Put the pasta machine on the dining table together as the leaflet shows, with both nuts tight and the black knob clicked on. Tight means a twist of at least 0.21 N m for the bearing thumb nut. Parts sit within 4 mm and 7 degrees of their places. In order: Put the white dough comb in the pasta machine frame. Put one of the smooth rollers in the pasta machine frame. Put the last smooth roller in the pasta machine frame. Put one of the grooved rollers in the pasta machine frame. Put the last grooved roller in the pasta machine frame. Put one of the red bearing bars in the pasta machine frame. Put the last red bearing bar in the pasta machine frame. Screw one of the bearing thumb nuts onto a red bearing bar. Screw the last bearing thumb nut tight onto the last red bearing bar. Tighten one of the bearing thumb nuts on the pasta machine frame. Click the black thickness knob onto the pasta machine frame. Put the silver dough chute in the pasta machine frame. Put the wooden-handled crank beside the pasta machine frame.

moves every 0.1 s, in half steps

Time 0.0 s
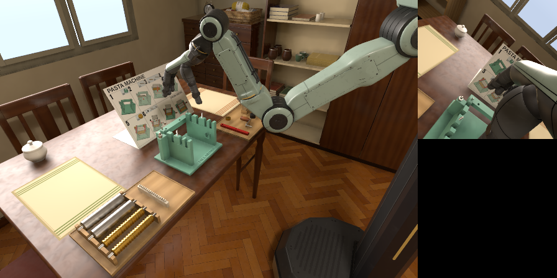C534 R472588446500600500414500551115t519487648i527625649m505626650r484626645e551600431

hold
B501500503
B504500509
B507500518
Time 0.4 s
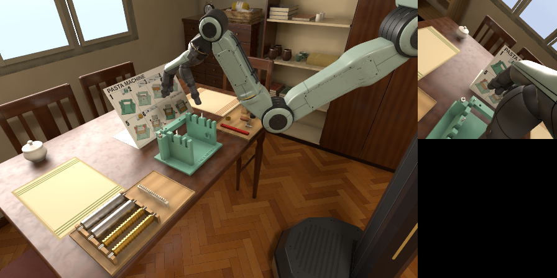C534 R470588444500600500413500550115t519487648i527625649m505626650r484626645e550600430

B511500527
B515500536
R499500496 B518501544
B520501551
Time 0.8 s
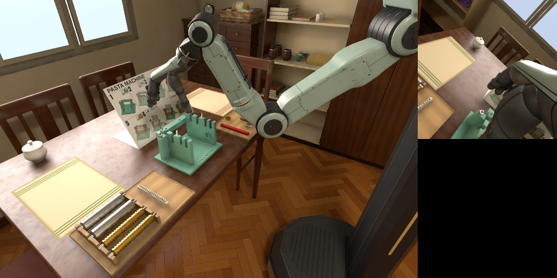C534 R462588425500600500408500539115t519487648i527625649m505626650r484626645e544600422

B522501554
B524501558
B526502563
B526502565
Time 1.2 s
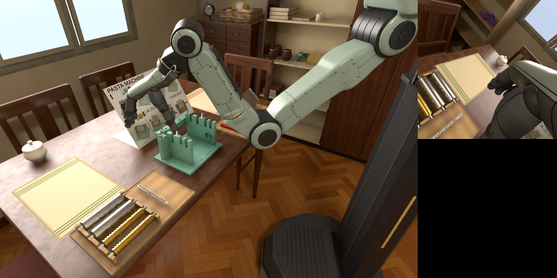C534 R453588396500600500402500521115t519487648i527625649m505626650r484626645e534599408

B526502563
R502500498 B526502562
B525502561
R500500500 B524501557
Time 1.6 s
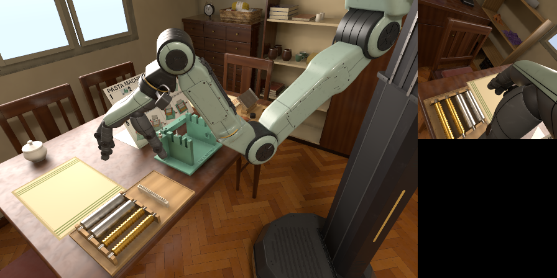C534 R450588363500600500400500502115t519487648i527625649m505626650r484626645e527599391

B522501552
B519501548
B516501541
R502498502 B514501533
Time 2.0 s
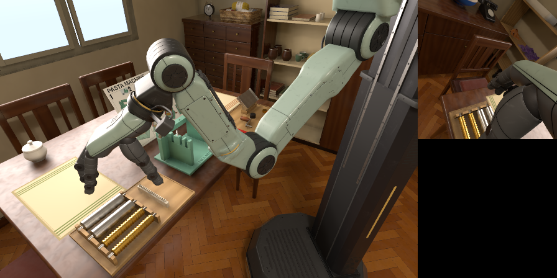C534 R451588340500600500401500489115t519487648i527625649m505626650r484626645e524599377

B510501525
B506500515
R499500504 B503500507
R501498504 B499500508
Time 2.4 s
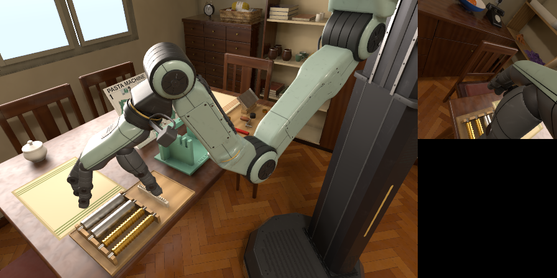C534 R452588334500600500401500485115t519487648i527625649m505626650r484626645e523599373

B496500518
R502498499 B493500531
R504498495 B491500542
B489500551
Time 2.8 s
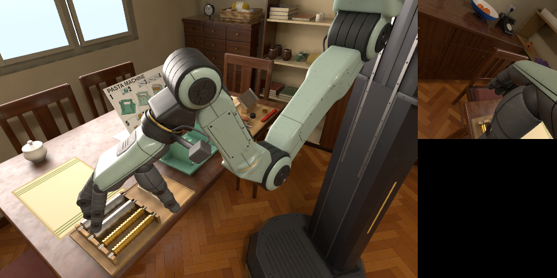C534 R465588319500600500403500475115t519487648i527625649m505626650r484626645e530599366

R503500499 B488500557
B487500558
B488500556
B489500552
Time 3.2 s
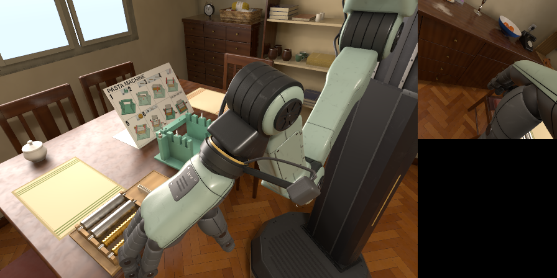C534 R490588298500600500409500459115t519487648i527625649m505626650r484626645e546600355

B491500544
B493500533
B495500519
R496500502
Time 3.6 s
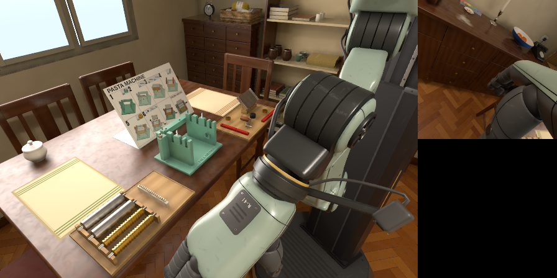C534 R504588288500600500413500451115t519487648i527625649m505626650r484626645e556600349

R495500504
R496500502
hold
hold
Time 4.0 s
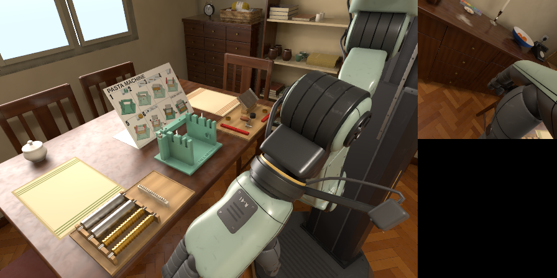C534 R503588289500600500413500451115t519487648i527625649m505626650r484626645e556600350

hold
E496500
E480500
E451500
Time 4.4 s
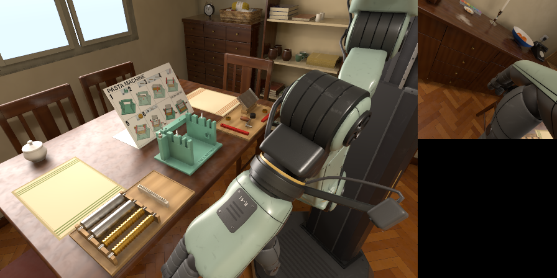C534 R503588289500600500413500451115t519487648i527625649m505626650r484626645e556599350

E418500
E388500
R500500500 E367500
E358500
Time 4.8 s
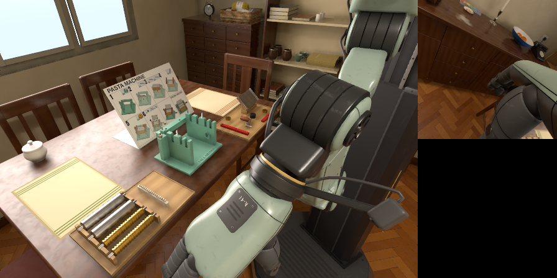C534 R503588289500600500413500451115t519487648i527625649m505626650r484626645e556599350

E362500
R502500500 E379500
E406500
E441500
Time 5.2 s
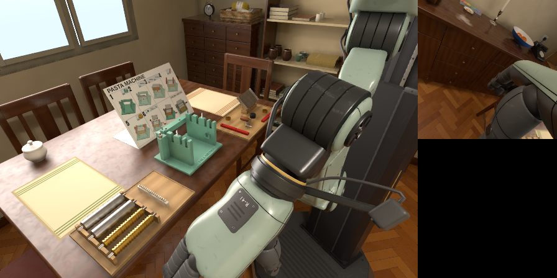C534 R503588289500600500413500451115t519487648i527625649m505626650r484626645e556600350

hold
hold
hold
hold
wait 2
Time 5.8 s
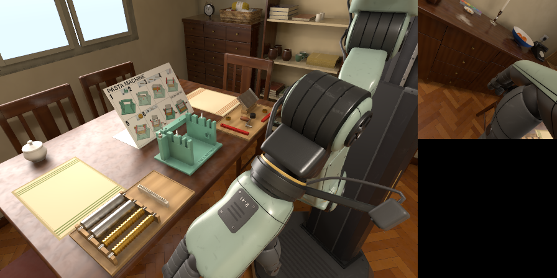C534 R503588289500600500413500451115t519487648i527625649m505626650r484626645e556600350

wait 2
Ri501500500m501500500r500482501
Ri503500500m502500500r500449490
Rm503500500r502427457
Rr503445438
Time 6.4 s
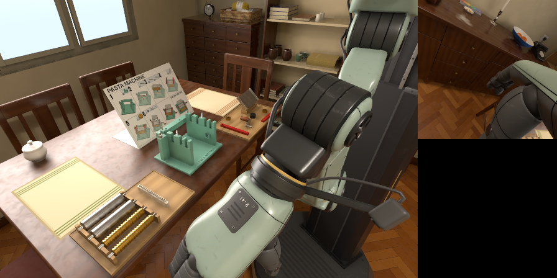C534 R503588289500600500413500451115t519487648i530625649m507626650r484572632e556600350

Rr503477448
Rr501497475
hold
Rt500501500i500496501m500499500r500500498
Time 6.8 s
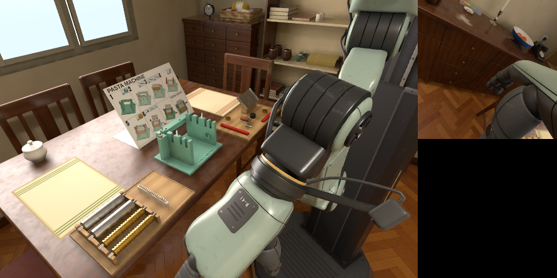C534 R503588289500600500413500451115t519487647i530625649m508626650r487548580e556600350

R494502510500498500500t500504501i500493501m500496500
R487504522t500507501i501490501m500492500
R478514540500496500500t500509501i501490500m500490500
R471526557500494500500t500511500i500490499m500489500
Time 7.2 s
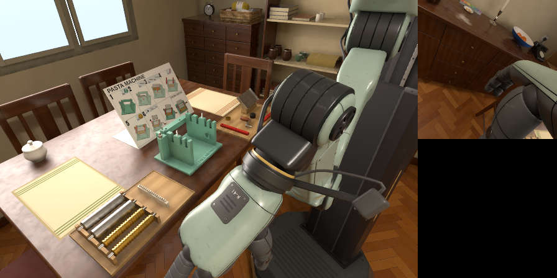C534 R501589294500600500414500449102t520494649i531614650m508618650r487548580e555602353

R461538573500492500500t500511500i500490500m500489500
R455544581500490500500t500511500i500490500m500489500
R454546586500492500500t500511500i500490500m500489500
R454544586500492500500t500511500i500489500m500489500
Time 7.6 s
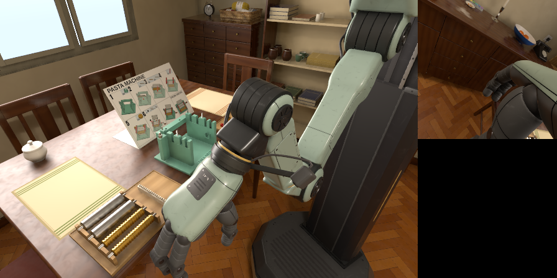C534 R491598311499600500417499444075t520508649i531601650m508604650r487548580e551610367

R454544586502490499500t500510500i500489500m500489500
R454546586502490499500t500510500i500489500m500489500
R454546586500492500500t500510500i500489500m500489500
R454546586500492500500t500509500i500489500m500489500
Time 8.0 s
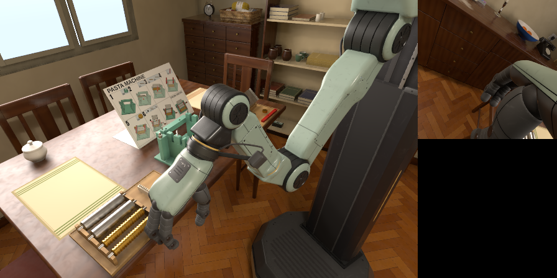C534 R481608330500600500422500438048t520521649i531587650m508590650r487548580e549617382

R454544586500492500500t500509500i500495500m500490500
R454546586500492500500t500510500i500496500m500495500
R454546586500492500500t500500499i500498500m500499500
R454544586500490500500t501510497i499492498m500494498r500500498
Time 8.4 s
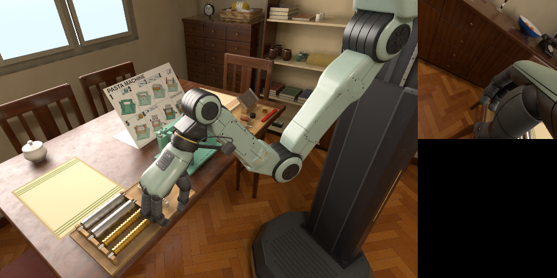C534 R471618349500600500426500433030t520531649i531580650m508581650r487548580e548620395

R455546585500490500500t500501500i500499500m500498500r499500500
R455546585500492500500t499502501r500500501
R454544586500492500500t499500500i500501500m500499500r500500501
R454544586501492502500t501514496i499493498m500493497r500500497
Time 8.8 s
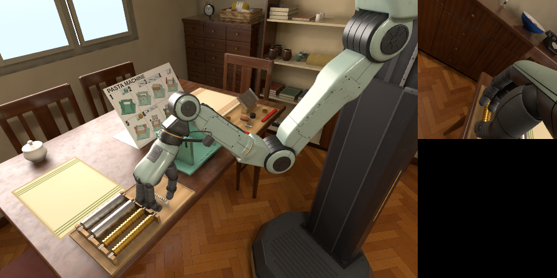C534 R461629368500600499431500427026t519533648i531578650m508578650r486548580e547621406

R454544586501492502500t500501500i500501500m500501500r501500500
R454546586500492500500m500503501r500500501
R454544586502490499500
R455544583501490502500t500497501
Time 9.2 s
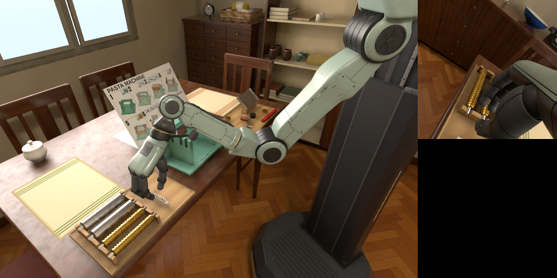C534 R451639387501600500437500423024t519535648i531578650m508579649r487548580e543619415

R461538573501492502500
R469532563501494502500
R476522546
R484516530501498502500
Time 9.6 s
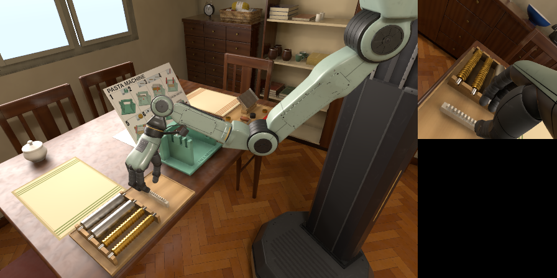C534 R443646401500600500440500420026t519534649i531579650m508579650r486548580e538616421

R492508515
hold
R500500500
hold
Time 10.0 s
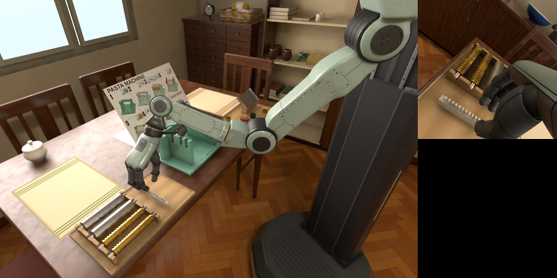C534 R442647403500600500441500419026t519534649i531579650m508579650r486548580e538615422

hold
R501508497
R504518496
R507528492
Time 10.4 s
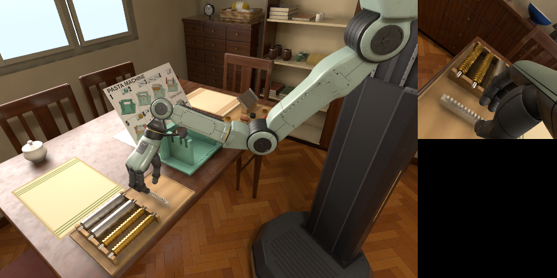C534 R443650402500600500441500419026t519534649i531579650m508579650r486548580e539616422

R509536491
R505538493499498498500
R503534496
R502526499500500500500
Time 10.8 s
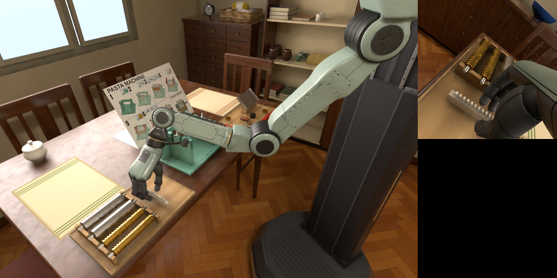C534 R444658401501600500442500419026t519534649i531579650m508579650r486548580e540617421

R502520499
R500512500
hold
R500500500
hold
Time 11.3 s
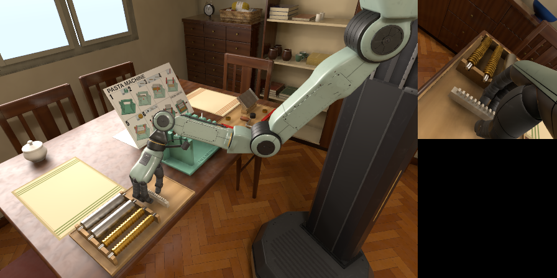C534 R444660401500600500441500419026t519534649i531579650m508579650r486548580e541618421

Rt500501500i500499500
Rt500505500i500496500m500496500
hold
Rt500505500i500495500m500495500
Rt500504500i500495500m500495500
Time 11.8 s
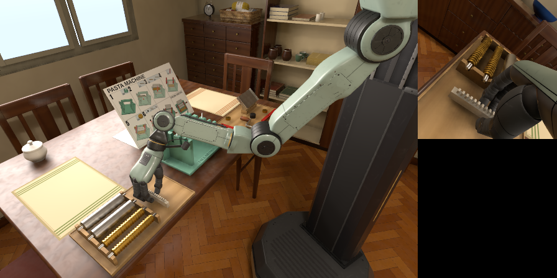C534 R444660401500600500441500419017t520538649i531574650m508575650r486548580e541618421

Rt500504500i500495500m500495500
Rt500504500i500495500m500495500
Rt500504500i500495500m500495500
Rt500502499i500499499m500499499
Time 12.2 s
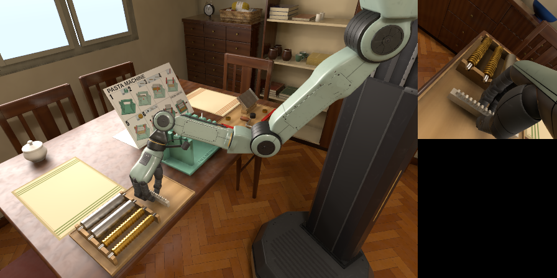C534 R444660401500600500441500419009t520541649i531569650m508570650r486548580e541618421

Rt500508497i499497498m500498498r500500498
Rt501514495i499495498m499495497r500500496
Rt501515495i499493498m499494497
R500498500m499493497r500500496
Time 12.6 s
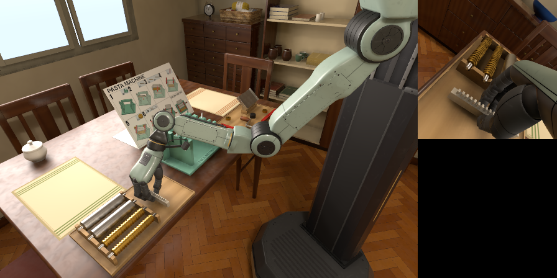C534 R444660401500600500441500419007t520543648i531569650m508570649r486549577e541618421

R500486500m500493497r500500497
R500468500r500500497
R500444500r500501497
R500424500
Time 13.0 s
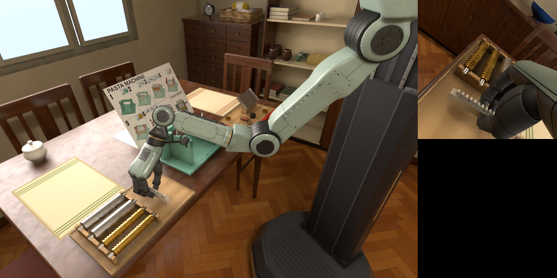C534 R444653401500600500441500419007t519543648i531569650m508570649r486549573e540617421

R500406500t502513496r500501497
R500396500
R502392504500502500500r500501497
R505394511499506498500
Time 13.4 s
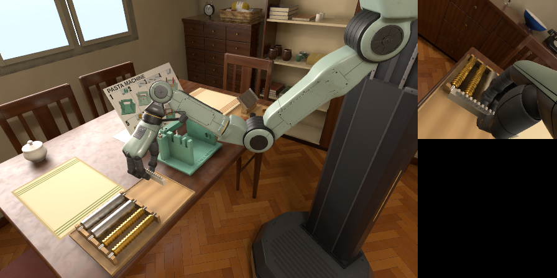C534 R444631401499600500441500419007t520543648i531569650m508570649r486550569e535612422

R517408529499518498500
R530428550501528497500r500501499
R538454562501534497500
R539474565499538498500
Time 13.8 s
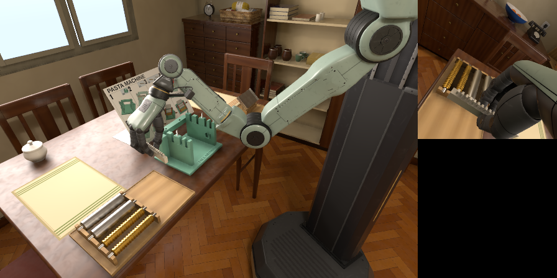C534 R450615411500600500427500432007t520543648i531569650m508570649r486551568e534612425

R540492567499538498500
R540502565502538499500
R540508565502538499500
R540510567501538497500
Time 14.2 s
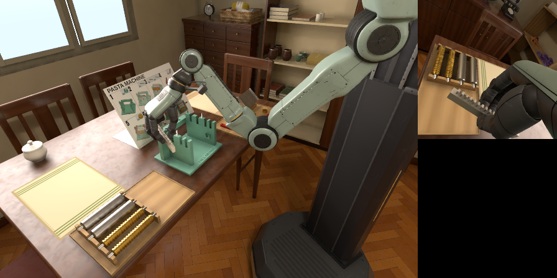C534 R458614425500600500410499456007t520543648i531569650m508570649r486551568e543618429

R540514567501538497500
R539516565500536500500
R539516565500536500500
R539516565501538497500
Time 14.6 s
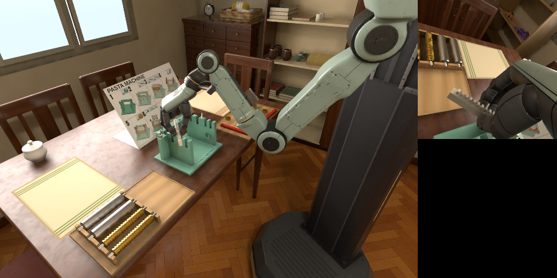C534 R467617440500600499402499483007t520543648i531569650m508570649r486551568e552623432

R539518565501538497500
R539518565502538499500
R539518565502538499500
R539518563502536499500
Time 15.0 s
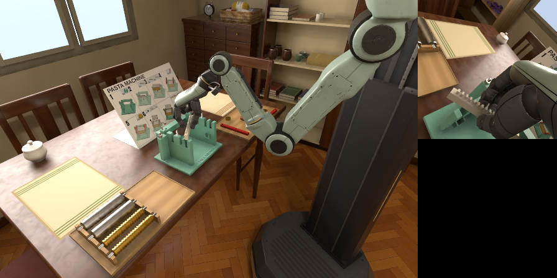C534 R476621454500600499401500512007t520543648i531569650m508570649r486551568e560627433

R534518554502532499500
R529516544502526499500
R517512525502514499500
R504504509
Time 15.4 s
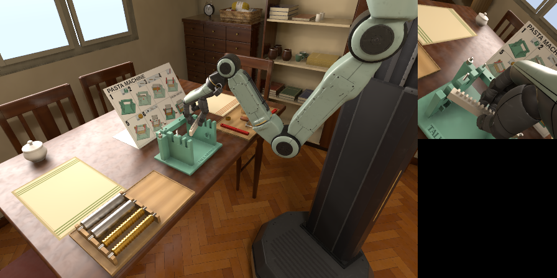C534 R482624463500600499405500530007t520543648i531569650m508570649r486551568e565629433

hold
hold
R500516500501502502500
R500532500500506504500i498492497
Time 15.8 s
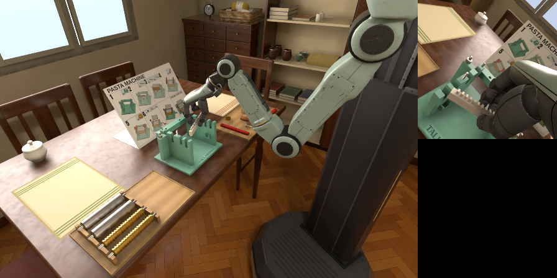C534 R482626464499600500405499531007t520543648i531569650m508570649r486551568e566630433

R502540499499514503500
R502542499498524501500
R501542497501530502500
R501540497503532501500
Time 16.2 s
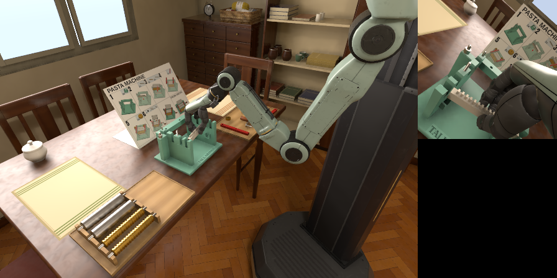C534 R482635464498600499411498546007t520543648i530569650m508569649r486551568e573633428

R500538500500526500500
R500536500500516500500
R500532500
R500528500500502500500
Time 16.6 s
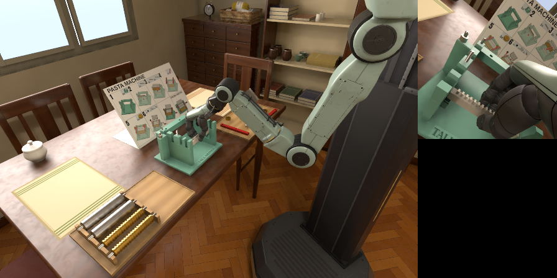C534 R482643463498600500418499557007t520543648i530569650m508569649r486551568e577634425

R500524500
R502520499
R502512499
hold
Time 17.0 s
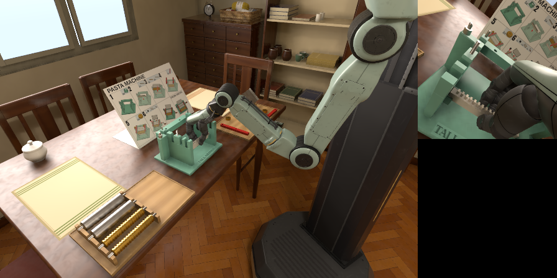C534 R482647463498600500418499558007t520543648i530569650m508569649r486551568e579635424

R500500500
hold
Rt501510497i499495498m500496498
R500502500t500503499i500498499m500499499
Rt500499500i500501500m500501500
hold
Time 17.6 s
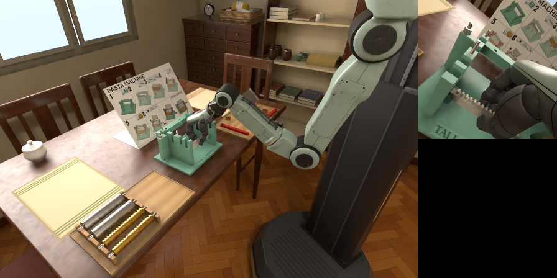C534 R482647463498600500418499558009t520542648i531570650m508571649r486551568e579635424

R500498500t500499500i500501500m500501500
R500484500t500499500i500501500m500501500
R500466500t500497500i500503500m500503500
R500446500t500493500i500507500m500507500r500499503
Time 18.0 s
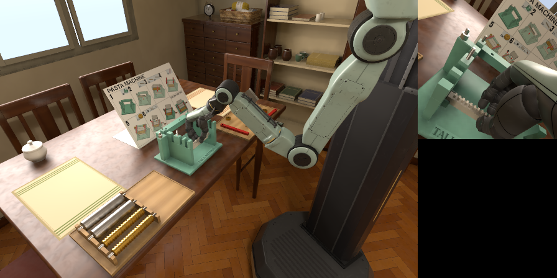C534 R482642463498600500418498558014t519539648i531572650m508573649r486551568e578634424

R497430499t500490500i500510500m500510500r500498507
R492418497t500489500i500512500m500511500r500497508
R481418494t500491500i500509500m500509500r500498508
R453438481499502498500
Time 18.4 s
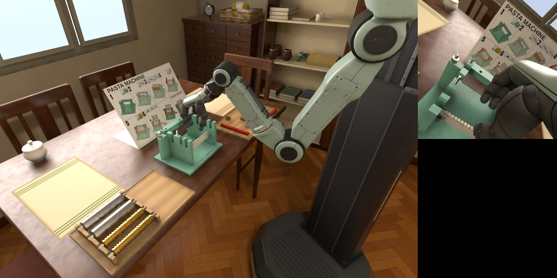C534 R479625463497600500419498558039t519527648i531585650m508586649r487548577e566631428

R421458468496504497500r500500503
R404470461496504497500
R401476458496504497500r500500501
R404482456497504499500
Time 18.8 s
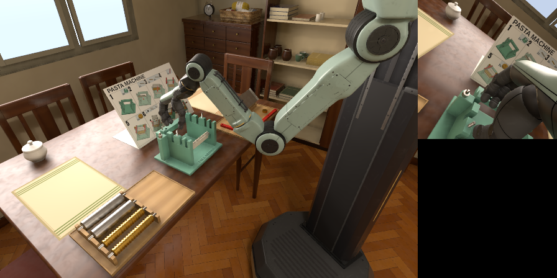C534 R458619454501600497421502561041t519526648i531586650m508587649r486548579e548622428

R406488455498504501500
R409502447498502501500
R412516441498502501500
R420526435500502500500
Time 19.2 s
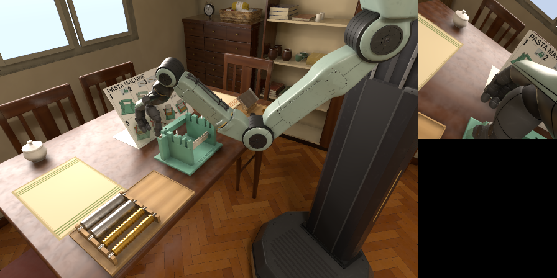C534 R439621442502600495422504562042t519526648i531586650m508587649r486548580e535613423

R425532430
R431534425
R436534422501500502500
R443534417
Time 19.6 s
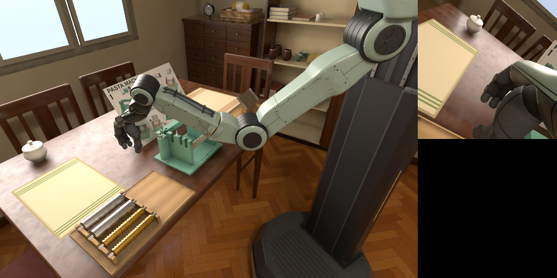C534 R424628426503600496422505563042t519526648i531586650m508587649r486548580e527606415

R447534412502498504500
R456534408504496503500
R463534404
R467534403502496504500
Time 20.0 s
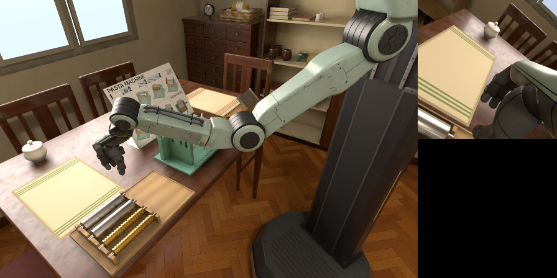C534 R414635405503600498421503561042t519526648i531586650m508587649r486548580e522599405

R468534404502496504500
R470532410502496504500
R475528419502496504500
R482522437
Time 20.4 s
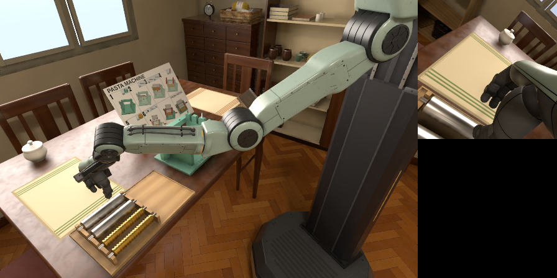C534 R408641386502600500419501559042t519526648i531586650m508587649r486548580e518590395

R488514459
R494508479499498503500
hold
hold
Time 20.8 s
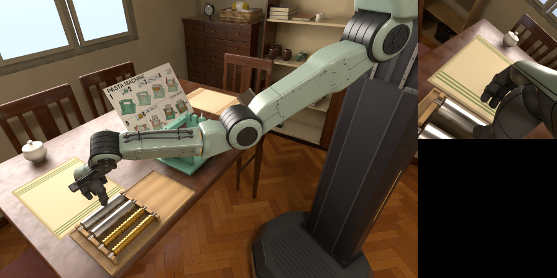C534 R407642383501600500419501558042t519526648i531586650m508587649r486548580e516587391

hold
R500514500
R502528499
R502538499501500502500
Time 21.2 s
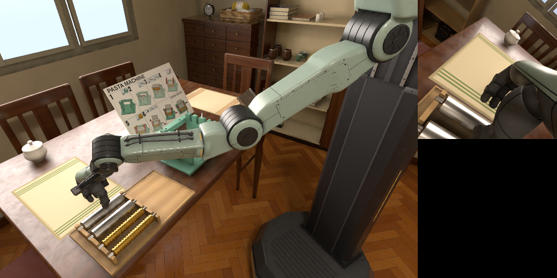C534 R407646382500600500419500558042t519526648i531586650m508587649r486548580e517587392

R502542499
R502540499
R502534499
R500526500
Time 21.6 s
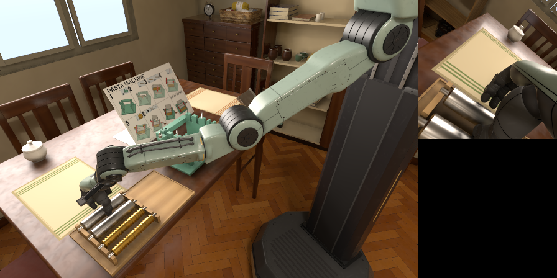C534 R407655382500600500419500558040t519527648i531586650m508587649r486548580e517587391

R500522500
R501514497t500497501m500500501
hold
Rt500495501
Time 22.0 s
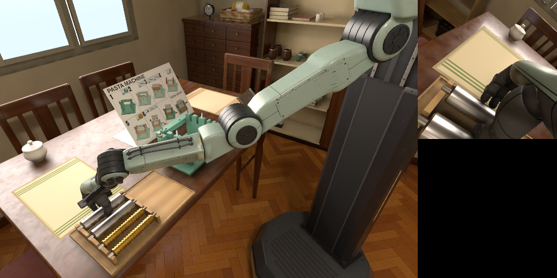C534 R407656382500600500419500558039t519528648i531586650m509587650r486548580e516586391

hold
Rt501494501
Rt501497501i500499501m500497500
Rt500499500i500496500m500494499
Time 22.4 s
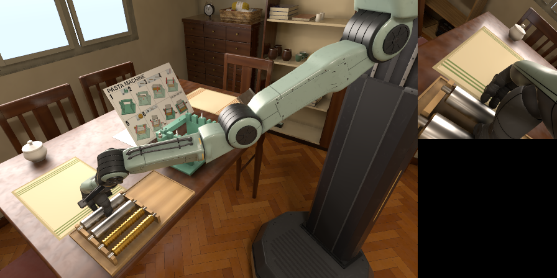C534 R407656382500600500419500558038t519528649i531586650m509585650r486548580e516586391

Ri500495500m500494500
Ri500494500m500495500
Ri500495500m499500500
Rt501500500i500499499m500499499
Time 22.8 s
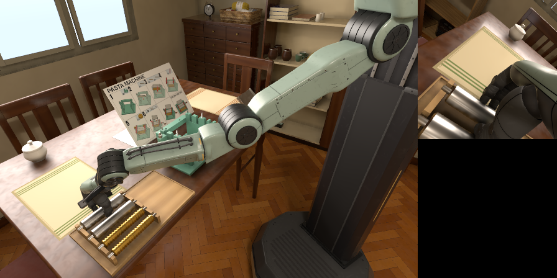C534 R407657382500600500419500558033t519529648i531581650m508582650r486548580e516586391

Rt501509498i499496498m500495498r500500498
Rt502519496i499492498m500490497r500500496
R502500499t503524494i498488497m499487496
R502488499r500500496
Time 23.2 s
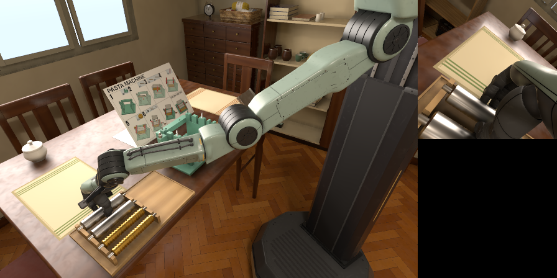C534 R407657382500600500419500558030t519532648i530581650m508581650r487548576e516586391

R500470500t503523494i499487497m499487496r500500497
R500446504m499486495r500500497
R506432513502502504500t503523493r500501497
R517440525503500505500
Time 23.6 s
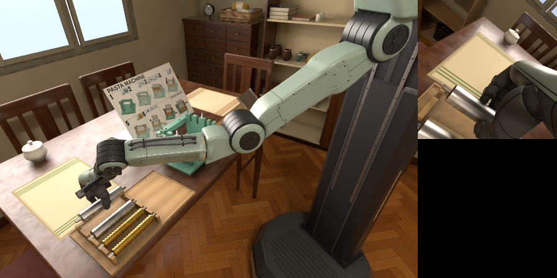C534 R408646384498600501419498559030t520531648i531580650m508580650r486549572e518590392

R523456538506500508500t502524493r500501497
R527468545507500510500
R532468551507500510500m500488496r500501497
R539464559508500512500
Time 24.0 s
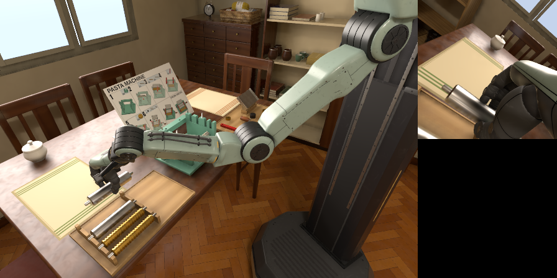C534 R414640394491599506419489558030t519531648i531580650m508580650r486550569e527603397

R543460563511500513500
R547458571512500514500t501524493m499488495r500502499
R549454576513500516500
R551454579513500516500
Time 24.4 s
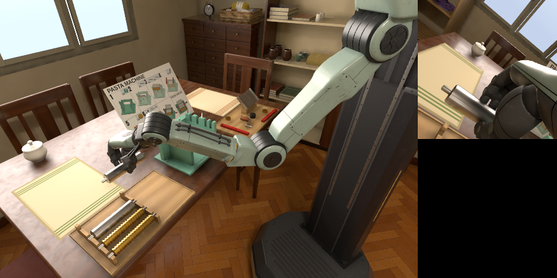C534 R424631411479597514421475556030t519531648i531580650m508580650r486552567e539615403

R551452579513500516500
R550452578513500516500
R550452578513500516500
R551454579513500516500
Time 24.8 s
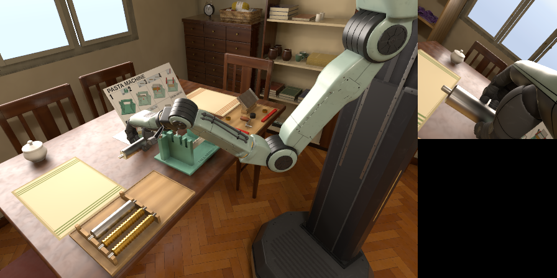C534 R435621428467592522425460553030t519531648i531580650m508580650r486552567e551624410

R552458581513500516500
R553470583513502518500
R556482584513502518500
R557494586513500518500
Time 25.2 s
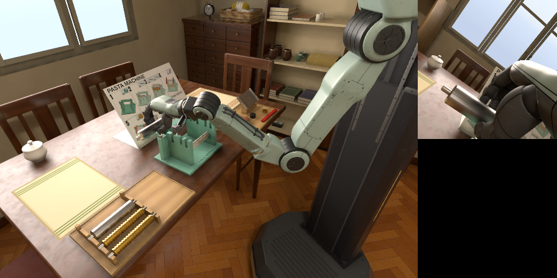C534 R446615447455584531431446549030t519530648i531579650m508579650r486552567e565631416

R557504586514500520500
R557516586514500520500
R555524582513500518500
R549528576513502516500
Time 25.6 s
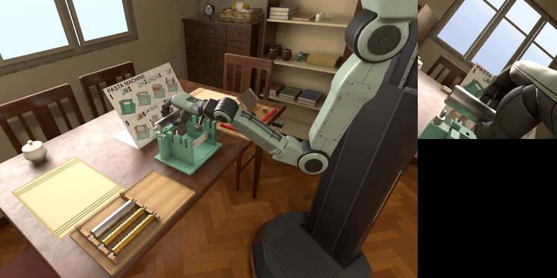C534 R458620466444574538440432542030t519530648i531579650m508579650r486552567e584636419

R544528565512502514500
R534524550508500512500
R524516535506500508500
R513506516t503526493i498490497
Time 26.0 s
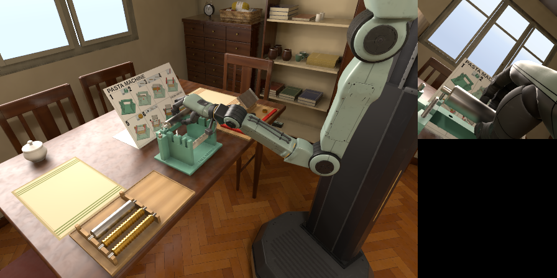C534 R464625476439567542445426538030t518530649i531579650m508579650r486552567e594637418

hold
hold
hold
hold
hold
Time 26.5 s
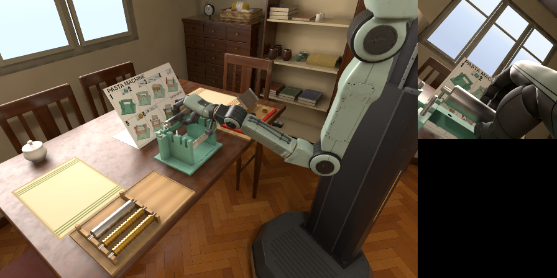C534 R464624476439567542445426538030t519530649i530579650m508579650r486552567e595637418

hold
R500494500501500502500
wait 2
R502498499
R502510499500498500500
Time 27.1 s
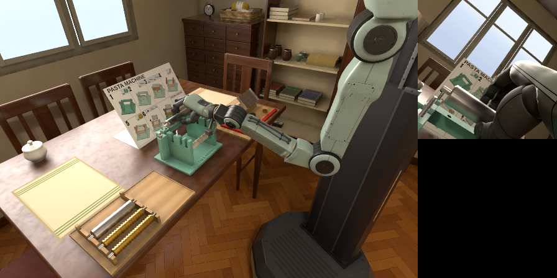C534 R464624476439567543445425538030t519530649i530579650m508579650r486552567e595637418

R500522500
R500530500
R501530497
R503530496t502526492m500490496
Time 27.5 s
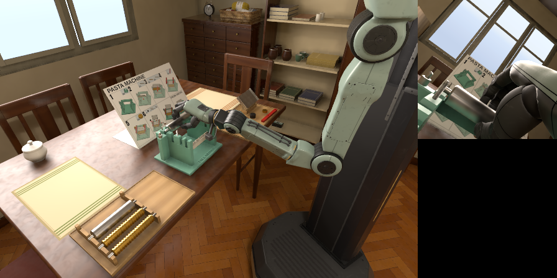C534 R463631476439567542445426538030t519530649i530579650m508579650r486552567e596638417

R502528499
R502526499
R502520499
R502510499
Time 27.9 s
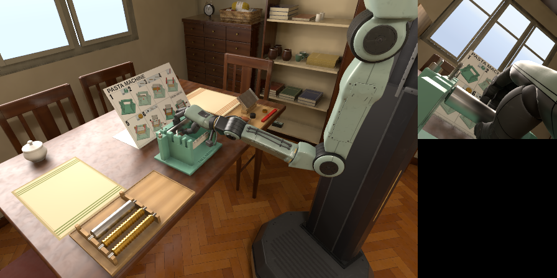C534 R463637476438567542445425538030t519530649i530579650m509579650r486552567e598638417

hold
hold
hold
R500500500t501514497i500495499m499495498
Rt500499500i500499500m500499500
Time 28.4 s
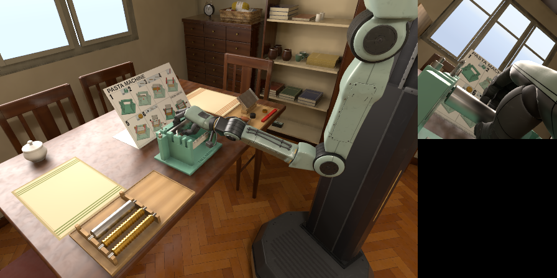C534 R463638476438567542445426538030t519529649i530579650m509579650r486552567e598638417

Ri500501500m500501500
R503496496
R512488492t500501500i500501500m500501500
R520478486499500498500t500500499i500502500m500502500
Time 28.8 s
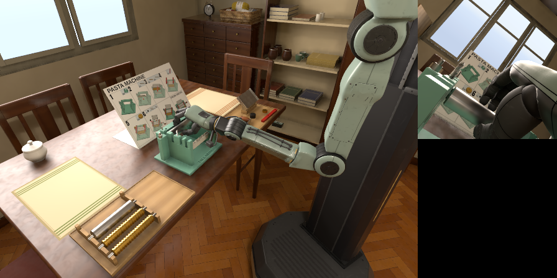C534 R464636476438567542445425538033t518527649i530580650m509580650r486552567e599638416

R523462475498500496500t500496500i500506500m500506500r500500501
R520446463497500495500i500507500m500507500r500498505
R497430454494500492500t501498500r500499506
R475422445491500487500r500499506
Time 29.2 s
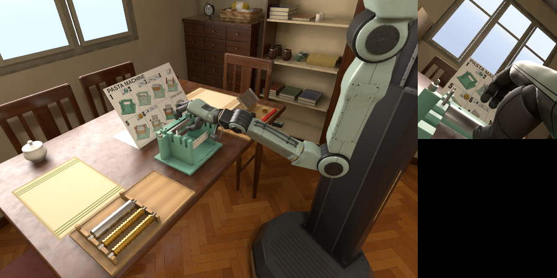C534 R467625468441570540443428540044t519524649i530587650m509587650r486551571e599638416

R463416440489500483500r500499506
R461416437489500483500r500498505
R460422433487500484500r500498505
R457432428487500482500
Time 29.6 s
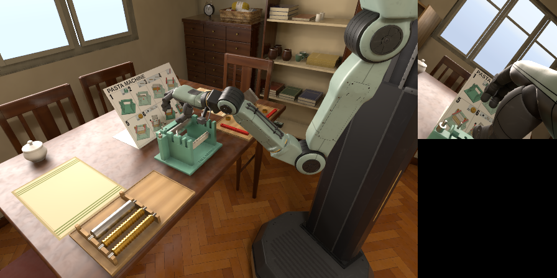C534 R459608454450579534435439545043t519525648i531587650m509587650r487549578e577635418

R452454419485500479500
R447476412484500477500
R446498411484500477500
R446516411484500477500
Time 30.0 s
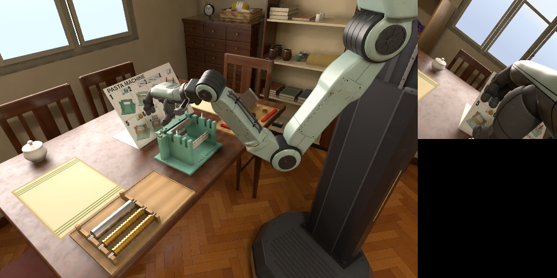C534 R449602435464590525426456552044t519525648i531587650m509587650r487548580e554626412

R448532414484500477500
R450544418485500479500
R453552420486500480500
R454556422486500480500
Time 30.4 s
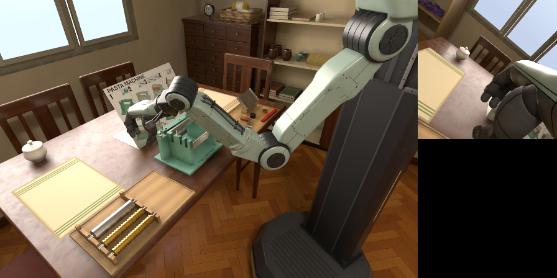C534 R438612416480597514421476556044t519525648i531587650m509587650r487548580e542618405

R453558425486500480500
R453558425485500483500
R452558423485500483500
R453558425487500482500
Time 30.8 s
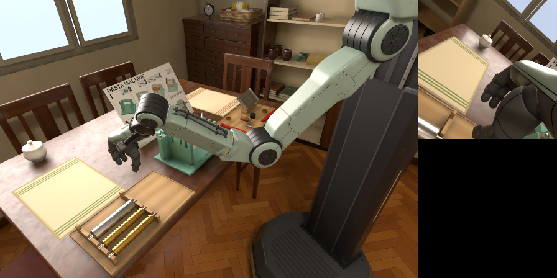C534 R429625398495600504419494558044t519525648i531587650m509587650r487548580e533609399

R459552431487498484500
R461548437487500487500
R464544442487500488500
R465540448490500489500
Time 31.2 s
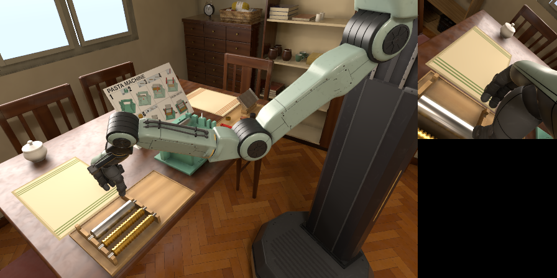C534 R421636384508600495419510558044t519525648i531587650m509587650r487548580e523598394

R472534458491500491500
R480524470493500495500
R487514484495500498500
R495506494
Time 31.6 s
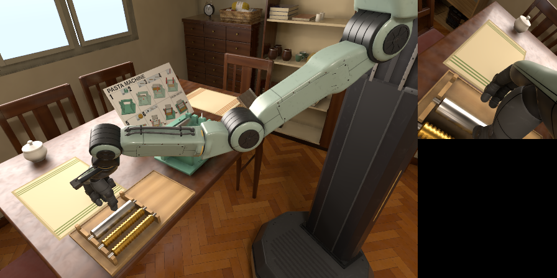C534 R416642376515598490420517558044t519525648i531587650m509587650r487548580e517588391

R497502499498500501500
hold
hold
R502512499
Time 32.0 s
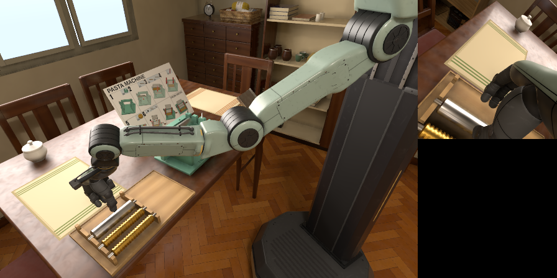C534 R416642376514598490420518558044t519525648i531587650m509587650r487548580e517588391

R504526498
R506540495
R506544495
R506540495501500502500
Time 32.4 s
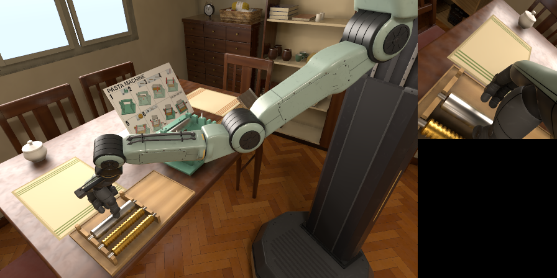C534 R417650375515598490420518558044t519525648i531587650m509587650r487548580e518589391

R504534496
R505528497
R504522498
R502512499
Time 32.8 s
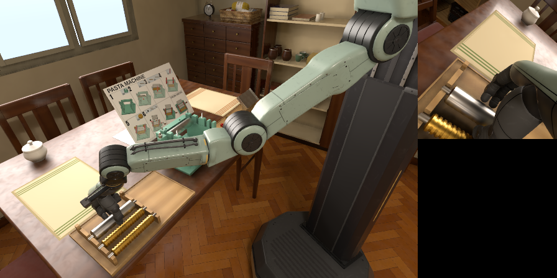C534 R418656375514599490420517558043t519526648i531587650m509587650r487548580e519591391

hold
Rt500499501
hold
Rt500500501i500498500m500498500
Rt500503500i500495500m500495500
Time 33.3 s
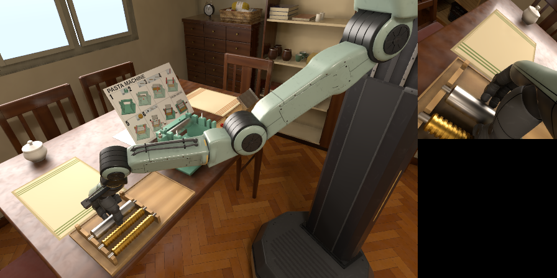C534 R418657375514599490420517558040t520527649i530586650m509586650r487548580e519591391

Rt500505500
R499500498t500505500i500495500m500495500
Rt500499500i500495500m500495500
Rt500501500i500499500m500499500
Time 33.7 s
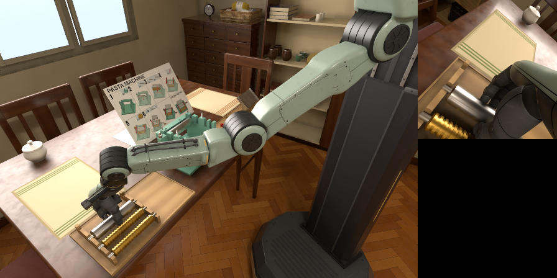C534 R418657374514599490420517558033t519529649i531581650m509581650r487548580e519591391

R500500500t501511497i500497499m499496498r500500498
Rt502522495i499493498m499493497r500500496
R500496500t503527492i499489497m499489496
R498484501i499488497r500500496
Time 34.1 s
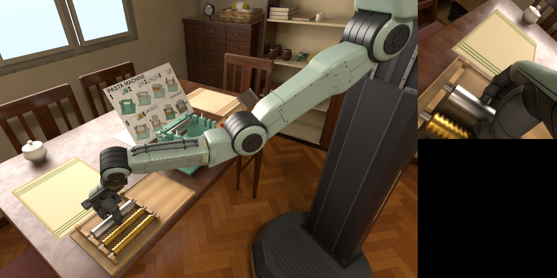C534 R418657374514599490420517558030t520532648i531581650m508581650r487548576e519591391

R499466503i499487497m500487496r500500497
R502444504r500500497
R506432508501500502500r500501497
R514434524504498507500
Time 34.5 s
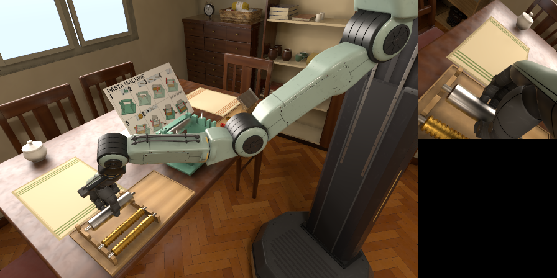C534 R419646376512599491420515557030t520532648i531581650m509581650r487549572e520593391

R522446540507500510500m499487495r500501497
R529456548510500511500
R534452554511500512500i498487496r500501497
R539448563512500514500
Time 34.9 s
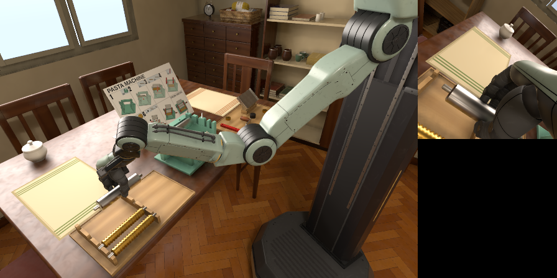C534 R425636387502600498419503558030t520532649i531581650m509581650r486550569e529604395

R542446571513500516500
R546450578513500518500t502525492r500502499
R549454580514500520500
R551460584514500520500
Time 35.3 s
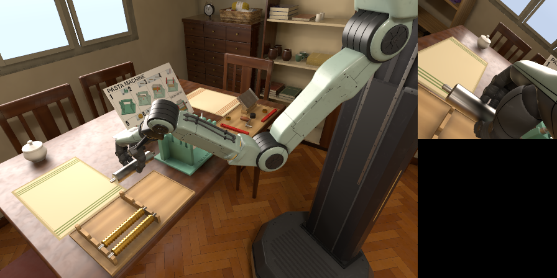C534 R435626404487599507419485557030t520532649i531581650m509581650r486552567e540616401

R550464587516500519500
R550468587517500521500
R552470586515500521500
R553474588515500521500
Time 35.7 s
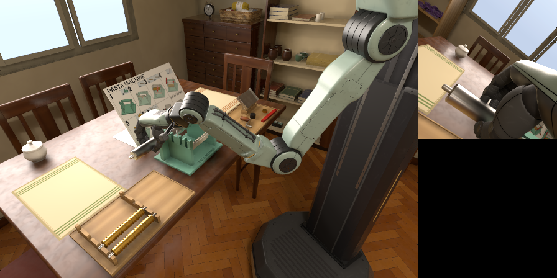C534 R445619424472594518423466554030t520531649i531580650m509580650r486552567e554626408

R553476588517500521500
R553478588517500521500
R553480588516500523500
R553484588516502523500
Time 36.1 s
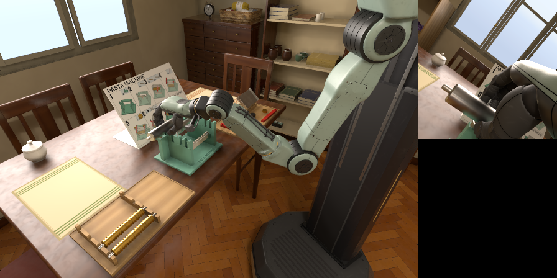C534 R456615444456585529430448549030t520531649i531580650m509580650r486552567e571633415

R553488588516502523500
R553494588516500523500
R552508586515500521500
R549520580515500521500
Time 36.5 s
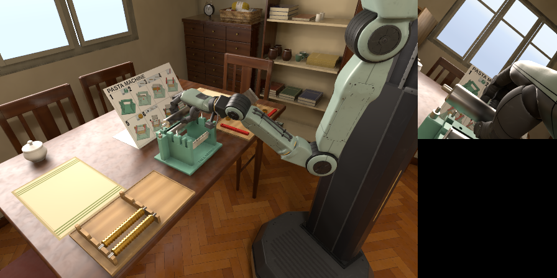C534 R467615463443573538440432542030t520531649i531580649m509580650r486552567e590637417

R538532562513502516500
R523540538508502512500
R511536517
R505528506
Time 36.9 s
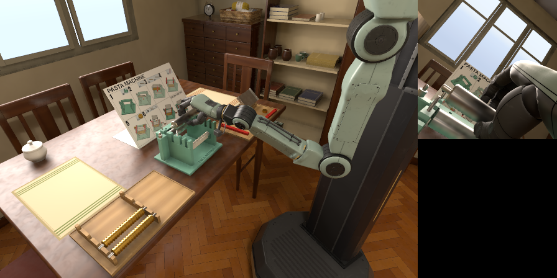C534 R471623471438567541445426539030t520530649i531579649m509579649r486552567e602638415

R503512501t502527492i498490497m499490496
R502502499
hold
hold
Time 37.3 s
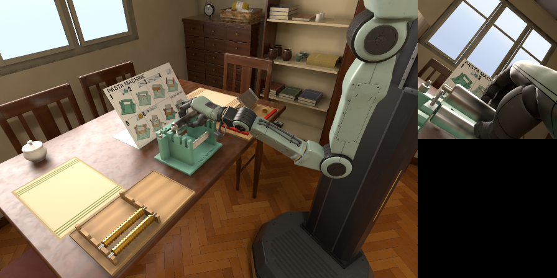C534 R471625471439567542445426539030t520530649i530579649m508579649r486552567e603638415

R499508498504500498500
R498520496505498497500
R498528496
R502528499
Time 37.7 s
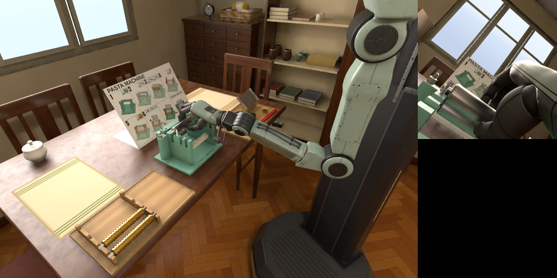C534 R471630471439567543444426536030t520530649i530579649m508579649r486552567e604638415

R502530499
R502530499
R502526499
R502520499
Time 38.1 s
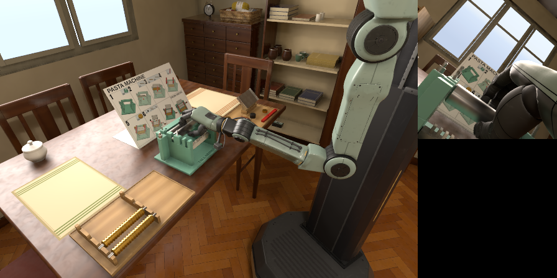C534 R471637471439567543444426536030t520530649i530579649m508579649r486552567e605638414

R502510499
hold
hold
R500500500t501521494i500492498m500493497
Rt500507498i500497499m500498499
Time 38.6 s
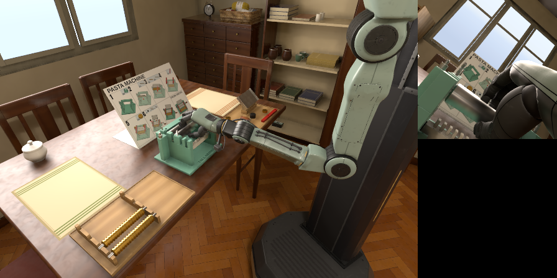C534 R471638471439567543444426536030t520530649i530579649m508579649r486552567e606638414

Rt500499500i500501500m500501500
R502496499
R510486493t500501500i500502500m500502500
R520478486t500501500i500502500
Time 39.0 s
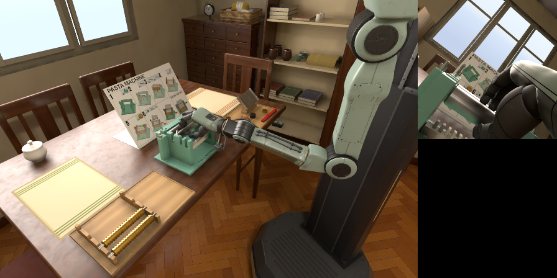C534 R471637470439567543444426536034t520527649i530580649m508580649r486552567e607638414

R524464472t500499499i500504500m500503500
R524452459499500498500t500495500i500507501m500507501r500498503
R504440442498502496500t500496500r500497507
R485434429495502494500r500497508
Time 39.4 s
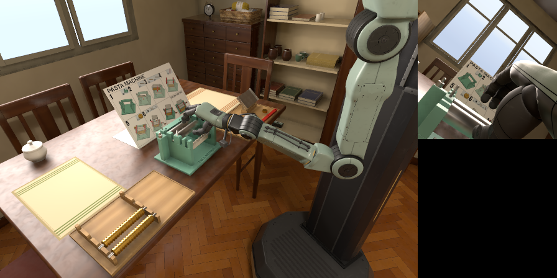C534 R475626462440568543444426537044t519524649i530587650m508587650r487550571e609637414

R474432421495500494500m500502500r500498507
R473434420496500493500r500499505
R472444413494500492500r500500504
R469458408494500492500
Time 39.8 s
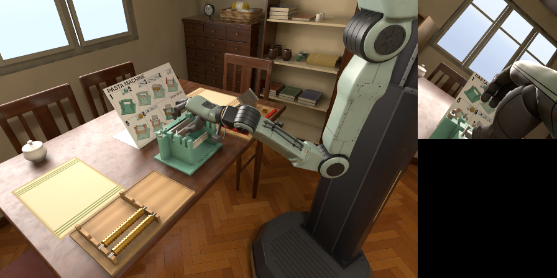C534 R470613444444572540440431540046t519523649i530588650m508588650r487548579e596638415

R467478403494500492500
R467496398493500490500
R468512400493500490500
R468524402494498492500
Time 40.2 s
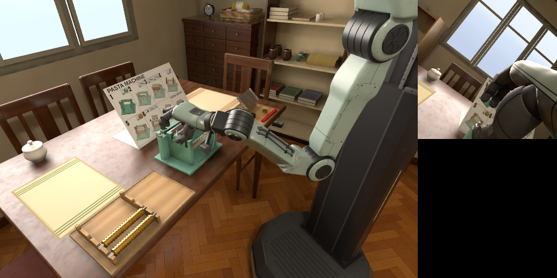C534 R463611422449577537437436544046t519523649i530588650m508589650r487548580e582636410

R468534404494498492500i501501500
R469542408494500492500
R470546410494500492500
R471550412494500492500
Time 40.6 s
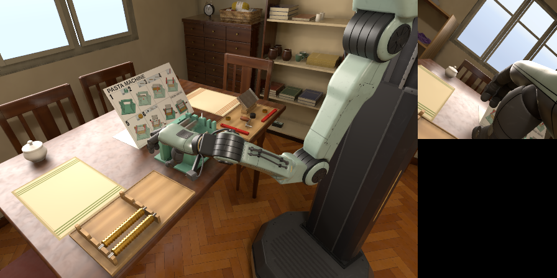C534 R456620401453581534433442546046t519523649i531589650m508589650r487548580e574633402

R471550412494500492500
R471550412494500492500
R470550410494498492500
R471550412494498492500
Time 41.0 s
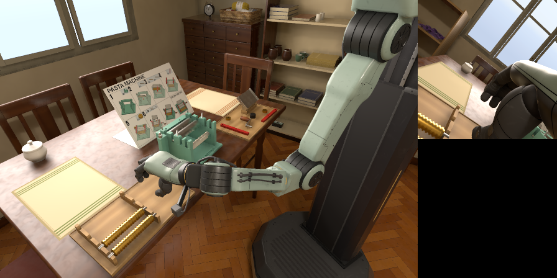C534 R450632381458585531430448549046t519523649i531589650m508589650r487548580e566629394

R471550412492500493500
R473548415493500495500
R476542425495498494500
R480534438495498494500
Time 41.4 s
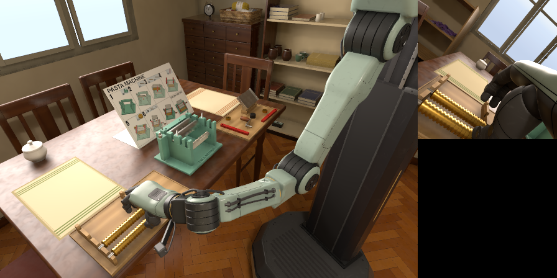C534 R444642362462588528428453551046t519523649i531589650m508589650r487548580e558623384

R486524455
R493516472496500497500
R495508487
hold
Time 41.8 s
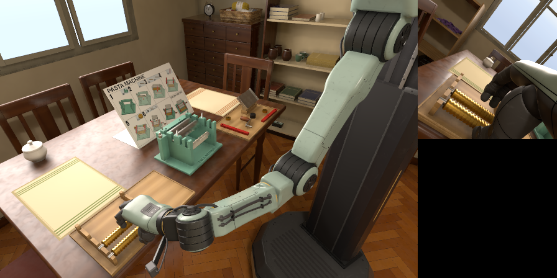C534 R442647355465590527427456552046t519523649i531589650m508589650r487548580e555619380

hold
hold
R496512509t500502500i500498500m500498500
R492526515t500506500i500494500m500495500
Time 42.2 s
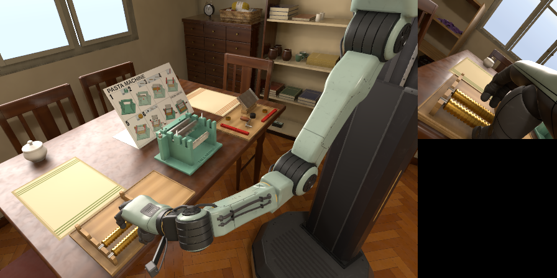C534 R441647356465590526427456552046t520524649i531588650m508588650r487548580e555619380

R489536519498498501500m500495500
R488538517t500505500i500496500m500496500
R488532513t500506499i499497499m500497499r500500499
R491524509t499500500i500499500m500499500r500500501
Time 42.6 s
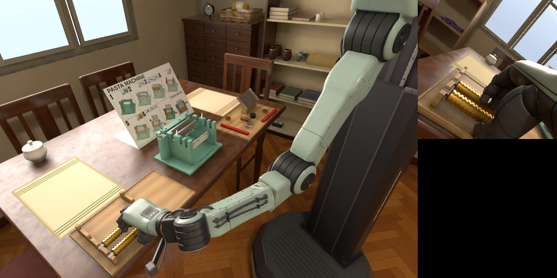C534 R439655359464590525427456552033t520530649i531582650m508583650r487548580e555620382

R496512504t500499500r500500501
Rt500498500r500500501
R500500500
R500500500r500500499
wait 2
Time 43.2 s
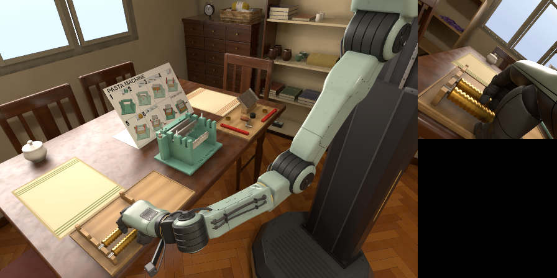C534 R438657360464590525427456552033t519530648i531582650m508582650r487548580e554620382

Rt500503500i500496500m500496500
Rt500504500i500494500m500495500
Ri500494500m500495500
Rt500503500i500494500m500495500
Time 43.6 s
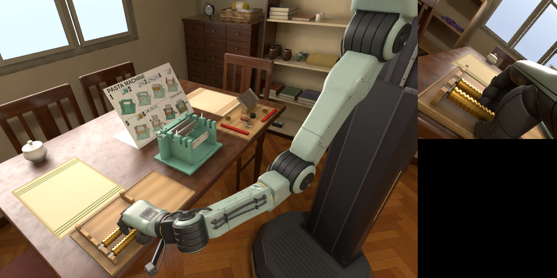C534 R438657360464590525427456552024t520533648i531576650m508577650r487548579e554620382

Rt500503500i500494500m500495500
Rt500500501i500499500m500495500
Rt500503499i499496499m500498499
Rt501513496i498492497m500495497r500500497
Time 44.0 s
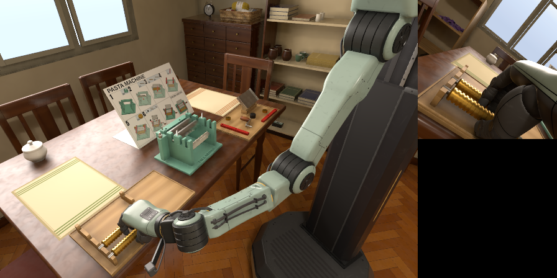C534 R438657360464590525427456552021t520534649i531574650m508574650r487548579e554620382

Rt502523493i498488496m499491495r500500496
Rt502524492i498487495m499489495
R502490499t502524492i498486495r500500497
R500474500m500489496r500500497
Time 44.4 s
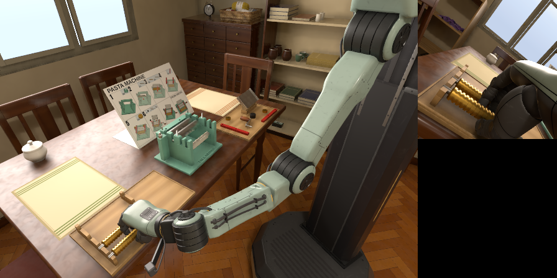C534 R438656360464590525427456552019t519535648i531573650m508574649r487548575e554620383

R501452502r500500497
R504432509i498487496r500501497
R513424531501500502500r500501497
R526428561502500504500
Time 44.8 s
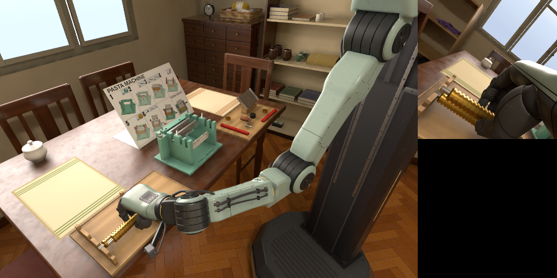C534 R440642365463590525427455552019t519535648i531573650m509573650r487549571e555621384

R533434580502500504500t503525492r500501497
R535438588504500503500
R534440590504500503500
R535446592504500503500r500502499
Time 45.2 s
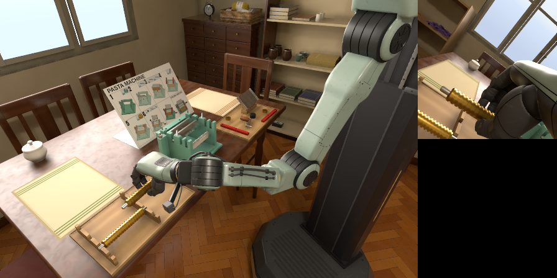C534 R448629384461588526427453550019t519535648i531573650m509573650r487550568e563628394

R538452593504502504500
R540460597
R539466599502500504500
R539470599503500505500
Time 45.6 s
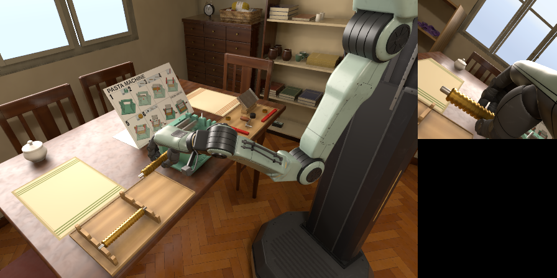C534 R456621406459587527429450549019t519535648i531573650m509573650r487552568e571632403

R541478600504500504500
R542484602504500503500
R540490603504500503500
R540498601504502504500
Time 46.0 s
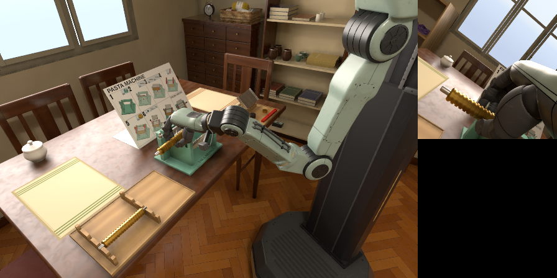C534 R465619428456585529430448548019t519535648i531572650m509573650r487552568e581636411

R542506602504502504500
R542510602503500505500
R541512600503500505500
R540516598
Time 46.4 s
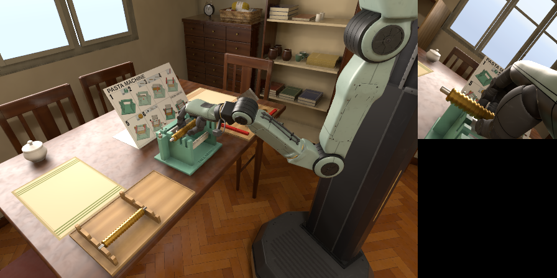C534 R474622451454583530431445547019t519535648i531572650m509573650r487552568e594637416

R537520591504502503500
R532518578504502504500
R524512553
R511504521
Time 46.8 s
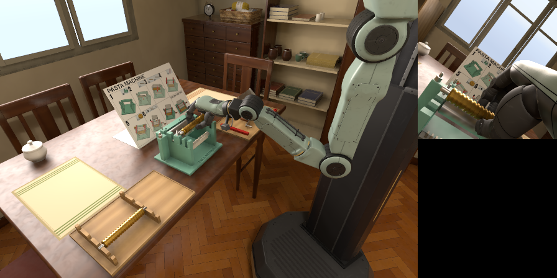C534 R480626465452582531432443546019t519535648i531572650m509573650r487552568e602638415

hold
hold
R502496499
R502502499
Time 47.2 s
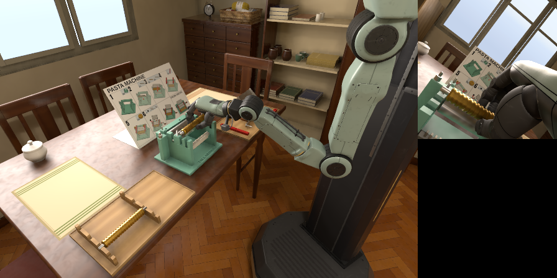C534 R480626465452582532433442546019t519535648i531572650m509573650r487552568e602638415

R501514497498502501500
R501522497496502502500
R499524498
R500524500
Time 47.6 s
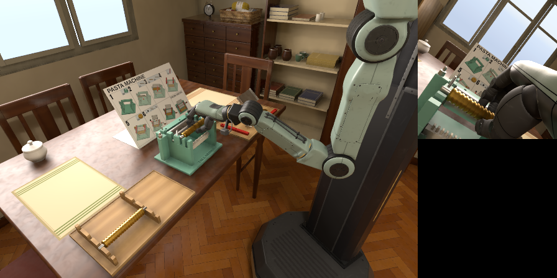C534 R479631465452582531433443548019t519535648i531572650m509573650r487552568e604638414

R502526499
R502524499
R502520499
R502514499t504526492i498488496
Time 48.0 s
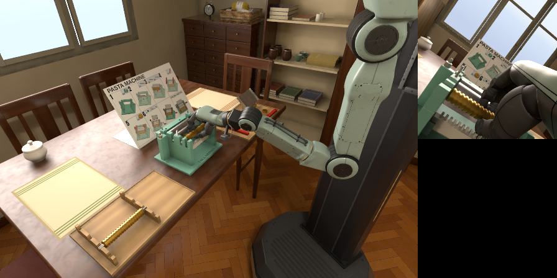C534 R480637465452582531433443548019t519535648i531572650m509573650r487552568e607638414

hold
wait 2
R500500500t502513497i499494498m499495498
R500502500t500500499i500499500m500499500
Rt500499500i500501500m500501500
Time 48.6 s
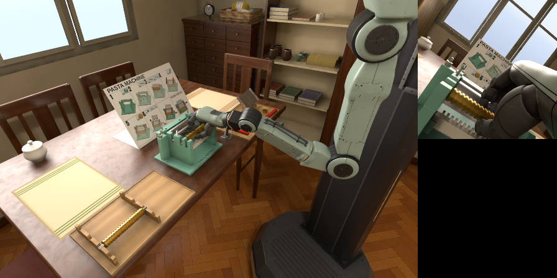C534 R480637465452582531434443548020t520534649i531573650m508574650r487552568e607637414

R502498499
R508488494t500499500i500501499m500501499
R514476488t500499500i500501500
R516460478t500496500i500505500m500505500r500500501
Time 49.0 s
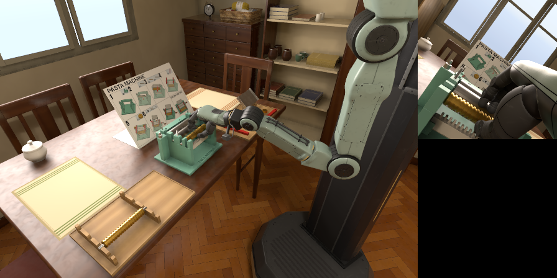C534 R481634464452582531434443548023t519533648i531574650m509575649r487552568e608637413

R512452462i500508500m500507500r500498505
R490454440499500498500t500498500r500499506
R466460423498500496500i499504500r500499506
R454466413498500496500r500499506
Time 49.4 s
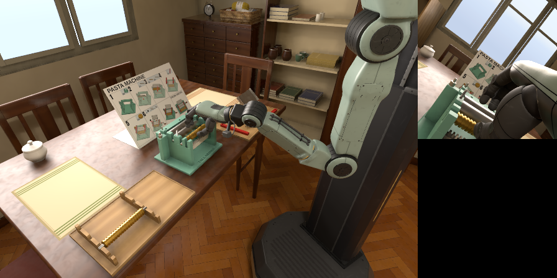C534 R479624452452582531433443548033t519529648i531582650m509582649r487551574e603638415

R452470410498500496500r500498505
R454478409498500496500r500498504
R453488407498500496500
R453504407498498496500
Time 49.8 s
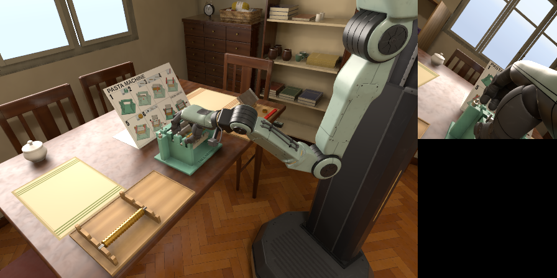C534 R469620431455584531432445549033t519530648i530582650m509582649r487548579e589637413

R451516408498498496500
R453526412496498497500
R456532412496500497500
R456536412498500496500
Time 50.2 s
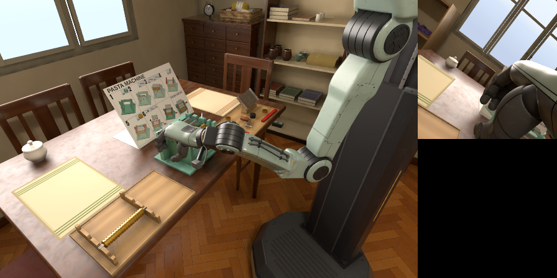C534 R459625412457585530431447550033t519530648i530582650m509582649r487548579e578635407

R456538412498498496500
R456538412498498496500
R456536412
R457536414496500497500
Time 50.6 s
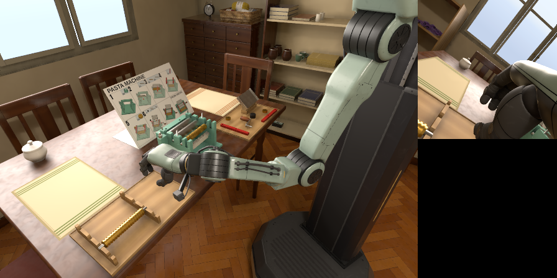C534 R449634392459586530430449550033t519530648i530582650m509582649r487548579e569631399

R457538414
R457536414496498497500
R458534416498498496500
R461530428
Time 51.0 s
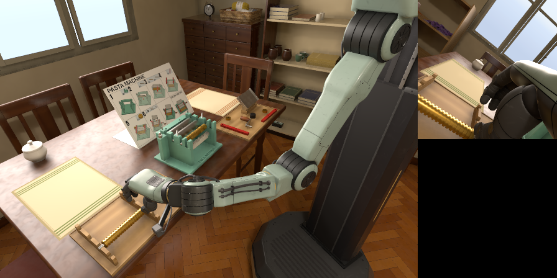C534 R440642373461587529429451551033t519530648i530582650m509582649r487548579e558624389

R470524441497500499500
R479516459
R487510473497498499500
R494506487
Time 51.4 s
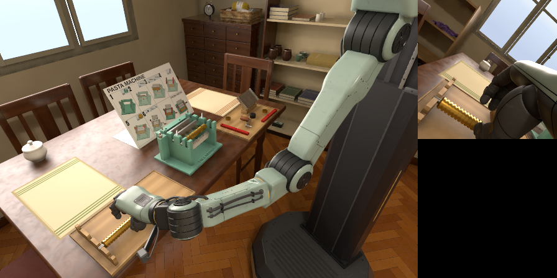C534 R434646363461588528429452551033t519530648i530582650m509582649r487548579e552619383

hold
hold
hold
hold
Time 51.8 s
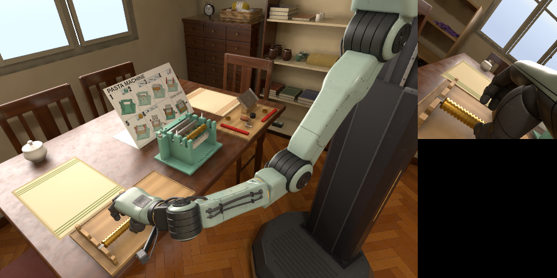C534 R434646363461588527428453551033t519530648i530582650m509582649r487548579e552619382

hold
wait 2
R494514505
R486530512
R482538513
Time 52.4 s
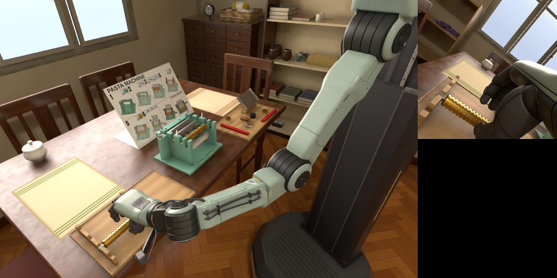C534 R432650365461588527428453551033t519530648i530582650m509582649r487548579e551618383

R482540513499500498500
R485534510
R490524507
R496512504
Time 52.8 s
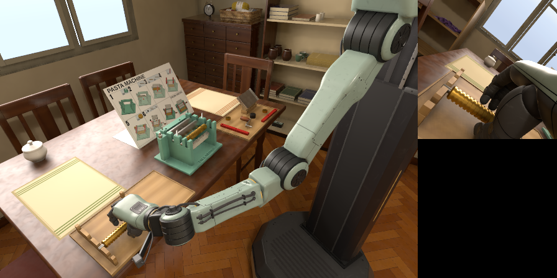C534 R429657367462589527428453551033t519530648i530582650m509582649r487548579e549617383

hold
R500502500
hold
Rt500501500i500499500
Rt500504500i500495500m500496500
hold
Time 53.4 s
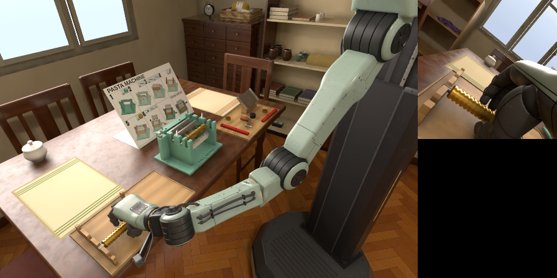C534 R429657367462589527428454551028t519532648i530579650m509580649r487548579e549617384

Rt500504500i500495500
Rt500503500i500495500m500496500
Rt500503500i500495500
Rt500498501i501500500m500496501
Rt500504499i500497499m499499500
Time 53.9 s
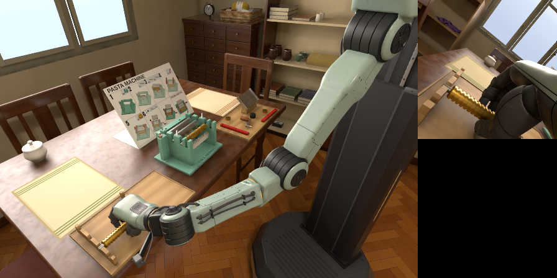C534 R429657367462588527428453551023t519534649i531576650m509576650r487548579e549617384

Rt501514496i499493498m499495498r500501497
Rt502523492i498488496m499491495r500500496
R500496500t502523492i498487496m500489495
R500482500t502523492i498486495m500488495r500500497
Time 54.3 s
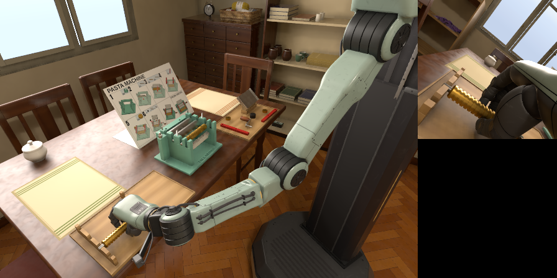C534 R429657367462589527428454551019t519537648i531575650m508575649r487548576e549617384

R500464500t502523493r500500497
R504444503501502502500i498487496r500500497
R511432512r500501497
R524438539502500504500m499490496r500501497
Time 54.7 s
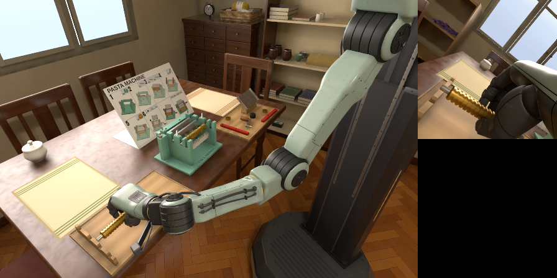C534 R431646369461588528429453552019t519536648i531573650m509574649r487549572e550618384

R539452565504498504500
R549462580505500506500t503525492r500501497
R551460584504500509500
R551460584505500506500
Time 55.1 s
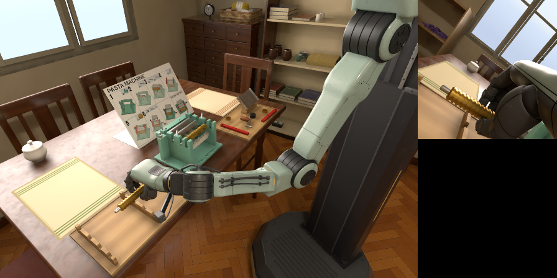C534 R441637386457585530430448549018t519536648i531573650m509574649r487550568e561627394

R551460584505500506500r500502499
R551462584506500508500
R552462586506502508500
R550460587505502506500
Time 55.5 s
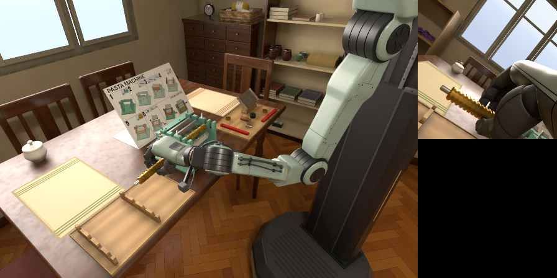C534 R452629405453582533433443547018t519536648i531573650m509574649r487552568e574633404

R551460584505500506500
R551462584505500506500
R552464586505502506500
R552470586506500508500
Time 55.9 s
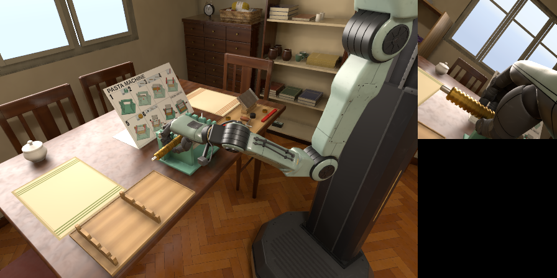C534 R463621424449578535436438545018t519536648i531573650m509574649r487552568e586636411

R555480587506500508500
R556492588506502508500
R556502588506502508500
R553514588505500506500
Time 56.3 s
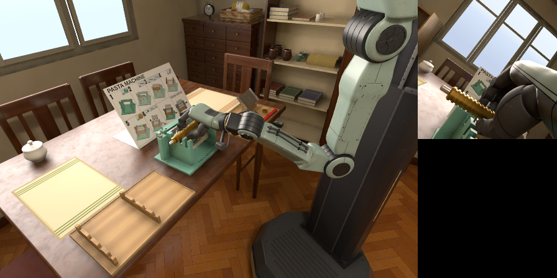C534 R475620444445574538439433542018t519536648i531573650m509574649r487552568e602638415

R551522584505500506500
R546524573505502506500
R539520559505502506500
R528512542504500504500
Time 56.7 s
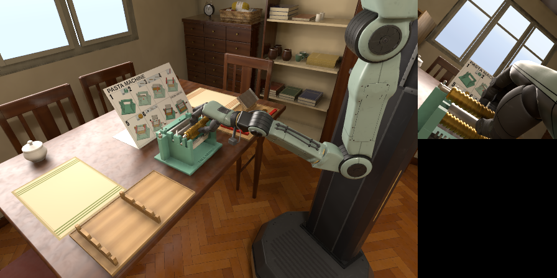C534 R484625459441570540442429540018t519536648i531573650m509574649r487552568e616637413

R518508527
R509504513501502502500
R504500504
hold
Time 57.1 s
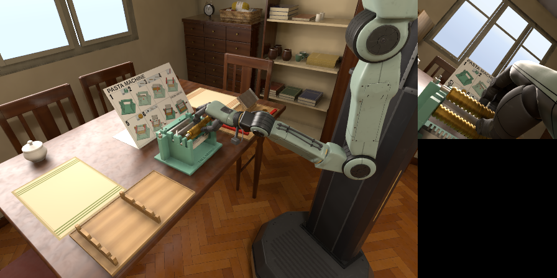C534 R486626462441570541443428539018t519536648i531573650m509574649r487552568e619636411

hold
R497506499498500501500
R496518500495500503500
R498524501
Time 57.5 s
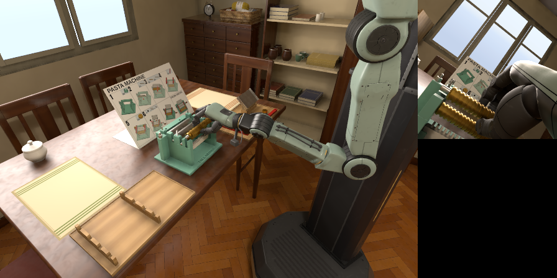C534 R485629462440570539444428541018t519536648i531573650m509574649r487552568e619636411

R502526499
R502528499
R502528499
R502524499
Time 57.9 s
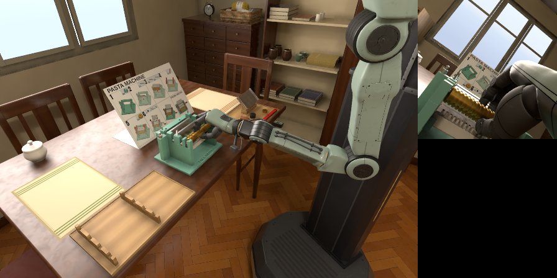C534 R485636462440570539444428541018t519536648i531573650m509574649r487552568e621636410

R502518499
R502510499
hold
hold
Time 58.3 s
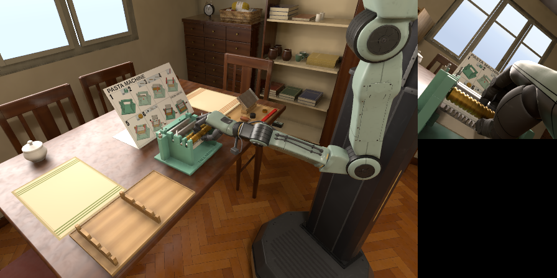C534 R485637461440569540444428541018t519536648i531574650m509574649r487552568e622636410

R500494500
R500484500
R500474500
R500468500
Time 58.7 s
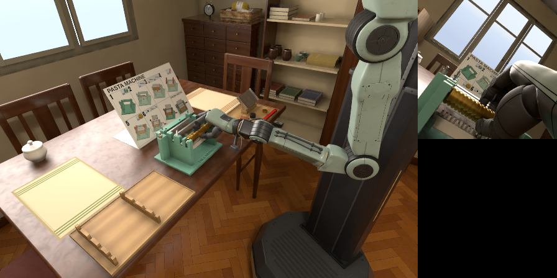C534 R485634462440570539444428541018t519536648i531573650m509574649r487552568e621636411

R502464499
R502464499
R500470500
R500474500
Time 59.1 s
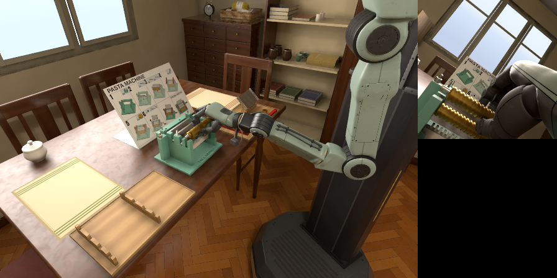C534 R485627462440570539443429541018t519536648i531573650m509574649r487552568e619636411

R502484499
Rt504525492m499491497
hold
hold
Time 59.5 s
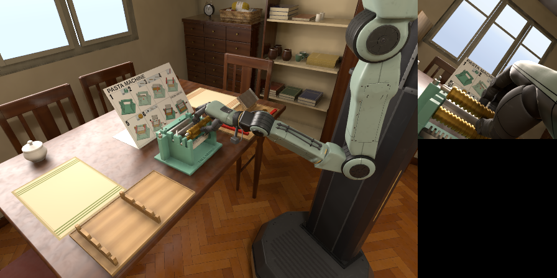C534 R485626462440570539444428541019t519536648i531573650m508574650r487552568e618636411

R500508500499500503500
R500520500497500504500
R502526499
R502526499
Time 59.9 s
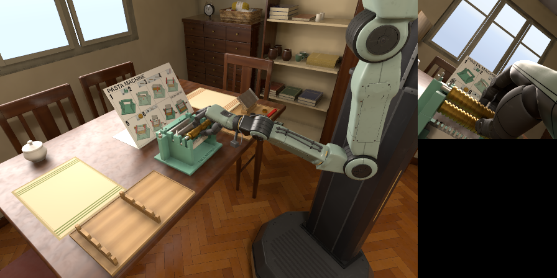C534 R485631462439569538445428542018t519536648i531573650m508574650r487552568e620636411

R502528499
R500526500
R500524500
R502518499
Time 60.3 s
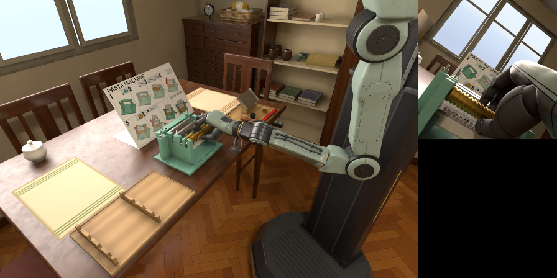C534 R485636462439569539445428542019t519536648i531573650m508574650r487552568e621636410

R502510499
hold
hold
R498506501
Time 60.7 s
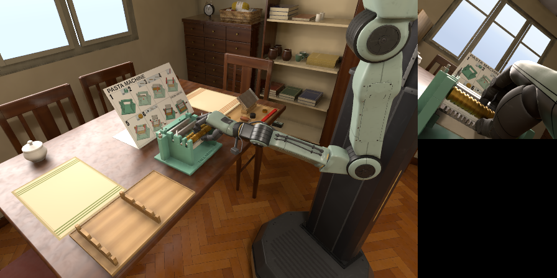C534 R485637461439569539445427541018t519536648i531574650m508574649r487552568e622635410

hold
R498504501
R498496501
R498486501
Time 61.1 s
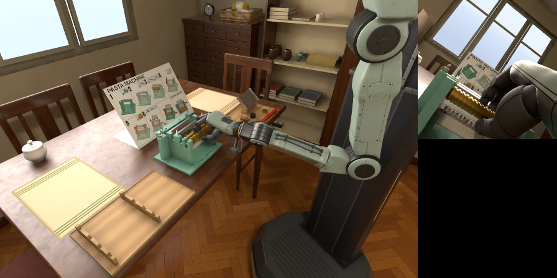C534 R485637461439569539445428542018t519536648i531574650m508574649r487552568e622636410

R498476501
R500468500
R502464499
R502464499
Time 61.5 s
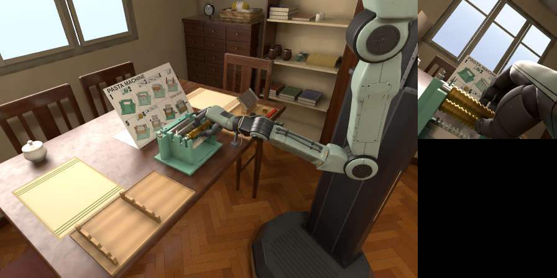C534 R485630462439569538445428542019t519536648i531574650m508574650r487552568e620636411

R500468500
R500474500
R502484499
hold
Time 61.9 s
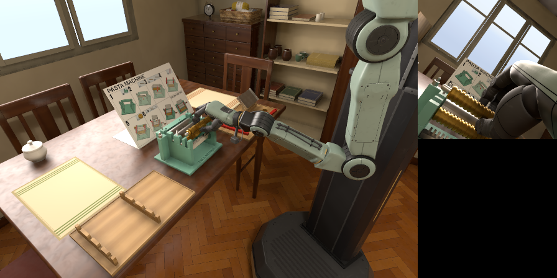C534 R485626462439569539445428542018t519536648i531574650m508574650r487552568e618636411

hold
hold
R500500500
R502508499502498499500
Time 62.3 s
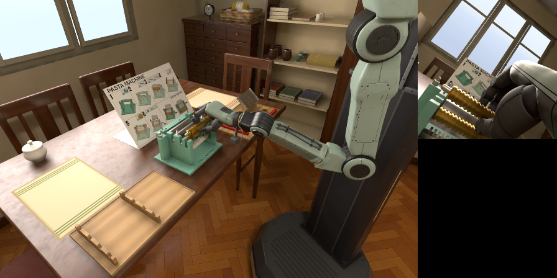C534 R485627462439569539444428542018t519536648i531574650m508574650r487552568e619636411

R502518499505498497500
R502526499
R501526497
R502528499i498487495
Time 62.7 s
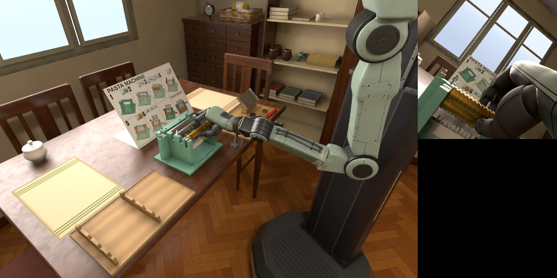C534 R485633461440569540443428540018t520536648i531574650m508574650r487552568e620636411

R502526499
R502524499
R500518500
R500510500
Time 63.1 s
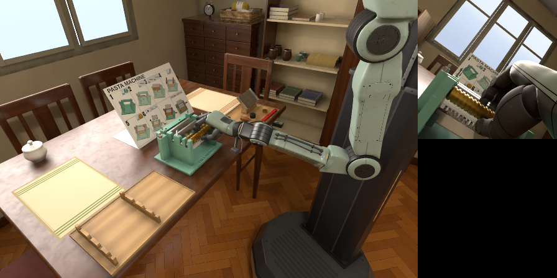C534 R485637461439569540444427539019t520536648i531574650m508574649r487552568e622636410

hold
hold
R500498500500500500500
hold
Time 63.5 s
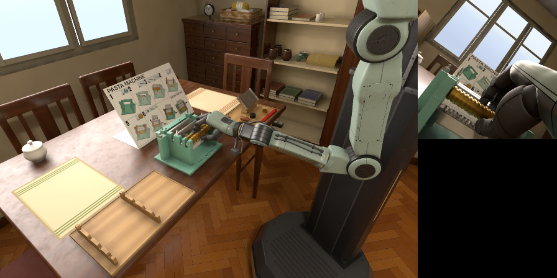C534 R485637461439568541444427539019t520536648i531574650m508574649r487552568e622636410

hold
hold
R502498499
hold
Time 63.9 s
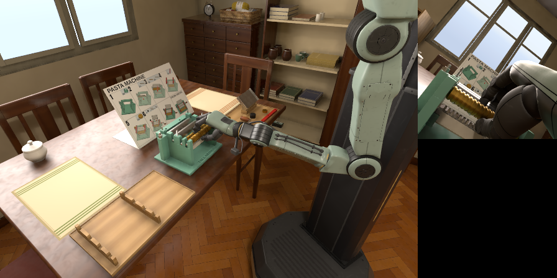C534 R485637461439568540444427539019t520536648i531574650m508574649r487552568e622636410

hold
hold
Rt502524492m499492497
R500500500t501512497i499494498m500496499
Rt501500500i500501500m501500500
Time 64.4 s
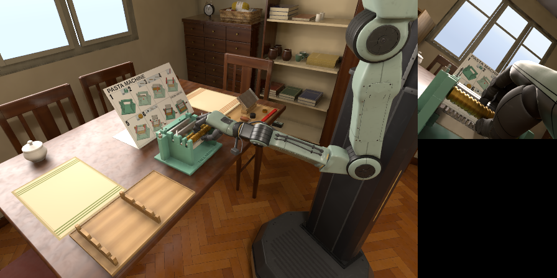C534 R485637461439568540444427539019t519536649i531574650m508574650r487552568e622636410

R500500500500500500500t500499500m500501500
Ri500501500
Rt500503499i500502500m500501500
Rt500503499i500502500m500502500
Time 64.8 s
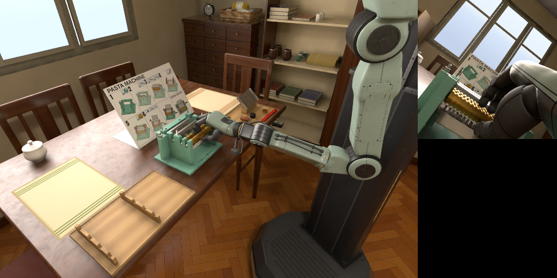C534 R485637461439568540444427539026t519530649i531575650m508576650r487552568e622635410

Rt500499499i500506500m500506500r500499501
Rt501497499i500508500m500508500r500498505
Rt501497499r500497508
Rr500497508
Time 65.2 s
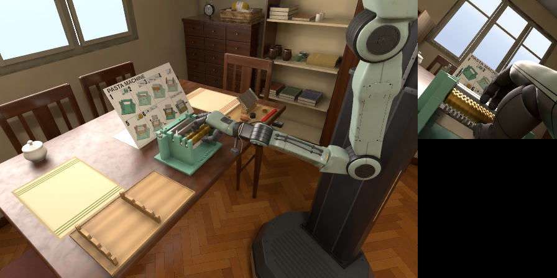C534 R485637461439568540444427539037t520527648i531583650m508583650r487549574e622636410

Rr500499506
Rt500501500r500500504
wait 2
Rr500500501
hold
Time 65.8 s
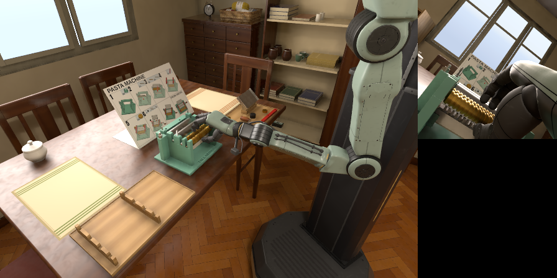C534 R485637461439568540444427539037t520528648i531584650m508584650r487549579e622636410

R505494497498500496500
R512488492495500494500
R515472490493500490500
R515454490491500487500
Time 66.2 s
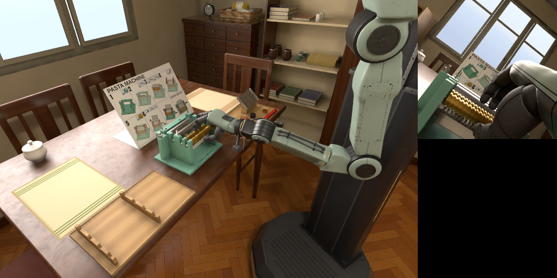C534 R488634460442572538441431542037t520528648i531584650m508584650r487549580e622635410

R512450492491500487500
R506462495493498490500
R504478498495498494500
R502490499498500496500
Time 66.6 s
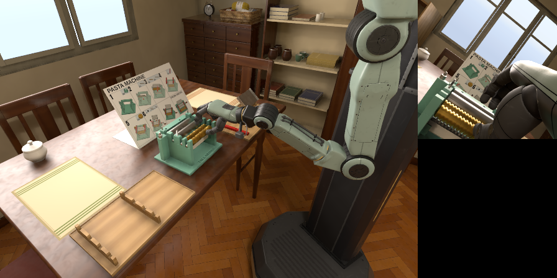C534 R490626459447578533436438545037t520528648i531584650m508584650r487549580e617636411

hold
hold
hold
R500496500
R500486500e500486500
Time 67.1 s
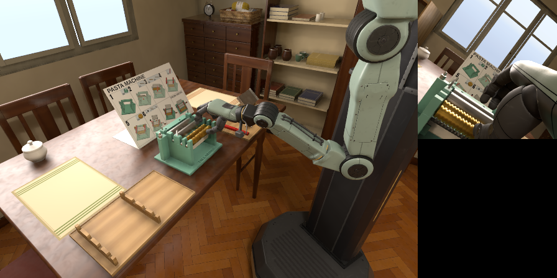C534 R490625458448579534435438545037t520528648i531584650m508584650r487549580e617636412

R500472500e502468499
R500458500e500458500
R501448502e496458500
R500450500e496460500
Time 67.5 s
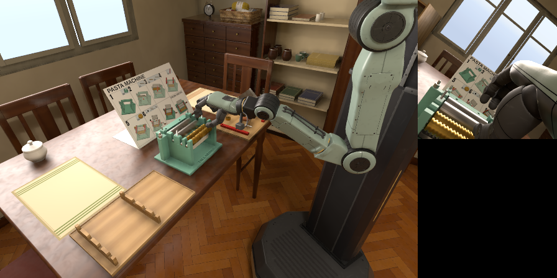C534 R490616459448579534435438545037t520528648i531584650m508584650r487549580e616629412

R500458500e498460501
R500458500e498460501
R500458500e500460500
R500460500e500460500
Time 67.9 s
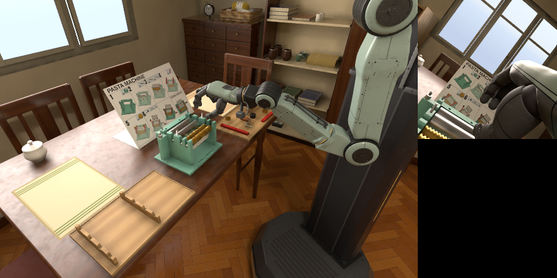C534 R490607459448579534435438545037t520528648i531584650m508584650r487549580e616620412

R500462500e500460500
R500462500e502460499
R500462500e502458499
R500464500e504458498
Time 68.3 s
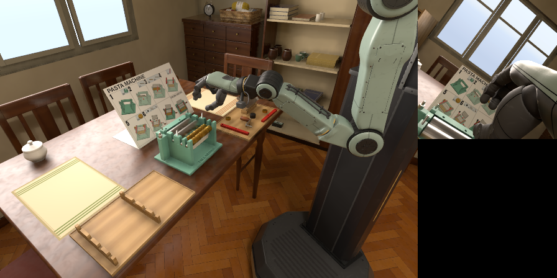C534 R490598459448579534435438545037t520528648i531584650m508584650r487549580e616611412

R500474500e506460499
R500488500e506476499
hold
hold
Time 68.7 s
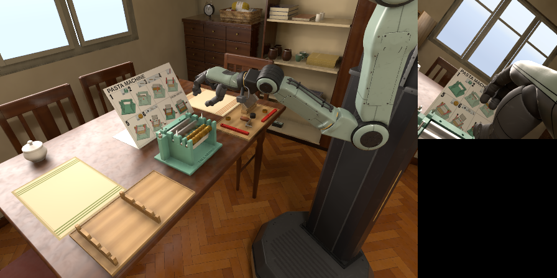C534 R490595459448579534435438545037t520528648i531584650m508584650r487549580e617605411

hold
hold
Rt499500501i499502501
Rt499493502i498510502m499493496
Rt499479503i495523503m498475477
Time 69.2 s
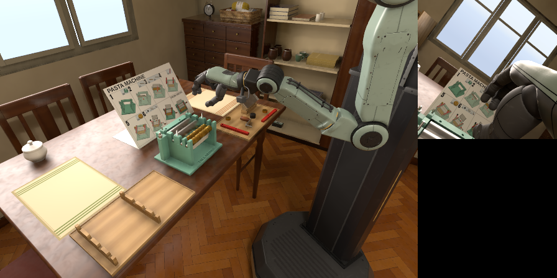C534 R490595459448579534435438545042t519524650i530591652m508579647r487549580e617605411

Rt501471501i493532500m499472459
Rt501470498i492529496m501478453
Rt500478496i493517495m501495469
Ri496507497m501498486
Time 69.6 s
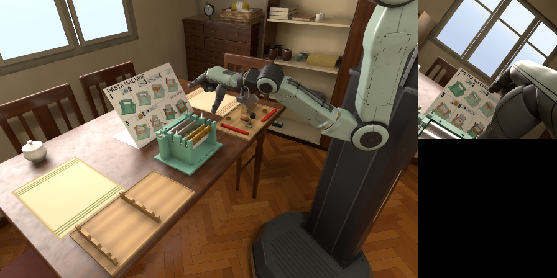C534 R490595459448579534435438545077t520490648i520620650m508553596r487549580e617605411

Rm500499493
Rm500499495
Rm500500496
hold
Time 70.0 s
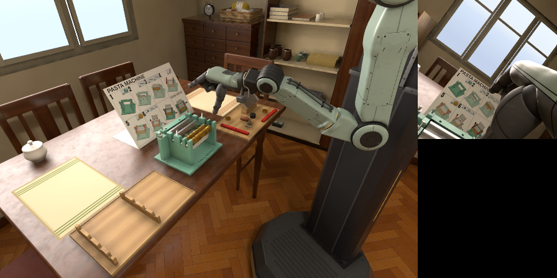C534 R490595459448579534435438545080t519487647i520620650m508552590r487549580e617605411

R502500504t500508501i500499500
R507506514503504496500t500511501i500496500
R513514531505506493500t500513501i500494500
R521526550508508489500t500511500i500495498
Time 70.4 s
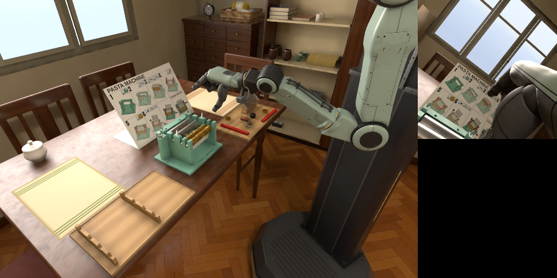C534 R492597464452579537434439545062t519499649i520610652m508552590r487549580e617605411

R529534566512510485500t500511500
R536540576513512482500t500511500
R539544581514514479500t500511500i500498499
R541544582514514479500t500511500i499494500
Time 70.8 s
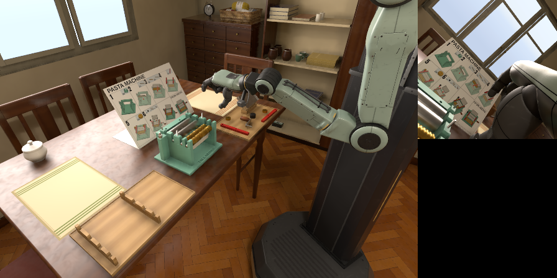C534 R501606481467581549430444545048t519513649i520607650m508552590r487549580e617605408

R545546580514514479500t500510500i499490500
R547546580513514478500t500510500i500489500
R549544576513514478500t500509500i500489500
R553544574512512479500t500508500i500489500
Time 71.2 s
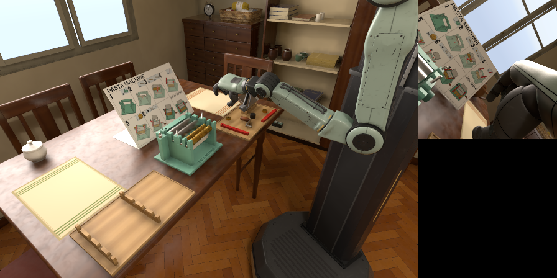C534 R512616499485580558426452547029t519525649i519594650m508552590r487549580e614606407

R558546571512512479500t500508500i500489500
R562546570511512477500t500508500i501489500
R566546565509512478500t500502500i501490500
R571544561507512479500t500502500i500496500
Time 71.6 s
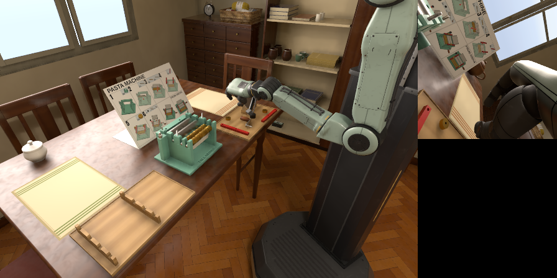C534 R527627514503577564423461551016t519532649i520581650m508552590r487549580e612606405

R575544556506512477500t501499500
R575544552506512477500t501508498i501493498m500500498r500500499
R578546548504512478500t500501500i500498500m500501500r500499500
R580546547504510476500t500506499i501495499m500500499r500500499
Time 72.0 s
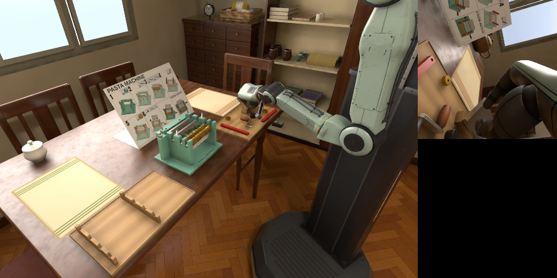C534 R545637525521573565422473556011t520535648i521578649m508553589r487548579e610606404

R581544546504510476500t499497501i499504501m500500501r500500501
R582544544502510477500t500501500i500500501
R580544538503510479500t501508498i501492498m500500498r500500498
R572538531502508481500t500499500i500499500m500500501r500499500
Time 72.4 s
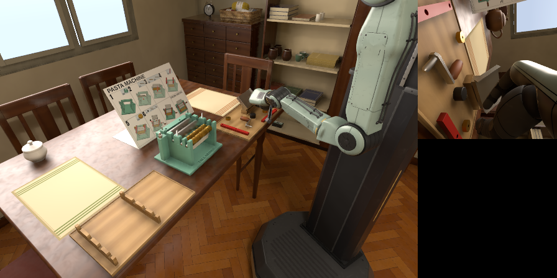C534 R563646534537568564422484561004t520539647i521574649m508552588r487549579e607606404

R557530525501508484500m500500501r500500501
R540520518501506488500r500500501
R523512511501504493500t500497501
R509504504i500501500
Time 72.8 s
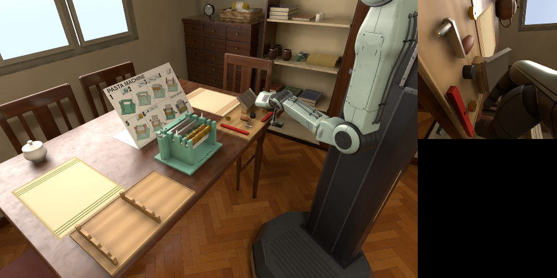C534 R571650537544565563424490564012t519534649i521578650m508552590r487548580e606606406

hold
hold
hold
R505512506
R509524513
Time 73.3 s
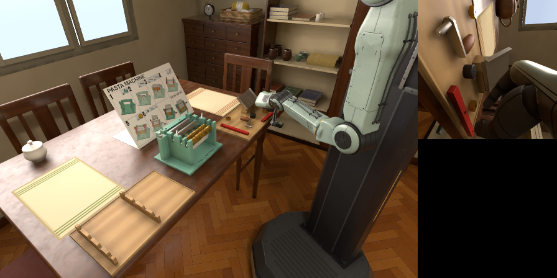C534 R572651538544564563424490564013t519533649i521578650m508552590r487548580e606606406

R511534517499498498500
R513540518
R513536516
R510526511
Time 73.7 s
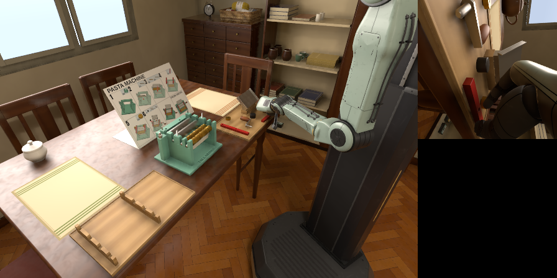C534 R574659542544564563423491563013t519533649i521578650m508552590r487548580e604606409

R504514504
hold
hold
Rt500501500
Ri500496501
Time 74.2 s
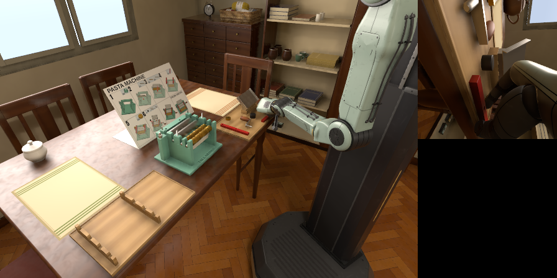C534 R575661542544564563423491563013t519533649i521578650m508552590r487548580e603607410

hold
Ri500495500
Ri501494500
Ri501493500
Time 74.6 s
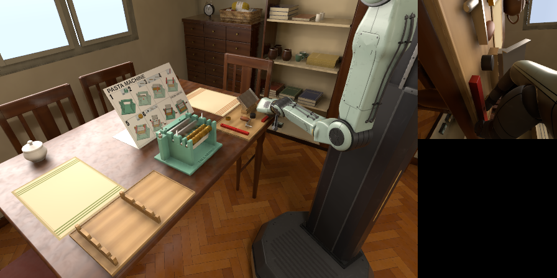C534 R575661542544564563423491563010t519533649i521572651m508552590r487548580e604607410

Ri501493500
Rt501504499i501496498
Rt501510498i501493497m500500497r500500498
Rt501511498i501493497m500499496r500500496
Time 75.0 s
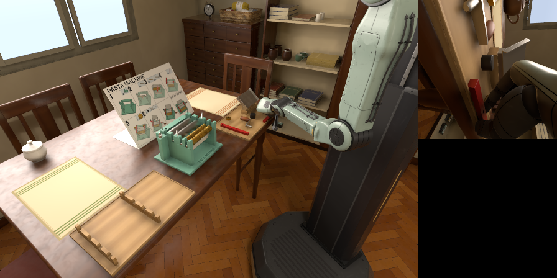C534 R575661542544564563423491563005t519535649i522567650m508552588r487548578e603607410

R500498500
R498484501t502510497i501492497m500500496r500500496
R495468498t502507498i501493498m500500496r500500497
R480456483500492500500m500500496r500500497
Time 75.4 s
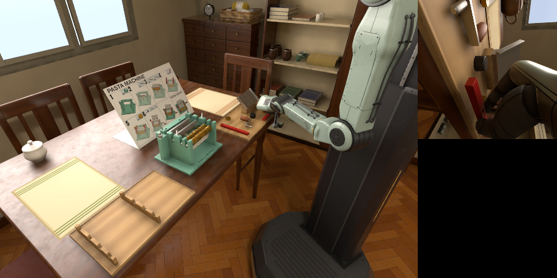C534 R574656542543564563423491563004t519537648i522567650m508552583r487548574e604606409

R462452465500482500500m500500496r500501497
R443454448500474500500t501508498i501491497m500500496r500501497
R429460439500470500500t501511497i502490496m500500496r500501497
R424462438500468500500t501513497i502488496r500501497
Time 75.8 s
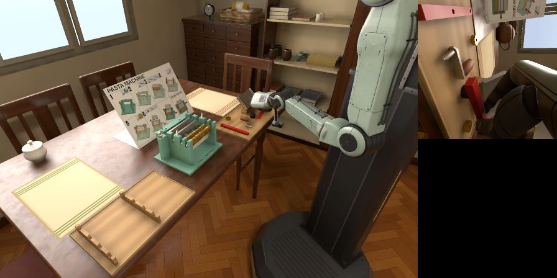C534 R560647530530564570412491546003t519537648i522567650m508552578r487550570e608606402

R423464436500466500500t502515496i503487495m500501498
R423464436500466500500t502516495i502485494m500501498r500501498
R423464436500466500500t502517495i502483493m500502498r500502499
R423464436498466501500i502484493
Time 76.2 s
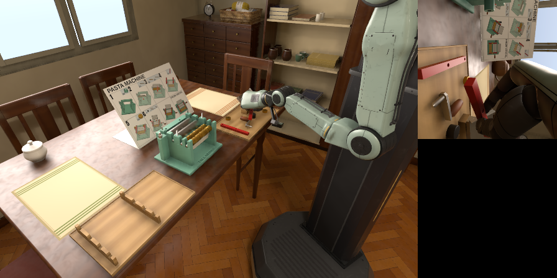C534 R543639516512564576403492523003t519538648i522567650m508554576r487552568e613605398

R423464436498466501500
R423462436499464503500
R423462436499464503500
R424464438498466501500
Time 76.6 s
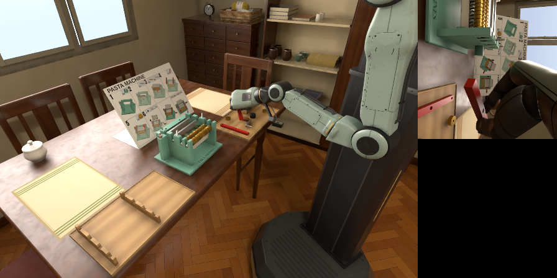C534 R525630502492564577400491497004t519538648i522567649m508554576r487552568e616604398

R422464438498466501500
R421466437498464501500
R421470437498464501500
R419472438498464501500
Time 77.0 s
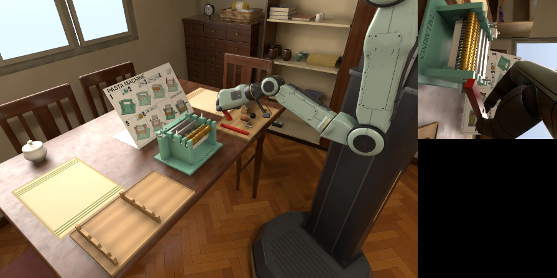C534 R507623488474564572404492472004t519538648i522567649m508554576r487552568e615605404

R418476436498464501500
R418480436498464501500
R418484436498464501500
R417488437498464501500
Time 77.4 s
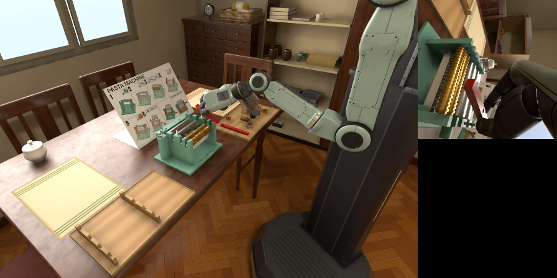C534 R489619474456564563415492448004t518538648i522567649m508554576r487552568e608606411

R417492437498464501500
R416494435498462501500
R418498436498464501500
R425500444498468501500t504517495i503485494
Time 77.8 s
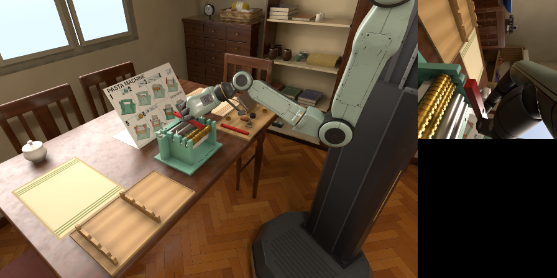C534 R470618460441564549431492428004t518538648i522567649m508554576r487552568e597607418

R435502452497470499500
R453502465498478501500
R470502477498486501500
R486500489
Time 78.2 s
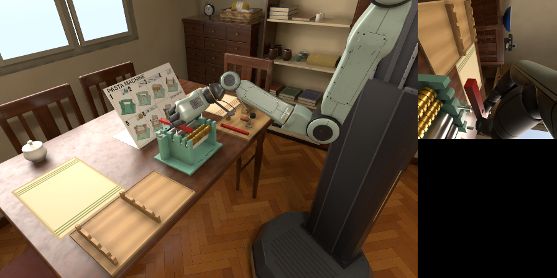C534 R461619452435565540442491419004t519538648i523567649m508554576r487552568e588606421

hold
hold
hold
R496504500500504496500
R493510499501510493500
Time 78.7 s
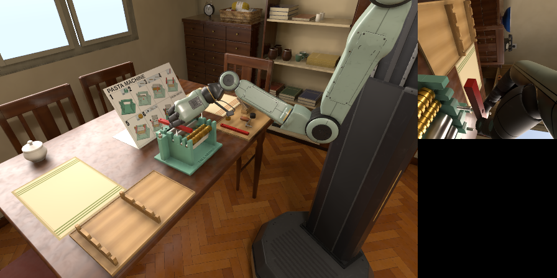C534 R460619452436565540441492420004t519538648i523567649m508554576r487552568e587605422

R496514500
R500516500
R502518499
R502520499
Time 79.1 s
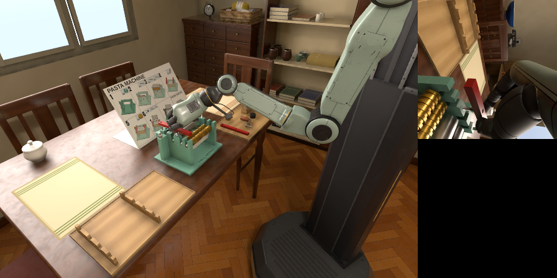C534 R460623452439567543438493422004t519538648i523567649m508554576r487552568e587605421

R500520500
R500520500
R500518500
R500516500500502500500
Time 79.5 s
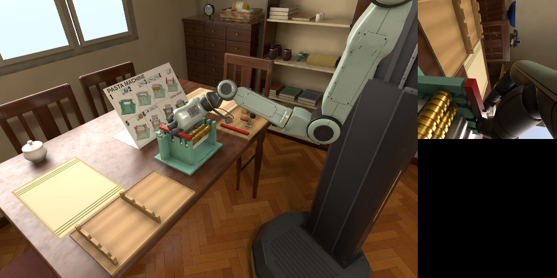C534 R460627452439566543438493422004t519538648i523567649m508554576r487552568e588606421

R500510500
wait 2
R500502500t502509498i501492498
R500504500t501500500i500499500
Rt500499500i500501500
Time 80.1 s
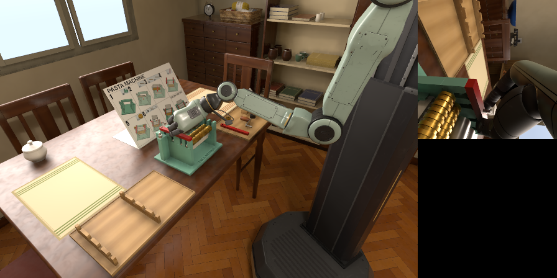C534 R460628452439566543437493422005t519536648i523568650m508554576r487552568e589606421

R500500500
R500484500t500499500i500501500
R504466503i500501500
R518454513t500495500i499505500m500500501r500500501
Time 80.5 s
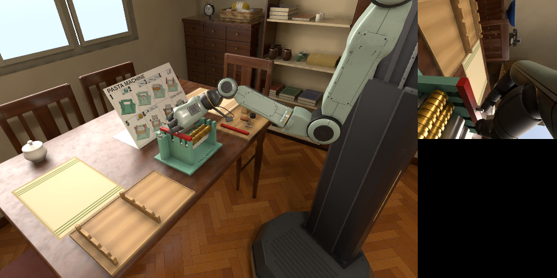C534 R461624453439566543437493422007t519535648i523569650m508554576r487552568e588606421

R534450528i498509500m500500502r500498505
R554450545500498500500t500497500i498509500m500498508r500499506
R568458555t501501500m500496508r500499506
R578470562500500500500m500499508r500499506
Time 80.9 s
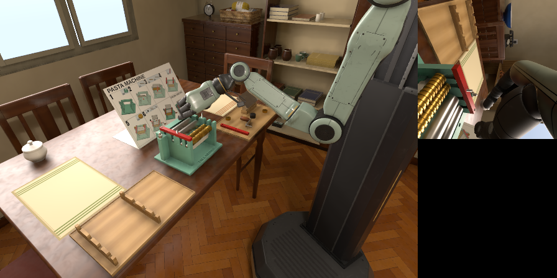C534 R473614463438566542438493422014t519532648i521579650m508551583r487551574e591606422

R582484564500500500500m500501505r500498505
R582502564m500502504r500498504
R582518564500500500500m500500503
R579530563
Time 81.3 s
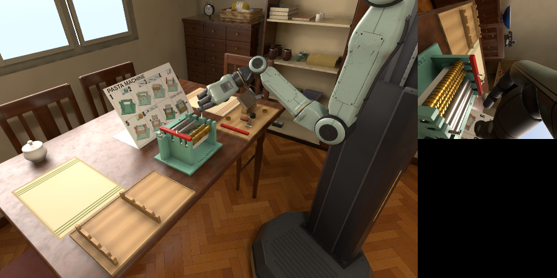C534 R491615477437566542439492421014t520533648i521579650m508552588r487548579e597606420

R578540562500500500500
R574550559
R571558556500500500500m499500501
R570562554
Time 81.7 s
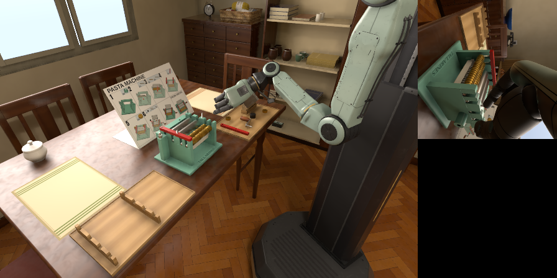C534 R507626489436565541440491421013t520533648i521579650m508552589r487548579e600607419

R567566554
R565568553502500499500
R564568551
R559568546500502500500
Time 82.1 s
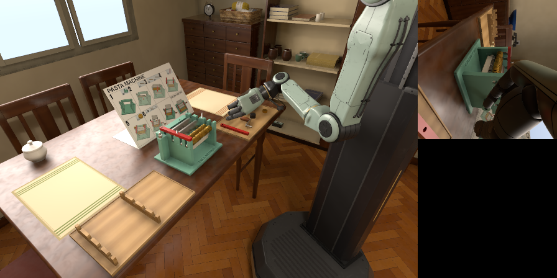C534 R521640500435564541441490420013t520533648i521579650m507552590r487548579e600606421

R554564540
R540550531
R527534522
R514518511
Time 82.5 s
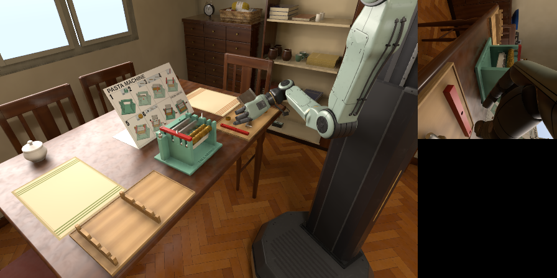C534 R529650506435564541440490421013t520533648i521579650m507552590r487548579e599606426

R505506502
hold
hold
R493512504t500501500
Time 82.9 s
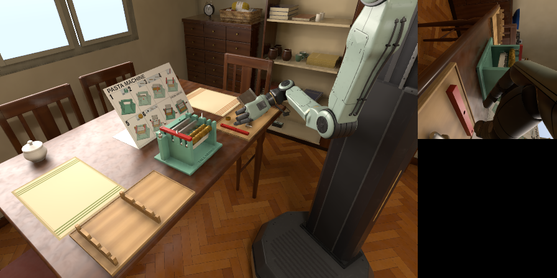C534 R529650506435564541440491421013t520533648i521579650m507552590r487548579e600606426

R487526506500498500500t500504499i500497499m500501499
R482536509t500501500i499500500m500501500
R480540510t500504499i500496499m500500499
R484536508t500509498i501490498m500500497r500501497
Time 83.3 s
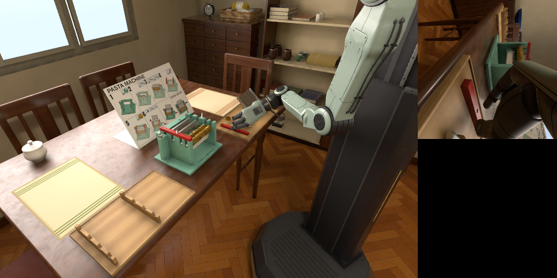C534 R525659508435564541441490420009t520536648i521577649m508552589r487548579e598606429

R489526505t501516495i502483495m500500496r500500496
R496514502t499495501i499504501m500500502r500500501
R500506500t501491502i499508502m500500503
Rt501490503i499509502
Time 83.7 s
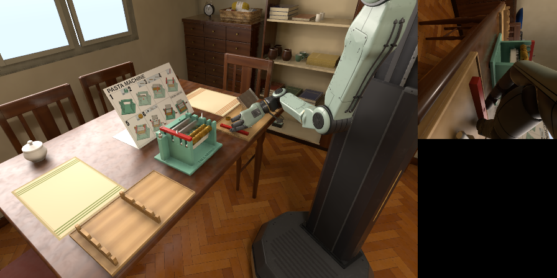C534 R525661509435564541441491420009t518537647i521577650m508552589r487548579e598605431

Rt502493502i500504501m500500501
Rt502498501i500499500
Rt502504501i500495500
Rt502505500i500495500
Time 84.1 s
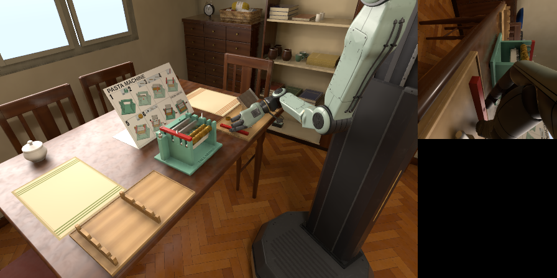C534 R525661509435564541440491420010t517535649i521577650m508552590r487548580e598605431

Rt502505500i500495500
Rt502506500i500495500
Ri500495500
Rt503506500i501494500
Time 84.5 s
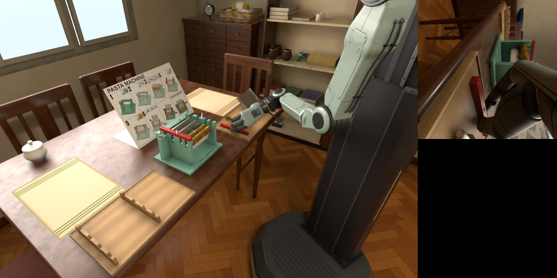C534 R525661509435564541440491420003t517540649i521572651m508552590r487548580e598605431

Rt503504499i501496499
Rt503511496i502490496m500500497r500500498
Rt504518494i503483494m500500496r500500496
R499500498t504520493i503481493
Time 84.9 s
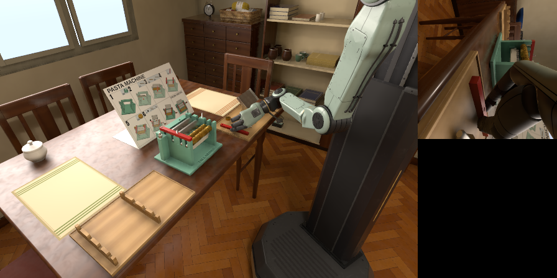C534 R524661509435564541440491420001t518541648i522570650m508552587r487549577e598605431

R501486497m500500496r500500496
R499468498t503517495i502485495m500500496r500500497
R487446493t502510497i501490497m500500496r500500497
R472434485t502509498i501492498m500500496r500501497
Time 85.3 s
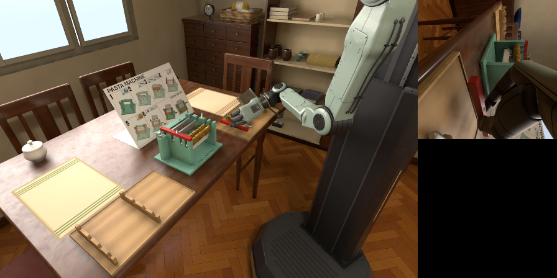C534 R523653508435564541440491420001t518541648i521571650m508553582r487549573e598606430

R457426477t503511497i502490497m500500496r500501497
R444422470t503513497i502488496r500501497
R440420465t502515496i502486495m500500497r500501497
R440420465501498502500t502517495i502484494m500501497
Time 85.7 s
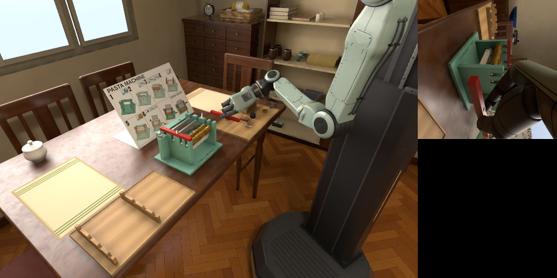C534 R510635501436565541440491420001t518541649i522570650m508553578r487550569e597606426

R438424466t503519493i503482493r500501498
R435428463499498503500r500502499
R431438461
R427452458499498503500
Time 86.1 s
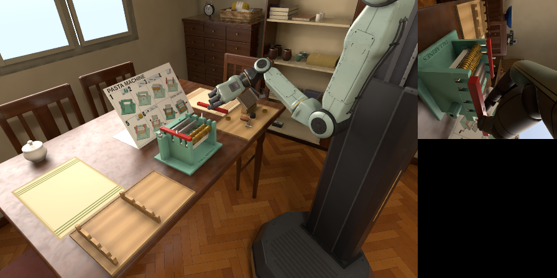C534 R496621493435565541441491420001t518541648i522570650m508554576r487552567e594606427

R434472462501496502500
R446488469
R462498479
R478502487
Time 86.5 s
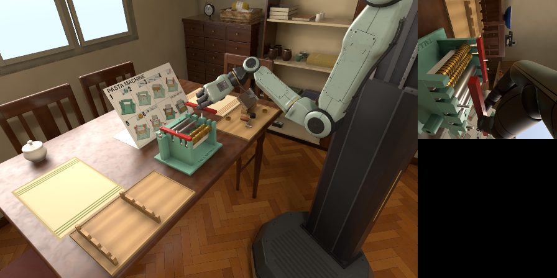C534 R485618487435564540442491419001t518541648i522570650m508554576r487552567e591605428

R490502494
hold
hold
hold
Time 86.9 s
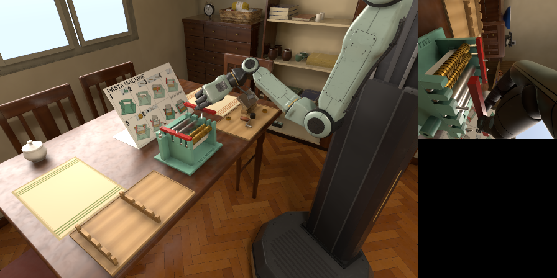C534 R484618486434564540442491419001t518541648i522570650m508554576r487552567e590605428

R502506504495502503500
R504512507492502502500
R503516505494502501500
R501518502
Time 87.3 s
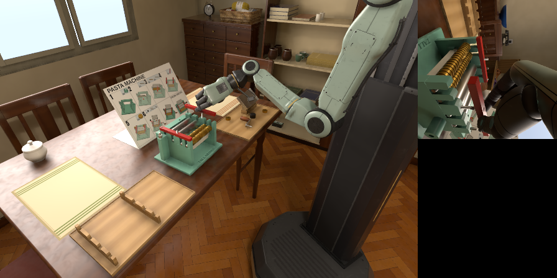C534 R484621487434565538441487420001t518541648i522570650m508554576r487552567e591605429

R500520500
R500518500
R501518497
R502518499
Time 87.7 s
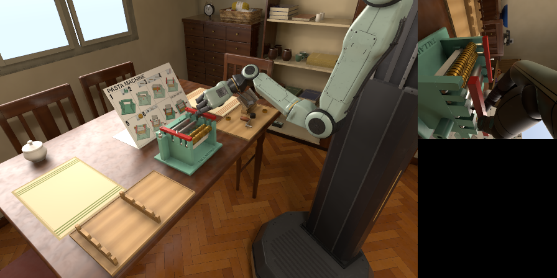C534 R484626487434565538441487420001t518541648i522570650m508554576r487552567e591605428

R500518500
R500518500
hold
hold
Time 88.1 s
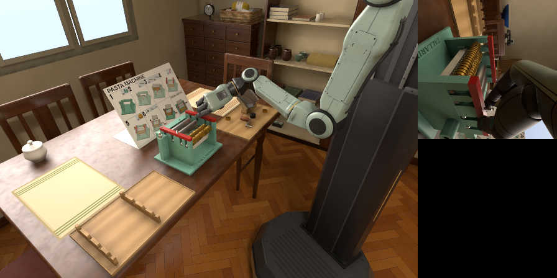C534 R484628487434565538441487420001t518541648i522570650m508554576r487552567e592605427

hold
R500502500t503514496i501486495
Rt501505499i500495499
Rt500499500i501500500
R500498500i501501500
R500484500t501499500
R502468504499500498500i500501500
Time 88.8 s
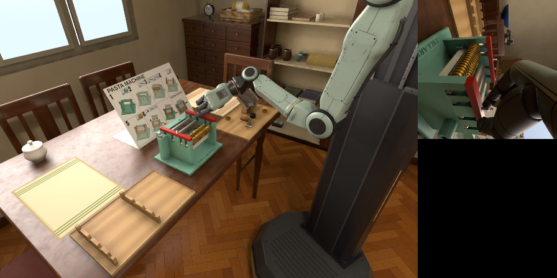C534 R484626487434565538441487420004t518539649i522572650m508554576r487552567e592605427

R512462523497504495500t500498500i499503500
R524466548493510490500t501494500i499507500m500498504r500498505
R535476574489514488500t501491500i498509500m500499509r500499506
R544486588487516482500t501489500i498511500m500501507r500499506
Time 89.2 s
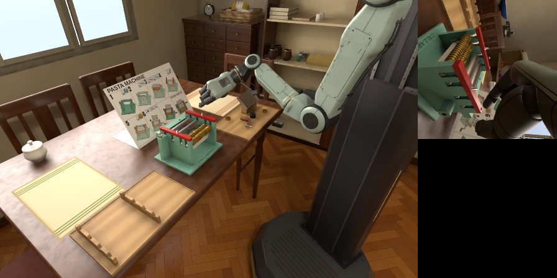C534 R491620499443572538434487426014t519533649i521580650m508552582r487551572e589604434

R550490591486518480500t501492500m500500503r500499506
R556490588485520483500m500500503r500498505
R560492584485520483500m500500503r500498505
R565492579484520481500m500500503
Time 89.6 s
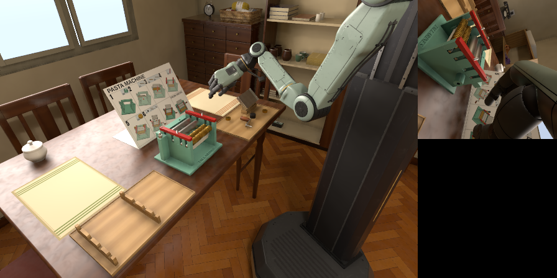C534 R504619518458583536423488438024t519526649i520586650m508553586r487548579e586601446

R570492577484520481500m500500503
R573492573483518484500
R577492569483518484500m500500502
R582494564483520484500
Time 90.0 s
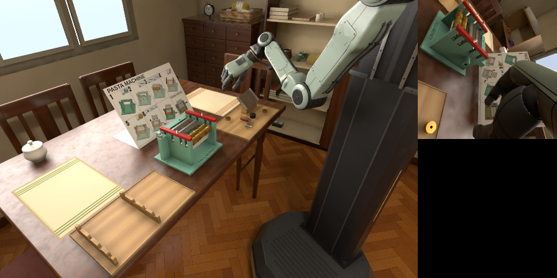C534 R522618534473592529413490451024t519526649i520586650m508552589r487548580e587596459

R583504559483520484500m500500501
R586518551481520485500
R584536543482518487500
R581548537483516488500
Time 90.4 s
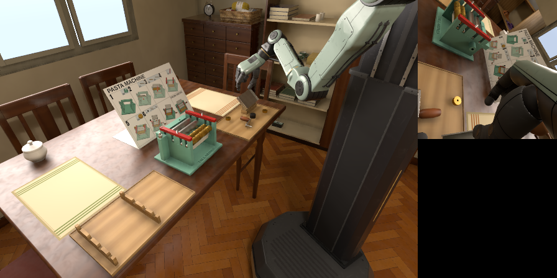C534 R541624544486597518407493465024t519526649i520586650m508552589r487548580e591592467

R580556534485516488500
R578560530486516489500
R574566528486516489500
R572566527487516491500
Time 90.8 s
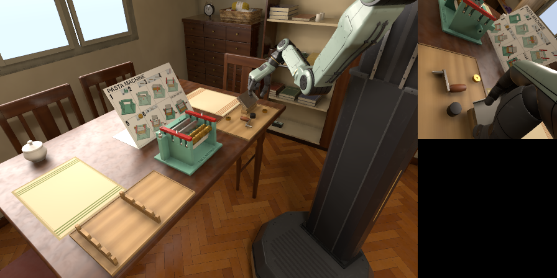C534 R559638550495600507403496477024t519526649i520586650m508552589r487548580e596589473

R563560522487514493500
R551548517490510494500
R537534511495506494500
R523522506497504495500
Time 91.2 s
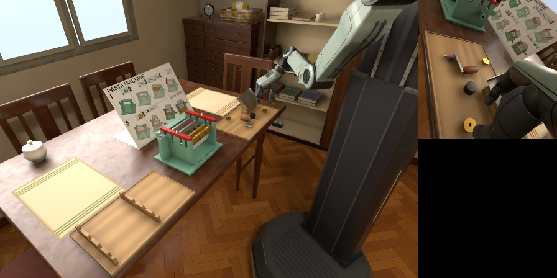C534 R569647553499600500401499484024t519526649i520586650m508552589r487548580e600585478

R511510504
hold
hold
R499500498
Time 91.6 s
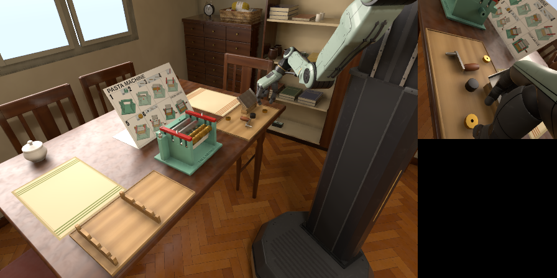C534 R570648554500600500401500484024t519526649i520586650m508552589r487548580e601585478

hold
hold
R500516500
R501532497
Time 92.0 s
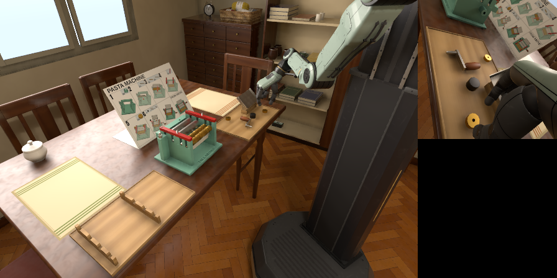C534 R570651554500600500401500484024t519526649i520586650m508552589r487548580e601585478

R501540497500502500500
R501542497
R501536497
R502526499
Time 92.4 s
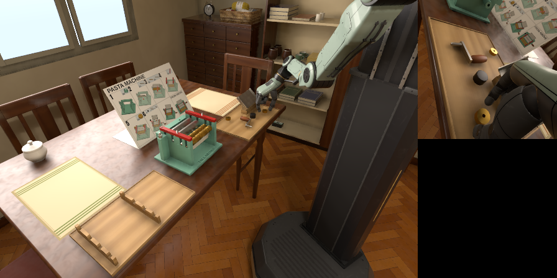C534 R570659553500600500401500485024t519526649i520586650m508552589r487548580e601585479

R500512500
hold
R500502500
hold
Rt500502500i500497500
Rt500505500i500494500
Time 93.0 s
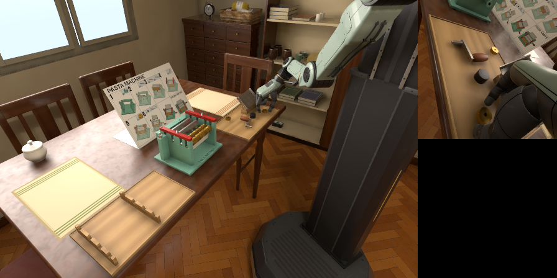C534 R570660553499600500401499485022t519527649i520586650m508552589r487548580e601584479

hold
Rt500504500i501493499
Rt500504500i501492499
hold
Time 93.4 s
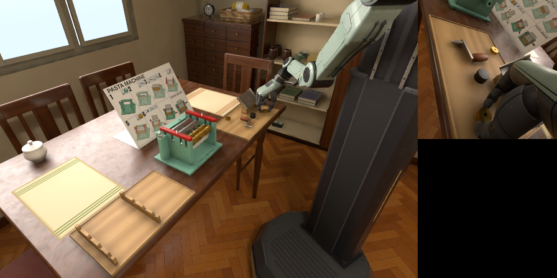C534 R570660553500600500401500485013t520532649i521578650m508552589r487548580e601584479

Rt500504500i500496500
Rt500504500i500501500
Rt500502500i500499500
Rt501506498i501494498m500500498r500500498
Rt501510497i502488497m500500496r500500496
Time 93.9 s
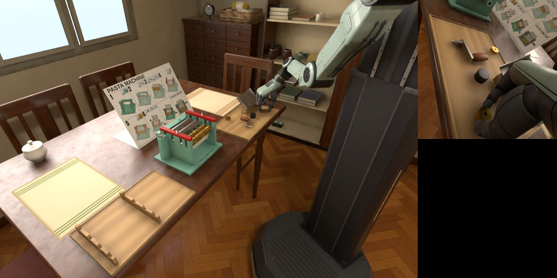C534 R570660553500600500401500485011t520534649i521577650m508552589r487548579e601584479

Rt501511497i502488497
R500498500t501511497i502488497m500500496r500500496
R500484500m500500496r500500497
R497464499m500500496r500500497
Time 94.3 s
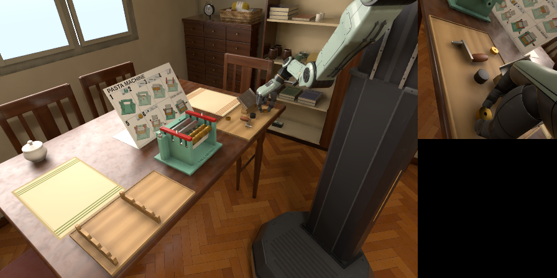C534 R570659553500600500401500485010t520535648i521575650m508552584r487548574e601585479

R479450493499500498500m500500496r500501497
R456442484500498496500
R432440476500498496500m500500496r500501497
R416440471500498496500
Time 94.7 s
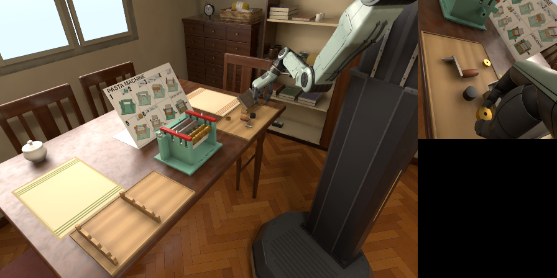C534 R561647550502600501401502484010t520535648i521575650m508553579r487549571e597588474

R412442468497500495500m500501497r500501497
R413440470498500496500
R412442468500498496500
R410444464500498496500m500501499r500502499
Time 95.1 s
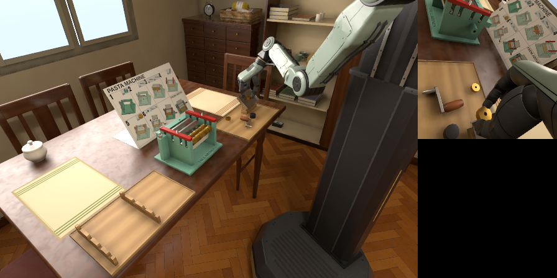C534 R542634543507600501402507484010t520535648i521575650m508553576r487550568e588589471

R409450461498500496500
R410460455498500496500
R410468449501498497500
R410476442
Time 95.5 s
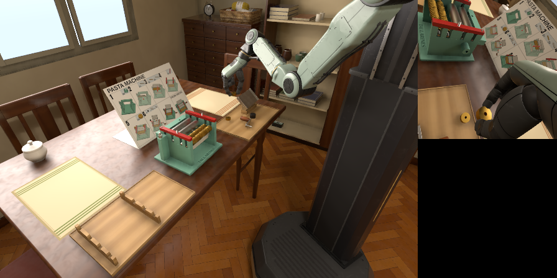C534 R522624534510599501402510483010t520535648i521575650m508554576r487552567e578589468

R412486437502500499500
R415492433
R419494429
R422492425501500502500
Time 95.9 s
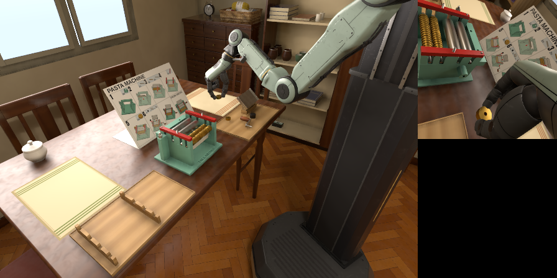C534 R503622519511599502402511483010t520535648i521575650m508554576r487552567e571590461

R425492421
R427494418502500504500
R433494415500500504500
R436494413500502504500
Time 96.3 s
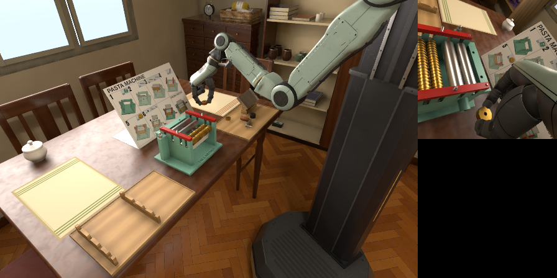C534 R487620501510599503402510484010t520535648i521575650m508554576r487552567e566593453

R441494409498502505500
R446492406498500505500
R450492404498500505500
R453494403499500507500
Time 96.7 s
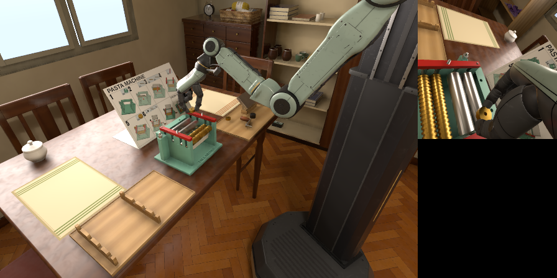C534 R474619481507600502401507485010t520535648i521575650m508554576r487552567e563595443

R460494402497500508500
R464494402496500506500
R468494413496500506500
R472496427496500506500
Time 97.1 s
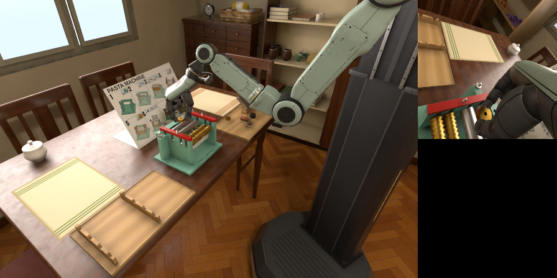C534 R465618460502600501401502485010t520535648i521575650m508554576r487552567e563597435

R480498447
R488498468499500503500
R495498485
R500498496498500501500
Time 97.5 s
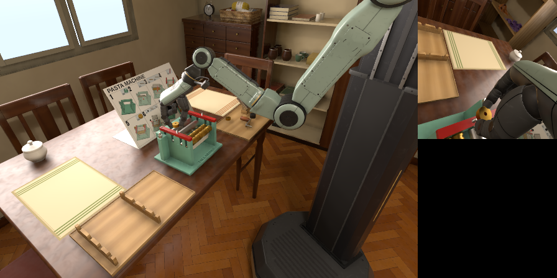C534 R462617451500600500401500485010t520535648i521575650m508554576r487552567e563598431

hold
hold
R501510502501500502500
R503518501
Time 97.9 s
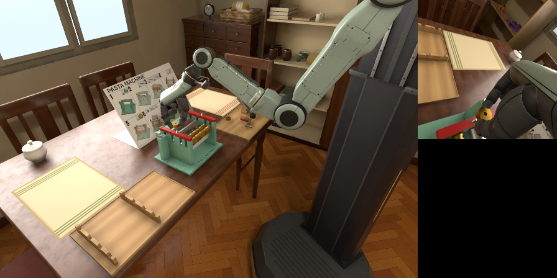C534 R462618452499600500401499485010t520535648i521575650m508554576r487552567e563598431

R504520500501500502500
R502520499
R500520500
R500516500
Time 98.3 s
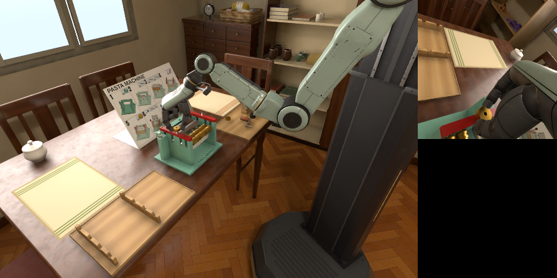C534 R463623452499600500401499485010t520535648i521575650m508554576r487552567e566599430

R500510500
hold
hold
Rt500505499i500494498
R500504500t500499500i500499500
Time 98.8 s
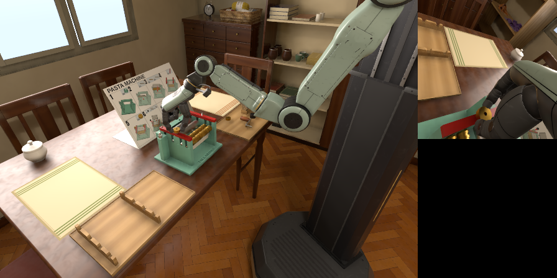C534 R463624452498600500401498485011t520534648i521575650m508554576r487552567e566599430

Ri500501500
R502502499
R500500491501500497500t500499500i500501500
R499500480i500501500
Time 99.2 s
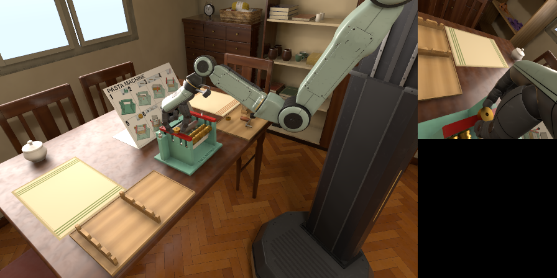C534 R463624450500600501401500485014t520532648i521577650m508554576r487552567e566599430

R502498472499500498500t500498500i500501500
R507498474
R520500490t500499500i499503500m500499506r500498505
R531500509m500498509r500496508
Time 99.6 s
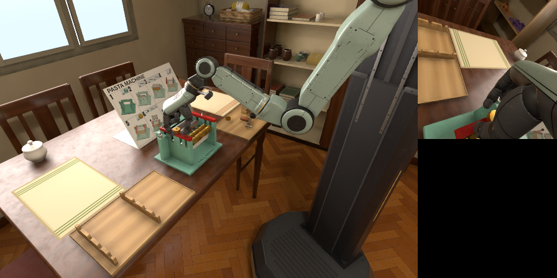C534 R466624447500600500401500485016t520531648i521579650m508553579r487551570e568600428

R516500528m500497507r500497508
R495500538m500500506r500499506
R491500549m499501505r500500504
R496502554
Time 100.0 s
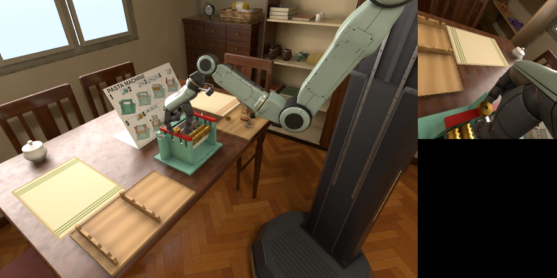C534 R465624454500600500401500484019t520531648i520587651m508553587r487549578e567600431

R486502538i500492499m500500502
R470498515i500493499
R457496495i500499500m500500501
R461500480r500500501
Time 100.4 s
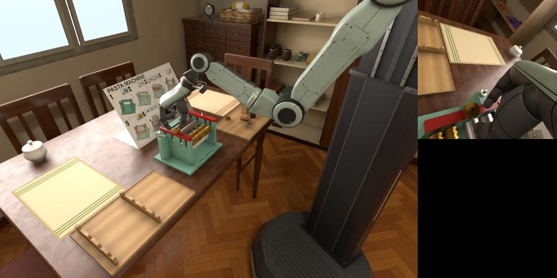C534 R459624457500600500401500485016t520531648i520580650m508552589r487549579e562597434

R482500469
R506500463i500501500m500500501
R510498453
R505500448t508504501
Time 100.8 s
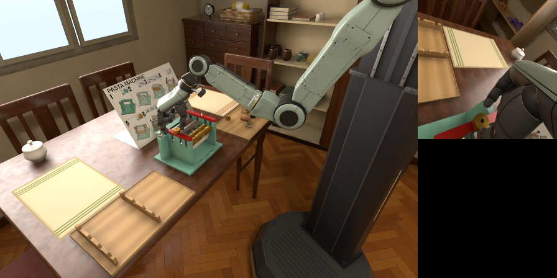C534 R459624450500600500401500485026t512521649i520581650m508552590r487549579e562598431

R514500457t512509500
R529500478t510514499
R542502503t503506499
R541500520t498500500
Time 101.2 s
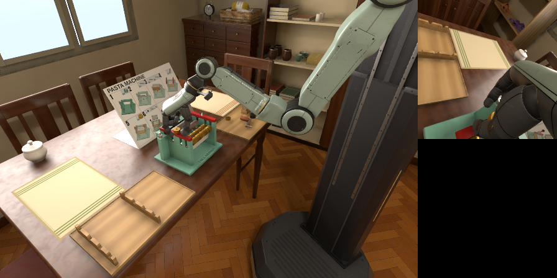C534 R466624446500600500401500485014t523534648i520581650m508552590r487549579e568600428

R518498531
R495500538t497498500
R490502547i499499500
R496502554t499499500
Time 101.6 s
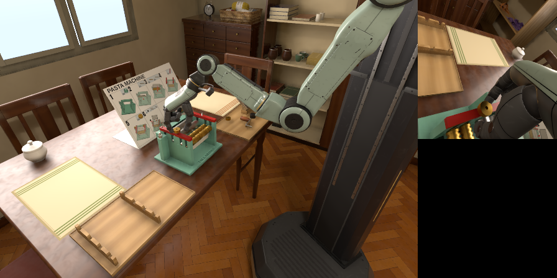C534 R465624454500600500401500484019t520532648i520587651m508552590r487549579e568600430

R487500540i499492499
R470498515
R456498493i500499499
R459500480i500501500
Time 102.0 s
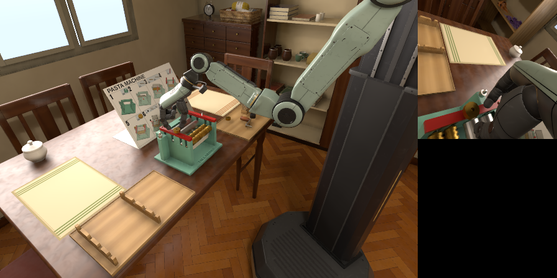C534 R459624457500600500401500485016t520531649i520580650m508552590r487549579e562597434

R482500469
R508500462
R512498452
R507500447t509503500
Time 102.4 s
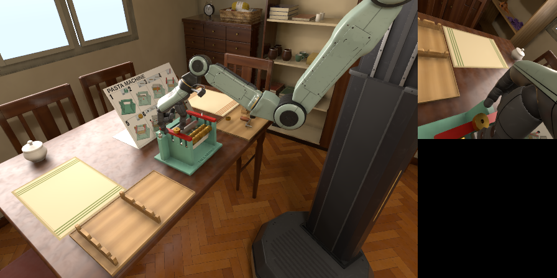C534 R459624450500600500401500485026t511522649i520581650m508552590r487549579e562598431

R514500457t513509500
R529500478t510513499
R540502504t503505500
R539500521t498500500
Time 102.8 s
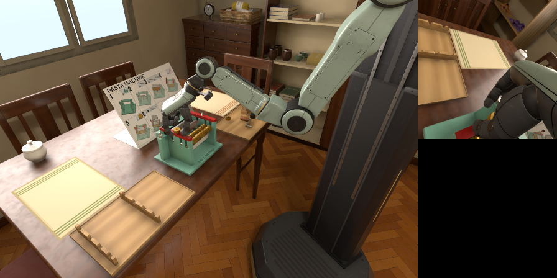C534 R466624446500600500401500485014t523533649i520581650m508552590r487549579e568600428

R519498533t497498500
R496500538t497498500
R490502547
R496502554i499494499
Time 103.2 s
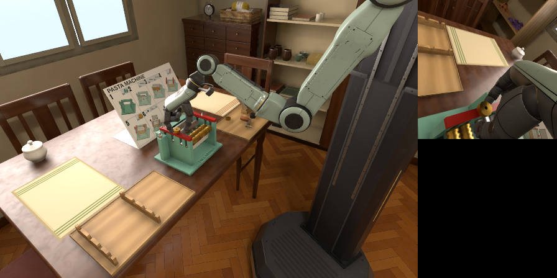C534 R465624454500600500401500484019t520531649i520587651m508552590r487549579e567600431

R487502540
R469498513i500494499
R458498492i500499500
R461500480i500501500
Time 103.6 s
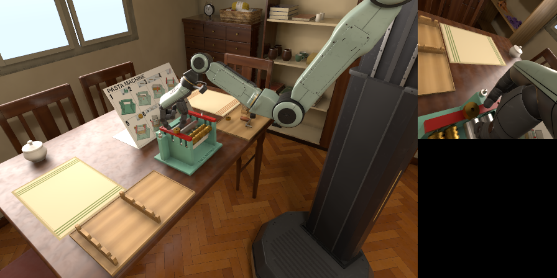C534 R459624457500600500401500485016t520531649i520580650m508552590r487549579e562597434

R483500471
R506498463
R510498453
R505500448t509504500
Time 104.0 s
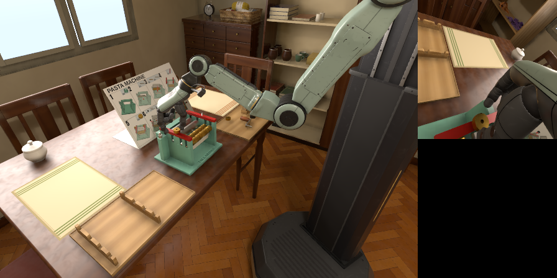C534 R459624450500600500401500485026t511521649i520581650m508552590r487549579e562598431

R514500457t512509500
R526500476t510514499
R524502495t503506499
Rt498500500
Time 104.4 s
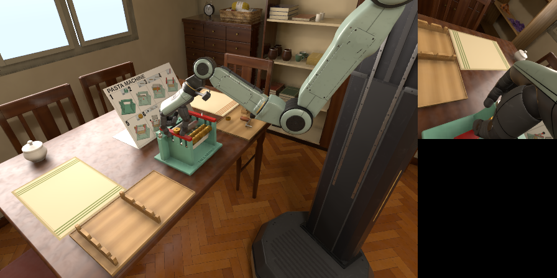C534 R463624445500600500401500485014t523534648i520581650m508552590r487549579e567600428

hold
Rt497498500
hold
Rt499499500
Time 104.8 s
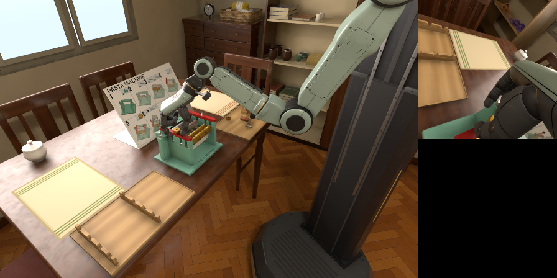C534 R463624445500600500401500485016t520532648i520581650m508552590r487549579e567600428

R512500505
R527500513
R525500523
R505498536
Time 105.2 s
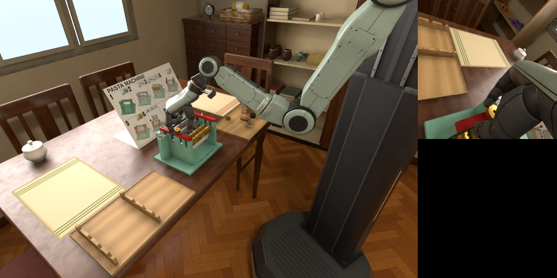C534 R467624448500600500401500485017t520531649i521582650m508552590r487549579e570601428

R492500542
R496502554
R492502547i499492499
R478500527i500491499
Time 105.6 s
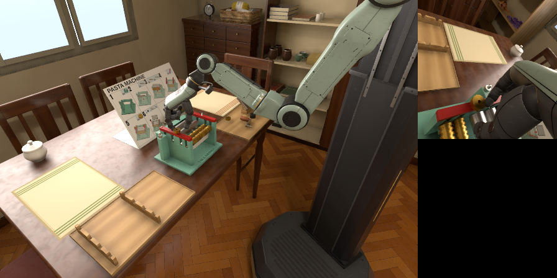C534 R465624458500600500401500485017t520531649i520582650m508552590r487549579e566599432

R462496504i500497500
R455498487i500501500
R470500475
R496500466
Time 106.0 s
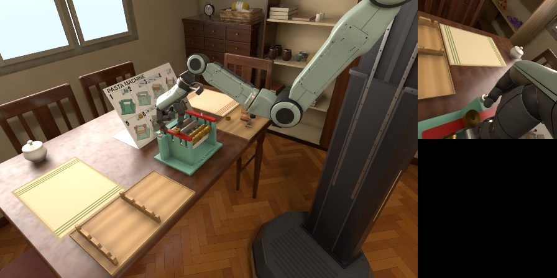C534 R457624455501600500401501485018t517529649i520581650m508552590r487549579e561596433

R510498457
R507500447t506502500
R511500450t511506500
R522500464t513512500
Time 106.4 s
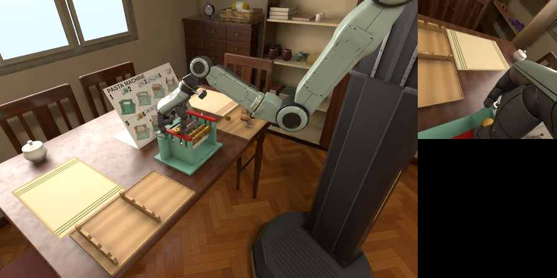C534 R460624446500600500401500485020t519528649i520581650m508552590r487549579e564598429

R536502491t508512499
R543500514t501502500
R532500529t497499500
R505500536t496497500
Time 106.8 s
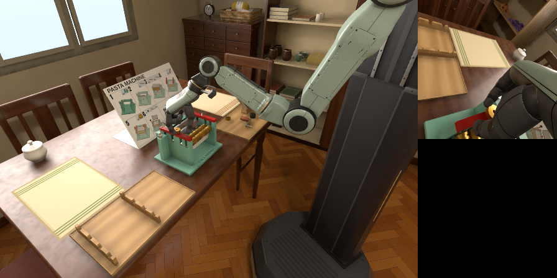C534 R467624448499600500401499485016t521533649i521583650m508552590r487549579e570601428

R489502541
R495502552
R493502548i499493499
R479500529i500492499
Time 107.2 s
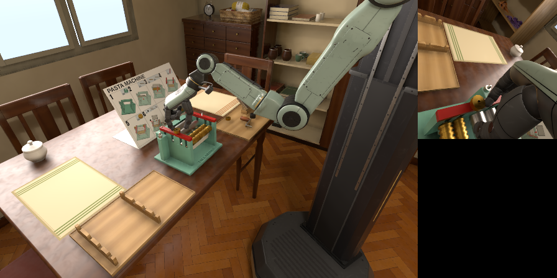C534 R465624458500600500401500485017t520531649i520582650m508552590r487549579e566599432

R462496504i500497499
R456498484
R469500473i500501500
R496500466
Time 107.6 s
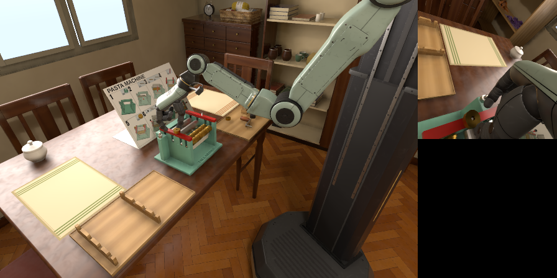C534 R457624455501600500401501485018t516529649i520580650m508552590r487549579e561596433

R511498459
R507500447t506503500
R509500451t511506500
R521500467t512512499
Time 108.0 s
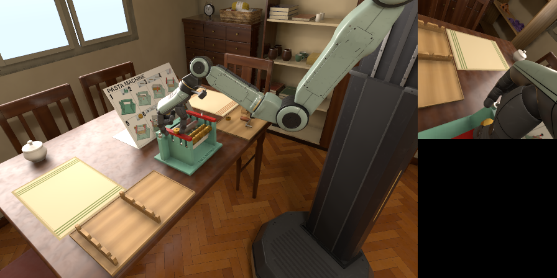C534 R460624446500600500401500485019t520528649i520581650m508552590r487549579e564598429

R536502491t507511498
R544500512t500502500
R532500529t497499500
R505500538t496497501
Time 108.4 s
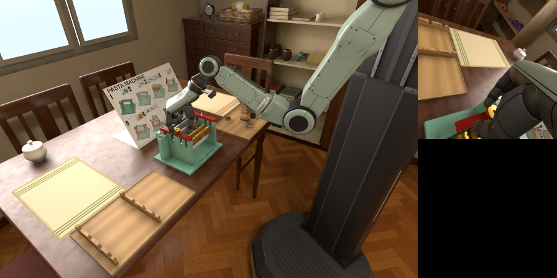C534 R467624448499600500401499485016t521532648i521582650m508552590r487549579e570601428

R489502541
R493502553
R494502550i499494499
R479500530i500493499
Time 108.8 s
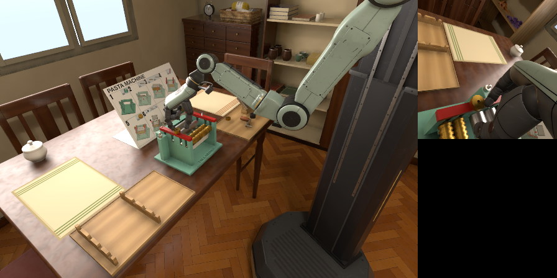C534 R465624458500600500401500485017t519531649i520582650m508552590r487549579e566599432

R461498502i500497500
R455498482i500499500
R470500472i500501500
R496500466
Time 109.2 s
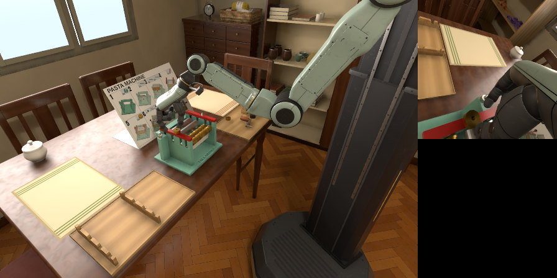C534 R457624455501600500401501485018t516529649i520581650m508552590r487549579e561596433

R511498459
R506500450t507503500
R509500451t511506500
R522500464t512512499
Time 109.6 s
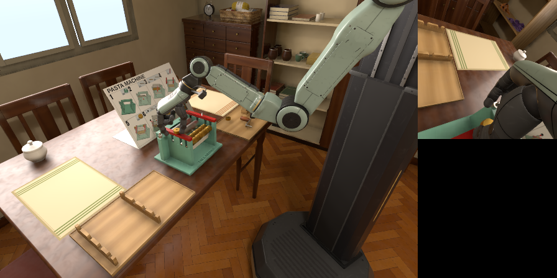C534 R460624446500600500401500485020t520528649i520581650m508552590r487549579e564598429

R536502491t507512498
R543500514t500502499
R532500529t497499500
R505500536t496497501
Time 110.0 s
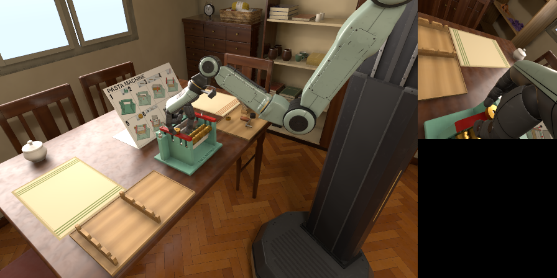C534 R467624448499600500401499485016t521533648i521583650m508552590r487549579e570601428

R489502541
R495502552i499497500
R493502548i499493499
R479500529i500492499
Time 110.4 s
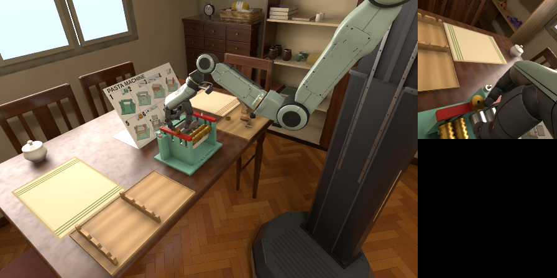C534 R465624458500600500401500485017t519531649i520581650m508552590r487549579e566599432

R471496508i500497500
Ri500501500
R495500498i500501500
hold
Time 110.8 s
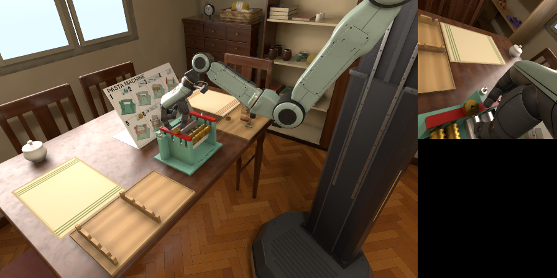C534 R461624458500600500401500485016t519531649i520581650m508552590r487549579e563597434

hold
hold
hold
R498502496
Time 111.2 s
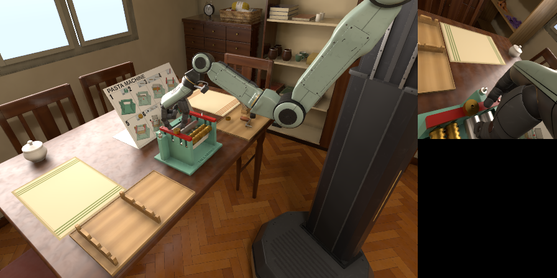C534 R461624458500600500401500485016t519531649i520581650m508552590r487549579e563597433

hold
hold
hold
hold
R482500491
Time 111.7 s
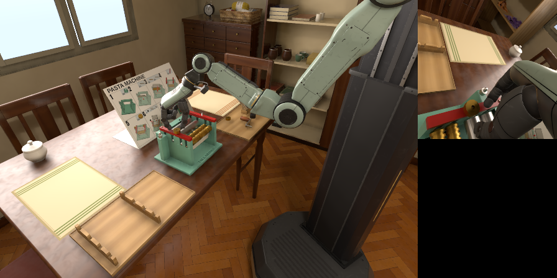C534 R461624458500600500401500485016t519531649i520581650m508552590r487549579e563597433

R470498481
R485498470
R505500462
R507500452t504502500
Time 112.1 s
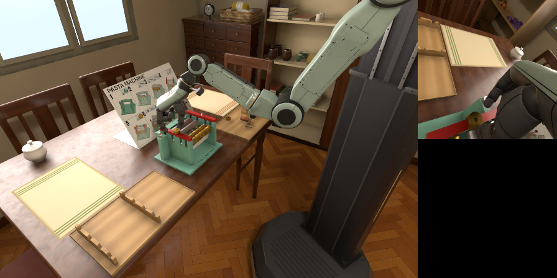C534 R458624453500600501401500485020t511528649i520581650m508552590r487549579e562597432

R505500448t510504500
R517500458t513510499
R529502478t511514498
R539502503t502505499
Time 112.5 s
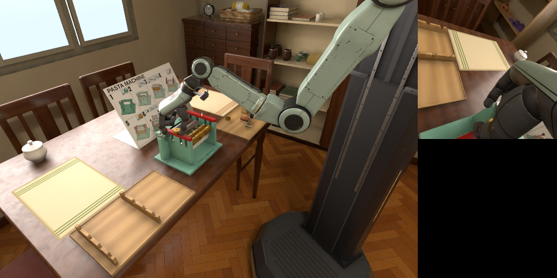C534 R462624445500600501401500485015t522532648i520581650m508552590r487549579e566600428

R539498521t498500500
R519498533t496498501
R496502538t497498501
R490502547
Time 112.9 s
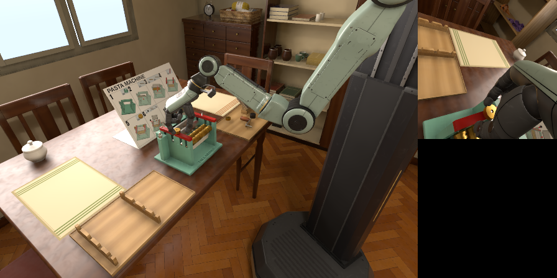C534 R466624450500600500401499484018t520532649i521585651m508552590r487549579e569600429

R496502554
R487502540i499493499
R471498517i500493499
R456498493i500498500
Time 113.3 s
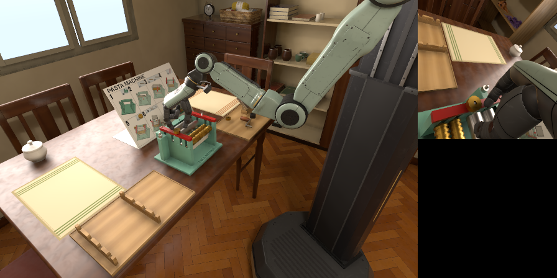C534 R463624458500600500401500485016t519531649i520581650m508552590r487549579e564598433

R460500478i500501500
R482500469i500501500
R506498463
R510498453
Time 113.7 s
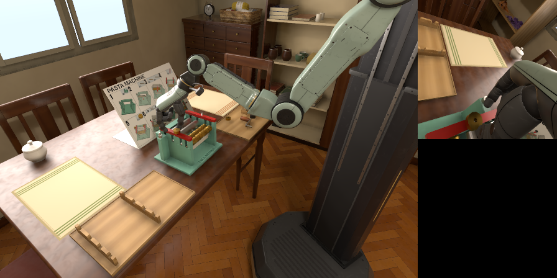C534 R458624453500600500401501485019t512528649i520581650m508552590r487549579e562597432

R507500447t510504500
R515500454t513509499
R529500477t511513498
R540502504t502505499
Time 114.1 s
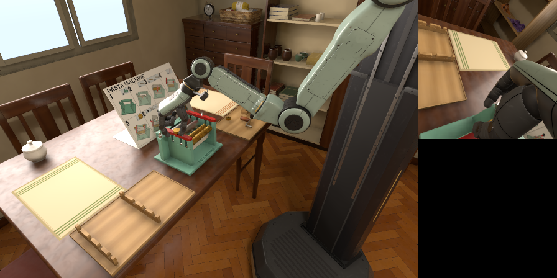C534 R462624444500600501401500485016t523532648i520581650m508552590r487549579e566600428

R540500522t498500500
R519500533t496498501
R495500538
R490502547
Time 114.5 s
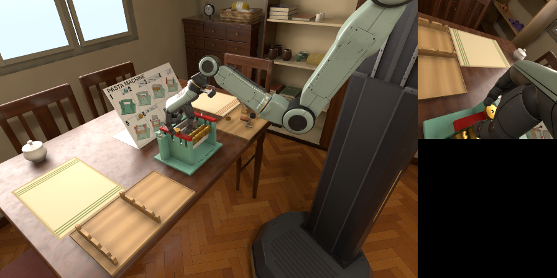C534 R466624450500600500401500484018t520531649i521584651m508552590r487549579e568600429

R496502554
R487500542i499493499
R469498518i500494499
R458498492i500498500
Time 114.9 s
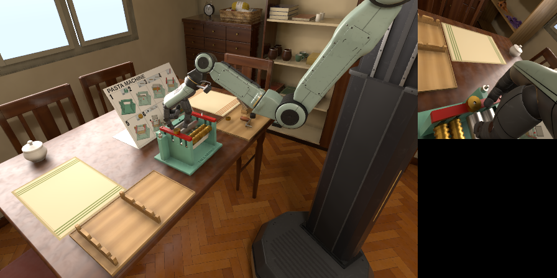C534 R463624458500600500401500485016t520531649i520581650m508552590r487549579e564598433

R460500478i500501500
R482500469i500501500
R506500463
R510500453
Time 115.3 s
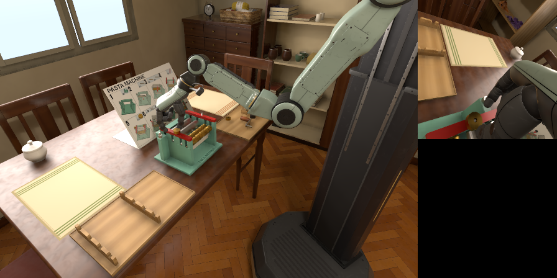C534 R458624453500600501401500485019t511529649i520581650m508552590r487549579e562597432

R506500445t510503500
R517500453t516506500
R529500469t521512500
R521500498t511511498
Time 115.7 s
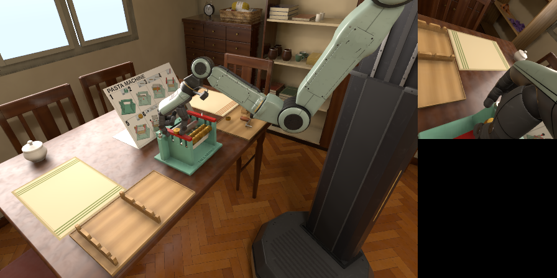C534 R462624445500600500401500485016t522531649i520581650m508552590r487549579e566599428

R508500525t500501500
R497502535t496498500
R495504530t495497501
R497504517
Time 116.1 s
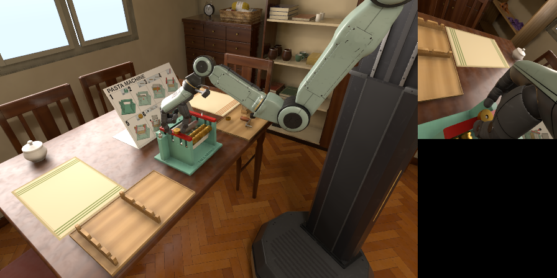C534 R462624451500600500401500485016t521532648i520581650m508552590r487549579e565599430

R500500504
Rt499500500
hold
hold
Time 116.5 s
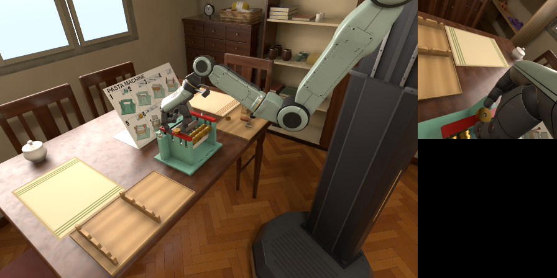C534 R462624452500600500401500485016t520531649i520581650m508552590r487549579e565599430

hold
hold
Rt500504500i500497500
Rt500505500i500496500
Rt500505500i500496500
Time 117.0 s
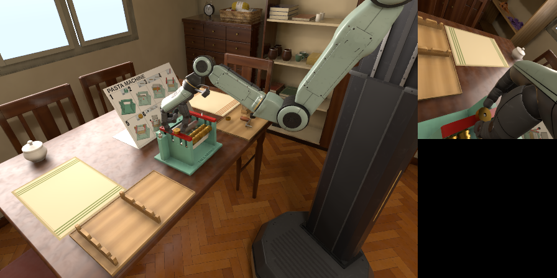C534 R462625451500600500401500485014t520533649i520579650m508552590r487549579e565599430

Rt500499500i501496500
Ri501496500
Rt500502499i500501500
Rt501515497i501491497m500500498r500500499
Rt502526493i503480493m500499496r500500496
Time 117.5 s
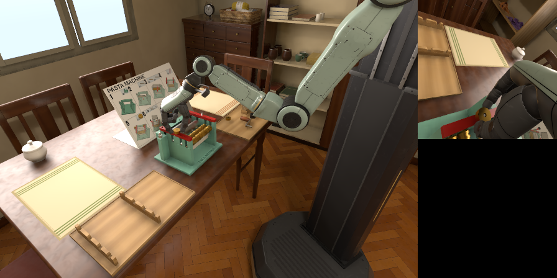C534 R462625452500600500401500485011t520533649i521575650m508553589r487549579e565599430

Rt503533488i505471488
Rm500500496r500500496
Ri505471488m500500496r500500497
Rm500500496r500500497
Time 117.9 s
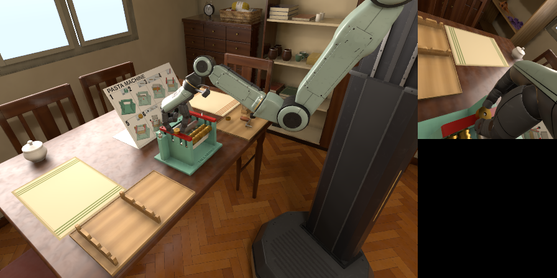C534 R463625452500600500401500485008t520536648i521575649m508552584r487549574e565599430

R497500499500508500500m500500496r500501497
R497500499500522500500
R499498498500532500500m500500496r500501497
R499498498501536502500
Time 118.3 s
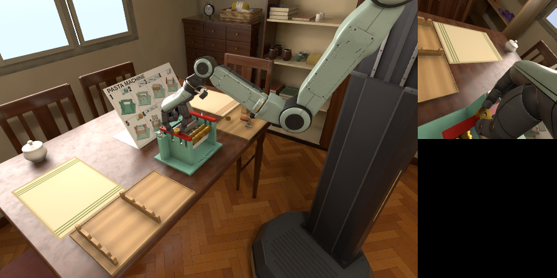C534 R463625451500600500400500500008t518536648i522574649m508552580r487550571e567600428

R498500501501536502500m500501497r500501497
R498498501500536500500
R499498503500538500500t509531489i504473489m500501498r500501498
R499498503502538499500
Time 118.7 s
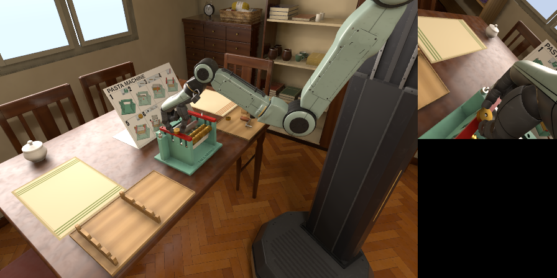C534 R462625451500600499404500527008t513536648i524573649m508553576r487551568e569601425

R501498502502536499500t513531489m500501499r500501499
R499498498500536500500
R499498498500538500500t514531489i497474488
R499498498502538499500
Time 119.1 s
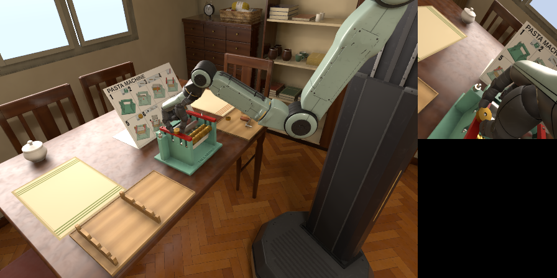C534 R463625452500600499415500553006t511537647i528571649m508554575r487552567e568601423

R500498500502536499500t518531489
R501498502500536500500t520531489
R503498501500532500500
R503498501502522499500t522532488i501475489
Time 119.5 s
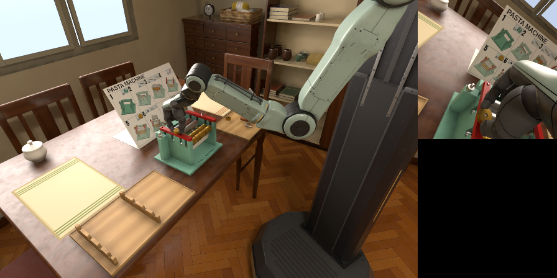C534 R462625452499600500431500573007t511537648i525572649m508554575r487552567e566600421

R503498501502516499500
R503498501499514498500
R503498501499514498500t522533487
R503498501500514500500
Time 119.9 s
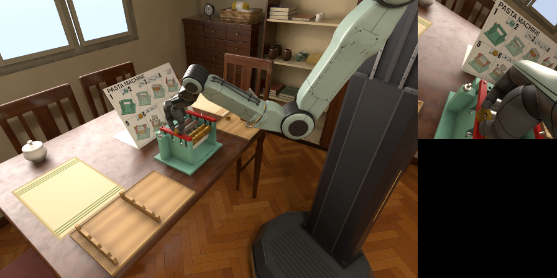C534 R463625452500600500439500579008t512536648i523573649m508554575r487552567e564599420

R500500500500498500500t523533487
hold
Ri503475490
hold
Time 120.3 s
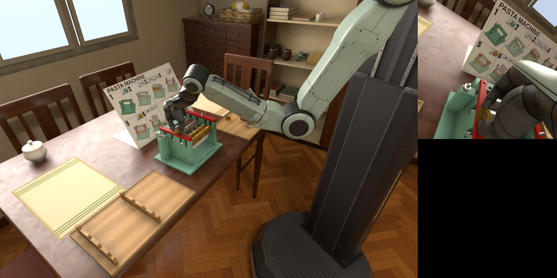C534 R463625452500600500437500578009t515536648i524573649m508554575r487552567e564600420

hold
R499500498500500500500i501473489
hold
hold
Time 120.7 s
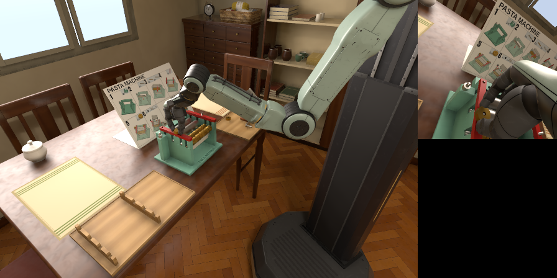C534 R463625452500600500436500577008t518536648i528573650m508554575r487552567e565600420

Rt518532487i499471487
hold
Rt513523493i499477491
Rt504508498i502493498
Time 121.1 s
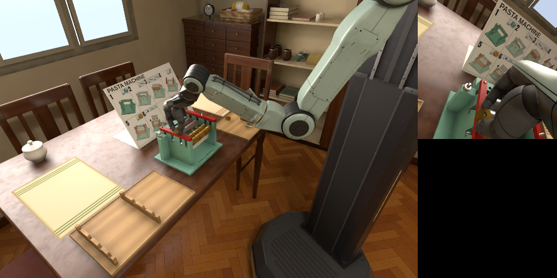C534 R463625452500600500436500577009t517535648i523574650m508554575r487552567e565600420

R500500500t500501500i504500500
Rt501500500i503501500
Ri502501500
Rt502500500i501501500
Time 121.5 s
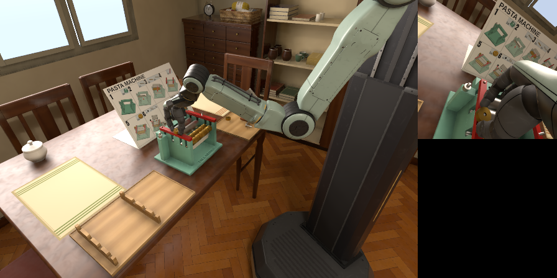C534 R463625452500600500437500577012t516533649i527575650m508554575r487552567e565600420

Rt502498499i501503500
Rt502493499i498507500m500499505r500498504
Rt503492500i496508501m500499507r500498506
Rt502495500i494506500m500500507r500499506
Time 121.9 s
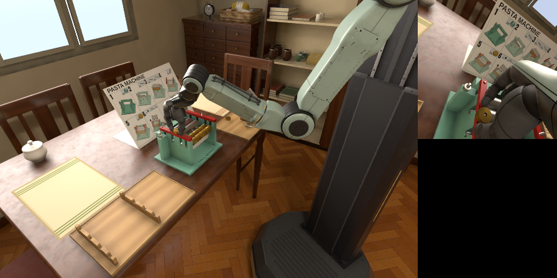C534 R463625452500600500437500578020t519528648i526582650m508553580r487550570e564600420

Rt501499501i495503500m500500507r500499507
Rm500500506r500499506
Rt500502501i498501500m500499505r500499505
Rt500501500m500500502
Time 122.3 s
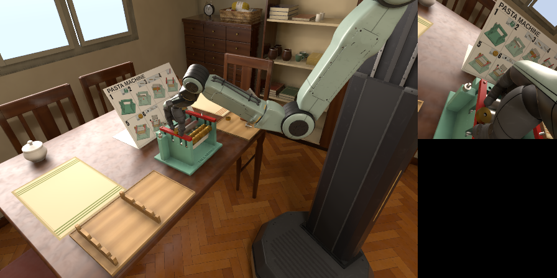C534 R463625452500600500437500578023t520527649i521584650m508553588r487549578e564600420

Ri499500500m500500502
Ri499500500r500500501
hold
R501500502500502500500i499500500
hold
R500500500500502500500
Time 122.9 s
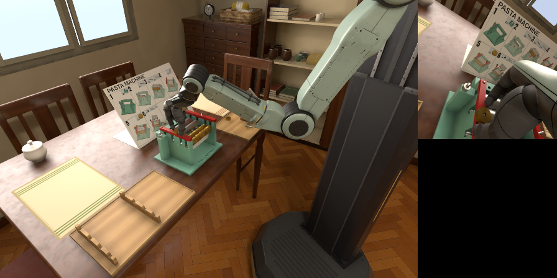C534 R463625452500600500438500578022t520527649i520585650m508553589r487549580e564600420

hold
hold
Rt500502500i500497500
R497498499t500505500i501494500
Ri501494500
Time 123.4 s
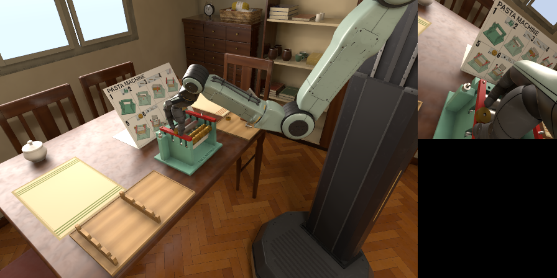C534 R463624452500600500438500579019t520529649i520583650m508553589r487549580e564599420

Rt500505500i501494500
Rt499500500i501494500
R500500500500502500500i500494500
R500500500500512500500t500499500i501494500
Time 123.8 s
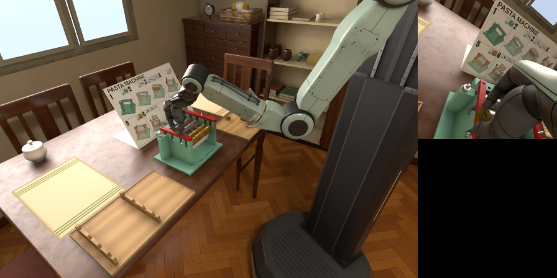C534 R462624452500600500439500579014t520531649i521576651m508553590r487549580e564599420

R500500500500522500500t501507498i501494498
R502500499500526500500t501517496i502485495m500500496r500500497
R502500499500526500500t502526493i503477491r500500496
R502500499500528500500t503526492i504475490m500500496
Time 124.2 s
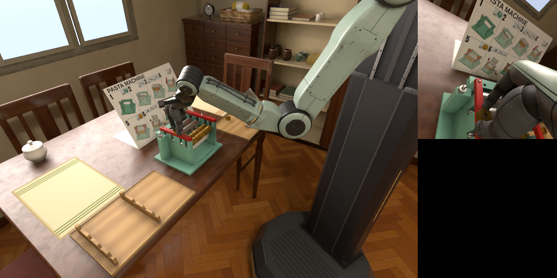C534 R462624452499600500454500589011t519534648i521574650m508553587r487549577e561598419

R502500499500528500500t504527492i505473490m500500496r500500497
R502500499501526497500t505528491i505471489m500500496r500500497
R502498499501526497500t505527491i504473489m500500496r500500497
R502500499500528500500t506528491i502472488m500500496r500500497
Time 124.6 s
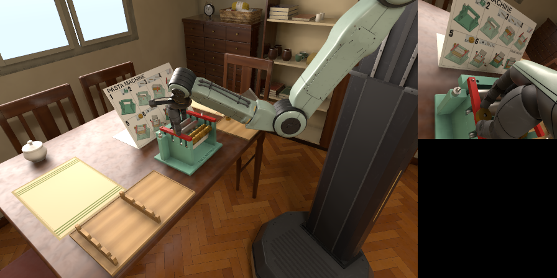C534 R463624452500600500473500596009t517535648i524573650m508553582r487549573e556596418

R502500499500528500500t508531489i503469486m500500496r500501497
R502498499499526498500t510534487i507468485m500500497r500501497
R504500498499526498500i506468485m500500497r500501497
R504500498500528500500t512534487m500501497r500501497
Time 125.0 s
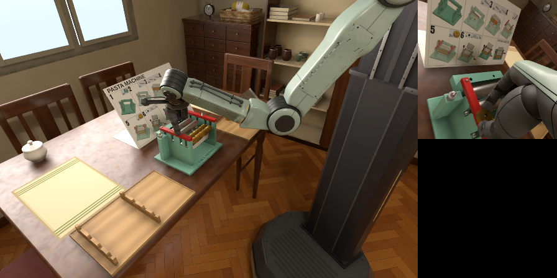C534 R463625452500600500494500600008t514535648i521572650m508553578r487550570e551593418

R504498498500526500500
R502498499499516498500
Rt515533487r500501499
hold
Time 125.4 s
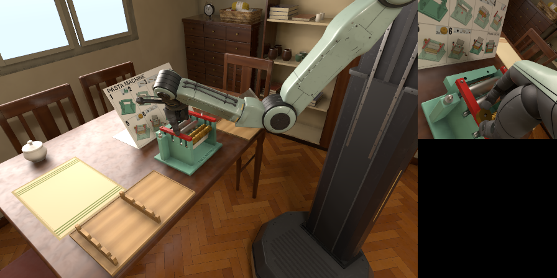C534 R463625452500600500506500600008t512536648i523572650m508554575r487551568e548591418

R504498498500502500500
Rt517534488i504469486
hold
R502498499500500500500
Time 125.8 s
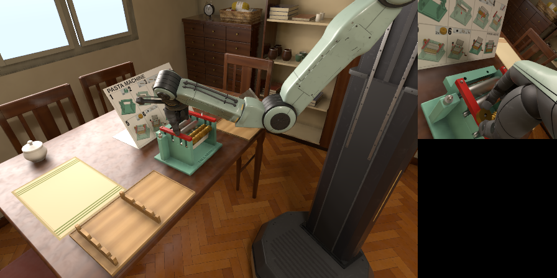C534 R463624452500600501506499600008t512535648i522572650m508554575r487551567e548591417

Rt518534487i505470486
hold
Rt519535486
hold
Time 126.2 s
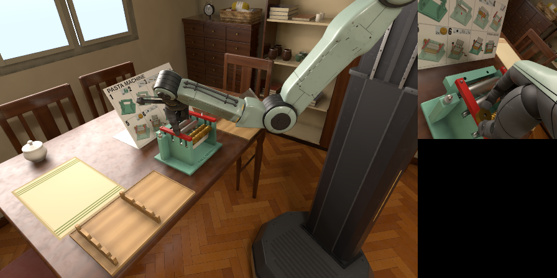C534 R463624452500600501506499600008t514535648i523572650m508554575r487551567e548592417

R500500500500500500500
Rt519535486
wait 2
Rt520535486
Rt512520495i502483494
Rt501502500i500498500
Rt499500500i500501500
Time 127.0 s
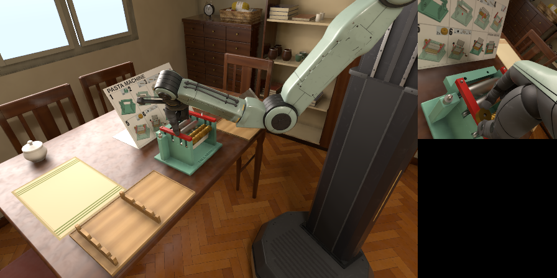C534 R463624452500600501505499600010t514534648i523573650m508554575r487551567e548592417

Rt500499500
Ri499500499
Rt502499500i500501500
Rt501496500i499504500
Rt504493500i498509500m500499506r500498505
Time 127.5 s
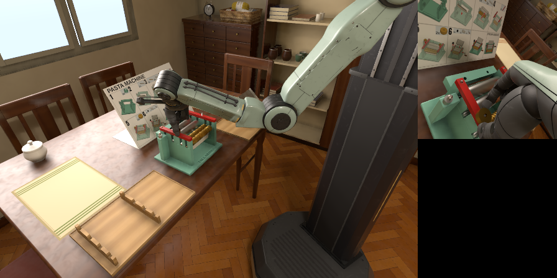C534 R463625452500600501506499600014t514531648i523576650m508554575r487551567e548592417

Rt505494500i497510500m500498509r500498506
Rt504498500i498506500m500499510r500500508
Rm499500507r500499507
Rt501501500m499500505r500499506
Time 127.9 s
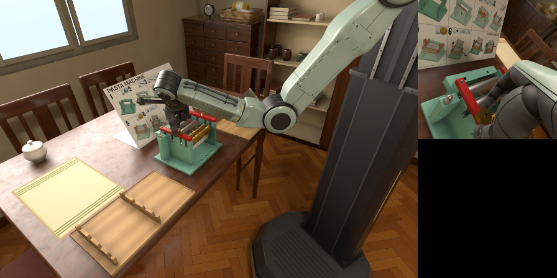C534 R463625452500600501506499600023t518527648i520585650m508552586r487550576e548591417

hold
Rm500500502
Rr500500501
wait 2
R502500499t501499501i500501500
R501500497498502501500
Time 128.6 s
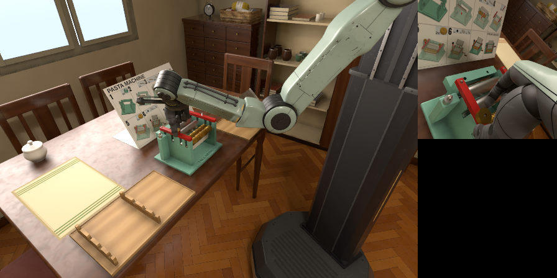C534 R463625452500600501506499600022t519527648i520585650m508552589r487549580e548592417

hold
R500496500
R500484500i499500500
R502468504
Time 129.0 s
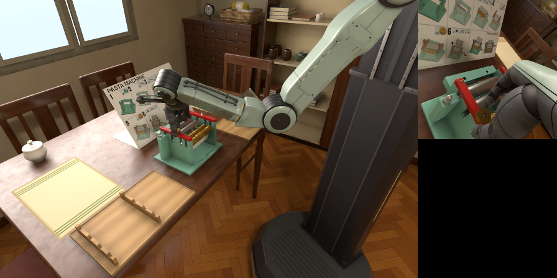C534 R463623452499600500507500600024t520526649i520586650m508552589r487549580e548591417

R514458520
R530456541
R543464563499500498500
R553472579
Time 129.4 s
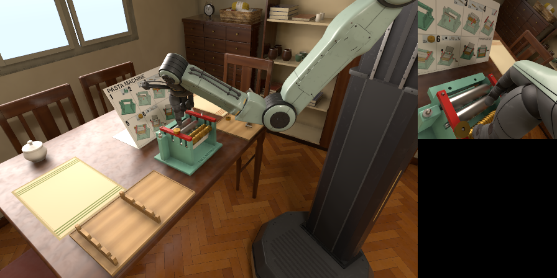C534 R469614460499600500506500600024t520526649i519586650m508552589r487549580e549592421

R558482585
R558494585502498499500
R557508583
R557524581
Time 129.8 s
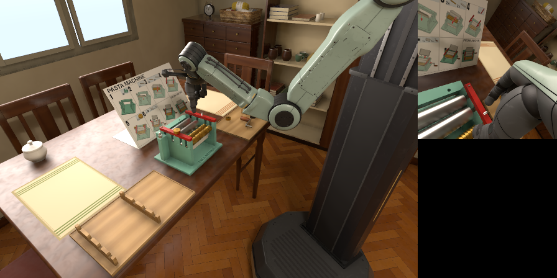C534 R481613479500600500505500600024t520526649i519586650m508552589r487549580e557596428

R554536580
R553546579
R552550577
R551550575500498500500
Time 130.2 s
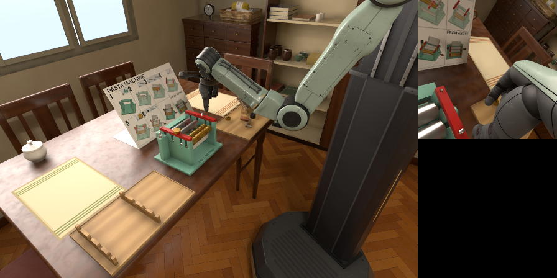C534 R493622497500600499505501600024t520526649i519586650m508552589r487549580e567599432

R551552575
R553552574
R551552575503500501500
R551552575
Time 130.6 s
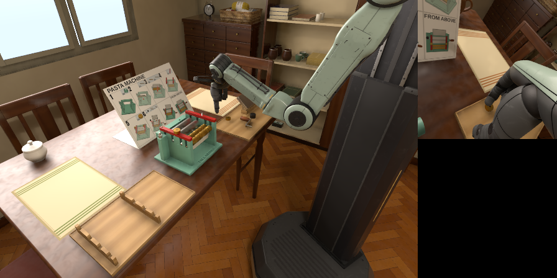C534 R505633513500600499504501600024t520526649i519586650m508552589r487549580e574601435

R551550575
R549548571
R543544563
R535536552
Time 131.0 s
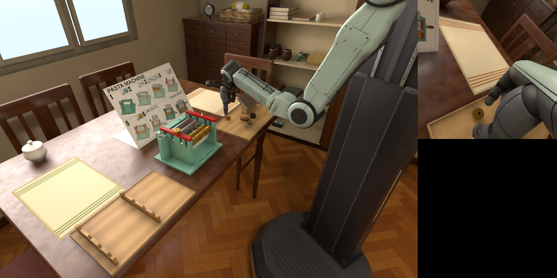C534 R516644529500600499504501600024t520526649i519586650m508552589r487549580e578601439

R523524538
R513514522503498501500
R505506511
R502502504
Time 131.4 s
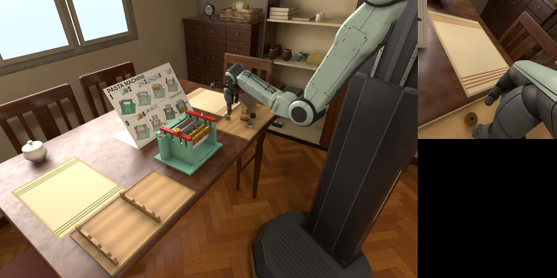C534 R519648534500600499503501600024t520526649i519586650m508552589r487549580e580601440

R500500500
hold
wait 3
R497498499
hold
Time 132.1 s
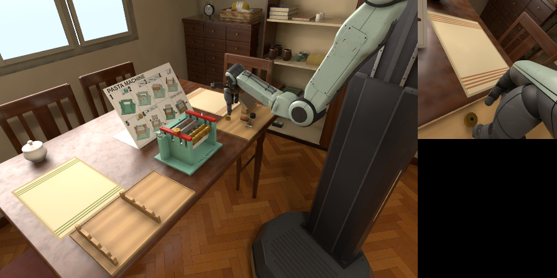C534 R519648534500600500503500600024t520526649i519586650m508552589r487549580e580601440

hold
hold
R498516501
R497532504
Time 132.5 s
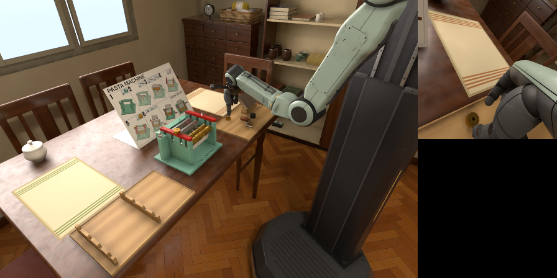C534 R519650535500600500503500600024t520526649i519586650m508552589r487549580e579601440

R497544504
R497546504500498500500
R498540501
R500528500
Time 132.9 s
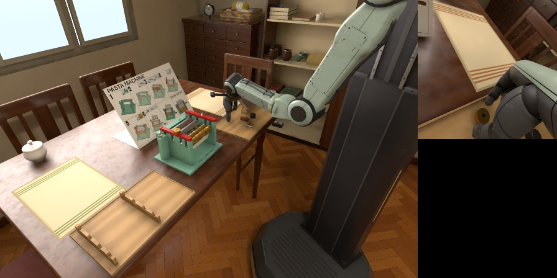C534 R518659535500600499502501600024t520526649i519586650m508552589r487549580e579601441

R502514499
hold
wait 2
Rt500503500i500498500
Rt500507500i501494500
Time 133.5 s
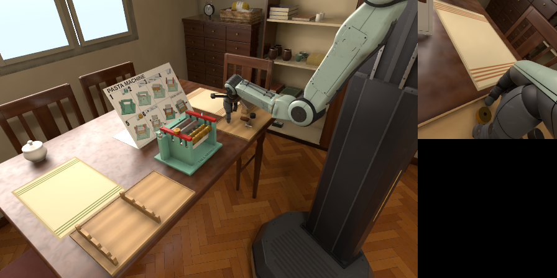C534 R518660535500600500502500600023t520526649i519586650m508552589r487549580e579601440

hold
Rt500506500i501494500
R499502498t500506500i501494500
Ri500494500
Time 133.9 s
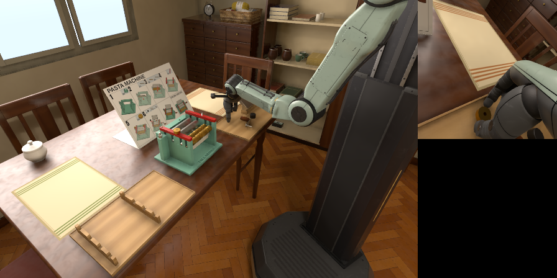C534 R519660535500600500502500600013t520534649i521580651m508552589r487549580e579601440

Rt499506500i500493500
Rt500502499i500497499
Rt500506498i501493498m500500499r500500499
Rt501511497i502489497m500500497r500500496
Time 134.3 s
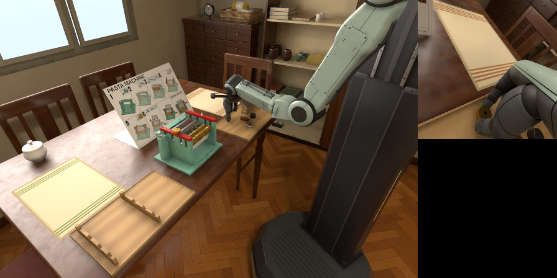C534 R518660535500600500502500600010t519536649i520578650m508552589r487549580e579601440

Rt501514496i502486496m500500496
Rt502514496m500500496r500500496
Ri502486496m500500496r500500497
Rm500500496r500500497
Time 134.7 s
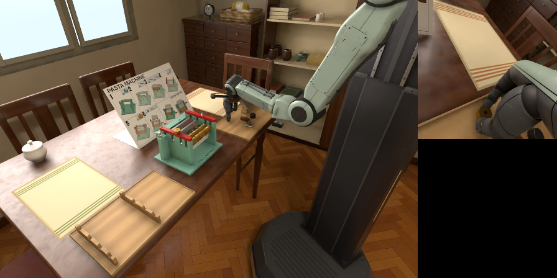C534 R518660535500600500502500600008t519538649i521577650m508552584r487549574e579601440

Rm500500496r500500497
Rm500500496r500501497
hold
Rm500500497r500501497
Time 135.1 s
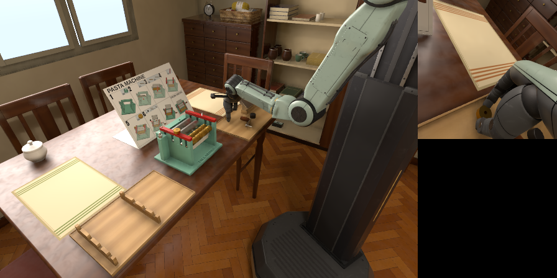C534 R518660535500600500502500600008t519538649i521577650m508553579r487550571e579601440

hold
Rm500501497r500501498
hold
R500500500r500502499
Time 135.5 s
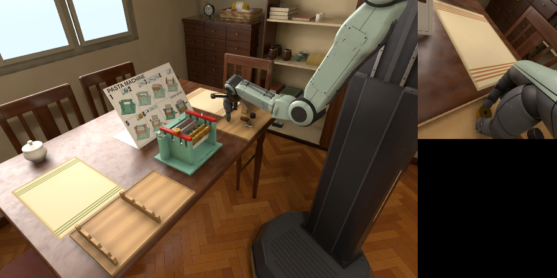C534 R518660535500600500502500600008t519538649i521577650m508553576r487551568e579601440

R500486500
R499468498
R492448488500492500500
R484434477500484500500
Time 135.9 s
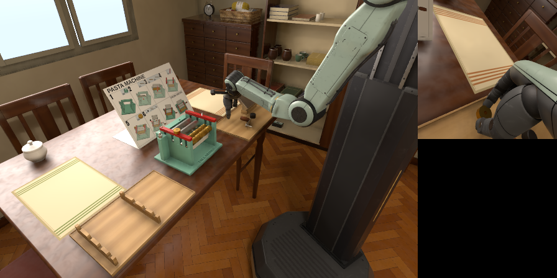C534 R518654534500600500500500600008t519538649i521577650m508554576r487552568e580601440

R476428465500474500500
R470430454499468498500
R469440451499464498500
R466448450498464501500
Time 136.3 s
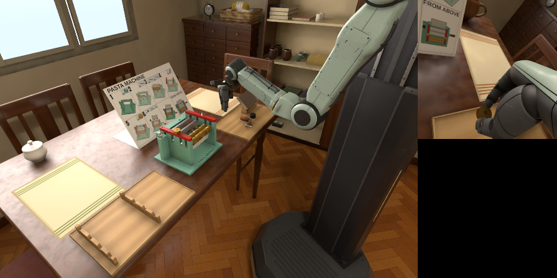C534 R512639525500600501477500597008t519538649i521577650m508554576r487552568e581602436

R466456450498464501500
R468462449500464500500
R468468449498464501500
R469472451497464499500
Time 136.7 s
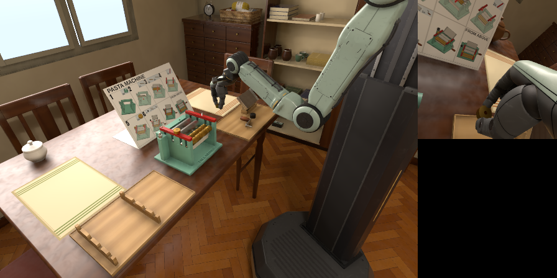C534 R505630514500600500452500588008t519538649i521577650m508554576r487552568e582603434

R467472452498464501500
R466474450498464501500
R468476449498464501500
R466476450498464501500
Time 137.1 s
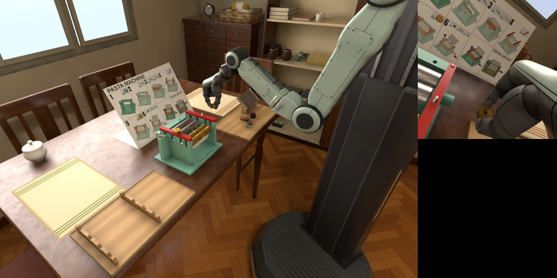C534 R497625503500600500430500572008t519538649i521577650m508554576r487552568e581603433

R467478452498464501500
R467478452500464500500
R469480451500464500500
R470482454498466501500
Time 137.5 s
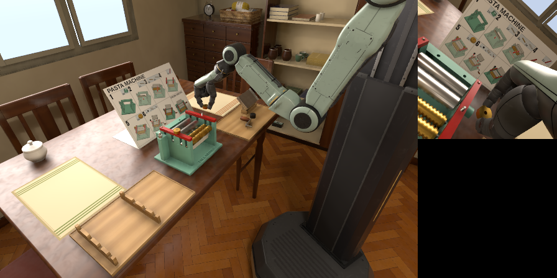C534 R490620492500600501413500550008t519538649i521577650m508554576r487552568e578602434

R478484464498474501500
R483488475498482501500
hold
R498500496
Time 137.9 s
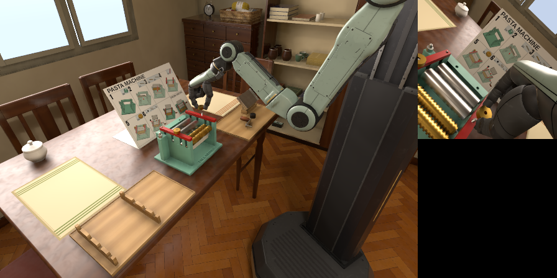C534 R486617486500600500407500537008t519538649i521577650m508554576r487552568e576602434

hold
hold
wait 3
R503500501
hold
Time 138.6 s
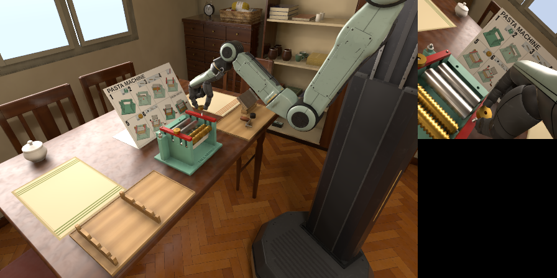C534 R486618486500600500407500537008t519538649i521577650m508554576r487552568e577602434

R500500500
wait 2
R501508497
R504516496500498500500
R503518496
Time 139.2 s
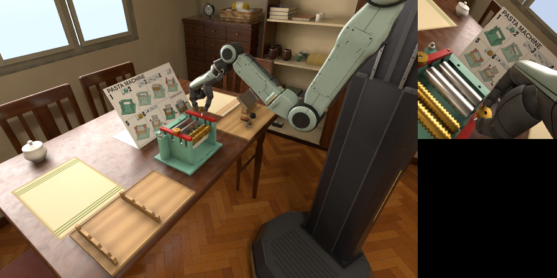C534 R487620486500600500407500536008t519538649i521577650m508554576r487552568e578602434

R500516500t503513497
R500518500
R500518500
R500510500
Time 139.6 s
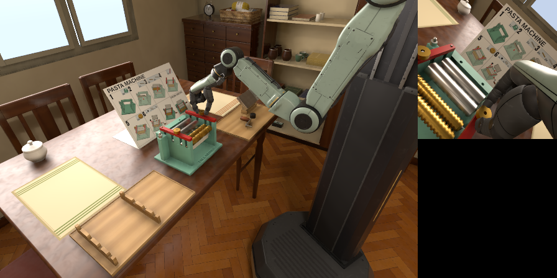C534 R487624486500600500407500536009t520537649i521577650m508554576r487552568e579603433

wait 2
R500504500t501510497i501490497
Rt500504499i500497499
Rt500499500i500501500
R499502498
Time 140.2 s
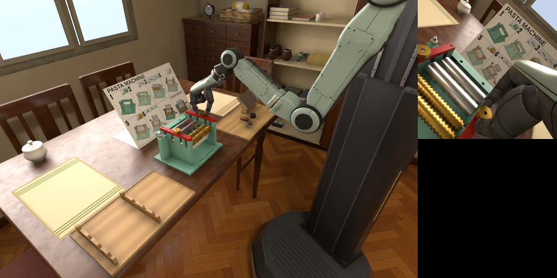C534 R487624486500600500407500536011t520535649i520578650m508554576r487552568e579603432

R493502490t500499500i500501500
R488500481
R488500477t501498500i500503500
R492500475t501496500
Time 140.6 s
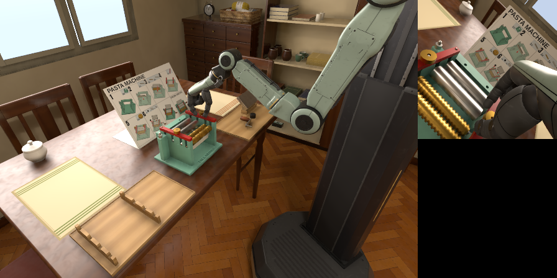C534 R485624482500600500407500536014t520534649i521580650m508554576r487552568e579603431

R511500481m500499504r500498503
R530498494t500498500m500498508r500497507
R528498515499500498500t499500500m500499510r500497508
R515500535r500499507
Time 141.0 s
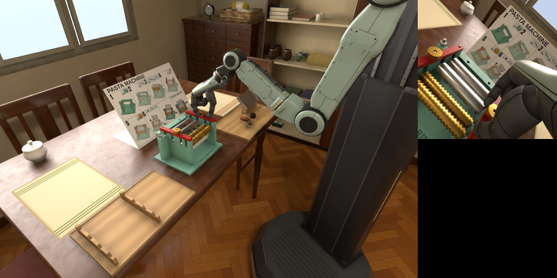C534 R489624482500600499407500536018t520531649i521584651m508552585r487549575e582604430

R516500546i499498500m500501505
R522502549r500500502
R507500541i499491498
R481498530i500492498
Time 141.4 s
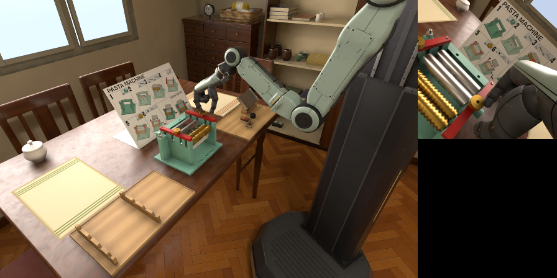C534 R490624491500600499407501536016t520531649i520580650m508552588r487549578e580603434

R461498515i500499500m500500501r500500501
R454500503
R469502482r500500501
R486500464i500501500m500500501r500500501
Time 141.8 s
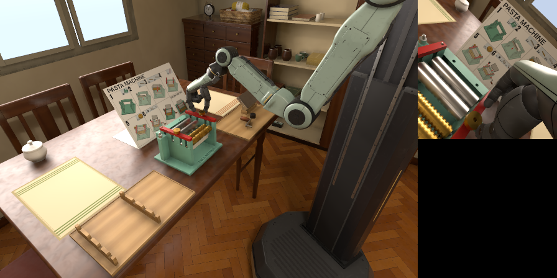C534 R483624490501600500407501536019t513529649i520581650m508552589r487549579e575601436

R488498454501500502500
R479498450t510504500
R491500455t513509499
R515502468t511513498
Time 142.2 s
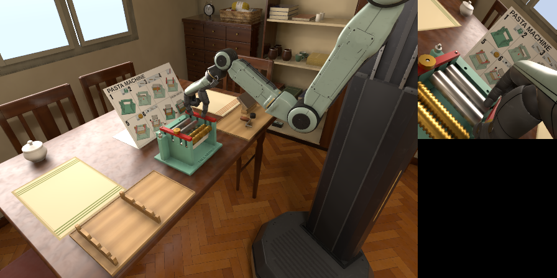C534 R482624481501600500407501536017t521531649i520582650m508552589r487549580e576602432

R538502483t502505499
R546498497t498500500
R531498518t496498501
R515500535
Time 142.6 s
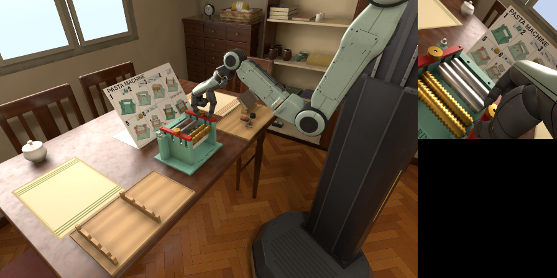C534 R489624481500600500406500535017t520532649i521584651m508552589r487549580e582604430

R514502546
R522502549i499495499
R507500541i499492499
R480498528i500493499
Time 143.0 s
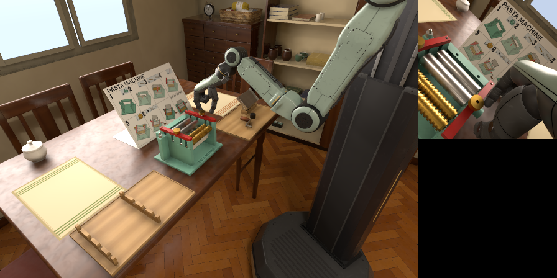C534 R490624491500600499407500536016t520531649i520581650m508552589r487549580e580603434

R461498515i500498500
R454500503i500501500
R469500482
R486498464
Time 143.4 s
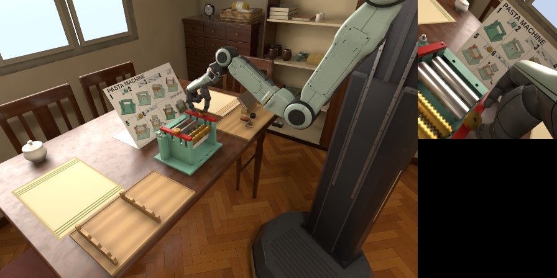C534 R483624490501600500407501536019t513529649i520581650m508552589r487549580e575601436

R488500454
R479500450t510504500
R491500455t513509499
R514500466t511513498
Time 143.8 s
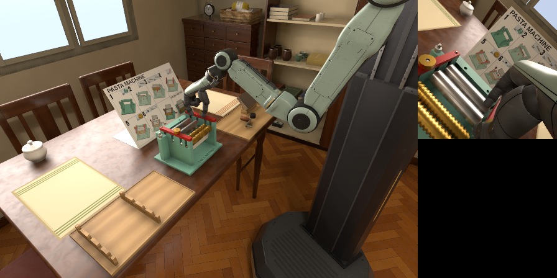C534 R482624481501600500407501536017t521531649i520581650m508552589r487549580e576602432

R538500483t502505499
R546498497t498500500
R531500518t496498501
R516502537
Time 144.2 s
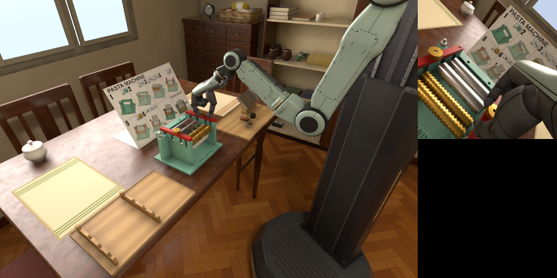C534 R489624481500600500406500535017t520532649i521584650m508552589r487549580e582604430

R514502546
R522502549i499495499
R507500541i499492499
R481498530i500493499
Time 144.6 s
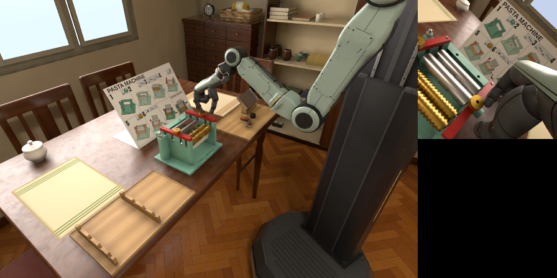C534 R490624491500600499407500536016t520531649i520581650m508552589r487549580e580603433

R461498515i500499500
R454500503
R469502482
R486498464i500501500
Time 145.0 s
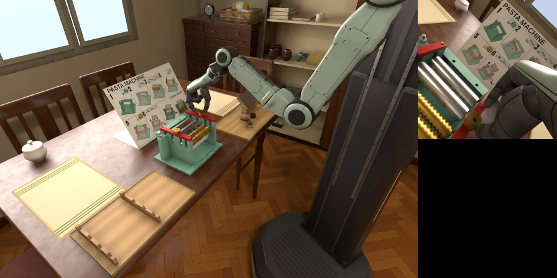C534 R483624490501600500407501536018t513529649i520580650m508552589r487549580e575601436

R487498453
R479500450t510503500
R491500455t514509499
R512500467t511513498
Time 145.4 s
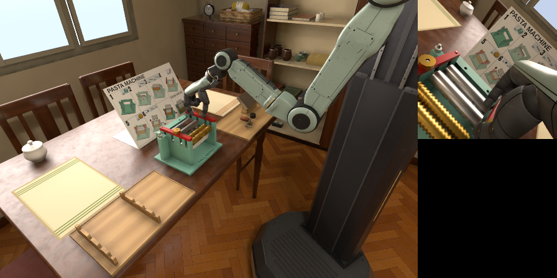C534 R482624481501600500407501536017t522530649i520581650m508552589r487549580e576602432

R519500484t502505499
R512498496t498500500
Rt496498501
hold
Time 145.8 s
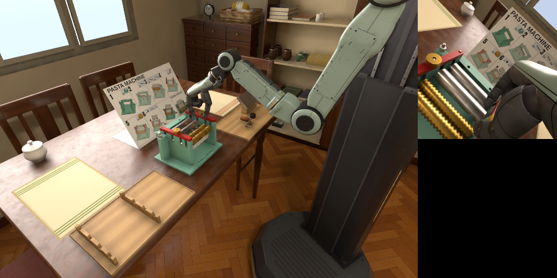C534 R484624480500600500407500536016t521532649i520581650m508552589r487549580e578603431

hold
hold
R520500499
R537500502
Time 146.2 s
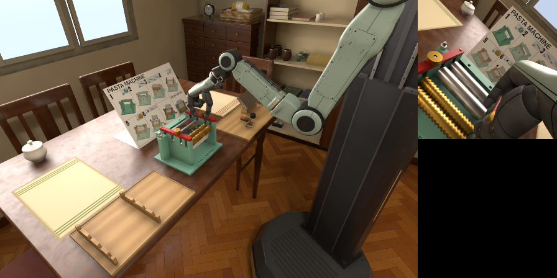C534 R486624480501600500407501536016t520531649i520581650m508552589r487549580e579603430

R531500518
R516500537
R516500546
R522502547i499495499
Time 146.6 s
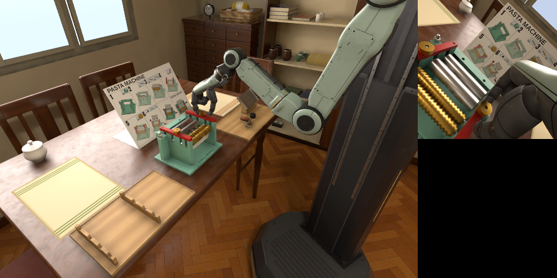C534 R490624487500600500406500535020t520531649i520588651m508552589r487549580e581603431

R506500539i500491499
R481498530i500492499
R462498517i500498500
R454500503i500501500
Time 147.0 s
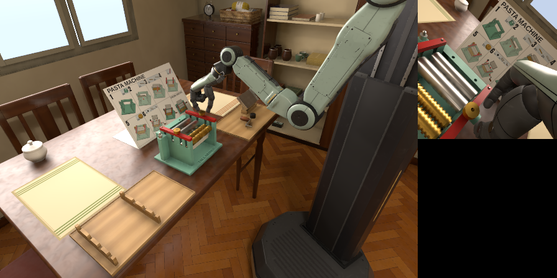C534 R486624492501600500407501536016t520531649i520579650m508552589r487549580e577601436

R469500482
R486500462
R486500454
R480498452t509504500
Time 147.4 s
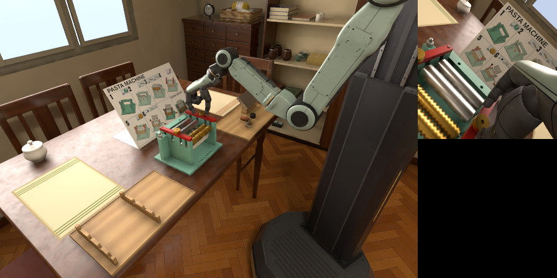C534 R482624486501600500407501536026t511521649i520580650m508552589r487549580e575601434

R492500457t513510499
R515502468t510514498
R538502481t503506499
R546498497t498500500
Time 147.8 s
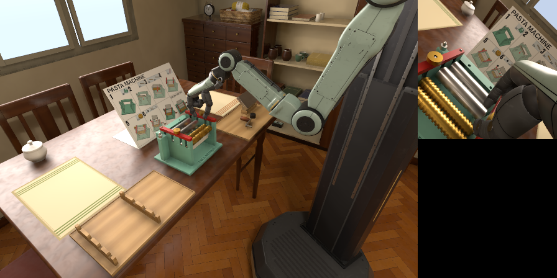C534 R486624480500600500407500536013t523534648i520581650m508552589r487549580e580603430

R531498518t497497501
R515500535t497497501
R514502546i499500500
R522502549i498496499
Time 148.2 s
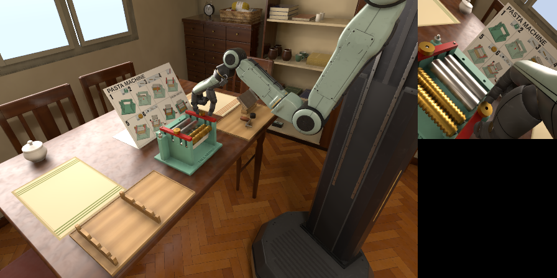C534 R490624486500600500406500535020t520531649i520587651m508552589r487549580e581603431

R508500543i499492499
R481498530i500493499
R461498515i500499500
R454502503
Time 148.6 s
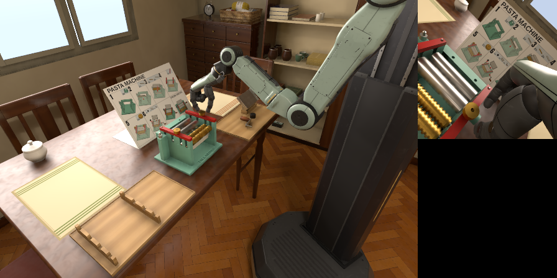C534 R486624492501600500407501536016t520531649i520580650m508552589r487549580e577601436

R470502481
R486498464
R486498455
R480498452t509504500
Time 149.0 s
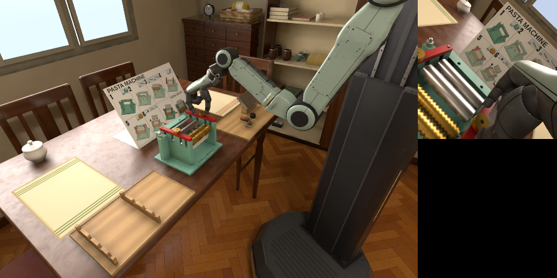C534 R483624486501600500407501536026t511521649i520581650m508552589r487549580e575601434

R493498454t513510499
R515500468t510514498
R536502482t503505499
R546498497t498500500
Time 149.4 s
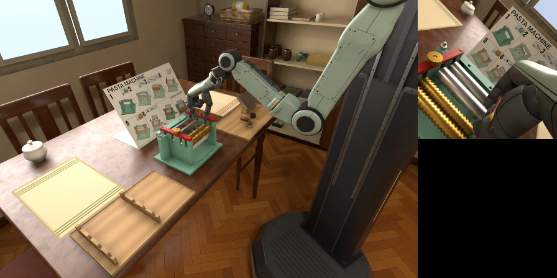C534 R486624480500600500407500536014t523534648i520581650m508552589r487549580e579603430

R533498517t497498501
R515502535t497498501
R514502546
R523502551
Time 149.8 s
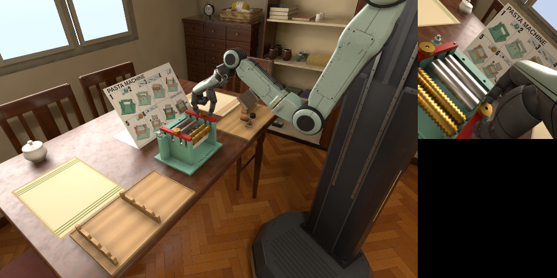C534 R490624486500600500406500535019t520531649i520587651m508552589r487549580e581603431

R508500543i500492499
R481498530i500493499
R461500515i500499500
R454502503
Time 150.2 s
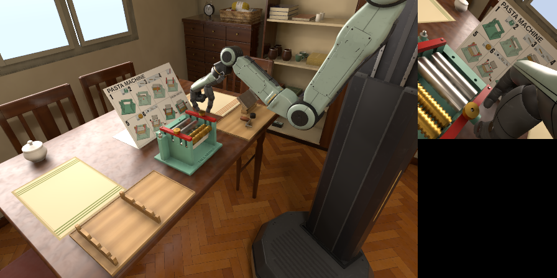C534 R486624492501600500407501536016t520531649i520580650m508552589r487549580e577601436

R469500482
R486498462
R486498454
R480498452t510503500
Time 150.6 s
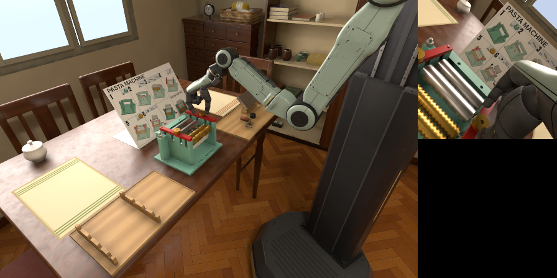C534 R482624486501600500407501536026t510521649i520581650m508552589r487549580e575601434

R494500456t514509499
R514500466t511514498
R536500482t502505499
R546498497t498500500
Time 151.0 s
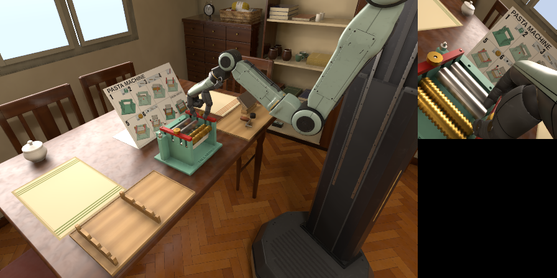C534 R486624480500600500407500536014t523533648i520581650m508552589r487549580e579603430

R534500519t496498501
R516502537
R514502546
R522502549
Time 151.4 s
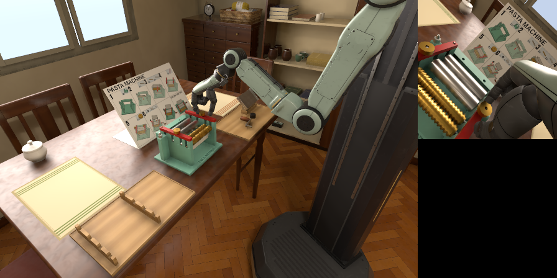C534 R490624486500600500406500535019t520531649i520587651m508552589r487549580e581603431

R507500541i500492499
R483498529i500493499
R480498514i500499500
hold
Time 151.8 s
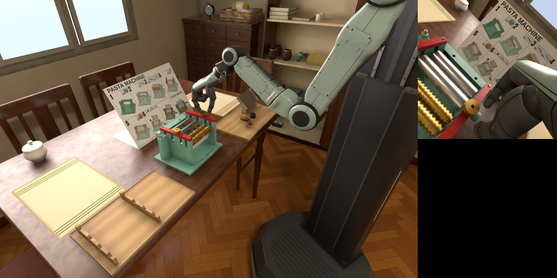C534 R488624492501600500407501536016t520531649i520580650m508552589r487549580e578602435

R498502501
hold
R500498500
R480500501
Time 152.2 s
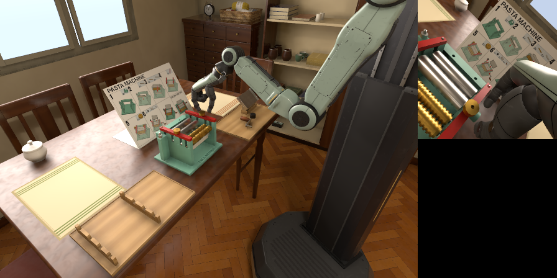C534 R488624492500600500407500536016t519531649i520581650m508552589r487549580e578602435

R463500498
R470500481
R484498463
R486498454
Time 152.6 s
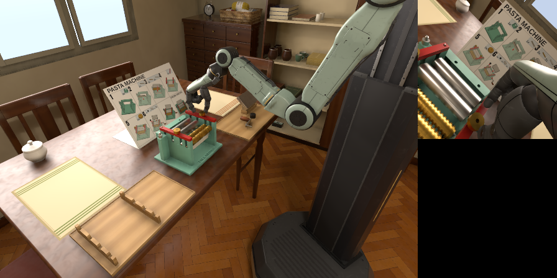C534 R483624488501600500407501536021t510526649i520581650m508552589r487549580e575601435

R480500452t510504500
R494500456t514509500
R515500468t512514498
R536502482t503506499
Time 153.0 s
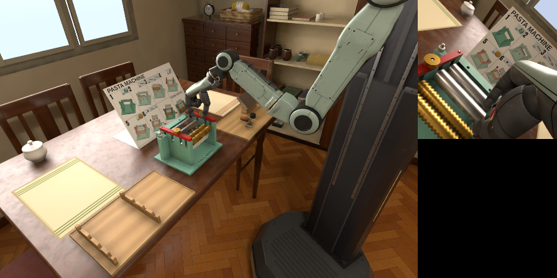C534 R484624480501600500407500536014t524533648i520581650m508552589r487549580e578603431

R543498496t498500500
R531498518t496498501
R516502537
R516502546t498499500
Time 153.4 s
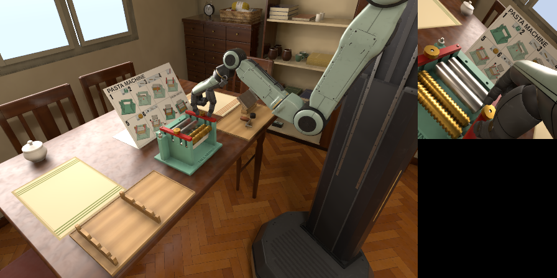C534 R489624484500600500406500535018t520532649i521587651m508552589r487549580e581603431

R522502549
R507500541i499492498
R481498530i500493498
R461500515i500499500
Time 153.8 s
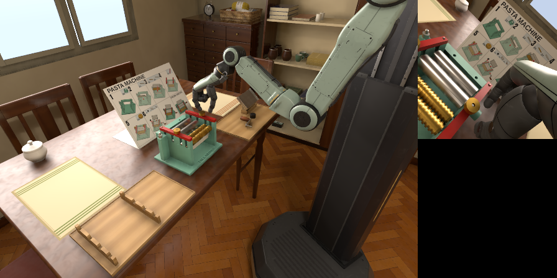C534 R488624492500600500407500536015t519532649i520580649m508552589r487549580e579602435

R454502503
R470500481
R486498464
R486498454t505502500
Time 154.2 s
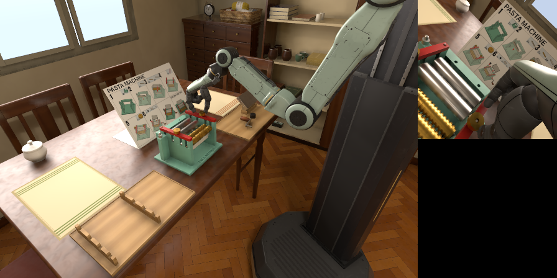C534 R483624489501600500407501536020t510527648i520581650m508552589r487549580e575601435

R479498450t510503500
R493500454t514509500
R514500466t511513499
R537500484t503505500
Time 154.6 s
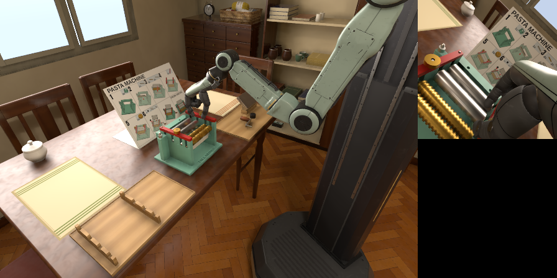C534 R483624480501600500407500536015t523533649i520581650m508552589r487549580e578603431

R547498499t498500500
R533500517t496498500
R515502535
R514502546
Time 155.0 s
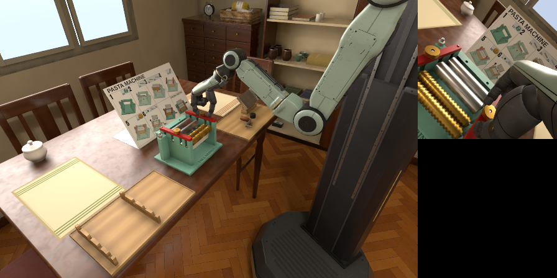C534 R489624483500600500406500535019t520531649i521586651m508552589r487549580e581603430

R522502549
R508500543i499492498
R482498531i500493498
R461498515i500499500
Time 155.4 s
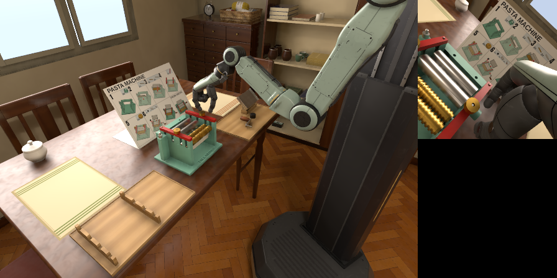C534 R489624492500600499407500536015t520531649i520579649m508552589r487549580e579602435

R453502501
R469502482i500502501
R486498464
R486498454t505504500
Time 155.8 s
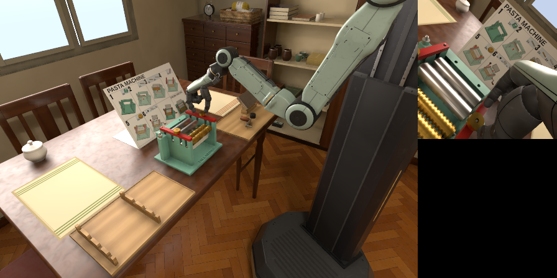C534 R483624488501600500407501536021t510527648i520581650m508552589r487549580e575601435

R479498450t510505500
R493500454t515508500
R511502463t518514500
R520502490t507509499
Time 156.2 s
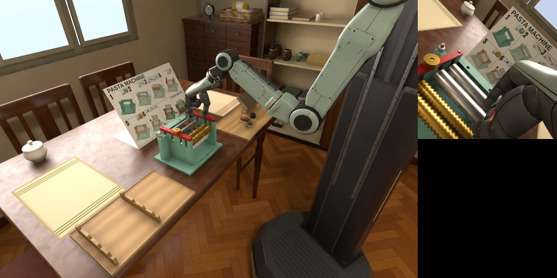C534 R483624480501600500407501536015t524533649i520581650m508552589r487549580e577602431

R518498518t499501500
R515500530t496498500
R512504528t496497500
R505504515
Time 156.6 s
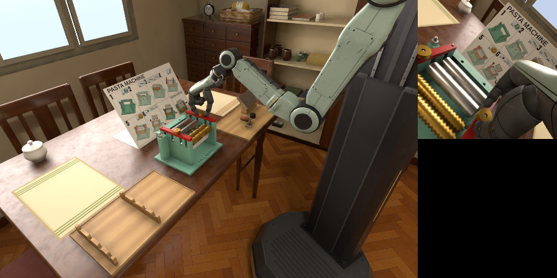C534 R486625486500600500407501536016t520532649i520581650m508552589r487549580e578602432

Rt499499500
hold
Rt499500500
Rt499501500i500497500
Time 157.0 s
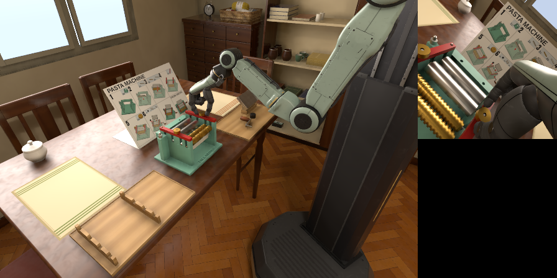C534 R486624486500600500407501536017t520531649i520581650m508552589r487549580e578602433

Rt499505500i500493500
Rt500505500
Rt500499500i501493500
Rt501505499i501493498
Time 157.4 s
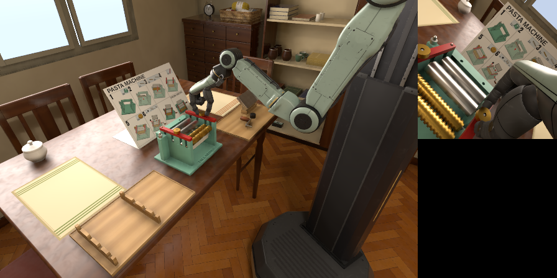C534 R486624486500600500407500536013t519532649i521576651m508552589r487549580e578602433

Rt502518495i503482494m500500497r500500497
Rt503530491i505472489m500499496
Rt503533488i505470487r500500496
Ri505469487m500500496r500500497
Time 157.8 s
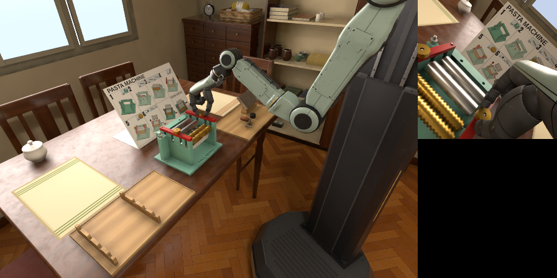C534 R486625486501600500407501536008t519535648i529572650m508551586r487549576e578602433

Rt503532489m500500496r500500497
R498498501500502500500t505531489m500500496r500500497
R499498503500516500500m500500496r500500497
R500498504500530500500t507532488m500500496r500501497
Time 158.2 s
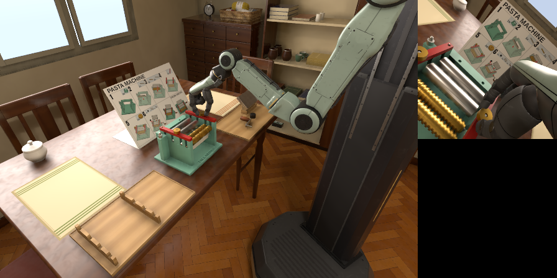C534 R486625485500600499410501544007t518535648i526571650m508552580r487549572e579603432

R500498504503536501500m500500496r500501497
R503498505503536501500
R503498505502538499500t508531489i500473488m500501498r500501497
R502498508502538499500
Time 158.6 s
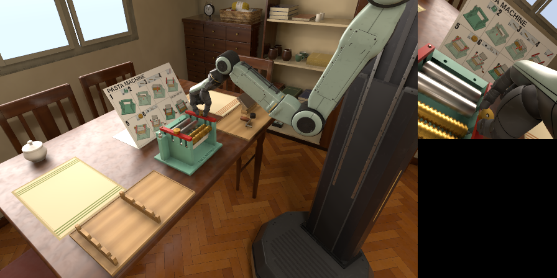C534 R485625485500600500425500566006t517536648i524571650m508552577r487550568e579603429

R504498509502538499500
R507498510500538500500t510531489m500501499r500501499
R509498509500538500500
R509498509502540499500
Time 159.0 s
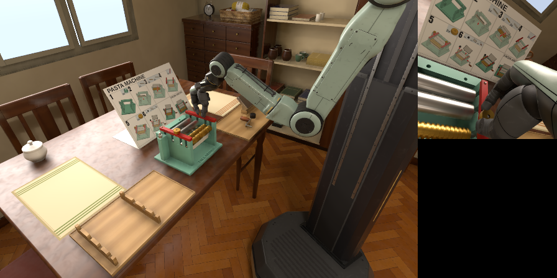C534 R485625485499600499445500584007t518536648i523571649m508554576r487551567e577603428

R511498508501540497500
R511498508501540497500i503474489
R515498508501540497500t497523491i504474488
R516496505501540497500t493518493i500476489
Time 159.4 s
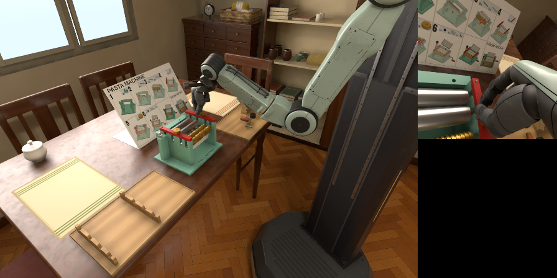C534 R484625486499600499471500596000t531557642i528562648m508554576r487551567e572602428

R513498503501540497500t491511496i496480490
R520498504501540497500t494510496i501477489
R521498503501538497500t494512495i503475488
R522500504501536497500
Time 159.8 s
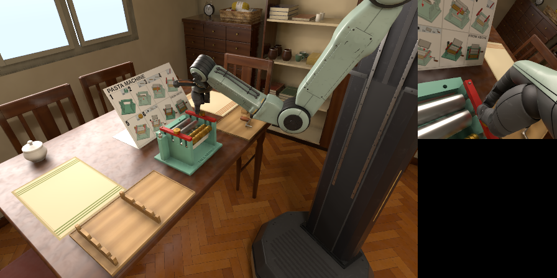C534 R483624486499600500498500600000t529557643i524564649m508554576r487551567e566599428

R524500504500524496500i503473487
R525500501
Rt494514494
Ri504472486
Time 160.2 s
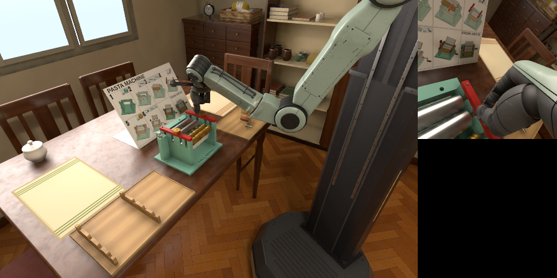C534 R483624486499600500504500600000t529556643i524564649m508554576r487551567e563598429

R506496499500500500500t490488506i498500501m500499514r500497513
Rt490490506i498498501
Rt491493504
Rt495498501i500496499
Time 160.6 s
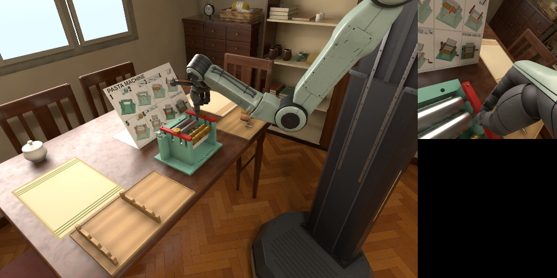C534 R483624486498600500503500600000t523547649i522564651m508552589r487548580e563598429

R512500501t498512495i503485494m500500498r500500498
Rt500523490i505475488m500499496r500500496
R504498498500500500500t500529486i505470484
Rt500527487i504476487m500500496r500500496
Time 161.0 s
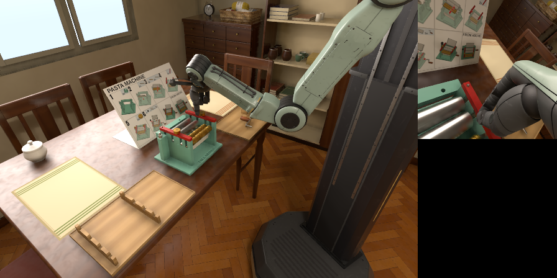C534 R482624486498600500503500600000t523550647i523558649m508552586r487548576e563598429

Rt500525488i505476487m500500496r500500497
R505500502t501524488i505477487m500500496r500500497
Rt502522488i505478487m500500496r500501497
Rt503521488i505480488m500500496r500501497
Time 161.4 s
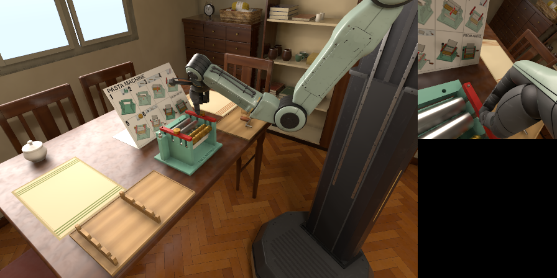C534 R482623485498600500503500600000t519550646i523558648m508552580r487549572e562598429

Rt504521489m500500496r500501497
Rt504521489i506481489m500501497r500501497
Rt503519490i505483491
Rt502505496i503497498m500500502r500499502
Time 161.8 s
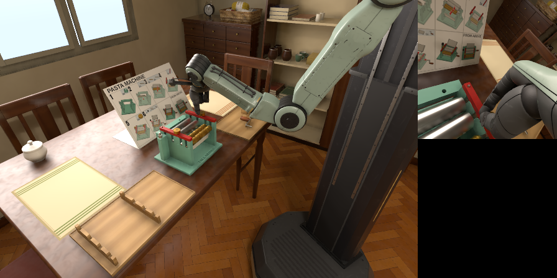C534 R482623486498600500503500600000t518549645i523559647m508553577r487550569e562598429

Rt500484501i499520503m500499508r500499506
Rt500472502i498532504m500499507r500499507
Rm500500508r500499507
Rt500484502i498514501m499501506r500499506
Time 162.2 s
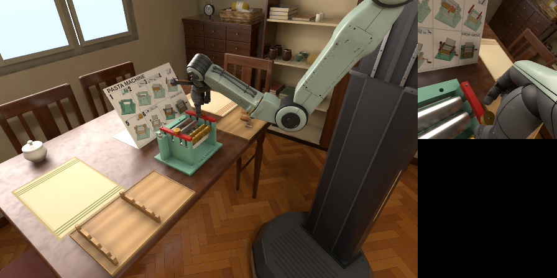C534 R483623486498600500504500600028t518523646i521589651m508552586r487548577e563598429

Rt501497501i499502500
Rt501502501
Ri499498499m500500501
Rt500503501
hold
Rt500502500
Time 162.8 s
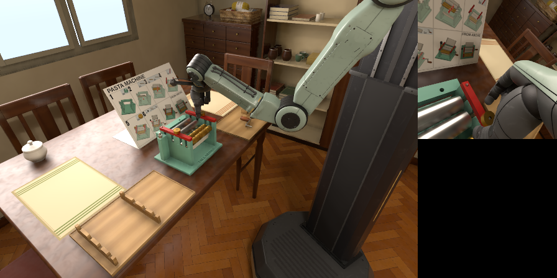C534 R483624486499600500503500600026t519525648i520588651m508552590r487548580e563598429

Rt500502500
hold
R504500500500498500500
R514504502500494496500
R521506501500484496500
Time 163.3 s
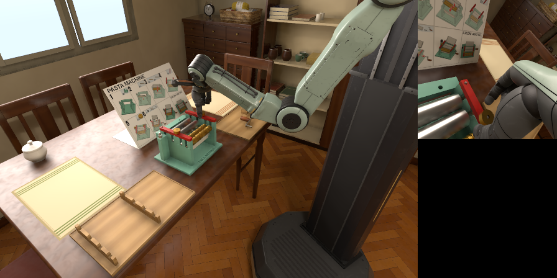C534 R485624486501600500500500600024t519527648i520588651m508552590r487548580e564598429

R515504499500474500500
R504500500500466500500
R501500502500464500500
R500500500500464500500
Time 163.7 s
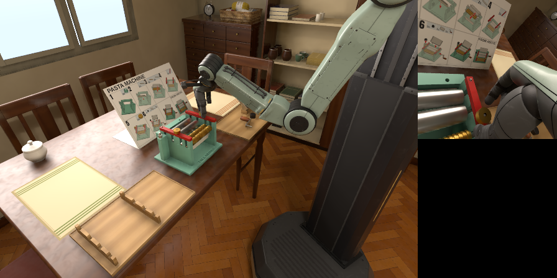C534 R486625486501600500474500597024t519527648i520588651m508552590r487548580e570601428

R500500500500464500500
R500498500498464501500t500501500
R502500499498464501500
R500498500501464502500
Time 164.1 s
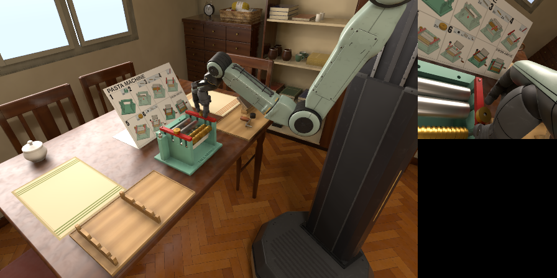C534 R486624486501600500448501586024t519527648i520588651m508552590r487548580e575602428

R498498501501464502500
R500500500500464500500
R500500500498464501500
R500500500498464501500
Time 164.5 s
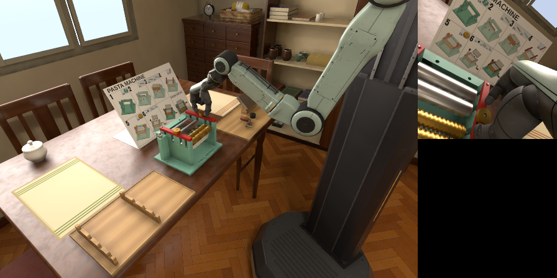C534 R486624486501600500427500568024t519527648i520588651m508552590r487548580e578603429

R500500500500464500500
R500500500500464500500
R500498500498464501500
R500498500498468501500
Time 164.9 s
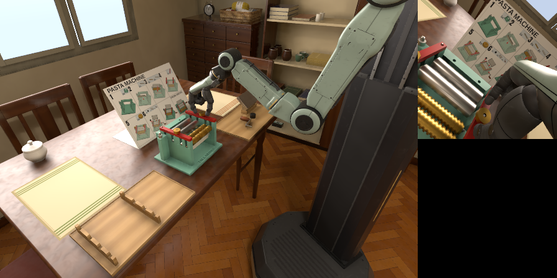C534 R486624486501600500411501545024t519527648i520588651m508552590r487548580e579603431

R500500500500476500500
R500500500500484500500
hold
hold
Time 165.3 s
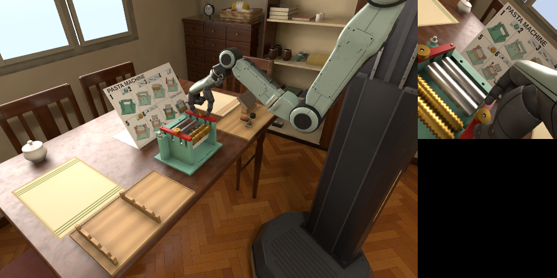C534 R486624486501600500407500536024t519527648i520588651m508552590r487548580e578602433

R500502500t500499500i499501500
R500504500t500502500i499497500
Rt500503500i500496500
R500500500500502500500
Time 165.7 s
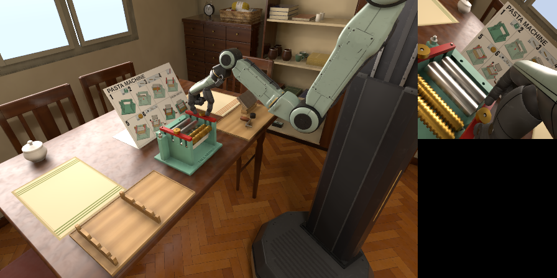C534 R486625486501600500407501537020t519529648i520586651m508552590r487548580e578602433

R500500500500514500500t500503500i501495500
R502500499500528500500
R502500499500536500500t500502500i500496500
R500500500500538500500t500502500i500496500
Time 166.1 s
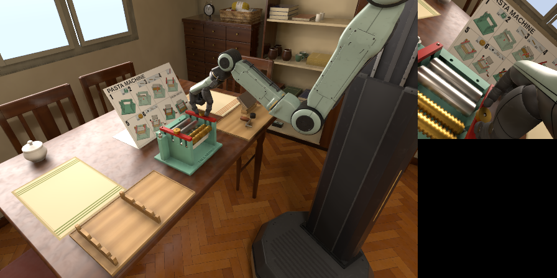C534 R486624486500600500417501556016t519531648i521581651m508552590r487548580e579603431

R500500500500536500500t500502500i500496500
R500500500502536499500t500498500i500496500
R500500500502536499500i500496500
R500500500500536500500i500496500
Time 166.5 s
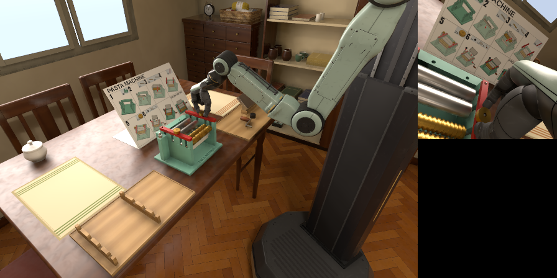C534 R486624486500600500436500577015t519530648i521577651m508552590r487548580e578603429

R500500500500536500500i500496500
R500500500502532499500t501503500r500500499
R500502500502520499500t501513498i502489496m500500497r500501497
Rt502523494i504479491m500500496r500500496
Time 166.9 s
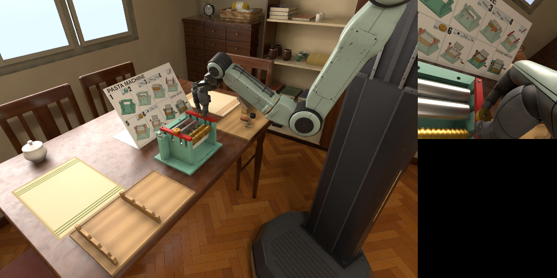C534 R486625486500600500452500588011t519533648i521573650m508553588r487549578e576602428

R502500499t503529490i505472487r500500496
Ri505472488m500500496r500500497
Ri505471488m500500496r500500497
Rm500500496r500500497
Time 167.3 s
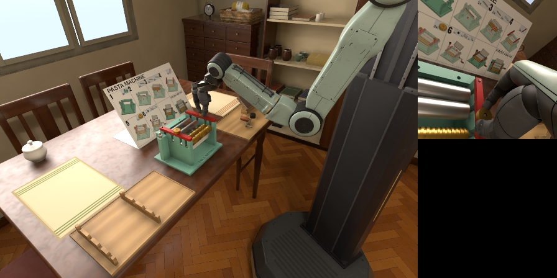C534 R486625486500600500452500587009t520535648i521573650m508553583r487548574e576603428

R502498499m500500496r500501497
Rm500500496r500501497
R502498499r500501497
Ri506469487m500500497r500501497
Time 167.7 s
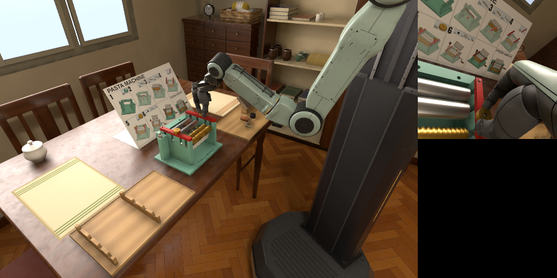C534 R486625486500600500451500587009t520535648i521573650m508553579r487550570e576603428

hold
Rm500501497r500501498
Rt502514496i503484495m500500499r500501500
Rt500501500i500501500m500500501r500499501
Rt500499500
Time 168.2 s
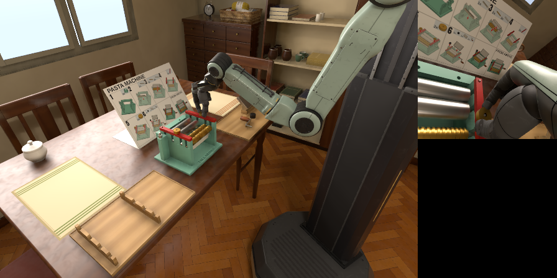C534 R486625486500600500451500587010t520534648i521574650m508553577r487551568e576603428

Rm500500502r500499501
Rt500499500i500500499
hold
Rt500495500i499504500
Rt500493500i498510500m500500502r500499505
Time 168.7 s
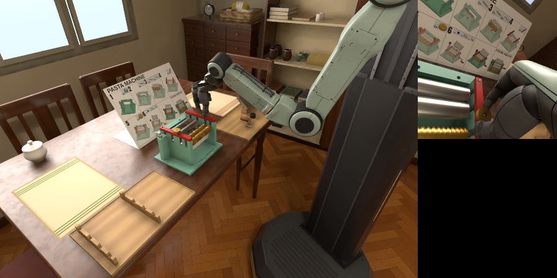C534 R486624486500600500451500587014t520532648i521577650m508553578r487550569e576603428

Rt500495500r500499507
Ri499505500m500499509r500499507
Rt500501501r500500505
Ri500499500r500500503
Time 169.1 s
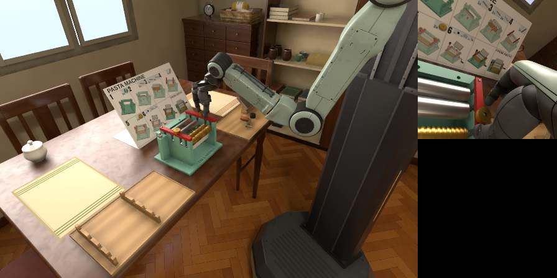C534 R486624486500600500451500587023t519527648i519586650m508552586r487548577e576603428

Rm500500503r500500502
Rm500501502
Rr500500501
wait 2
R500500500500492500500
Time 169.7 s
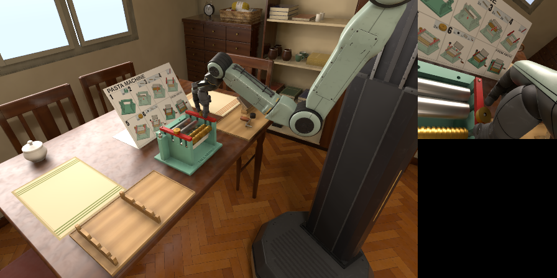C534 R486624486500600500451500587022t519528649i520585650m508553589r487548580e576603428

R500498500500482500500
R500498500500474500500
R500498500500466500500
R500500500498464501500
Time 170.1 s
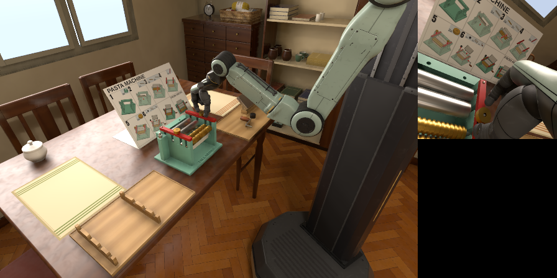C534 R486624486501600501436500576022t519528649i520585650m508553589r487548580e578603428

R500500500498464501500
R500498500500464500500
R500498500500464500500
R500498500500464500500
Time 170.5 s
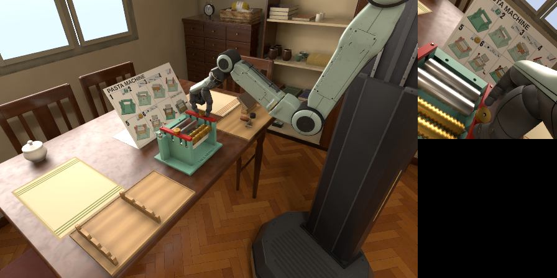C534 R486624486501600500417500556022t519528649i520585650m508553589r487548580e579603430

R500498500498466501500
R500498500498472501500
R500500500500482500500
R500502500500492500500
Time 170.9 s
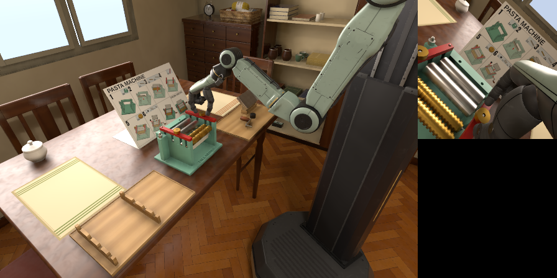C534 R486624486500600500407500537022t519528649i520585650m508553589r487548580e578602433

R500500500
hold
hold
R500502500t500503500i500498500
Rt500502500i500499500
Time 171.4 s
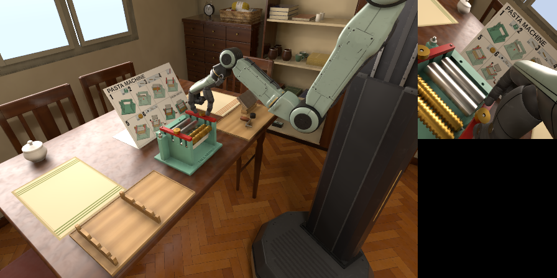C534 R486624486500600500407500536021t520528649i520585650m508553589r487548580e578602433

Rt500506499i500495499m500500499r500500499
R501498497t500501500i500499500m500500501r499500500
R497498490t500502500i500499500m500500501r499500500
R493500481t500505499i500495499m500500499r500500499
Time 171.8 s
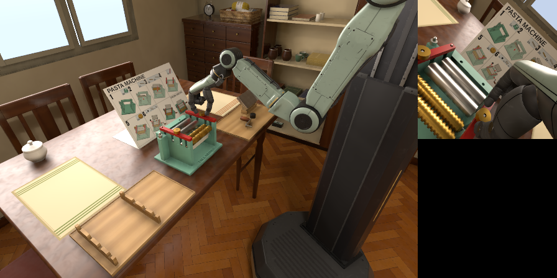C534 R486624485500600500407500536017t520532649i520583650m508552589r486548579e578603432

R492500475t501511498i502489498m500499496r501500496
R494500474t500498500i500499500m500500501r501500501
R512500480r500500502
R529500492m500501502
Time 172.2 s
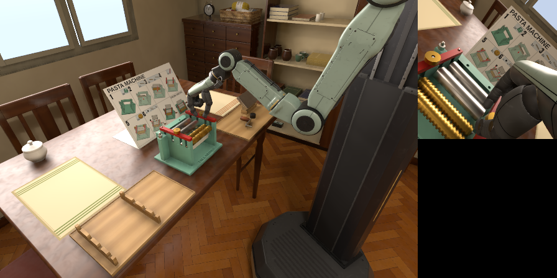C534 R486624480501600500407500537013t520534648i521579649m508552589r487548579e580603430

R528498515
R516500537
R517500547i499499500
R524500553
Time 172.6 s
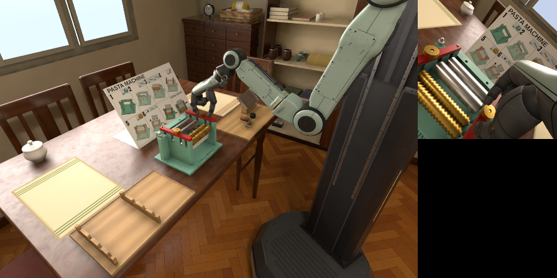C534 R489624483500600500406500535020t520531649i522587651m508553589r486548580e581603431

R511500553i498493499
R485500537i500491499
R462498517i500498500
R454500498m499500501
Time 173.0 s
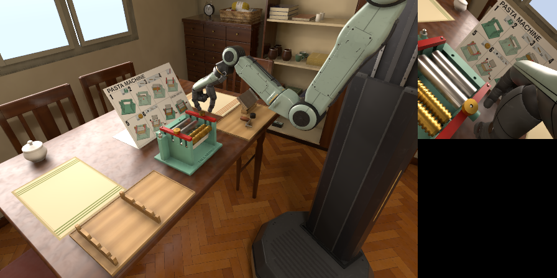C534 R488624493500600500407500536016t520531649i520580650m508553589r486548580e577602436

R467500479i500501500
R485500465i500501500
R486500455t505503500
R479500450t510504500
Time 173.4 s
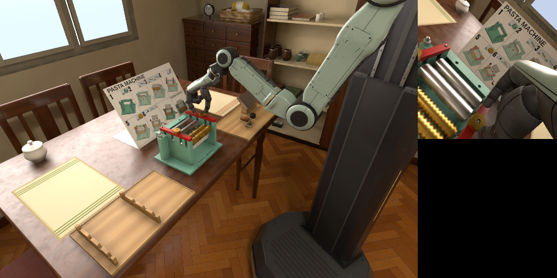C534 R483624488501600501407500536021t508526648i520581650m508553590r486548580e575601434

R494502452t512507500
R514504457498500501500t518512501
R533504477t511510500
R543498496t502501500
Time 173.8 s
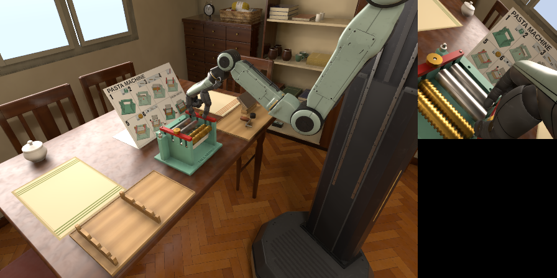C534 R485624479501600501407500536013t522534648i520581650m508553590r486548580e580603430

R533498521t498497500
R518500540
R515502548
R523502551
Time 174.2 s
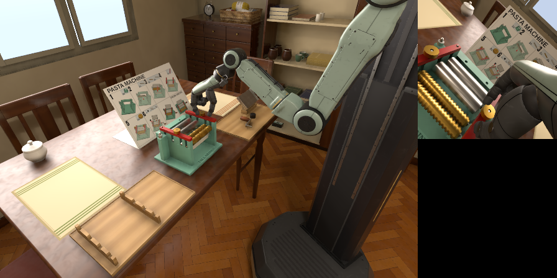C534 R489624484500600500406500535019t520531649i522587651m507553590r486548580e581603431

R511500548i499493499
R487498531i499492498
R475498504i500498499
R479502477
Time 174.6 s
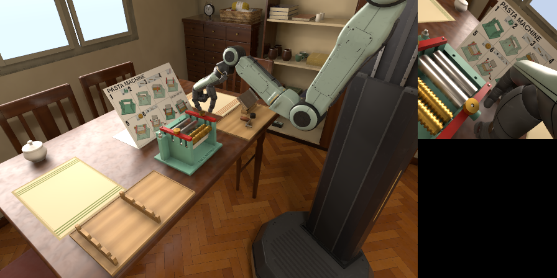C534 R489624491500600500407500536016t520531648i520580649m507553590r486548580e578602435

R486502469i500501501
R491502473
R497502486
hold
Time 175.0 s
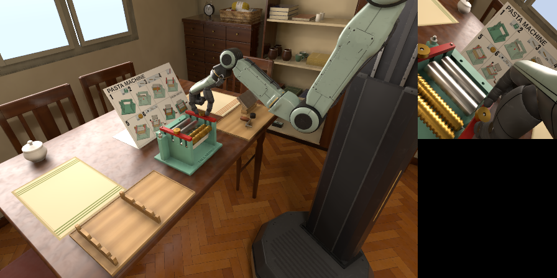C534 R486624486500600500407500536017t520531649i520581650m507553590r486548580e579603433

hold
hold
Rt500501500i500497500
R500498500t500504500i501494500
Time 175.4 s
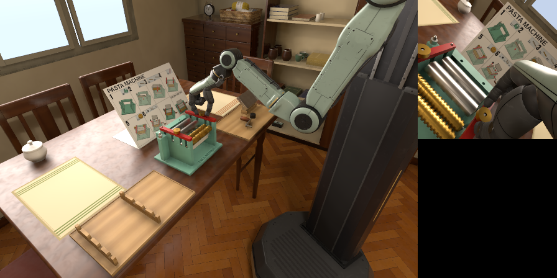C534 R486624486500600500407500536016t520531649i520581650m507553590r486548580e579603432

Ri501494500
Rt499504500i500494500
Rt500499500i500494500
Rt501511497i501489496m500500498r500500499
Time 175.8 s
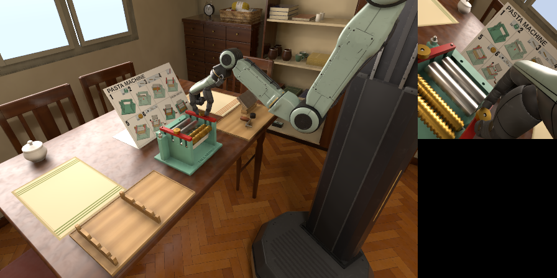C534 R486624486500600500407500536012t519533649i521575651m507553590r486548580e579603433

Rt503523493i504478491m501499496r500500496
Rt504532488i506470486
Rt503531489i505471488m500500496r500500496
Rm500500496r500500497
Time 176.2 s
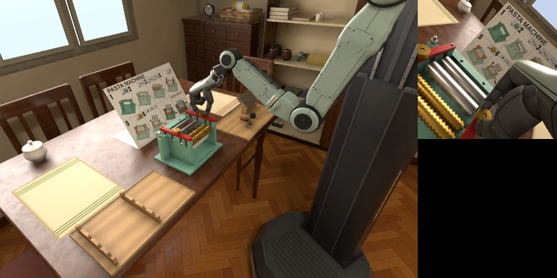C534 R486624486500600500407500536008t519535648i521573650m508552586r486548576e579603433

R500498500500502500500m500500496r500500497
R499500498500514500500t503530489i502471487m500500496r500501497
R499500498500528500500
R499498498500536500500t504530489m500500496r500501497
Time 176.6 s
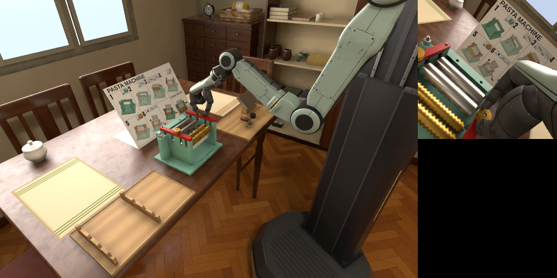C534 R486624486500600500411500546008t517535648i521573650m508552581r486549572e579603431

R501498502500538500500
R502498504500536500500t510530489m500500497r500501497
R504498504502538499500
R504498504502538499500t513531489i505472488m500501498r500501498
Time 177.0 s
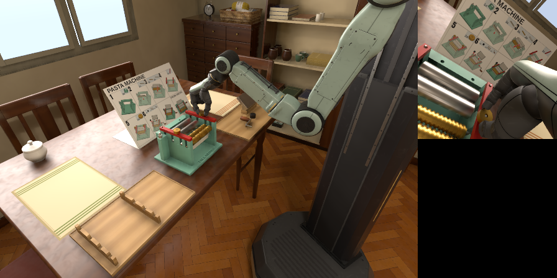C534 R486624485500600500427500569008t513535648i521573650m508552577r486550569e578603429

R504498504502538499500
R504498504502538499500
R500498500500538500500t514531489i498472487m500501500r500501499
R500498500500538500500t515531489i497472487
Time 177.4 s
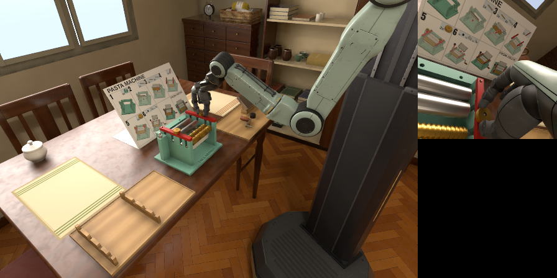C534 R486624486500600500449500586007t512536647i530571650m508553576r486551567e576603428

R500498500502538499500t517531489
R503498501501538497500t519531489
R507498505499538498500
R509498504499538498500
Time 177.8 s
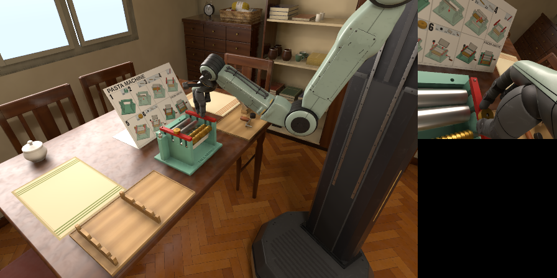C534 R485624485499600500474500597003t523539647i527570649m508554576r486552567e571601428

R512498505501538497500t500526490i500474488
R517498503501528497500t492517493i500475488
R520498499499518498500i502476489
R523498497498514496500
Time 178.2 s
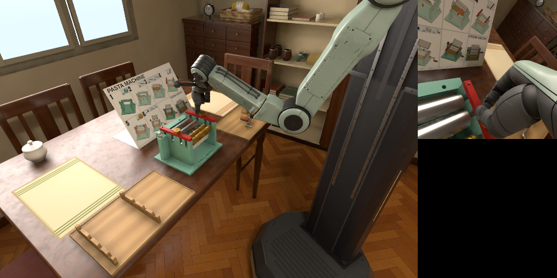C534 R484624486499600501495499600000t530554643i524565648m508554576r486552567e566599428

R521500498498514496500t493513495i502475489
R523500497500514496500t494514494i504475488
R522500495500512496500t494515494i504475488
Ri503474488
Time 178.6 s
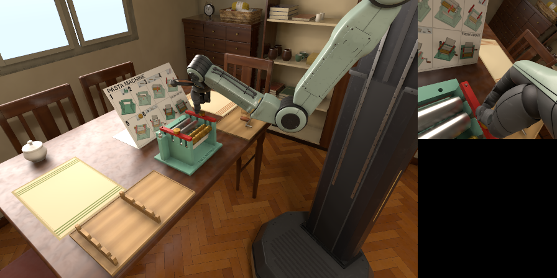C534 R484624487499600501504499600000t529554643i523565649m508554576r486552567e564598429

R524500495498504496500t494515494
hold
Rt490489505i498504501m500498514r500497513
R505496497500500500500t490492505
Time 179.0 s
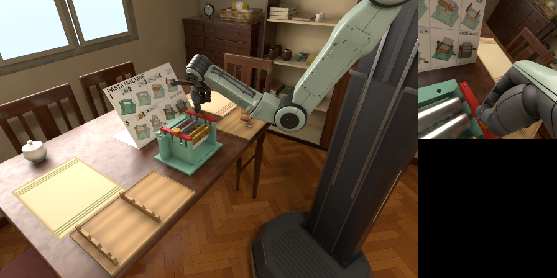C534 R484624487499600501506499600000t530554645i523565650m508553579r486551570e563598429

Rt489494504r500498510
Rt490497502
Ri501496499
Rt493508496i503484494m500500497r500500498
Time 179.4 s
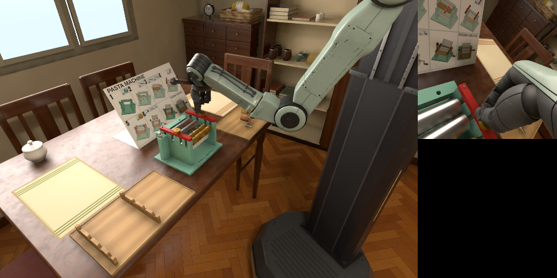C534 R483623487498600501506499600000t528553647i522568650m508552590r486549579e563598429

Rt495519491i505474489m500499496r500500496
Rt496524488i506471486
R502498499500500500500t496522489m500500496r500500496
Rt496521489i505473487m500500496r500500497
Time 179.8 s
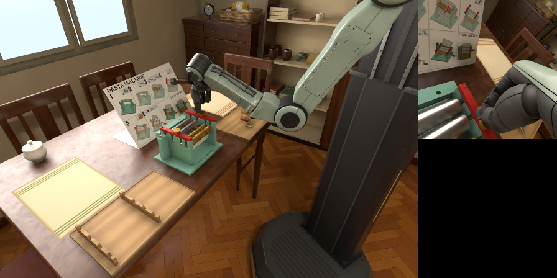C534 R484623487498600501506499600000t528555646i522566649m508551585r486549575e563598429

Rt496519489i505474487m500500496r500500497
Rt495514492i504479491m500500496r500501497
Rt495509494i503485493m500500496r500501497
R500500500500500500500t494504497i501490496m500501498r500501498
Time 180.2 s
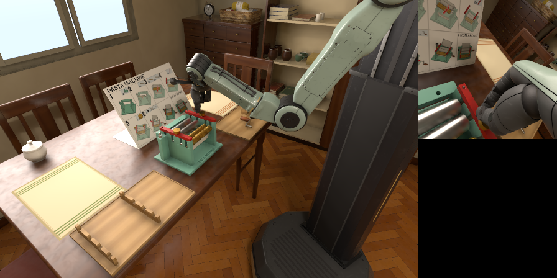C534 R484623487498600501506499600000t528554645i524565649m508552580r486549571e563598429

Rt494502498i500492497
Rt494499499i499497499m500501501r500500501
Rt494495500i499502501m500500503r500500503
hold
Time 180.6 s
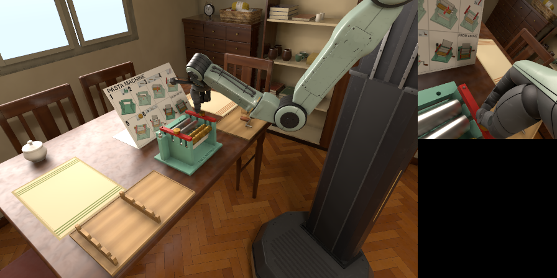C534 R483623487498600501506499600000t526550644i522567650m508552581r486550572e562598429

Rt494492501i499505501m500500503r500499503
Rt494484503i498513502m500500505r500499504
Rt494477504i497520502m500500506r500499506
Rt497481502i498518501m500500506
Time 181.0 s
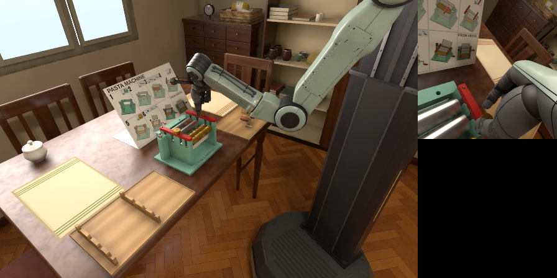C534 R484623487498600501506499600016t521532648i520583652m508552587r487548578e562598429

Rt498487501m499500503r500500503
Rt499496501
Rt500500501
Rt500502500i499501500
Rt500502500
hold
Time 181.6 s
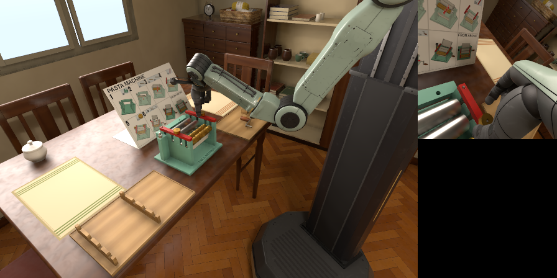C534 R484623487498600501506499600025t520526649i519590652m508552589r486549580e562598429

hold
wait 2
R499500498498498496500t500501500
R497500499497498495500
hold
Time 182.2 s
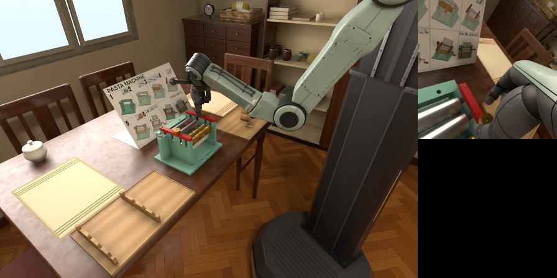C534 R484623487500600500505500600025t520527649i519590652m508552589r486549580e561597429

hold
hold
R513506495500492500500
R523512493500482500500
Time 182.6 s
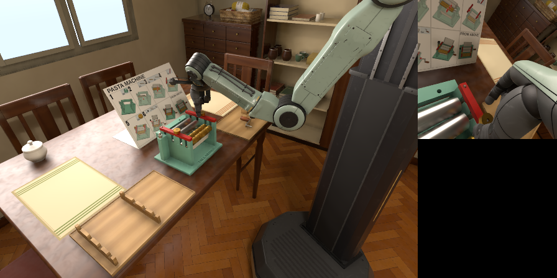C534 R484623487501600500503500600024t520527649i519590652m508552589r486549580e563598429

R516508496500474500500
R506502499500466500500
R500500500498464501500
R500500500498464501500
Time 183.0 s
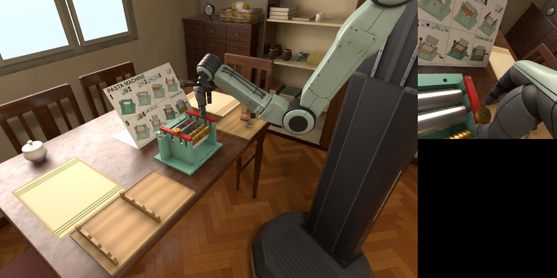C534 R486624486501600500479500598024t520527649i519590652m508552589r486549580e570601428

R500500500500464500500
R500498500501464502500
R499498498501464502500
R500500500500464500500
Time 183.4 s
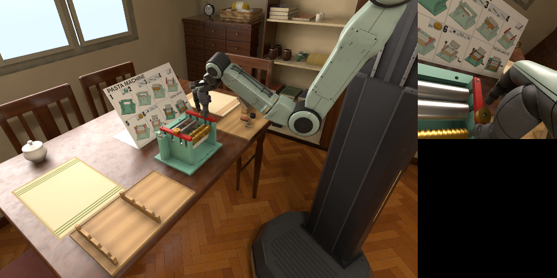C534 R486624486501600500453500588024t520527649i519590652m508552589r486549580e575602428

R500500500498464501500
R500500500498464501500
R500500500500464500500
R500500500500464500500
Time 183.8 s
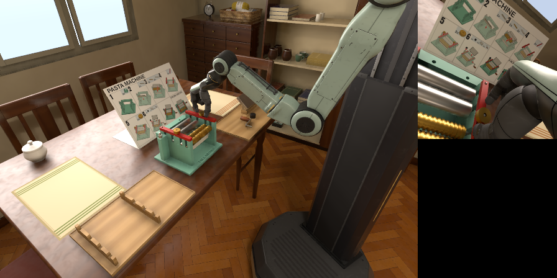C534 R486624486501600500430501572024t520527649i519590652m508552589r486549580e578603429

R500498500498464501500
R500498500498464501500
R500500500501464502500
R500500500501466502500
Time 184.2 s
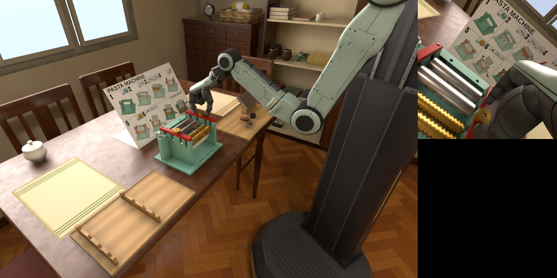C534 R486624486501600500413500549024t520527649i519590652m508552589r486549580e579603431

R500500500498474501500
R500498500498482501500
R500500500
R500500500500498500500
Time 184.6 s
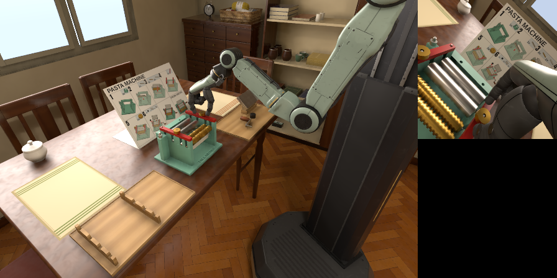C534 R486624486500600500407500536024t520527649i519590652m508552589r486549580e579603433

hold
hold
R500502500i501494500
R500504500t500504500i501491500
Ri501490500
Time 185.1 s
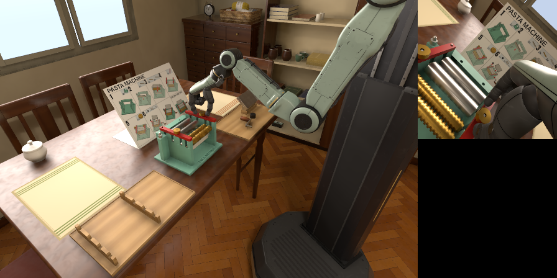C534 R486624486500600500407500536020t520529649i520584652m508552589r486549580e579603433

R500500500500502500500t500504500i501491500
R502500499500516500500t500503500i501492500
R502502499500530500500t499503500i500492500
R500502500500536500500t499504500i500492500
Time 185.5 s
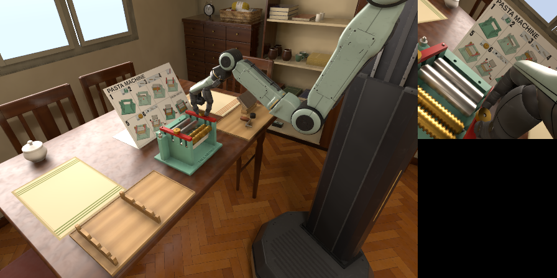C534 R486624486500600500413500550012t519532649i521575652m507552589r486549580e579603431

R500502500499536498500t500501500i500495499
R501502502501536497500t502512497i502485495m500500498r500500498
R503502501502536499500t504524493i505473489m501500496r500500496
R503502501500538500500t506533488i507465484
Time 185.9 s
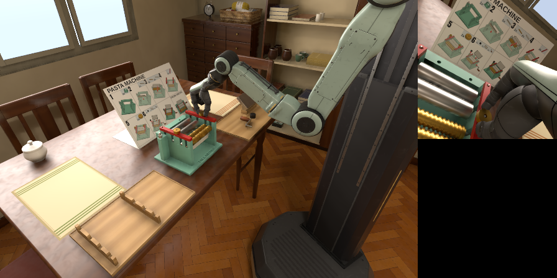C534 R486624486499600500430500571010t516533649i522573652m508552587r487549577e579603429

R504502500499538498500m500500496r500500496
R504500500501538497500m500500496r500500497
R505500502501536497500t510531489m500500496r500500497
R508500503501522497500m500500496r500501497
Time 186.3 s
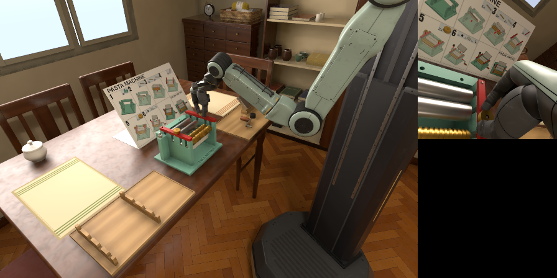C534 R485624485500600500450500587008t516534648i522571651m508552582r487549573e576603428

Ri506468485
Ri506467485m500500496r500501497
hold
R503498501500500500500t510531489m500501497r500501497
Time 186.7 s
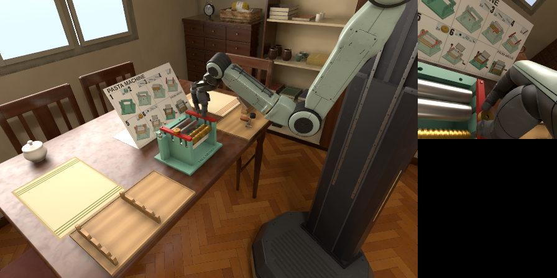C534 R485624486500600500450500587008t516534648i522571651m508553578r486550570e575602428

hold
hold
hold
R500500500500500500500
hold
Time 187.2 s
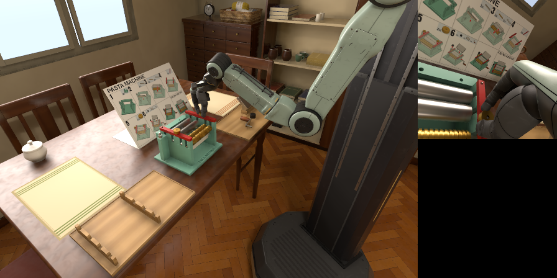C534 R485624485499600500450499586008t517534648i522570651m508554576r486551568e575602428

hold
hold
R500500500500500500500t510531488i505469486m500501499r500501499
hold
hold
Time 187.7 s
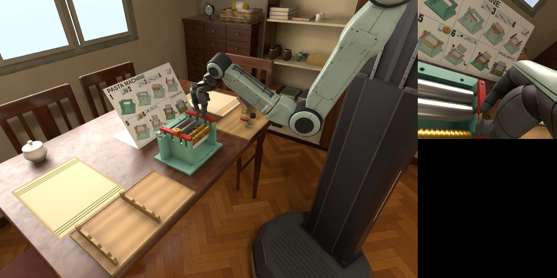C534 R485625485499600500449499586007t518535648i524568651m508554576r486551567e575602428

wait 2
Rt506518495i501483493
Rt501502500i500499500
Rt500499500i500501500
Ri500501500
Rt501500499
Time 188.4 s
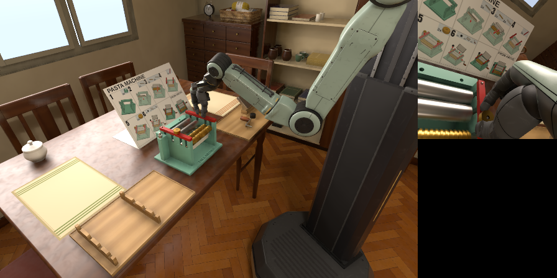C534 R485624485499600500450499586011t518532648i524570651m508554575r486552567e575602428

Ri500501500
Rt501497500i500504500
Rt501493500i498513499m500499506r500498505
Rt501490501i496518499m500497509r500498506
Rt501494501i496511499m500498509r500500508
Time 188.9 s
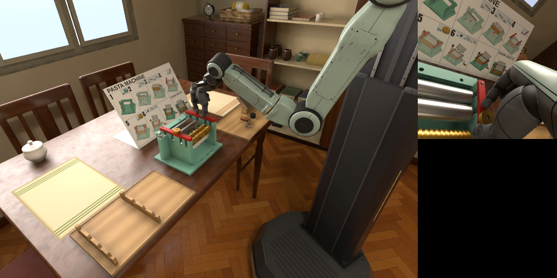C534 R485625485499600500450499586022t519526648i522582650m508553581r487550571e575602428

Rt500499501i497503500m500500507r500499507
Rt500503500m500501505r500499506
Rt500504500m500500503
Rt500503500m500500502
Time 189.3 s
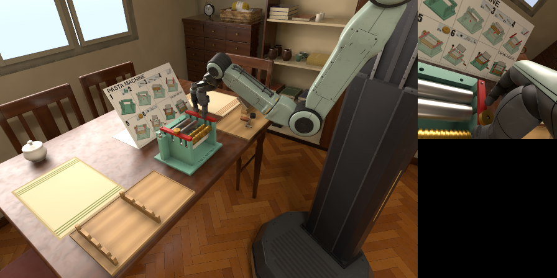C534 R485625485499600500450499586023t520526649i520586650m508552588r487549579e575602428

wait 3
Rt500503500i501497500
Rt500505500i501495500
Ri501495500
Rt500505500i500495500
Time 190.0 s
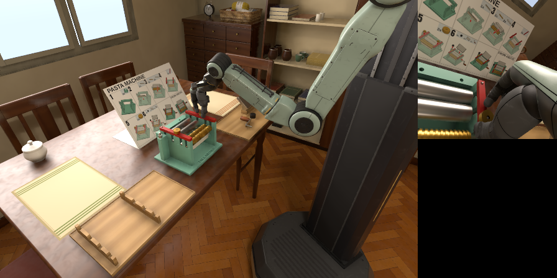C534 R485625485499600500450499586016t520531649i521581650m508552589r487549579e575602428

Rt500504500i500495500
Rt500499500i500495500
Ri500495500
Rt500499500i501495500
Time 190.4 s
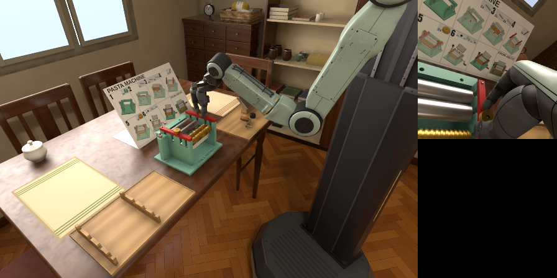C534 R485624485499600500450499586013t520532649i521575650m508552589r487549579e575602428

Ri501495500
Ri501494500
Rt500506499i500496499
Rt500512497i501490496m500500497r500500497
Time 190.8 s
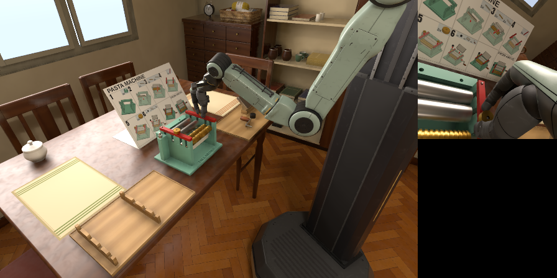C534 R485624485499600500450499586011t520532649i521572651m508552589r487549579e575602428

Rt501513497i502489496m500500496
Rt501513497i502488496r500500496
Rm500500496r500500497
Rm500500496r500500497
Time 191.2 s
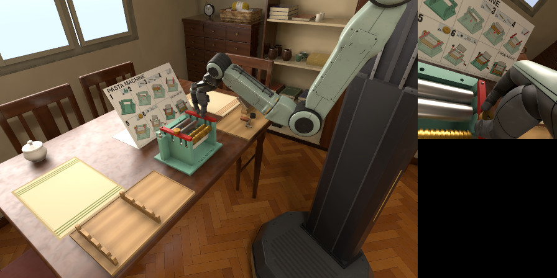C534 R484625485499600500450499586008t520534649i522571650m508553585r487549575e575602428

Rm500500496r500500497
Rm500500496r500501497
hold
Rm500500496r500501497
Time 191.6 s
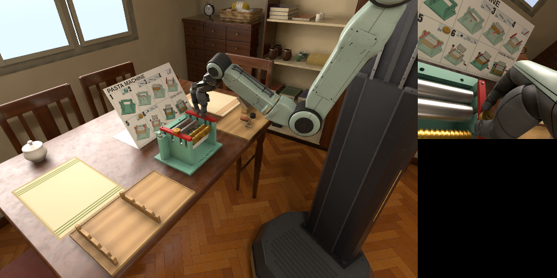C534 R484625485499600500450499586008t520534649i522570650m508553580r487550571e575602428

hold
Rt501514497m500501497r500501497
Rt501516496i502486495
Rt502519495i503483494r500501499
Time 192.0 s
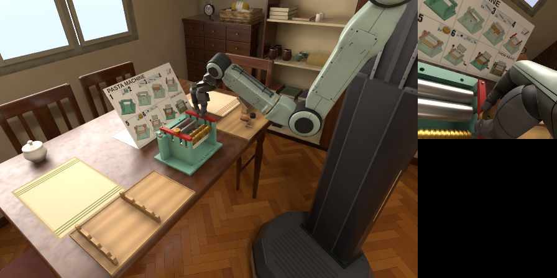C534 R484625485499600500450499586008t520534649i522570650m508554576r486551568e575602428

Rt502521494i503481493
R504498503499506498500t502524492i503478491
R509498504499518498500t502526492i503477491
R514500506501524497500
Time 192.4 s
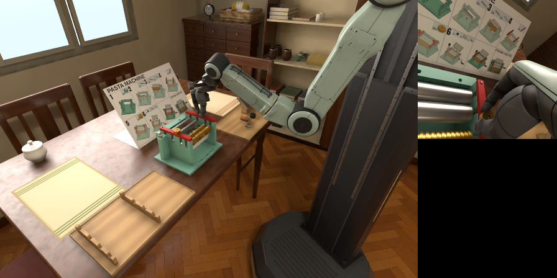C534 R484625485499600500456500590007t519535649i522570650m508554576r486551568e574602428

R516498505501524497500t503525492i504478491
R516498505499524498500i504477491
R516500505499526498500
R516500505501526497500
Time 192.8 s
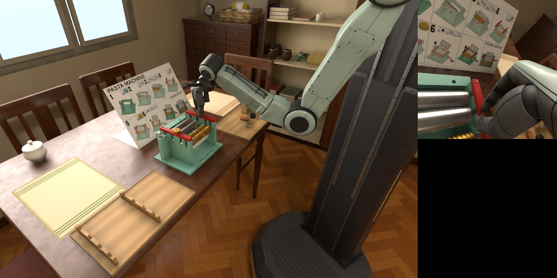C534 R484625485499600500473500596002t522539648i523568650m508554576r486551568e571601428

R518500504501524497500
R519500502501520497500
hold
R520498504t500523492i503477490
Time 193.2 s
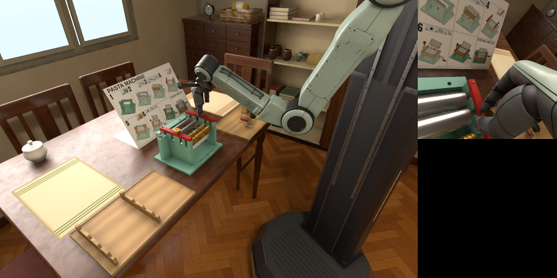C534 R484625486499600500482499598002t522540648i523567650m508554576r486551568e569600428

hold
hold
R520500504499512498500
R518500504499520498500
R518500504499522498500
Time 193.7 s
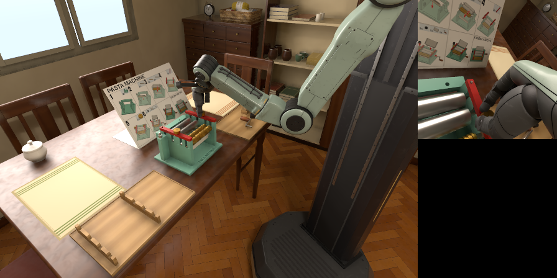C534 R484625486499600500489500599001t521539648i524567650m508554576r486551568e567600428

R520500504499522498500
R520500504501524497500
R520500504500524496500
R521500503500522496500
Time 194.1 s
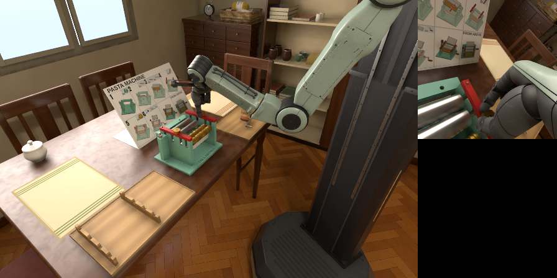C534 R484625486499600500504500600001t519539648i525566649m508554576r486551568e564598429

R521500503499522498500
R521498503499516498500
hold
hold
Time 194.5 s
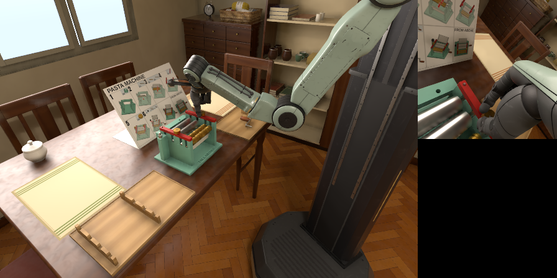C534 R484625486499600500513500599001t518539648i525565649m508554576r486551568e561597429

R522500500501508497500
R522500500501514497500
R523498502498516496500
R523498502498516496500
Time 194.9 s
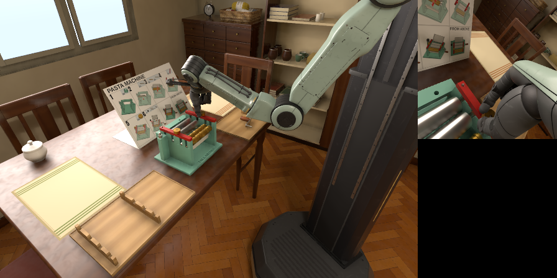C534 R484625486499600500519500598000t517539648i525564649m508554576r486551568e560597429

R522500500501512497500
R523498497
hold
hold
hold
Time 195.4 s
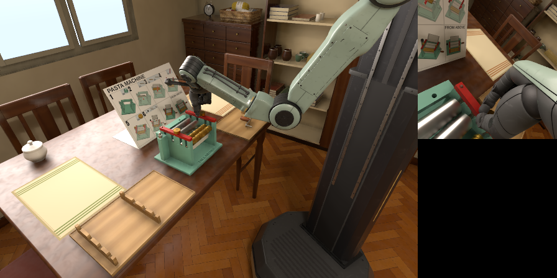C534 R483625486499600501524499597000t523544647i525562648m508554576r486551568e559596429

Rt499519493i501482492
hold
hold
hold
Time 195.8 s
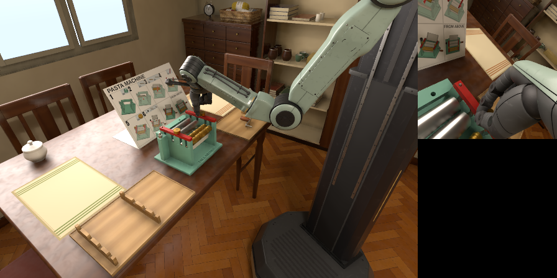C534 R484625486500600501524499597000t526546647i529556646m508554576r486551568e559596429

hold
R519498502t496518493i497487494
hold
hold
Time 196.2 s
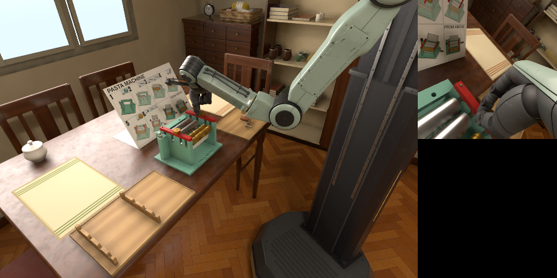C534 R484625486500600501524499597000t525547647i527556647m508554576r486551568e559596429

Rt497519493i499485493
hold
hold
Rt499520492i502484492
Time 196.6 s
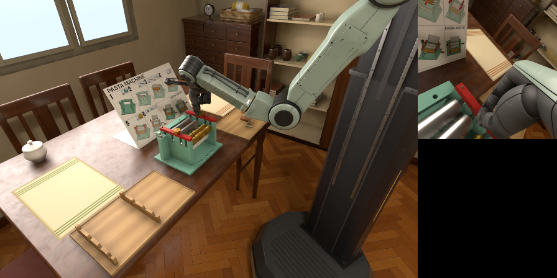C534 R483625487499600501524499597000t523547647i524555647m508554576r486551568e558596429

hold
hold
R506496499500500500500i502484492
R506496499
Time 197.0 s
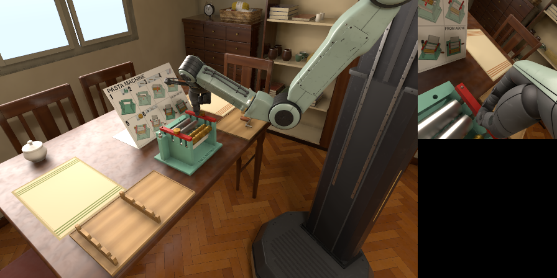C534 R483624486498600501524499597000t523547647i524555647m508554576r486551568e558596430

hold
Rt500521492i503483492
hold
Ri503483492
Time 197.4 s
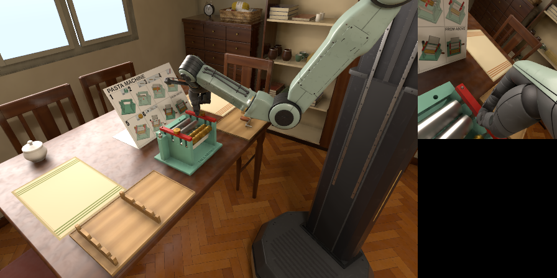C534 R483624486498600501524499597000t522547648i523556648m508554576r486551568e558596430

Rt500520491
R504498498500500500500i504484492
Rt500519491
R504498500i504485492
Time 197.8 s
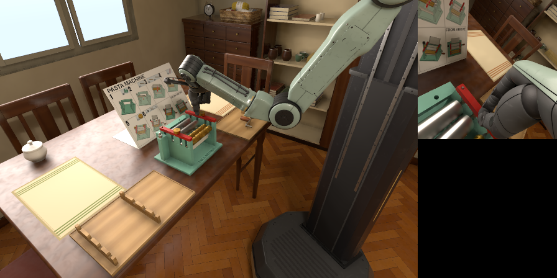C534 R482624486498600501523499597000t520548647i524555648m508554576r486551568e558596430

Rt501517491i504486492
Rt502516492i504488493
Rt503514493i504490495
Rt503509496i503496498m500500501
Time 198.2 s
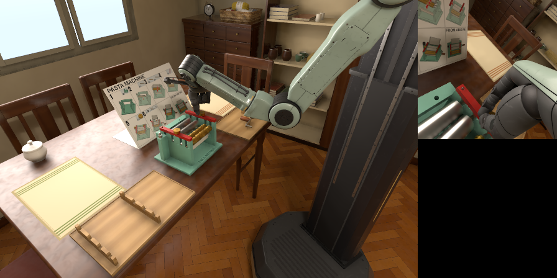C534 R482624486498600501524499597000t518547645i528555647m508554576r486551568e558596430

R502498499500500500500t502504498i501501500m500500502r500500501
Rt500498500i495508503m500499503r500499503
Rt500496500i496507502m500499505r500498504
Rt501498500i499504501r500499504
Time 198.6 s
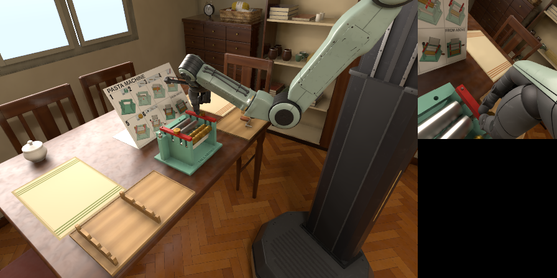C534 R482623486498600501524499597000t518544645i525562649m508553580r487550571e558596430

Rt501501500i500498499m500500503r500499503
Rt501504500i500495499
R500500500t501503501i499497500m500500501
Rt500493502i497509502m500500503r500500503
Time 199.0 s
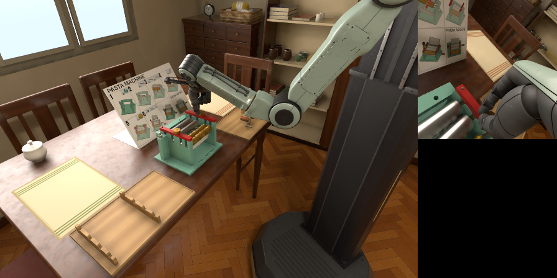C534 R482623486498600501524499597000t519545646i525561650m508553582r487549573e558596430

Rt500482502i498522502m500500506r500499505
Rt500479502i496526501m500500507r500499506
Rt500486501
hold
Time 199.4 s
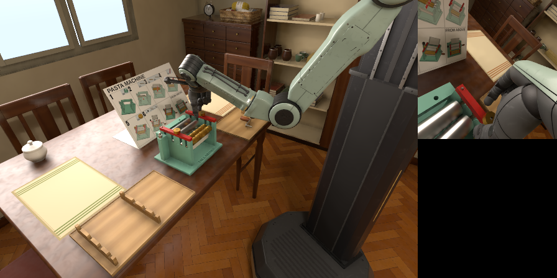C534 R482623486498600501524499597025t519525648i521587651m508553590r487548580e558596430

Rt500499500i499501499
hold
hold
Rt500501500
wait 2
R524504499497494495500t501501500i500498500
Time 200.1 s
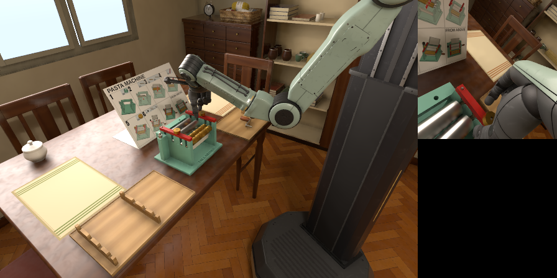C534 R483623486498600501523500597025t519526648i520586650m508553590r487548580e558596430

R546508497496484491500i500499500
R541506497497474495500t501509499i501491498m500500497r500500498
R526502498499468498500t500501500i500499500m499500500r500501500
R511500499499466498500t500503500i500497500m499500500
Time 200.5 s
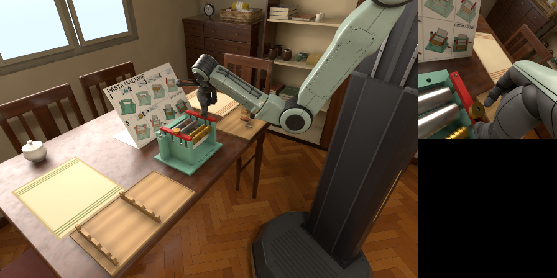C534 R491625486502600499502501600018t520530648i521582649m508552589r487549579e566600428

R500500500499466498500t501510498i501490498m500500498r500500498
R498500501498466501500t500499500i500501500m500500501r500499500
R500502500498464501500t499496501i499505501m500500501
R502500499499464503500t499493502r500500502
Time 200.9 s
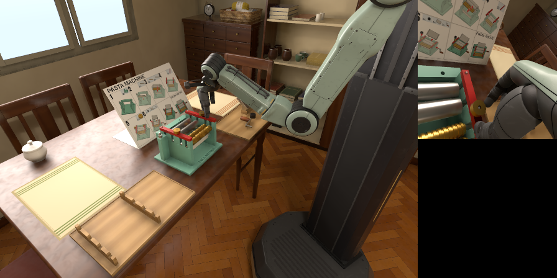C534 R491625486503600499475502597019t519530648i520583650m508552589r487548579e572602427

R502500499499466503500
R500500500500466500500
R498500501500464500500
R500502500498464501500
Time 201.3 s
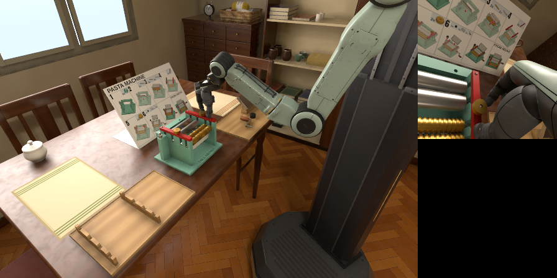C534 R490625486503600499450502587021t520528649i520584650m508552589r487548580e577603427

R500500500498466501500
R500500500499466503500
R500502500499466503500
R500502500498464501500
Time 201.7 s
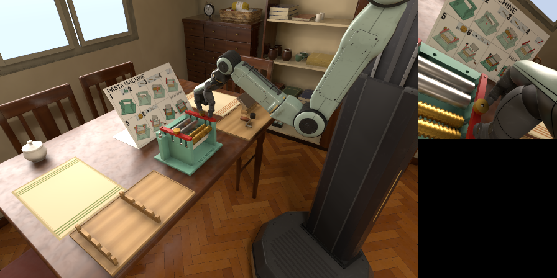C534 R490625486502600499429502570021t520528649i520585650m508552589r487548580e580604428

R499502498498464501500i500499500
R500502500498466501500i500498500
R501502497498466501500
R497502495498464501500i500497499
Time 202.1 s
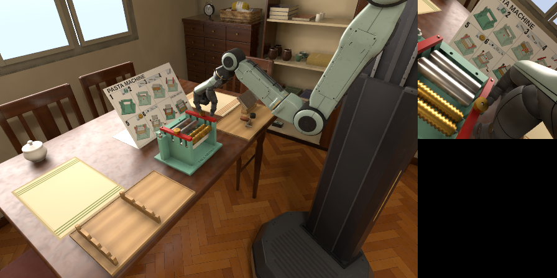C534 R491625487502600499413503550022t520528649i519586651m508552589r487548580e581603430

R496502493498466501500i501496499
R495502489498472501500i501495499
R492502484498480501500
R491502482497486499500i501495499
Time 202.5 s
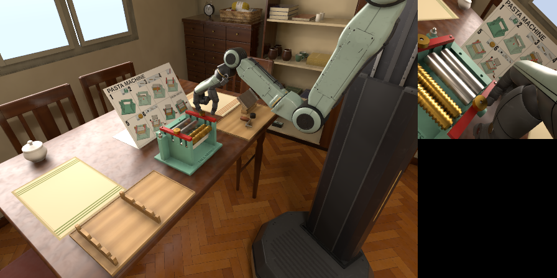C534 R491625488502600500407502536022t520528649i519586650m508552589r487548580e581603432

Ri501495499
Ri501494499
hold
R495500480
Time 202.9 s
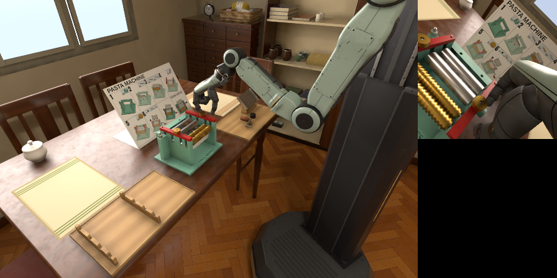C534 R491625488503600500406503535021t520528649i519585650m508552589r487548580e580603433

R495498487497494504500
R496494493i501494499
R495490494499494503500
R491488496
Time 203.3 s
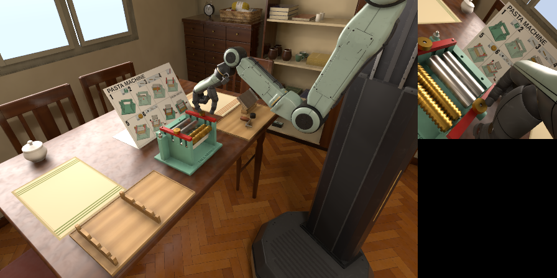C534 R490624488501600501405501533021t520528649i520583650m508552589r487548580e580603433

R483490493
R479496488
R482506491i500498500
R488510495i500502501
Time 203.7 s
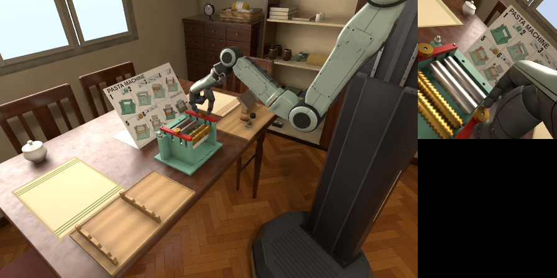C534 R486624486501600500405501532019t520528649i520580649m508552589r487548580e578602434

R495508498i499504501
R499502498i499504501
hold
R499500498
Rt500503500i500497500
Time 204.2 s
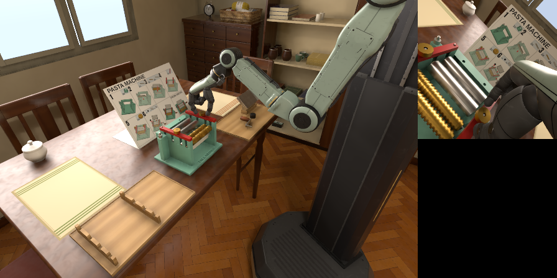C534 R486624486501600500405501532021t520528649i520584651m508552589r487548580e578602433

Rt500506500i501493500
hold
Rt500505500i501493500
Rt500500499i501494500
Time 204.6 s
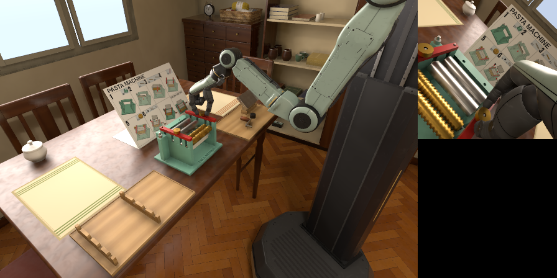C534 R486624486501600500405501532013t520533649i521577651m508552589r487548580e578602433

Rt500499500i501494500
Rt500506498i500494498
Rt501519495i502483494m500500497r500500497
Rt503530490i505473489m500500496r500500496
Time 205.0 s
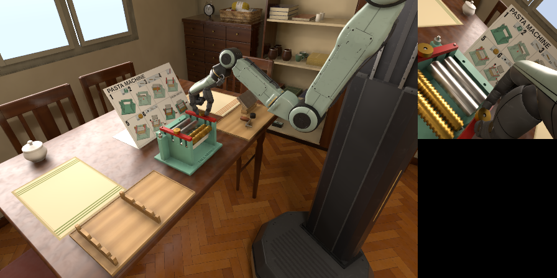C534 R486624486501600500405501532010t520533648i521573650m508553589r487548579e578602433

Rt504533489i506470487
Rt503532489m500500496r500500496
Rm500500496
R500500500m500500496r500500497
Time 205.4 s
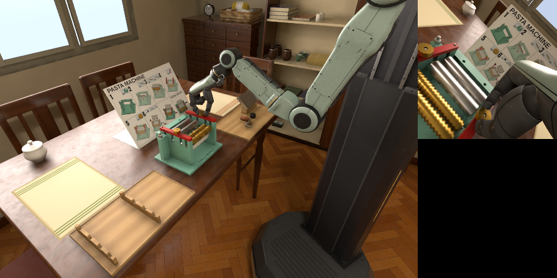C534 R486625486501600500405501532009t519535648i521573650m508553583r487549574e578602433

Rt504532489m500500496r500501497
hold
Rm500500496r500501497
hold
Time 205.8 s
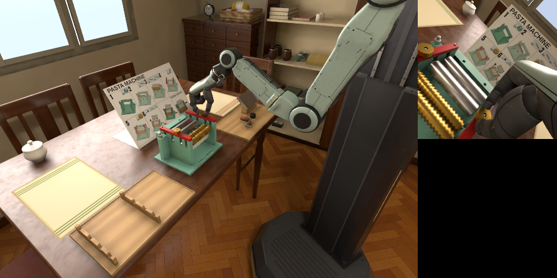C534 R486625486501600500405501532009t519535648i521573650m508553579r487550571e578602433

Rm500501497r500501497
hold
hold
R500500500500512500500r500501499
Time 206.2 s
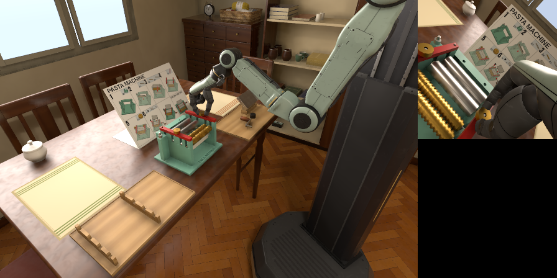C534 R486625486501600500405501532009t519535648i521573650m508554576r487551568e578602433

R500500500500524500500
R500500500501528502500
R501500502501530502500
R501500502500530500500t508531489
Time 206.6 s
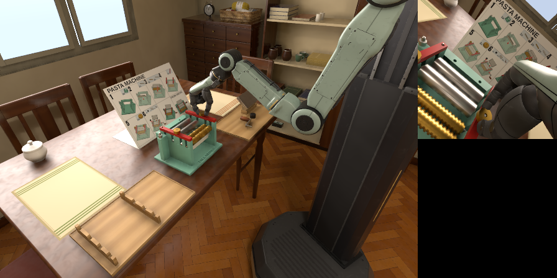C534 R486625486500600500413500550009t515535648i521573650m508554576r486551567e579603431

R501500502500530500500
R502500504502530499500
R502500504502528499500t513531489
R504498503500518500500
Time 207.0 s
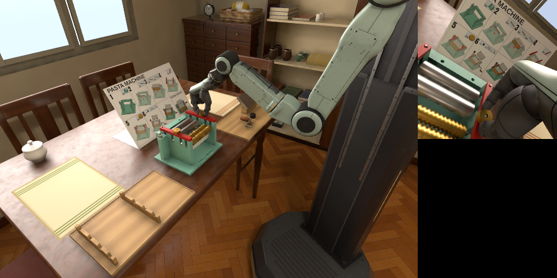C534 R486625485500600500426500567009t511535648i521572650m508554576r486551567e579603429

R504498504500508500500
Rt516532489
hold
R504500503502504499500
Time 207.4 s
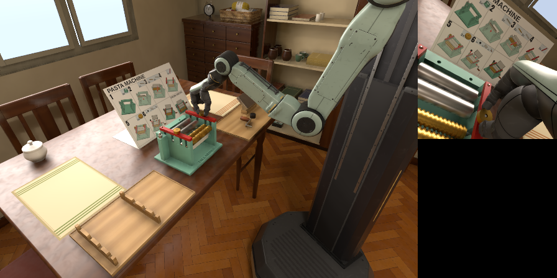C534 R486625486500600500428500569009t512535648i521572650m508554576r486551567e578603429

R504500503501514497500t517532489i505472488
R504498503499524498500
R504500503500528500500
R500500500500526500500t517532488i500470486
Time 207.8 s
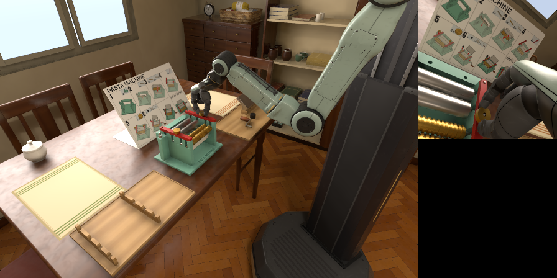C534 R487625486500600500438500579008t514536648i528572650m508554576r486551567e577603428

R499500498502516499500
hold
Rt521532488i502472488
hold
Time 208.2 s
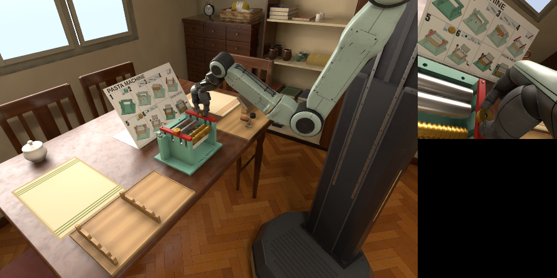C534 R486625486500600500443500582008t512535648i523572650m508554576r486551567e577603428

Rt522533488
hold
hold
hold
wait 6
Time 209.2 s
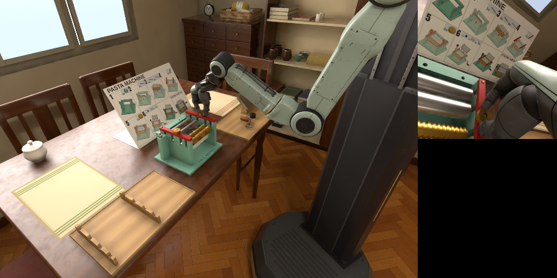C534 R486625486500600500443500582009t513535648i523572650m508554576r486551567e577603428

Rt518528491i502475490
R503502501t509512498i500490497
Rt500499500i501500500
R503500501i501500500
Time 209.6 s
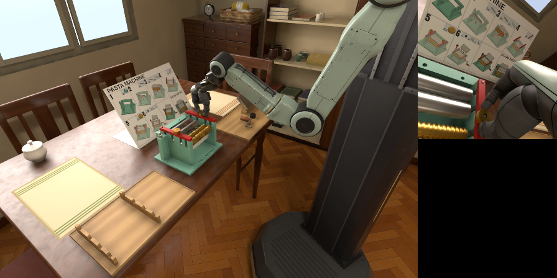C534 R486624486500600500443500582011t512534648i523574650m508554576r486551567e577603428

Rt501500500i501501500
R502498499t501500500
R502484499t501498500i500502500
R498470496t503495500i499506500m500499503r500499502
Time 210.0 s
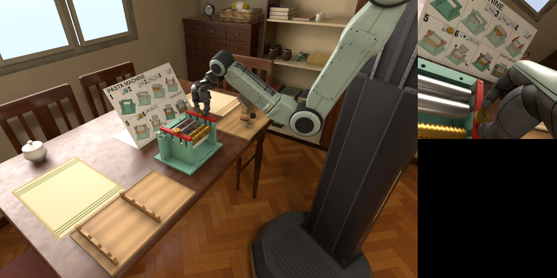C534 R486622486500600501444500583014t512532648i523576651m508554576r486551567e576603428

R485464479500492500500t505493500i498510499m500499507r500499506
R470470454500484500500t505496500i497507499m500498509r500497508
R456482435499476498500t504499500m500499508r500498508
R444494421497470499500m500500506r500499506
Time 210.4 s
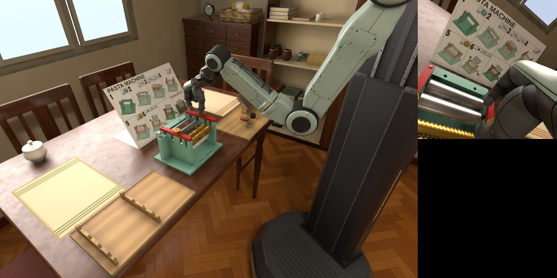C534 R479617475501600500433500574021t518527648i520584650m508552586r487548577e572602428

R441500413498468501500m500500503
R442500415500470500500t501501500m500501502r500500502
R445500418498470501500
R451504429498472501500m500501501
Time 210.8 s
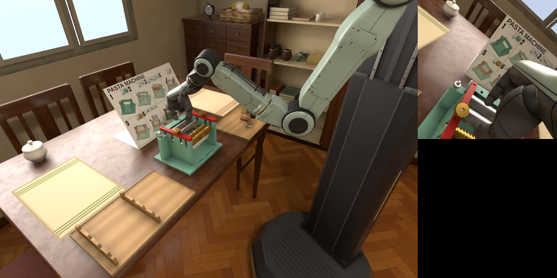C534 R466617457501600500418501557021t519528648i520584650m508552589r487548579e567600425

R467516452498482501500
R483530475498492501500m500500501
R496534491
R499528498
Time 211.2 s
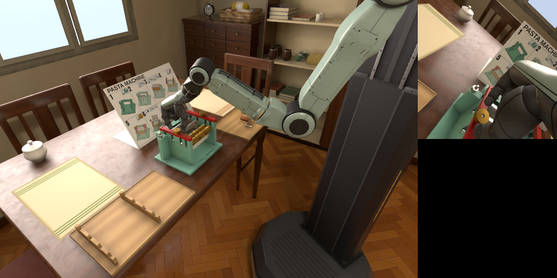C534 R463623452501600500414501552021t519528648i520584650m508552590r487548579e567600423

R500514500
hold
hold
hold
R501502502t501504500i500497500
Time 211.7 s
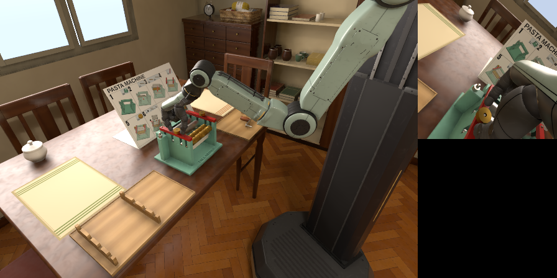C534 R463624452501600500415501552021t519528648i520584650m508552590r487548579e568601423

hold
Ri500497500
Rt500503500i500496500
hold
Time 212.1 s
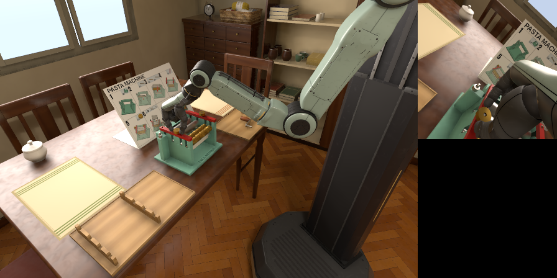C534 R463625452501600500415501552014t520533648i520580650m508552590r487548579e568601423

Rt500503500i500496500
Rt499498500i500496500
Ri500496500
Rt500498500i501496500
Ri500496500
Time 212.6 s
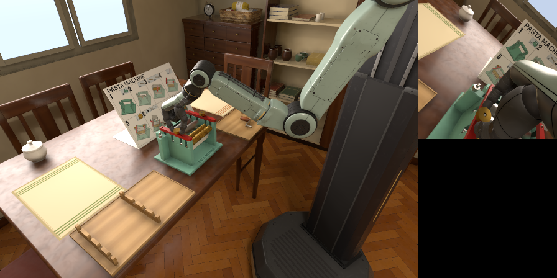C534 R463624452501600500415501552013t519531648i521575650m508552590r487548579e568601423

Rt500503500i500498500
Rt501512497i502489496m500500497r500500498
Rt502523494i504479492m500499496r500500496
Rt503529490i505471488
Rm500500496r500500496
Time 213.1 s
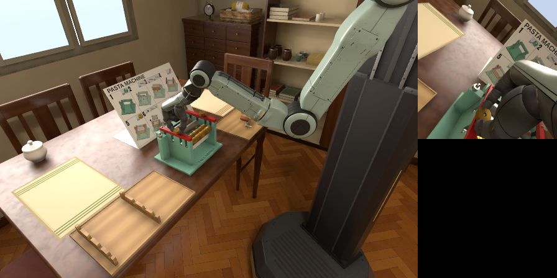C534 R463625452501600500415501552008t520535648i521574649m508552586r487548576e568601423

Rt503529490i505471488m500500496r500500497
Rm500500496r500500497
Rm500500496r500501497
R500500500500512500500
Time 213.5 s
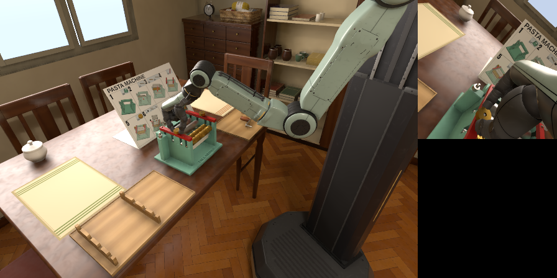C534 R463625452501600500415501552008t519535648i521573649m508552581r487549572e568601423

R502500499500524500500m500500496r500501497
R502500499501528502500
R502500499500530500500m500501497r500501497
R502500499500530500500
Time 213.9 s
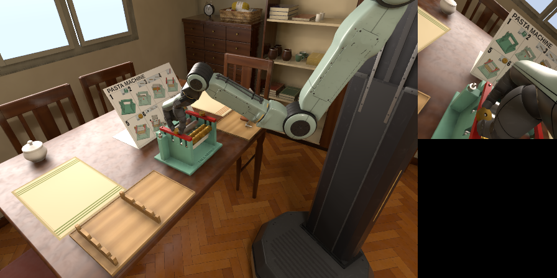C534 R463625452500600500427500568008t516536648i522573650m508552577r487550569e566600421

R503500501502530499500t509528490i505472488m500502498r500502499
R503500501502530499500
R503500501499528498500
R505498502499518498500t513529490
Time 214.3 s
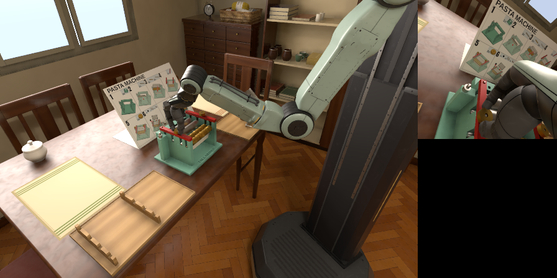C534 R462625452500600500443500582009t512536647i522573649m508554575r487552568e563599420

hold
R503498501502504499500t515529490
hold
R505498502500502500500t516529490i503473489
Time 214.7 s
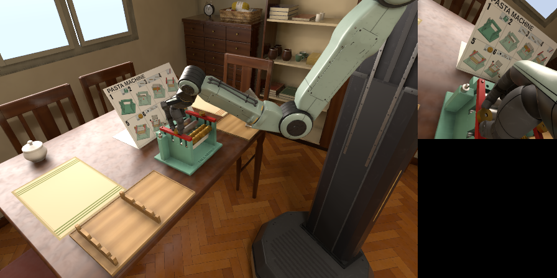C534 R462625452500600500445500584008t512536647i523573649m508554575r487552568e562599420

hold
Rt513522493i503479492
R505500502t505508499i502493498
Rt500500499i501500500
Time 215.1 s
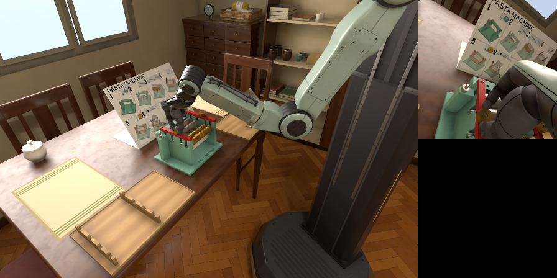C534 R462625452500600500445500583009t512535647i522573650m508554575r487552568e563599420

Rt500499500
R503498501i500500499
R503482501t501499500i500500499
R507466505t501497500i500502500
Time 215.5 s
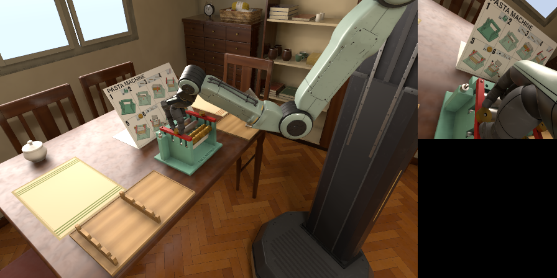C534 R463623452500600500446500584012t512534647i523577650m508554575r487552568e562599420

R522462521504496496500t502494500i498506500m500499504r500499503
R540470540511490490500t504491501i497511501m500498508r500499506
R560482557513488487500t505493501i498510500m500499510r500499506
R571492570515486486500t505496501i499506500m500499508r500499506
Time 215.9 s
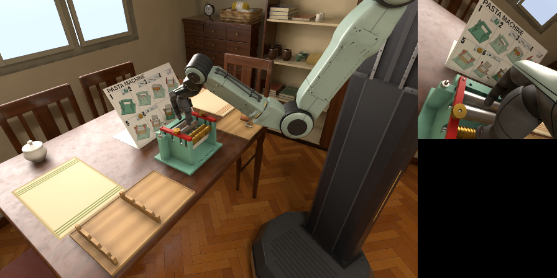C534 R471617460506600507441498581024t516526648i520586650m508552583r487551573e565600422

R576500571517484485500m500500506r500498505
R576502571520484486500r500498505
R576506571520486486500
R576510571519486484500
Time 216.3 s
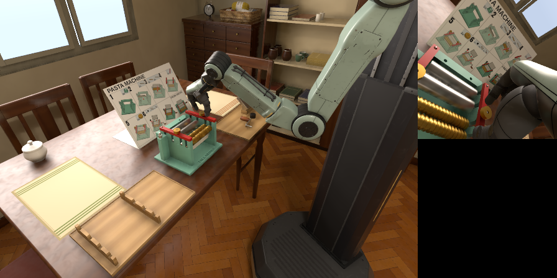C534 R489617477515597521431494572027t519524648i520588650m508552589r487548579e576603423

R575512574519484484500m499500501
R575514574520484486500
R576518571520486486500
R577520569520486486500
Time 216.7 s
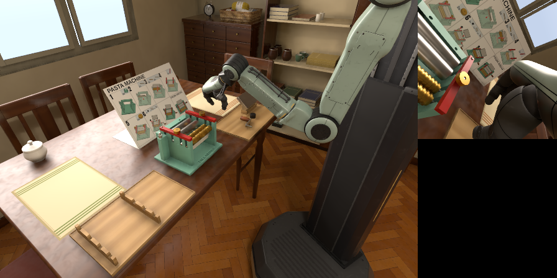C534 R506620494522591536422494563027t519524648i520588650m508552589r487548580e588606422

R575524570520486486500
R575528570520486486500
R573536569518486487500
R571546565518486487500
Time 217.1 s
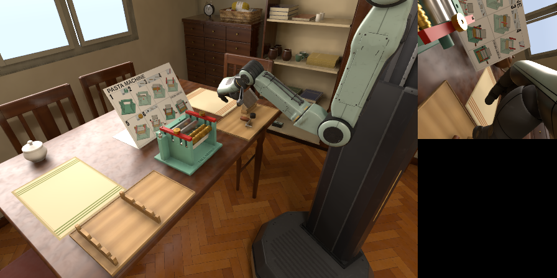C534 R523626510526582551415495553027t519524648i520588650m508552590r487548580e599607417

R567554562518486487500
R566560561516488487500
R565566559516488487500
R560566557517488489500
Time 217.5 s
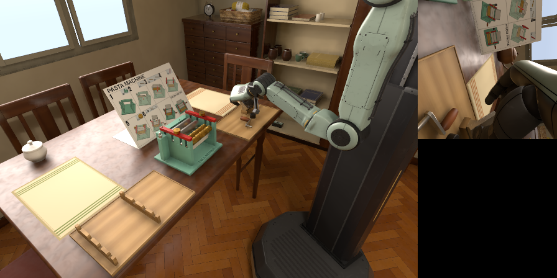C534 R538638524528573563410498543027t519524648i520588650m508552590r487548580e604607412

R554558549513488491500
R546548542512490492500
R531534531508494494500
R519522520504496496500
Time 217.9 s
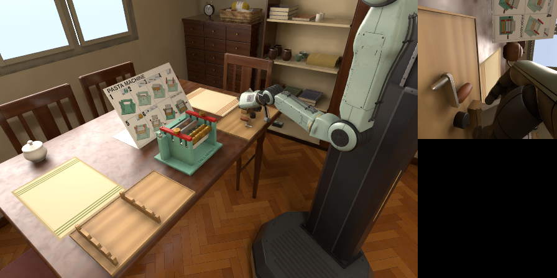C534 R548648533528565570407500537027t519524648i520588650m508552590r487548580e604607411

R509510509504498498500
hold
hold
hold
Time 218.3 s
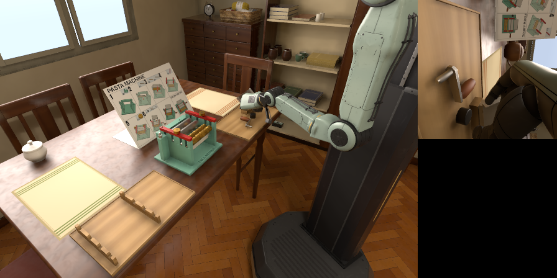C534 R549650535528564572407500536027t519524648i520588650m508552590r487548580e604607411

R501514506
R503528514
R505538520
R507542519
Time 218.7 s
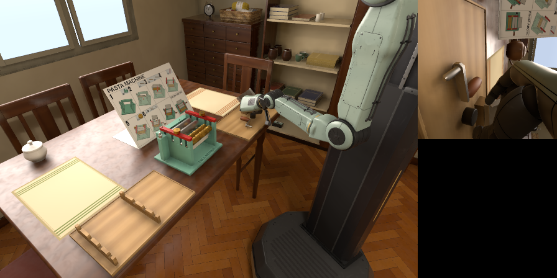C534 R550655537528564571407500536027t519524648i520588650m508552590r487548580e603607413

R508538516
R505526513
R503514505
hold
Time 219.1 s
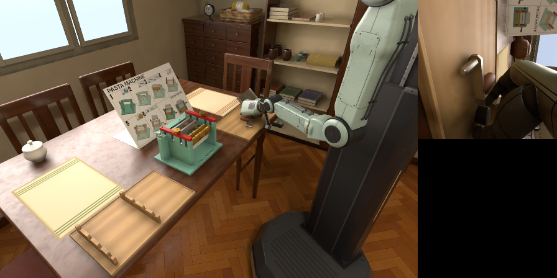C534 R551661540528564572407500536027t519524648i520588650m508552590r487548580e602607415

hold
Ri499500500
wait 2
Rt501503500i500497500
Rt501505500i501495500
hold
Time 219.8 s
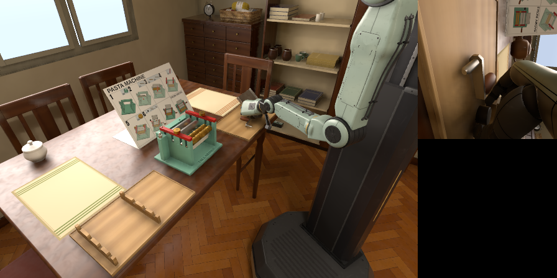C534 R551661540528564572407500536023t519527649i520586650m508552589r487548580e602607415

Rt500504500i500495500
Rt500504500i500495500
Ri500495500
Rt500504500i500495500
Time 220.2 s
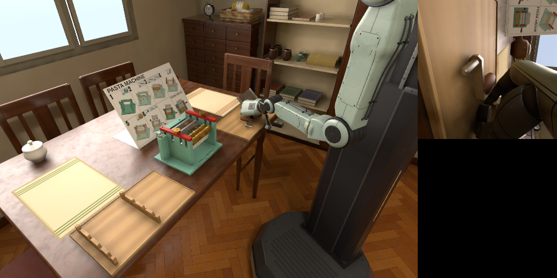C534 R551661540528564572407500536017t519531649i520583650m508552589r487548580e602607415

Rt500504500i501494500
Rt500504500i501494500
Rt500499500i500496500
Rt501512497i502485496m500500498r500500499
R501502502t503526491i505472490m501500496r500500496
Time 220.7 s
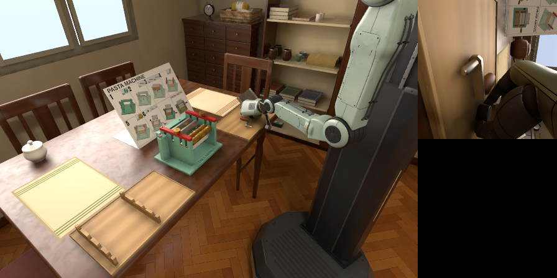C534 R551661540528564572407500536013t519533649i520580651m508552589r487548579e602607415

Rt504537485i507463484
Ri506465485m500500496r500500496
R502492499i506465485m500500496r500500497
R501478497m500500496r500500497
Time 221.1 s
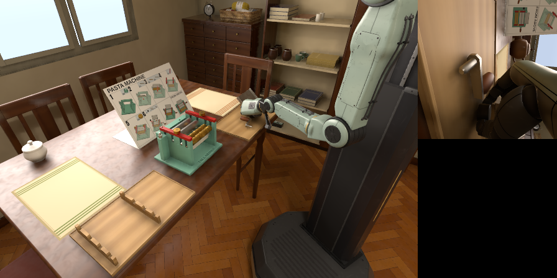C534 R551660540528564572407500536010t517536648i524578650m508552584r487548574e602607415

R489462492t507535486m500500496r500501497
R471446479t509528490i502470488m500500496r500501497
R454442463t509521494i500477492m500500496r500501497
R438444448t509517495i499482494m500500497r500501497
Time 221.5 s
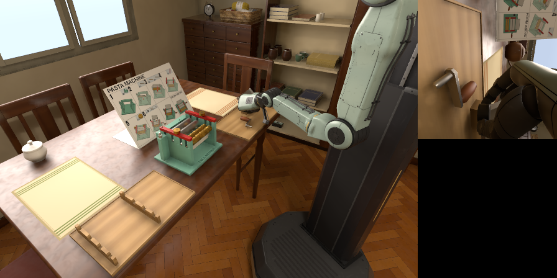C534 R545650535528564572407500536010t518536648i524578650m508552578r487550571e603607413

R428448442t507521494i500478493m500501497r500501497
R426450441t504526491i503475491r500501498
R425448439t503530490i505472490m500502499r500502499
R427448438t503534487i506469488
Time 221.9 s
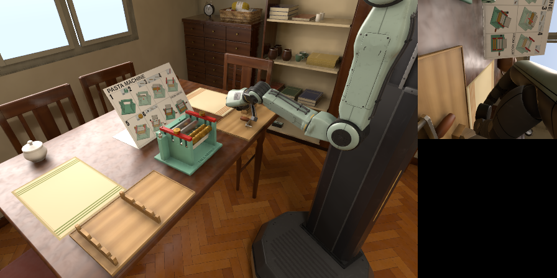C534 R529638522528564572407500536012t522535648i521578650m508554576r487551568e604607413

R427450438t504537485i506466485
R425448439i501464484
R425448439t509535486
R426448441t510535486i504465485
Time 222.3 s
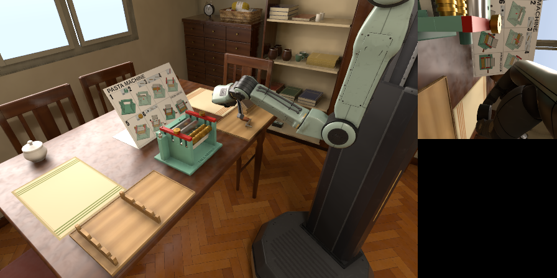C534 R513627508528564572407500536011t519535648i521577650m508554576r487552568e599607417

R426448441
R425448439t507537485i506467486
R424452438
R421458437
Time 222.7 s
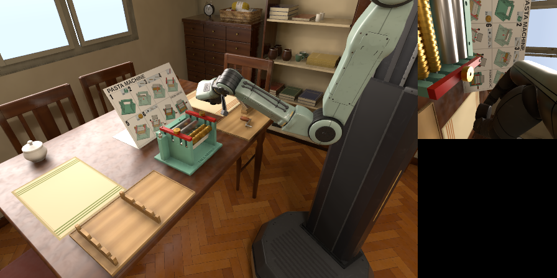C534 R497616495528564572407500536012t523535649i520577650m508554576r487552568e587605420

R418464436
R418472434t503537485
R418482431
R418494431
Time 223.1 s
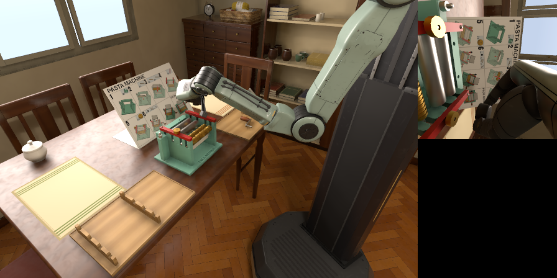C534 R479610480528564572407500536012t523535649i520577650m508554576r487552568e571602420

R416504430
R417512432
R419522433
R422532434
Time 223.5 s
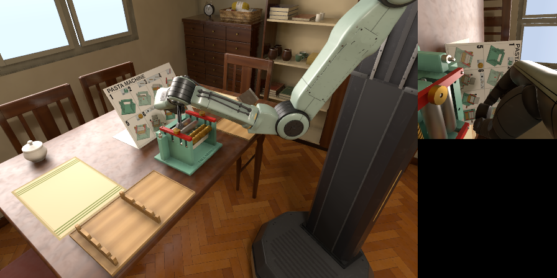C534 R461612465529564572407501536012t522535649i520577650m508554576r487552568e556596415

R429534439
R438534448t502537485i506466486
R453528459
R469520473
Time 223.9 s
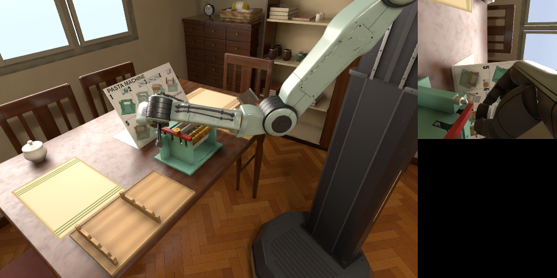C534 R447620454529563572407501537011t520535648i523577650m508554576r487552568e545589411

R482512487
hold
Rt509530489i501471489m500500499r500500499
Rt509522493i499478493m500500498r500500498
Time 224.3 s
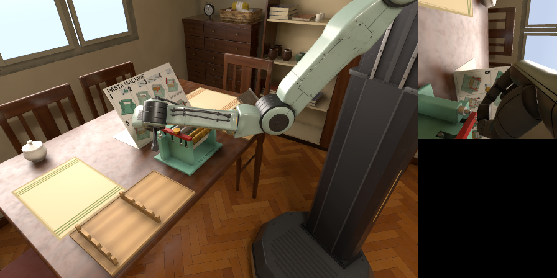C534 R445621452528564572407501536011t517536648i524577650m508555576r487552567e543588410

Rt509516495i499485495
R502500499502500504500t505517495m500499500r499500500
R504502498503500510500t501517495m500500501
R506504499506500517500
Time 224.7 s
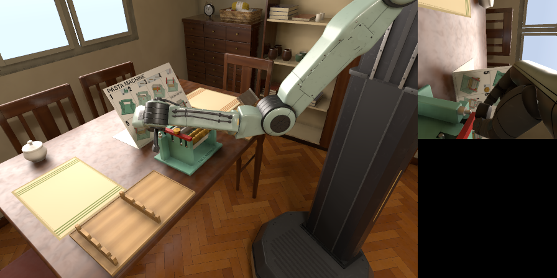C534 R445621452526564572407497536012t523535648i520578650m508554575r486552566e545589410

R509506500508500521500
R506510499506500517500t501519495i503482495
R502518499t500517496i502484496
R500522500t500517495
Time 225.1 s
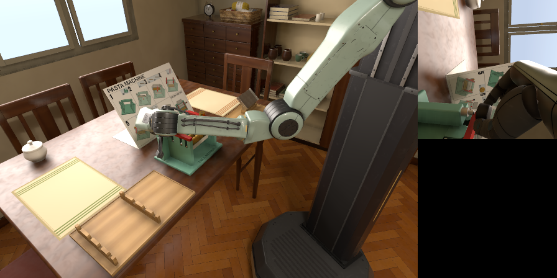C534 R446624452519564575408485536012t522535649i520578650m508554575r486552567e550592410

R500522500r501500501
R500516500m500500501
R503512501t505520494i503479494
Rt507523493i504475492
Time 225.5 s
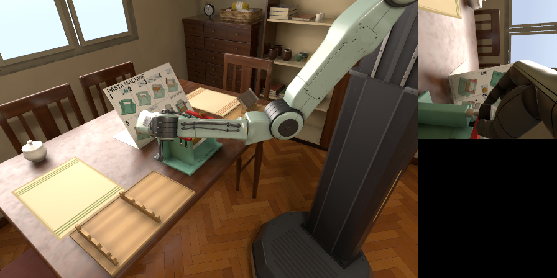C534 R445626452518563575408484536011t517536648i520579650m508554576r487552567e550592410

Rt508526491i505471490
Rt509529489i506468488
R503506501t509534486i507463485
R503498501i506463484
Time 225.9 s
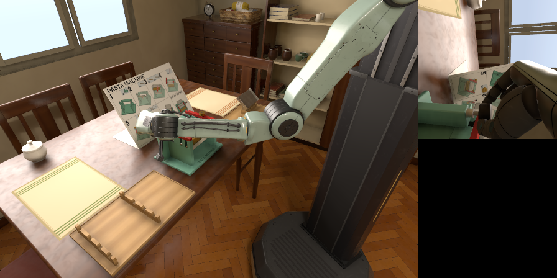C534 R445626452518564575408484536010t518538647i523579651m508554576r487552567e550592410

R501492502
R501486502t507531488i506467487
R501486502t504525491i504474491m500500499r500500499
Rt502518495i503481495m500500498r499500498
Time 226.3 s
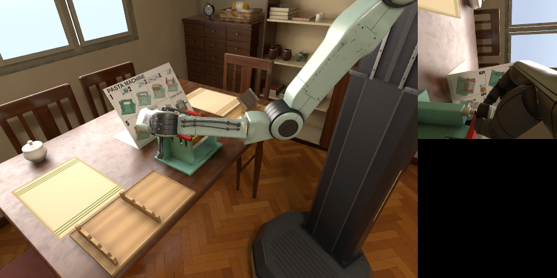C534 R446624452519564575408485536011t522536648i521578650m508554576r487552567e550593410

Rt502515495i502484495m500500499r500500499
hold
Rt501516495m500500501r500500501
R499498498501500497500
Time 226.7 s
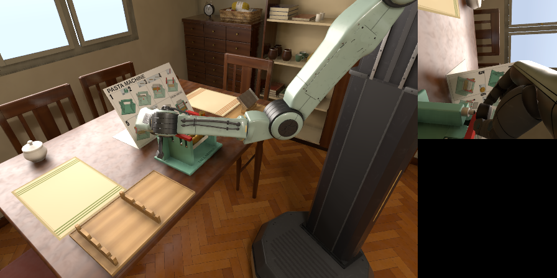C534 R446623452519564575408485536012t522535648i521578650m508554575r486552566e550592410

R499496498500500491500
R499494498497502486500
R497492499496502479500
R496492500496500479500t501519495i502482495
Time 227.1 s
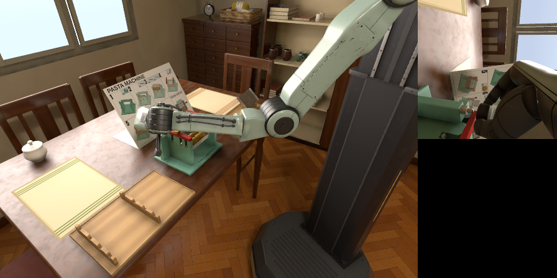C534 R446622452526562574407495537012t522535648i521578650m508554575r486552567e546590410

R497494499496500484500t501517496i502484496
R500496500
R500496500498500496500
hold
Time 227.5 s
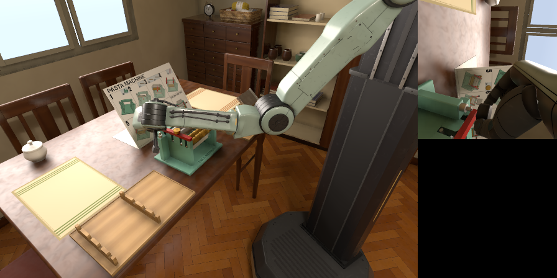C534 R446621452531561573407503536012t521535649i520578650m508554575r486552567e542588410

hold
hold
R502508499501500502500
R502516499
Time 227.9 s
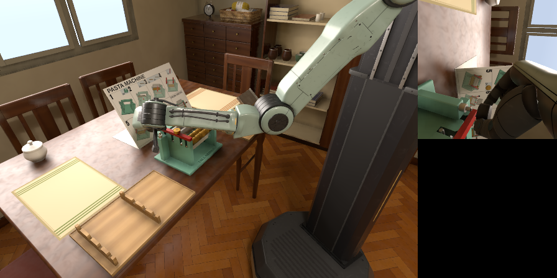C534 R446622452531561573407503536012t521535649i520578650m508554575r486552567e543588410

R502518499
R499518498
R499518498498500501500
R500514500t500516495
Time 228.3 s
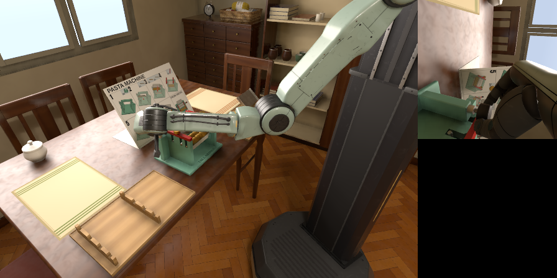C534 R446626452530561573407503537012t521535648i520579650m508554575r486552567e543588410

R500510500
Rt502520494i504479494
Rt502518495i503480494
Rt502516495i503483495
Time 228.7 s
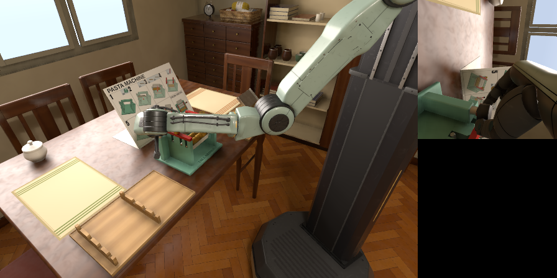C534 R445627452530562573407503537012t520535648i521579650m508554575r486552567e543588410

R502500499i502483495
R502506499
R500512500t502518495i502481494
R500514500t502521493i503477492
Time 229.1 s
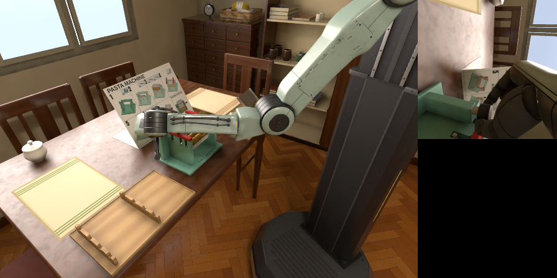C534 R446628452530562573407502537012t520535648i520578650m508554575r486552567e543588410

R501516497t503525492i504474491
R502522499t504529490i505471490
R502524499t507532488i506468488
R502524499t509536486i506465485
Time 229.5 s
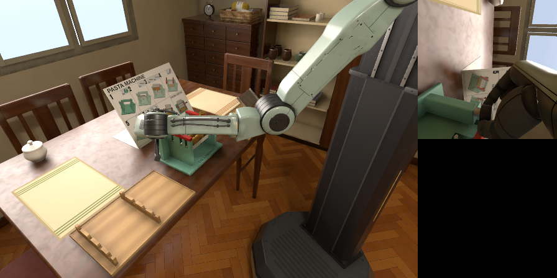C534 R445629452530562573407501537011t515536648i523578650m508554575r486552567e543588410

R502520499t508534486i504464484
R502510499
R500494500t509534486i501472487
R500486500
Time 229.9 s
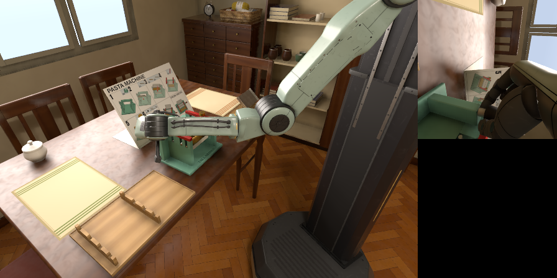C534 R446631451530562573407502536006t515537647i524572648m508554575r486552567e543588410

R500480500
R501478502t506534486
Rt507534487i506471487
R500482500
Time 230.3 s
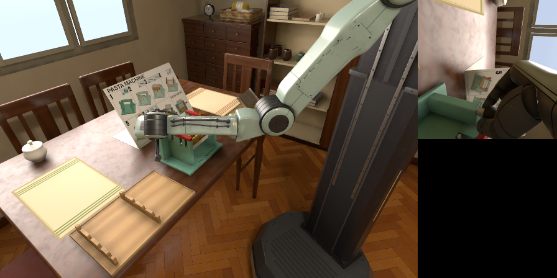C534 R446630452531562572407504536007t517537648i521572648m508554575r486552567e543588410

hold
R504496500500500500500
hold
hold
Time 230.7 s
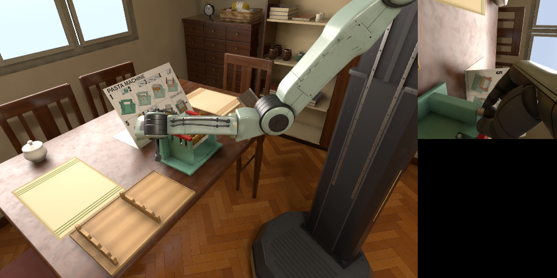C534 R446631451531562572407504536007t518537648i521573649m508554575r486552567e543588410

hold
R502498499500500500500
hold
R503498501
hold
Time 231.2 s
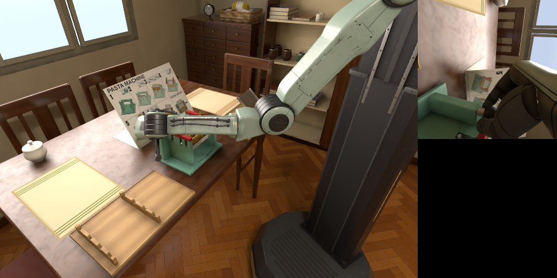C534 R446631451531562572407504536007t517537648i521572649m508554575r486552567e543588410

R500498500
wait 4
Rt503519494i503483494
Rt500502500i500498500
Rt500499500i500501500
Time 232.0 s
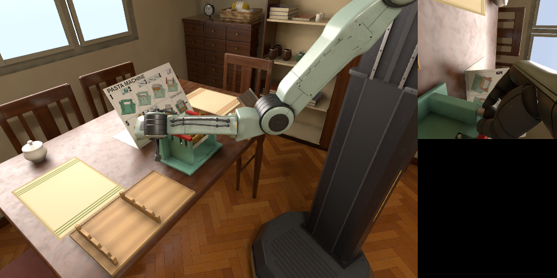C534 R445631451531562572407504536008t517536648i521573649m508554575r486552567e543588410

hold
R503500501t501500499i500500499
Ri500501500
Rt500496500i499504500
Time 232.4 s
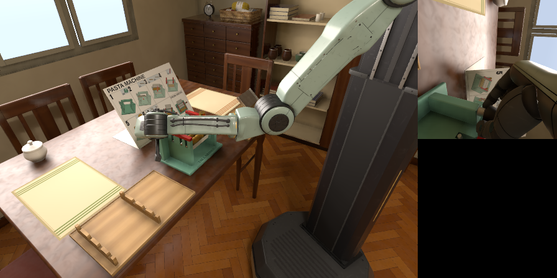C534 R446631452531562572407504536011t517534648i521575649m508554575r486552567e543588410

Rt501490500i498511500m500499506r500498505
Rt502489501i498516501m500499507r500498506
Rt502493501m500500507r500499506
Rt501498501i499504501m500500507r500499507
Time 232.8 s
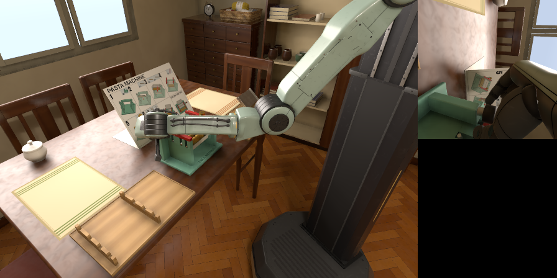C534 R446630452531562572407504536028t519524649i519590650m508553582r486550573e543588410

Ri500498500m500499506
R498494501499500503500m500499505r500498505
R496484502499500507500
R496482502498502510500
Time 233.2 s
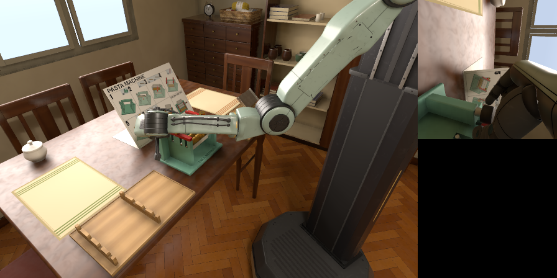C534 R445629452529563572407502536027t519524649i519589650m508552589r486548579e543588410

Ri500499500
hold
Rm499500501
hold
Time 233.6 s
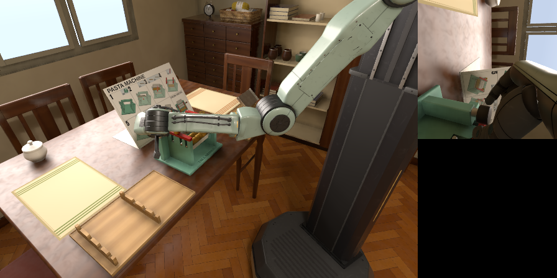C534 R445628452528564571407500537027t519524649i519588650m508552589r486548579e544589410

Rt500504499i500497500
Rt500506499i500496500
Ri500496500
Rt500504500i500495500
Ri500495500
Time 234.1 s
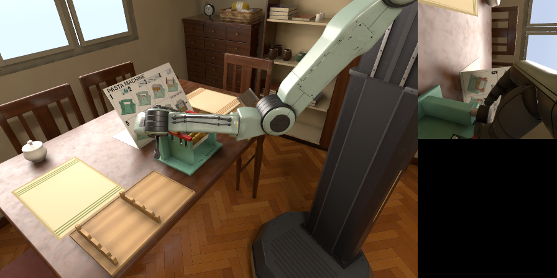C534 R445628452528564571407500537019t519530648i520584650m508552589r486548579e544589410

Rt500503500i500495500
Rt500503500i500495500
Rt500504500i500495500
Rt500498500i500495500
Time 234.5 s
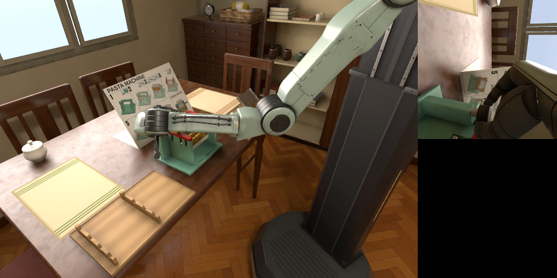C534 R445628452528564571407500537014t519532649i520579650m508552589r486548579e544589410

R498500501t501505499i501494499
Rt502520495i503481494m500500497r500501497
Rt504534488i506470487m500500496r500500496
R500502500t504537486i506467485
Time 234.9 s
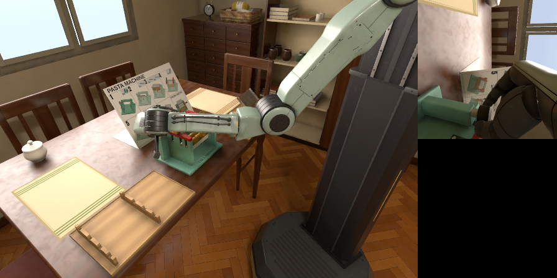C534 R445628452528564571407500537011t519533648i523576650m508552587r486549577e544588410

R500508500t505537486i504466485m501500496r500500497
R501516497t507537486m501500496r500500497
R500520500m500500496r500501497
R501524502t510537485m500500496r500501497
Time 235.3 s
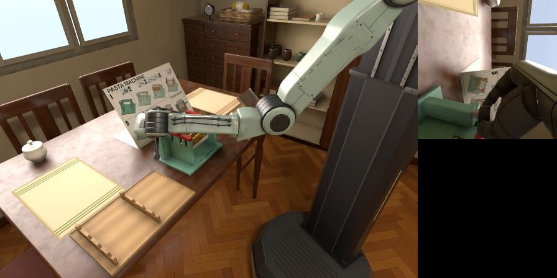C534 R445629452528564572407499537011t515534648i522575649m508552582r486549573e543588410

R501526502t511537486m500500496r500501497
R501528502t509537486m500500496r500501497
R501528502
R501524502m500501498r500501498
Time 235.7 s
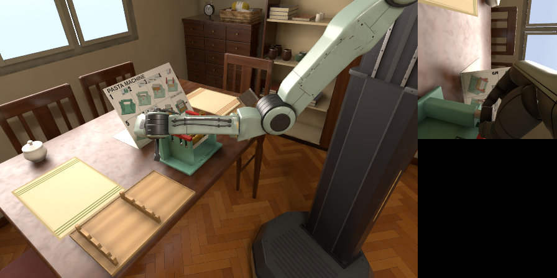C534 R445630452527564572407498537010t511534648i521575649m508552577r486550569e543588410

R502516504
R502510504m500501499r500501498
R502504504
R501500502
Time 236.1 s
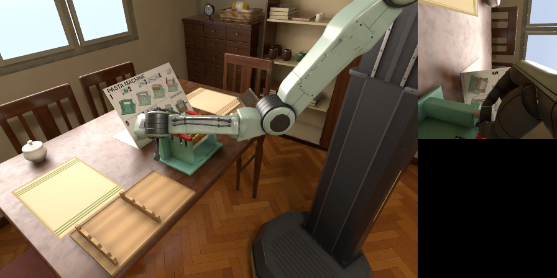C534 R445629452528564572407499537011t513534648i522575649m508554576r486551567e544588410

R501496502
R501494502
hold
Rt507531489i504471488m500501499r500501500
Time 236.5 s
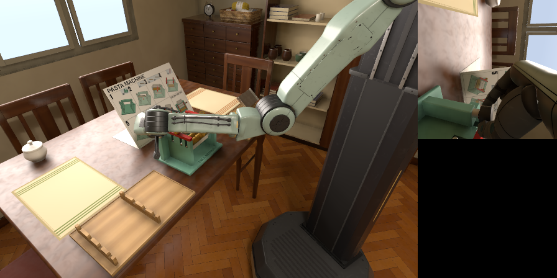C534 R445628452528564571407500537011t514534648i522575650m508554576r486551567e544589410

Rt506523493i503478492m500501498r500501499
Rt505516496i502485495
Rt503509498i501491498
Rt500501500i500499500m500499501r500499501
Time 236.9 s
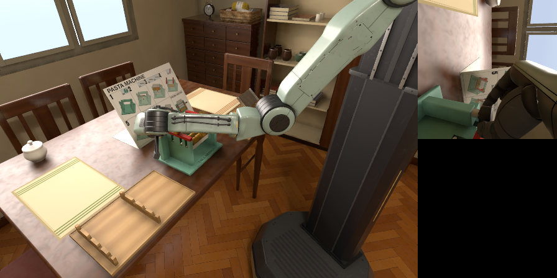C534 R445628452528564571407500537013t515533648i521576650m508555574r486552566e544588410

Rt499500500i499500500
Rt499500500
Rt500500499i500500499
Rt500500499i500500499
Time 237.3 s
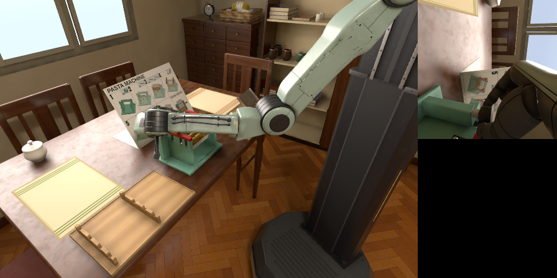C534 R445628452528564571407500537015t514531648i521577650m508554575r486551567e544588410

Rt499496499i499504499
Rt502492500i499509500m500499506r500498505
Rt504492501i499511501m500499507r501497507
Rt504496501i499506501m500500507r501497508
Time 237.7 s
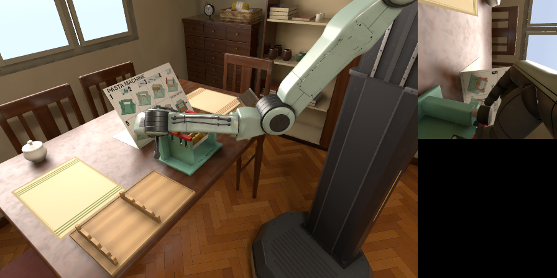C534 R445628452528564571407500537025t516525648i520586650m508553580r486549572e544588410

Rt503500501m500500507r500499507
Rm500500507r500500505
Rm500499504
R500498500m499500503
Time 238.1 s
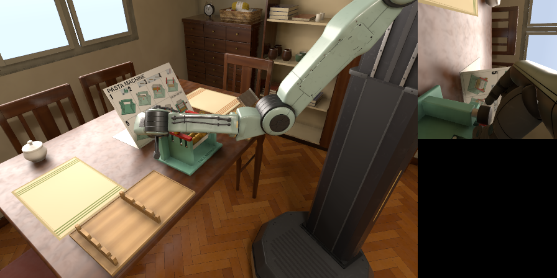C534 R445628452528564571407500537026t519524649i519588650m508552588r487548579e544588410

Rr500500501
R500498500
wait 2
Rt500502500i500498500
Rt501506500i501494500
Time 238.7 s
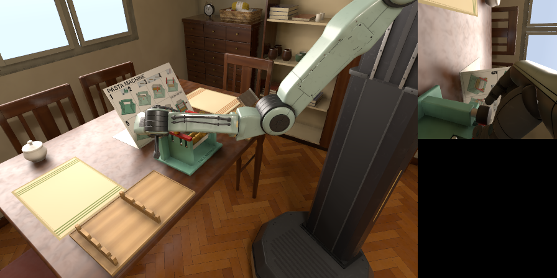C534 R445628452528564571407500537025t519526649i519587650m508552589r487548580e544588410

hold
Rt500505500i500494500
Rt500504500i500494500
Rt500504500i500494500
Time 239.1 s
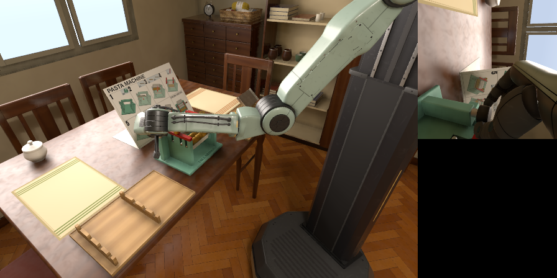C534 R445628452528564571407500537016t519531649i520580650m508552589r487548580e544588410

Rt500499500i501494500
Ri501494500
Rt501513497i502488497m500500499r500500499
Rt503529491i504477491m501500496r500500497
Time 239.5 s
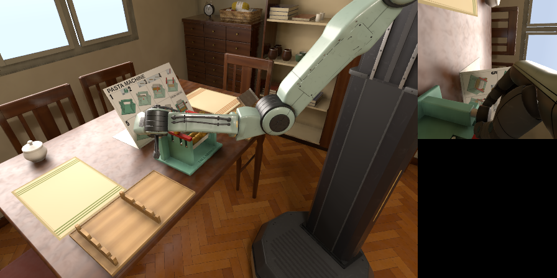C534 R445628452528564571407500537013t519532649i521575650m508552589r487548579e543588410

Rt504541485i506466484r500500496
R502504499t505538485i506466484m500500496r500500496
R500510500t505536487i505467486m500500496r500500496
R500514500t505528491i504474490m500500496r500500497
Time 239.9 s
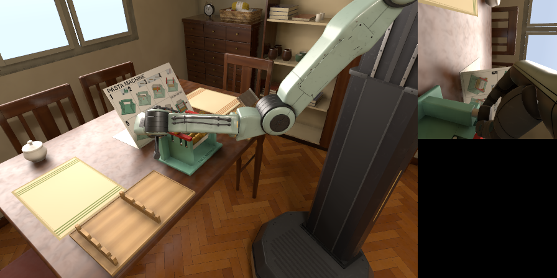C534 R445628452528564571407500537011t517534648i521575650m508553583r487548574e543588410

R500518500t505525493i504477492m500500496r500500497
R500522500t507529491i505473490m500500496r500501497
R500524500t508533489i506470488m500500496r500501497
R501528502t507536486i506467485m500500497r500501497
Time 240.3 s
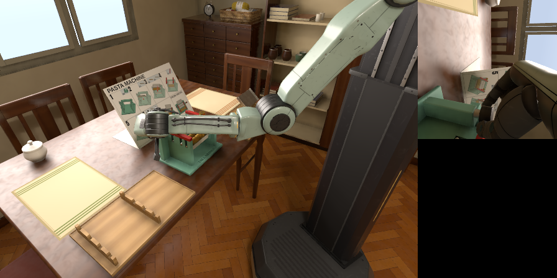C534 R445629452528564572407499537011t515534648i522575650m508553578r487549570e543588410

R501532502t508537486i506465484m500501497
Rt508537486i505465484r500501498
Rr499502499
R502520504
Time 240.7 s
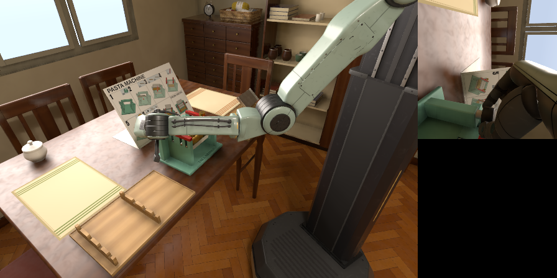C534 R445630451528564572407498537011t512534648i521575650m508554576r486551568e543588410

R502512504
R502506504
R502500504
R502494504
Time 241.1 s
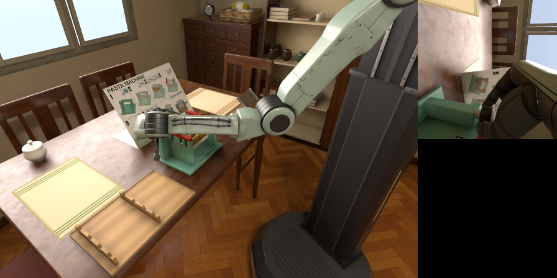C534 R445630452528564571407499537011t515534648i521575650m508554576r486551568e543588410

R502490504
R501490502
hold
Rt505538485r500500499
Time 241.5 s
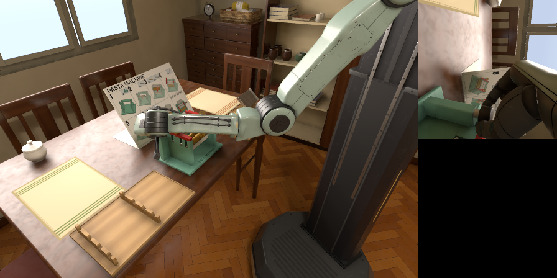C534 R445629452528564571407500537012t517533648i521575650m508554576r486551568e544589410

hold
Rt503531489i504472488
Rt501512497i501489497r500500501
R501494502t501500500i501500500r500500501
R501492502t501499500i501500500
R500492500i500501500
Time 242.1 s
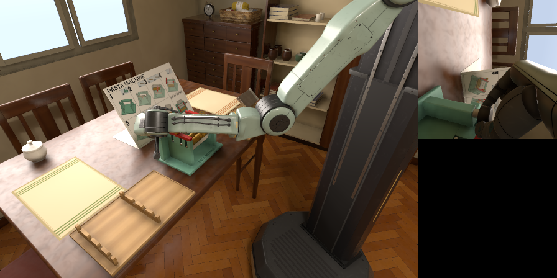C534 R445629452528564571407500537015t518531649i521577650m508554576r486551568e544588410

R498484492t499500500
R495472487t498499500i500502500
R502460499495498494500t499496499i499505499m500499503r500499503
R513456522491496487500t501493499i499510499m500500507r500499506
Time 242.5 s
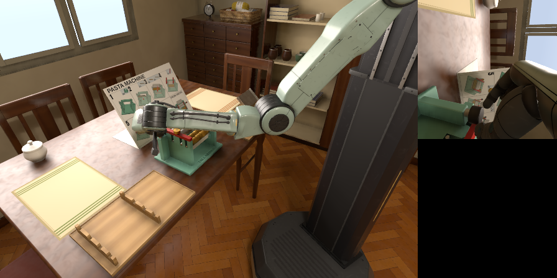C534 R444623451529565571407502536018t517529649i521579650m508553577r486551569e543588410

R526462556485494479500t502495500i499508500m500500507r500499506
R538474584479492472500m500500507r500499506
R544480596478492471500m500499506r501499505
R544480596478492471500m500499505r501499505
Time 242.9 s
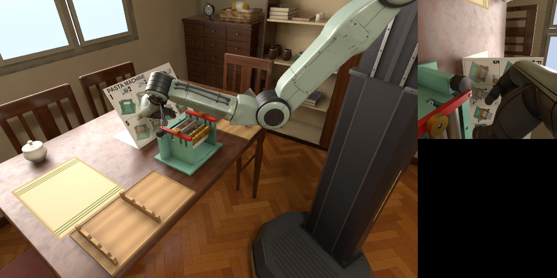C534 R453616467537568564407524529027t519524649i520588650m508553586r486549577e543588419

R543480595478492471500
R545482594478492471500i499500500m500500502
R548484595478490473500
R550488596476488474500
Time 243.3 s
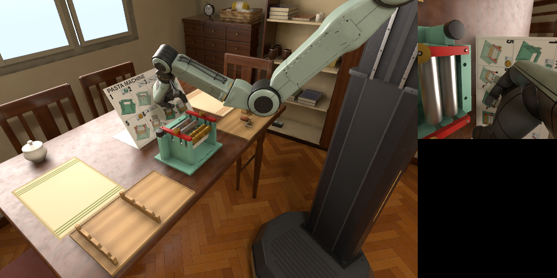C534 R463613487547569555413547516027t519524649i519588650m508552589r487549580e540584433

R557492595475486477500
R560496593473484482500
R563502589473484487500
R567508585472482489500
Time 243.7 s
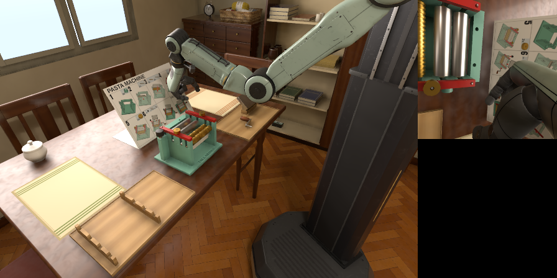C534 R476612507551572547421561494027t519524649i519588650m508552589r487549580e541580448

R572514580470480495500
R575520574470478499500
R578522570473476505500
R579522568474476511500
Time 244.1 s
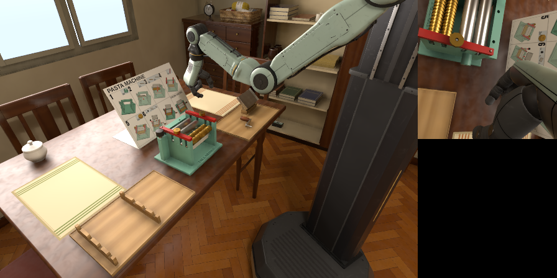C534 R492616524544581539425557468027t519524649i519588650m508552589r487549580e549579462

R581524562476476514500
R582524560479476517500
R579524554484476522500
R578522548488478526500
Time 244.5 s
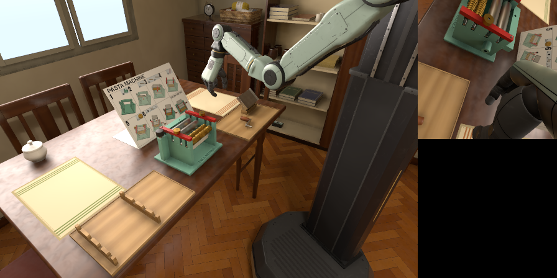C534 R509622536525591532426540445027t519524649i519588650m508552589r487549580e562580471

R578522544494480528500
R578522539496480529500
R578524535500480531500
R577524533505482531500
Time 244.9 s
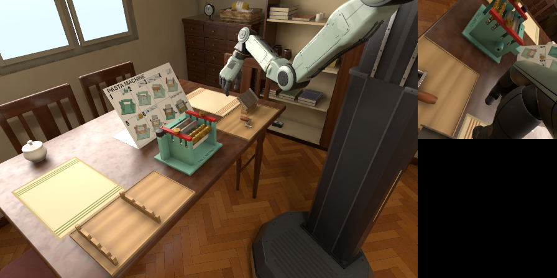C534 R525627545498595532429521433027t519524649i519588650m508552589r487549580e577584474

R578524530506484530500
R575524529509484531500
R574524528510486533500
R573524526511486530500
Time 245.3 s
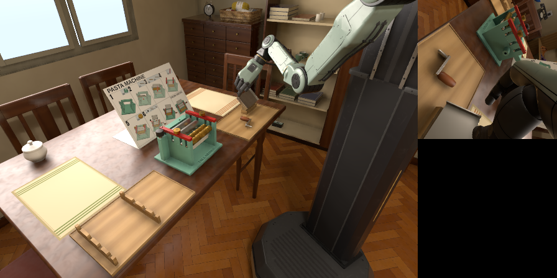C534 R541632552471589535434508425027t519524649i519588650m508552589r487549580e590587474

R568522524510488529500
R557520520511490526500
R543514514510492520500
R529510508506494513500
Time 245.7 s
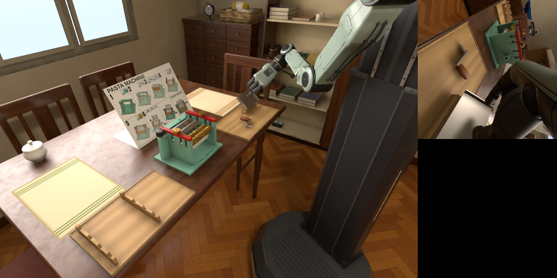C534 R552636556451578539440502420027t519524649i519588650m508552589r487549580e599587475

R523508506503496510500
R521506505503498510500
R513504504503498505500
hold
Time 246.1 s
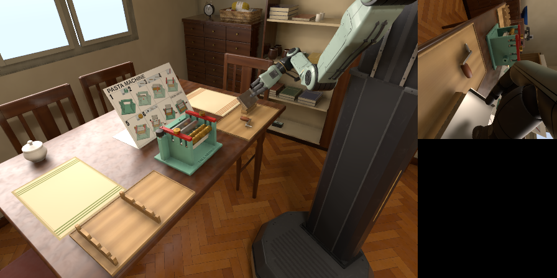C534 R556637557445574539442500419027t519524649i519588650m508552589r487549580e602586477

hold
hold
Rt500499500i500503500
Rt500485502i500519499m499502508r499500505
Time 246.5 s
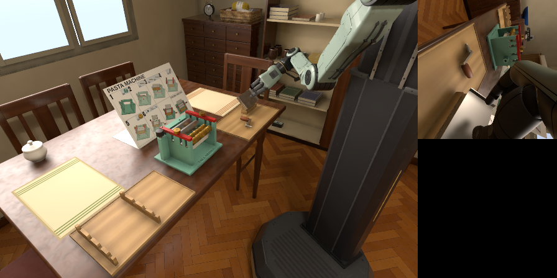C534 R556637558445574539442500419027t519524649i519588650m508552589r487549580e602586477

Rt500461497i500537493m497528537r498508528
Rt500444485i506556480m497574544r496549553
Rt500449477i508548478m498589528r495593541
Rt497470481i504528484m500575500r498595512
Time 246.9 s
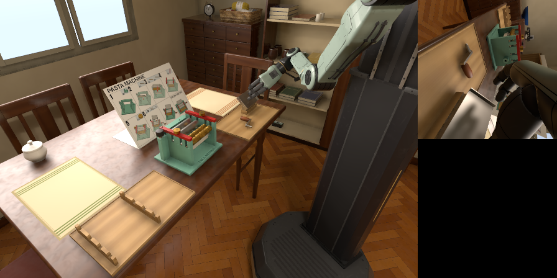C534 R556637558445574539442500419115t519468638i524645634m505618637r483595635e602586477

Rt500489489i503511492r502554492
Rt501497495m500515493r502518492
Ri502501499r501508495
R497502504t501503502i501496504m500497504r500501502
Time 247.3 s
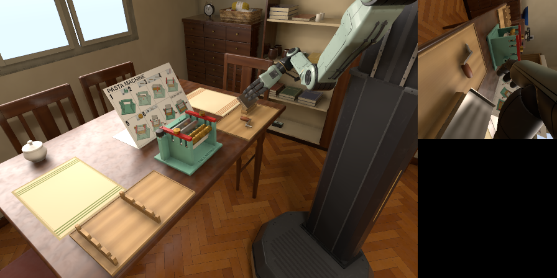C534 R556637558445574539442500419115t519457626i527655626m505656627r484652625e602586477

R492510506t500506504i500495505m500495505r500498504
R485520510t500505504i500495505m500494505r500495505
R477528516t500504506i500495505m500495504
R473532518499500498500t500504503i500497502m500498501r500498501
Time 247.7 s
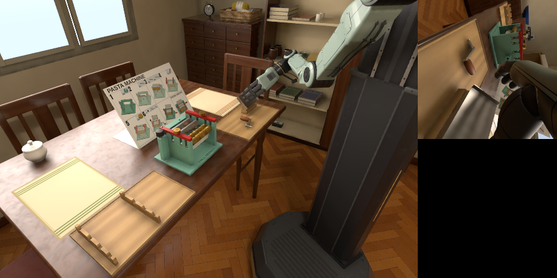C534 R553641560445574539442500419115t519463631i527650632m505649633r484649629e601584480

R476530519t500500499m500500501
R480526514t500501501i500498501m500499500
R485520510t500509506i500493504m500496502
R490512507t500499501i500501500m500499501
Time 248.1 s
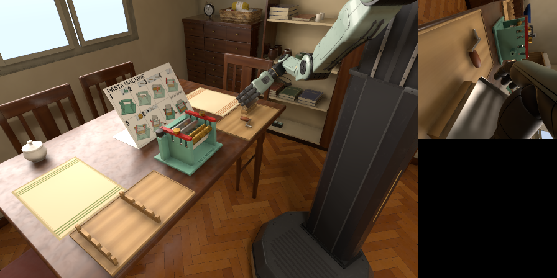C534 R548647563446575539442500419115t520466634i527645634m505647634r484648630e598578486

Rt500501500i501500500m500500501
R499500503t500495498i500504498
hold
hold
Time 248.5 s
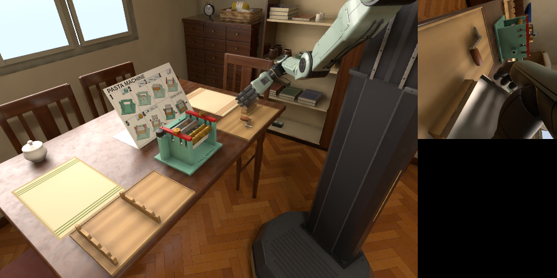C534 R548648564446575539442500419115t520465634i527647634m505647635r484648630e598577487

Rt500502502i500497503m500497503r500497503
R501500497t500506503i500495504m500495504r500496504
Ri500494505m500495504r500495504
Ri500494504m500495504r500495504
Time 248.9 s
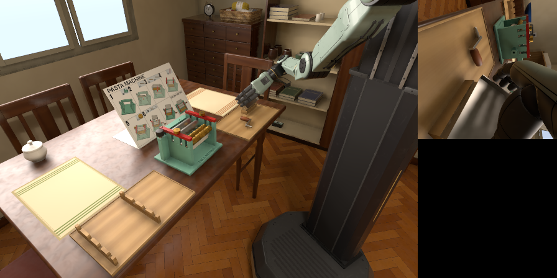C534 R548648564446575539442500419115t520469637i527643637m505643639r484644634e598578487

Rt500501500i500495504m500495504r500495504
Ri500495504m500495504r500495504
Ri500495504m500494504r500495504
Rt500494497i500494504m500494504r500494504
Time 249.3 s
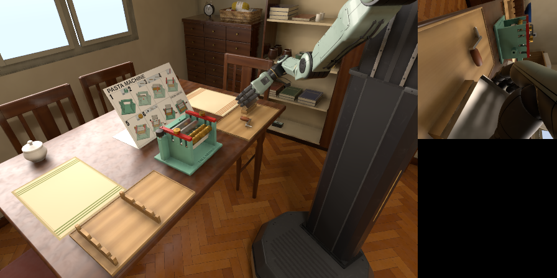C534 R548648564446575539442500419115t520470637i527637643m505637644r484638639e598578487

Ri500493504m500494503r500494504
Ri500498500m500494503r500494503
Rt500499499i500497501m500499500r500494503
Rt500504502i500495502m500499500r500495503
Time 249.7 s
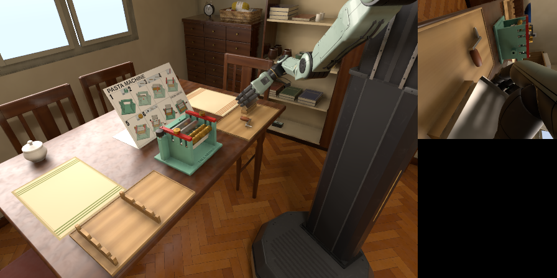C534 R548648563446575539442500419115t519464634i527633644m505632647r484631643e598578486

Rt500509505i500492503m500497500r500498501
Rt500514507i500488504m500495501r500496501
Rt500511506m500495501r500495501
Rt500512505i500486505m500492502r500497501
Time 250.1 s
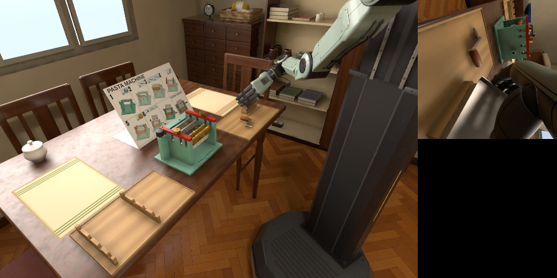C534 R548648563446575539442500419115t519474641i527630646m505630647r484629644e598578486

R501494502t500512504i500485506m500491503r500497501
R501482502t500512503i500483506r500496501
R499468503
R498454501t496511503
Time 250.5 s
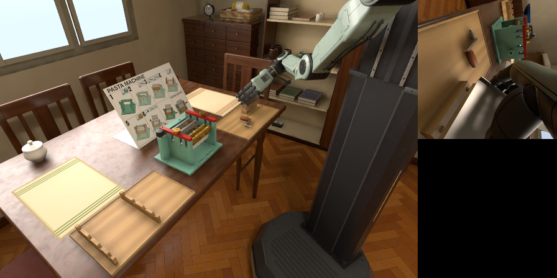C534 R548643564446575539442500419115t523476641i528632646m506629648r484629644e598579485

R488446490
R472440476
R456436462
R443434453t495511502
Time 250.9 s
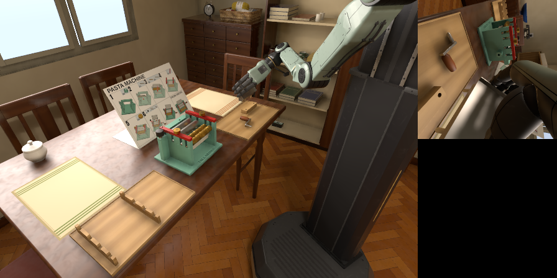C534 R541630558447575539441500419115t522475641i528631647m505629649r484629644e596584479

R435434447
R432434445
R432436445
R431438443t494510502r501496501
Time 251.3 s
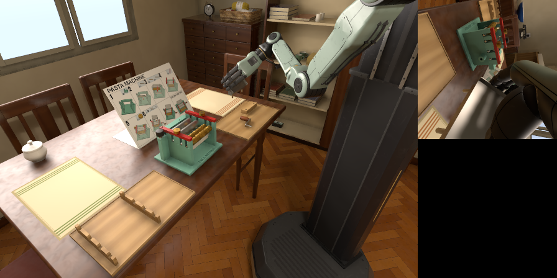C534 R526616546447575539441501419115t521475641i527631647m505629649r484629644e590590470

R428448442
R422464438
R419480433
R418492431
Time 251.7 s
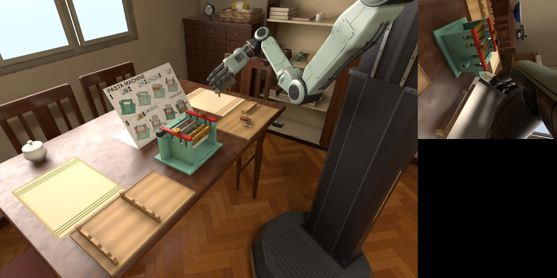C534 R508609532447575539441501419115t519475641i528631647m505629649r484629644e584593463

R417498432
R417498432501498502500
R418500430
R416500430
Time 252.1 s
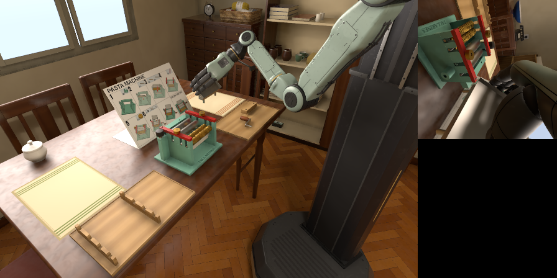C534 R490609517447575539442501419115t519475641i528631647m505629649r484629644e578595455

R417498432
R418498431t497510503r501495502
R418500431498498501500
R417500432
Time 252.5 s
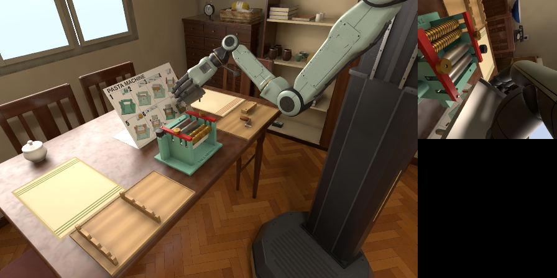C534 R471609502446575539442500419115t519475641i528630647m506628649r484628645e571596450

R417498432501498502500t497510503i499483505m500493501r501494502
R418498431
R427508438
R444528455r500493502
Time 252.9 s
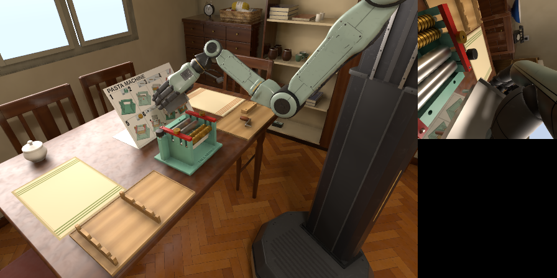C534 R454611488446575539442501418115t519474641i528630647m506628649r484628645e564595445

R466538472
R486536489
R497526499
R503512501
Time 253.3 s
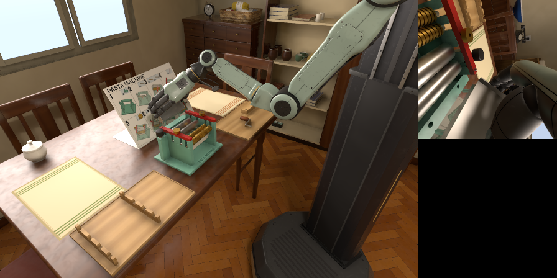C534 R451618485446575539442500418115t520474641i527630647m506628649r484627645e563595443

hold
hold
R503500496497496499500
R504504491495492498500
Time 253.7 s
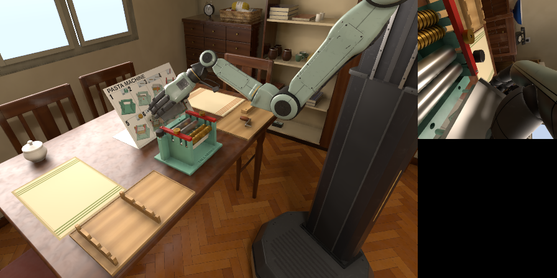C534 R451619485445575536444500417115t520474641i527630647m506628649r484627645e563595443

R504508494497494499500
R504514498
R502516499
R502514499
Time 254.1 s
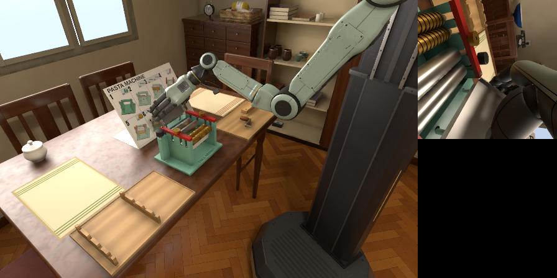C534 R451621484444575535446499416115t519474641i527630647m505628649r484627645e564595443

R502518499
R502524499
R501530497t500510503i500483505r502493502
R501534497
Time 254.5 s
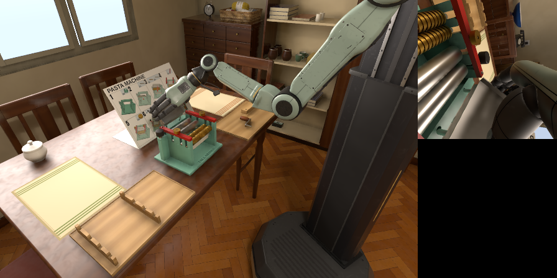C534 R451622484444575535445498416115t515474640i524630647m504628649r483628645e564595443

Rt504515505i502485505m501493501r501496501
hold
hold
hold
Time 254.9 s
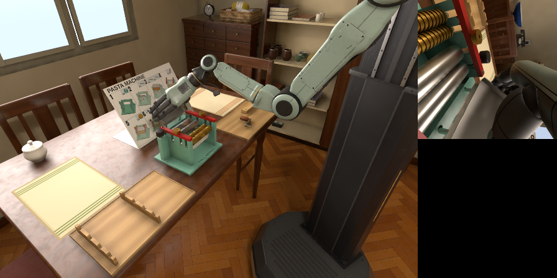C534 R451622485444575536445499416115t514476641i524633646m504629649r483629645e564595443

R502518495
R502506495
R500494496
R498482496
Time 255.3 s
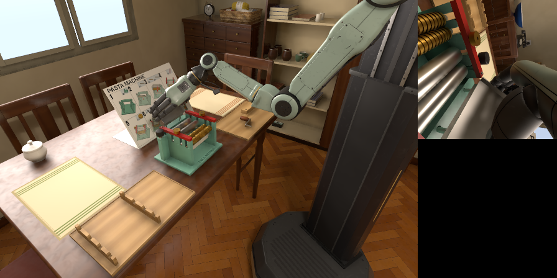C534 R452621484445576535446499416115t521476642i526633646m505630649r484629645e564595443

R499474498t498513503
R502472499t493512503
R503484501
Rt492512503
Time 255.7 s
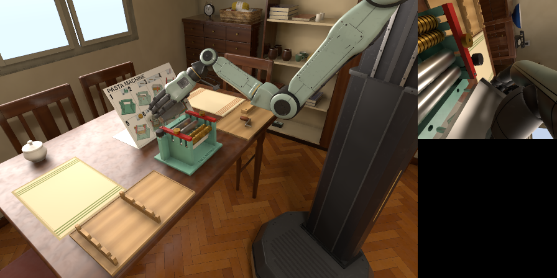C534 R452617484445576535446499416115t520476642i526633646m505630649r484629645e563595443

R500498500
hold
hold
R501506497503500501500
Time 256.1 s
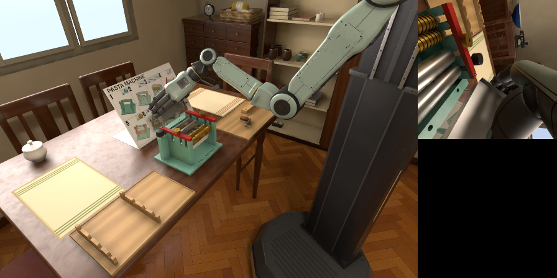C534 R451617484445576535446499416115t518476642i526632646m505630649r484629645e563595443

R501516497504500503500t494513502m501491501r500494501
R501520497
R501516497
R501514497
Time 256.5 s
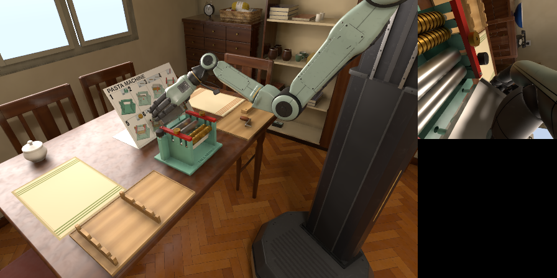C534 R451621484444575536446500416115t517476641i526632646m506630649r485629644e564596442

R502516499t494512503r500495501
R500516500
R500514500
R500514500
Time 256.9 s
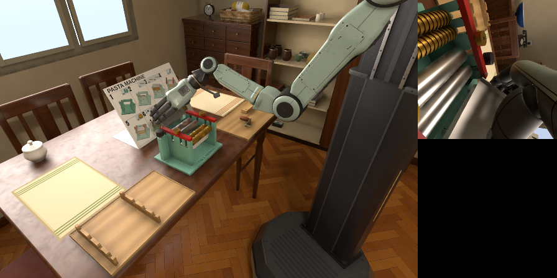C534 R451625484444575536446500416115t516476642i527632646m506630649r485629644e565596442

R500514500
R500508500
hold
hold
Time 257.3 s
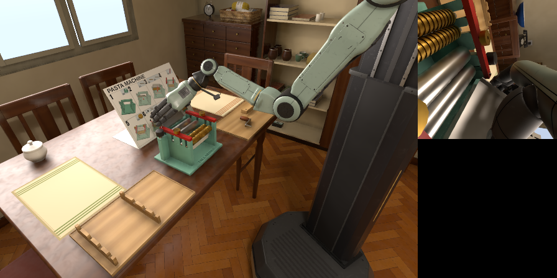C534 R452626484444575536446500416115t516476642i527632646m506630649r485629644e565596441

R498500501t500507502i500492503m500495501r500498501
R498502501t500499500i500499500m500499500r500499500
Ri500501500m500501500r500501500
R502498499t499499499m500501499r500501499
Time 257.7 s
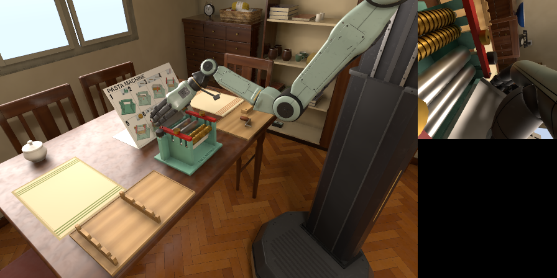C534 R451627484444575536446500416115t517473641i527634645m506631648r485631644e565596442

R507490496t499500499i500501499m500501499r500501499
R513482491t499499499i500501499m500501499r500501499
R521476487t499496497i500505497m500505497r500505497
R523472484t503494496i500509494m500509493r500509494
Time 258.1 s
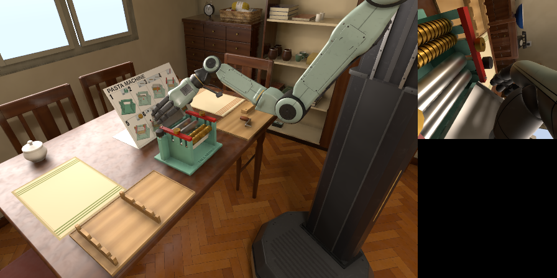C534 R455622482444574536446500416115t516471639i527637643m506634646r485634641e567597440

R519476488t501493495i500511492m499511491r500507494
R512484492t502494495i501509492m499510492r499511492
R505492497t501497497i501504495r499508494
R502498499t501500500i500500498
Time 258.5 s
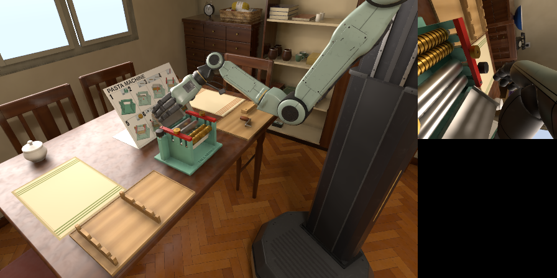C534 R457619480444574536446500416115t519464633i527646635m505646637r484646633e569598439

hold
hold
R506498508501500497500t500503501i500498502m500496503r500496503
R513494516502500495500t500506503i500494505m500492506r500492506
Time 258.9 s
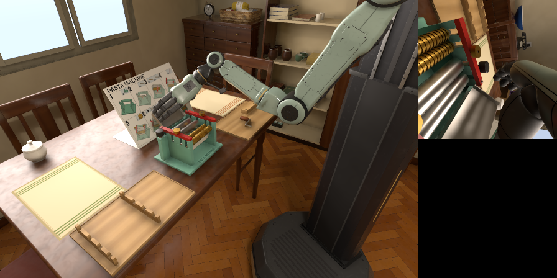C534 R458619481445575537446501416115t519466635i527644636m505644638r484644634e569598439

R517490521501500493500t500510505i500491507m500489507r500489508
R520488526498500492500t500510506i500489508m500489508r500489508
R530484541499502489500i500489508m500489507r500489507
R541480555498502483500t500505503i500489507m500489505r500489505
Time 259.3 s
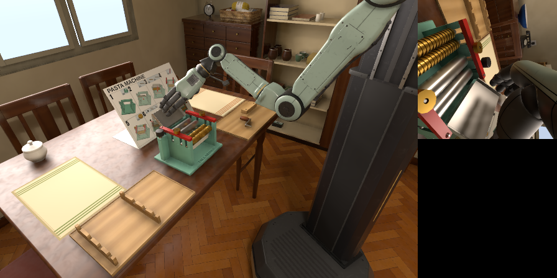C534 R464616489451579537445505416115t519478642i527632646m505630648r484630643e567597443

R555478569496500479500t500505503i500489505m500489503r500489503
R561480577495500478500t500507504i500488503m500489501r500489501
R566490579495502476500t500508504i500489501m500490500r500490500
R570502577495502476500t500509504i500491500m500490500r500490500
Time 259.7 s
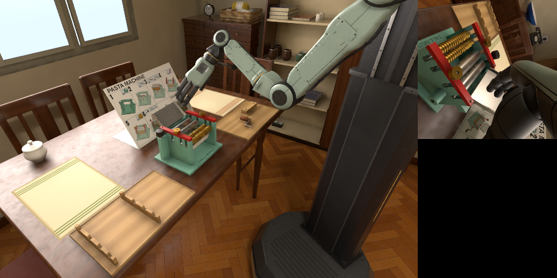C534 R478613505464587534446510416111t519486647i527616650m505616649r484616645e565592454

R573518569493502477500t500510503i500491500m500490501r500490500
R573534560491502478500t500510501i500491500m500489500r500489500
R574544554490500480500t500508500i500490500m500489500r500489500
R577550551489500483500t500508500i500490500m500489500r500489500
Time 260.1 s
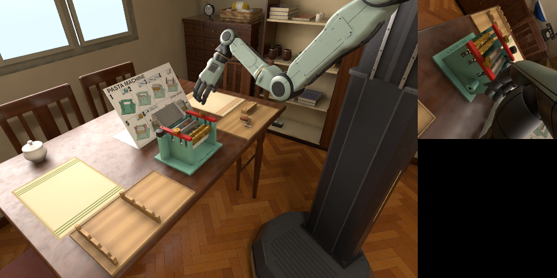C534 R495622518478594527448512415087t519498649i527604650m505603650r484602645e567588463

R581548545489500483500t500509500i500489500m500489500r500490500
R582548539487500484500t500510500i500489500m500489500r500489500
R582548535486500485500t500511500i500489500m500489500r500489500
R585550531486500485500t500511500i501490500m500495500r500495500
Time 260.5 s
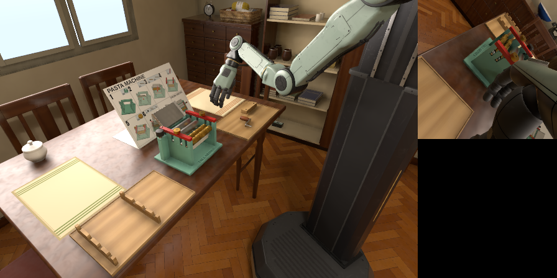C534 R514633526488598517450509414060t519510649i527590650m506589650r484589645e572586469

R586550528487500487500t500511500i501495500m500495500r500496500
R584548525485500488500t500511500i500496500r500498500
R578542521486500489500t500511500
R566536516488500490500t500502500i500497500m500499500
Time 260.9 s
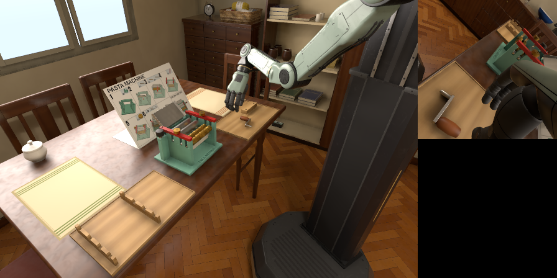C534 R532643530496600505450503413043t519523649i527585650m506585650r484586645e577583476

R546526511492500493500t501507499i500495499m500497499
R529514508496500496500t500502500i500501500m499500500
R522510504496500496500t500503500i500501500m499500500
R517510503t500501500i500503500m500502500
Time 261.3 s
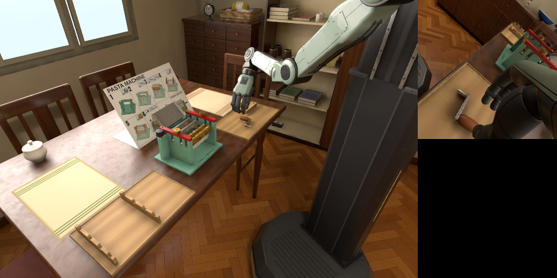C534 R539647532499600501451500413039t519526649i527584650m505585650r484586645e579580480

R511506504499500498500t500501500i500501500
hold
hold
hold
R498516501500502500500
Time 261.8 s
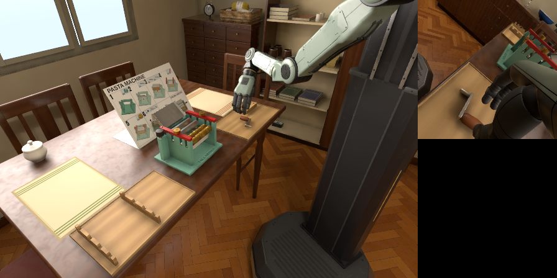C534 R540647532500600500450500413039t520527649i527585650m505586649r484586645e579580481

R499532503
R499542503500502500500
R499546503
R498538501
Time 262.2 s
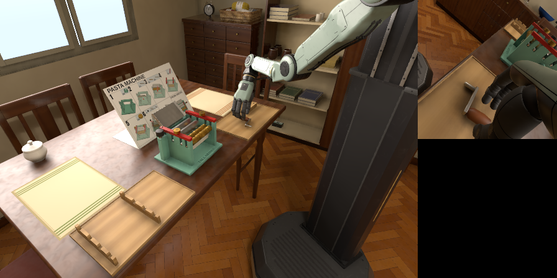C534 R540656532500600500449500414039t520527649i527585650m505586649r484586645e578577483

R498528501
R500516500
hold
hold
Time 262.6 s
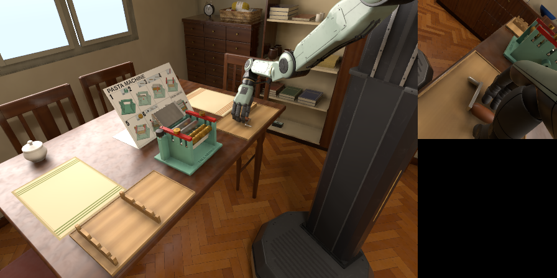C534 R540660533500600500449500414039t520527649i527585650m505586649r484586645e578575485

hold
Rt500501500i500499500m500499500r500499500
Rt500505500i500496500m500496500r500496500
Ri500496500r500496500
Rt500504500i500496500m500496500r500496500
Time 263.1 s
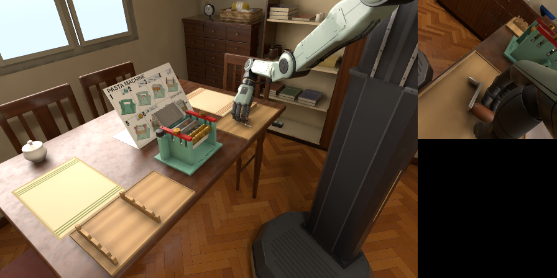C534 R540660533500600500449500414031t520531649i527581650m505582649r484583645e578576485

Rt500504500i500496500m500496500r500496500
Ri500496500m500496500r500496500
Rt500504500i500496500m500496500r500496500
Rt500504500i500496500m500496500r500496500
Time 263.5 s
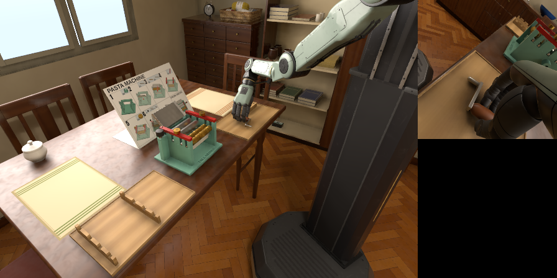C534 R540660533500600500449500414023t520535649i527577650m505577649r484578645e578576485

Ri500496500m500496500r500496500
Rt500499500i500498500m500496500r500496500
Ri500501500m500496500r500496500
Rt500508498i500496499m500500499r500496500
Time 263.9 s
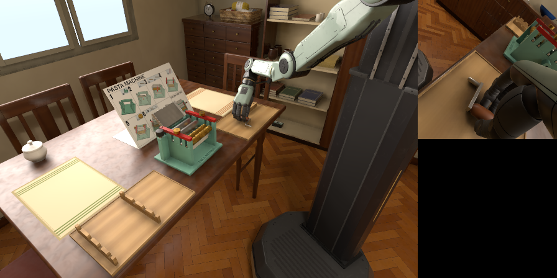C534 R540660533500600500449500414021t520534649i527576650m505573650r484573645e578576485

Rt501517496i500492498m500499499
Rt502522493i500488496m500497498
R500496500t502519494m500495498
R500482500i499487496m500494498r500499500
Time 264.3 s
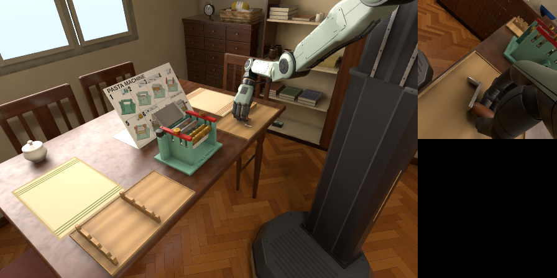C534 R540659533500600500449500414017t520539648i528575650m505575649r484571645e578576484

R499468498500502500500
R493466495498512501500
R486470489497524504500
R479478486498532505500
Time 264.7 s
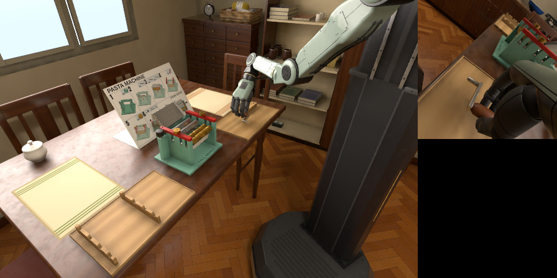C534 R537652531498600500439499421017t520539648i527575650m505575649r484570645e580581480

R478490482498536505500
R478496482498536505500
R477496485498536505500
R477496485498536505500
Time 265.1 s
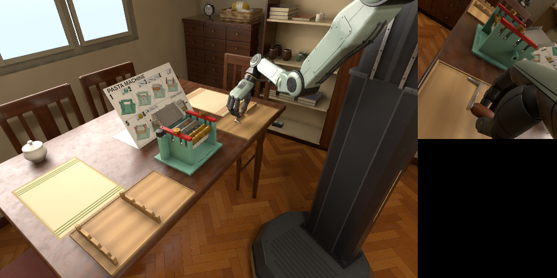C534 R532651528495600500419496441017t520539648i527575650m505575649r484570645e583589470

R476496483496536506500
R478496482496536506500
R478496484498536505500
R478496484499536507500
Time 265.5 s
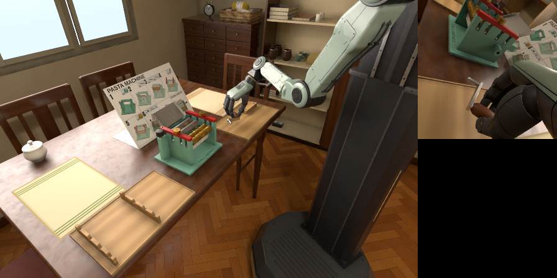C534 R527650524491600500406491466017t520539648i527575650m505575649r484570645e586595460

R476494483499534507500
R476496483498534505500
R476496483498536505500
R478496482498536505500
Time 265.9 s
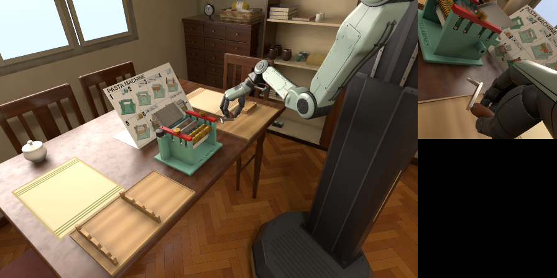C534 R521649521487599501401487492017t520539648i527575650m505575649r484570645e589600449

R478496484498536505500
R478496482498536505500
R476496483499536507500
R476496483499536507500
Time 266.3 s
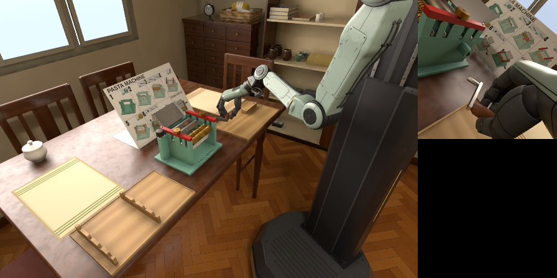C534 R516648517484599504404483520017t520539648i527575650m505575649r484570645e591604438

R478496482500536504500
R478494482500536504500
R476494483498534505500
R472496476498534505500
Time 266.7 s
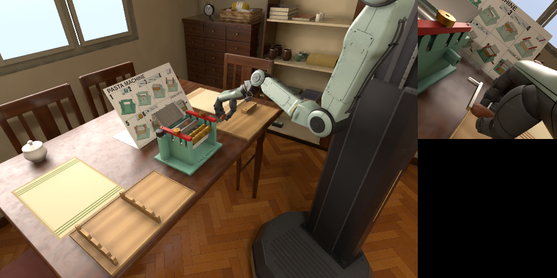C534 R510647514482598507413481546017t520539648i527575650m505575649r484570645e594605429

R470498471500530504500
R473498469502518504500
R479498472
R489498483
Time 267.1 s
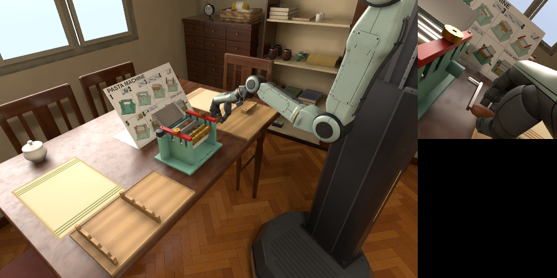C534 R505647508481598509419479555017t520539648i527575650m505575649r484570645e596606423

R497500495498500501500
R500500500
hold
hold
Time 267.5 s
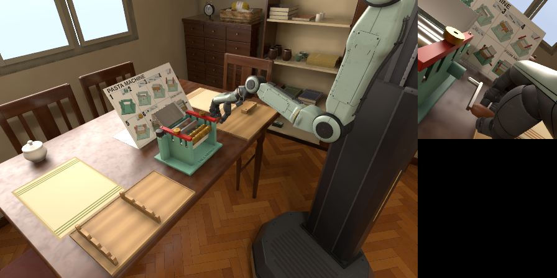C534 R505647507481598509419479556017t520539648i527575650m505575649r484570645e596606423

R499500494497500504500
R496500488496500504500
R493498486
R491498487498498501500
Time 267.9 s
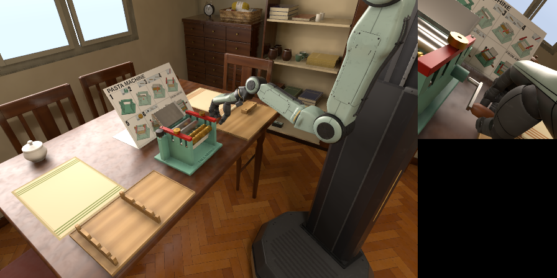C534 R504647505479598507420479556017t520539648i527575650m505575649r484570645e596606422

R491500487
R491500487
R491498487
R491498487
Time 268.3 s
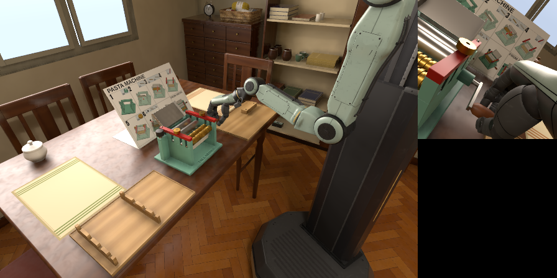C534 R502647502479598506419479555017t520539648i527575650m505575649r484570645e597606421

R492500488
R492500488
R491500487
R491500487
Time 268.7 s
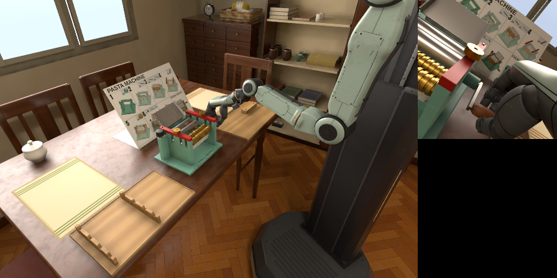C534 R500647499479598506419479555017t520539648i527575650m505575649r484570645e597606420

hold
hold
hold
R499502498
R496508497499500498500
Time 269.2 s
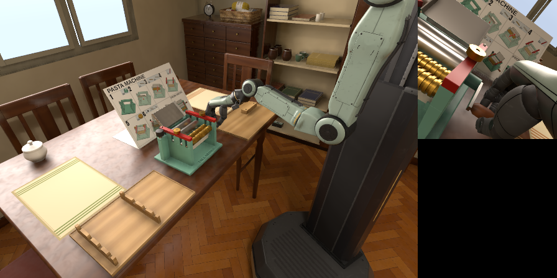C534 R499647499479598506420479556017t520538648i527575650m505575649r484570645e597606420

R496514500497500495500
R493518504496500496500
R487522506495500494500
R486522507496500493500
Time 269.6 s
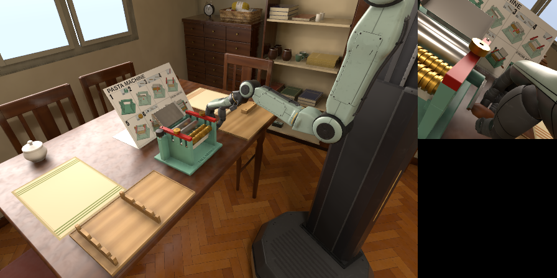C534 R498651499482598503419483556017t519537648i527573650m505573649r484570645e595606423

R482522509496500493500
R479518513495500494500
R477514516495502494500
R475510517496502493500
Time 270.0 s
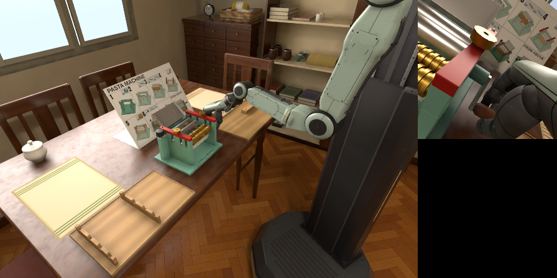C534 R495656502488599500419490557015t517537648i527571649m505572648r484570645e590605427

R474506515497500495500
R473500513497500495500t506520494i500493497
R472494516497500495500i500494498
R474490515498500496500t507519495
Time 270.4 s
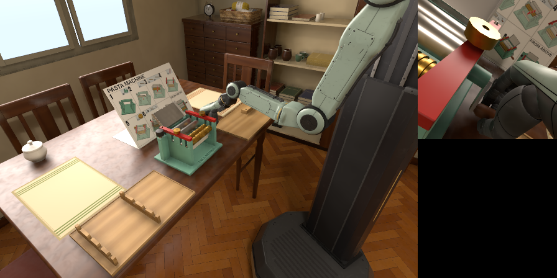C534 R491659504493600497418496557012t517538648i527568648m505570648r484570645e584604433

R479486511i500496499
R484482508500500500500
R487482506t505520494i500495498
Rt504519494i500493498
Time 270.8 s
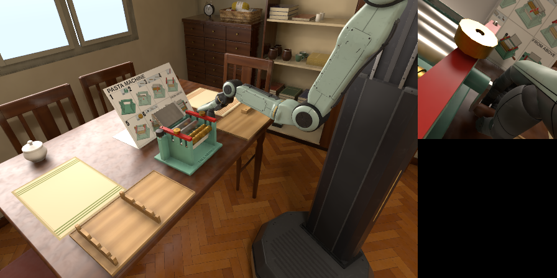C534 R489659506494600495418498557014t520538649i527571649m505571648r484570645e581603435

hold
R494484501
Rt503514496i500494498
R494486501t501505499i500498499m500499500
Rt500499500i500501500m500501500
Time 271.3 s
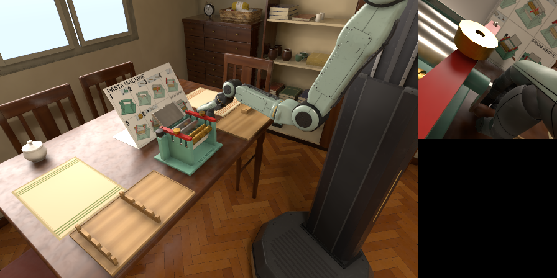C534 R489659506494600496418498557015t519537649i527571649m505572649r484570645e581603435

Rr500501500
R498488501i500501500r500502500
R501480502t501501499m500500499
R503468501t501499499i500502499m500502499r500504500
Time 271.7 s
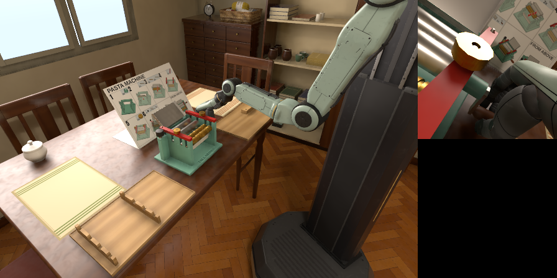C534 R488656506494600496418497557020t519534649i527573650m505574649r484571645e581603435

R507460496501500497500t500495499i500507500m500507500r500509500
R514458493503500496500t500492500i500511500m500511501r500511500
R522460487505500493500i500509501m500508501r500510500
R529466481506500490500
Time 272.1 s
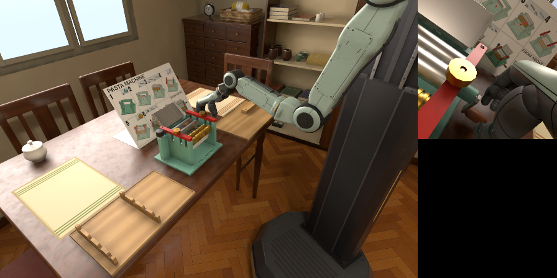C534 R491647505496600499418498557036t519528648i527583649m505584649r484583645e582603433

R517478480
R501490479500498496500
R491498482
R489500488
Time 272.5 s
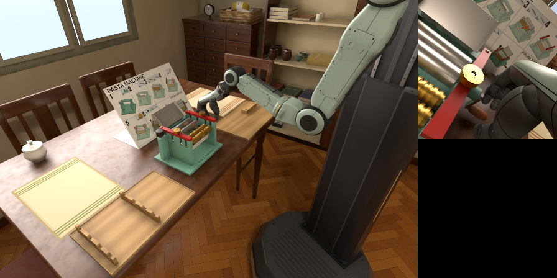C534 R493644501500600500418500557038t519527648i527584650m505584649r484585645e584604431

R494500492500500500500
hold
hold
hold
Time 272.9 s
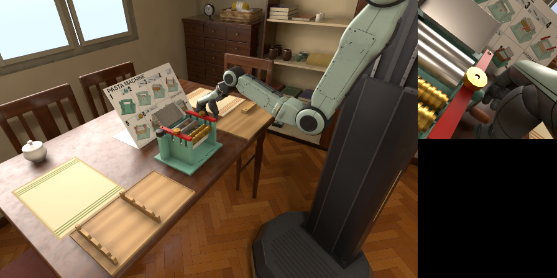C534 R492644500500600500418500557038t519527648i527585650m505584649r484585645e583604431

R507500510
R518496522501500502500
R531476531504500507500
R541456533508500512500
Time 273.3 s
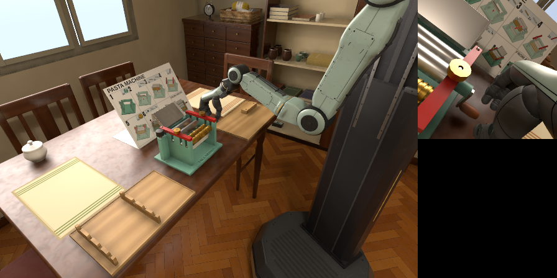C534 R497640505496600502418496557038t519527648i527585650m505584649r484585645e585604431

R550436529512500514500
R555424524513500518500
R555418524515500521500
R553420525514500520500
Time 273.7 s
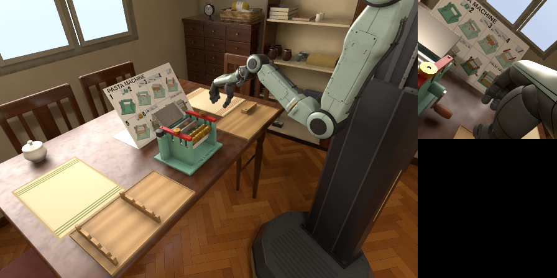C534 R508624511482597513420478556038t519527648i527585650m505584649r484585645e592606427

R545432522511500517500
R536446518509500513500
R526462512507500510500
R515474508505500506500
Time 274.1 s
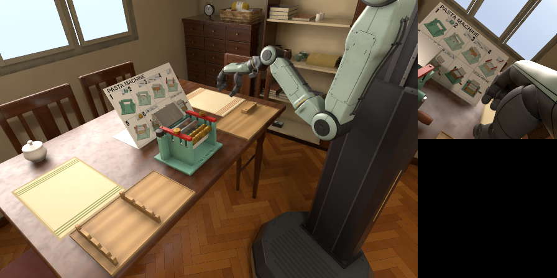C534 R515612515472594519423466554038t519527648i527585650m505584649r484585645e596606425

R506488504
R503498501
hold
hold
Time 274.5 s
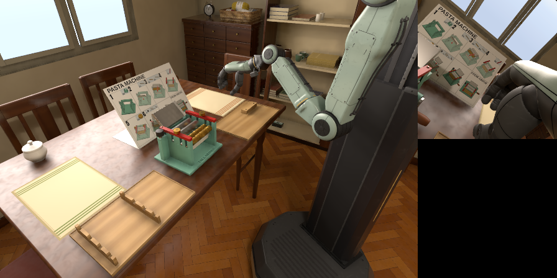C534 R515612515472594520423466553038t519527648i527585650m505584649r484585645e596606425

hold
hold
hold
hold
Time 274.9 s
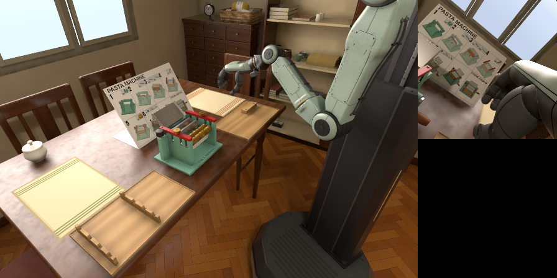C534 R515612515472594520423466553038t519527648i527585650m505584649r484585645e596606425

done
